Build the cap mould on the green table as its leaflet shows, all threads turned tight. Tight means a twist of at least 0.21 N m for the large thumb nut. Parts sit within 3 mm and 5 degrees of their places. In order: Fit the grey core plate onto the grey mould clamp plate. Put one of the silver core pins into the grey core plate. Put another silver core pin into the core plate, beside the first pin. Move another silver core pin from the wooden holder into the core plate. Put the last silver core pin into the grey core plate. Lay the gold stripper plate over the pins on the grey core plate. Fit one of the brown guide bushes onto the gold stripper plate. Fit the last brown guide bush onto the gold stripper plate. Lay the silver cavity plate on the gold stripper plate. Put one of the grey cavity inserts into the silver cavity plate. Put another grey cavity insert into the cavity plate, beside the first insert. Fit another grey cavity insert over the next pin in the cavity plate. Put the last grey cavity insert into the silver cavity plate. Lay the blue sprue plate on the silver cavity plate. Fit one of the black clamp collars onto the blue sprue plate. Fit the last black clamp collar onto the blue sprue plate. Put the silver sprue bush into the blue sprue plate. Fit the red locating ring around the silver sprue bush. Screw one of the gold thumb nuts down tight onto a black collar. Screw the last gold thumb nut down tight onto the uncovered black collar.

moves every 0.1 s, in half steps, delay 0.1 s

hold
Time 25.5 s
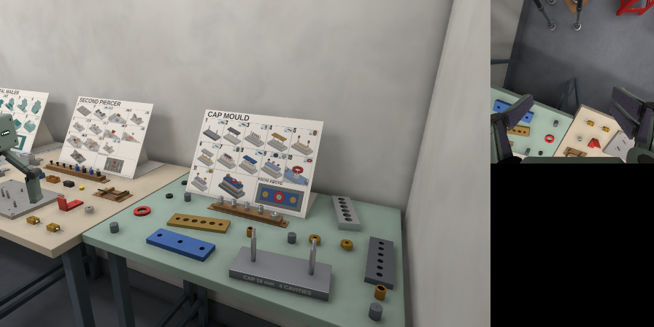C520 R396561367500600500400500499120e339527302

Re496512510
Re490530524
Re486546536
Re490536528
hold
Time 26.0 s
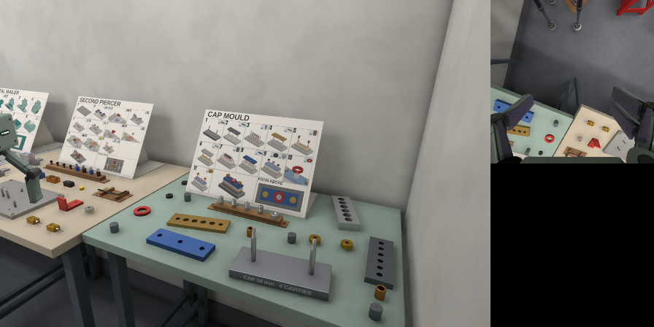C520 R396561367500600500400500499120e337534308

hold
B501500499
B508499495
B521497488
B535495480
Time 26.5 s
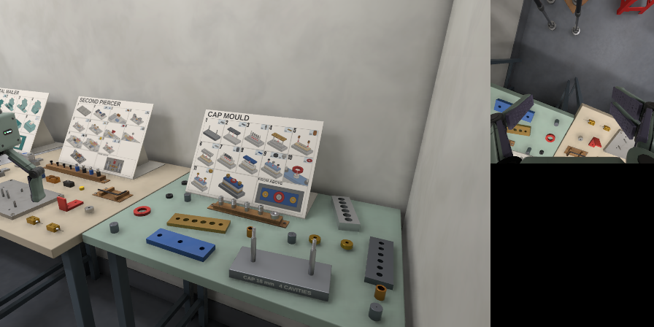C520 R398561370500600500400500501120e338534313

B547493473
B555491467
B561490464
B564490462
B562490464
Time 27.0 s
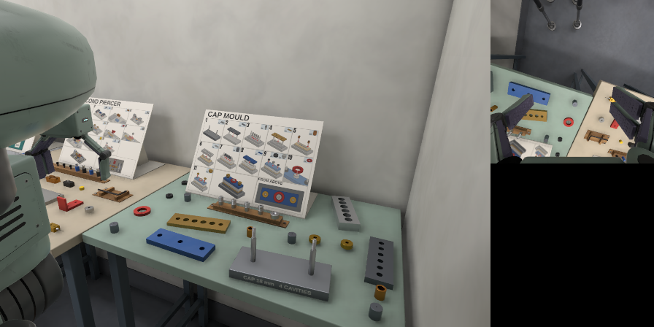C520 R420561402500600500401500513120e353534351

B555491467
B545493473
B534495479
B523497486
hold
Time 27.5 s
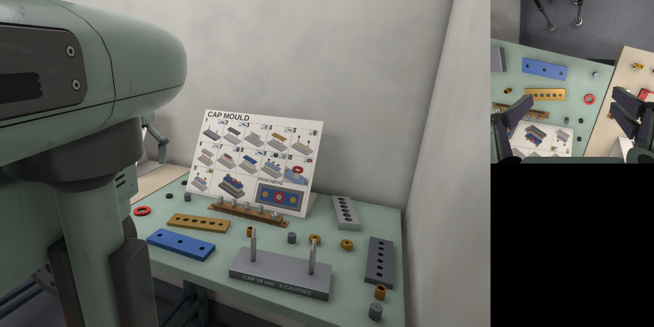C520 R439562424500600500402500522120e368534379

hold
hold
hold
hold
hold
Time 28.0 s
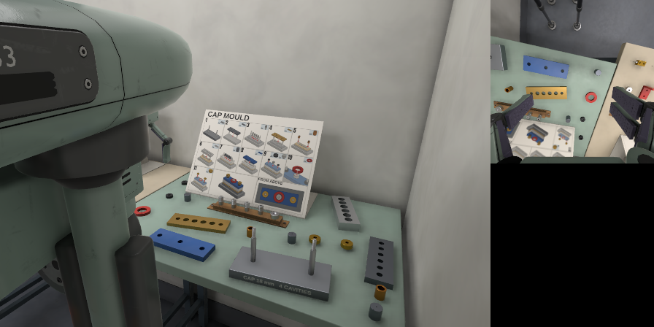C520 R439561423500600500402500522120e368534379

R502500500500500500460
R518504498500500500460e508480498
R538506496500502500460e516470506
R566510491500504500460e528468528
R592516491500504500464e543468551
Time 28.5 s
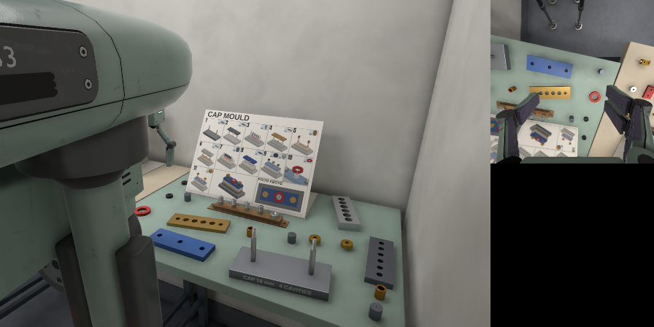C520 R447562422500600500403500523097e372529381

R606520493500504500500e555464561
R610520497500504498500e563470569
R608520499500504498500e569502591
R612520501500504498500e579516601
R614522503500504498500e587510591
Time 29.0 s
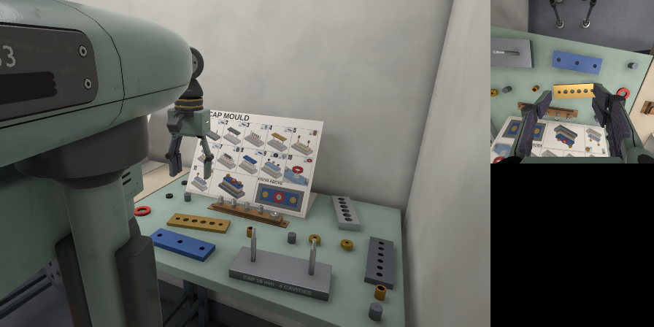C520 R475568421499600499404500527070e389525403

R612522505502504498500e595514585
R608522503502504498500e597514573
R610522503500504498500e601508561
R612522503500504498500e609524561
R610522503502504498500e607526551
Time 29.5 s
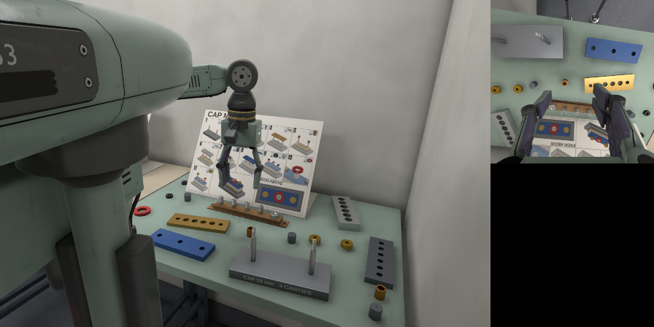C520 R505573422499600499405499530070e416528422

R612526501502506498500
R612526497
R610526493500504498500
R608528489500504498500
R608528485502504498500
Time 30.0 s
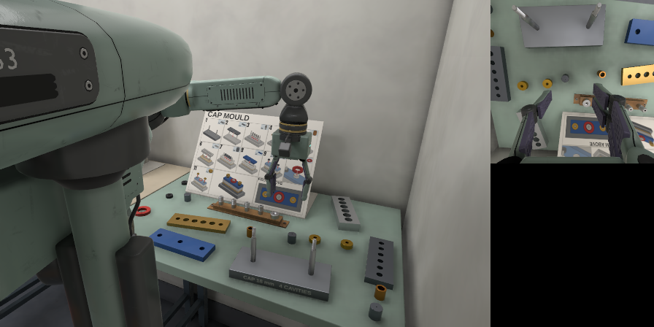C520 R534580421499600499406499534070e445531428

R610530479502506498500
R608532475
R602532469500504498500
R598534463500504498500
R597536457500504498500
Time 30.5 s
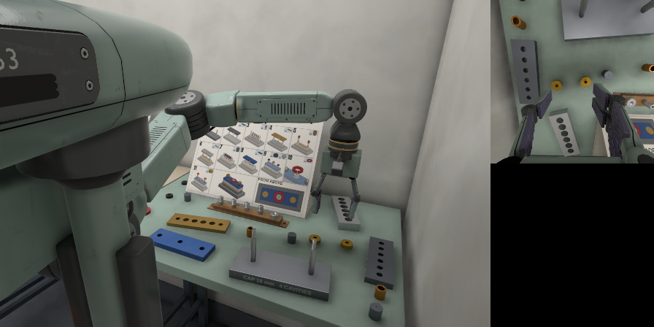C520 R561589413499600499408499538070e473536426

R591540453502504498500
R581540451502504498500
R562538459
R542532472
R528532482500502498500
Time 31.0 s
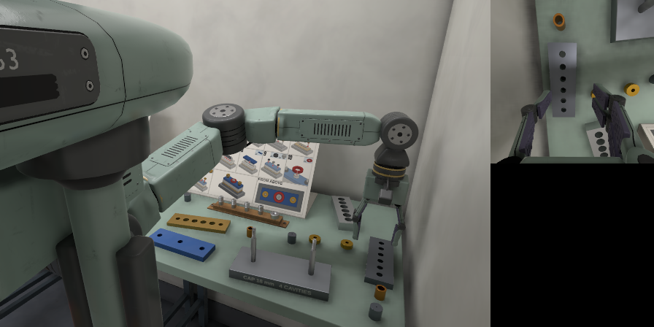C520 R580599401499600500409499541070e492541418

R518530488
R508520494
hold
hold
R498512500
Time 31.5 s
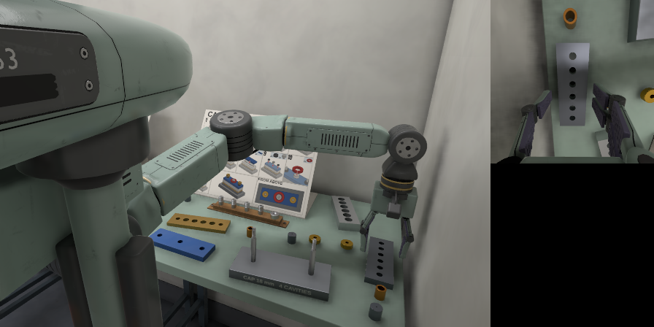C520 R582603400500600500409500541070e494544418

R498526498
R498534500
R500530500500500500477
R500518500
hold
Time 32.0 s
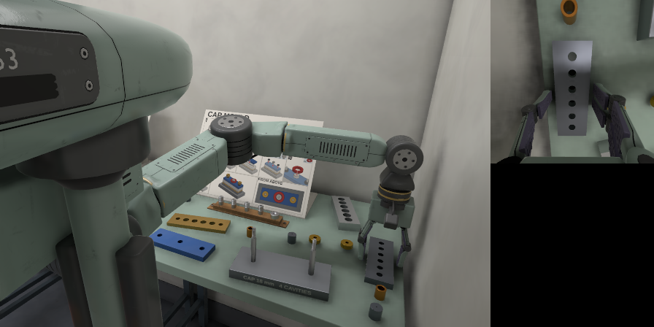C520 R582609399500600500409500541066e494547419

hold
hold
hold
R500498500
R498484500500498500500
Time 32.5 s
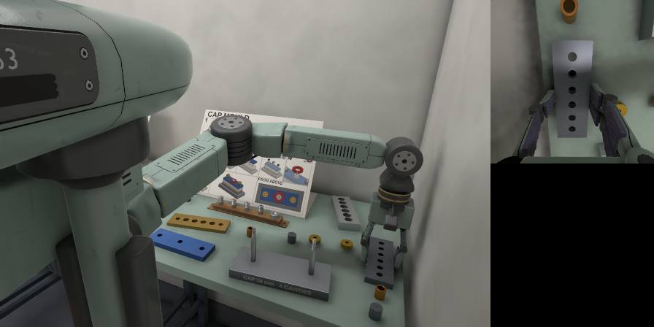C520 R582609399500600500409500541056e494547419

R496466498500496500500
R486440496500486498500
R470424492500476498500
R450412491500460500500e454440507
R434414487500448500500e444438509
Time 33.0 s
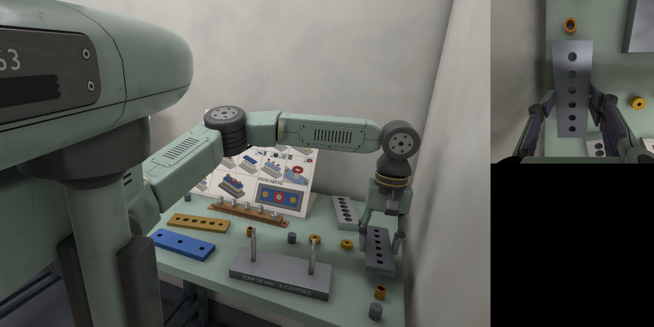C520 R576596398500600500403500524056e488538420

R426424483500442500500e440464517
R424440483500440500500e440478519
R424450485498438502500e440486519
R424454483498438502500e442490517
R424460483500438502500
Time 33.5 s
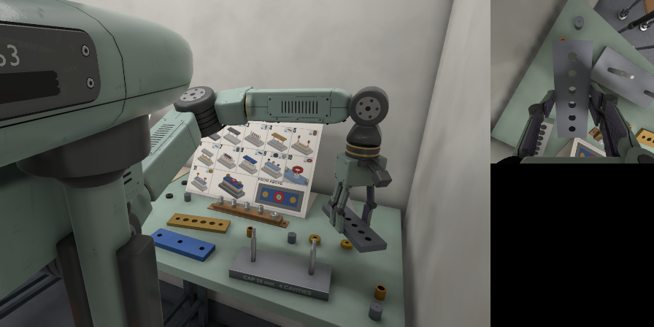C520 R556581394500600500405500469056e471532425

R424464483500438502500e438486511
R422470483500438500500e438496513
R422476483498438500500
R424482485498440500500
R426490483498440502500e440502507
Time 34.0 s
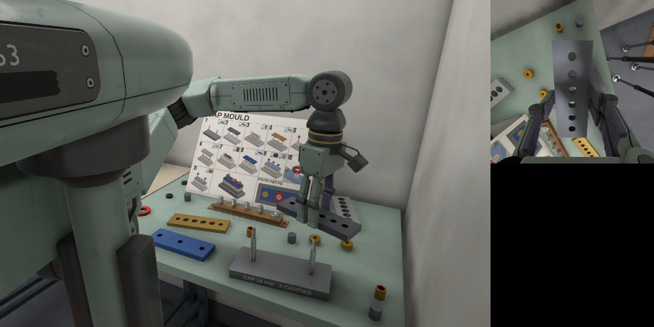C520 R536576390501600500437500423056e454527426

R430504485500444502500e446514509
R440516489500452500500
R462522492500468500500
R480524494498482502500
R494514498
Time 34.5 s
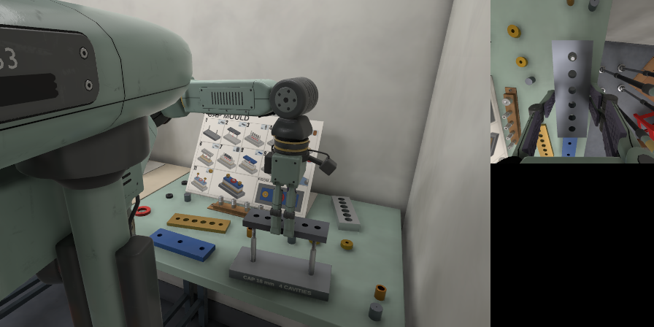C520 R523581387500600500469500405056e443529427

hold
hold
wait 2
R498496500
R498500498
R500510500
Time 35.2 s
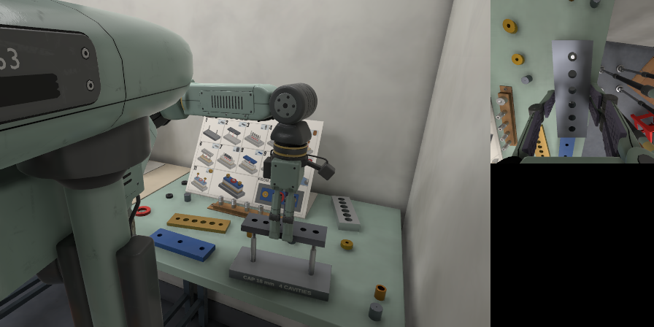C520 R523582387500600500469500405056e442530428

R500520500
R500528500
R500530498
R500530500
R500530500
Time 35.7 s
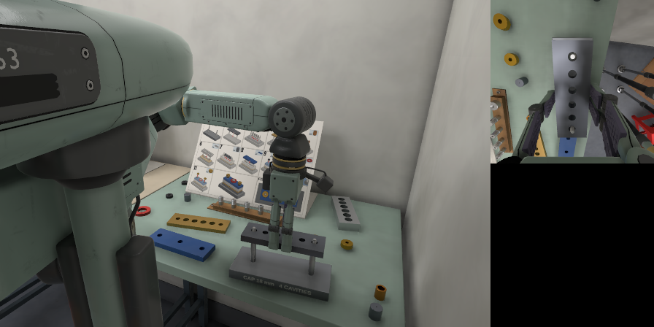C520 R523590387500600500469500405056e443533429

R500528500
R498530500
R498530500
R500528500
R500528500
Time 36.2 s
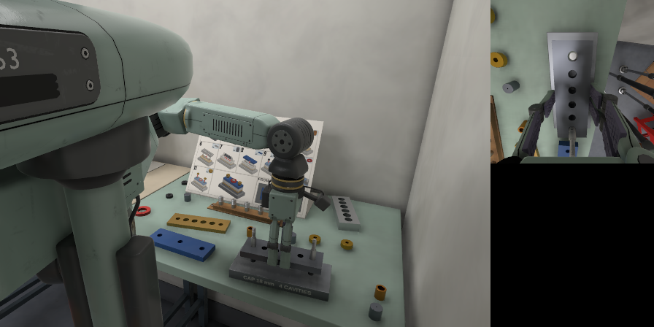C520 R522599387500600500469500405056e443537430

R500524500
R498512500
hold
hold
R500494500
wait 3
R500500500500500500510
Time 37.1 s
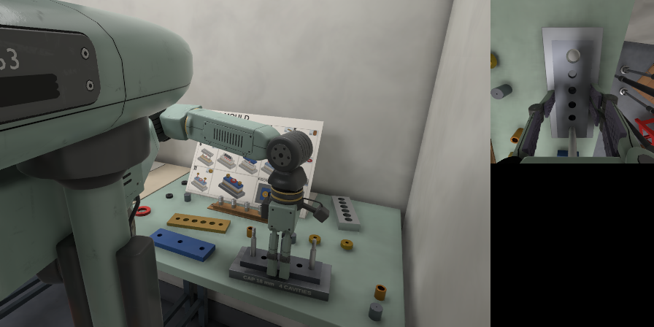C520 R523604387500600500469500405056e444538431

R500500500500500500506
hold
hold
R500494500
R500480498
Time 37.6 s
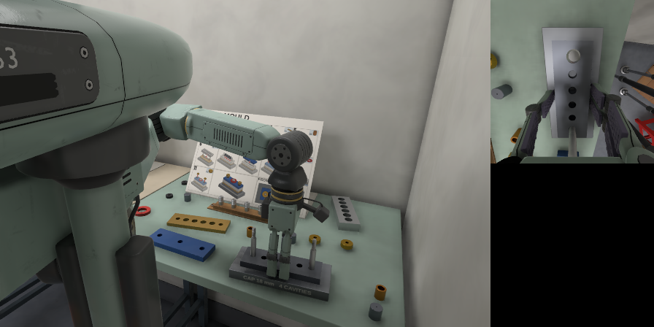C520 R523604387500600500469500405062e444538431

R498460506500500500468
R496436524
R493424546500498500500
R489430570
R487446592500496500500
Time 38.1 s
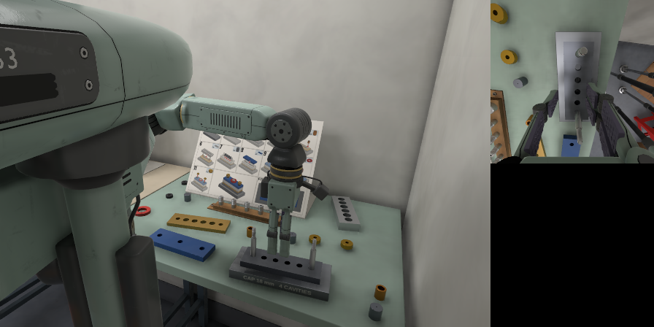C520 R522590394500600500470500405039e437534429

R485464604
R483478608
R483488612502496500500
R483500612
R483512612502496500500
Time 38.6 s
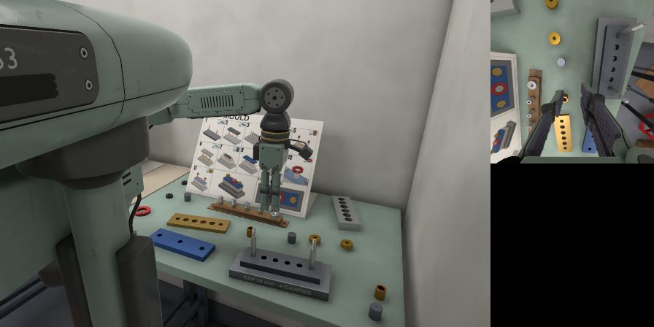C520 R518582421500600499473500404030e428537428

R485524608
R487540598502496502500
R489550578
R495550548
R498538520
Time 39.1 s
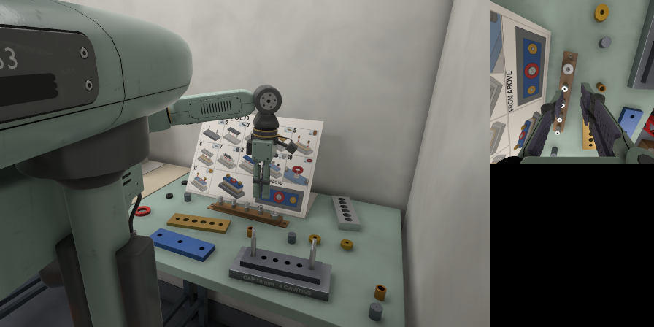C520 R514591446500600499475499403030e426544430

R500520504
hold
hold
hold
R502514500
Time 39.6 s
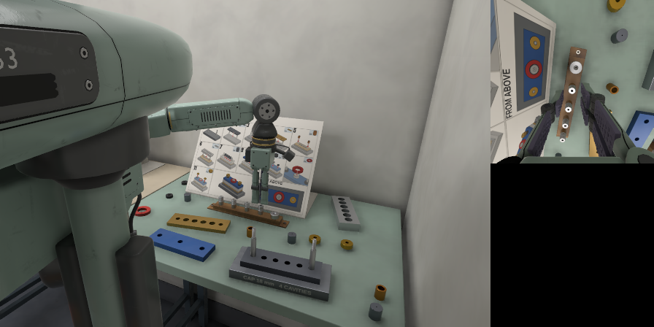C520 R514595447500600500475500403030e426545430

R502528500
R500536500
R498532500
R500518500
hold
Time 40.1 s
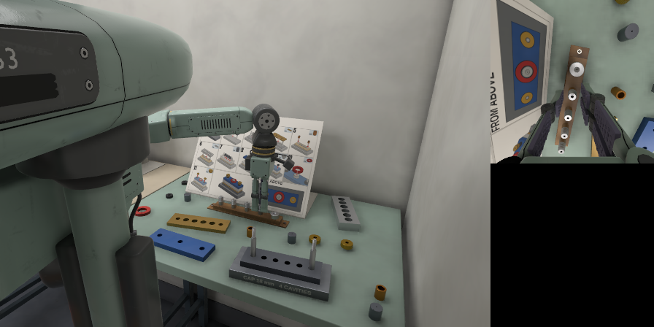C520 R514602447500600500475500403030e425548431

hold
R500500500500500500479
hold
hold
hold
hold
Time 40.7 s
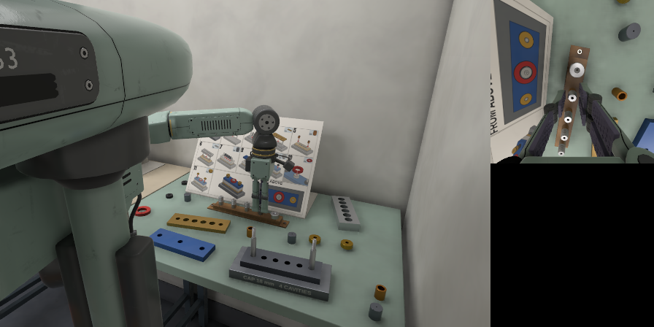C520 R514602447500600500475500403016e426548431

hold
hold
R500500500500500500494
R500498500
R500486500
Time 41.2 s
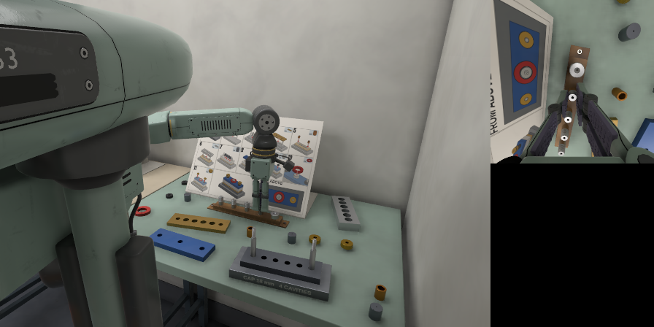C520 R514602447500600500475500403014e426548431

R500470496
R500456482
R500450464
R499446438500502500500
R499450420e494476492
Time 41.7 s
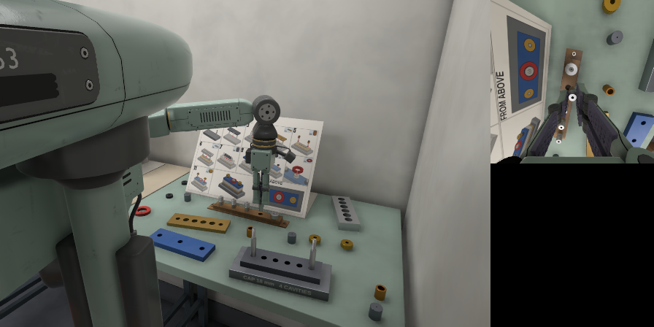C520 R514592442500600501475501403014e425542429

R499454406498502500500
R499460400498504500500
R499466398
R499472396498504500500
R499480396
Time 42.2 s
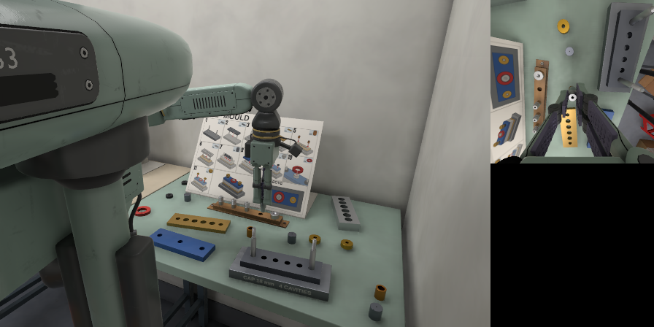C520 R514581416500600501472501404014e425535427

R499488396498504500500
R499504404
R501522416
R501544444
R502558470498502500500
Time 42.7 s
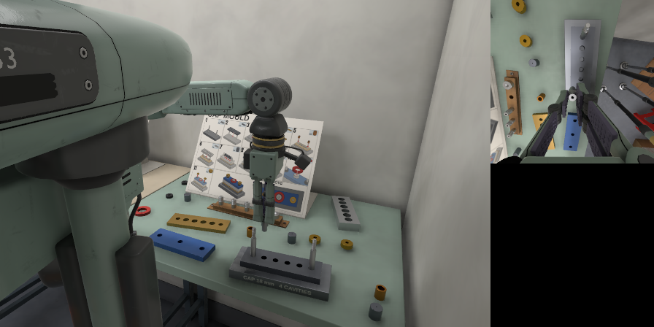C520 R513582392500600501470501405014e431530427

R500558488
R500572490494500498500
R504502504500500498500
hold
R500482502502500502500
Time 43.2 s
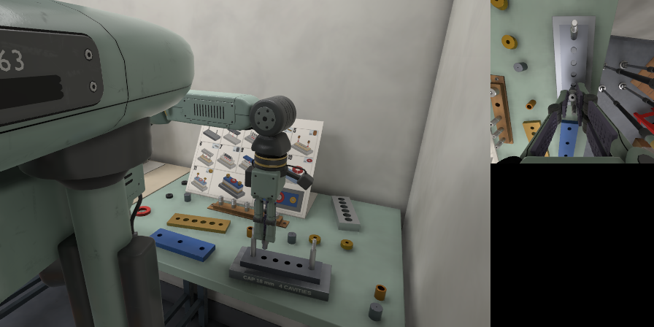C520 R514584391499600502468502405014e432529426

R500502502
hold
R500500500
R498502498
R496506496500498500500
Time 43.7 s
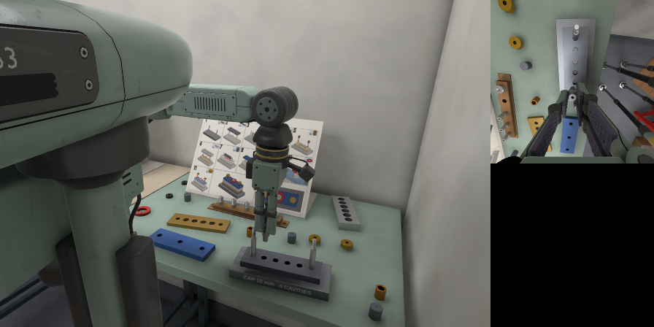C520 R514584391498600503469502405014e433529426

R496514496
R498522498
R500528500
R500532500
R500530500
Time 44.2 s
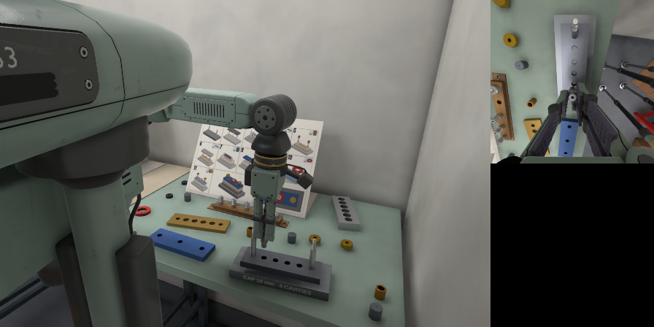C520 R513589391498600502470502405014e433531427

R500524502
R500516502
hold
hold
hold
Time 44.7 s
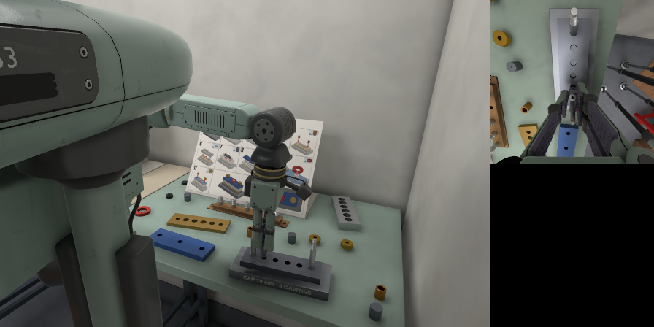C520 R513593390498600502470501405014e433532428

R502502502
R502504502
R502506502
R500500500500500500500
R500498502
hold
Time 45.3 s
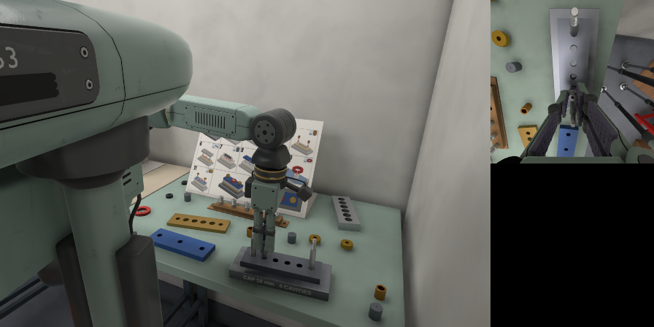C520 R513594390498600502470501405014e433532428

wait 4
R500500502502502500500
R498500502
R498502502
R500502502
hold
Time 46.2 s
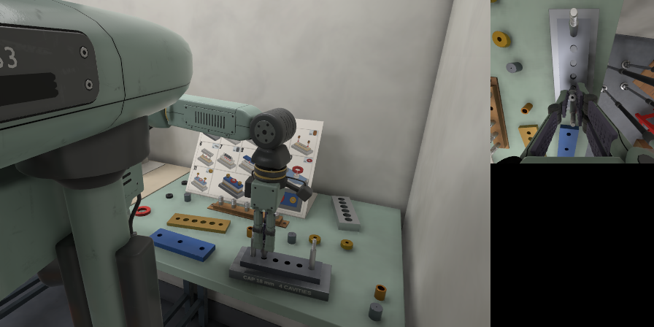C520 R513594390498600503469502405014e433532428

R502502502
R500502504
hold
R498500504
hold
R496502504
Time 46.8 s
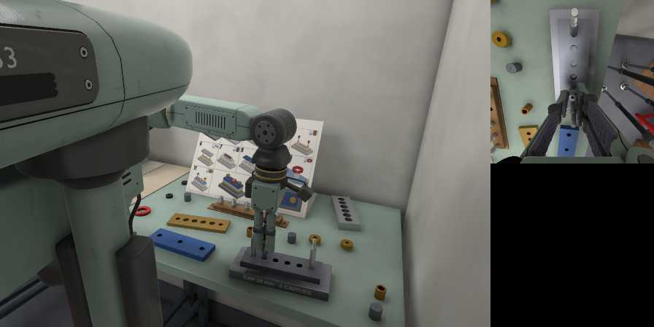C520 R514594390498600502469502405014e433533428

hold
R496502502
R498502502
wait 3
R496502500
R494502498
R496500498
R500500498
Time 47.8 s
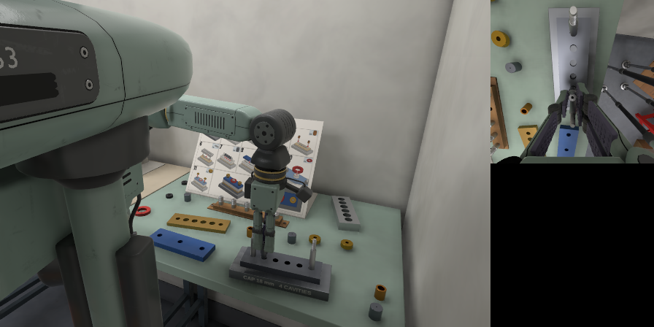C520 R513594390498600503469502405014e433532428

R502502500
hold
R502502502
R502502502
R502502504
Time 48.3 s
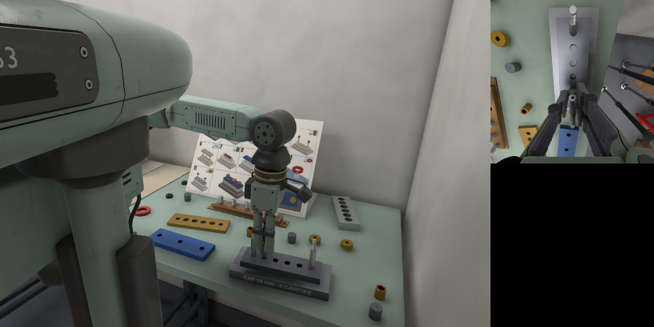C520 R513594390498600503469502405014e433533428

R500502504
R498502504
hold
R496500504
hold
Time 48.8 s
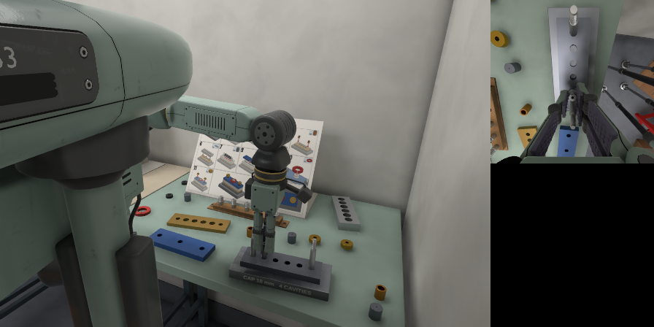C520 R513595390498600502469501405014e433533428

R496502502
hold
hold
R500502502
hold
hold
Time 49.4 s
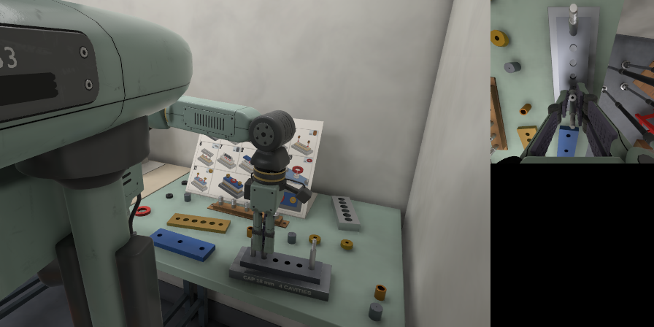C520 R513595390498600502469502405014e433533428

hold
R498504502
R498510502
R498514502
R500512502
R500496500500500500500
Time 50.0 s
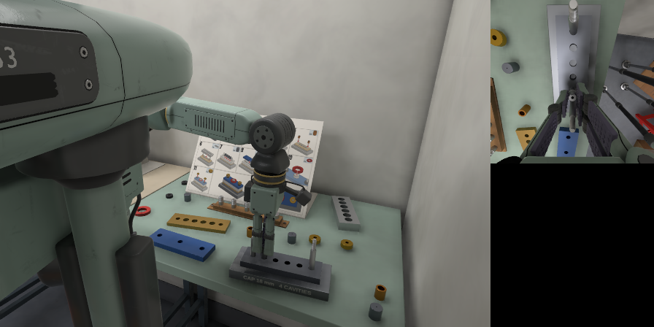C520 R513597390498600502469502405014e433534428

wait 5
R500500502
R500502502
hold
hold
R500502502
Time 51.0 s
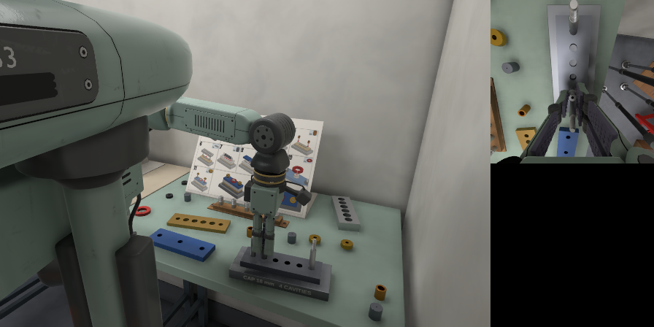C520 R513596390498600502470501405014e433533428

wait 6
R500502502
R500504502
R500506502
R500506502
R500504502
R500504502
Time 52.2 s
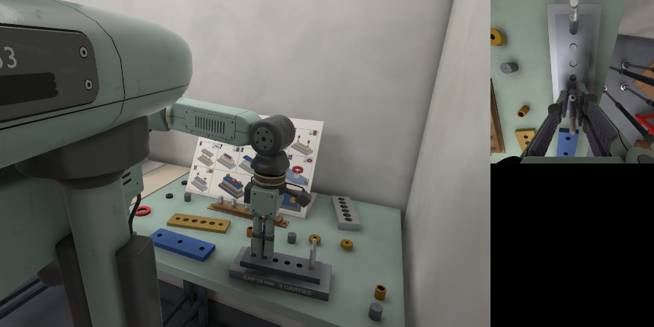C520 R513597390498600502470501405014e433534428

hold
hold
hold
R500502502502500500510
R500502502502500500508
hold
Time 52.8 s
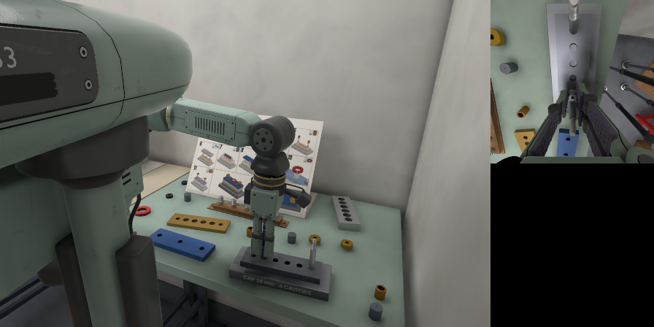C520 R513597390498600503470502405015e433534428

hold
R498494500
R498480500
R500460500500500500508
R502436500e502490496
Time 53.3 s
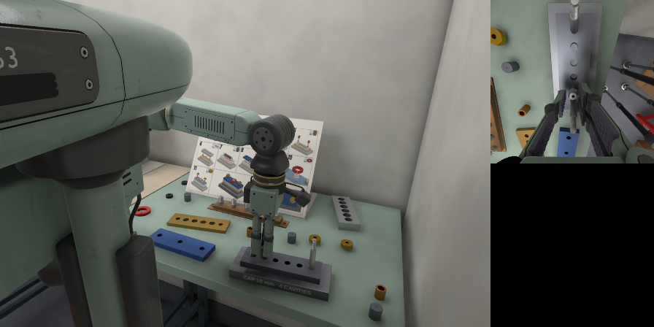C520 R513595391498600503470502405022e432532428

R500428500e502492498
R500440504
R498456518
R495470542
R489482570
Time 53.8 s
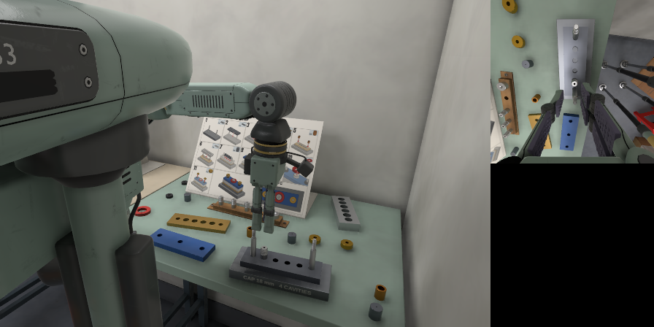C520 R513580393498600503469502405030e431530427

R485494590500498500500
R485504600500496500500
R483510602
R483516604500496500500
R485520600502496500500
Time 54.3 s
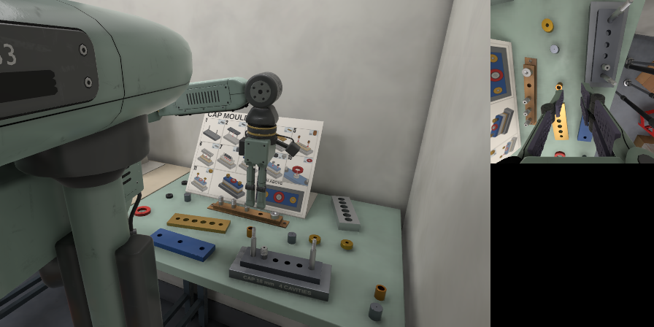C520 R509579418498600502471501404030e421537427

R485524602
R485528598502498500500
R485534596502496500500e490512500
R485544590
R489546572
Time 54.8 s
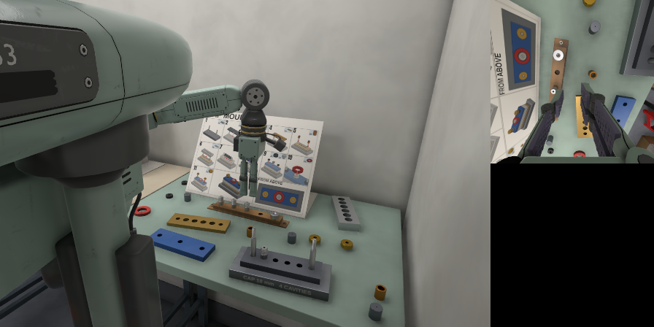C520 R505587444498600502474501403030e418542428

R495542544
R498530520
R500514506
hold
hold
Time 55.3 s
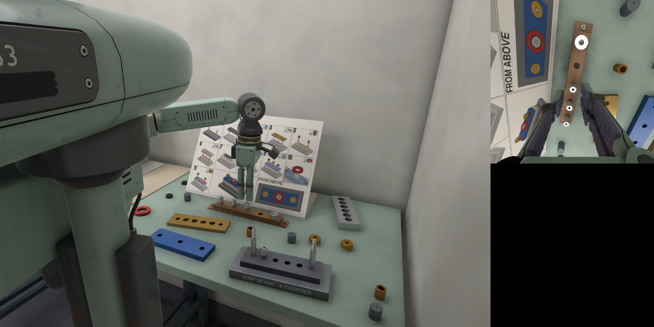C520 R503595452498600502474502403030e418546429

R502514498500498500500
R502528496
R502536498
R502534500
R500520500
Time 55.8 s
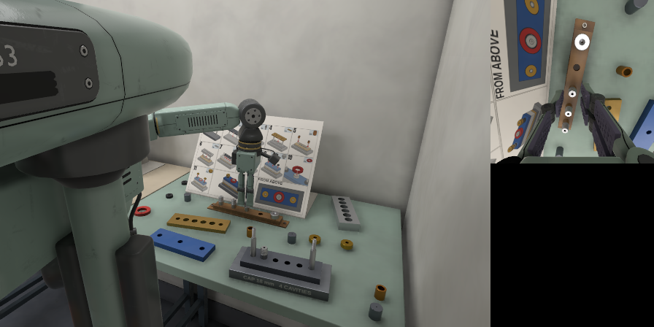C520 R504600452498600502475502403030e418549429

hold
hold
R500500500500500500479
hold
hold
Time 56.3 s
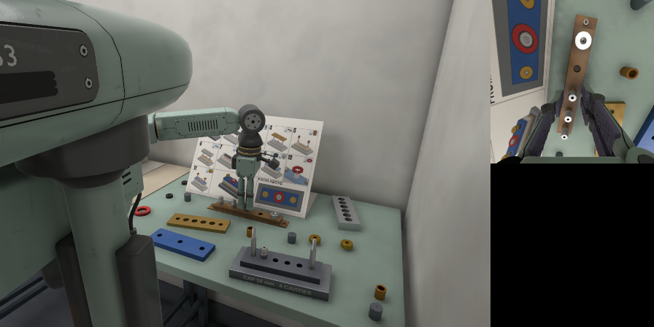C520 R504602452498600502475502403026e418549429

hold
hold
hold
R500496500
R500482500500500500494
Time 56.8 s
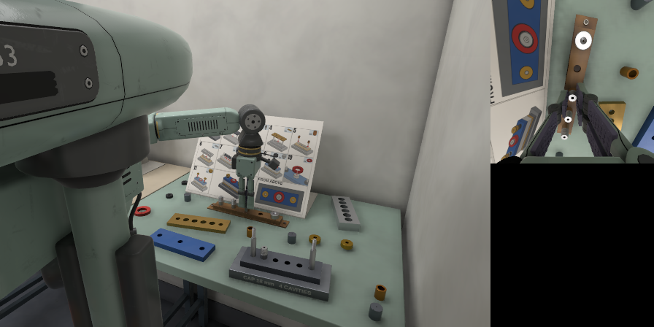C520 R504602452498600502475502403014e418549429

R502464496
R506444480
R510432460
R515432436500502500500
R521440416
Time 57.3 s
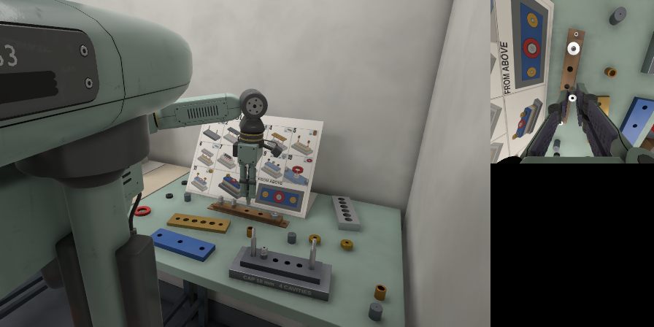C520 R506588444498600503475502403014e419541428

R523454406498502502500
R525464400498504502500
R527472398
R527480396498502500500
R527490394498502500500
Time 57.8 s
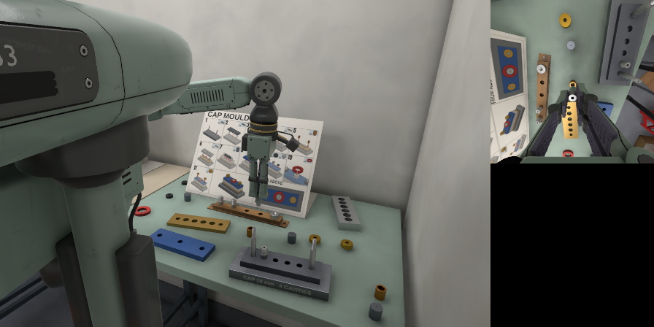C520 R512578418498600503472502404014e425533426

R527498392498504500500
R527512396498504500500
R525528400
R519550420498502500500e550514511
R513560446e542550525
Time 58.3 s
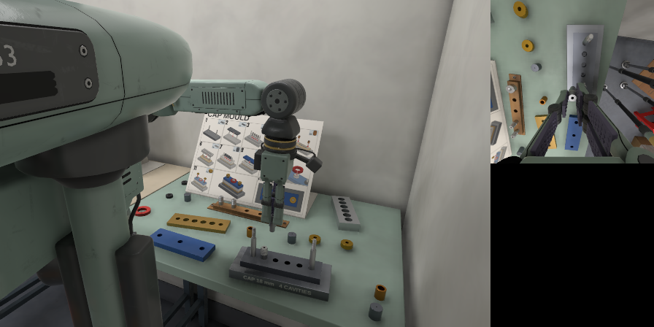C520 R518583392497600503470502405014e438529427

R508558472498502498500e526554524
R504546492
R500524500
hold
R500500500
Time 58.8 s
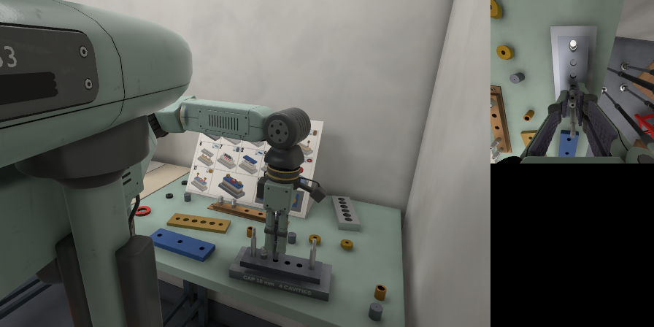C520 R519593388498600502469502405014e441537430

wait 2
R502504498
R502506498500498500500
R502506498
R500504500
R500504500
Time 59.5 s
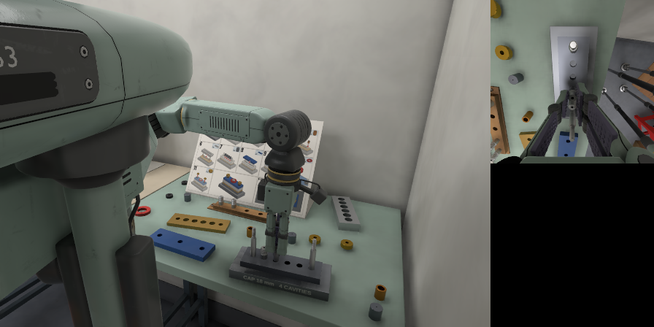C520 R520594388498600502470502405014e442537430

R500506500
R500508500
R500510500
R500512500
R500512500
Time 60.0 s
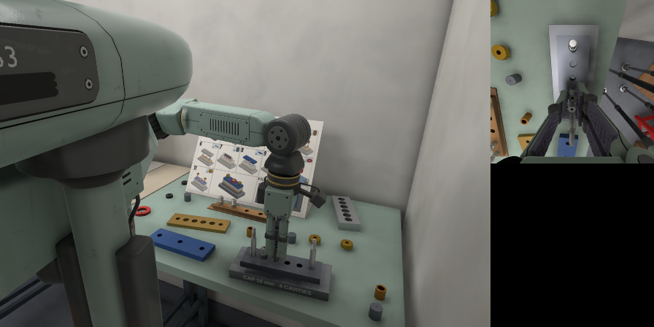C520 R520596388498600502470502405014e442538431

R500508500
R500504500
hold
hold
R500500500500500500510
R500500500500500500508
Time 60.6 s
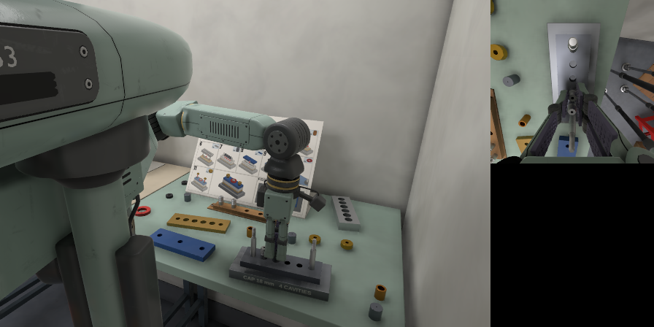C520 R520598388498600503470502405014e442538431

hold
hold
R500498500
R500484500
R502470502500500500508
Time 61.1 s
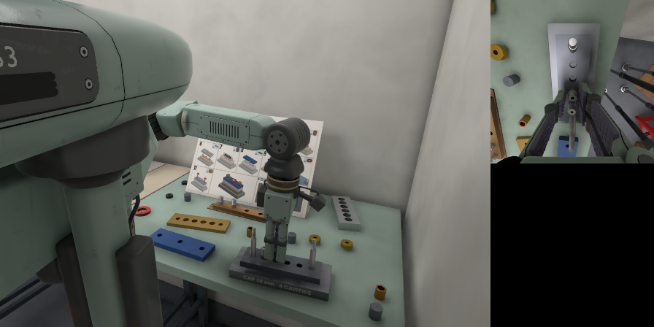C520 R520597388498600502470502405022e442538431

R502462520
R503460542
R501464572500498500500
R495472594
R483480606500498500500
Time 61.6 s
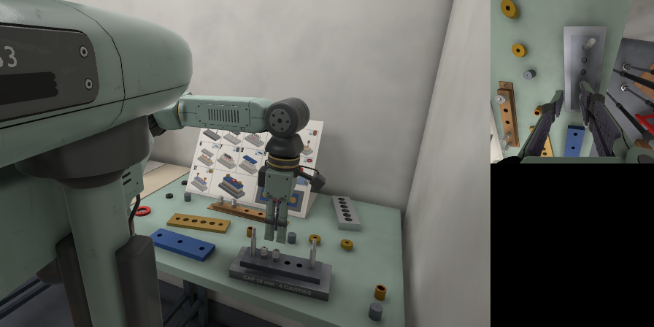C520 R520587399498600502470502404030e436537430

R471488604500498500500
R459494602
R451498601502498500500
R447502597502496500500
R445506595e446492481
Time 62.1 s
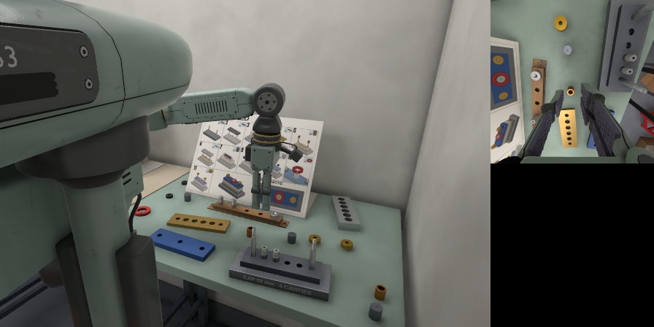C520 R511585426498600502472501404030e421541428

R443510593502498502500e452490481
R443514591e458506487
R451524587502498500500e470520494
R457534583e476522496
R473536558502498500500
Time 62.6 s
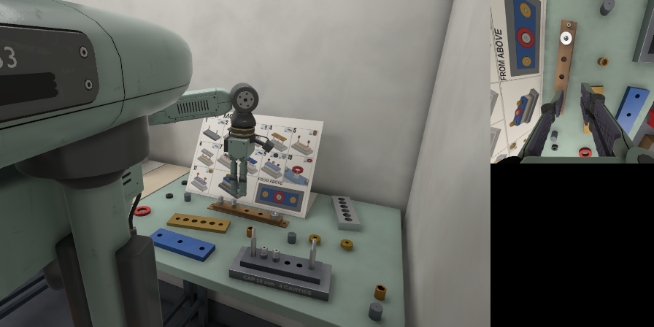C520 R496589450498600502474501403030e411543425

R484532532
R496518512
R500506504
hold
hold
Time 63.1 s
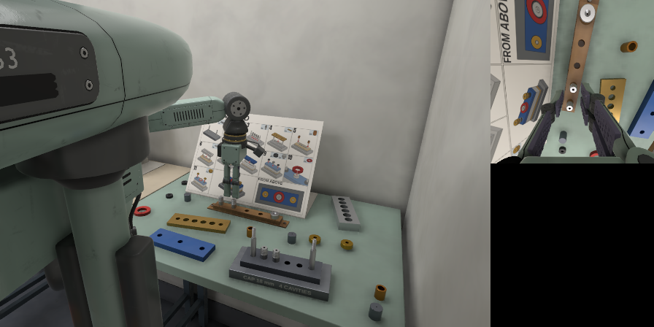C520 R493595457498600503475502403030e410546425

R502514498
R502528496500498500500
R502536496
R502532498
R500520500
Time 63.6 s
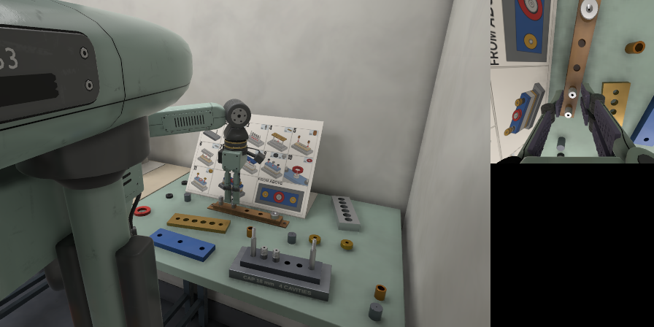C520 R494601456498600503476502403030e410548426

hold
R500500500
R500500500500500500479
hold
R500500500
hold
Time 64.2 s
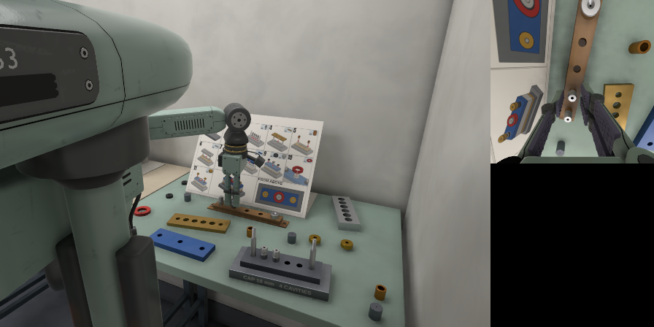C520 R494602456498600503476502403023e410549426

hold
hold
hold
R500500500500500500494
R500498500
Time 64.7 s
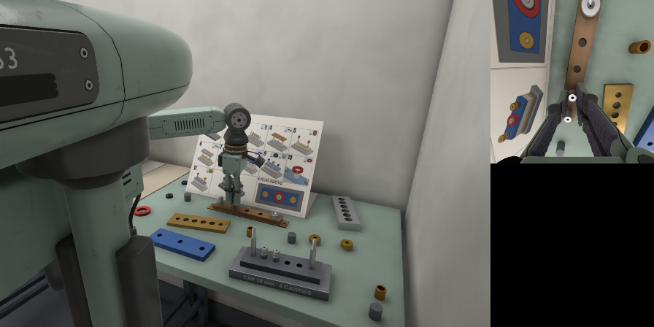C520 R494602456498600503476502403014e410549426

R500484500
R500468498
R504458492
R510456482
R521456456498502500500
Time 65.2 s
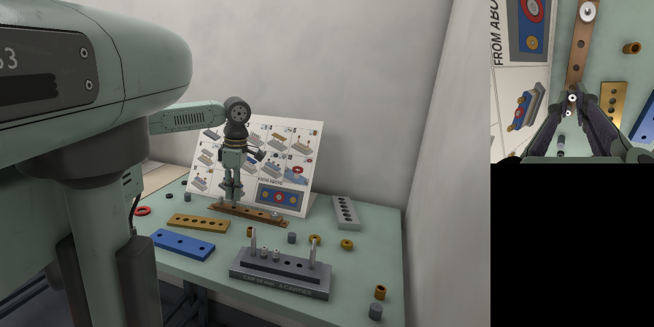C520 R494595455498600503476502403014e411545425

R531458430
R539462414500502500500
R541468410500502500500
R543472405498502500500
R545476403498504500500
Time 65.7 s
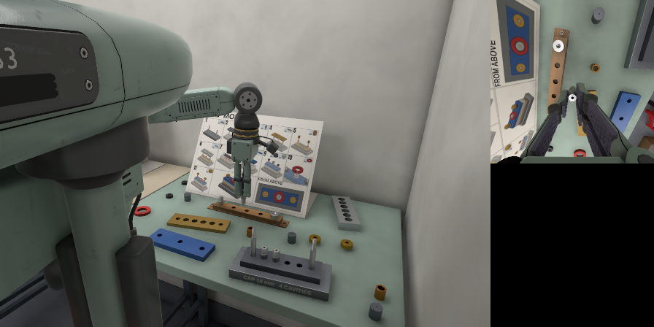C520 R503585435498600503474503403014e417537425

R545482403
R545486401
R545492401498502500500
R545496401498504500500
R547506401e568488507
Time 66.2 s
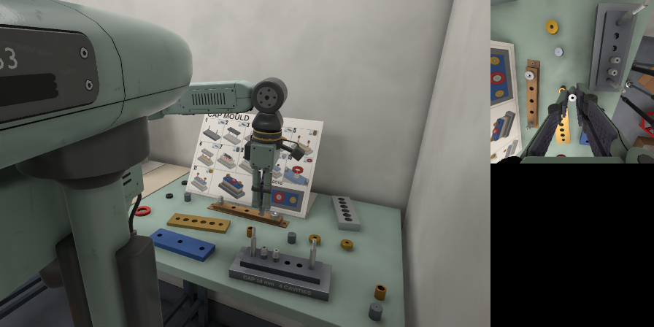C520 R515581409497600503471502404014e431530426

R543516405500502498500e578518517
R539532418e574530519
R531546434498502500500e562520511
R519548458498502500500
R508538480
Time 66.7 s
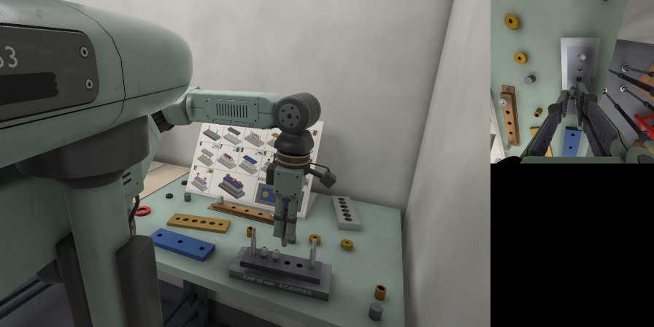C520 R525589388497600503469502405014e448533429

R502522494
hold
hold
R500500500
hold
R500504500
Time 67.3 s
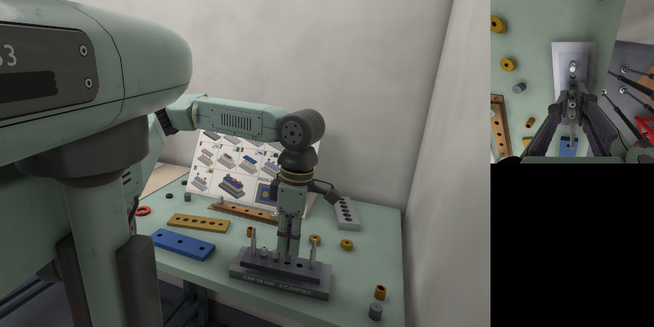C520 R526593386498600503469502405014e449534430

R500506500
R502506498
R502504498
R500504500
R500506502
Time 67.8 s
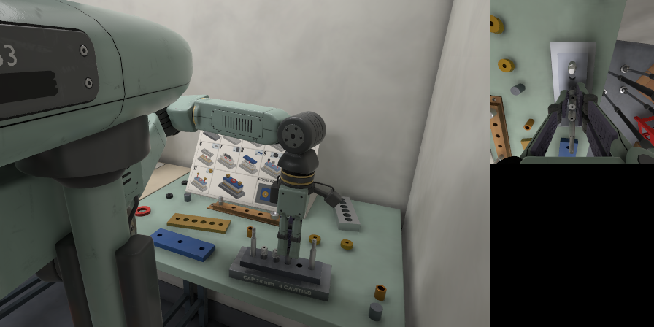C520 R526594386498600503469502405014e449535430

R500508500
R500510500
R500512500
R500512500
R500508500
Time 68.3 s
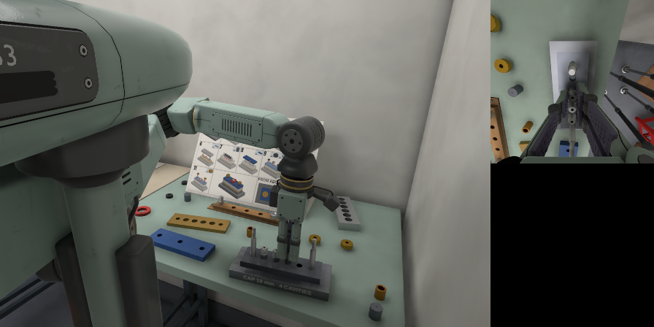C520 R526597386498600503469502405014e449536430

R500504500
hold
hold
R500500500500500500510
R500500500500500500508
hold
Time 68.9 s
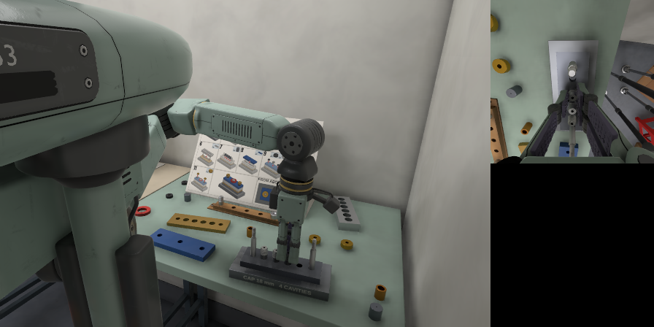C520 R526597386498600503469502405019e449536430

hold
R500492500
R500476500
R494460510500500500508
R486452526
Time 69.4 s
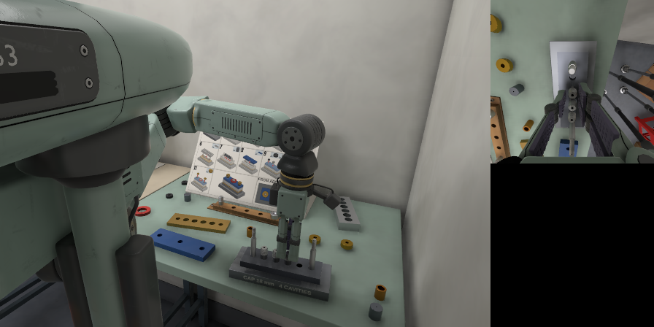C520 R525593387498600503469502405023e448534430

R473452548500498500500
R459460572
R451472589
R447482597500498502500
R445490597
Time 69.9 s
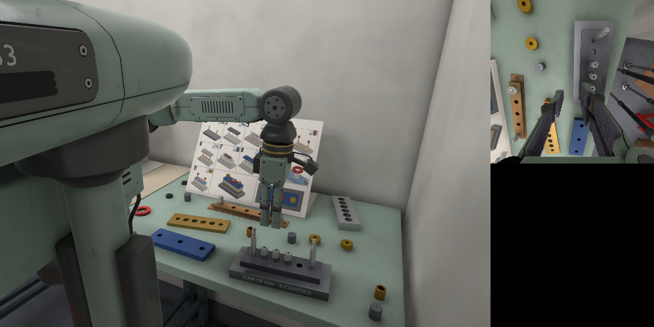C520 R515583406498600502471502404030e430536429

R447496595500498500500
R447500595
R445504597502498502500e440496479
R447506593502496502500e448488477
R447508593e456504483
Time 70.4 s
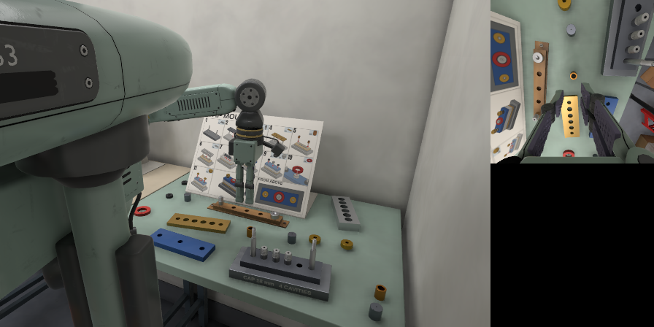C520 R500583431498600502473501404030e413538425

R447514595
R447520597502498500500
R451526591
R453532583502498500500
R463536566
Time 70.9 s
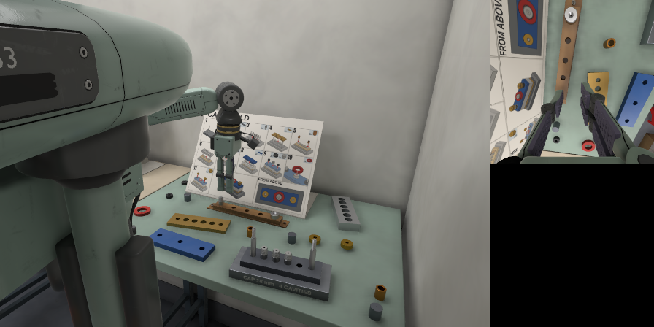C520 R487589455498600502474501403030e405545423

R477536542
R490526520
hold
hold
hold
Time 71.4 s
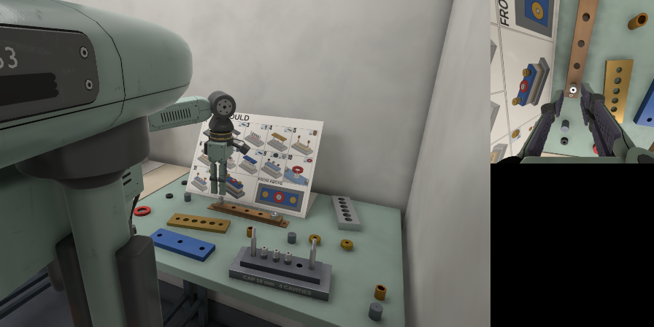C520 R484595461498600502475502403030e403548423

hold
R502514500500498500500
R502528498
R502536498
R500532498
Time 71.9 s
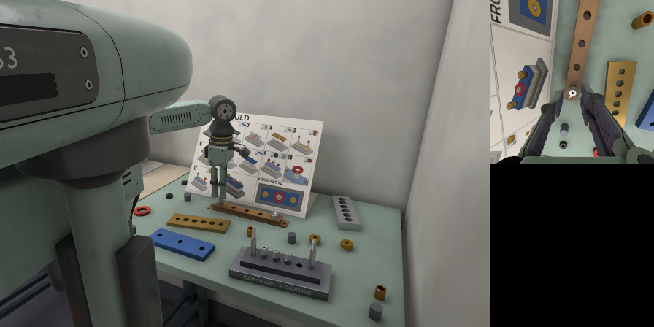C520 R484599461498600503475502403030e403550423

R500522498
R500508500
hold
R500498500500500500479
hold
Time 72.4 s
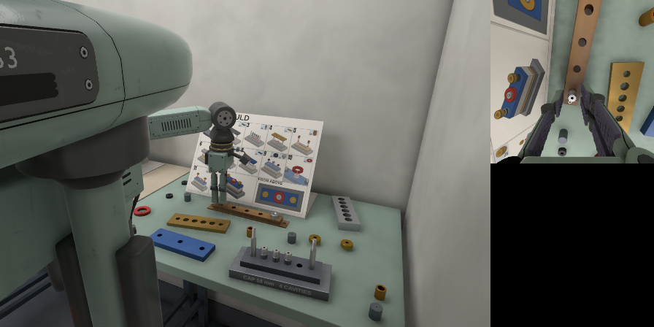C520 R484602461498600503475502403029e403551423

R500500500
hold
hold
hold
R500498500
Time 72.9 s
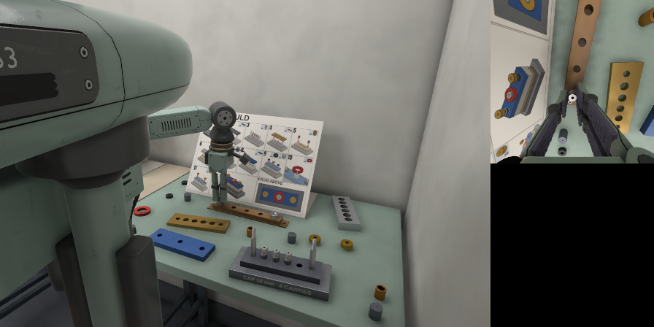C520 R484602461498600503475502403014e403551423

R500484500500500500494
R502466500
R506454490
R514450478
R529454454
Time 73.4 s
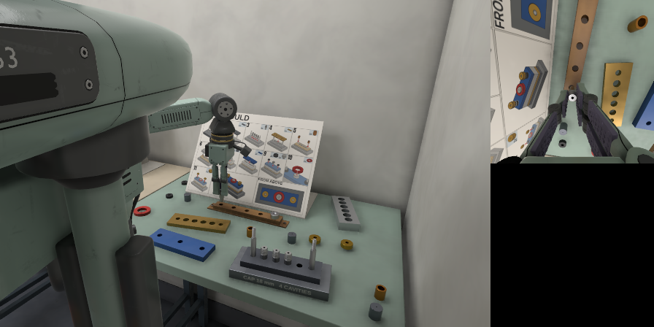C520 R485593459498600503476502403014e404546423

R543456429
R553462415500502502500
R555466413498504500500
R559472409
R559476407498502500500
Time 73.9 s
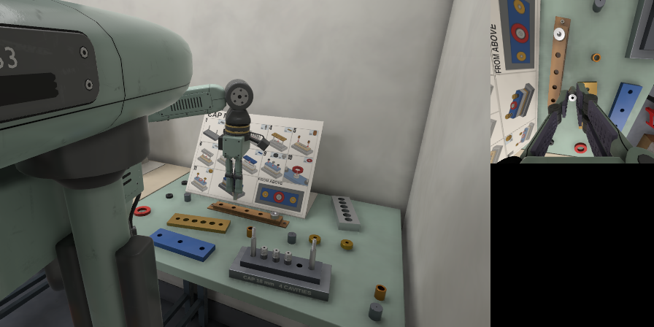C520 R499583437498600503474502404014e412538424

R559480407
R559482407498502500500
R559486405498504498500
R559488407
R559490407500502500500
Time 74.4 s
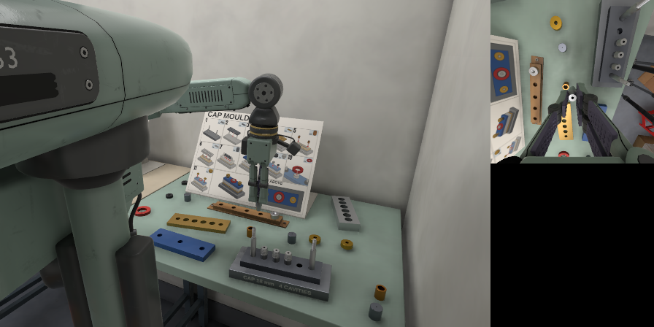C520 R514579413498600503472502404014e427531426

R561494405500502500500e582480505
R561500405e592510515
R557506409498502498500e592514511
R551516421498504500500
R539526436
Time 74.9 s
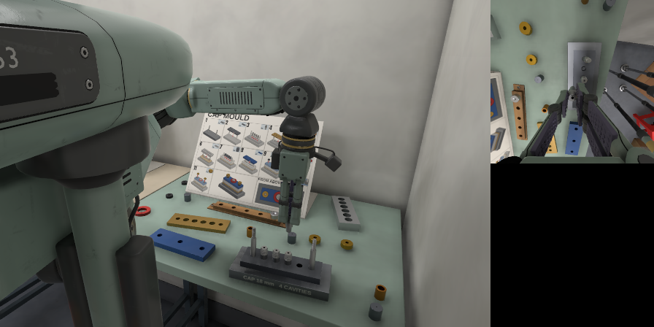C520 R529580389497600503470502405014e450529427

R522542464
R508554488
R502552500
R500542500
R500524500
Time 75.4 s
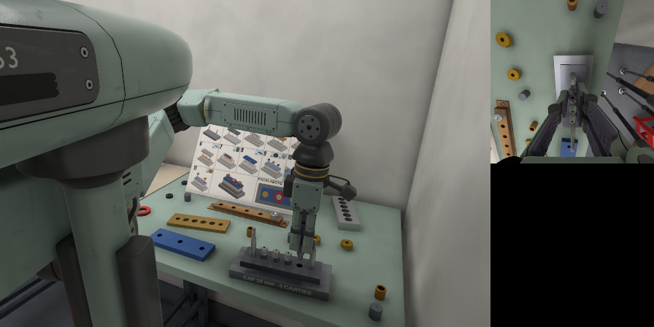C520 R532592384498600502469502405014e455532428

R500508500
hold
hold
R500502500
R502504500
R502506500
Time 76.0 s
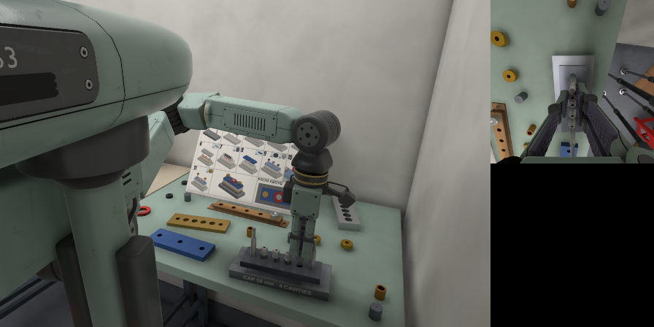C520 R532593384498600503469502405014e455533428

R500504500
R500504498
R500504500
R500506500
R500510500
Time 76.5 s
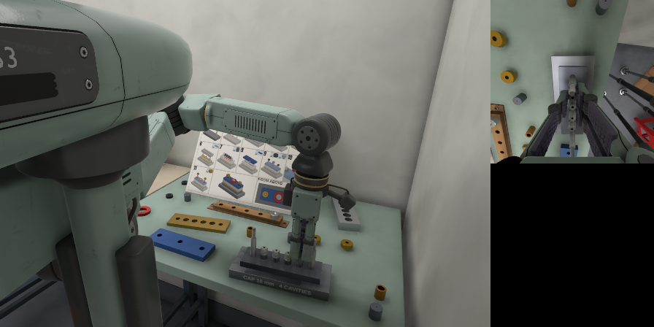C520 R532595384498600503469502405014e456534429

R500512500
R500512500
R500510500
R500506500
hold
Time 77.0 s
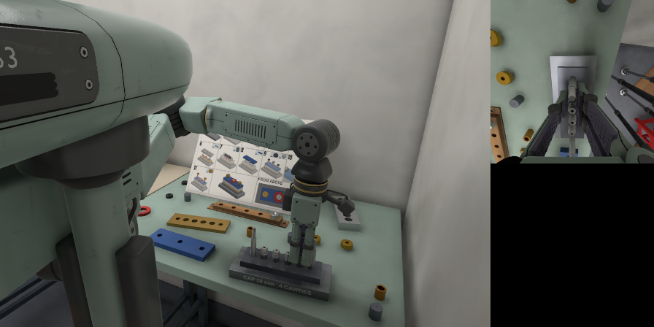C520 R532597384498600503469502405014e456535429

hold
R500502500500500500510
R500500500500500500508
hold
R500500500
hold
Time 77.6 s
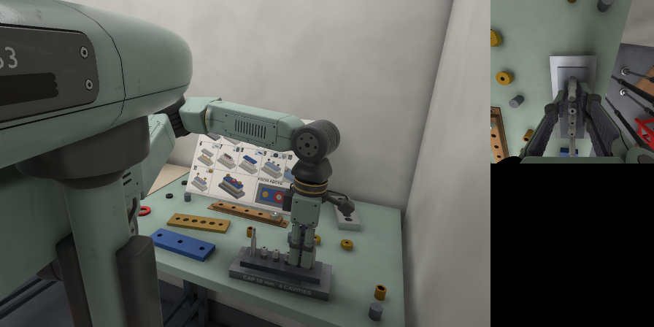C520 R532597384498600503469502405022e456535429

hold
R500490500
R500474500
R494450506500498500540
R482428514500498500540
R464422530500498500540
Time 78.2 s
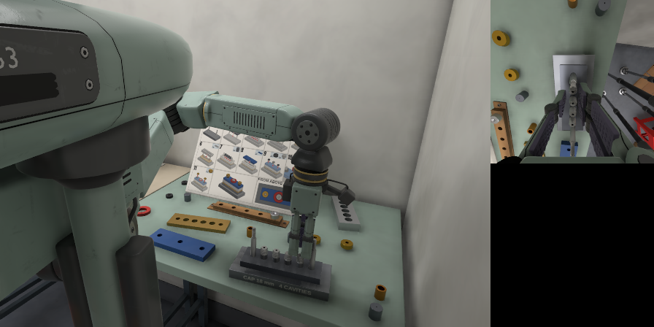C520 R531588385498600502470502405025e453531428

R443434551500498500540
R427460565500496500538
R415478573
R413496573500496502500e398534497
R413508575
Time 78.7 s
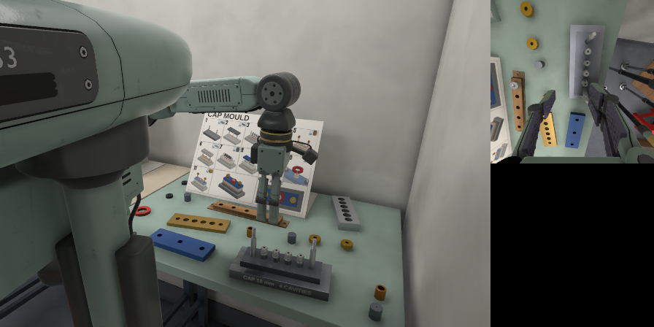C520 R512578402499600502473502404067e428533427

R415518575500496502500
R415524573500496502500e398514467
R413530575500496502500e398510459
R417536571502496502500e410520461
R419544571e417512455
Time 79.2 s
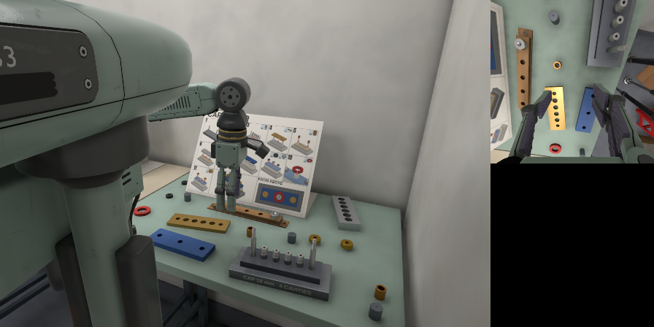C520 R489584421498600502476502403070e402540420

R423550567500496500500e429512455
R427554563e438524461
R433564557502496500500e450542471
R449564545
R470554526
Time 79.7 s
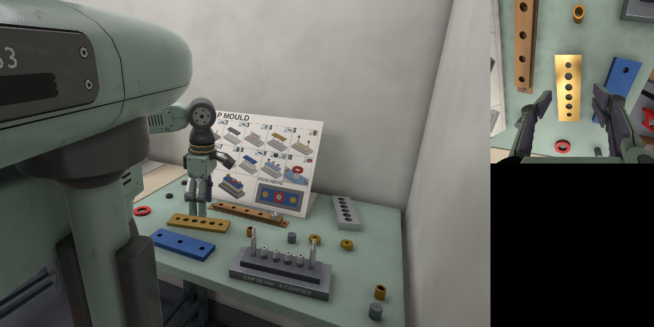C520 R471599436498600502479502402070e386548410

R490534510
hold
hold
hold
R500500500
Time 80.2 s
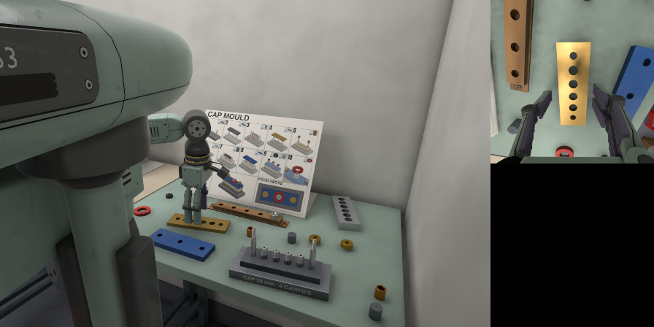C520 R470604438498600503479502402070e385550410

R500502500
R502512498
R502520496
R502526498
R500526500
R500516500
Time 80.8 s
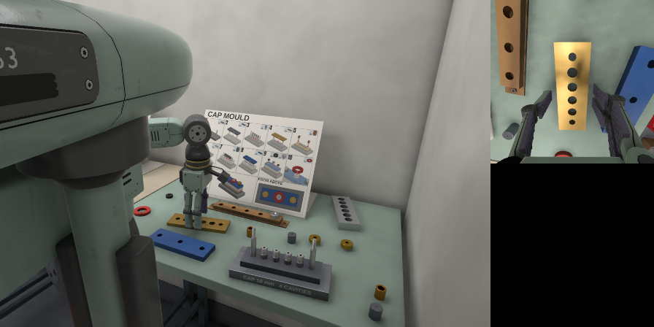C520 R470608437498600503479502402070e385553410

hold
R500500500
R500500500500500500477
hold
hold
hold
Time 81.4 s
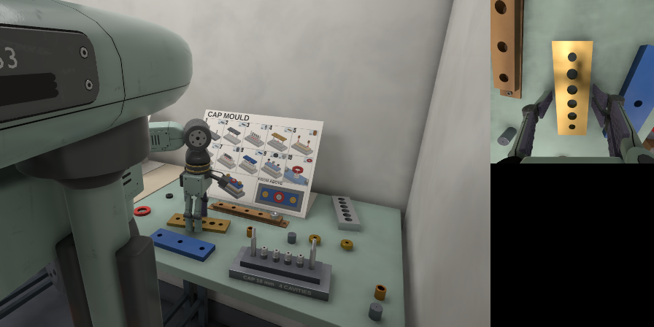C520 R470610437498600503479502402062e385553410

hold
hold
R500498500
R502484498
R506464494
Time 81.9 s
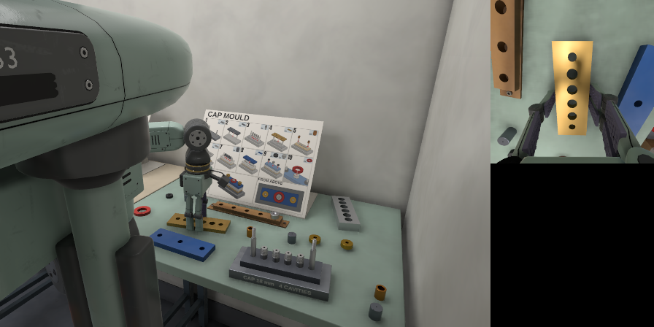C520 R470609437498600503479502402056e385553410

R522440478
R540422462500502500500
R555424447
R563432441500504500500
R569440433500504500500
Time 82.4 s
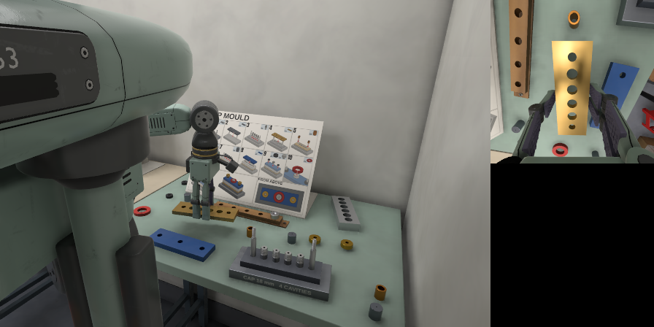C520 R479594428498600503478502402056e393542414

R571444431500504500500
R575450429500504500500
R575454429498506500500
R577460427
R577464427500504498500e592480529
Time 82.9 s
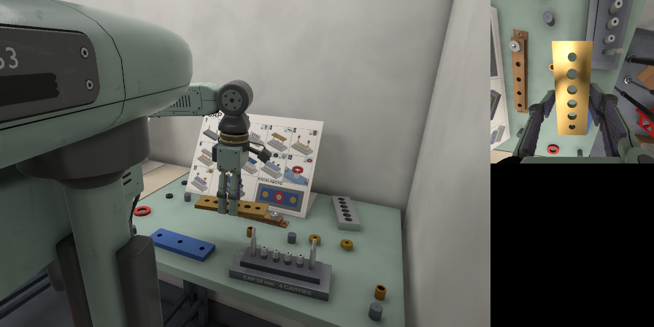C520 R498581410497600502474501404056e414529421

R577472427500504498500e600498533
R577480425500506498500e606488521
R571494431e602496517
R563508439500504500500e596514519
R542522462
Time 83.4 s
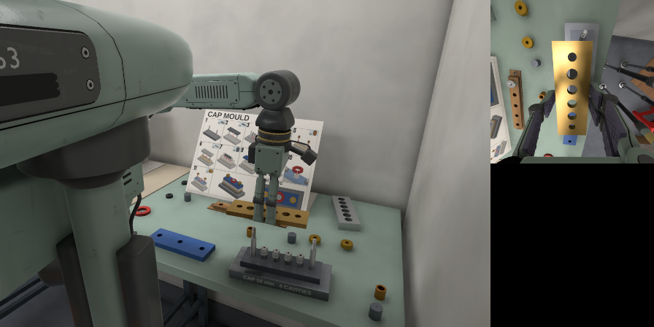C520 R518577391498600503470502405056e441528427

R520526482
R506516492
hold
hold
hold
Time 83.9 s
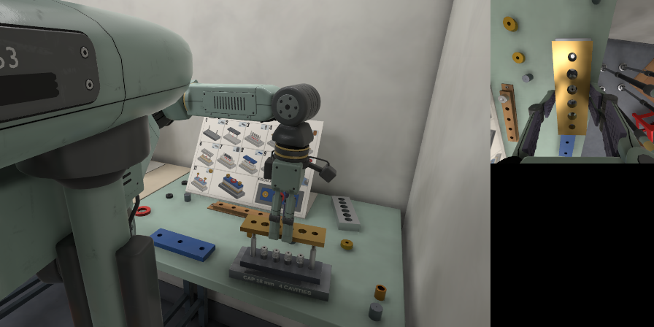C520 R522582387498600503469502405056e445530428

R500498500
R502502500
R502512500
R500522500
R500530498
R500532498
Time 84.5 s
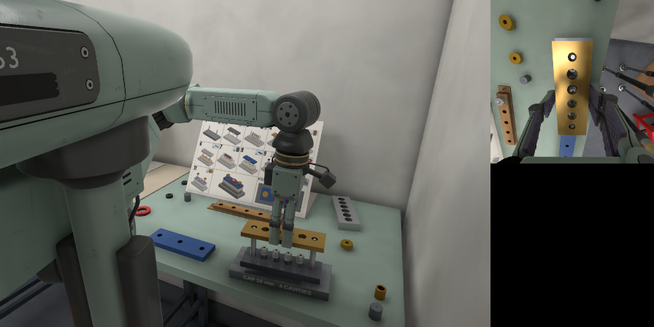C520 R523587387498600503470502405056e445532429

R500532500
R500532500
R500532500
R498532500
R500530500
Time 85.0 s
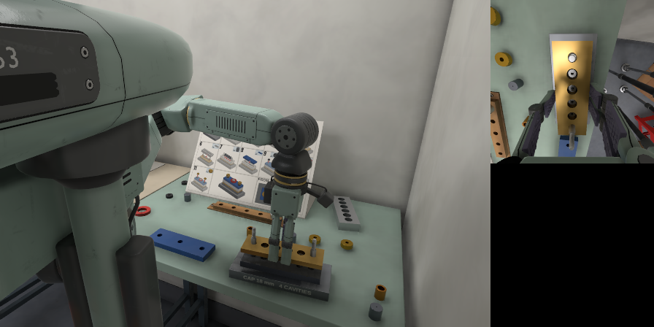C520 R523597387498600503469502405056e446536430

R500524500
R500514500
hold
hold
R500496500
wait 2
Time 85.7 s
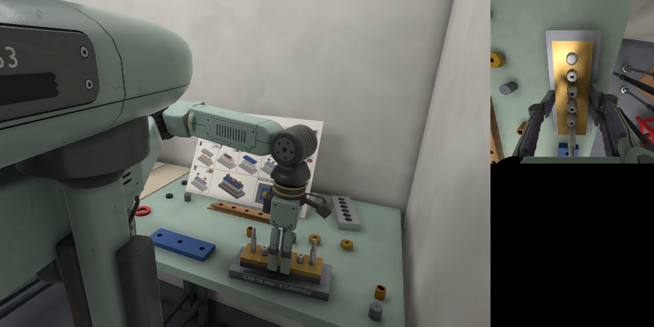C520 R523601387498600503469502405056e446537430

hold
R500500500500500500510
R500500500500500500506
hold
hold
R500496500
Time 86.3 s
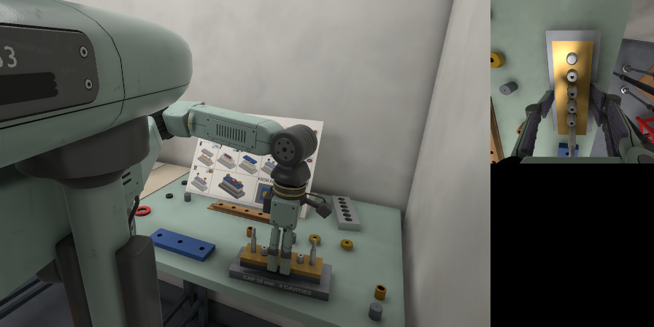C520 R523601387498600503469502405062e446537431

R500484500
R500468506500500500472
R500454520
R500452540
R499462564500498500500
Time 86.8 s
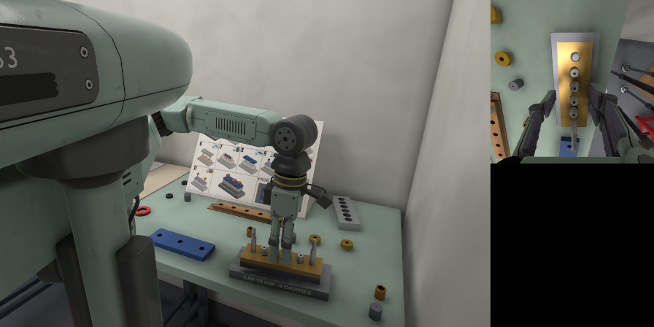C520 R523593390498600503469502405048e443534430

R491476584500496500500
R481492594500496500500
R469506592500496500500
R457518585500496500500
R447526575502496500500
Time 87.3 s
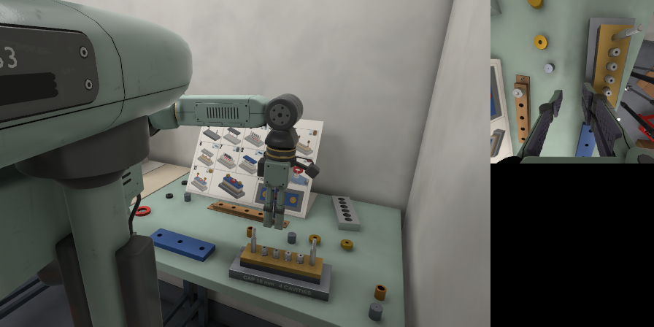C520 R518590412498600502472501404034e429539429

R443536561502496500500
R451540547
R466536530
R484524512
R496512502
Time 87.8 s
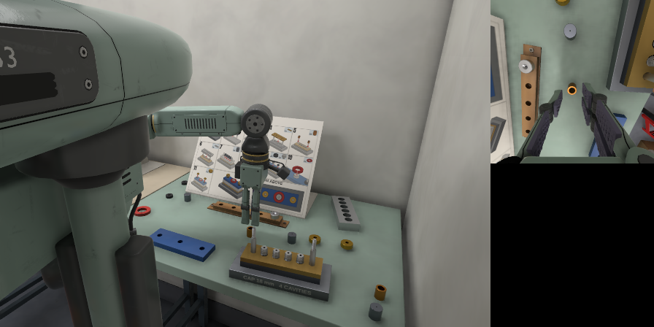C520 R506599425498600502475502403034e417545428

R500504500
R500500500500498500500
hold
hold
R502512500
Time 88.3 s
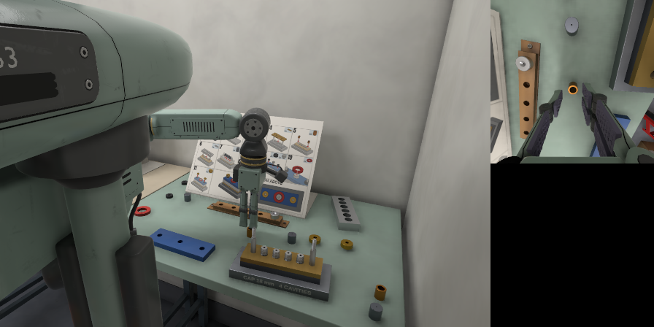C520 R506600425498600502475502403034e417545428

R502526498
R502534498
R500530498
R500520500
R500508500
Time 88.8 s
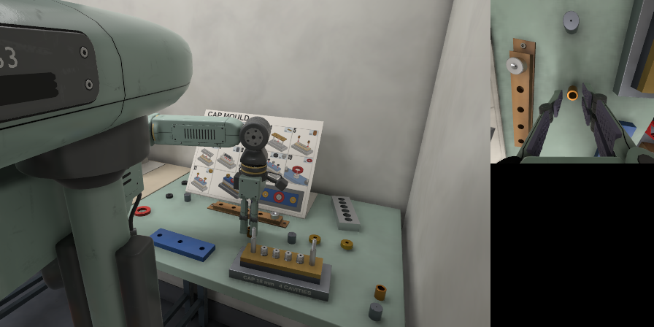C520 R506606425498600502475502403034e417548429

hold
R500498498500500500477
hold
R500500500
hold
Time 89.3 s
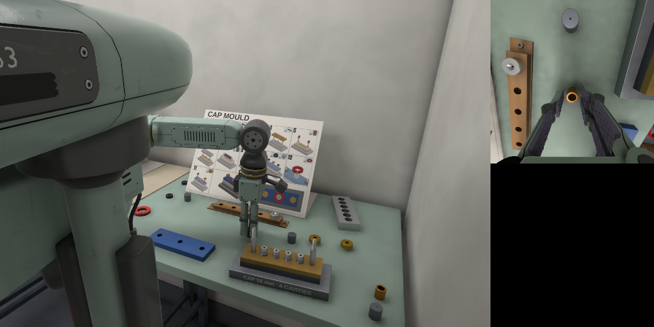C520 R506607425498600502475502403021e417548429

hold
hold
R500498500
R500484500500500500492
R500466496
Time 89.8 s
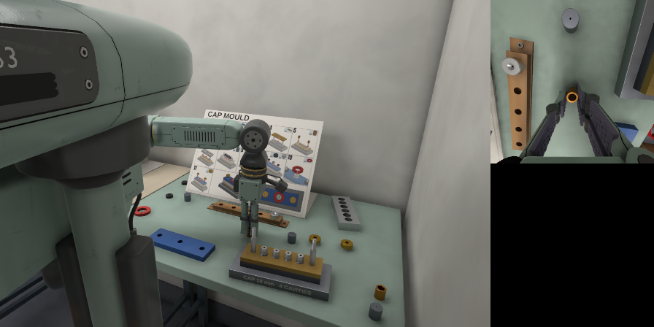C520 R506605425498600502475502403018e417547429

R500442480
R502424464500502500500
R501418444500504502500e514460494
R503424430500504502500
R503430420500504500500
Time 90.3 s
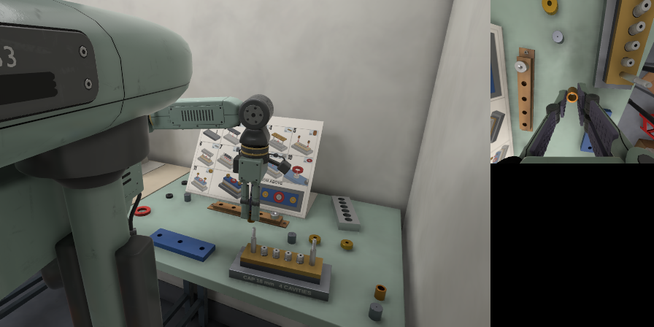C520 R507587414498600503473502404018e419538427

R503440414498504500500
R503456414498506500500
R503474422
R501494444498502502500
R502510468
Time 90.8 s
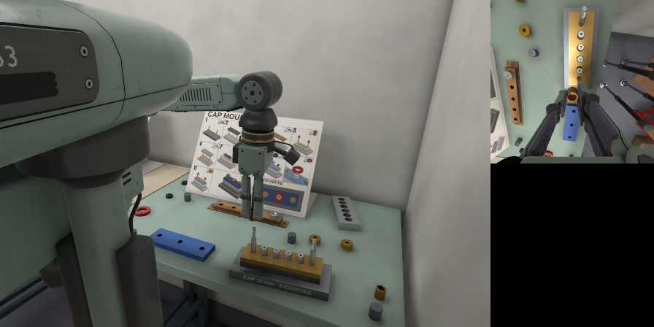C520 R507577394498600503470503405018e425529425

R502512488498502500500
hold
hold
R500504498
R502508498500498500500
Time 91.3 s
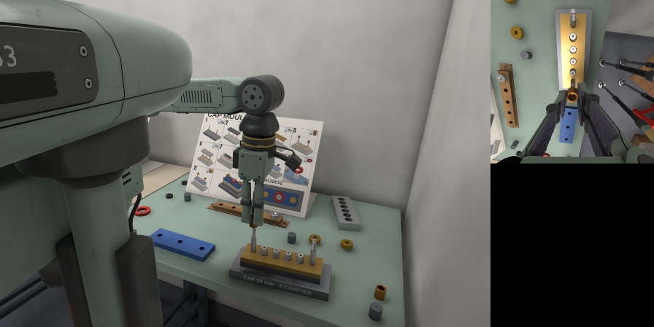C520 R507579392498600503469502405018e426529425

R502516498
R502522500
R500528500
R500530500
R500532500
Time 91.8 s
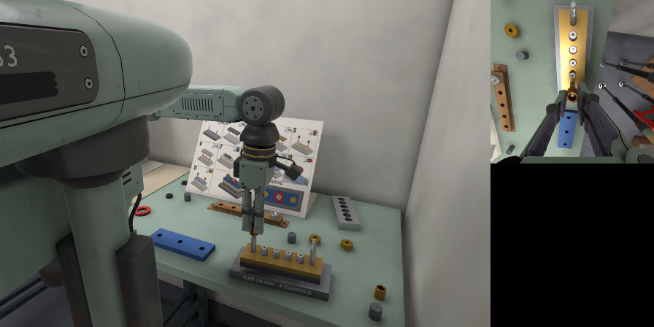C520 R508585392498600503470502405018e426531426

R500532500
R500532500
R500532500
R500528500
R500524500
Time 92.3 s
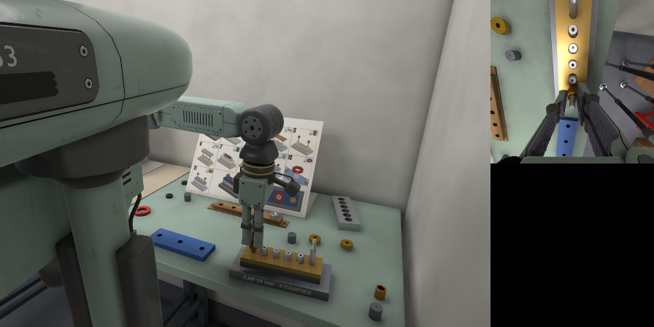C520 R508594392498600502470502405018e426534427

R500514500
R500506498
hold
hold
R500500500
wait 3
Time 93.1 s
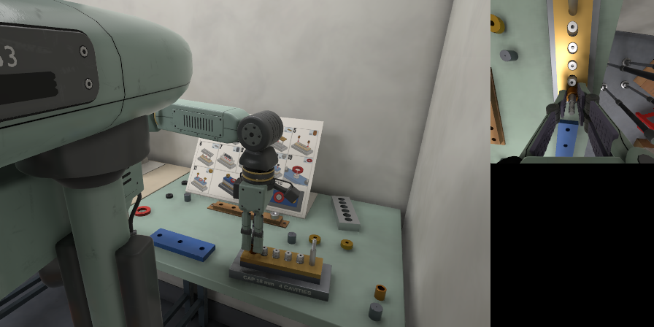C520 R508595392498600503470502405018e427535428

R500500500500500500510
R500500500500500500508
hold
hold
hold
R500488500
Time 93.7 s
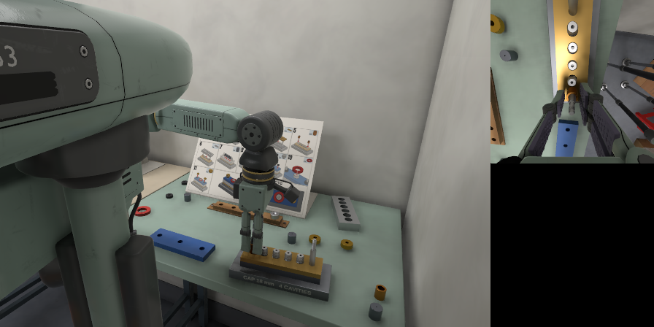C520 R508595392498600503470502405026e427535428

R502472500500500500508
R514450496500492500500
R530434492500482500500e536472496
R556436483500468500500e570478503
R580450475500454500500e598478503
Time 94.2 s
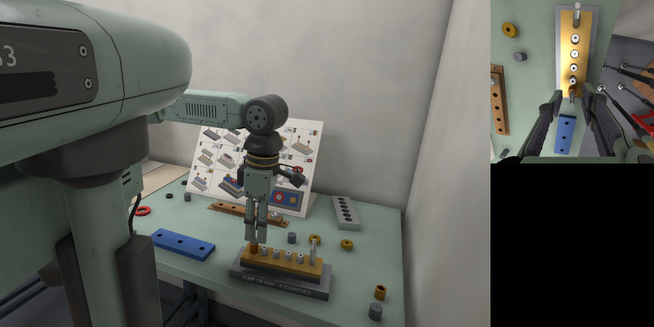C520 R512584391498600502478502402034e434530427

R598468469500444500500e616484499
R604484469500440500500e622504499
R606498469500438500500e618504491
R606508469500438500500e614512487
R604518469502440498500e604514481
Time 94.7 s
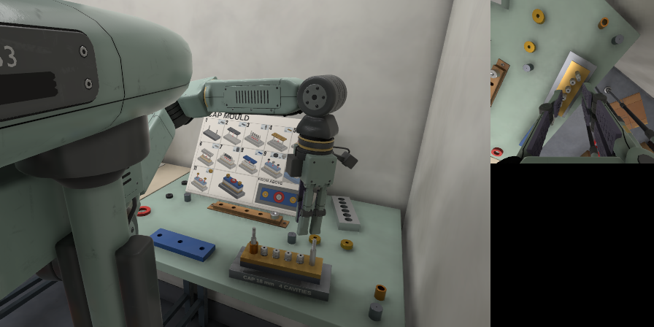C520 R538578383496600501530502405034e465529425

R602528469502440498500e596506473
R600540469500442498500
R594548471500446498500e582518471
R580560477500454498500e574546481
R562570483500466498500e556552489
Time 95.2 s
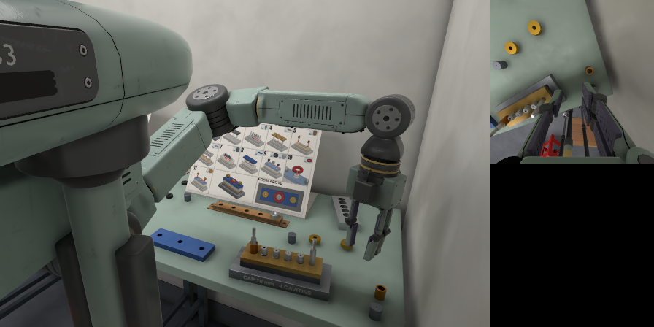C520 R563587374495600499573503432034e489534418

R540566490502478496500e536540494
R518550496502488496500e514522500
R506530500
hold
R500502500
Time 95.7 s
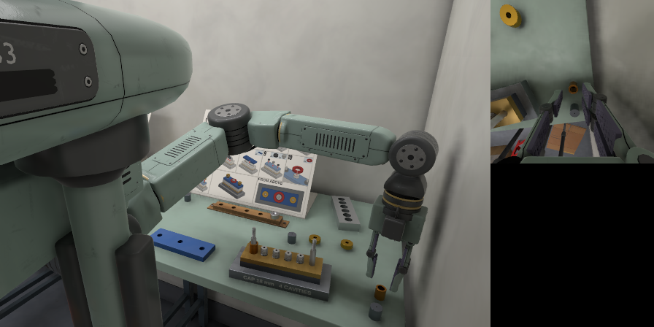C520 R571600372497600499583502444034e494540417

hold
R500502500
R500512500
R502524500
R502532500
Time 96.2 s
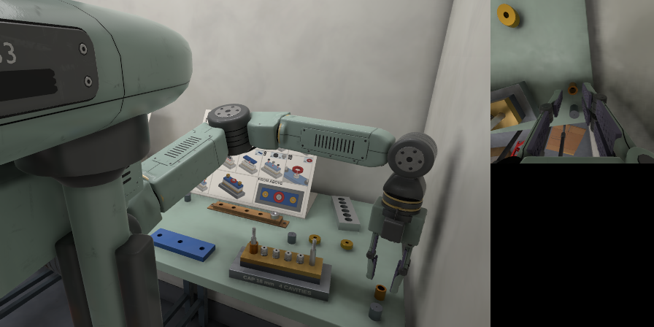C520 R571601372497600499583502444034e494541417

R500532500500500500477
R500520500
R500508500
hold
hold
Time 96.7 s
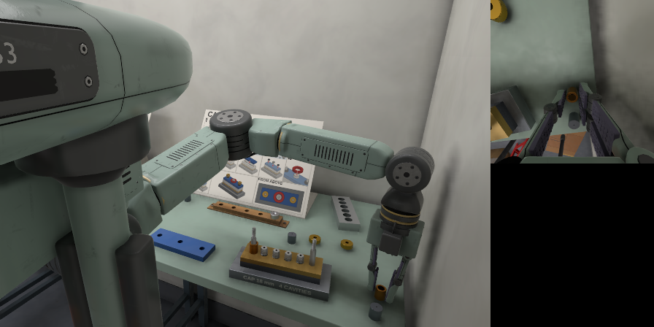C520 R571607372497600499583502444018e494543418

hold
hold
R498488500500502500492
R496474500500504500500
R484456504500516500500
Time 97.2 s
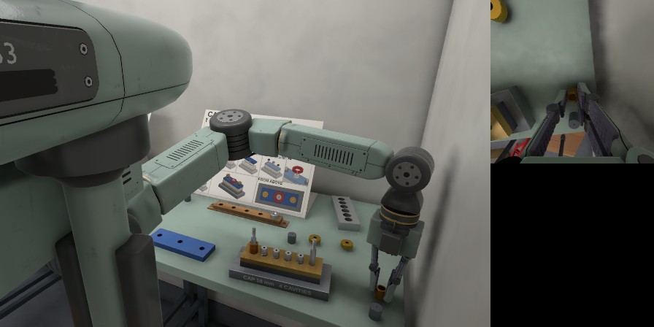C520 R571605372497600499582502443018e494542418

R472444508500530500500
R458438514500544502500
R450438515500556502500
R448444517500560502500
R446450517500562502500
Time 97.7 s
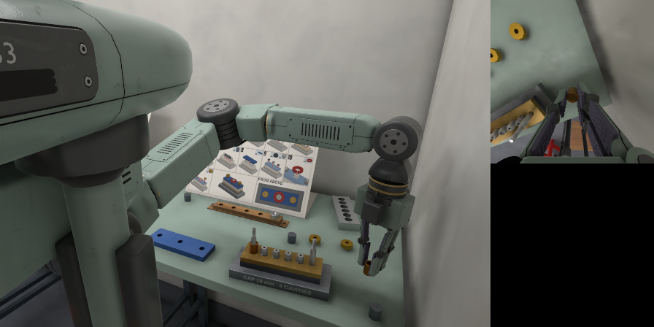C520 R561590375497600500556502417018e484536421

R446458517500560502500
R444460517500560502500e456506521
R446464517500560502500
R446470517500560502500
R450478517500556500500e452494513
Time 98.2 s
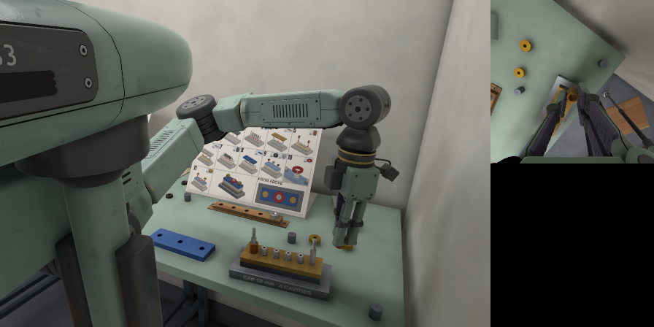C520 R547579380498600502504502400018e473537426

R456488513500550500500e452486509
R466500510500538502500e462494508
R478510506500524502500
R492512502
hold
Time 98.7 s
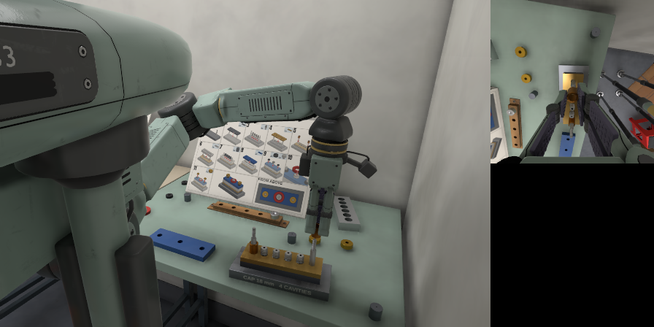C520 R538578382498600503470502405018e465537428

R500500500500500500500
hold
hold
R500502500
R502506500
R502514500
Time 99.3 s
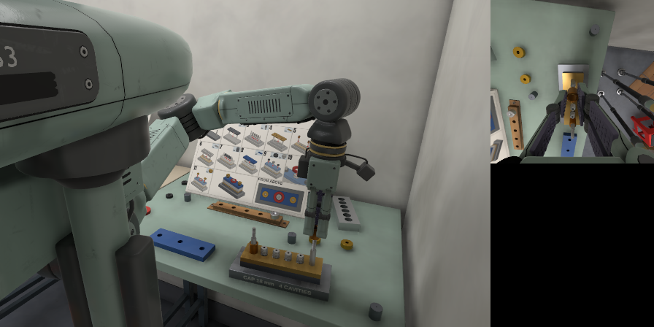C520 R538579382498600503469502405018e465537428

R500520498
R500528498
R500530500
R500532502
R500532500
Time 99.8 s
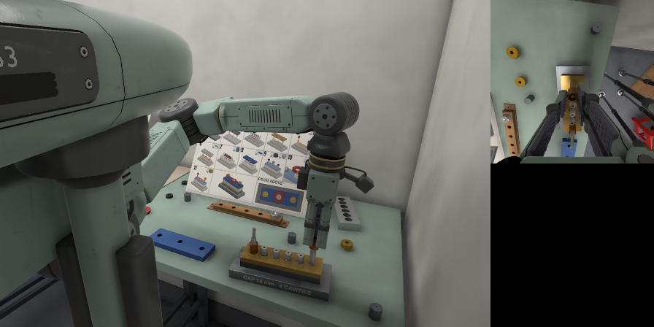C520 R538586382498600503469502405018e465540429

R500534500
R500532500
R500530500
R500526500
R500518500
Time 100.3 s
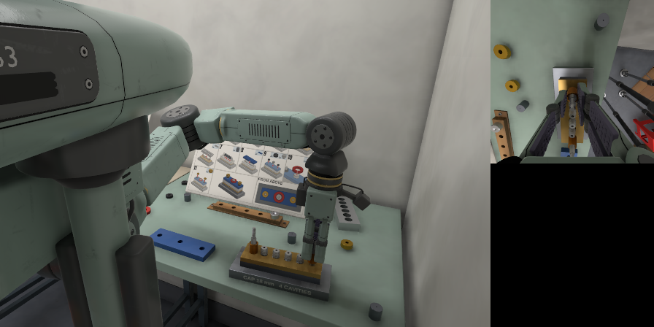C520 R538595382498600503469502405018e465544430

hold
hold
R500500500
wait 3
R500500500500500500510
R500500500500500500508
hold
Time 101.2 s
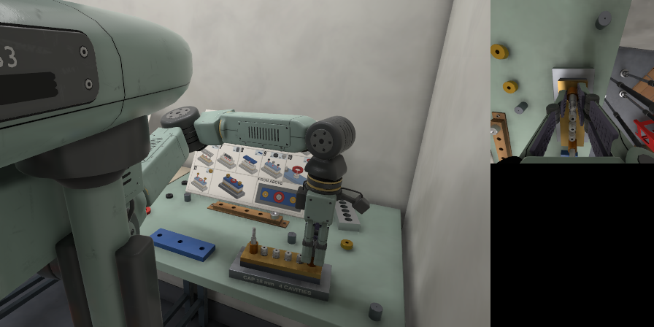C520 R538595382498600503469502405020e465544431

hold
R500496500
R500482500
R500464500500500500540
R500442500500500500540
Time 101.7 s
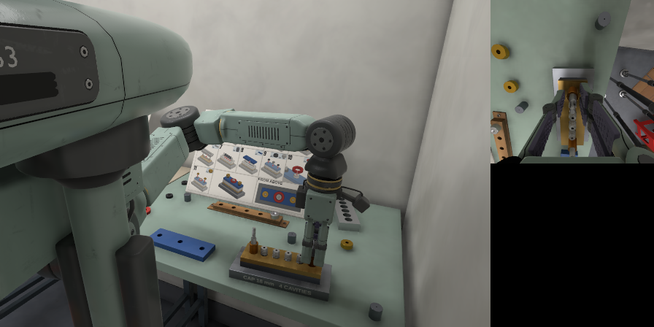C520 R538593382498600503469502405026e464542430

R502432500500502500540
R506442510500506500537
R512464524500512500500
R527480552500528500500
R541494576500542500500e502494498
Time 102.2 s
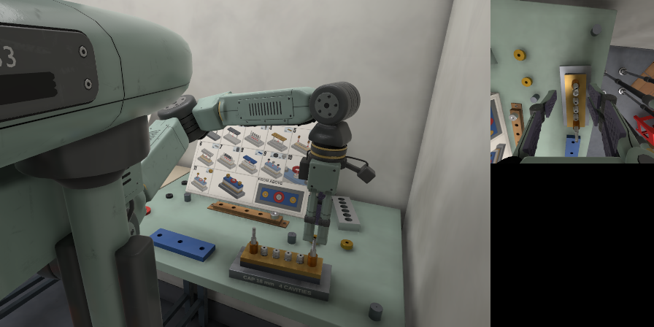C520 R540579386499600503463502407063e465538429

R549504591500550500500e504498498
R551508597502552500500
R553516597502554500500e516512500
R553520599502554500500e518500496
R551520595502554498500e524508496
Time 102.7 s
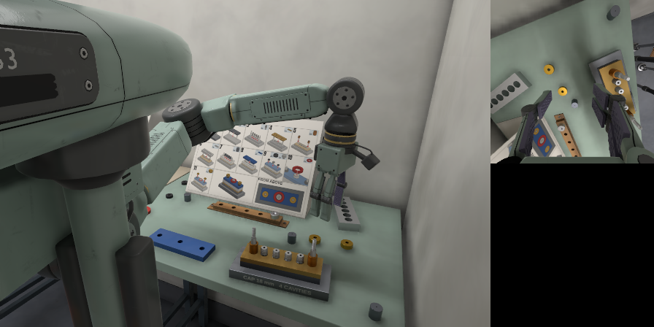C520 R553581410499600502425501433070e468539428

R553522597502554498500
R553528595502552498500
R553530597502552498500
R551534595502552498500
R551538593502552498500
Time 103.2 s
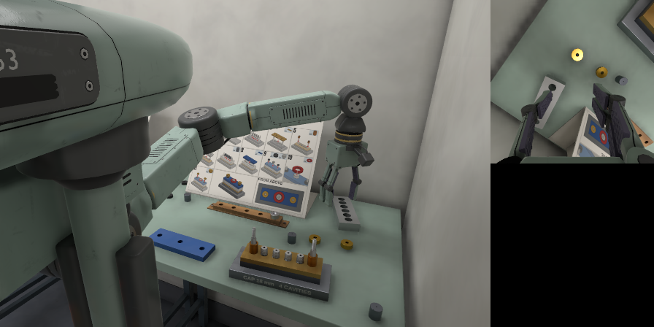C520 R567587435500600502403501476070e480546426

R547544585502548498500
R543548577504542498500
R531546554504530498500
R516536528502516498500
R508520512502506498500
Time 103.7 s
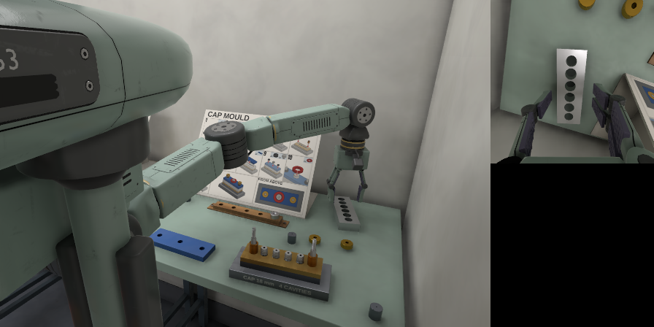C520 R577599454502600501401501512070e492552421

hold
hold
hold
R500514498
R502530498
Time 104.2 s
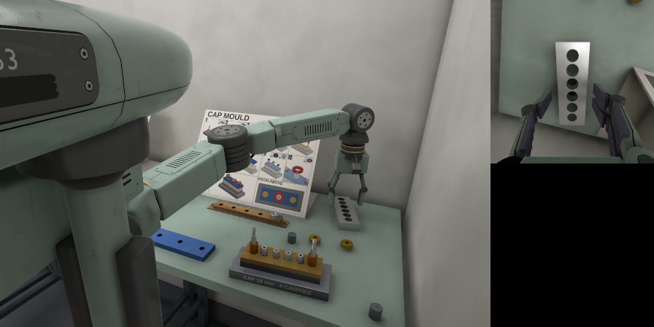C520 R577600455502600502401502513070e492553421

R502538498
R500536498500500500477
R498522500
hold
hold
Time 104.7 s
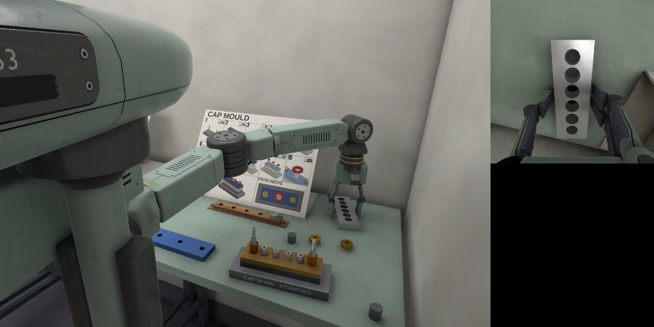C520 R577608454502600502401502513059e491556422

hold
hold
R502496498
R500482498
R500462498
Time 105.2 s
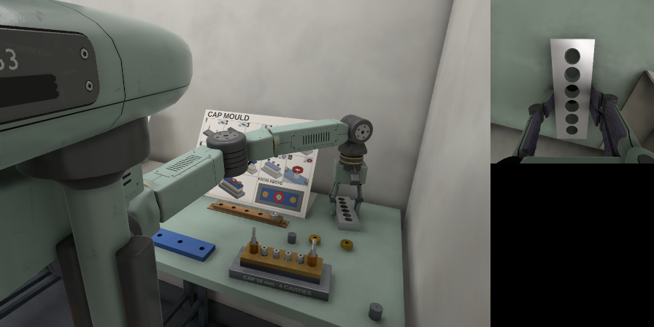C520 R577608454502600502401502513056e491556422

R496432496500498500500
R492408488500494500500
R482396478500486500500
R470400466500480500500
R459412452500472500500
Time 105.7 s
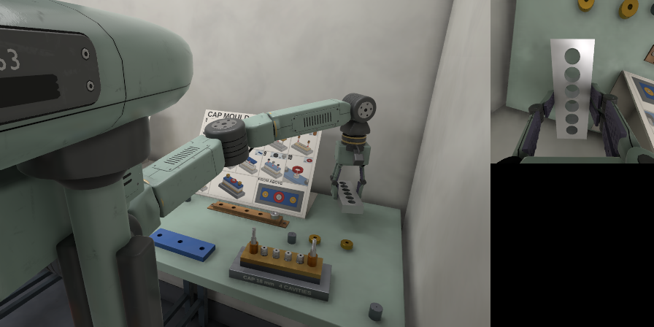C520 R575588451502600502400502506056e488544422

R455428447500468500500
R455442445500468500500
R453452445498468502500
R449460439498464502500
R441464429498458500500
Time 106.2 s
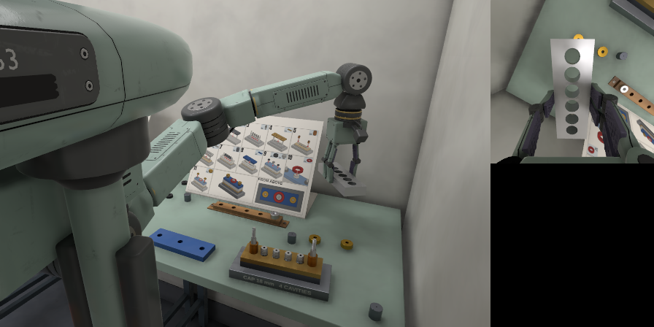C520 R563572437501600504403502477056e475536425

R435468421498454500500
R433474419498452500500
R433482415498450502500
R431486413498448502500
R431492415498450502500e448482501
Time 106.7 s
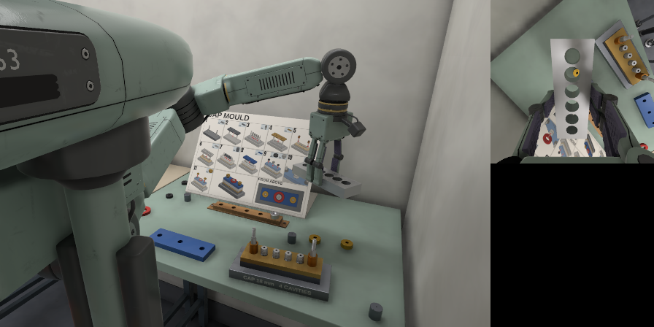C520 R546566416500600504421503438056e458528426

R431498417498450500500e448482499
R431506417496450500500e446476493
R431512415498450500500e450476491
R439520425498456502500e468502502
R451528439498464502500e480516508
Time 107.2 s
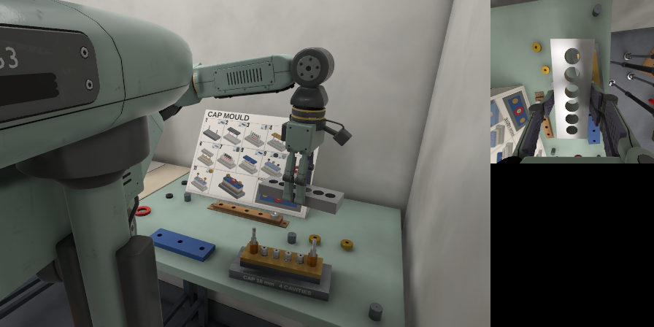C520 R528567394499600504456503410056e446524425

R470538462496478500500
R488544484498490500500
R496562496
R500576498
R500566498
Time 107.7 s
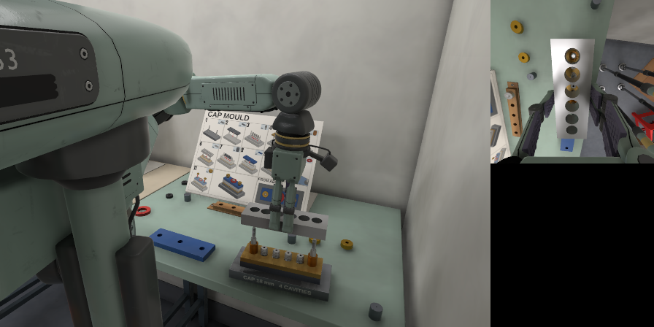C520 R522581387498600503469502405056e444530428

R500546498
R500518500
R500504500
hold
hold
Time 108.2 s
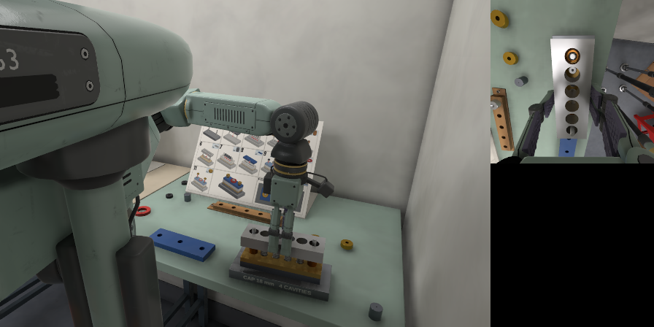C520 R522590387498600503469502405056e444532429

R500500500
R500504500
R500506500
R500506500
hold
hold
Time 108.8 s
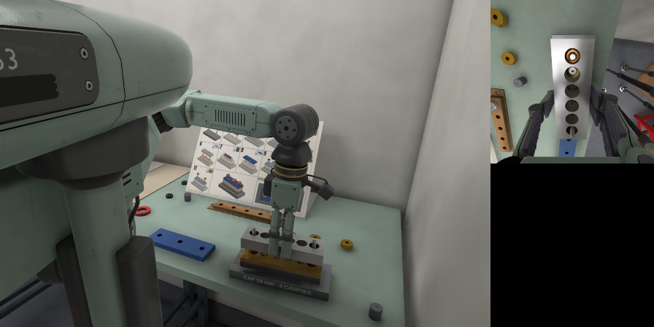C520 R523591387497600503469502405056e445533429

hold
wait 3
R498500500
hold
hold
R500498498
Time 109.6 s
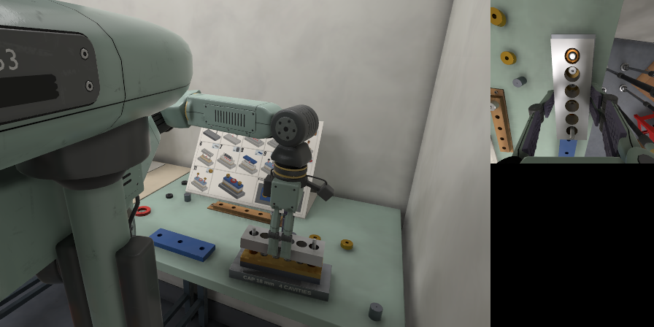C520 R522592387498600503469502405056e444533429

hold
hold
R502496500
hold
R500496500
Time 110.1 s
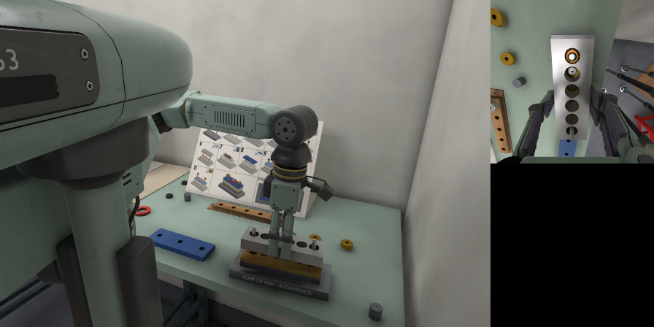C520 R523591387498600503469502405056e445533429

hold
R498498500
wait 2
R500496500
hold
R500498500
R500508500
R500518500
R500522500
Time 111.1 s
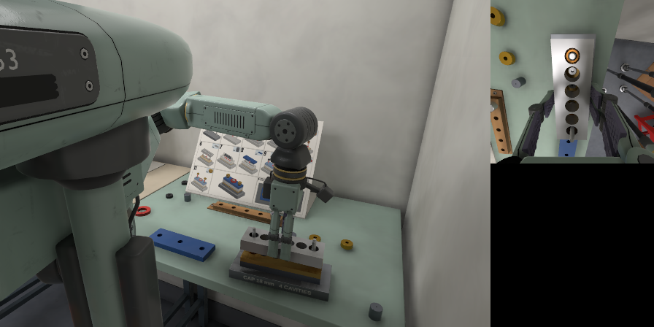C520 R522594387498600503469502405056e445534429

R500522500
R500512498
hold
R500500500
hold
R500498500
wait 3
R500500500500500500510
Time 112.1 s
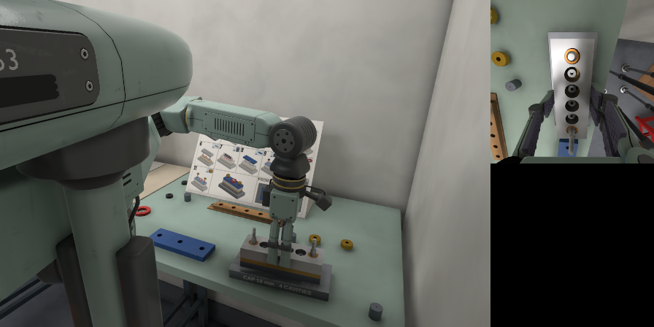C520 R522597387498600502469502405056e445535430

R500500500500500500506
hold
hold
hold
R500488500
R500474502500498500474
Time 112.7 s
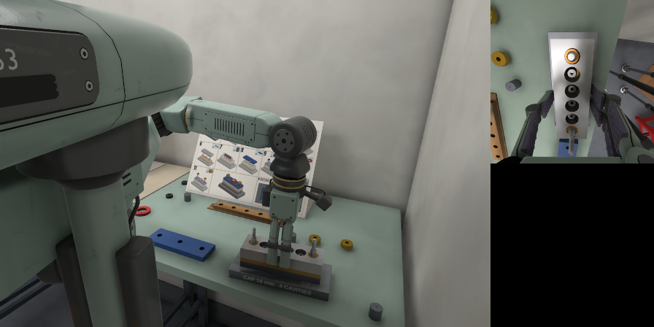C520 R522596387498600502469502405062e445535430

R502460510
R506454522
R517460552500498500500
R527480586502494500500
R531504596502494500500
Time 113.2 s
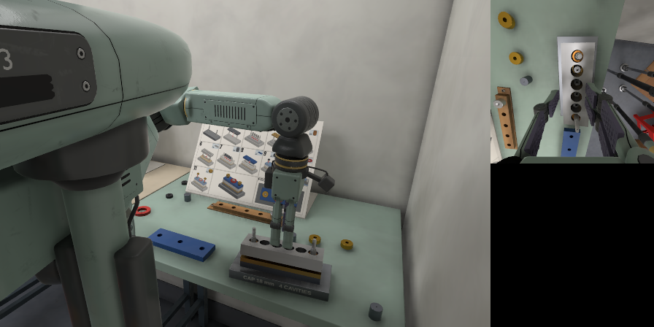C520 R525587394498600502470501404036e443533429

R531520598502494500500
R529538590
R525552580502496500500
R519552554
R510544528502498498500
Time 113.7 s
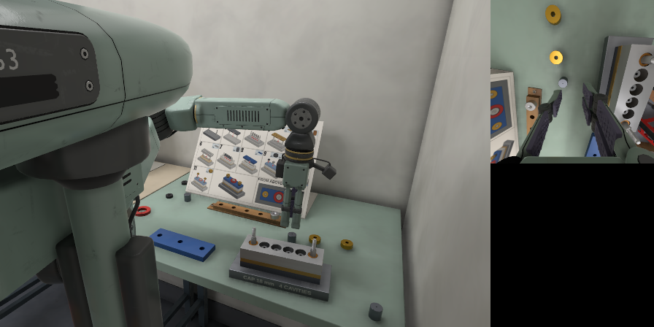C520 R532595417497600502475501403036e445540431

R502526508
R500512502
hold
hold
R502510498
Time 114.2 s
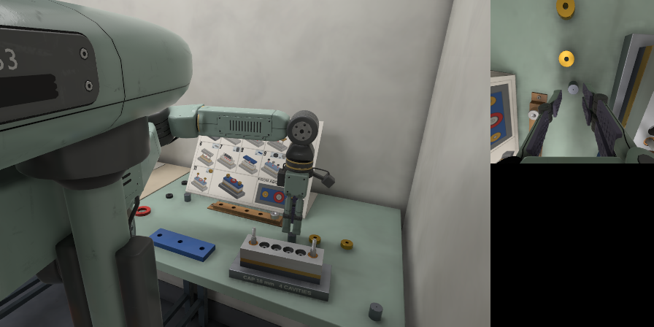C520 R533600419498600503475502403036e445541432

R502520496
R502528498
R502526500
R500516500
hold
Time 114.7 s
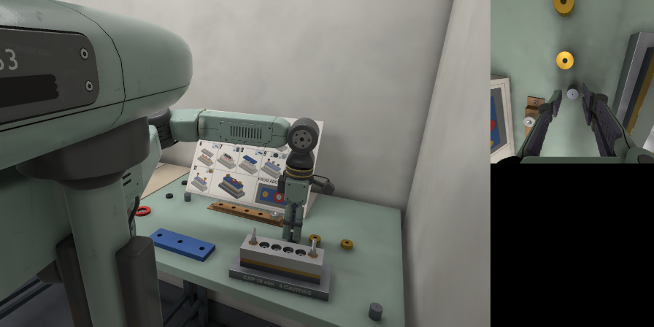C520 R533605419498600503475502403036e445544432

R500500500
R500500500500500500477
hold
hold
hold
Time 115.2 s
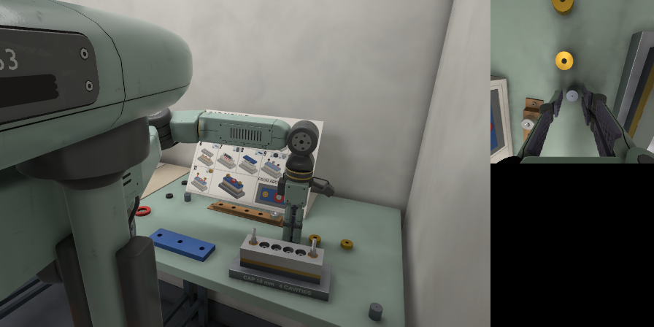C520 R533605418498600503475502403026e445544432

hold
hold
R500498500
R500486498500500500492
R496470494
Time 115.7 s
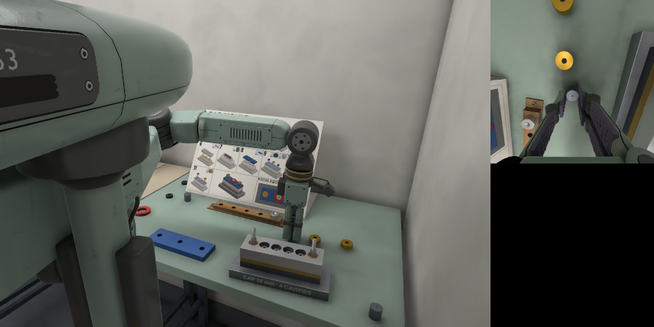C520 R533605418498600503475502403020e445543432

R486448480
R476436466500502500500
R467430452
R461432444498504502500
R455434437498504502500
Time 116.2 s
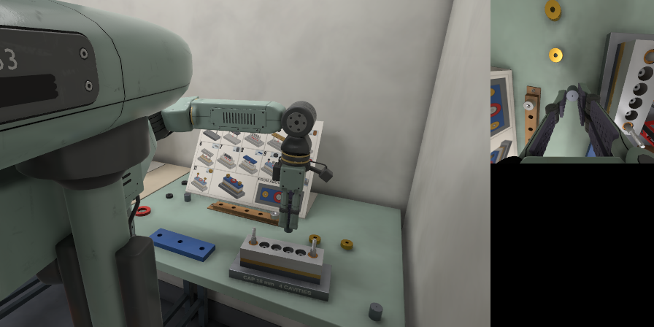C520 R527590410499600503474503403020e440535429

R453442433498504502500
R453460435500504502500e478482490
R457480439498504502500
R465508450498504500500
R476530464
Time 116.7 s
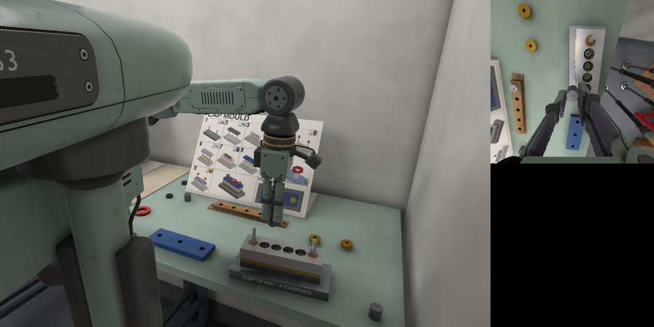C520 R516579394498600503470502405020e434530427

R488540480
R494536492
R498520498
hold
R500500500
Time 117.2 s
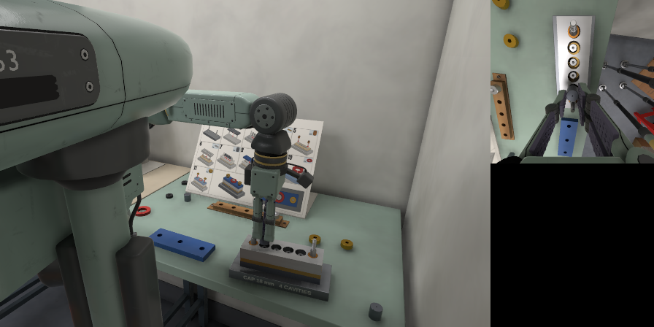C520 R513587390498600503470502405020e433532428

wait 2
R500502498
R502506498
R502506498
R500506500
R500504500
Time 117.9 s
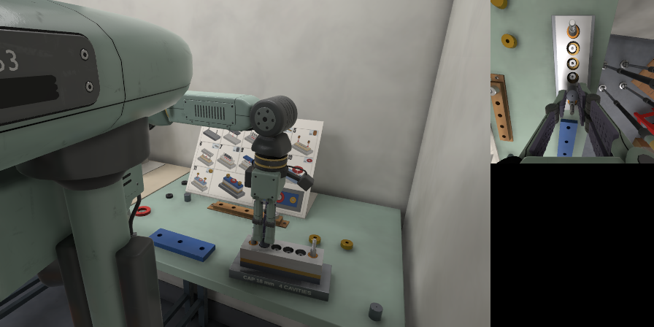C520 R513588390498600503470502405020e434533428

R500504500
R500508500
R500510500
R500512500
R500512500
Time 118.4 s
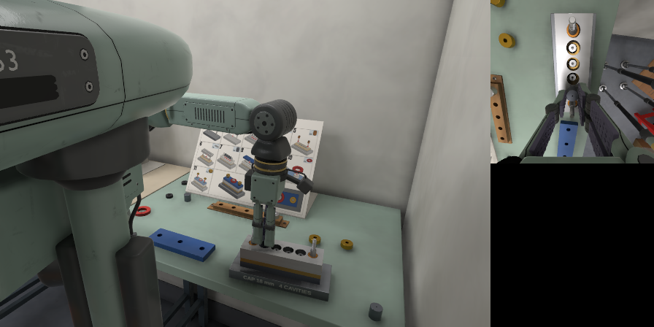C520 R513590390498600503470502405020e434534428

R500512500
R500510500
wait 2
R500500500
hold
R500500500500500500510
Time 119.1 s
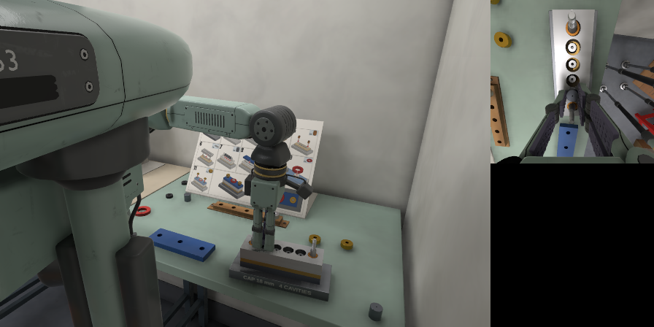C520 R513592390498600503470502405020e434534429

R500500500500500500508
hold
hold
R500498500
R502484498
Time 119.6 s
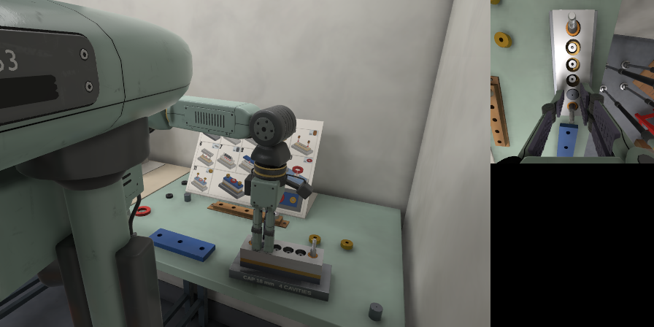C520 R513592390498600503470502405028e434534429

R508466496500494500508
R526446486500480500500e532468492
R548438471500466500500e566474495
R570448459500450500500e598486497
R583468451500440500500e614492493
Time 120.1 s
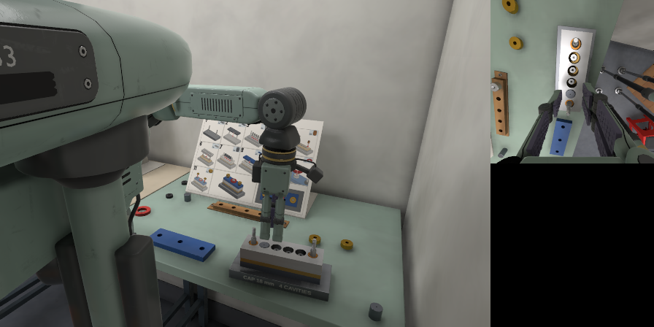C520 R521580386498600502487502401036e446529427

R587486447500436500500e616500489
R589500447500434500500e610496481
R591514447500434500500e608508479
R589524447500434500500e598506473
R589540447500434498500e596522473
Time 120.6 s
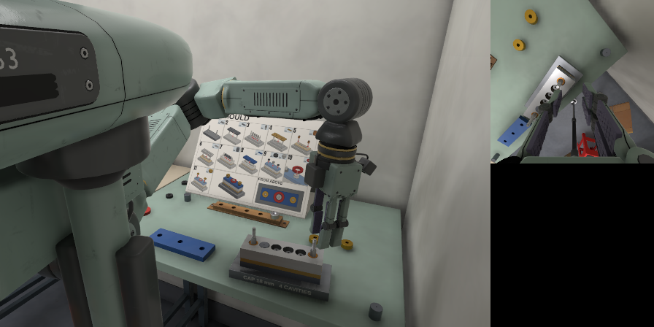C520 R544579372496600501545502411036e476529422

R583550451500438498500e588532473
R573568457500448498500e576538477
R558578467500458498500
R536568480500474498500
R516550492500488498500
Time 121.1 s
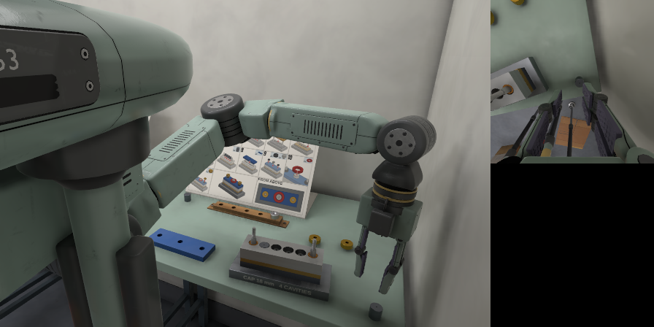C520 R562595361496600499581503441036e494537416

R504528498
hold
R500502500500500498500
hold
R500502500
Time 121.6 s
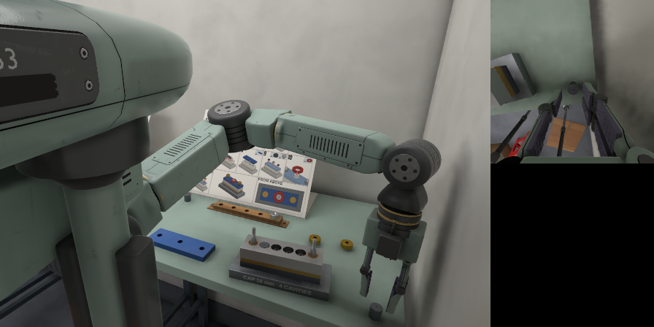C520 R564600360497600499583502444036e494538416

R500512500
R502522500
R502526500
R500524500500500500477
R498516500
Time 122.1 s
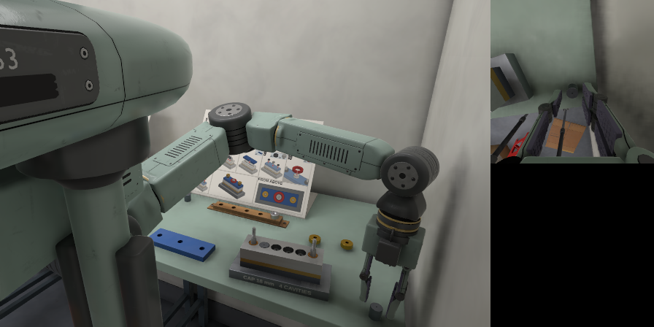C520 R564604360497600499583502444036e495540416

R500506500
hold
hold
hold
R500498500
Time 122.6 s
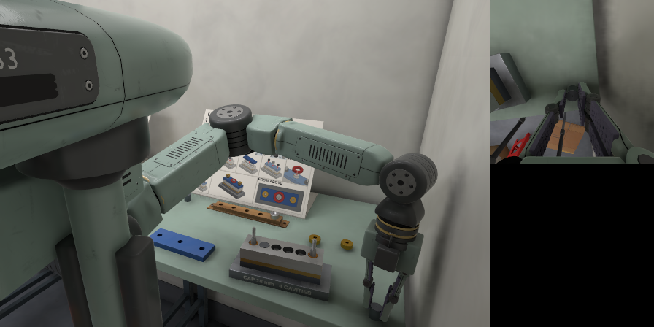C520 R564605360497600499583502444020e495540416

R498484500500502500492
R496466502500504500500
R482446512500514500500
R468430520500526500500
R452422531500538500500
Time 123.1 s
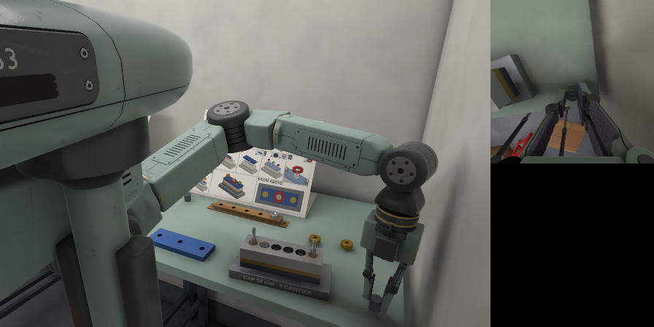C520 R561597362497600499578502438020e490536418

R442426537500548502500
R433430543500556502500
R429438545500560502500e436504529
R427448547500560502500e438514529
R427458547500562502500
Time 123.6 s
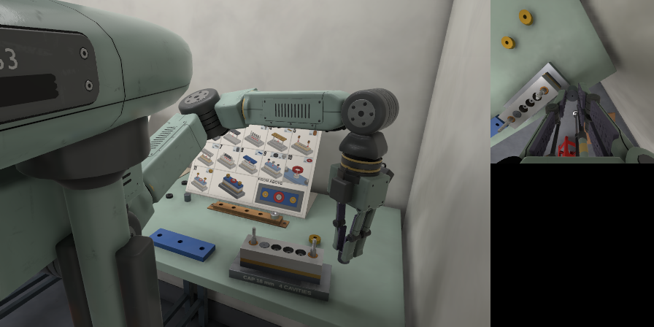C520 R545578372498600500541501409020e473535425

R427470547502562502500e426504523
R425482547502562502500e416496517
R429498545500560502500e408490511
R434520541500554502500e414506511
R448544533500542502500e426508507
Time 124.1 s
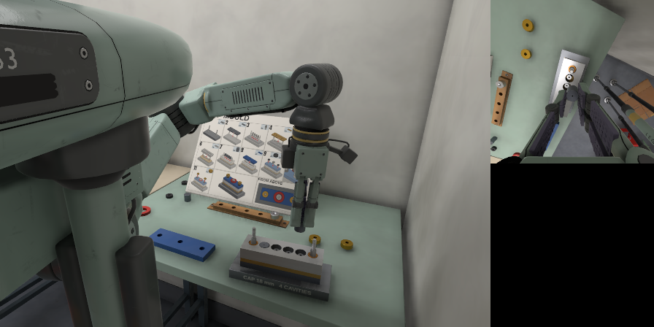C520 R526574384498600502488502401020e451535430

R466562522500530502500e446514507
R480558512500516502500
R492542504500506500500
R498522502
R500508502
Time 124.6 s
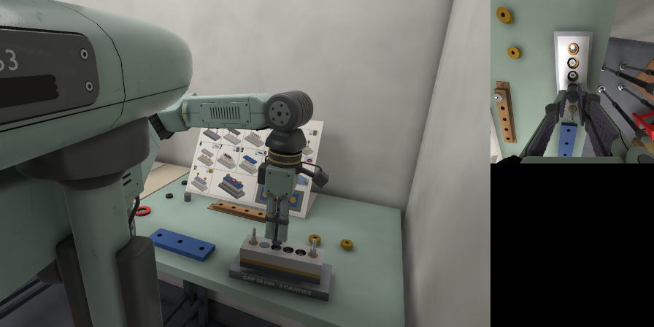C520 R520586388498600502469502405020e443539431

hold
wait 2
R500502498
R500504498
R500506498
R500506498
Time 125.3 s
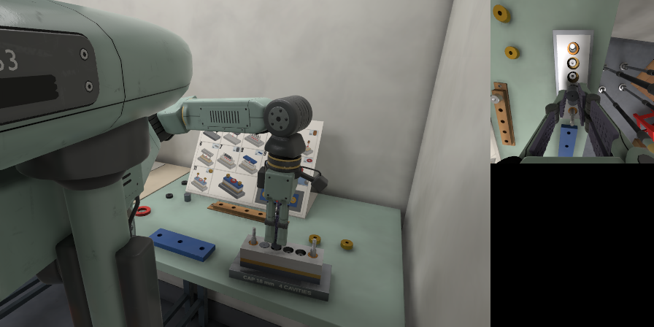C520 R520587388498600503469502405020e443540431

hold
R500504500
R500508500
R500510500
R502512500
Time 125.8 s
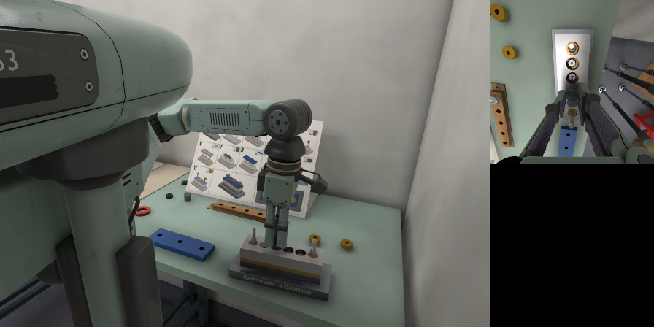C520 R519589388498600502469502405020e444540431

R500512500
R500512500
R500510500
hold
hold
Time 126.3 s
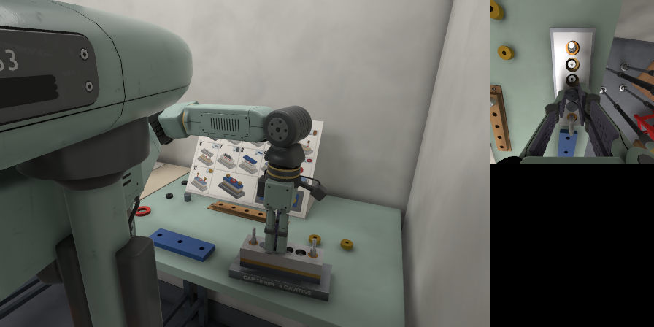C520 R520592388498600502470502405020e444542432

R500500500500500500510
R500500500500500500508
hold
hold
hold
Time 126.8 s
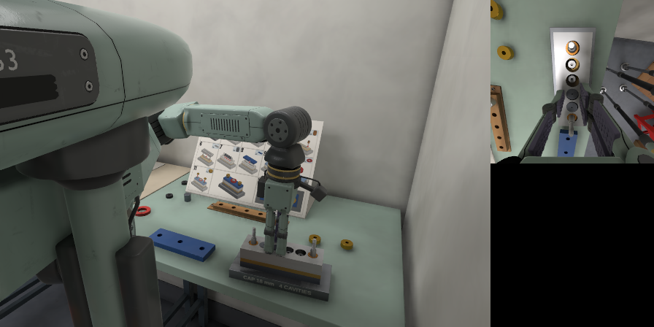C520 R520592388498600502470502405028e444542432

R500490502
R498474504500500500508
R488454516
R474438532
R461438552
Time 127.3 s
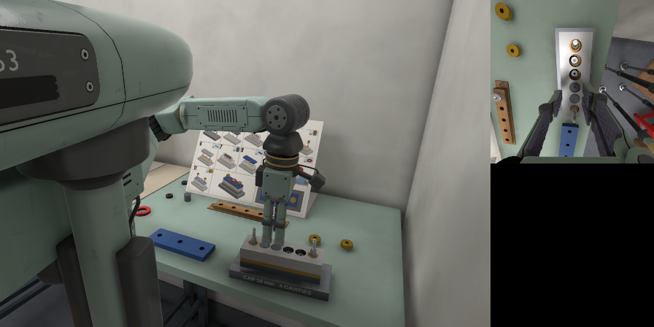C520 R517583391498600502470502405036e439539431

R449452571500498500500e416476481
R439468583e404484477
R433478589e402484469
R433490587500498502500e412494469
R435498587e420498469
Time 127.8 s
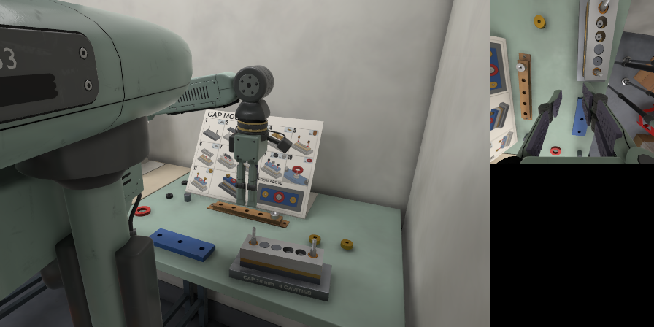C520 R501575412498600502471501404036e416535424

R435506587e426494465
R433510589502498500500e434502467
R433512589e444516475
R435516589e452506473
R437522587500498502500e458496471
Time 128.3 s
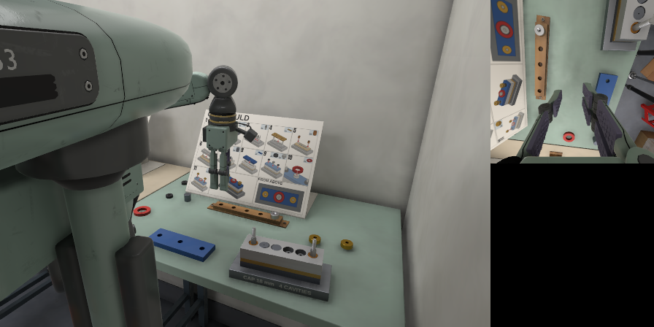C520 R484577436498600502472501404036e399537416

R437524585e466506478
R435528587502498500500
R437532587502498500500
R439536585502498500500
R441540583
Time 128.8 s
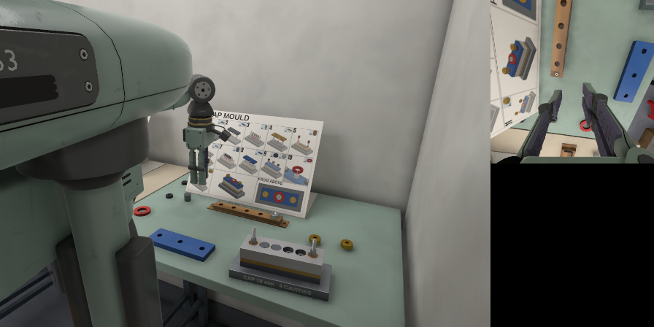C520 R467585458498600502474501403036e391542413

R443548577502498500500
R449556571
R461554554502498502500
R478546530
R492530512
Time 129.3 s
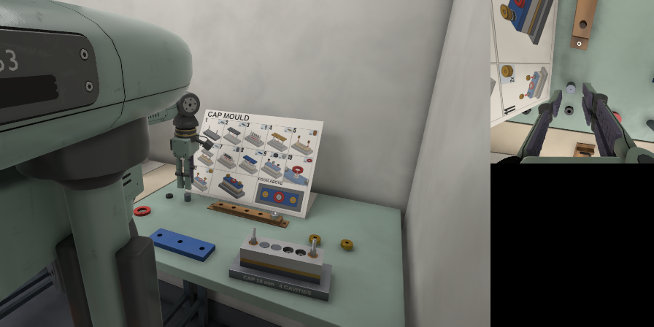C520 R455598474498600502475501403036e389550414

R500512504
hold
hold
R500502498
R502510498
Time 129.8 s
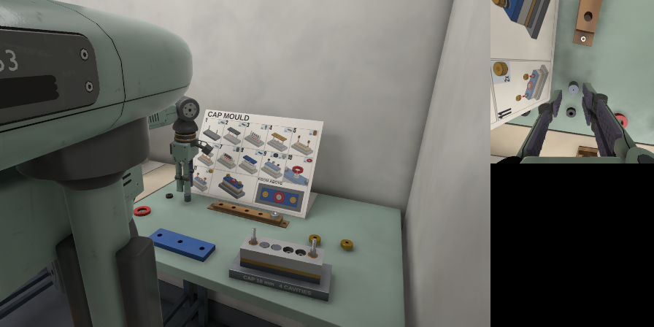C520 R455600474498600502475502403036e389551414

R502520496
R502526498
R500524500
R500516500
hold
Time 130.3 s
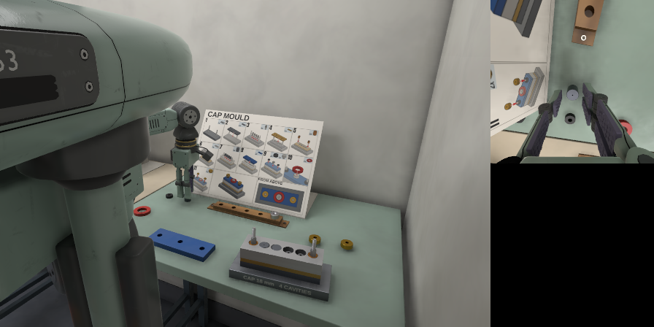C520 R455605474497600502475502403036e389553414

hold
R500500500500500500477
hold
hold
hold
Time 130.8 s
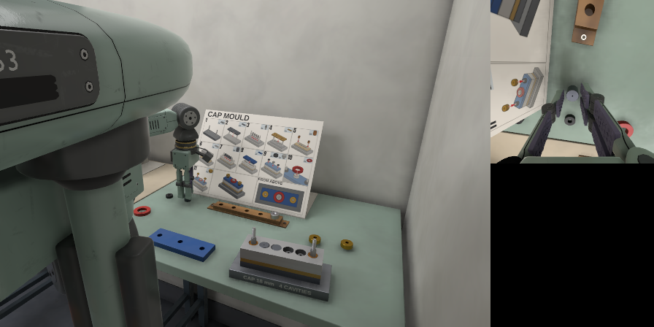C520 R455605474497600503475502403021e389553414

hold
hold
R502496500500500500492
R504484496
R510470488
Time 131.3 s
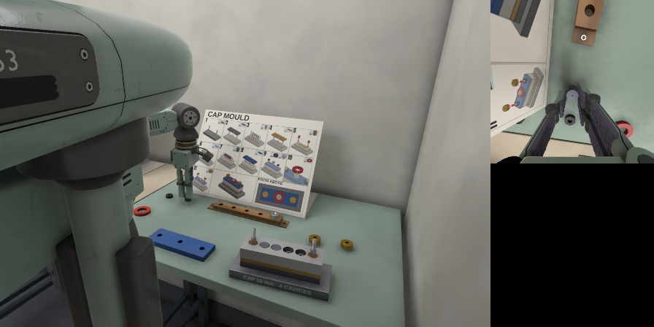C520 R456604473498600502475502403020e389553414

R528458466
R545450445
R557452429500502500500
R563456421
R563462419
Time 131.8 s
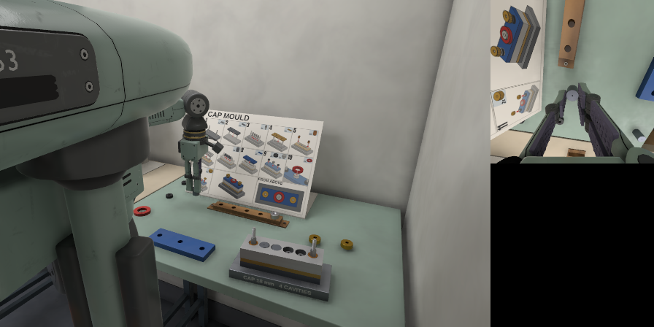C520 R467592459497600503474503403020e391545414

R565464419498502500500
R567468417
R569470415498502498500
R569472415498502498500
R569474415
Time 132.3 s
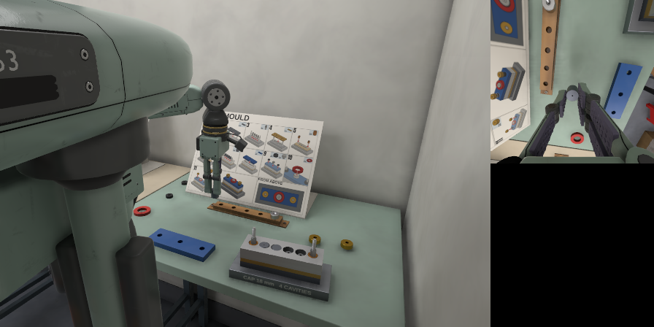C520 R485584437498600503473503404020e399537417

R567478417498502500500
R569480413
R571482413
R569484415498502498500
R569488415e578494527
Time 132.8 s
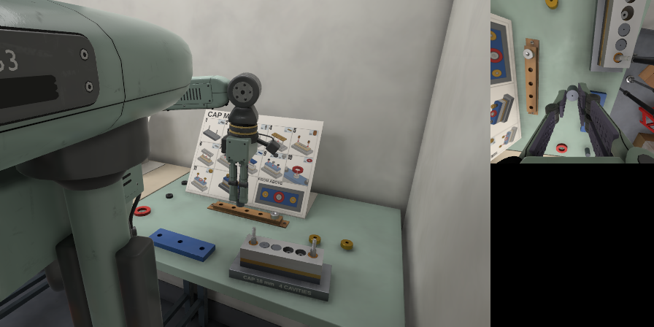C520 R503579415498600503472502404020e415528421

R571492413498502500500e590506533
R569500413500502500500e596500525
R567506417500502500500e600510523
R561520423e594516519
R555534433498502498500
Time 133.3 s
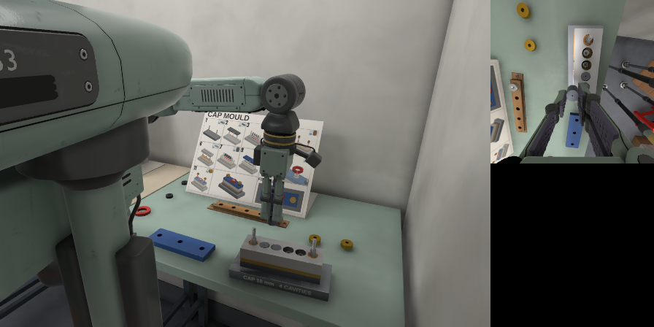C520 R521580392497600503470502405020e441530427

R535540456
R518536478
R506522494
R500508500
hold
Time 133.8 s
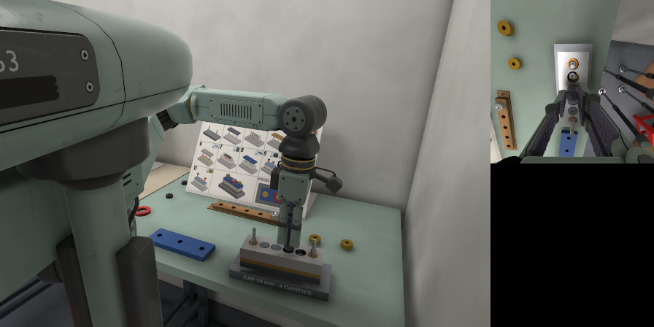C520 R526587386498600502469502405020e448531428

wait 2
R502502500
R502504500
R502506500
R500506500
hold
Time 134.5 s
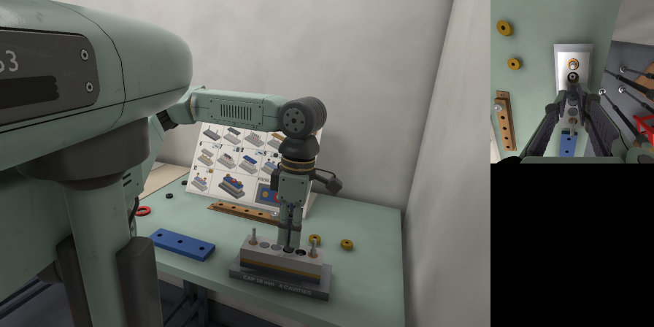C520 R526588386498600502469502405020e448531428

R500500500
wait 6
R498500500
R498500498
R500502498
hold
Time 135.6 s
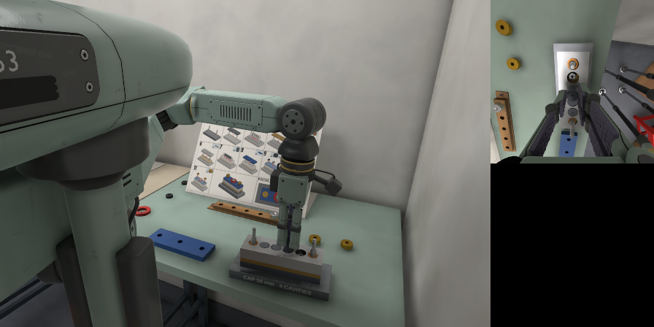C520 R526588386498600502469502405020e448531428

R502502500
hold
R502502502
hold
R500502502
R500502502
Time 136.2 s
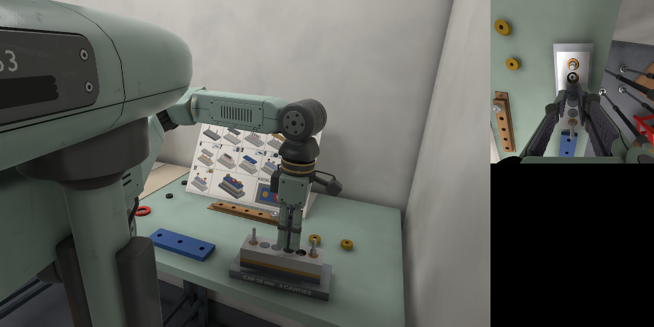C520 R526588386498600502469502405020e448532428

R498502502
R498502500
hold
R500502498
hold
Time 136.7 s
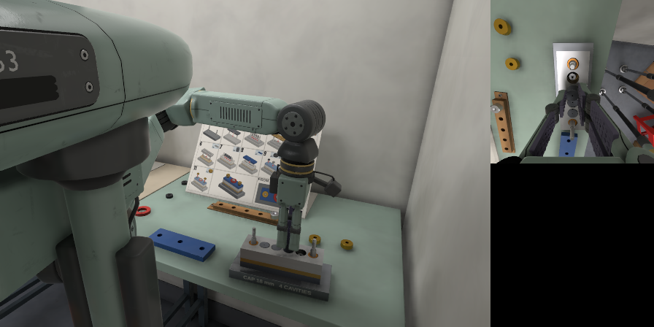C520 R526589386498600502469502405020e448532428

R502500500
hold
R500500500
hold
R500504500
R500508500
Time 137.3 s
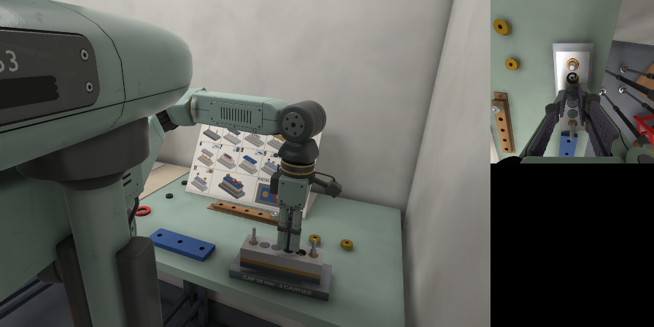C520 R526589386498600502469502405020e448532428

R500510500
R500512500
R500512500
R500508500
hold
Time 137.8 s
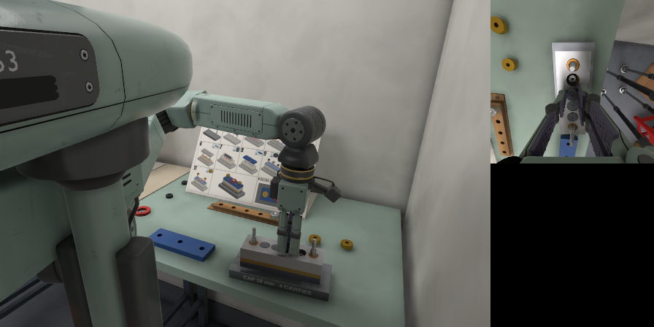C520 R526592386498600502469502405020e448533429

hold
R500500500500500500510
R500500500500500500508
hold
hold
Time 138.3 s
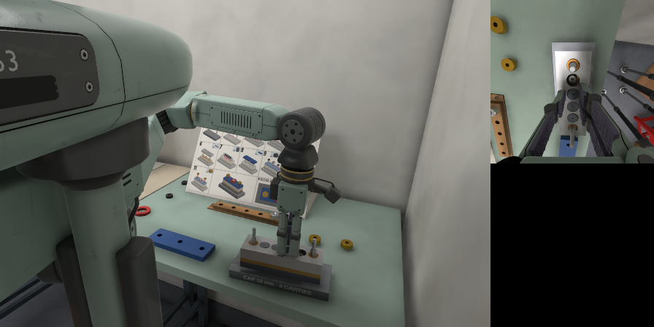C520 R526592386498600502469502405028e448533429

hold
R498492500
R496476502500500500508
R484456510
R466440522
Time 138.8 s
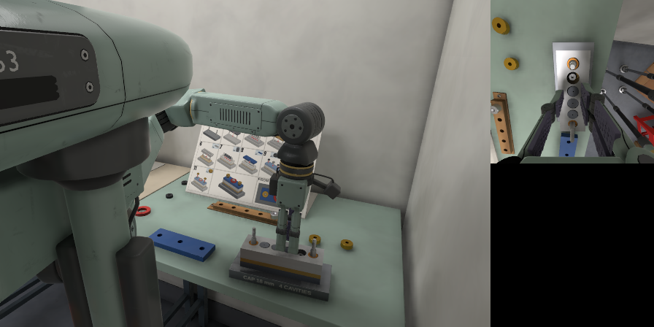C520 R524587387498600502469502405035e446531428

R442442537
R425456549500498502500
R415472553
R407482553500498502500
R403492551
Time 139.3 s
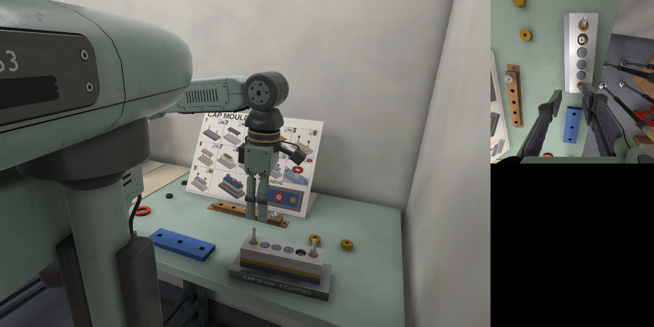C520 R505576399498600502470502404036e422533426

R401498551e386524465
R403504547500498502500e387514451
R399508545e385504435
R399512543500498502500e389500423
R398514539e395496413
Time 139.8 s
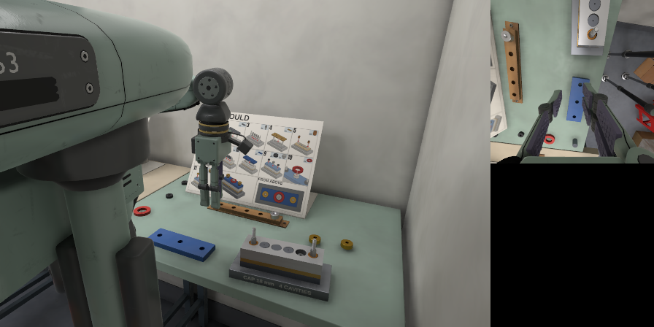C520 R479577411498600502472502404036e392537412

R398518537500498502500e407506413
R398520533e417506409
R400522531500498500500e427512409
R400524529e437504403
R398526527502498502500e445514409
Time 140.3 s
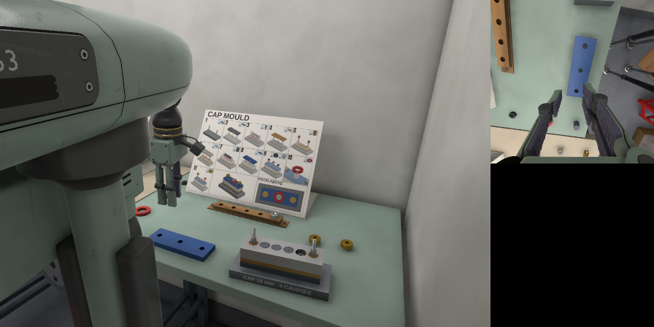C520 R452583420499600502473501404036e370540387

R398528523502498502500e455514411
R398532521500498502500e461514412
R398536519e465524418
R404540517
R410544515502498500500
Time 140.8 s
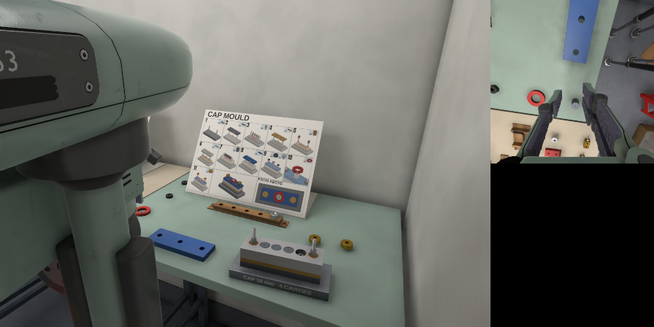C520 R425592425498600502474501403036e360547365

R430542509
R456538505500498502500
R482524504
R494510502
hold
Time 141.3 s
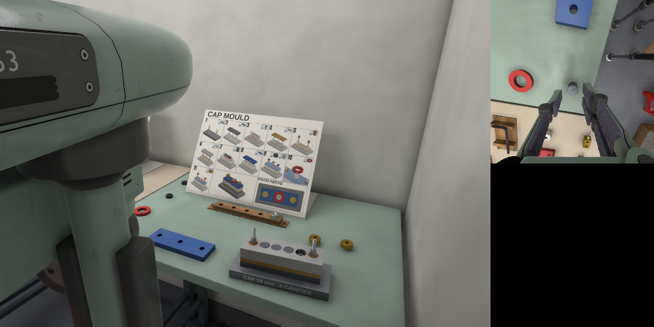C520 R415600427498600502475502403036e357553358

hold
R502502500
R502512500
R502522500
R500526500
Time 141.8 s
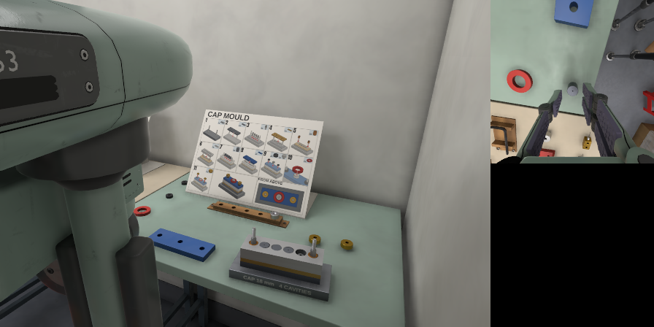C520 R415602427498600502475502403036e357554358

R500524498
R500514498
R500506500
hold
R500500500500500500477
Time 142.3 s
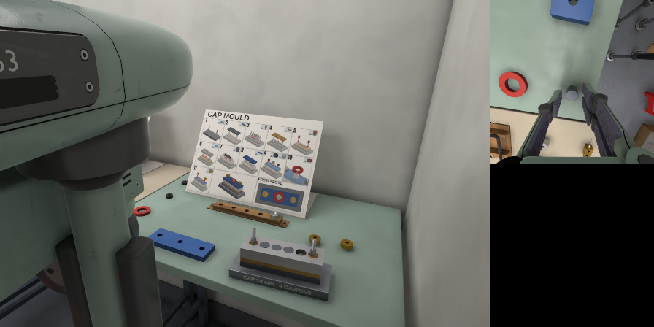C520 R415605426498600502475502403036e357556358

hold
hold
hold
hold
hold
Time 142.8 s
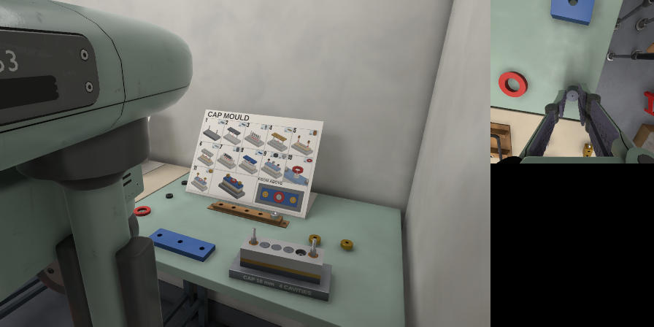C520 R415605426498600502475502403020e357556358

R502498500
R506484500500500500492
R518470500
R546456495
R574450491500502500500
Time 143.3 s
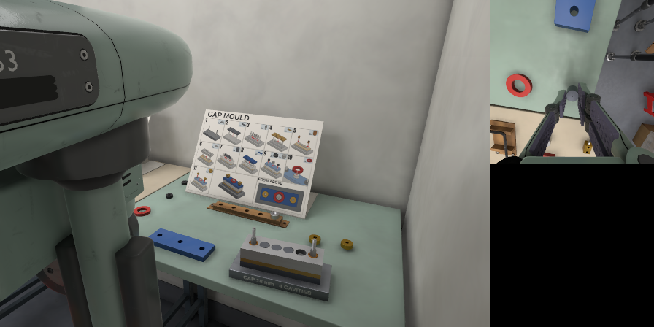C520 R419600426498600502475502403020e358552361

R594448487
R600452485
R606456483
R608460479500502498500
R608464477
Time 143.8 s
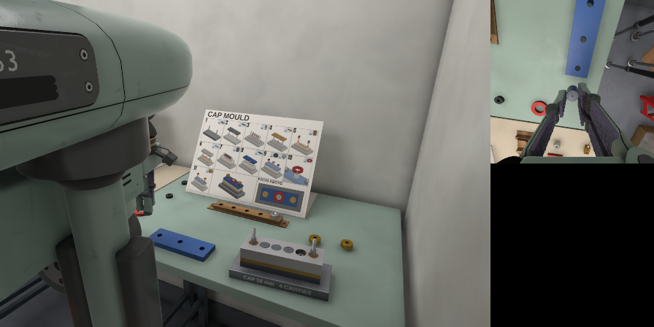C520 R446587422497600503474502403020e367538380

R606466475500502498500
R606468471e567460577
R606470469498502498500e573474583
R608472467e583488591
R606474463500502498500e591488585
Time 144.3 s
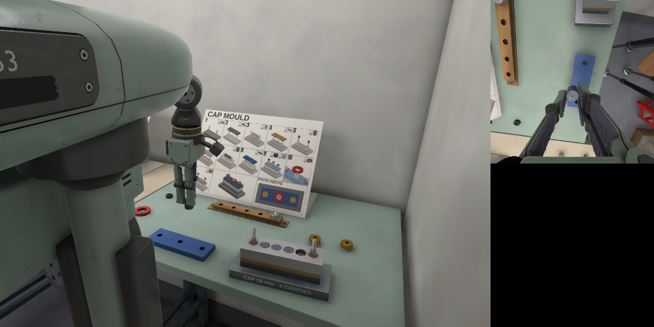C520 R474579414497600502473502404020e386528402

R606476459e601492581
R603480457e607490571
R603484455500502498500e613496565
R603488451e621500559
R603492449e629512554
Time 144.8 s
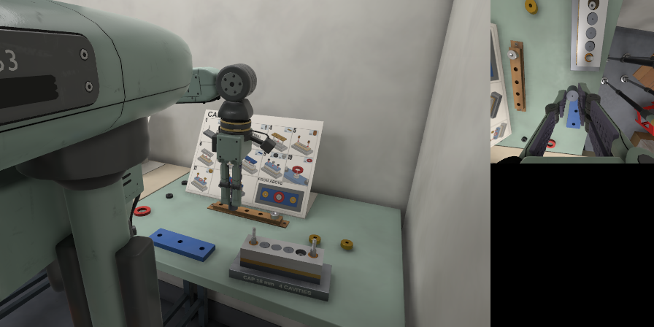C520 R501574402498600503471502404020e416526420

R599498449500502498500e622502537
R597508445e624506527
R595520443500502500500e624514521
R583540449e604514511
R567554457e580510503
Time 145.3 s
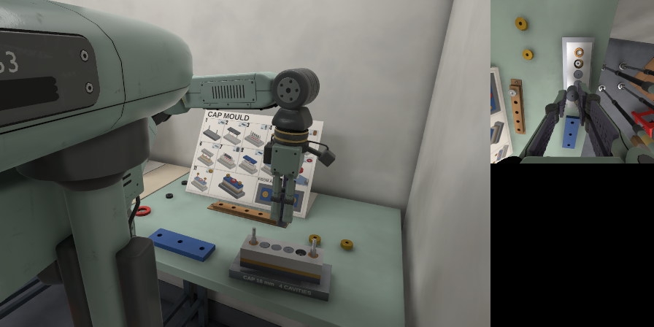C520 R526578388497600503470502405020e448528427

R540554472e546514503
R518544488
R504524500
R500510500498502498500
hold
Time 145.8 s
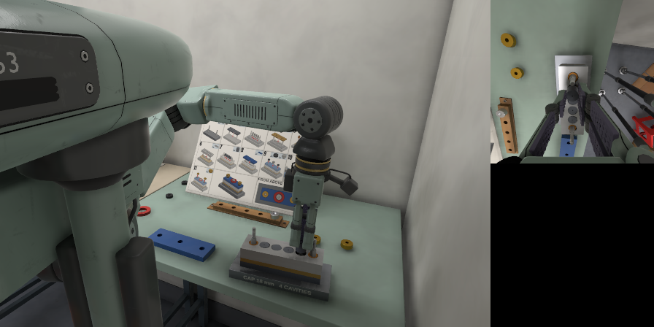C520 R532587384498600502469502405020e455531428

R500500500500500500500
hold
hold
R500502502
R502504502
R502506500
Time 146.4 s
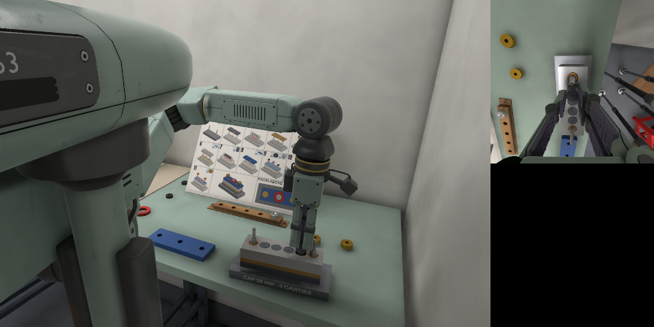C520 R532587384498600502469502405020e455531428

R502506498
R500504500
R500500500
hold
hold
hold
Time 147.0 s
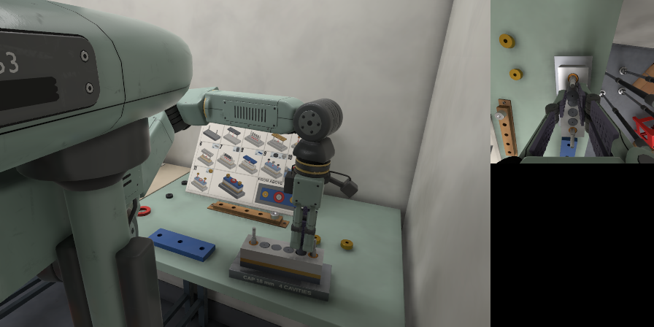C520 R532588384498600502469502405020e455531428

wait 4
R498502500
R498502498
R500502498
hold
R502500502
R502500502
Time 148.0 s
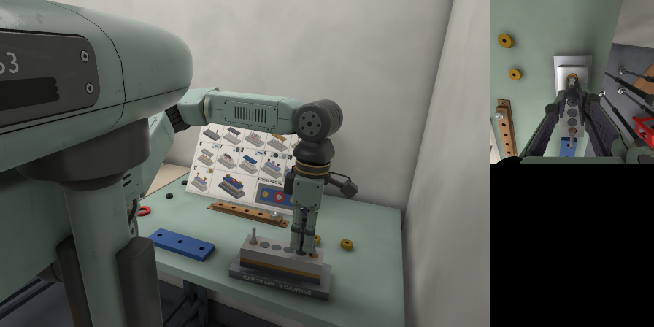C520 R532588384498600502469502405020e455531428

R502502502
hold
R500502502
R498502502
R498502500
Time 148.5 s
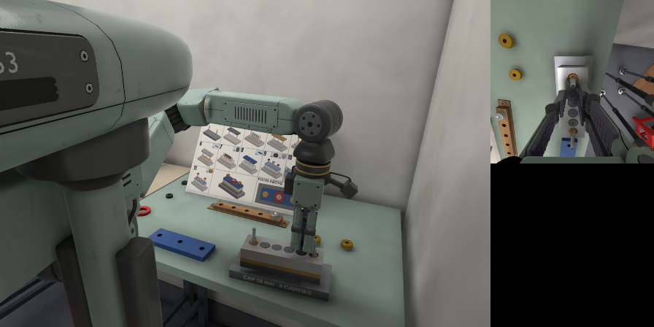C520 R532589384498600502469502405020e455532428

hold
R500502498
hold
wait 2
R500502500
R500508500
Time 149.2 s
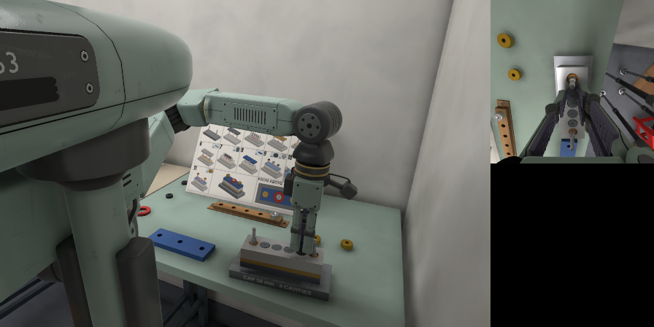C520 R532589384498600502469502405020e455532428

R500510500
R500512500
R500512500
R500510500
hold
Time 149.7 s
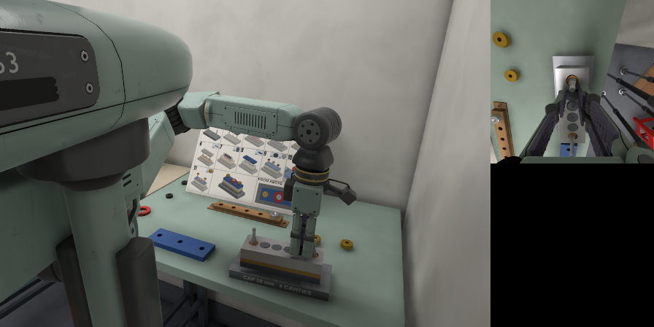C520 R532592384498600502469502405020e456533428

hold
R500500500500500500510
R500500500500500500508
hold
hold
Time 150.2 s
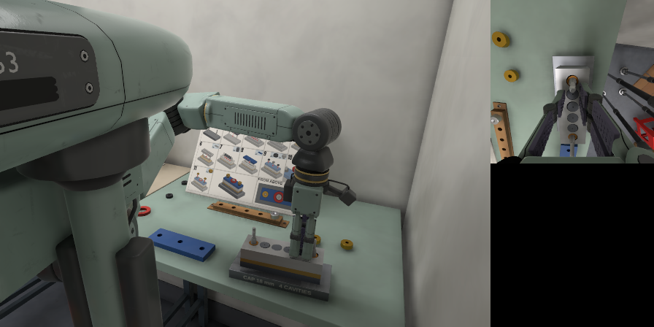C520 R532592384498600502470502405028e455533428

R500498500
R498484502
R492468504500500500540
R468452512500502500540
R442444523500502500540
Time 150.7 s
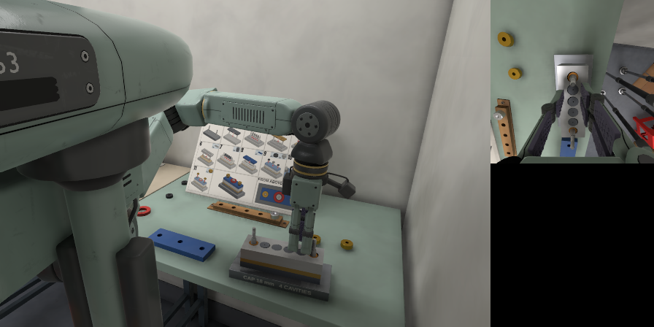C520 R529586385498600502469502405034e452531428

R418452531500504500536
R404470537
R396488541500504502500
R395498543500506502500
R393508543500506502500e376536477
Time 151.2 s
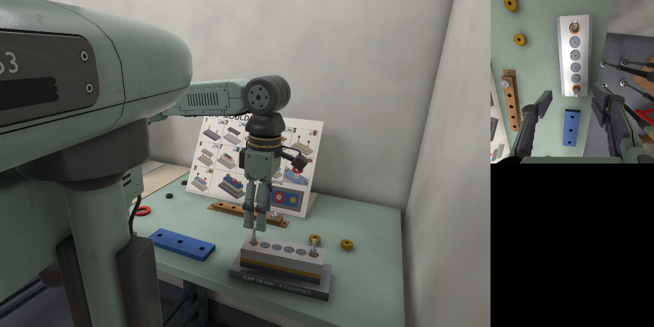C520 R505579395499600503465502406070e424535427

R393516543500506502500e370524460
R392524541e369518444
R394532541500504502500e373518432
R400542539500506502500e381512419
R406550537e397526421
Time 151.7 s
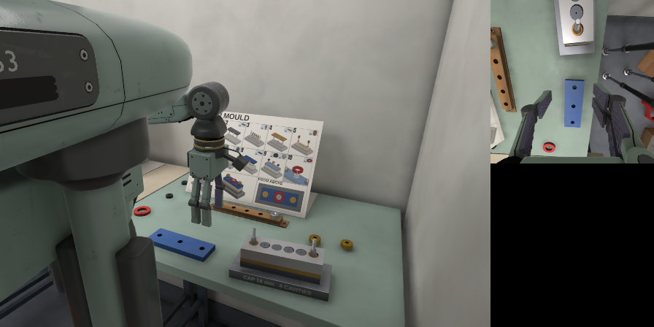C520 R478586406499600503461502408070e390541411

R414562533500504502500e415550433
R430572527
R456566517
R480550508
R494526504
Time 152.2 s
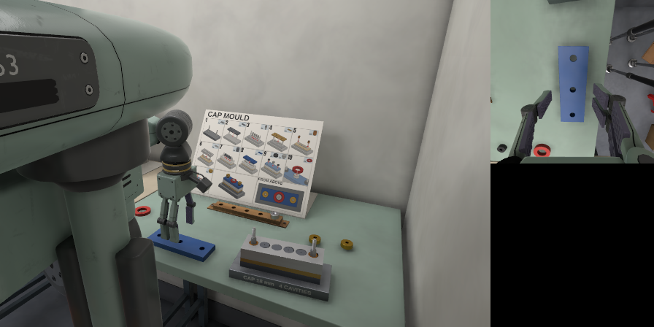C520 R463601412499600502459502409070e375554399

R498510500
R500502500500502500500
hold
hold
R500512498
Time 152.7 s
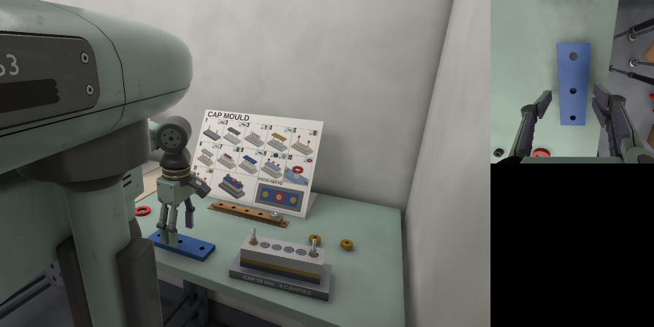C520 R462603412499600503459502409070e374555399

R500526498
R500534498
R500530500
R500518500
hold
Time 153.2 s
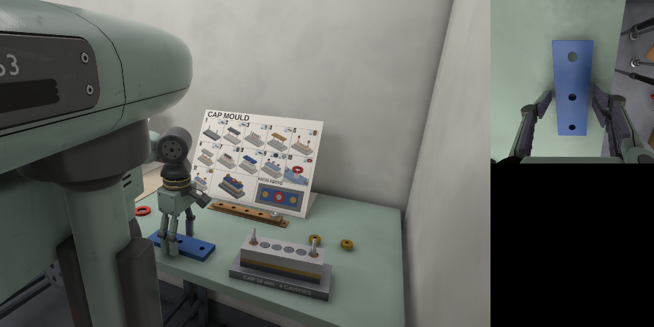C520 R462610411498600502459501409070e374558399

hold
R500500500500500500477
hold
hold
hold
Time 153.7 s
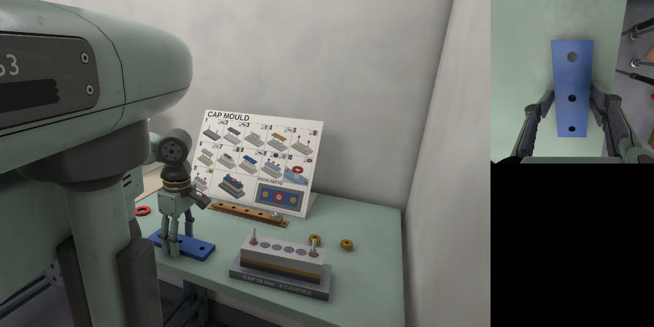C520 R462610411498600502459501409056e374558399

hold
hold
R500496502
R502482500
R504464498
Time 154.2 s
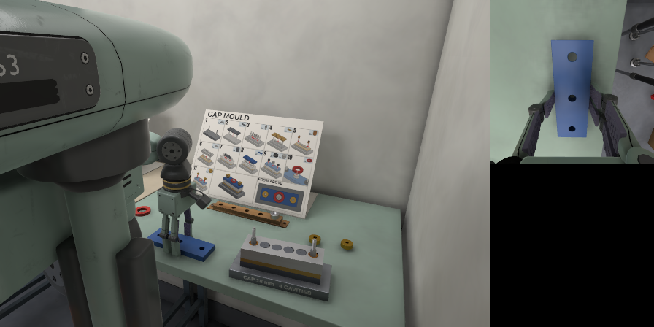C520 R462609411498600502459501409056e374557399

R514436494502498500500
R528414490
R544410483500498500500
R560416475498496500500
R574426469
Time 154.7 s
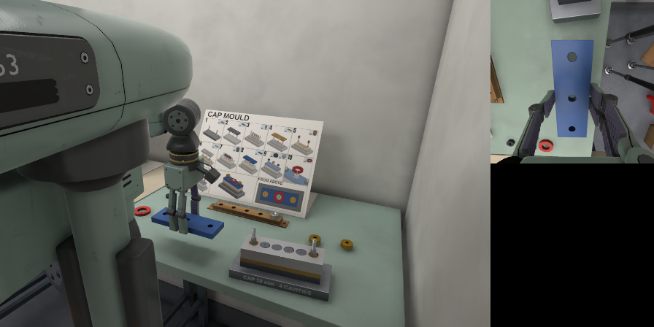C520 R471589408498600503461502408056e383543406

R584436467500496500500
R590448465500496500500
R596456463500494500500e600438541
R596466463500494498500e609470549
R598474461500494498500e619494555
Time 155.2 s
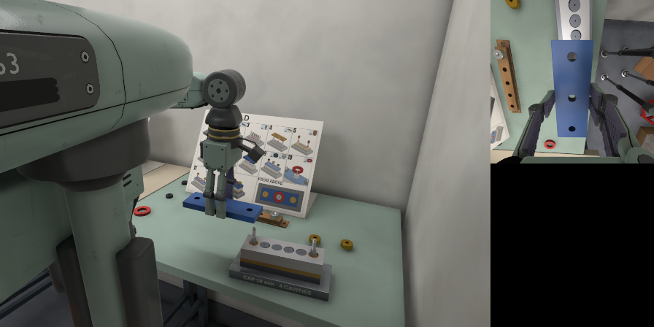C520 R495575398497600503465502406056e409526417

R600486459500496498500e625500547
R600496459500496498500e626506538
R594514463500496498500e616514531
R580528469500496498500e594510517
R552536479
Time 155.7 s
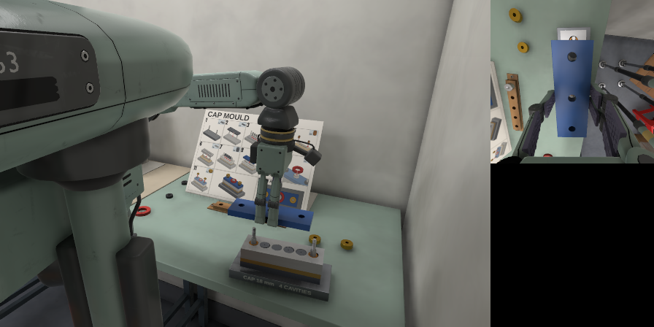C520 R520577388497600503469502405056e441528426

R524532490500498498500
R508522498
hold
hold
hold
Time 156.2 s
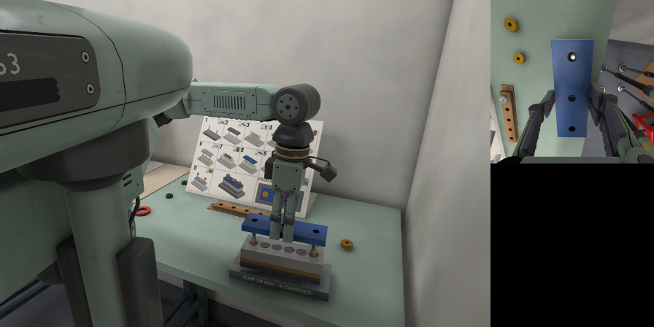C520 R523582387498600503470502405056e444529427

R498500500
R498504500
R498514500
R498522500
R500530500
R500532500
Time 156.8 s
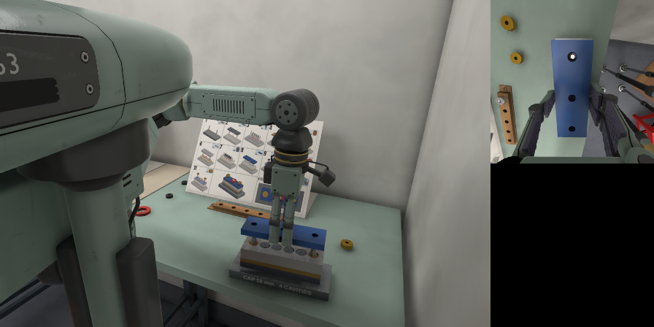C520 R522586387498600503470502405056e444530428

R500532500500502500500
R498526500
R500514500
hold
hold
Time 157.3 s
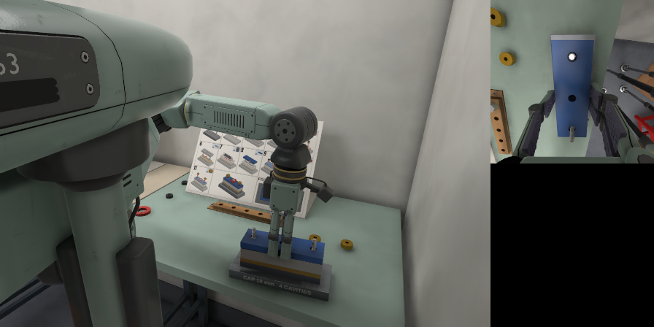C520 R523592387498600503469502405056e444533429

R500500500500500500510
R500500500500500500506
hold
hold
R500498500
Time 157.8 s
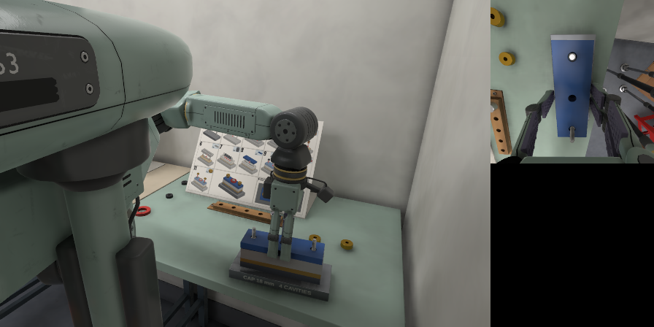C520 R523592387498600502469502405062e444533429

R500484500
R498466500500500500476
R494450506
R488444514
R468450536
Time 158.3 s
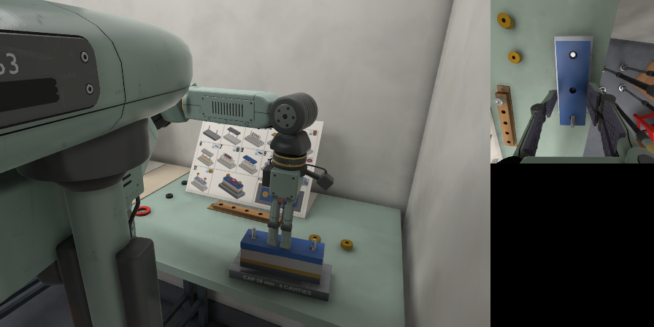C520 R521583388498600503469502405043e442530427

R449460557500498500500
R435476573
R429488579500498502500
R427498581
R425504581
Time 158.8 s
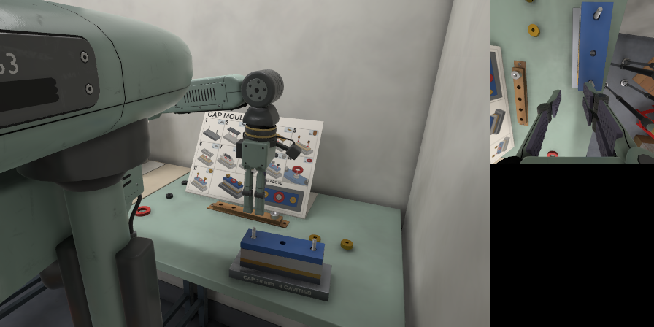C520 R505577406498600502470501405038e420535426

R427508581502498500500e412510469
R427510581e418502463
R427514581500498502500e428512467
R427518581500498502500e434502461
R429518579e442498461
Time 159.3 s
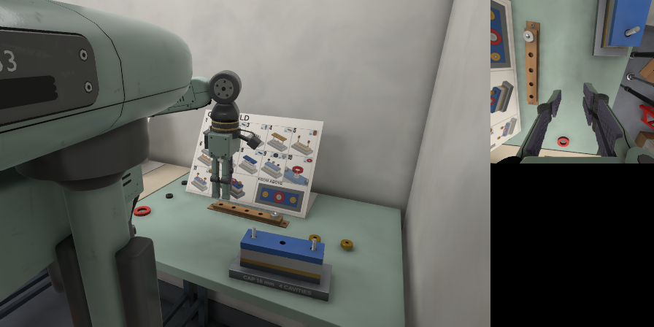C520 R486580428498600502472501404038e399538417

R427518581502498500500
R429522579e458510471
R429526579500498502500e462494466
R431524577502498502500e470502474
R429526579502498500500e474520484
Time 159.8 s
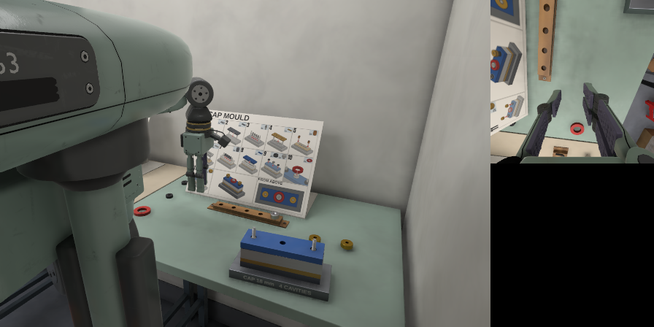C520 R467586449498600502473501404038e388540409

R429530579502498500500
R429532579
R431534577
R433536575502498500500
R437542571
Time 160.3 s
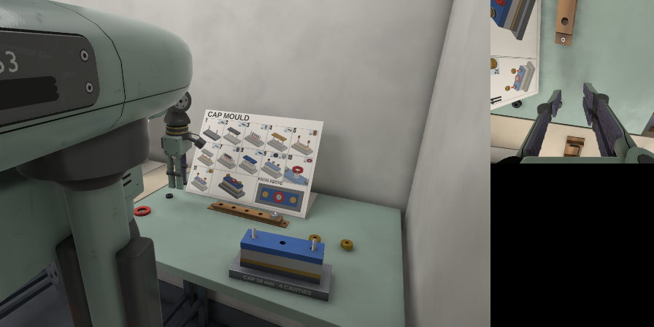C520 R448594469498600502474501403038e383547407

R443546567
R463542546
R478534526502498502500
R494518510
hold
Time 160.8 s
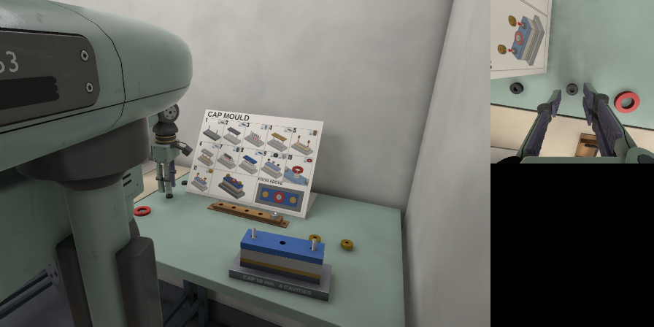C520 R439603479498600502476502403038e383552409

hold
hold
R500510500
R500522498500502500500
R500528498
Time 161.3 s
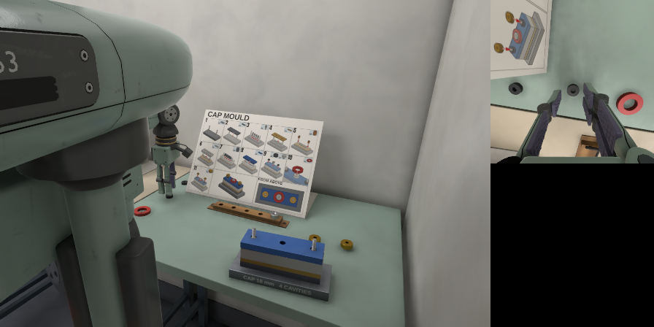C520 R439606479498600503475502403038e383553408

R500526500
R500516500
hold
hold
R500500500500500500477
hold
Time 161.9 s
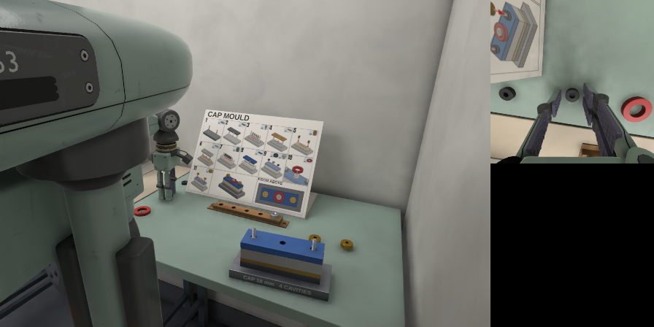C520 R439609479498600503475502403038e382555408

hold
hold
hold
hold
R502498500500500500492
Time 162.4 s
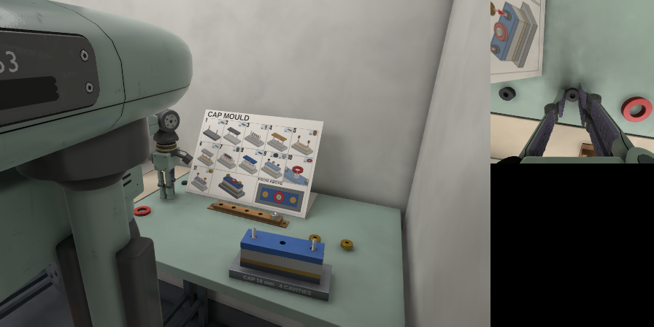C520 R439609479498600503475502403022e382555408

R504486496
R508472488
R524458468
R543452447
R555452431
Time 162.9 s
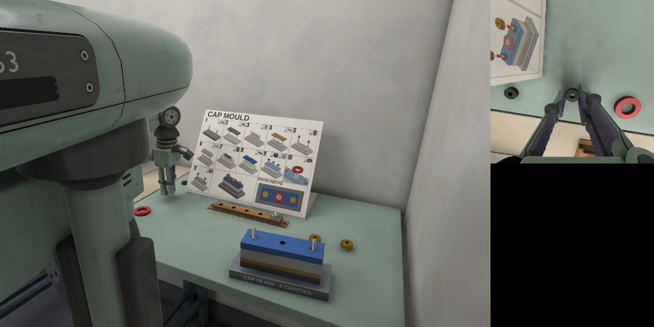C520 R443603475498600503475502403021e382551407

R559458423498502500500
R563462419
R565464419
R563466421498502500500
R563468419
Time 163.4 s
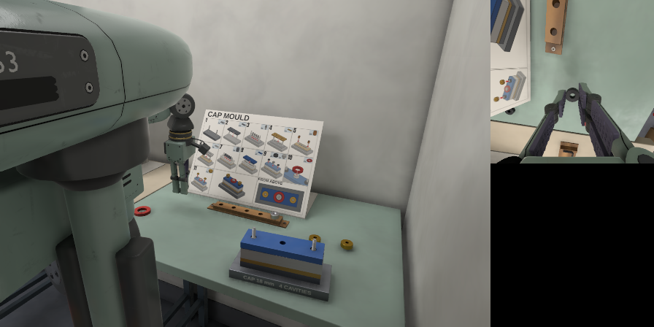C520 R458592455497600503474503403021e384543406

R565470417498502498500
R565474419498502498500
R567474417
R567474417498502500500
R567476415
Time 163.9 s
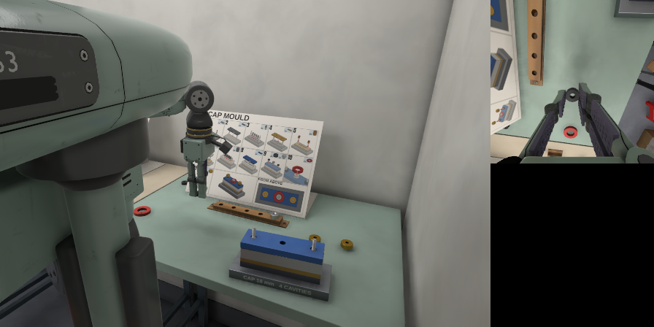C520 R475585433498600503472503404021e391535410

R565478417
R567480415498502498500
R567482417e562484533
R569486415e575498543
R567490417498502500500e585506547
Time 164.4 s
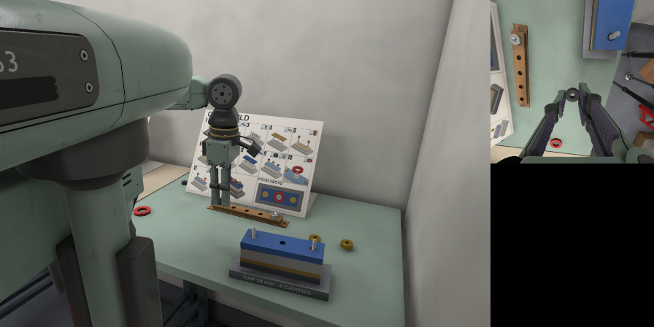C520 R492579411498600503471502404021e406528417

R565496419e591506543
R557504427e580494527
R541514448500502498500e558496517
R526518470e538510516
R512514488e518518514
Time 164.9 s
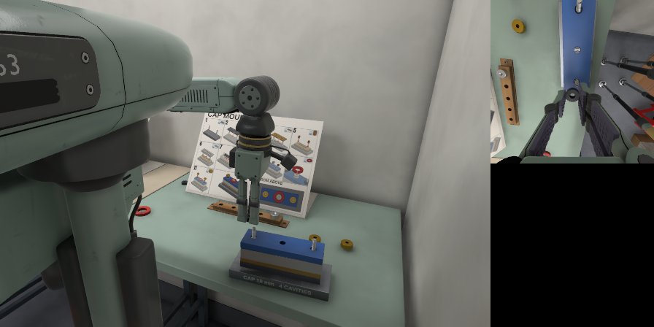C520 R506580393498600503469502405021e425529424

R504506496
hold
hold
hold
R500502500
R500504500
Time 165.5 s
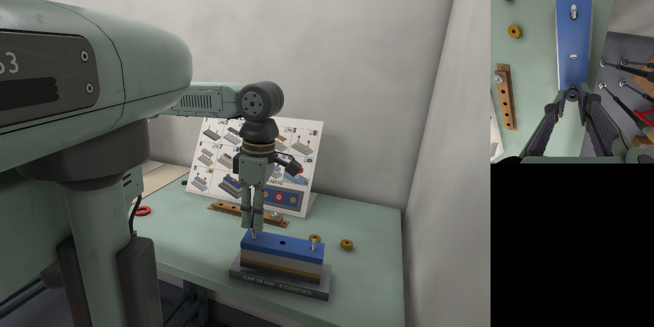C520 R507582392498600503469502405021e426530425

R500506500
R500506500
R500504500
R500504500
R500508500
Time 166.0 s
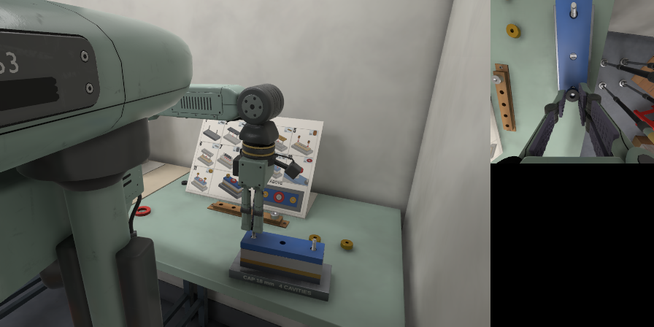C520 R507583392498600503469502405021e426530425

R500512500
R500512500
R500510498
R500510500
R500512500
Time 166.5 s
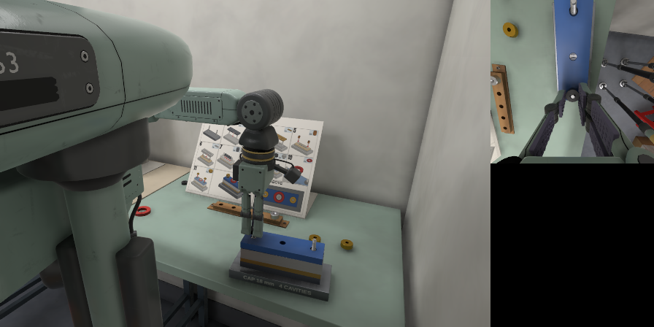C520 R507586392498600503469502405021e426531426

R500512500
R500512500
R500508500
hold
hold
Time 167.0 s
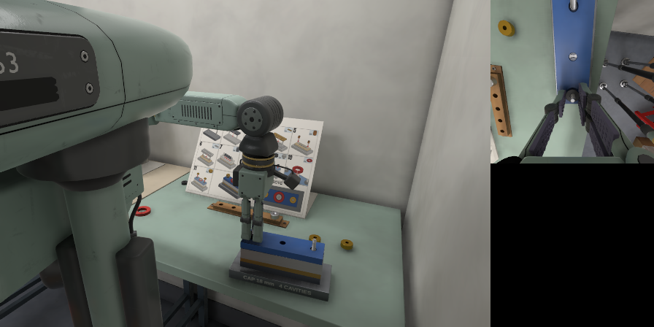C520 R507588392498600503469502405021e426532426

R500500500500500500510
R500500500500500500508
hold
hold
R500496500
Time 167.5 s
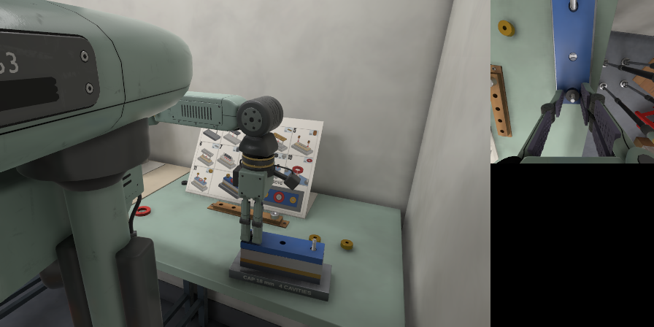C520 R507588392498600503469502405030e426532426

R500482500
R492466508500498500523
R476456526500492500500
R459456546500486500500
R443468563500480500500
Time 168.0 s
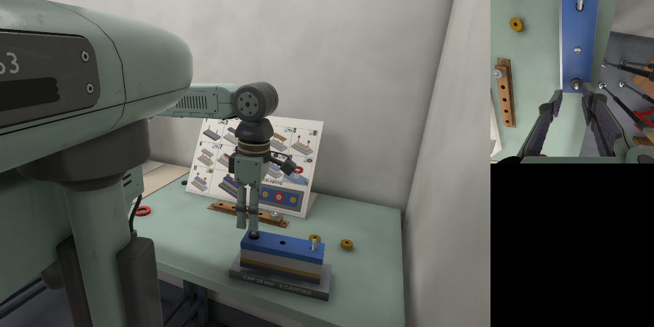C520 R503580397498600503474502403042e419531424

R431480575500472502500
R427490583500466502500
R427498581500464502500
R427502583500462500500
R425506585500458500500
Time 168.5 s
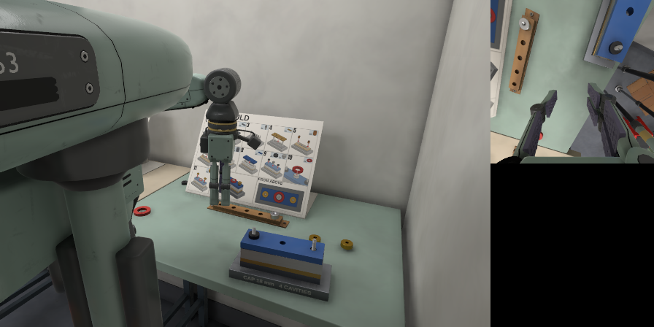C520 R484577418498600501504501400053e397536415

R427508585500454502500
R427510585502454502500
R427512585502454502500
R427514583502452502500
R429516585502452502500
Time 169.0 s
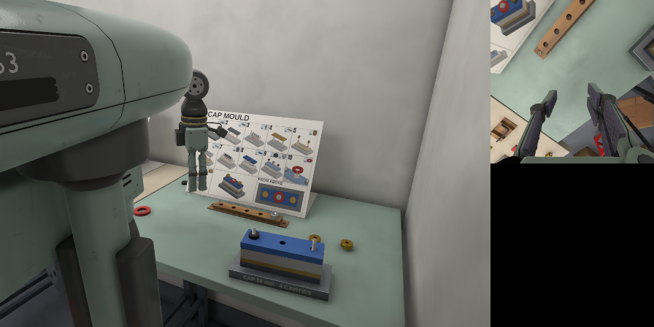C520 R465580440497600500544501410053e385539406

R431518585502454500500
R431518585502456500500
R431520585502456502500
R433522585502458502500
R435522587502462500500
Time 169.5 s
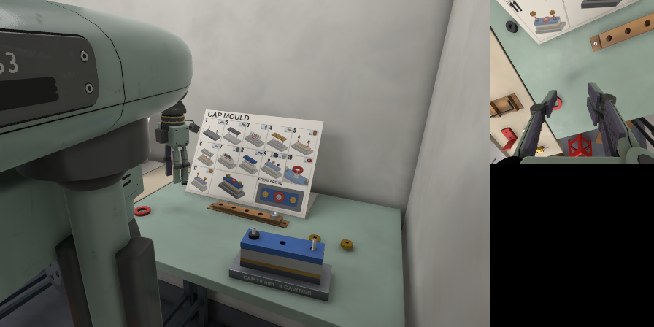C520 R446585462497600498576501435053e382541404

R439524587502466500500
R441526589502468502500
R449526585502474502500
R465524580502482502500
R493522574502490502500
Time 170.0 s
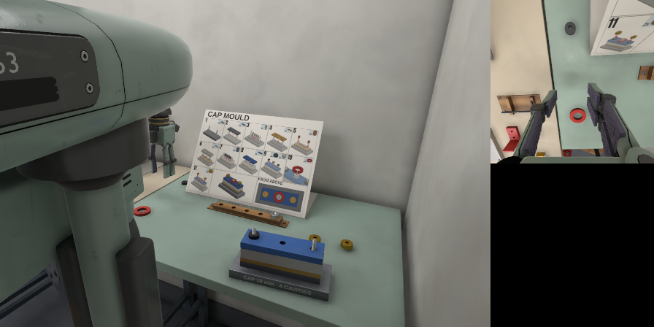C520 R432591484498600497590501457053e386545410

R517522572502496502500
R533528578
R541532580
R547536571
R543536557504500500500
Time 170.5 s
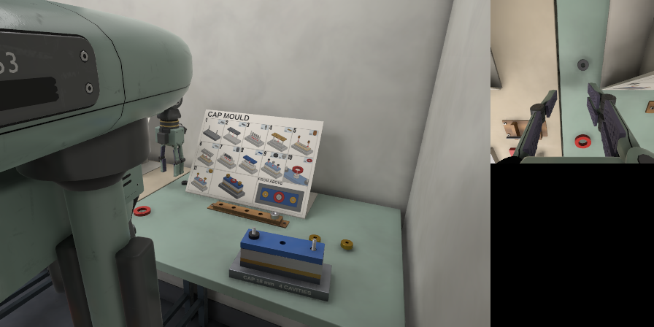C520 R439598503497600497591501459053e404549423

R534532540
R522526522
R512514510
hold
hold
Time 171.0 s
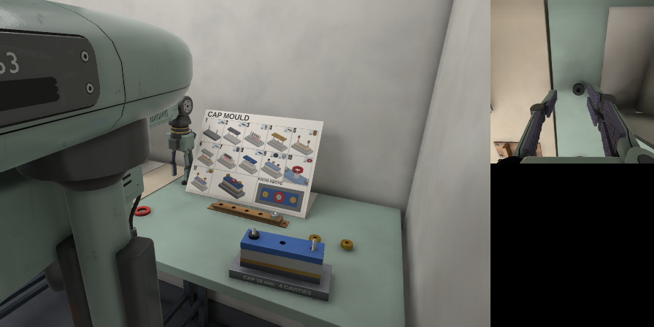C520 R443604508497600498591502459053e410552427

hold
hold
R502510500
R502522500
R500528500
R500526500
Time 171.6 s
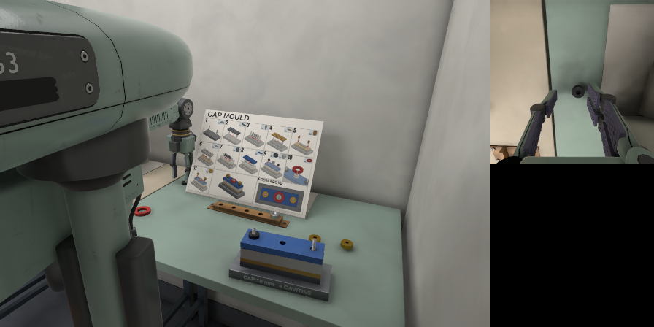C520 R444607508497600498591502459053e409553427

R500516500
hold
hold
R500500500500500500462
hold
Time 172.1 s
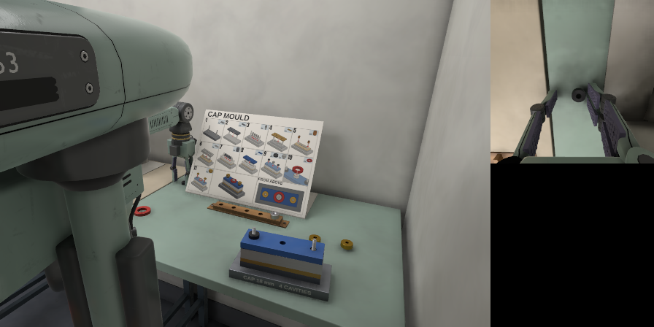C520 R444609508497600499591502459052e409554427

hold
hold
hold
hold
hold
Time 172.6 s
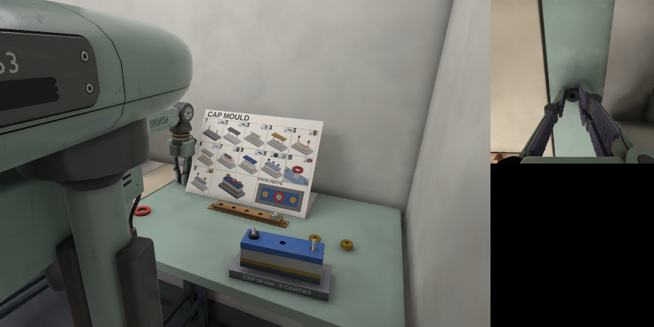C520 R444609508497600498591502459022e409554427

hold
R498494498500500500492
R494482494
R484470478
R472466458
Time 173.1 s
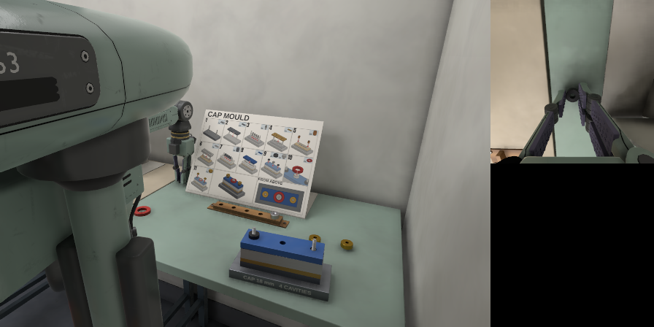C520 R442606506497600499591502459022e407553425

R463466440
R461468426e423488449
R463472422
R465476422
R481478428496502500500
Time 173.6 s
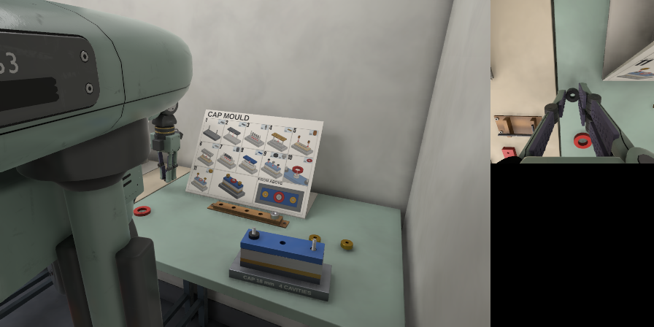C520 R433598488497600500591502459022e388549412

R503482434498506500500
R531482434498512500500
R555478425498518500500
R569476423498522500500
R575478421498526500500
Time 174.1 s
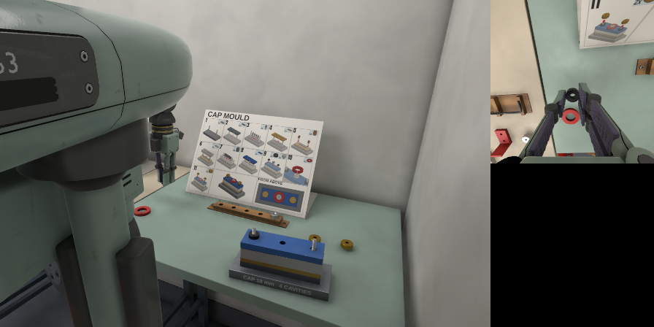C520 R442593469497600500585503448022e382545405

R577480421498528500500
R579480423498530498500
R581480423498534498500
R583480425498536500500
R581482427498536500500e532492528
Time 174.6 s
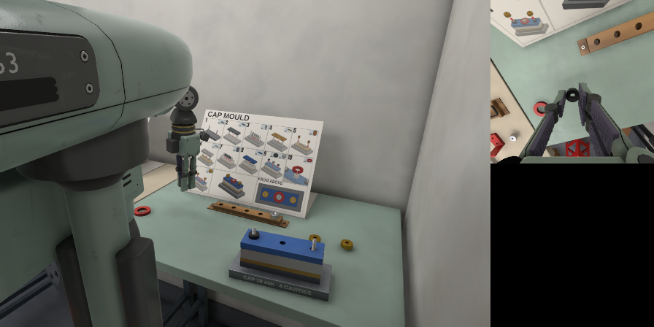C520 R462588449496600500567503426021e385541407

R583482425498538498500e538494532
R581484427498538498500e540492532
R581484427498538500500e550488535
R583484427500538500500
R583484427498538498500
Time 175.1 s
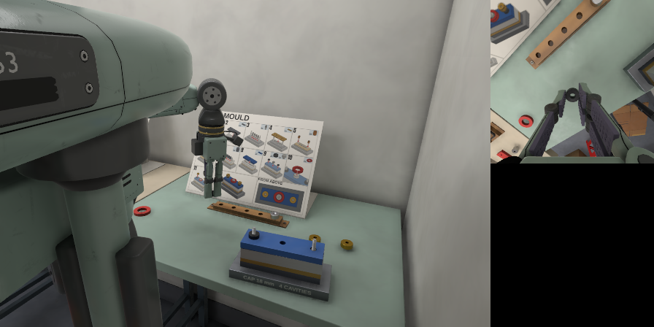C520 R483583430496600501538503408021e398538416

R585486427498538498500
R583488427498538500500
R581488429500536500500
R583488427500536498500
R583490429500534498500
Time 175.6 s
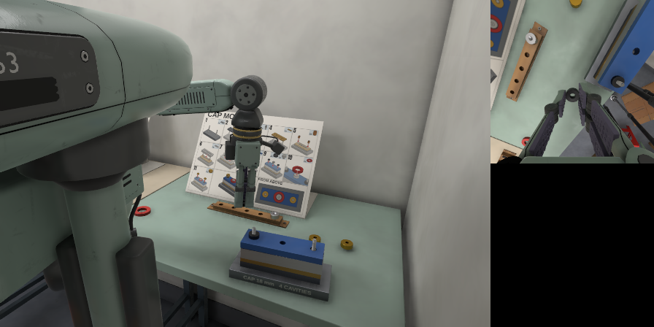C520 R505580410497600502505503400021e419532424

R585492427498534498500
R583492429498530500500
R583494427500528500500
R583500429500526498500
R581504431500522498500e604502499
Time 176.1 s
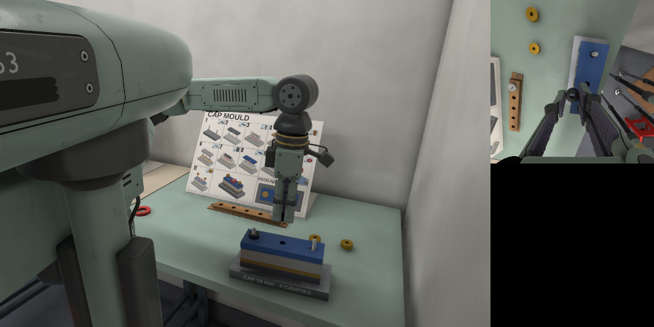C520 R527578391497600503478502403021e447527426

R565510445498516498500e592528505
R546518463498510498500e566536507
R524518480e534524504
Re510508500
hold
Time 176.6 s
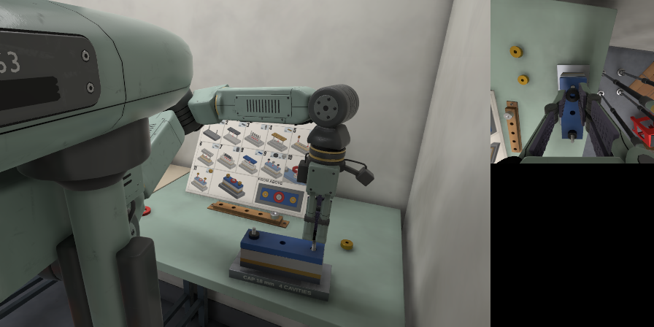C520 R538582382498600502470501405021e462532427

hold
hold
R500502500500502500500
R500504502
R500506502
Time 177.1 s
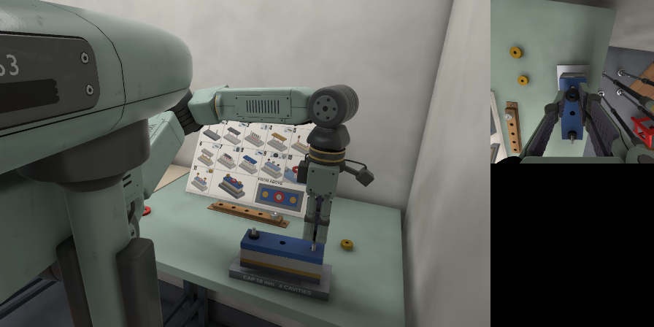C520 R538582382498600502469501405021e462533427

R500506500
R500506500
R500504500
R500506500
R500508500
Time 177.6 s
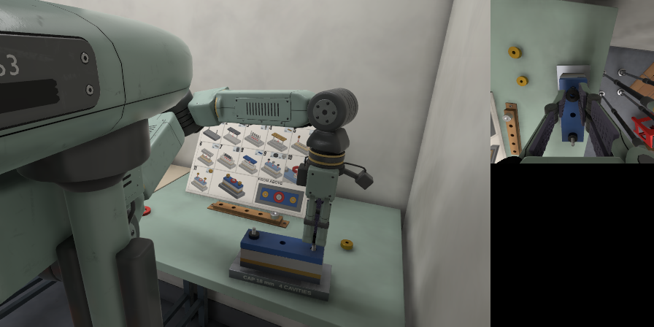C520 R538583382498600502469502405021e462533427

R500512500
R500512500
R500512500
R500512500
R500512500
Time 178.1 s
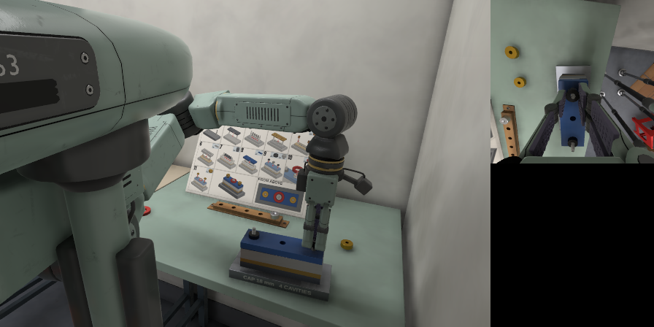C520 R538587382498600502469501405021e462535428

R500510500
R500510500
hold
hold
R500500500
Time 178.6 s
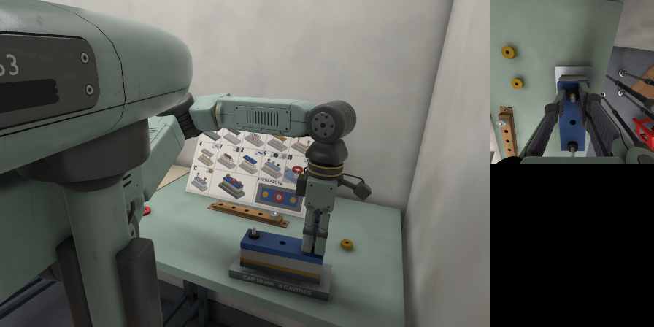C520 R538588382498600502469501405021e462535428

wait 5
R500500500500500500510
R500500500500500500508
hold
hold
R500494500
R500480500
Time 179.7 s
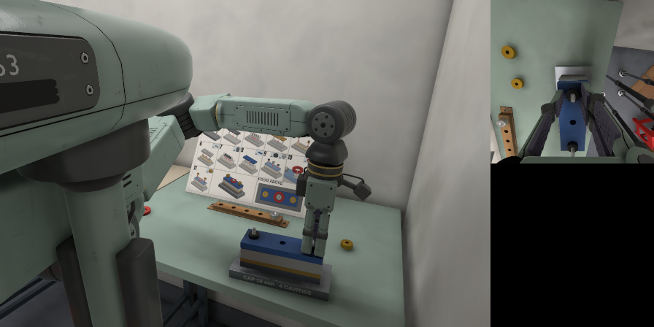C520 R538588382498600502469501405030e462535428

R500466502502500500510
R498458508
R494460522
R489472552500498500500
R483486576
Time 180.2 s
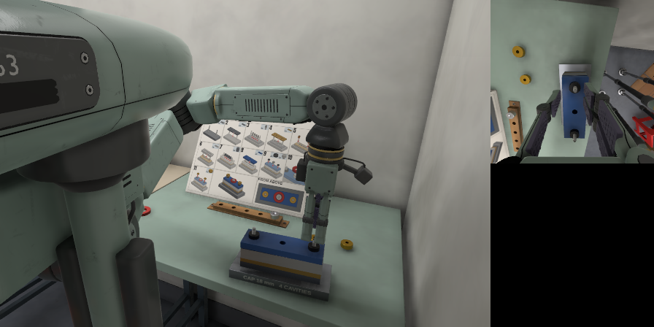C520 R537579386498600503469502405040e459532427

R477498592500496500500
R477508598
R477518600500496500500
R477524598
R477528598500496502500
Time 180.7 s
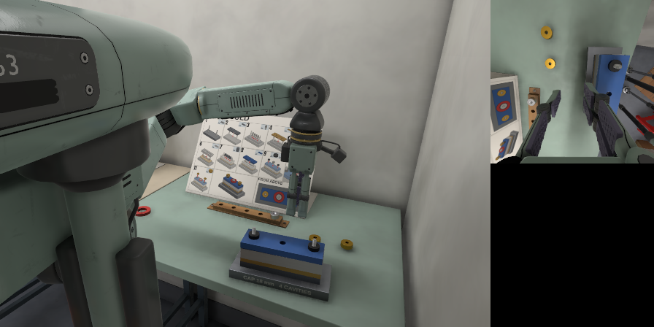C520 R531581410499600502472502404040e445538431

R477532596
R477536592502498500500
R479542590502498500500
R481548580502496500500
R487550564
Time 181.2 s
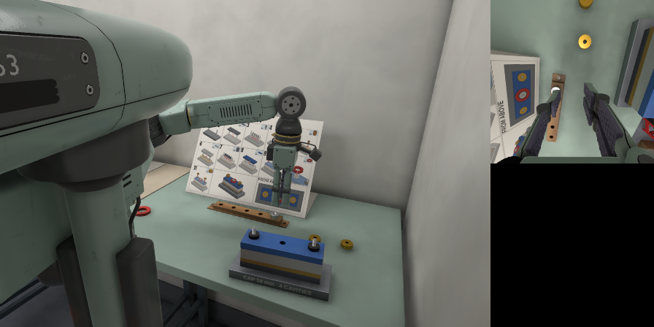C520 R526590435498600502474501403040e438545432

R490544540
R496532520
hold
R500504500
hold
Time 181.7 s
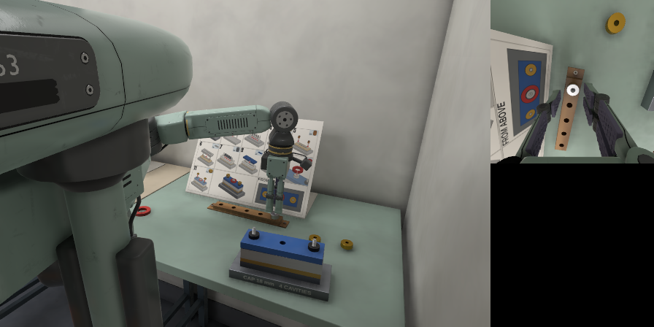C520 R524598443498600502475502403040e436549433

R500500500
R500504500
R502516500
R502526498
R500532498e500524504
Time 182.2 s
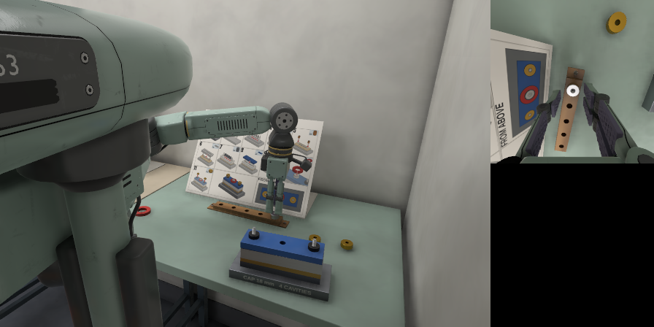C520 R524601443498600503475502403040e436550433

R500524500
R500514500
hold
hold
R500500500500500500477
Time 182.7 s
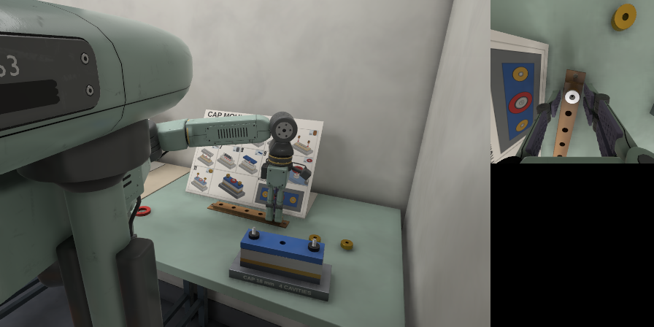C520 R524605443498600503475502403040e436553434

hold
hold
hold
hold
hold
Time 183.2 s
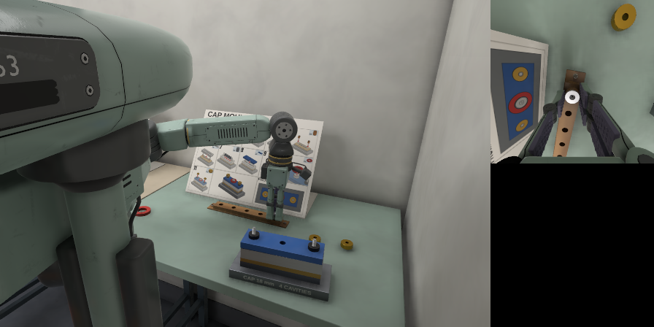C520 R524605443498600503475502403025e436553434

hold
R500500500500500500492
R500494500
R500480500
R500464498
R500450490
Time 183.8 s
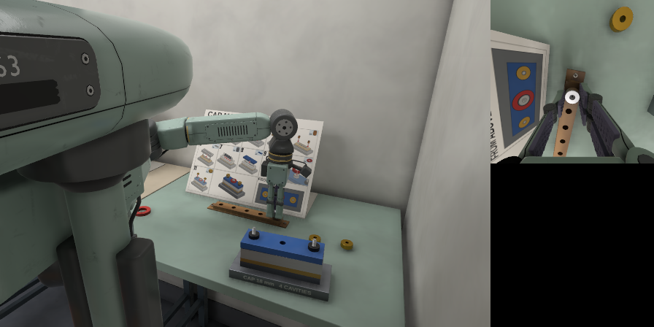C520 R524601442498600503475502403024e436551433

R500444472
R499442444500502500500
R497448422
R497454408498504500500
R497462402
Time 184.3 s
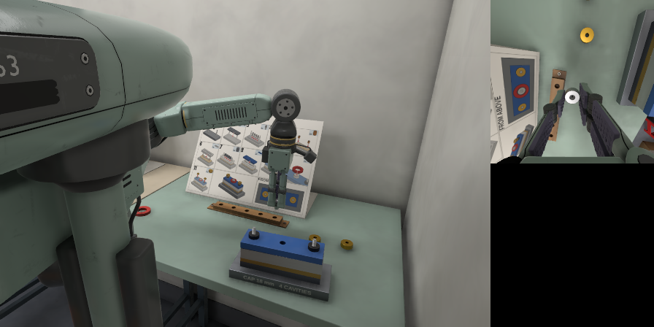C520 R524587427498600503474503404024e436543431

R497470400498504502500
R499476398
R499480396498502500500
R497486396498504500500
R497496402
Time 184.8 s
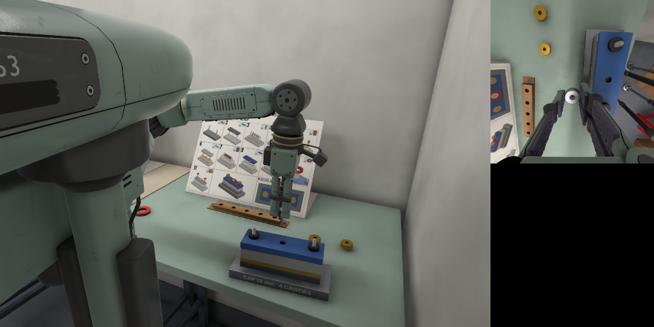C520 R523581400498600503471502404024e441536430

R499506416498502500500
R499516444
R500518472
R500512490
hold
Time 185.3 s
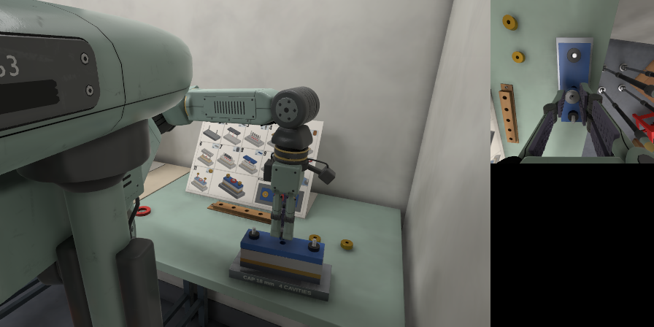C520 R522584387498600502470502405024e445534429

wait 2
R502502498500502500500
R504506498
R502508498
R500506498
R500504500e502508504
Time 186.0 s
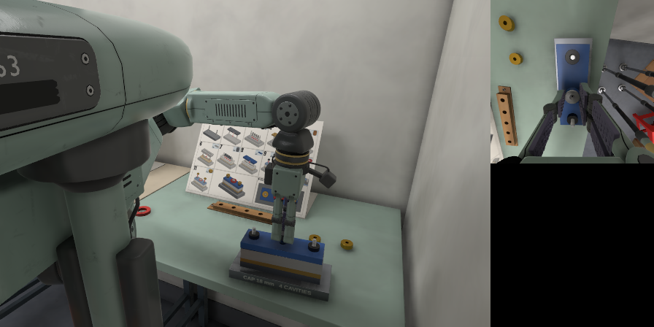C520 R523585387498600502469502405024e446534429

R500504500
R500506500
R500510500
R500512500
R500512500
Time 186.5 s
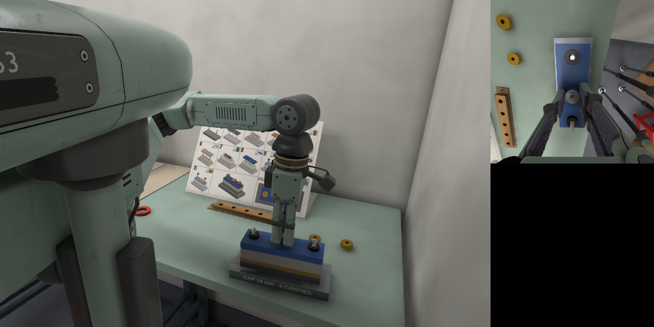C520 R523587387498600502469502405024e446536430

R500508500
hold
hold
R500500500500500500510
R500500500500500500508
hold
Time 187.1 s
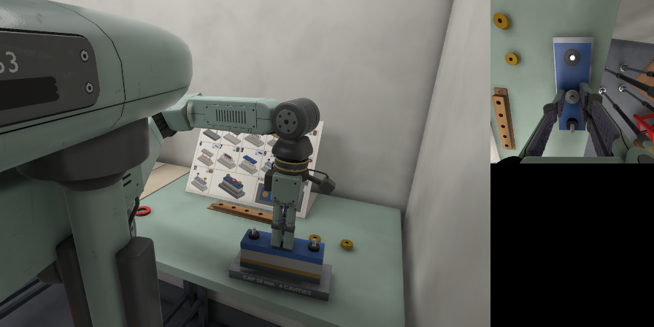C520 R523588387498600502469502405026e446536430

hold
R500496500
R500482500
R494468504500500500532
R476462516
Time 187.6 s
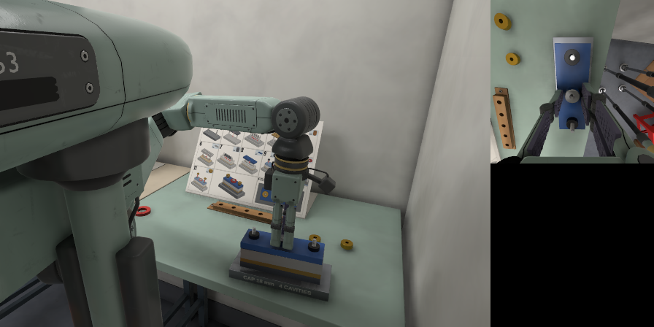C520 R523586387498600502469502405032e445535430

R456464531
R433472545500498500500
R417482555
R411492561e384510477
R411500561500498502500e384502465
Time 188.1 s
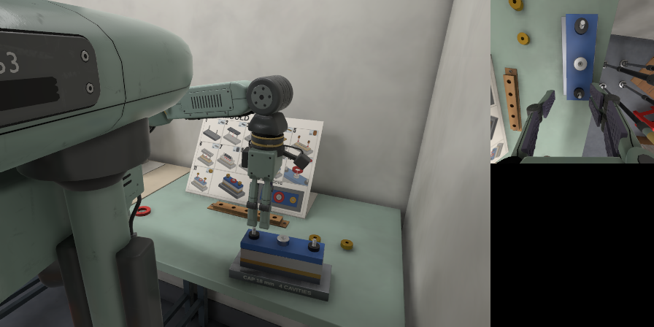C520 R507578398499600502470502405064e423537427

R409504561e381492451
R409506561500498502500e389502449
R411510559e399498441
R413512559500498500500e405506439
R411514561e413512437
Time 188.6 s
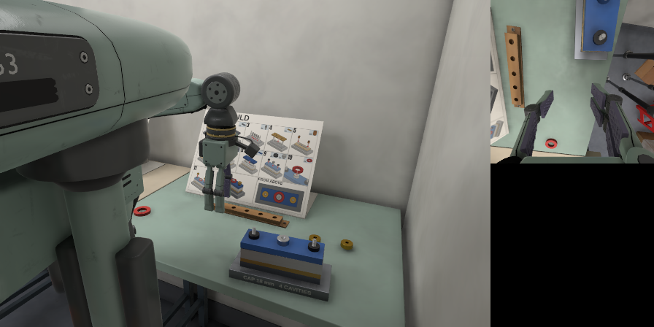C520 R483580414498600502471501404064e394538413

R409516561502498502500e423504433
R411518559502498502500e435510439
R413520559e443502437
R413524559500498500500e453502441
R411526561e457514449
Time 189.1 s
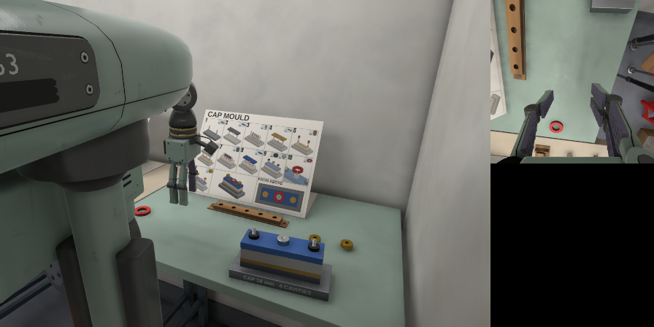C520 R460585430498600502473502404064e376540396

R415526559502498502500
R415530559502498502500e472520464
R417534557e478498460
R417540557500498500500e482504468
R425546553
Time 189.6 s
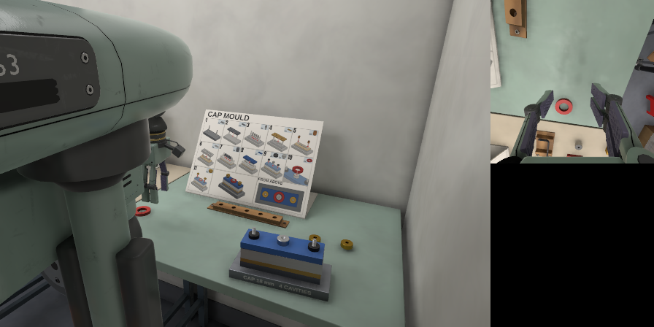C520 R437593445498600502474501403064e368544386

R439550543502498502500
R460544528502498502500
R482532514
R496518506
hold
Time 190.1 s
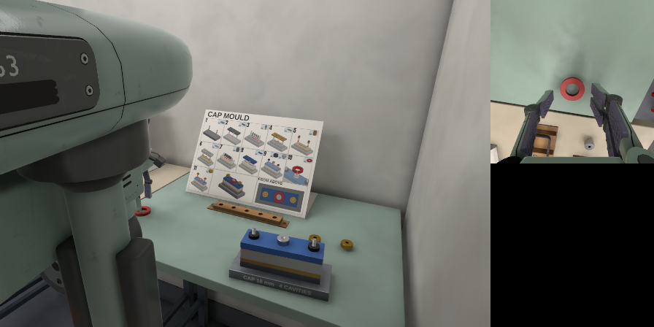C520 R425604453498600502475501403064e366550384

hold
hold
hold
R500510498
R500522498
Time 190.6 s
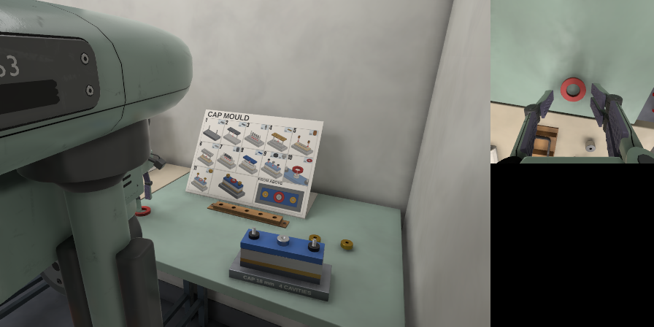C520 R425605453498600502475502403064e366550384

R502528498
R502524498
R500514500
R500506500
hold
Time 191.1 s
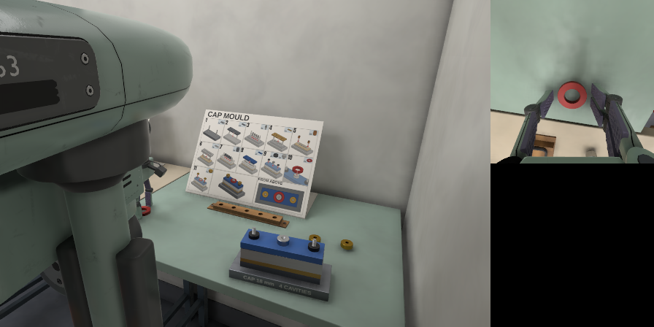C520 R425610453498600502475502403064e366553384

R500500500500500500477
hold
hold
hold
hold
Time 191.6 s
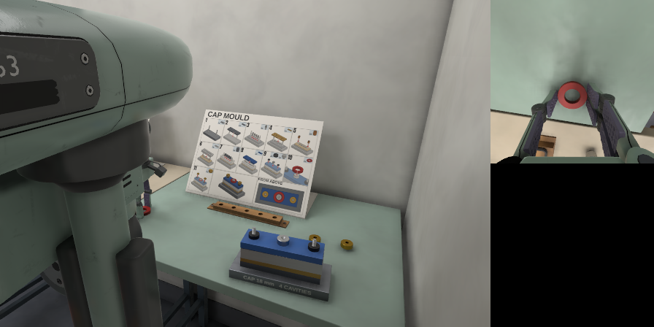C520 R425609453498600502475502403046e366553384

hold
R500498500
R504484498500500500494
R512466492
R536450476
R560442459500502500500
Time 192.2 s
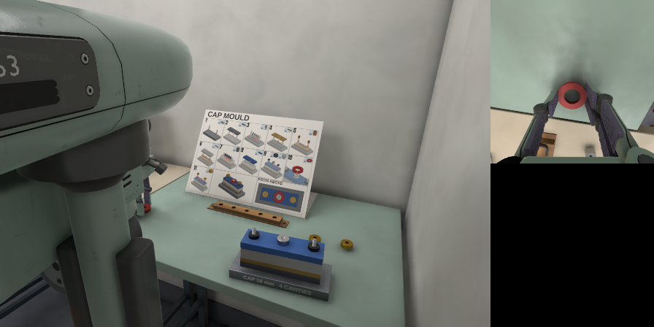C520 R427605452498600502475502403046e366549385

R575444449
R585450443
R589460441
R591464439498502498500
R591466439
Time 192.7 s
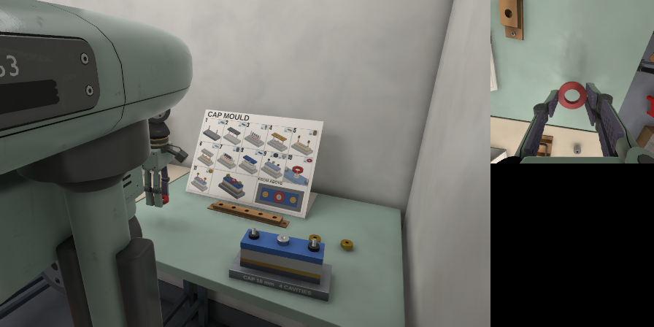C520 R448592437497600503474502403046e373539391

R591468439498502498500
R593470439500502500500
R595474437500502500500e559476557
R593478437498502498500e563494565
R593478437498502498500e573488563
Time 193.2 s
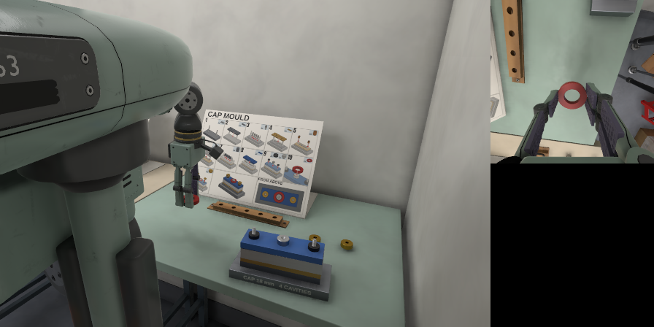C520 R472584421497600503473502404046e387531404

R593480437e585492567
R595482437e595492565
R595486437498502498500e605502565
R595488437e611496555
R595494439500502498500e619504551
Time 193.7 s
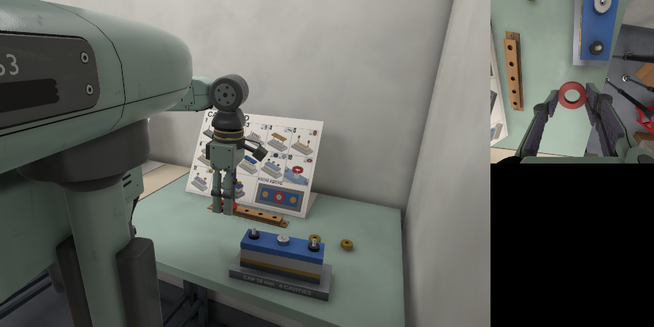C520 R497579404497600502471502404046e413529420

R597500437e624496539
R589508441500502498500e618508531
R581518445e612518525
R558528461500502498500
R534530478
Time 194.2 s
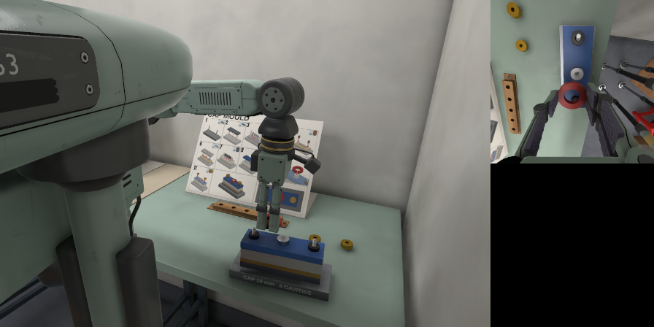C520 R520581389497600503470502405046e443531428

R512520492
hold
hold
hold
hold
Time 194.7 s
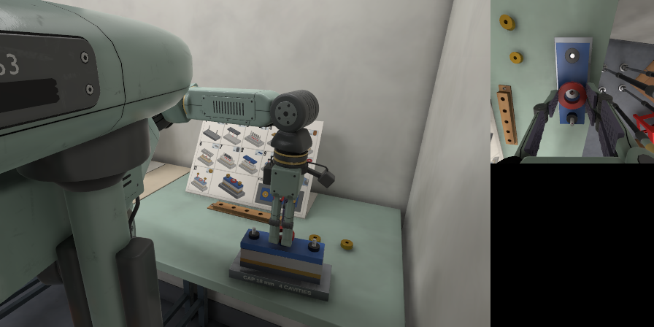C520 R522585387498600503470502405046e444531428

R502502500
R504506500
R504506500
R502506500
R500504500
R500504500
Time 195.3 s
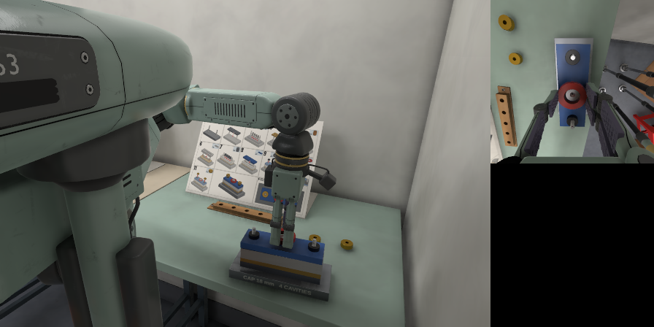C520 R523586387498600503470502405046e445532428

R500508500
R500510500
R500512500
R500510500
hold
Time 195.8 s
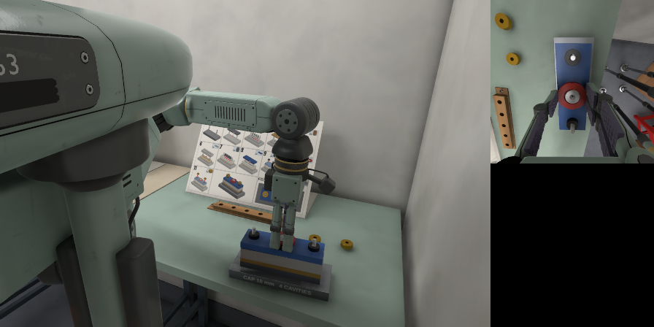C520 R523589387498600503470502405046e445533429

hold
R500500500
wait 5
R500500500500500500510
hold
hold
hold
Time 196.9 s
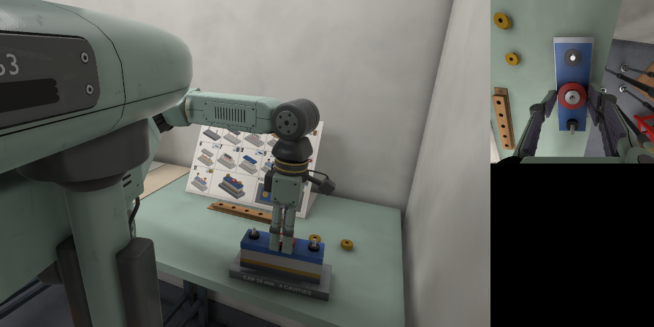C520 R523589387498600503470502405056e445533429

R500492500
R500476500
R506462508500492500488
R514454520500478500500
R526464534500462500500e514494498
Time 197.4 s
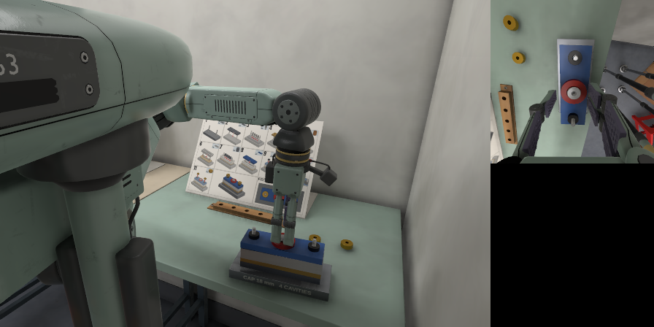C520 R524582389498600503476502403049e445529427

R535480544500448500500e524510504
R541496550500440500500e522504502
R543508553500436500500
R543518555500434500500
R541526556500436500500e526524508
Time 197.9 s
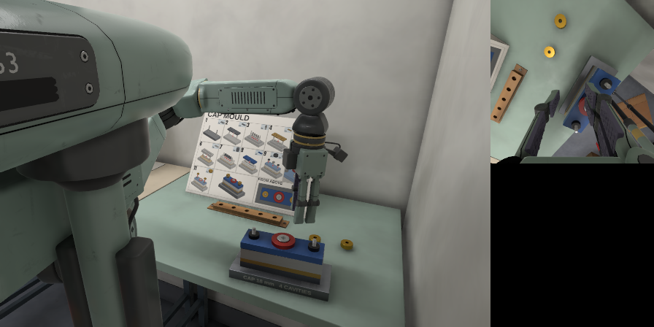C520 R535581402497600500530502405044e451529427

R543534553502438500500e530536512
R545546553502436500500
R541556552502440498500
R537568548502444498500
R528570536500458498500
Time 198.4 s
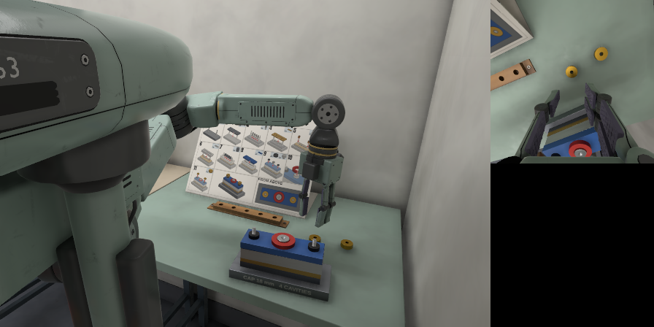C520 R545594416496600499576502435044e458536429

R516554518500478498500
R506534506502492498500
R502514502
hold
R500500500500500500500
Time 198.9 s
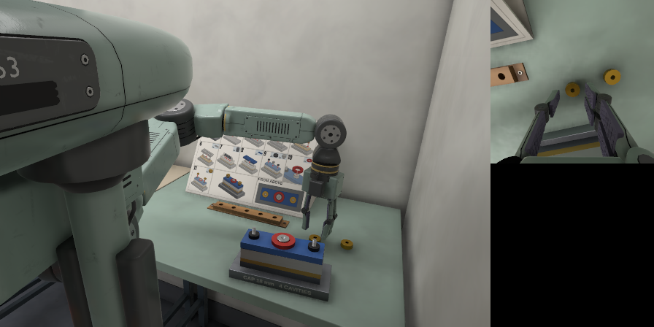C520 R548602418497600499583502444044e460540430

hold
R500508500
R500520500
R500530500
R500534498
R500528498500500500477
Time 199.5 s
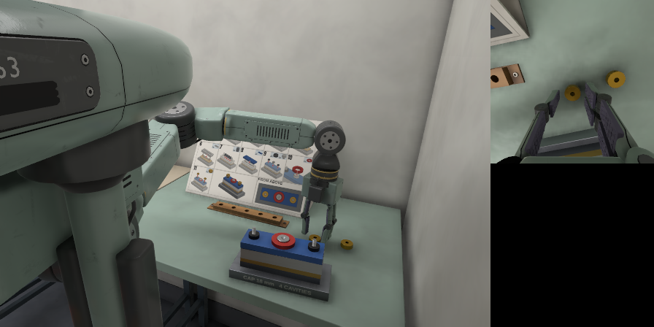C520 R548607418497600499583502444044e460542431

R500512500
hold
hold
hold
hold
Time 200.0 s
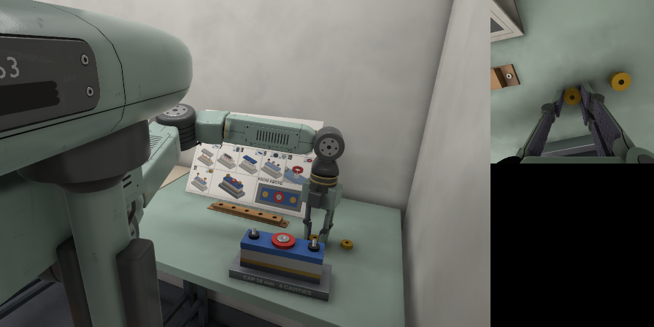C520 R548609418497600499583502444029e460543431

hold
hold
R500492500500498500500
R498478498
R486460490500488500500
R468442480500472500500
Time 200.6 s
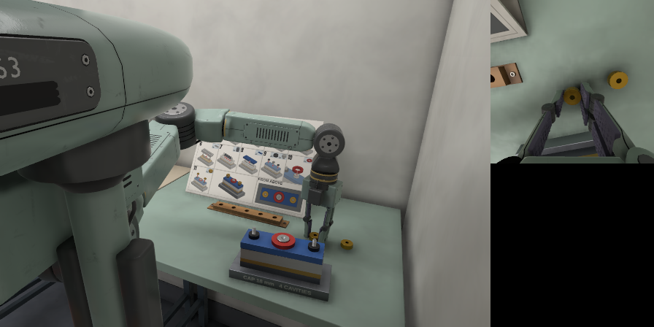C520 R547605417497600499585502447028e459540430

R452434469500458500500e454460493
R442432461498448500500e448482499
R435438457498444502500e444482497
R431444457498440502500e444484495
R433450455498440502500e444490495
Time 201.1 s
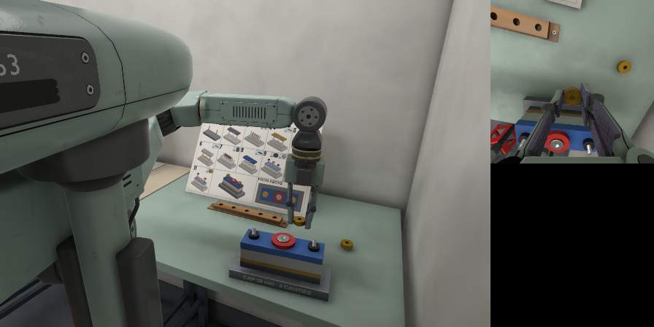C520 R531588408499600498600501490028e444533429

R431456455498440502500e440482489
R431462457498440502500e444486489
R429466455498438502500e442492489
R435478457498442502500e444488485
R444492463498450502500e448482481
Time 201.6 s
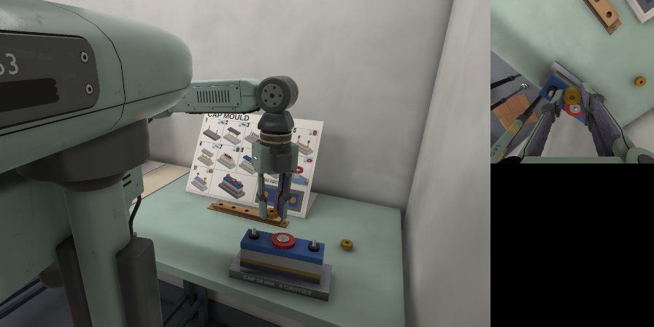C520 R514578396500600497590501543028e428529425

R458504473498462502500
R474514482498476500500
R488518492498488500500
hold
hold
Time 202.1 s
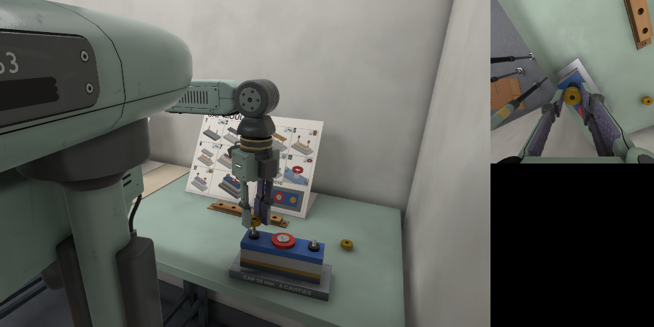C520 R507581392500600496580502561028e422528423

hold
R502500500
R502504500
R502506502
hold
R500504500
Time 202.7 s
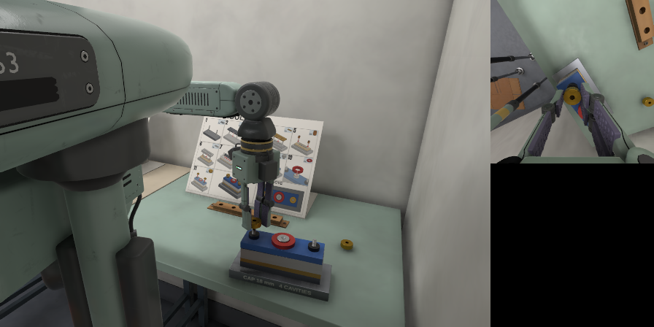C520 R507582392500600496580502561028e422528423

R500504500
R500506500
R500508500
R500510500
R500508500
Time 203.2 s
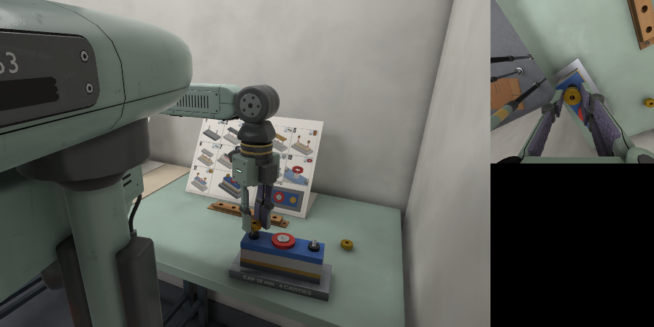C520 R507584392500600496580502561028e422528423

hold
hold
R500500500
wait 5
R502500500502544500505
R502500500502588500500
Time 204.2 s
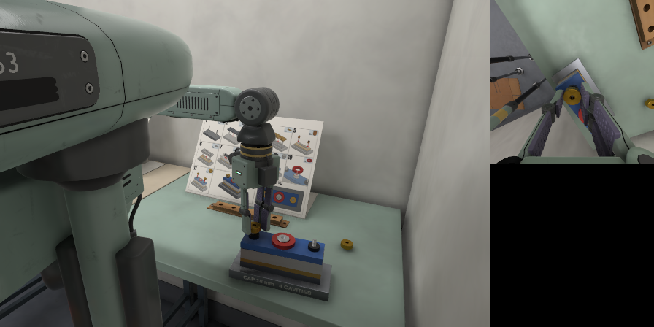C520 R507584392500600497586502551028e423530424

R500500502500608500500e526562532
R500500502498608500500
R500500502500610500500e518530514
R500500502500610498500e510510504
R500500502500608500500e504500502
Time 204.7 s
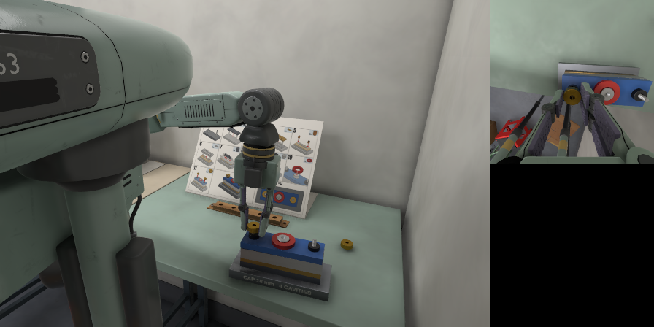C520 R507584392497600498590502456029e428540430

R500500502500608500500e504496500
R500500502500610500500e504502502
R500500502500610500500e500494498
R500500502500608500500e500498500
R500500502500606498500e500500498
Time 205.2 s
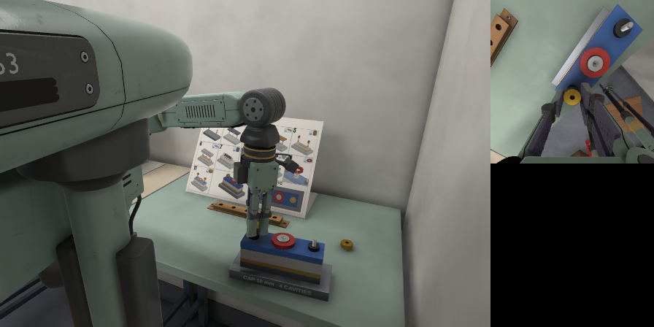C520 R507584392497600501512502401029e429540430

R500500502500608498500e496500498
R500500502500608500500e498504500
R502500502502610500500e496496498
R502500502502608500500e496500500
R502500502500608500500e492502500
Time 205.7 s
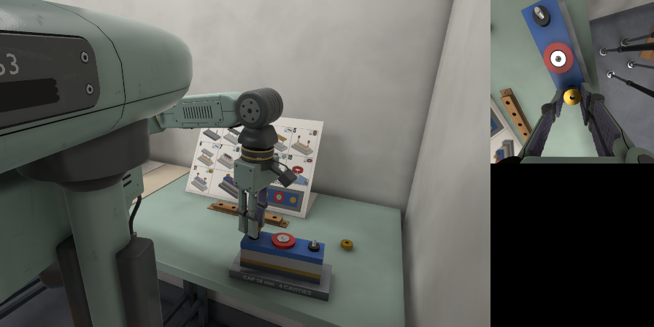C520 R507585392499600503424502435029e428540430

R502500502500610500500e488502500
R502500502500608498500e492508500
R502500502502610498500e492506500
R502500502502608498500e494506500
R502500502500608498500e496504498
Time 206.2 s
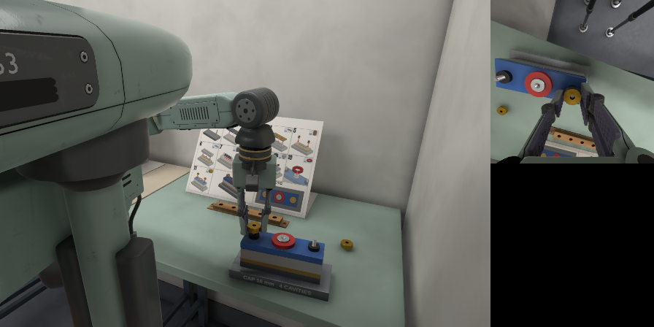C520 R507585392502600502404502528029e427542430

R502500502500610500500e494500498
R502500502500608498500e498508500
R502500502500608498500e496504500
R502500502500606498500e504516504
R502500502500610498500
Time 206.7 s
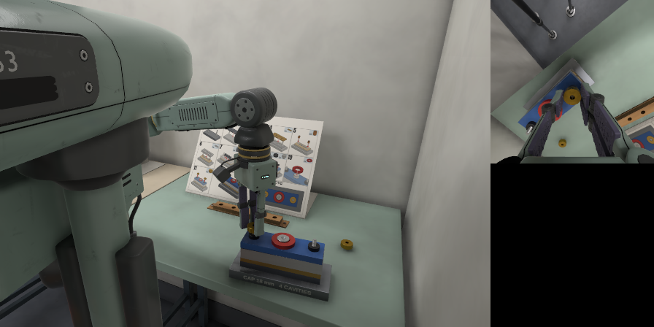C520 R507585392503600499471502596029e426544430

R502500502500594500510
R502500502500520500500
R502500502500436498508e484462486
R500500500500394498500
R500500498500386500500
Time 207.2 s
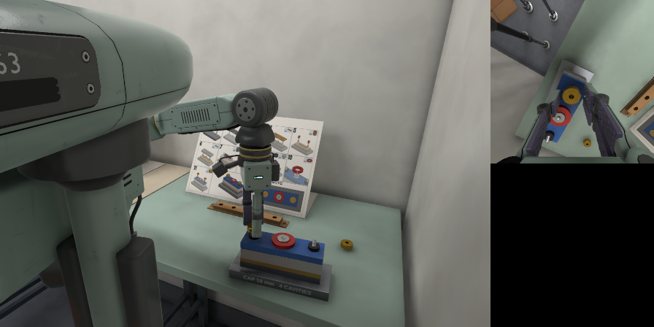C520 R508585392503600499467502595037e426543430

R500500500500386500500
R500500500500384500500
R498500500500384500500e492462482
R498500500500386500500e502496500
R500500500500386498500e508508506
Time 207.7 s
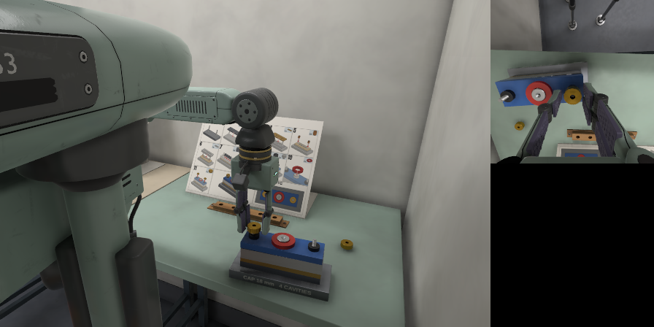C520 R507585392502600502402501519037e423532425

R500500500500388498500e506504504
R500500500500388500500e508498502
R500500500500386500500e508496500
R500500500500386500500e508496500
R500500500500388500500e506496500
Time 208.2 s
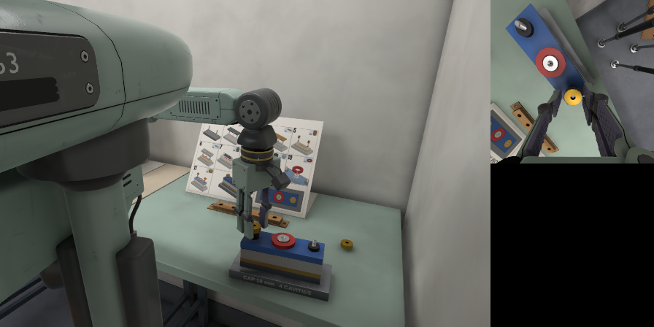C520 R507585392499600503434502425037e425531426

R500500500500388500500e506496500
R500500500500386500500e500500502
R500500500500384500500e502502502
R500500500500384500500e500502502
R500500500500386500500e498502500
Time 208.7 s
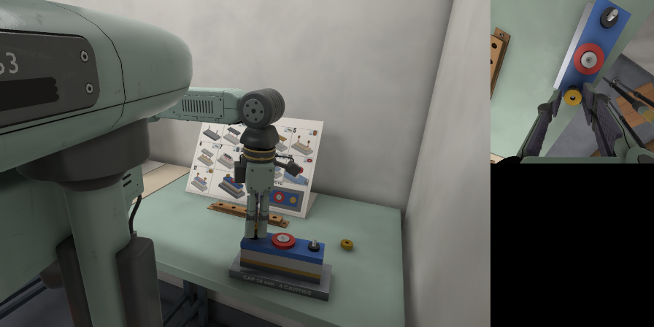C520 R507585392497600501531502405037e426531426

R500500500500386500500e496502500
R500500500500388500500e496502500
R500500500500386500500e494502500
R500500500500386500500e492504500
R500500500500384500500e492504500
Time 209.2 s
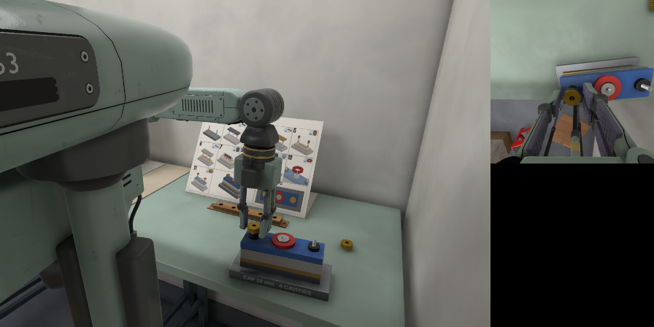C520 R507585392498600498598502479037e425532426

R500500500500388500500e490494494
R500500498500386500494e490496496
R500500498500388500500e488484490
R500500500500394500500
R500500502500430500500
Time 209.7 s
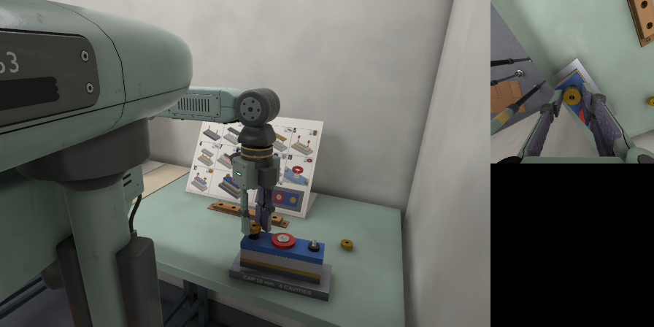C520 R507585392500600497570502572031e422527423

hold
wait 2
R500500500500500500500
hold
hold
R500500500500546500493e510532518
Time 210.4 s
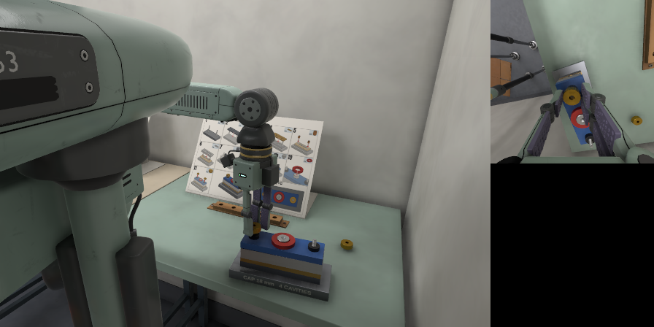C520 R507585392501600497560502580031e421525421

R500500500500592500500
R502500502500612500500
R502500500500614500500e528562534
R502500502500616498495
R502500502500616498500e518526512
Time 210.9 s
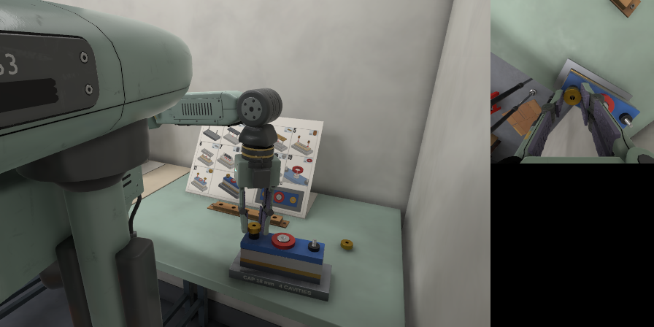C520 R507585392498600497600502499029e427540429

R502500502500616500500e508500502
R500500502500612500500e504496500
R500500502500616500500e504496500
R500500502500614500500e502492498
R500500502500614498500e502502500
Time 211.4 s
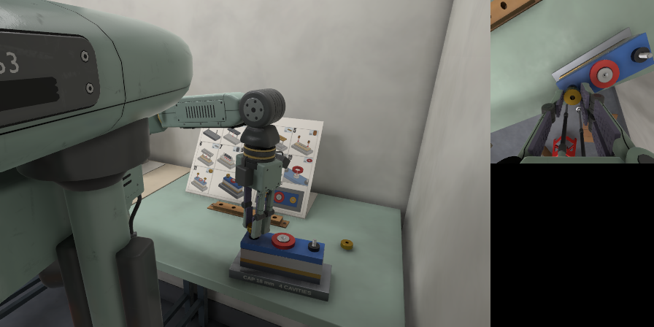C520 R507585392496600500549502413028e429540430

R500500502500612498500e498498498
R500500502500612500500e496490496
R500500502502614500500e500500500
R500500502502614500500e496500500
R500500502500614500500e496504500
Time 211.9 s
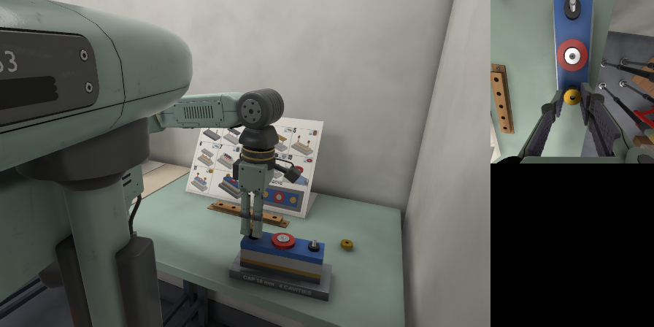C520 R507585392499600503450502413028e428540430

R500500502500612500500e494506500
R500500502500616500500e494506500
R500500502502616500500e496510502
R500500502502614500500e492504500
R502500502500614500500e494508502
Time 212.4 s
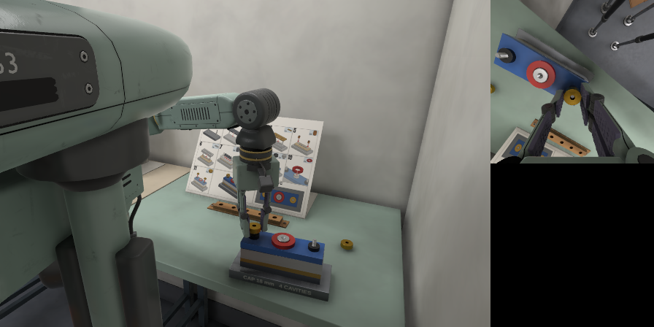C520 R507585392502600502400502500028e427542430

R502500502500612500500e490506502
R502500502500612498500e490496496
R502500502502614498500e492500498
R502500502502612498500e496506500
R502500502500616498500e498506500
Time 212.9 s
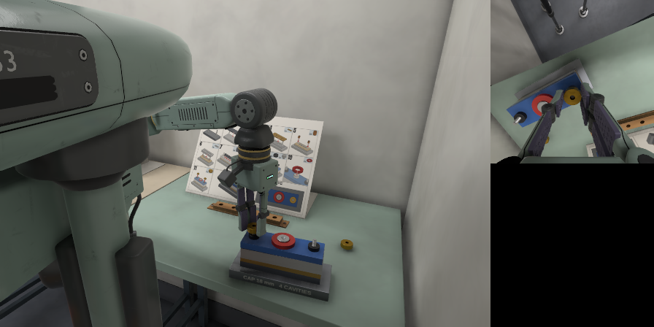C520 R507585392503600500447502585028e426543430

R502500502500616500500e504510504
R502500502500598500510
R502500502500520498500
R500502500500436498507
R498500500500396500500e476436474
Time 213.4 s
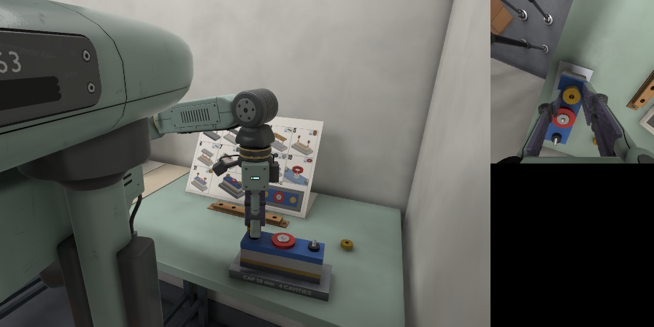C520 R508585392503600498485502599038e425543430

R500500500500384500500
R500500500500384500500e486450478
R500500500500386500500e498478490
R500500502500386500500e504492498
R500500500500386500500e506496500
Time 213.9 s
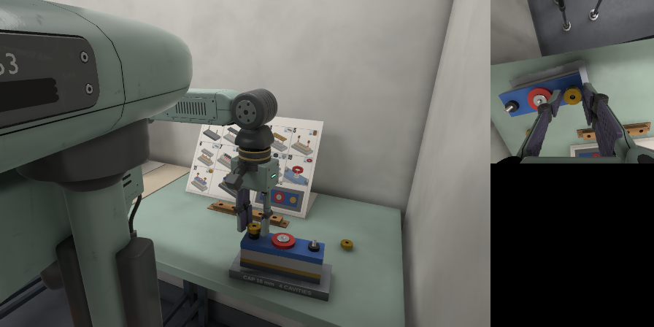C520 R508585392502600502407502537037e423532425

R500500500500386500500e506494500
R500500500500388500500e508498502
R500498500500388500500e508504506
R500500500500384500500e506496500
R500500500500388500500e504492498
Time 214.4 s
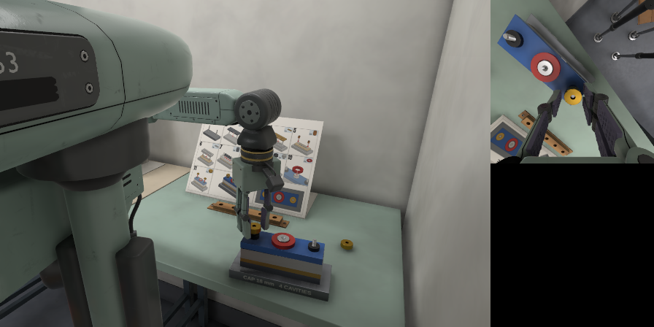C520 R507585392499600503421501439037e425531426

R500500500500384500500e506504504
R500500500500386500500e504500502
R500500500500388500500e502496498
R498500500500386500500e502504502
R498500500500388500500e500500500
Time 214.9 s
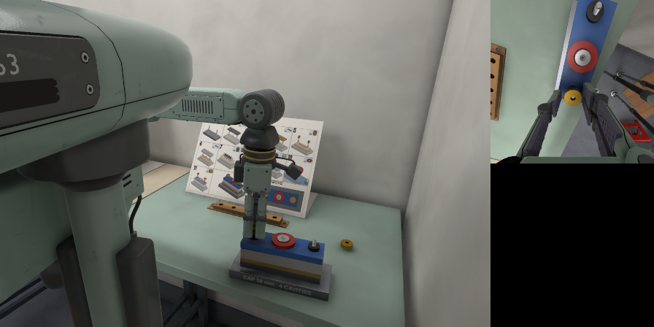C520 R507585392497600501514502401037e426531426

R500500500500388500500e498498498
R500500500500384500500e500508502
R500500500500386500500e496502500
R500500500500386500500e494498498
R500500498500386500500e496508502
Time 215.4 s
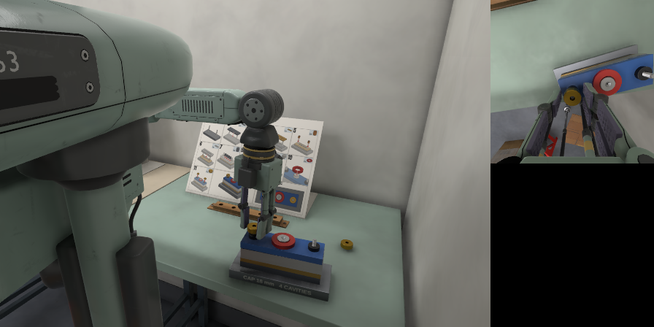C520 R507585392497600498592502461037e425531426

R500500498500384500500e494502498
R500500500500386500500e492498496
R500500500500386500494e486478486
R500500500500386500500e488482488
R500500500500392500500e488478486
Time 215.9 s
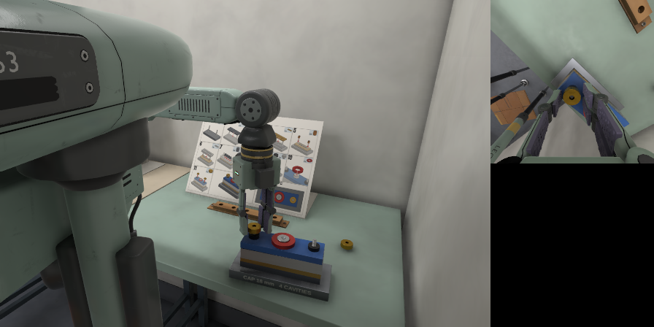C520 R507585392500600497580502560032e422529424

R502500500500432500500
R500500500500474500500
R500500500
hold
hold
hold
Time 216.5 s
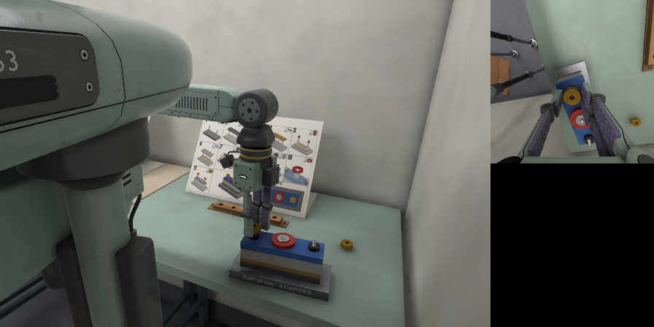C520 R507585392501600497558502581031e421527422

R500500500500546500493
R500500500500592500500e520556530
R500500502500614500500
R500500502500614500500
R500500502500612500500e524536518
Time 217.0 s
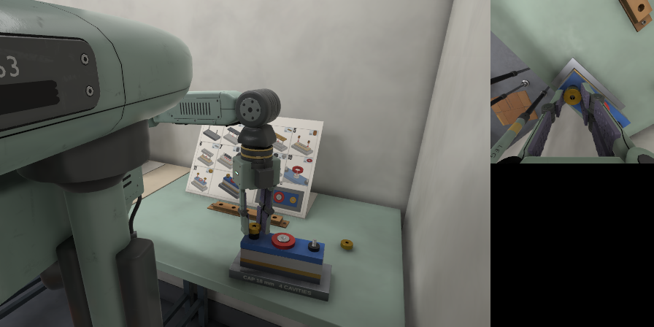C520 R507585392499600497598502520029e426538428

R502500502500612500495e518522512
R502500502500614500500e510502504
R502500502500616500500e504488498
R500500502502614498500e502498500
R500500502502612498500e502500500
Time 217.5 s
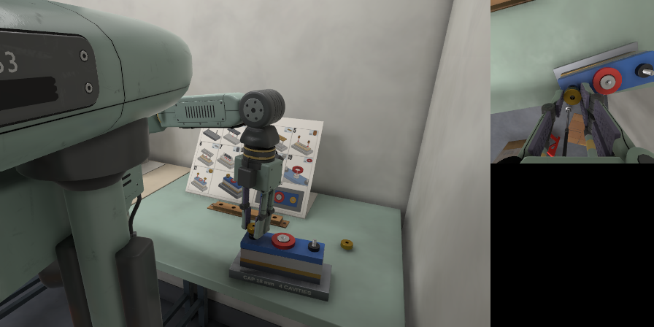C520 R507585392497600499567502426028e428540430

R502500502500614500500e504502502
R502500502500616500500e502498500
R502500502500616500500e498498500
R502500502500612500500e496496498
R502500502500614500500e494496498
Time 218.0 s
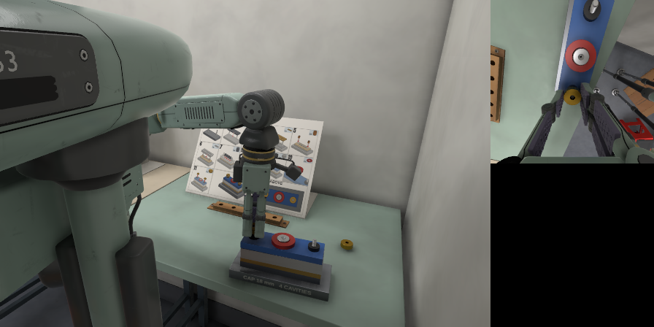C520 R507585392498600502470501405028e429540430

R502500502500614500500e494496498
R502500502500614498500e494510502
R502500502500616498500e492506500
R502500502502616498500e494508500
R502500502502612500500e492506502
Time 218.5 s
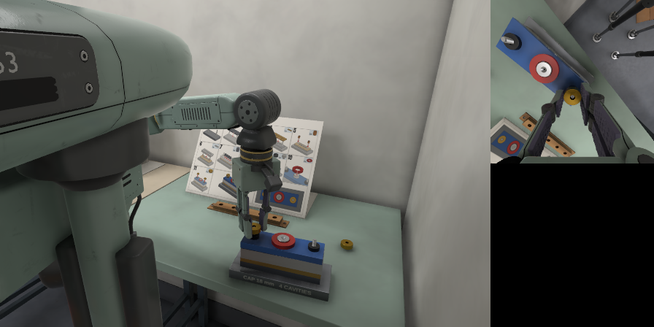C520 R507585392501600502403501478028e427541430

R502502502502614500500e492504500
R502502502500614498500e490502498
R502502502500614498500e490502498
R502502502500614500500e494502500
R502502502500616500500e498512504
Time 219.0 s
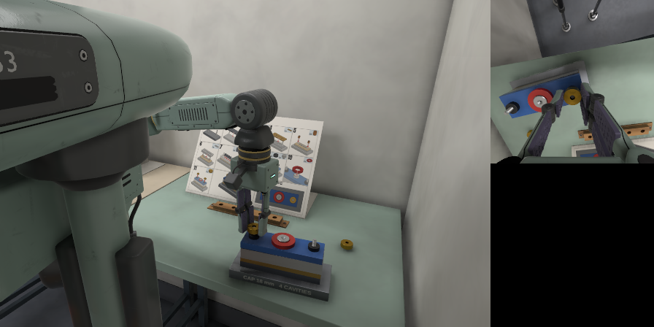C520 R507585392503600500431502573028e426542430

R502502502500614498500e498506500
R502502502500616498500e504518506
R502500502502600498510
R502500502502524498500
R500500502500438500508
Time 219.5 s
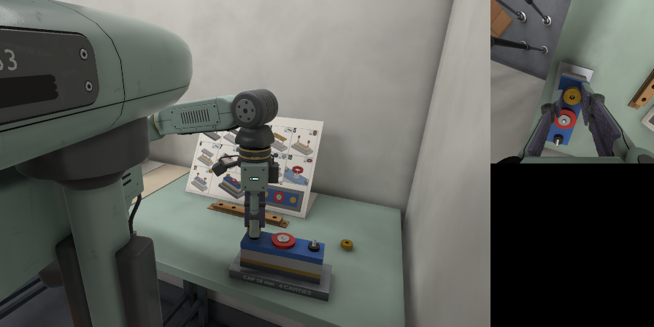C520 R508585392503600498502502600034e427547431

R498500500500394500500e476438476
R500500500500384500500
R500500500500386500500
R500500500500386500500e492468486
R500500500500388498500e502500500
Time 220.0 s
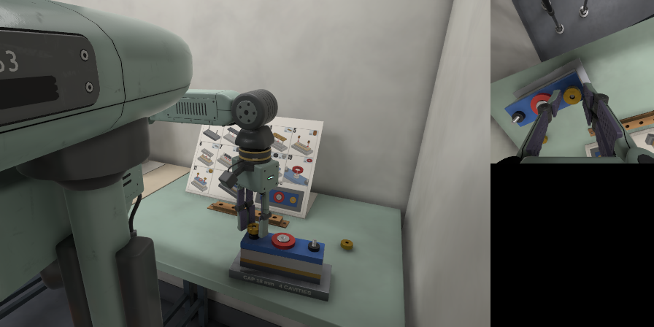C520 R507585392502600502417501555037e423532425

R500500500500388498500e504498500
R500500500500388500500e502492500
R500500500500384500500e508498502
R500500500500386500500e510506506
R500500500500384500500e506494500
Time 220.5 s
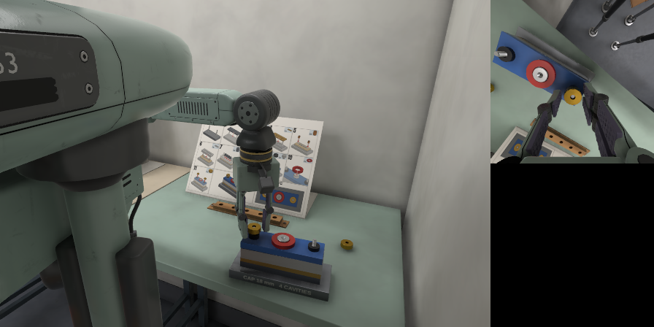C520 R507585392500600503410502456037e425532426

R500500500500386500500e506496500
R500500500500388500500e506504504
R500500500500388500500e504496500
R500500500500388500500e502498500
R498500500500384500500e502508504
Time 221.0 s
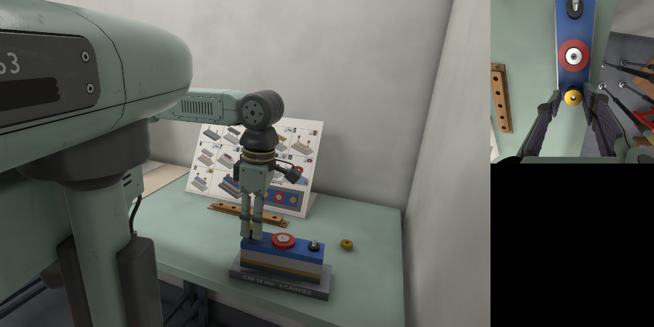C520 R507585392497600502492502400037e426531426

R500500500500386500500e498502502
R500500500500386500500e498500500
R500500498500388500500e496494496
R500500500500386500500e494498498
R500500500500384500500e496508502
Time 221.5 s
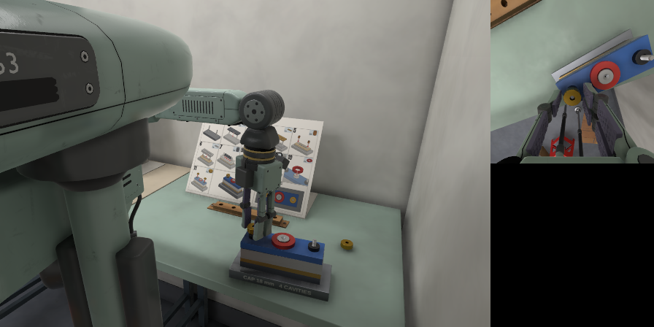C520 R507585392497600499582502443037e425531426

R500500500500386500500e494504500
R500500500500386500500e492500498
R500500500500388500500e494506500
R500500498500388500494e490492492
R500500500500384500500
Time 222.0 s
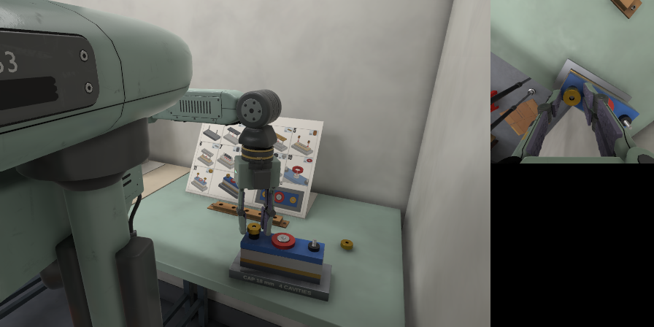C520 R507586392500600497591502542036e423531425

R500500500500394500500e484458476
R500500500500434500500
R500500500498474500500
hold
hold
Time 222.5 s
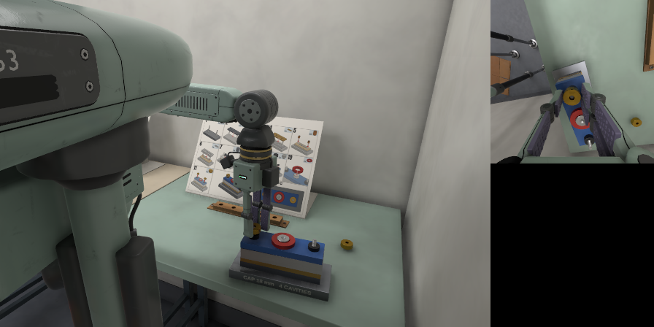C520 R507585392501600497558502581031e421525422

R500500500500548500493e510534520
R500500500502594500500
R500502500500614500500
R500502500500614500500e530564532
R500502500500614500500
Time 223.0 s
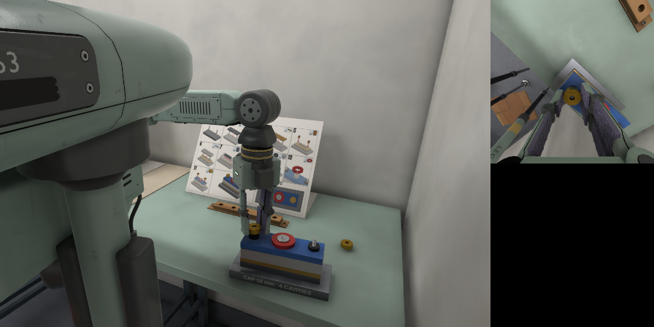C520 R507585392499600497598502520029e426538428

R500502500500614500495e518526512
R500502500500616500500e508500502
R500502500500614500500e506500502
R500502502500614500500e504498500
R500502502500614500500e500490496
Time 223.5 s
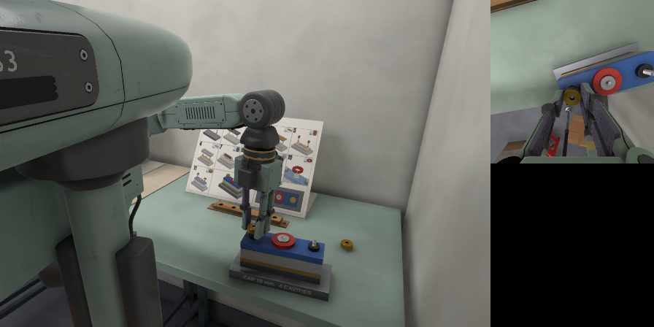C520 R507585392497600500567502426029e429541430

R500502502500614500500e500498500
R500502502500616500500e498496500
R500502502500612500500e498500500
R500502502500612500500e496502500
R500502502500614500500e494504500
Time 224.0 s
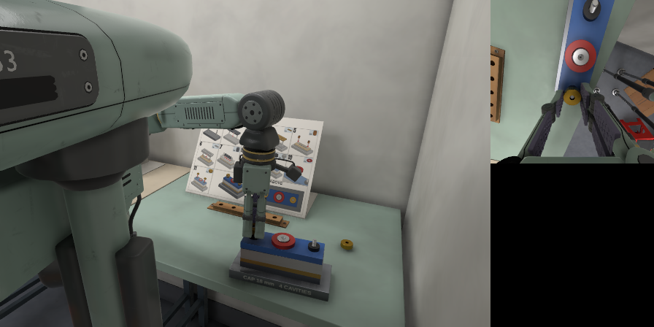C520 R507585392498600503470502405028e429540430

R500502502500614500500e492502500
R500502502500614500500e492500498
R502502502500614500500e490498498
R502502502500612500500e494510502
R502502502500614500500e494506500
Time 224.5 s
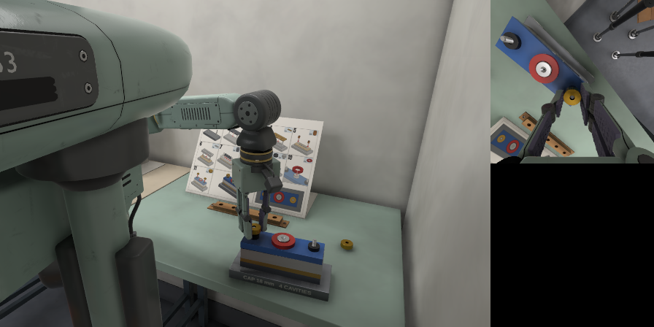C520 R507585392501600503403502478028e427541430

R502502502500614500500e494510502
R502502502500614500500e492510502
R502502502500614500500e494504500
R502502502500614498500e496512502
R502502502500616498500e496506500
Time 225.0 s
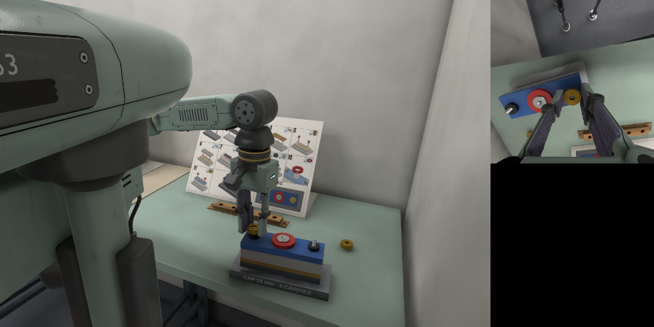C520 R507586392503600500432502573028e426543430

R502502502500614498500e504518504
R502502502500614498500
R502502502500600500510
R502502502500526500500
R502502500500442498508
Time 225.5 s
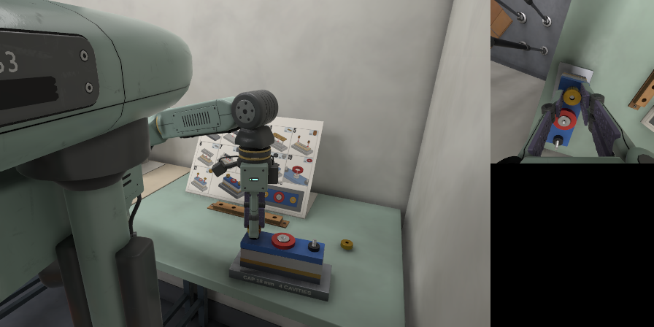C520 R508586392502600498503502600033e429550432

R500498500500402498500
R500498500500394500500e476436478
R500500500500396500500
R500500500500394500500
R500500500500394498500e490460482
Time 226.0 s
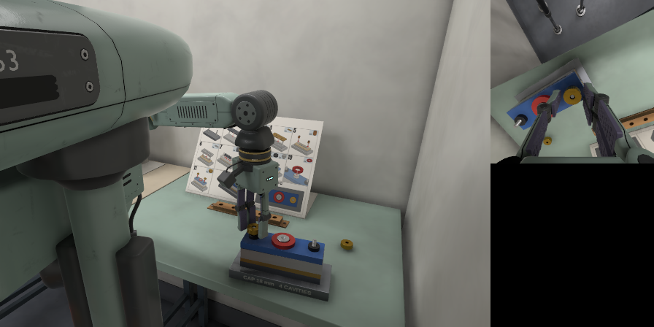C520 R508586392503600501422501562037e423535427

R500500500500392498500e498482492
R500500500500394500500e504496500
R500500502498394500500e508502502
R500500500500394500500e506502504
R500500500500392500500e508502504
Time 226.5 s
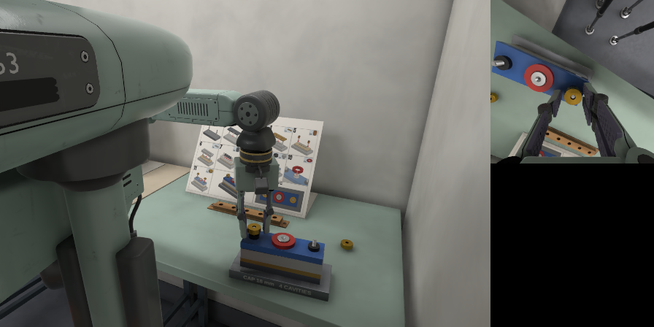C520 R507586392501600503405502469037e424532426

R500500500500396500500e508500502
R500500500500394500500e504492498
R498500500500394500500e504502502
R500500500500394500500e504498500
R500500500500394500500e502498500
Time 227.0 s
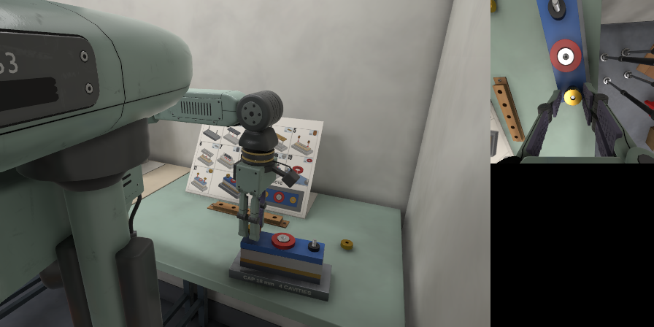C520 R507586392498600502472502404037e426532426

R500500500500394500500e502500500
R500500500500394500500e500496498
R500500500500392500500e500504502
R500498500500394500500e498500500
R500500500500394500500e496502500
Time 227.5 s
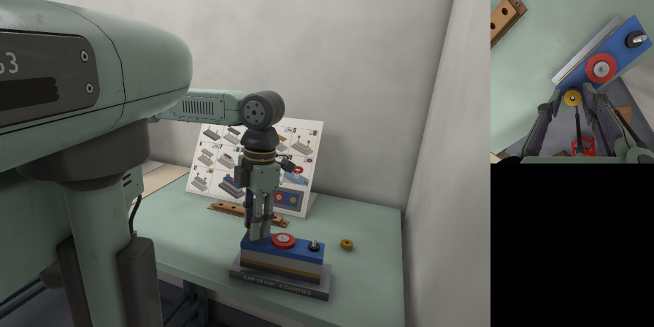C520 R507586392497600499563502423037e426532426

R500500500500394500500e496504500
R500500500500394500500e496506500
R500500500500394500500e494508502
R500500498500394500494e492500498
R500500498500394500500e492500498
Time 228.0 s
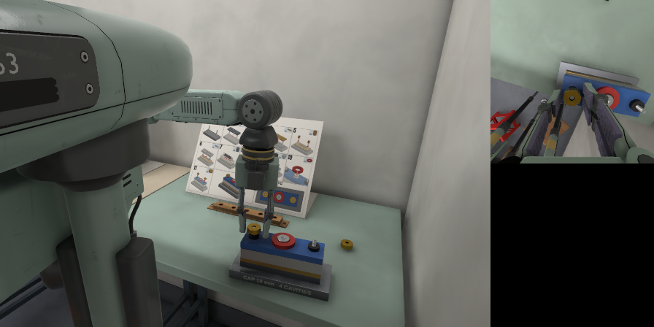C520 R507586392499600497600502509035e424532426

R500500500500402500500e492496496
R500500500500436500500
hold
hold
hold
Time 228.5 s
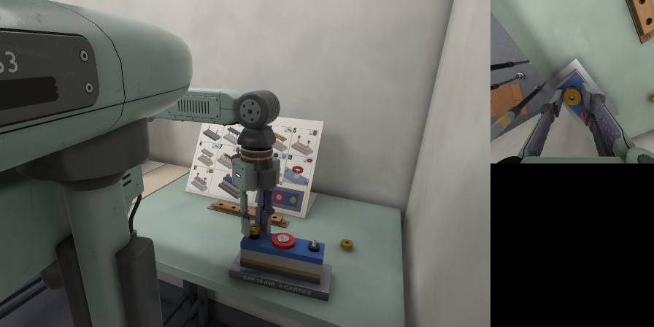C520 R507586392500600497584502554031e423531425

R500500500500544500469e514528514
R500500500500588500500
R500502502500606500500
R500502502500606500500e520534516
R502502502500606500500e516520510
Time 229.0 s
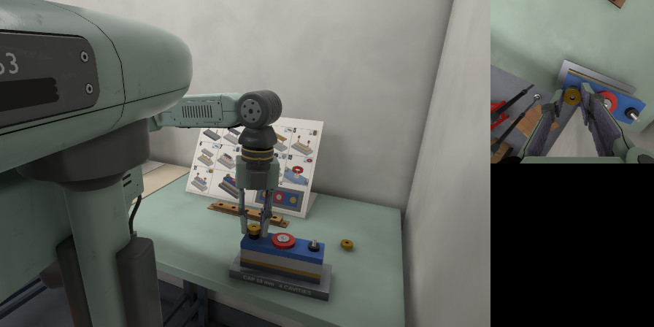C520 R507586392498600497599502488028e427540429

R502502502500608500500e508500502
R502502502500608500500e506500502
R500502502500608500500e504496500
R500502502500608500500e502492498
R502502502500608500500e502498500
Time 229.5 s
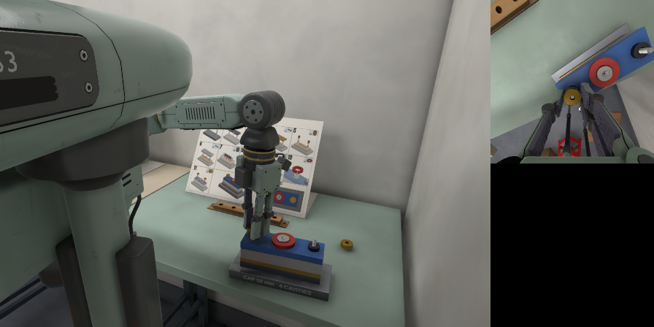C520 R507586392496600500544502410028e429540430

R502502502500608500500e498494498
R502502502500606498500e496502500
R502502502500606498500e496502500
R502502502500608500500e500510504
R502502502502608500500e496506502
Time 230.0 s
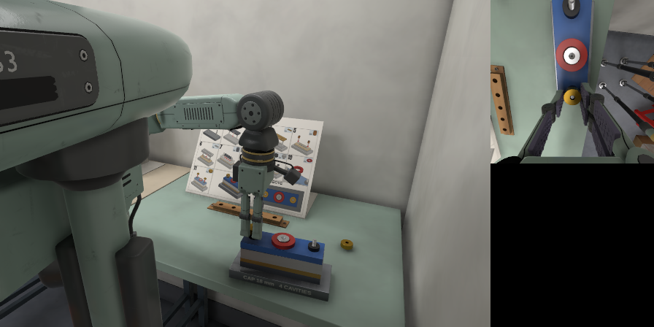C520 R507586392498600502451501413028e429540430

R502502502500610500500e492502500
R502502502500606498500e492506500
R502502502500608498500e490502498
R502502502502606498500e492508500
R502502502502608498500e492504498
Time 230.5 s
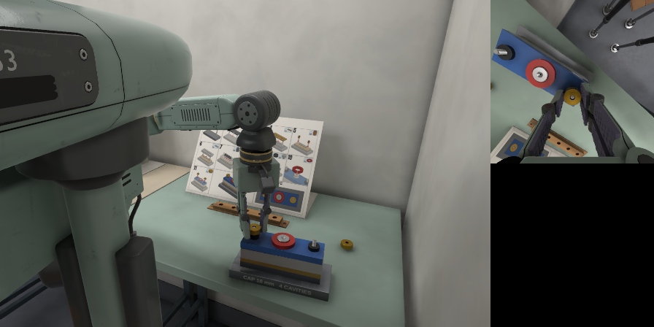C520 R507586392501600502400501493028e427542430

R502502502500608498500e488502498
R502502502500602498500e492506500
R502502502500580498500
R502502502500552498500
R500500500500488500500
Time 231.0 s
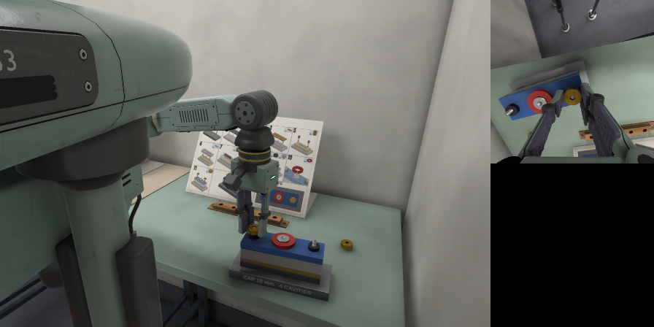C520 R507586392503600500424502565028e427545431

hold
hold
hold
hold
R500500500500522500500e500500500
R500500500500544500500e496490496
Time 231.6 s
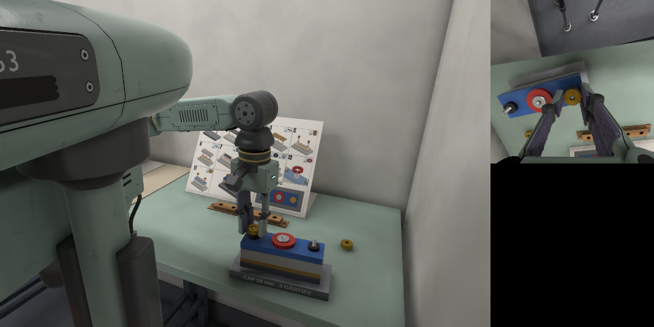C520 R507586392502600501417502556028e426543430

R500500500500556500500
R500498500500556500500e504512504
R500498500500556500500e498498498
R502498500500552500500e494492498
R502498500500534500500
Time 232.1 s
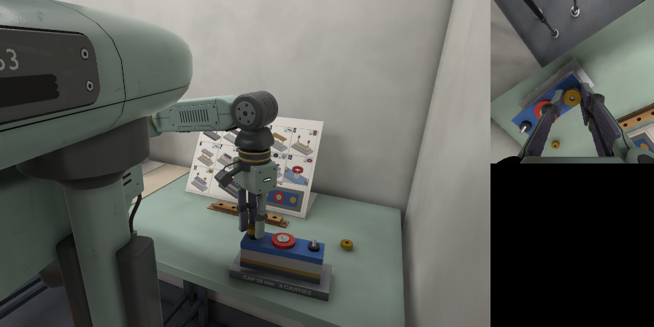C520 R507586392502600499452501588029e425542430

R502498500500516498500
hold
hold
R502498500500502500510
R502498500500502500508
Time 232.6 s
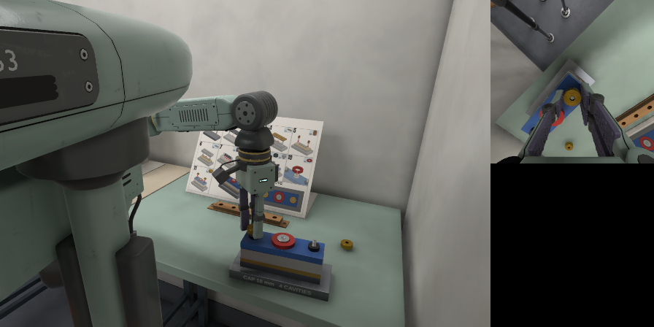C520 R507586392502600499462502592028e426543430

hold
hold
R500498500
R500484500
R500470500500496500508
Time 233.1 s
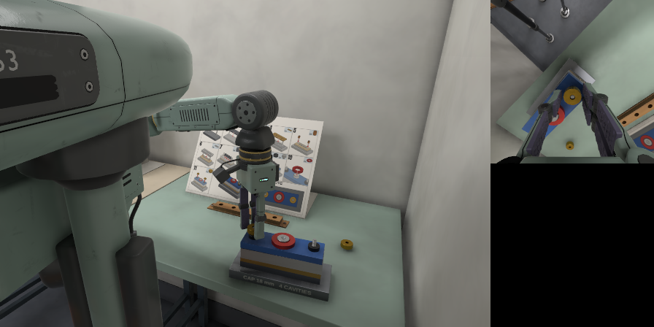C520 R507585392502600499463502593036e426542430

R508466504500488500500
R520470508500476500500
R534482514500460500500
R544490515500446500500
R550498517500438500500e530452486
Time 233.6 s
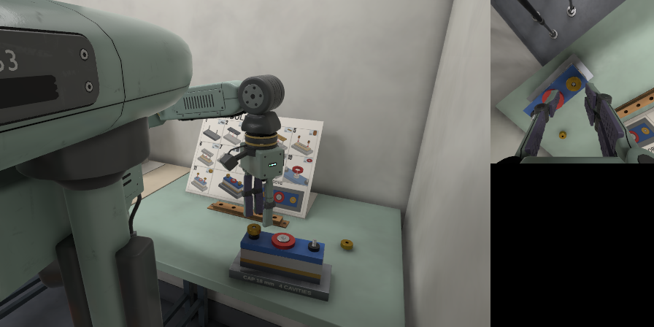C520 R513578394502600500442502582044e430534428

R552502519500436500500e538474496
R554506519502436498500e546496505
R554510519502436498500e546500505
R550512519500436500500e548510507
R552512519500436500500e548508505
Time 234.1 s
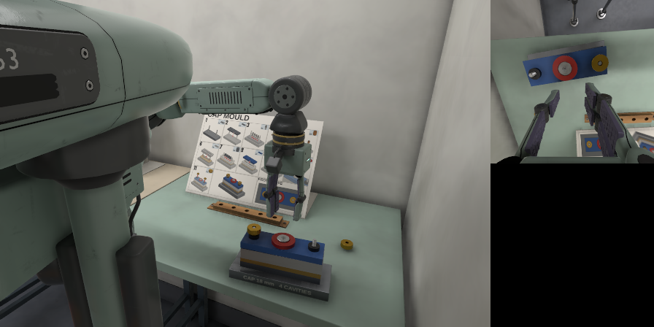C520 R527580399502600501407501536044e443531428

R552514519500436498500
R552516521502436498500e544502499
R552516519502436498500e548516503
R554520519500434500500e550512499
R554520519500436500500
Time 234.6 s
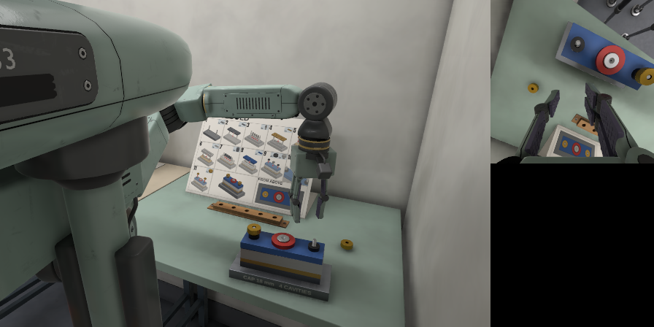C520 R541584404501600502402501478044e455533428

R552520519502436498500
R552522519502436498500e546512497
R552526519502436498500e550530501
R552532519500436500500
R550532519500436500500
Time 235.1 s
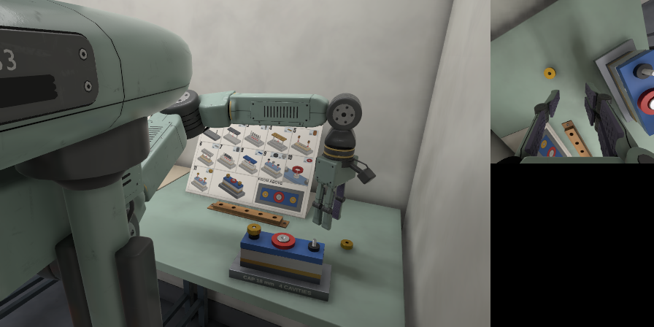C520 R555590409499600502431501427044e469536427

R552536517502438498500
R548542515502442498500
R534542514500458498500
R520534508500474498500
R510520502
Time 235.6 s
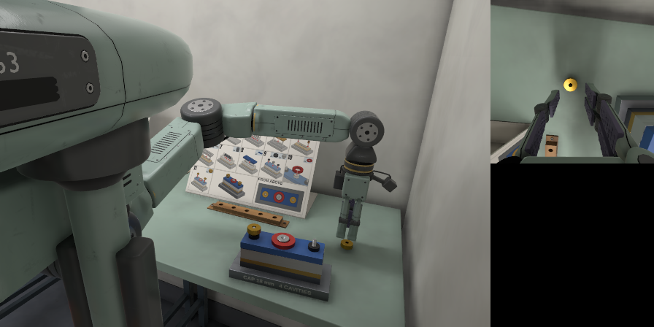C520 R566600414498600501473501404044e478540425

hold
hold
R498500502500500500500
hold
R500514500
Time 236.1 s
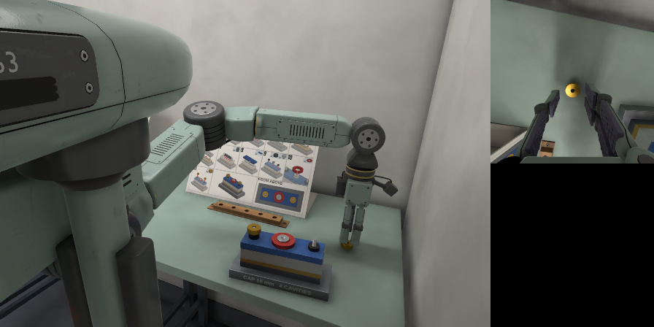C520 R567602414498600502476501403044e478540425

R500526500
R500534500
R500530500500500500477
R500520498
hold
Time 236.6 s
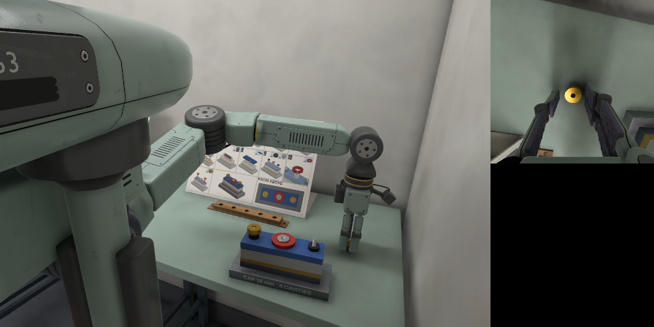C520 R567608414498600502476501403043e479543426

hold
hold
hold
hold
hold
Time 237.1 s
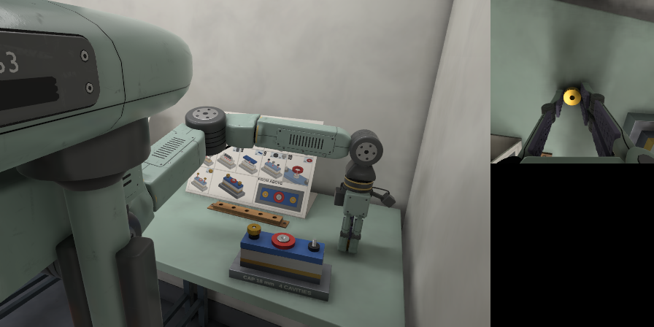C520 R567609413498600502476501403028e479543426

R500496500
R498484500500498500500
R496468496500492500500
R490452488500476500500
R482442480500458500500
R476444474500444500500
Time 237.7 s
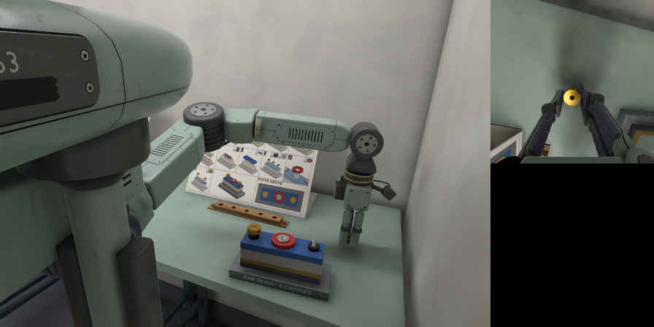C520 R565601412498600502487502401028e476538425

R474452470500438500500e482476498
R474462470500438502500e484496504
R474466472498438502500e484492502
R472470472498438502500e484498504
R472470470500436500500e482496504
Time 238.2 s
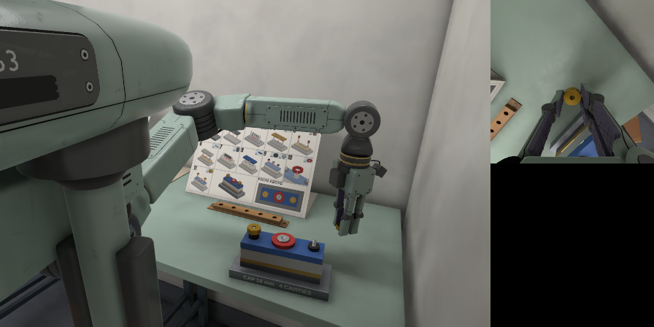C520 R558590405498600501542502409028e471534425

R474474468500436500500e480482498
R474476472500438502500e484484498
R474478470498438502500e486500504
R474480472498436500500e482492502
R472482470500436500500e482494502
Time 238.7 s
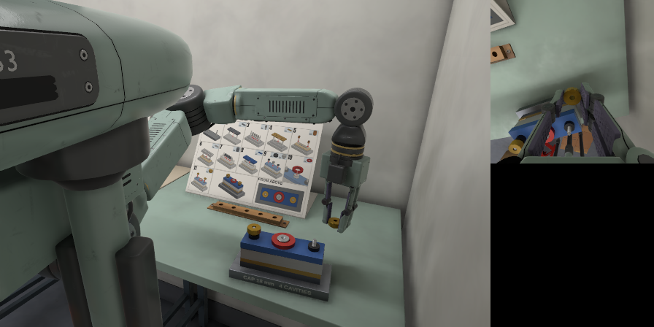C520 R551583396498600499585501447028e466531425

R472482470500436500500e484498502
R474486470500436502500e486494500
R474486472498436502500e488504504
R474488470498438500500e486502504
R472492470500436500500e480488498
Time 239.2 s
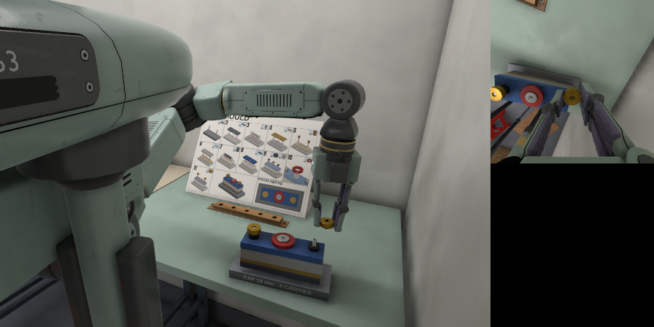C520 R544579389499600498600501503028e462531426

R474496472500440500500e488496500
R478502474500446500500e490506504
R484510482498460502500
R490514490498476502500
R496510496
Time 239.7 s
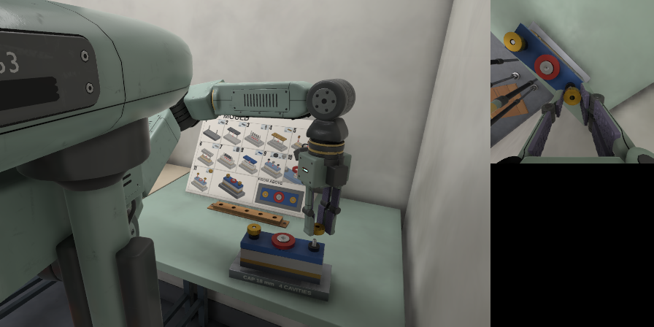C520 R538580383499600498588502547028e459530426

hold
R500500500500500500500
hold
hold
R500504500
R500506500
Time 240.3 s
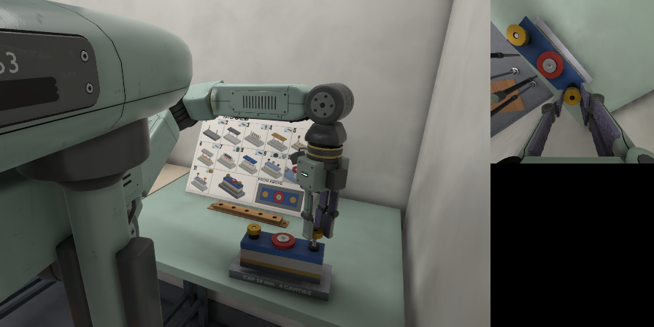C520 R538581382499600497587502550028e459530426

R500508500
hold
R500504500
R500504500
R500508500
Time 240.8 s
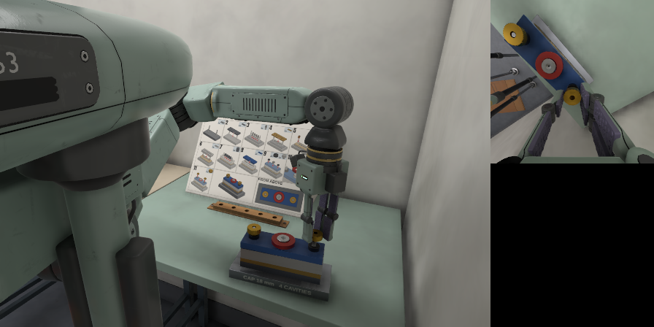C520 R538583382499600497587502550028e459530427

R500510500
R500510500
hold
hold
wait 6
R500500500500544500505
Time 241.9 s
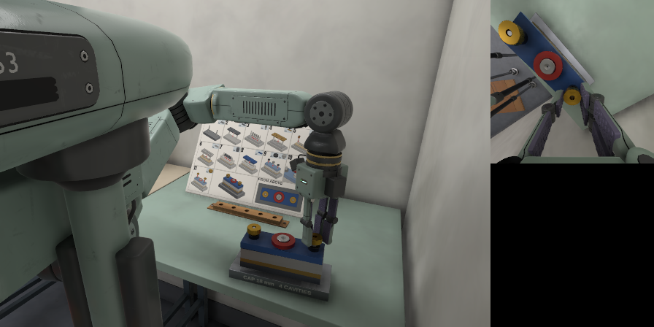C520 R538584382499600497587502550028e459531427

R500500500500588500500
R500500500500608500500
R500500500500610500500e522546512
R500500500500610500500
R500500500500608500500e506510502
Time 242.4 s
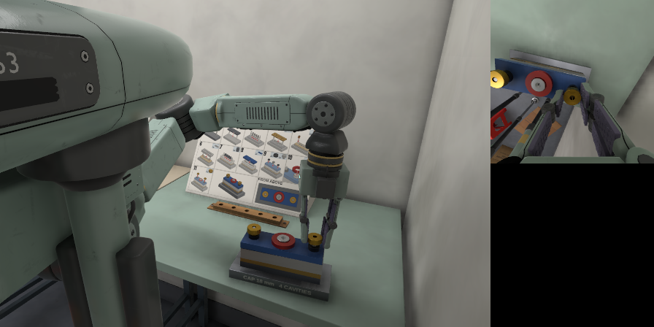C520 R538584382498600499596502472028e464541430

R500500502500612500500e500498500
R500500502500610500500e498490498
R500500502500610500500e500498500
R500500502500608500500e498494498
R500500502500608500500
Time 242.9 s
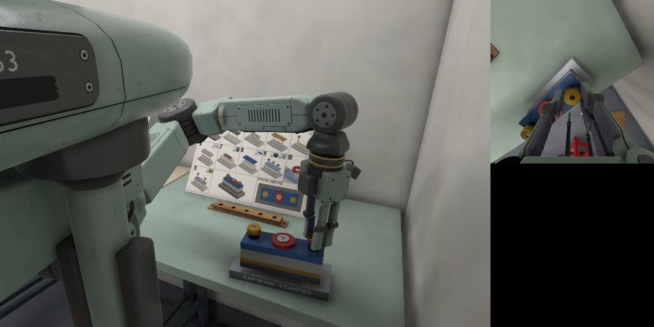C520 R538585382498600501528502404028e464540429

R500500502500610500500e496496500
R500500502500610500500
R500500502500608500500e496498500
R500500502500610500500e496500500
R500500502500608500500e496504502
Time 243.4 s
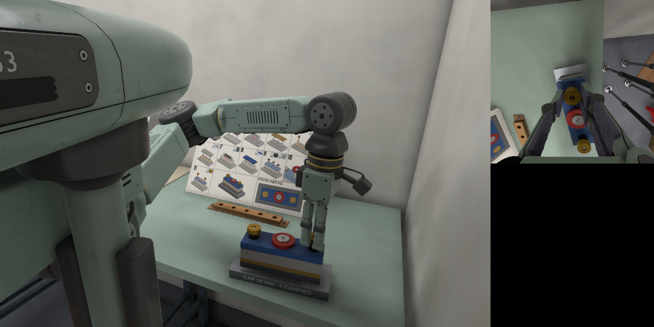C520 R538585382500600502434502425028e464540430

R500500502500610500500e494502502
R500500502500612500500e494502502
R502500502500610500500e492494500
R502500502500610500500
R502500502502608500500e494500502
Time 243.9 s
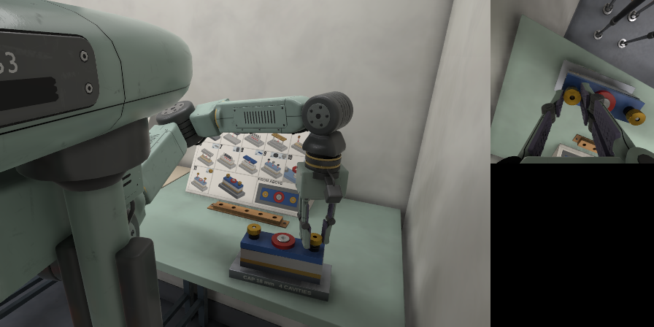C520 R538585382502600501401501514028e463542430

R502500502500610500500e496504502
R502500502500610500500e498500500
R502500502500608498500e496504502
R502500502500610498500e494496500
R502500502500608498500e498500500
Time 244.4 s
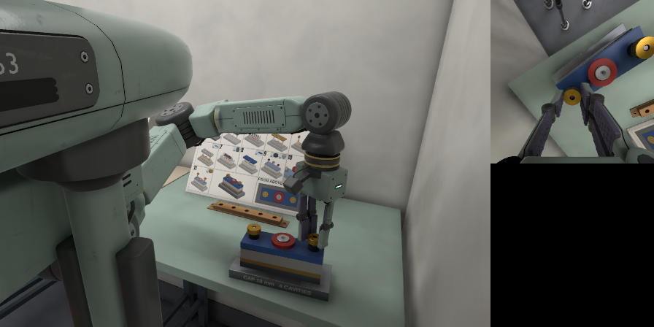C520 R538585382502600499459502591028e462542430

R502500502500608498500
R502500502500596498510
R502500500500518498500
R500500500500438500507
R500500500500396500500
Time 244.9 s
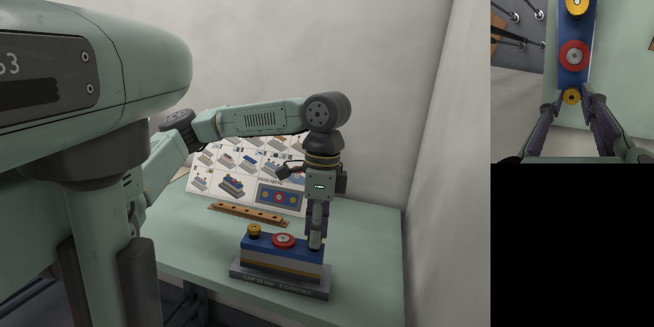C520 R538585382502600498513502599038e462544431

R500500500500388500500
R500500500500386500500e482444484
R500500500500384500500e486450484
R500500500500384500500e496478492
R500500500500386500500e504504502
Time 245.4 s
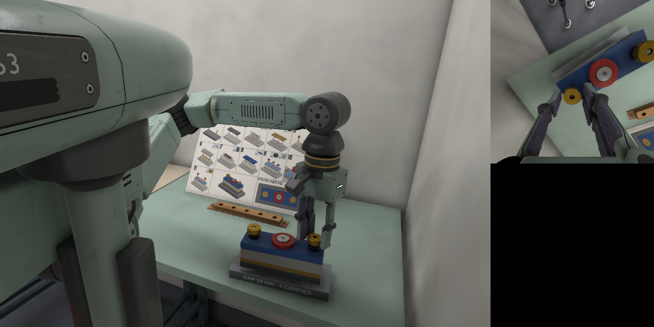C520 R538585382502600501422501562037e459533428

R500500500500386500500e502502502
R500500500500388500500e504498500
R500500500500386500500e502494498
R500500500500386500500e504498498
R500500500500386500500e502496498
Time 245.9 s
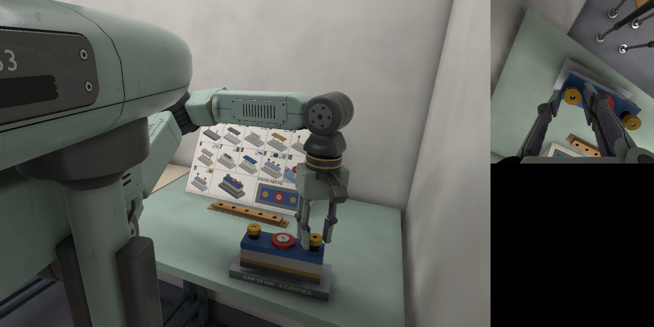C520 R538585382501600502407501464037e461532427

R500500500500388500500e504500500
R500500500500388500500e502496498
R500500500500386500500e502500500
R500498500500386500500e500496498
R500500500500386500500e504508502
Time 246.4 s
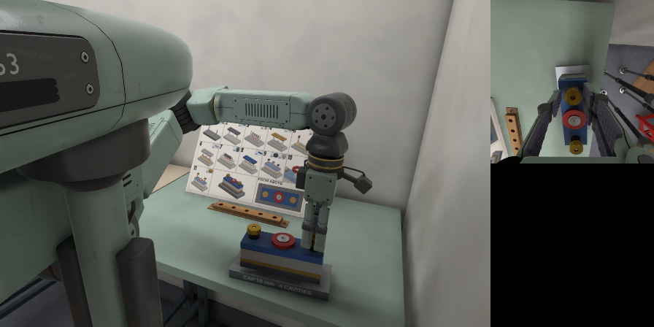C520 R538585382498600502484501401037e461532427

R500500500500388500500e500500500
R500500500500388500500e500504502
R500500500500388500500e496494498
R500500498500386500500e498504502
R500500500500388500500e500502500
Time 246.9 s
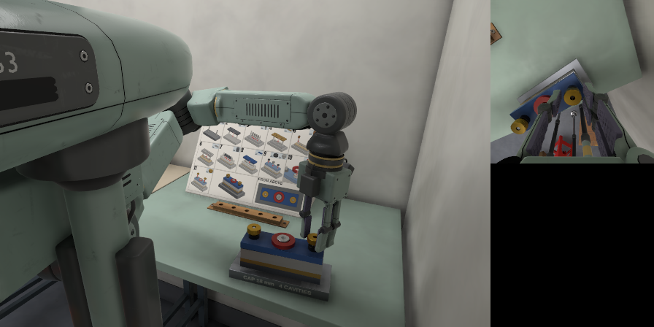C520 R538585382498600499577501436037e461532427

R500500500500386500500e498508504
R500500500500388500500e494498500
R500500500500384500494e494502502
R500500500500384500500
R500500500500392500500e486468488
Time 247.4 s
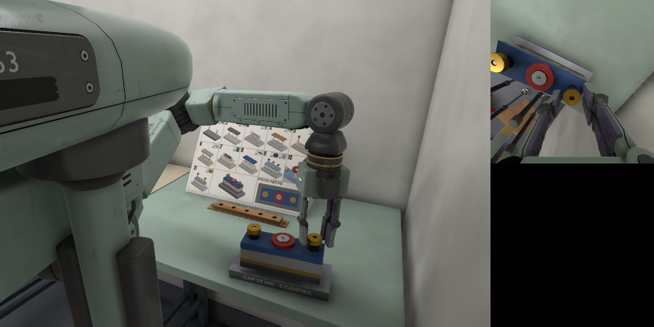C520 R538585382500600498594501534033e459531427

R500500500500434500500
R500500500
R500500500498496500500
hold
R500500500500508500493
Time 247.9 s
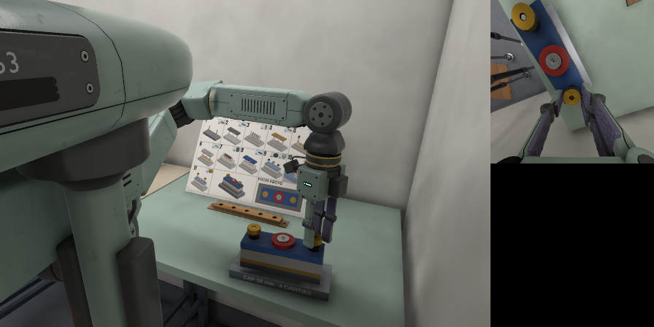C520 R538585382500600497573502569031e458528426

R500500500502546500500
R500500500500588500500
R500500502500610500500e520552518
R500500502500616500500
R502500502500614500495
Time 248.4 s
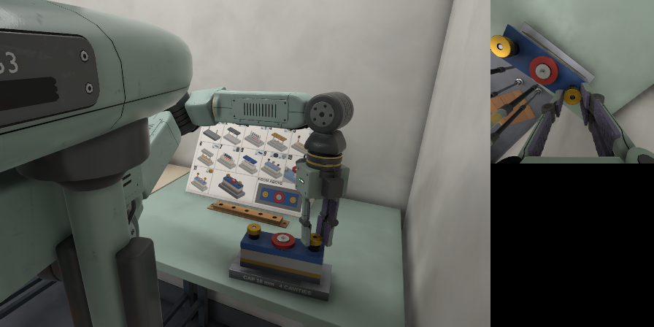C520 R538585382499600498599502512029e462537429

R502500502500614500500
R502502502500612500500e508510502
R500502502500612498500e500500500
R500502502500612498500e498494498
R500502502500614500500e502502500
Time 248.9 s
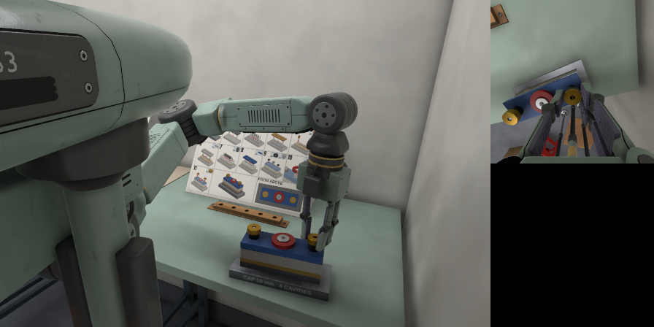C520 R538585382498600500561501420028e464540429

R500500502500614500500e500494498
R500500502500612500500e500500500
R500502502500614500500e498494498
R500502502500614500500
R500500502502614500500e496498500
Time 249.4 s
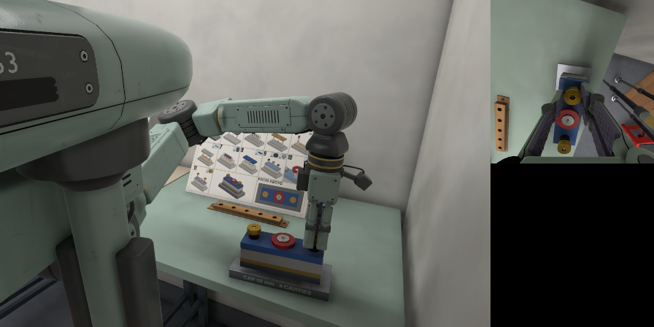C520 R538585382499600502463501407028e464541430

R500500502502616500500e500502500
R500502502500614500500e490492500
R500502502500614500500
R500502502500614500500e494502502
R500502502500614500500e492500502
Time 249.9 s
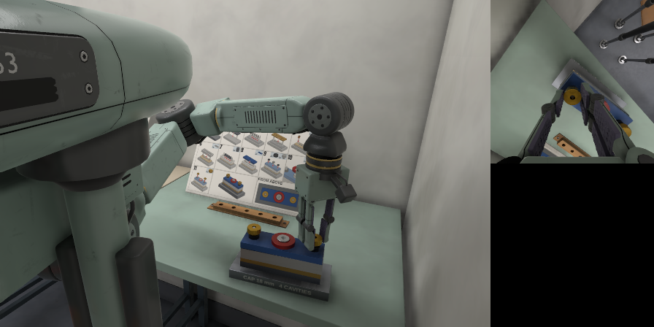C520 R538585382501600502401501485028e463541430

R500502502502612500500e498506502
R500502502502614500500e498506502
R500502502500612500500e496504502
R500502502500612500500e494496500
R500502502500614500500e496502502
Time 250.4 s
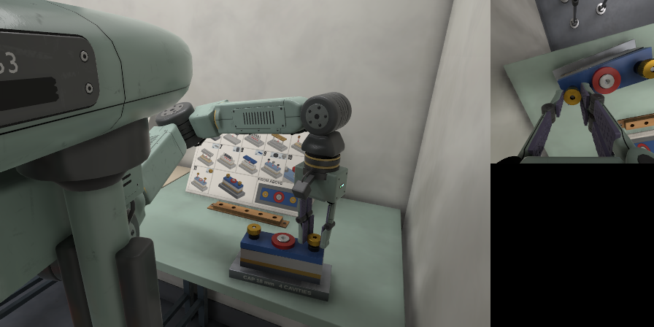C520 R538585382502600500437501578028e462542430

R500502502500612500500e496498500
R500502502500616500500
R500502502500598498510
R502502502500522500500
R502500502500438500508
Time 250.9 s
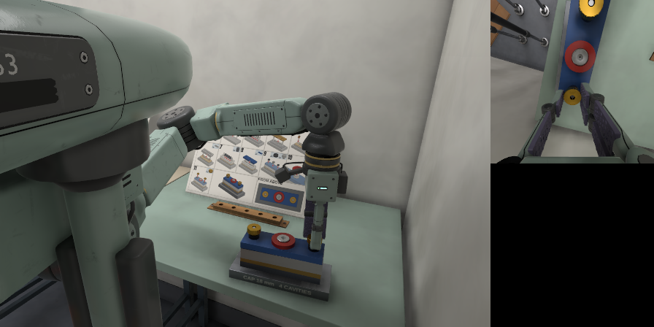C520 R538585382502600498524502597030e463545431

R500500500500394500500e480450490
R498500500500388500500
R500500500500388500500
R500500500500384500500e492470490
R500498500500386498500e498484494
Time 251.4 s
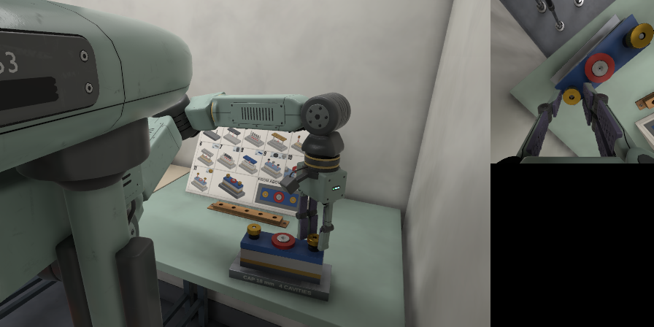C520 R538585382502600500435501576037e459534428

R500500500500386500500e502494498
R500500500500386500500e504494498
R500500500500386500500e504500500
R500500500500384500500e502496498
R500500500500388500500e506506502
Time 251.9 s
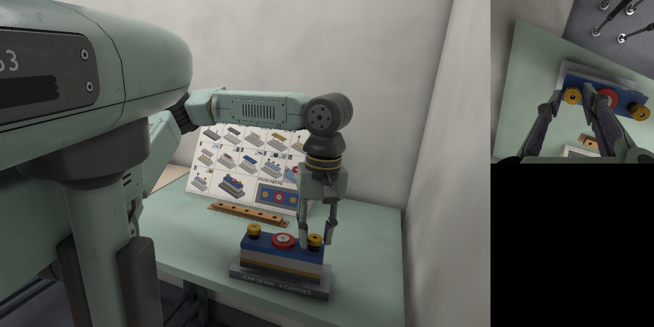C520 R538585382501600502401501483037e460532427

R500500500500386500500e504498498
R500500500500384500500e502504502
R500500500500384500500e502492496
R500500500500388500500e504502500
R500500500500386500500e500494498
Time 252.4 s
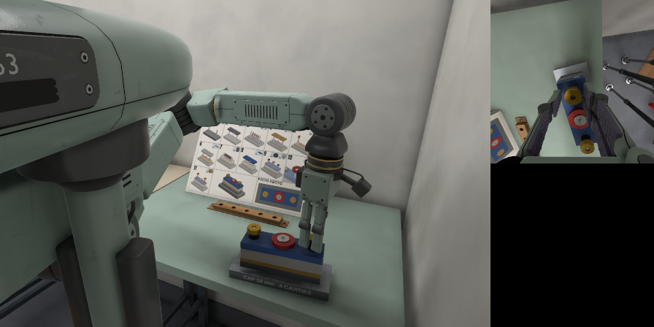C520 R538585383498600502465501406037e461532427

R500500498500384500500e502504502
R500498500500386500500e498494498
R500500500500388500500e502504500
R500500500500388500500e498504502
R500500498500386500500e500510504
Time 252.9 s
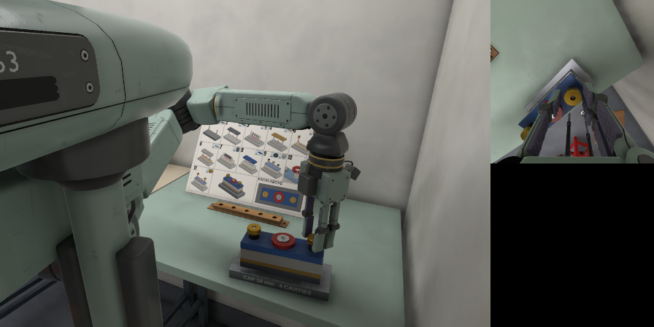C520 R538585382497600500563501422037e461532427

R500500500500386500500e496498500
R500500500500388500500e496502500
R500500500500386500500e494496498
R500500500500388500494e494500500
R500500500500384500500e490484496
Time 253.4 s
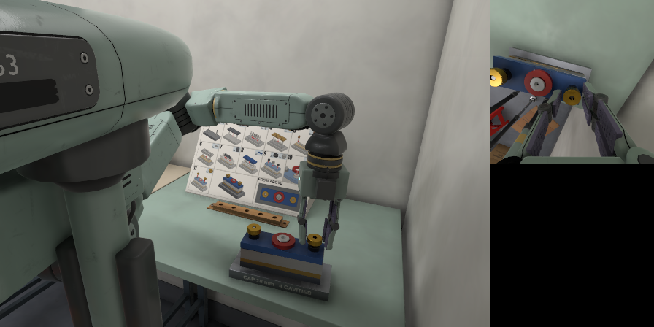C520 R538585382499600498599501515037e460532427

R500500500500392500500
R500500500500432500500
R500500500500474500500
hold
hold
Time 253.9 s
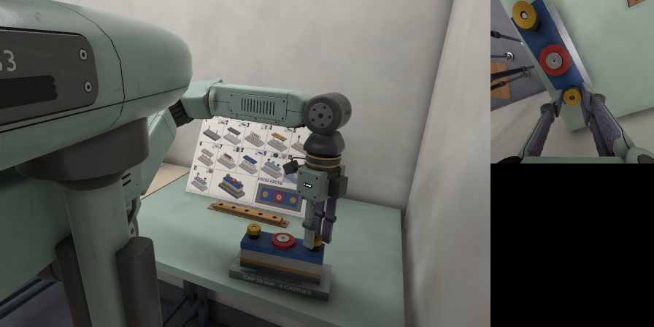C520 R538585382500600498572501570031e458527425

hold
hold
R500500500500546500493
R500500500500592500500e518548518
R500502502500612500500
R500502500500616500500
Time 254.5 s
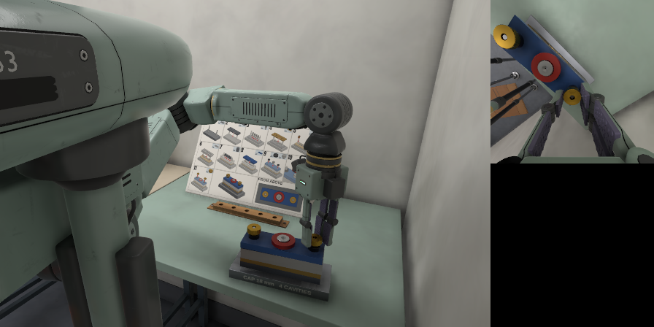C520 R538585382499600498597501523029e460535428

R500502500500612500500
R500502502500614500500
R500502502500614500500e510514502
R500502502500612500500e506500498
R500502502500616500500e502490496
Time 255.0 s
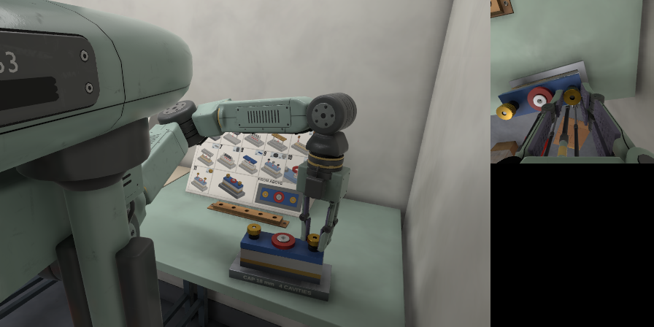C520 R538585382498600500569501428029e464541430

R500502502500612500500e502500500
R500502502500616500500e500496498
R500502502500616500500
R500502502500614500500e498498500
R500502502500616500500e496500502
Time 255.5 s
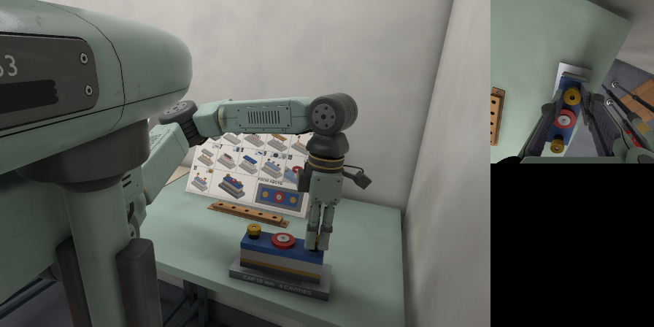C520 R538585382498600501473501404029e464541429

R500502502500612498500e492490498
R500502502500614498500
R500502502502614500500e496502502
R502502502502612500500e494500502
R502502502502614500500e498506502
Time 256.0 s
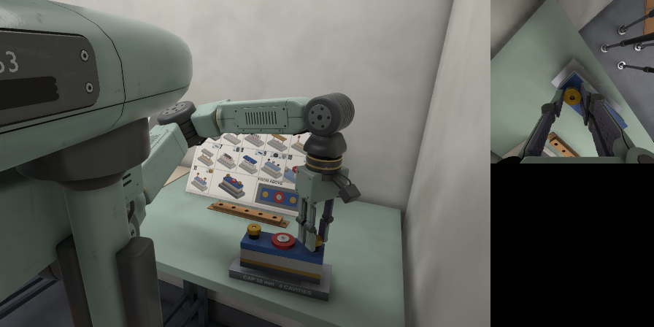C520 R538585382501600502403501475029e463541430

R502502502500612500500e494502502
R502502502500616500500e496504502
R502502502500614498500e490500502
R502502502500616498500
R502502502500614498500e496500500
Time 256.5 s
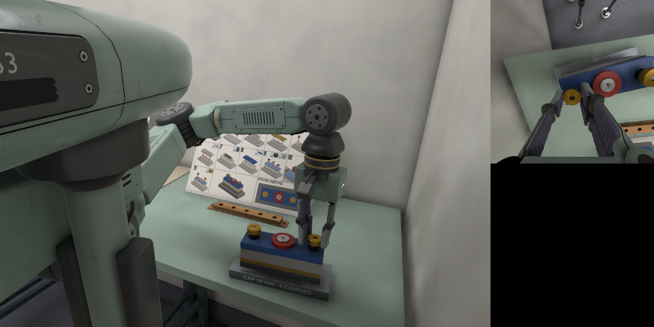C520 R538585382502600500430502571029e462543431

R502502502500612500500e498500500
R502502502500612500500e496494500
R502502502500612498500e504506500
R502502500500598498510
R502502500500524498500
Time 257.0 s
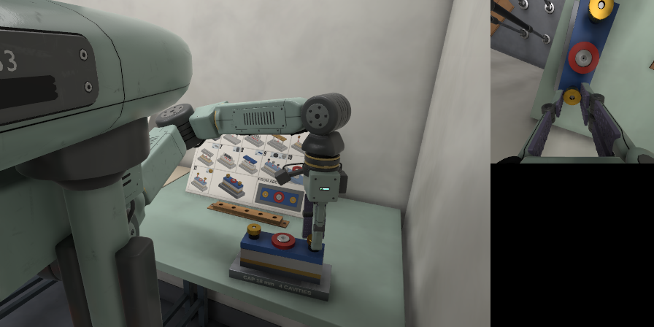C520 R538585382501600498521502598031e463545431

R500500500500438500506
R498498500500396500500
R500500500500386500500
R500500502500386500500e484446484
R500500500500388500500e492464488
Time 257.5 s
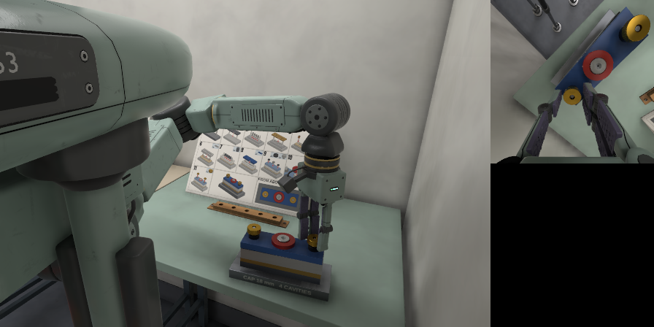C520 R538586382502600500443501582037e459535428

R500500500500386500500e498484494
R500502500500384500500e504506502
R500500500500386500500e502496498
R500500500500386500500e506502500
R500500500500386500500e502492498
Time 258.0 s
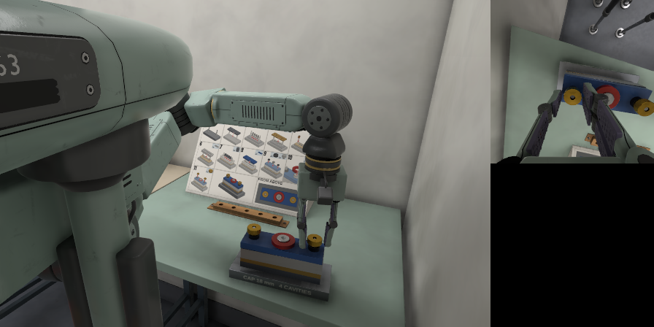C520 R538585382501600502400501493037e460533428

R500500500500386500500e504500500
R500500500500386500500e502492496
R500500500500386500500e504502500
R500498500500386500500e502494498
R500500500500386500500e504504502
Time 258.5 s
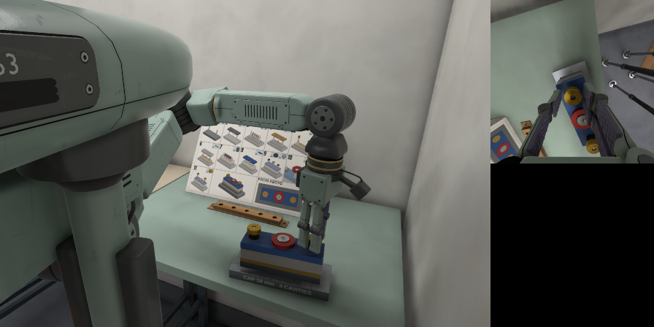C520 R538585382499600502456501410037e461532427

R500500500500388500500e500494498
R500500500500388500500e502504500
R500500500500384500500e500502500
R500500500500386500500e500510504
R500500500500386500500e498498500
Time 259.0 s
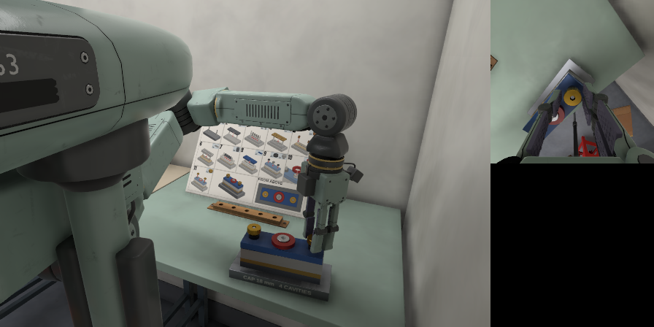C520 R538585382498600500555501416037e461532427

R500500500500386500500e498504502
R500500500500388500500e494498500
R500500500500388500500e496500500
R500500500500386500500e498506502
R500500500500388500494e496504502
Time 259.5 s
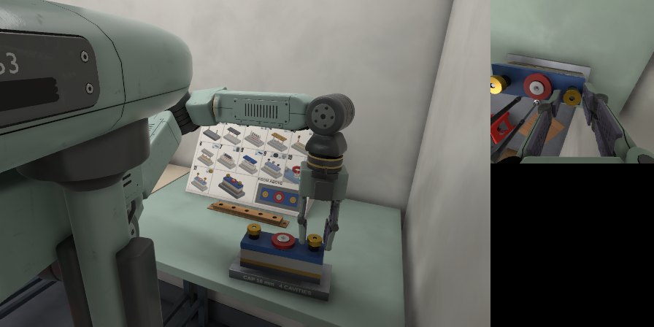C520 R538585382499600498600501505037e460533428

R500500500500386500500
R500500500500394500500
R500500500500432500500e490474490
R500500500498474500500
R500500500
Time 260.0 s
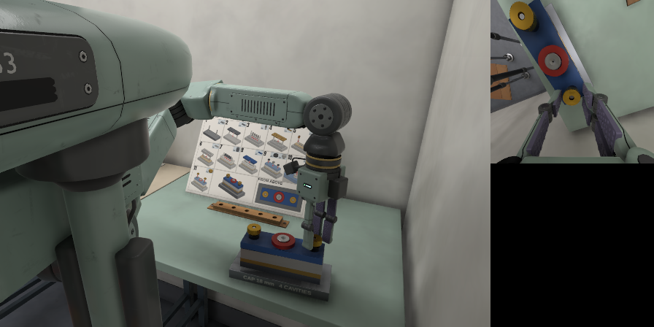C520 R538586382500600498572501570031e458528426

R500500500500500500500
hold
hold
R500500500500546500493
R500500500500592500500
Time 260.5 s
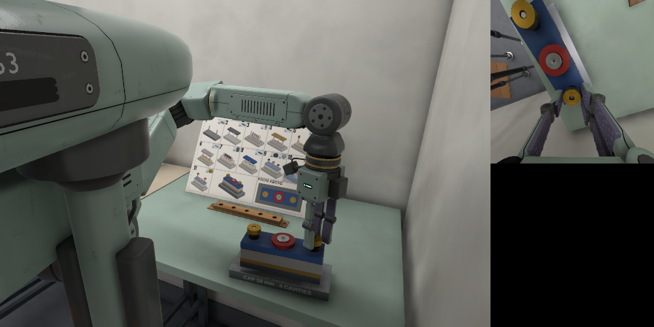C520 R538586382500600497580501561031e458529426

R500500500500612500500
R500500502500614500500e522550516
R500500502500614500500
R500500502500614500500
R502500502500614498500e508512502
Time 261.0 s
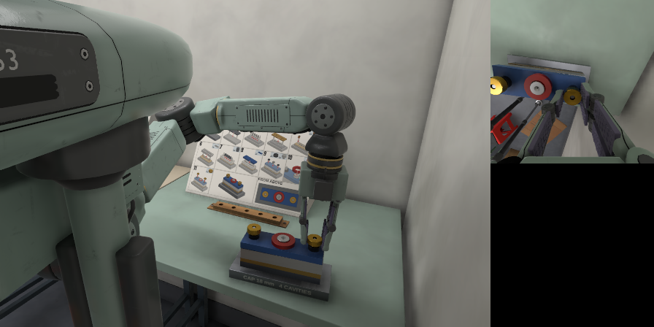C520 R538586382497600499593502463029e464541430

R502500502500614498500e504500498
R500500502500616498500e500490496
R500500502500612500500
R500500502500614500500e500494498
R500500502500616500500
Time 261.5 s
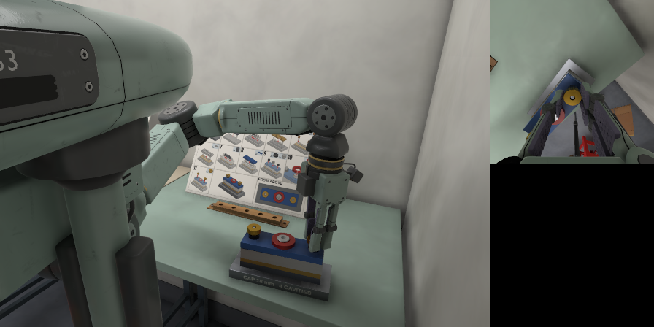C520 R538586382498600501514501401028e464541430

R500500500502612498500e496492498
R500500502500614500500e498498500
R500500502500614500500e496498500
R500500502500614500500e498502500
R500500502500614500500e498508502
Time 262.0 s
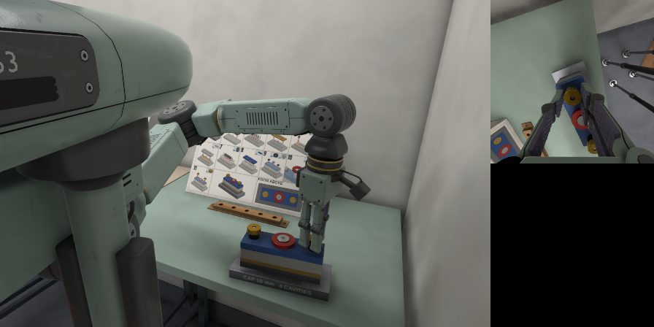C520 R538586382500600502422501437028e464541430

R500500502500616500500e494502502
R500500502500612500500e494502502
R500500502502614500500e492498502
R500500502502616498500e498508502
R500500502500612500500e494500502
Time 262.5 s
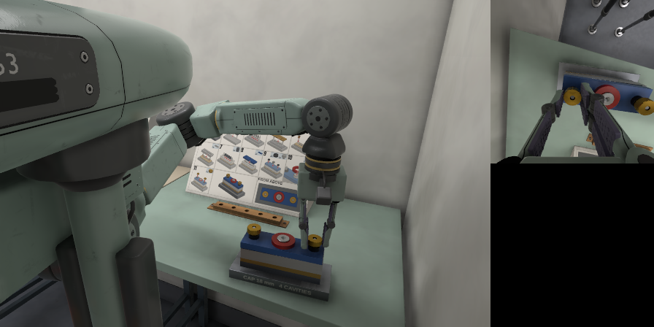C520 R538586382502600501407501536028e463542430

R500500502500612500500e496506502
R500500502500612500500e494502502
R500500502500616500500e498504502
R500500502500614498500e502510502
R502500502500616498500e500504500
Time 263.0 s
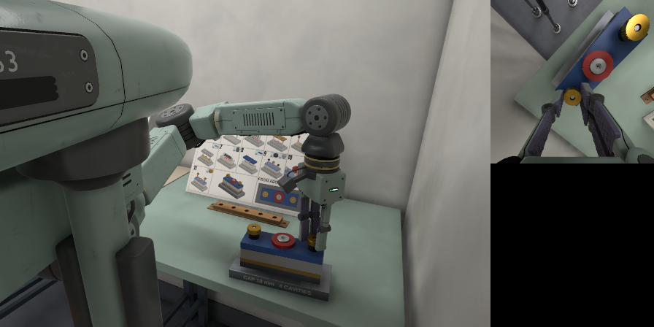C520 R538586382502600499484502599028e462544431

R502500502500598500510
R502500502500522500500
R500500500500438500507
R498500500502396500500
R500500500500388500500e480444486
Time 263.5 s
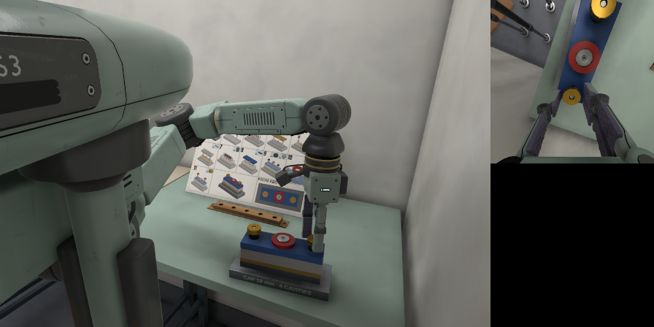C520 R538586382502600499482501598037e461540430

R500500500500386498500
R500500500500386500500e494478494
R500500500500384500500e500490496
R500500500500386500500e504502500
R500500500500388500500e504500500
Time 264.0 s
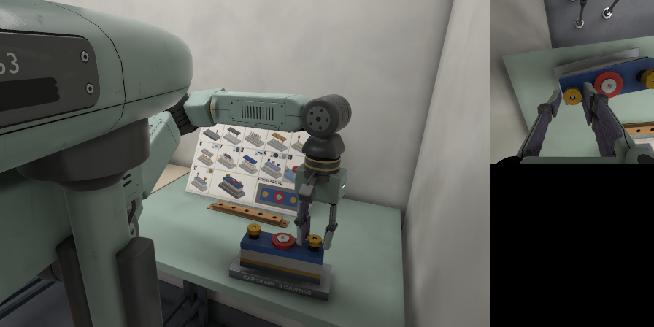C520 R538586382502600502406501534037e459533428

R500500500500388498500e506506502
R500500502500384500500e504496498
R500500500500384500500e506498498
R500500500500384500500e504494496
R500500500500386500500e504502500
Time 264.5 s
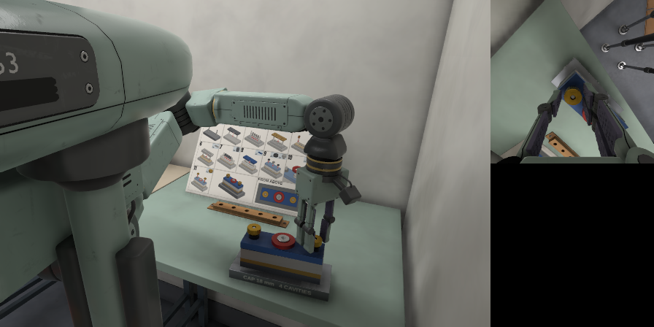C520 R538586382500600503423502436037e461532427

R500500500500386500500e502496498
R500500498500388500500e502502502
R500500500500386500500e500496500
R500500500500386500500e500502502
R500500500500384500500e496498500
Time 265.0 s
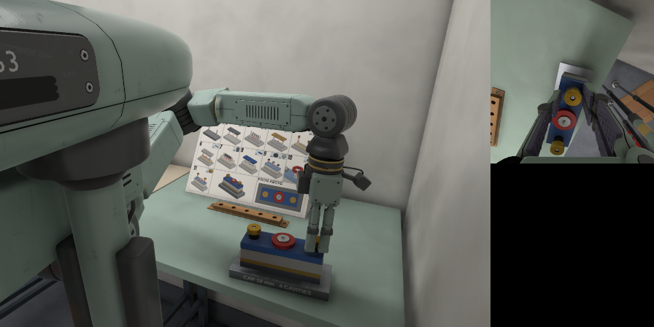C520 R538586382498600501516501401037e461532427

R500500498500386500500e500502500
R500498500500386500500e498496498
R500500500500388500500e496502502
R500500500500386500500e498510504
R500500500500388500494e496504502
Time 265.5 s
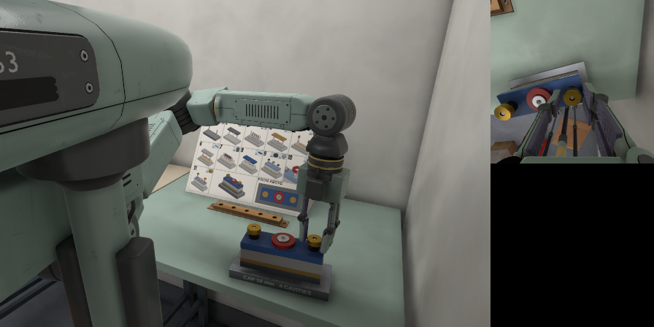C520 R538586382498600499593501464037e461533427

R500500500500388500500e496502502
R500500500500392500500e494500502
R500500500500434500500
R500500500500476500500
hold
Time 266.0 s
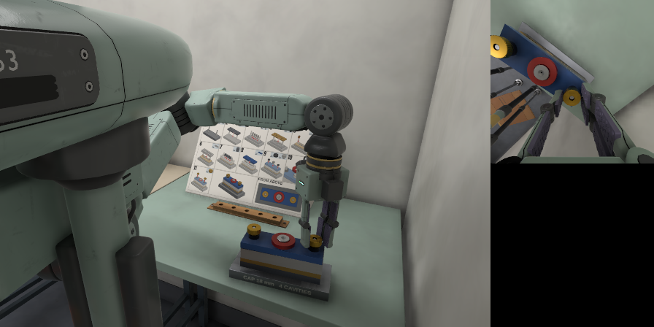C520 R538586382499600498594501534031e460532428

hold
hold
hold
R500500500500542500469
R500500500500586500500e516540512
R500502500500606500500
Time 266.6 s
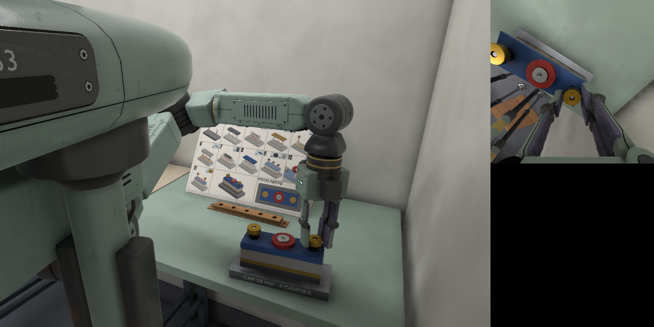C520 R538586382499600498600501504029e461536429

R500502502500606500500
R500502502500608500500e512520504
R500502502500604500500e506506500
R500502502500608500500e502496498
R500502502500608500500e502496498
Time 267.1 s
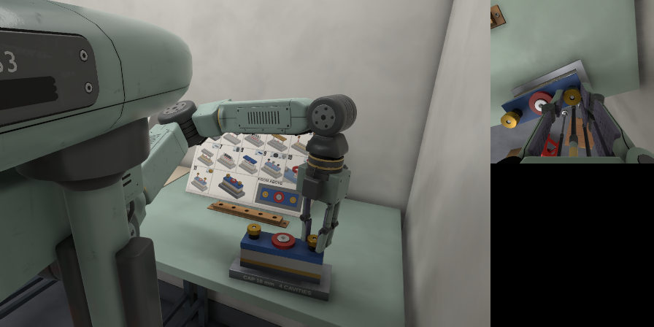C520 R538586382497600500560501420028e464541430

R500502502500606500500e502502500
R500502502500604500500e498496500
R500502502500606500500
R500502502500606500500e496496500
R500502502500606500500
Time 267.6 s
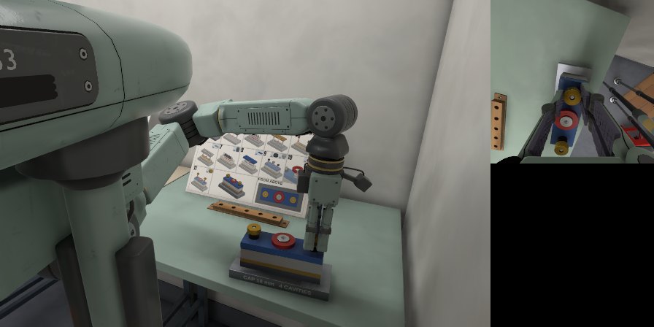C520 R538586382498600502468501405028e464541430

R500502502500606500500e494498500
R500502502500606500500e494498500
R500502502500606500500
R502502502500606500500e496502502
R502502502500606498500
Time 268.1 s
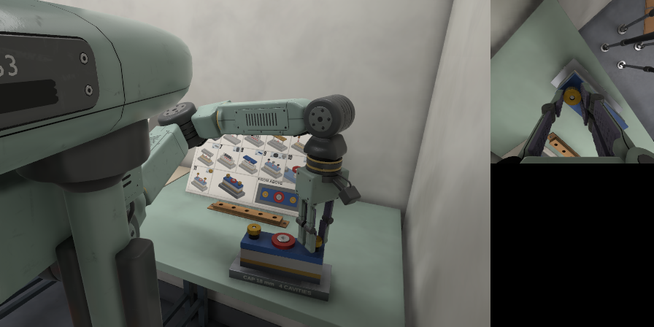C520 R538586382500600502404501473028e463542430

R502502502500606498500e492500502
R502502502500608500500e492500502
R502502502502606500500e496504502
R500502500500602498500e494500500
R500502502500578498500
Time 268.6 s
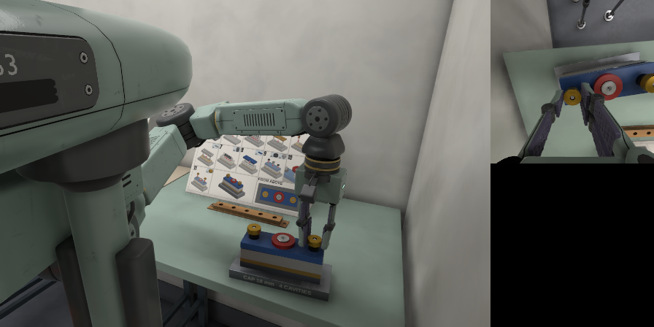C520 R538586382502600500422501563029e462542430

R500500500500484500500e502502500
hold
hold
hold
hold
R500500500500522500500
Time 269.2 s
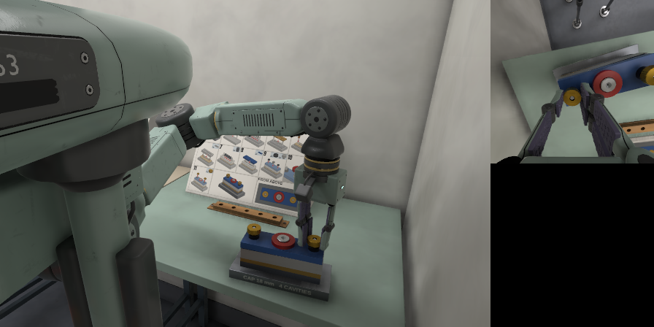C520 R538586382502600500418501557028e462543430

R500500500500544500500e502498498
R502498500500554500500e496484496
R502500500500556500500
R500498500500556500500
R500498500500552500500
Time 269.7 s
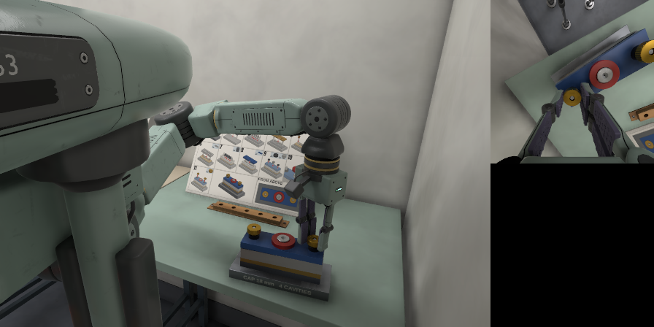C520 R538586382502600500446501584028e462543430

R502498500500536498500
hold
hold
hold
R500498500500520500500e492478496
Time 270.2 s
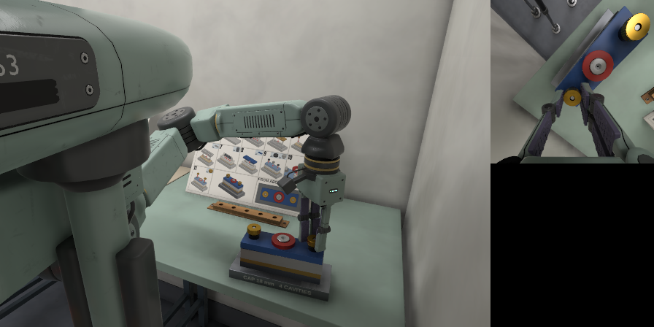C520 R538586382502600499464501593028e463545431

R500498500500540500500e492478496
R500498500500550500500
R500498500500548500500
R500498500498530498500
hold
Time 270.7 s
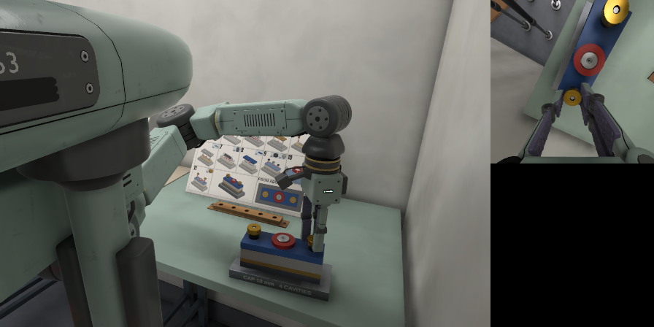C520 R538586382501600499497501600028e463544431

hold
R502498500500502500500
hold
R500498500500510500500
R500498500500524500500
R502498500500534500500
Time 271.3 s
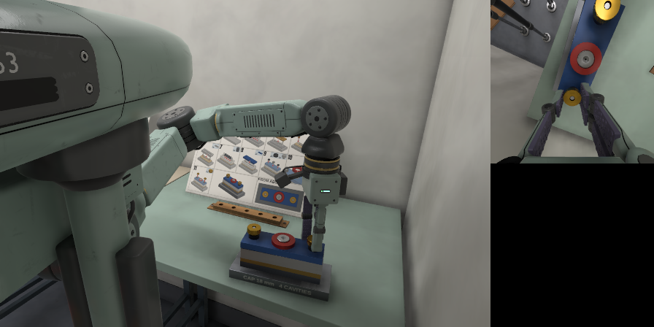C520 R538586382501600499502501600028e463545431

R502498500500536500500
R502498500500530500500
R500498500498524498500
R500498500498518498500
R500498500500512500500
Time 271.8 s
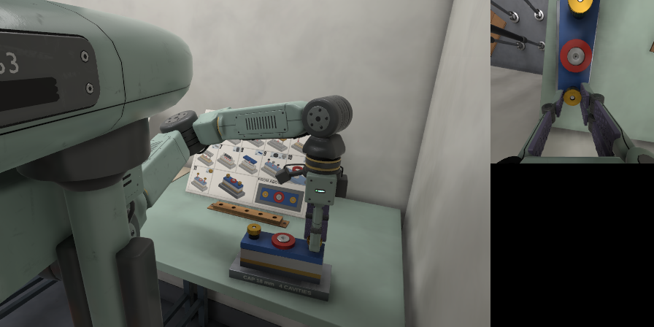C520 R538586382502600499528501596028e464548431

hold
R500498500500504500500
hold
hold
R500498500498502500510
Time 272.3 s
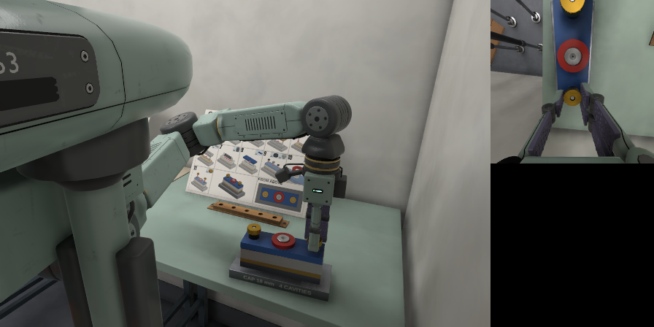C520 R538586382501600499531501595028e464548431

R500498500498502500508
hold
hold
R500494500
R500480500
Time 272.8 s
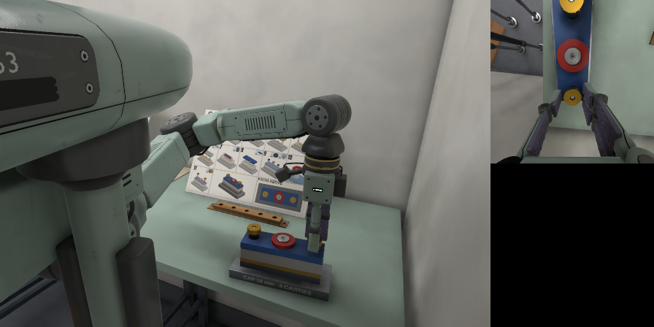C520 R538586382501600498532501595036e464548431

R498458500500500500524
R498434500
R492420496
R484410492
R470412486
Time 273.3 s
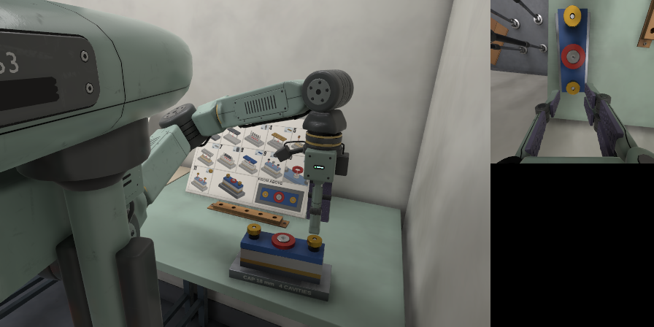C520 R537571382501600498532502595050e465539429

R452422481
R438440477e464462492
R430460473
R436478473
R450490479500500502500
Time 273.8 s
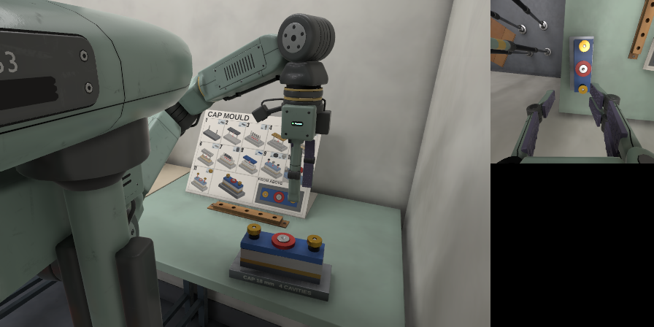C520 R522554376502600498532501595060e456531428

R472498488
hold
R498502498
hold
hold
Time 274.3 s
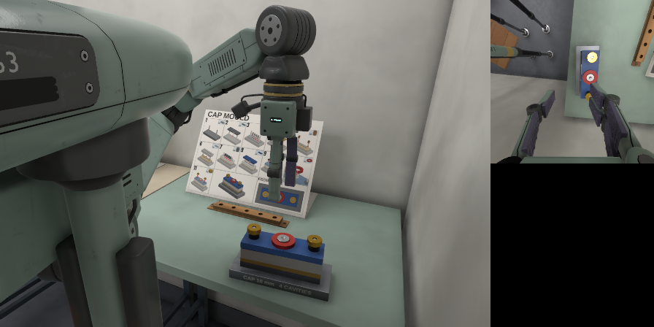C520 R517554374501600498532501595060e454531428

hold
hold
hold
hold
hold
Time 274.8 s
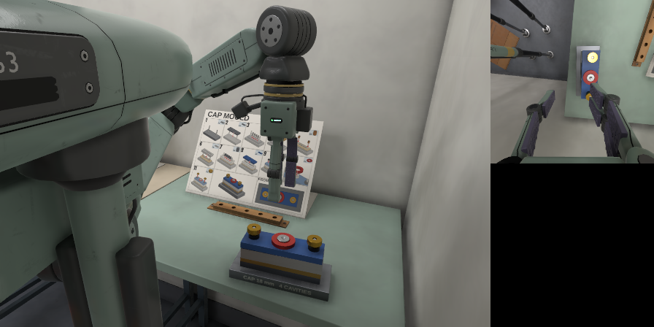C520 R517554373501600498532501595060e454531428

hold
hold
hold
hold
hold
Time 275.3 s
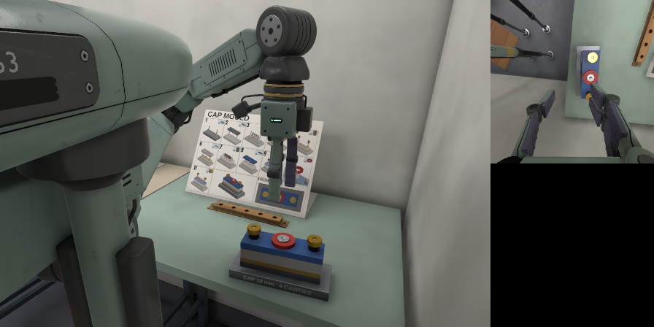C520 R517554373501600498532501595060e454531428

done
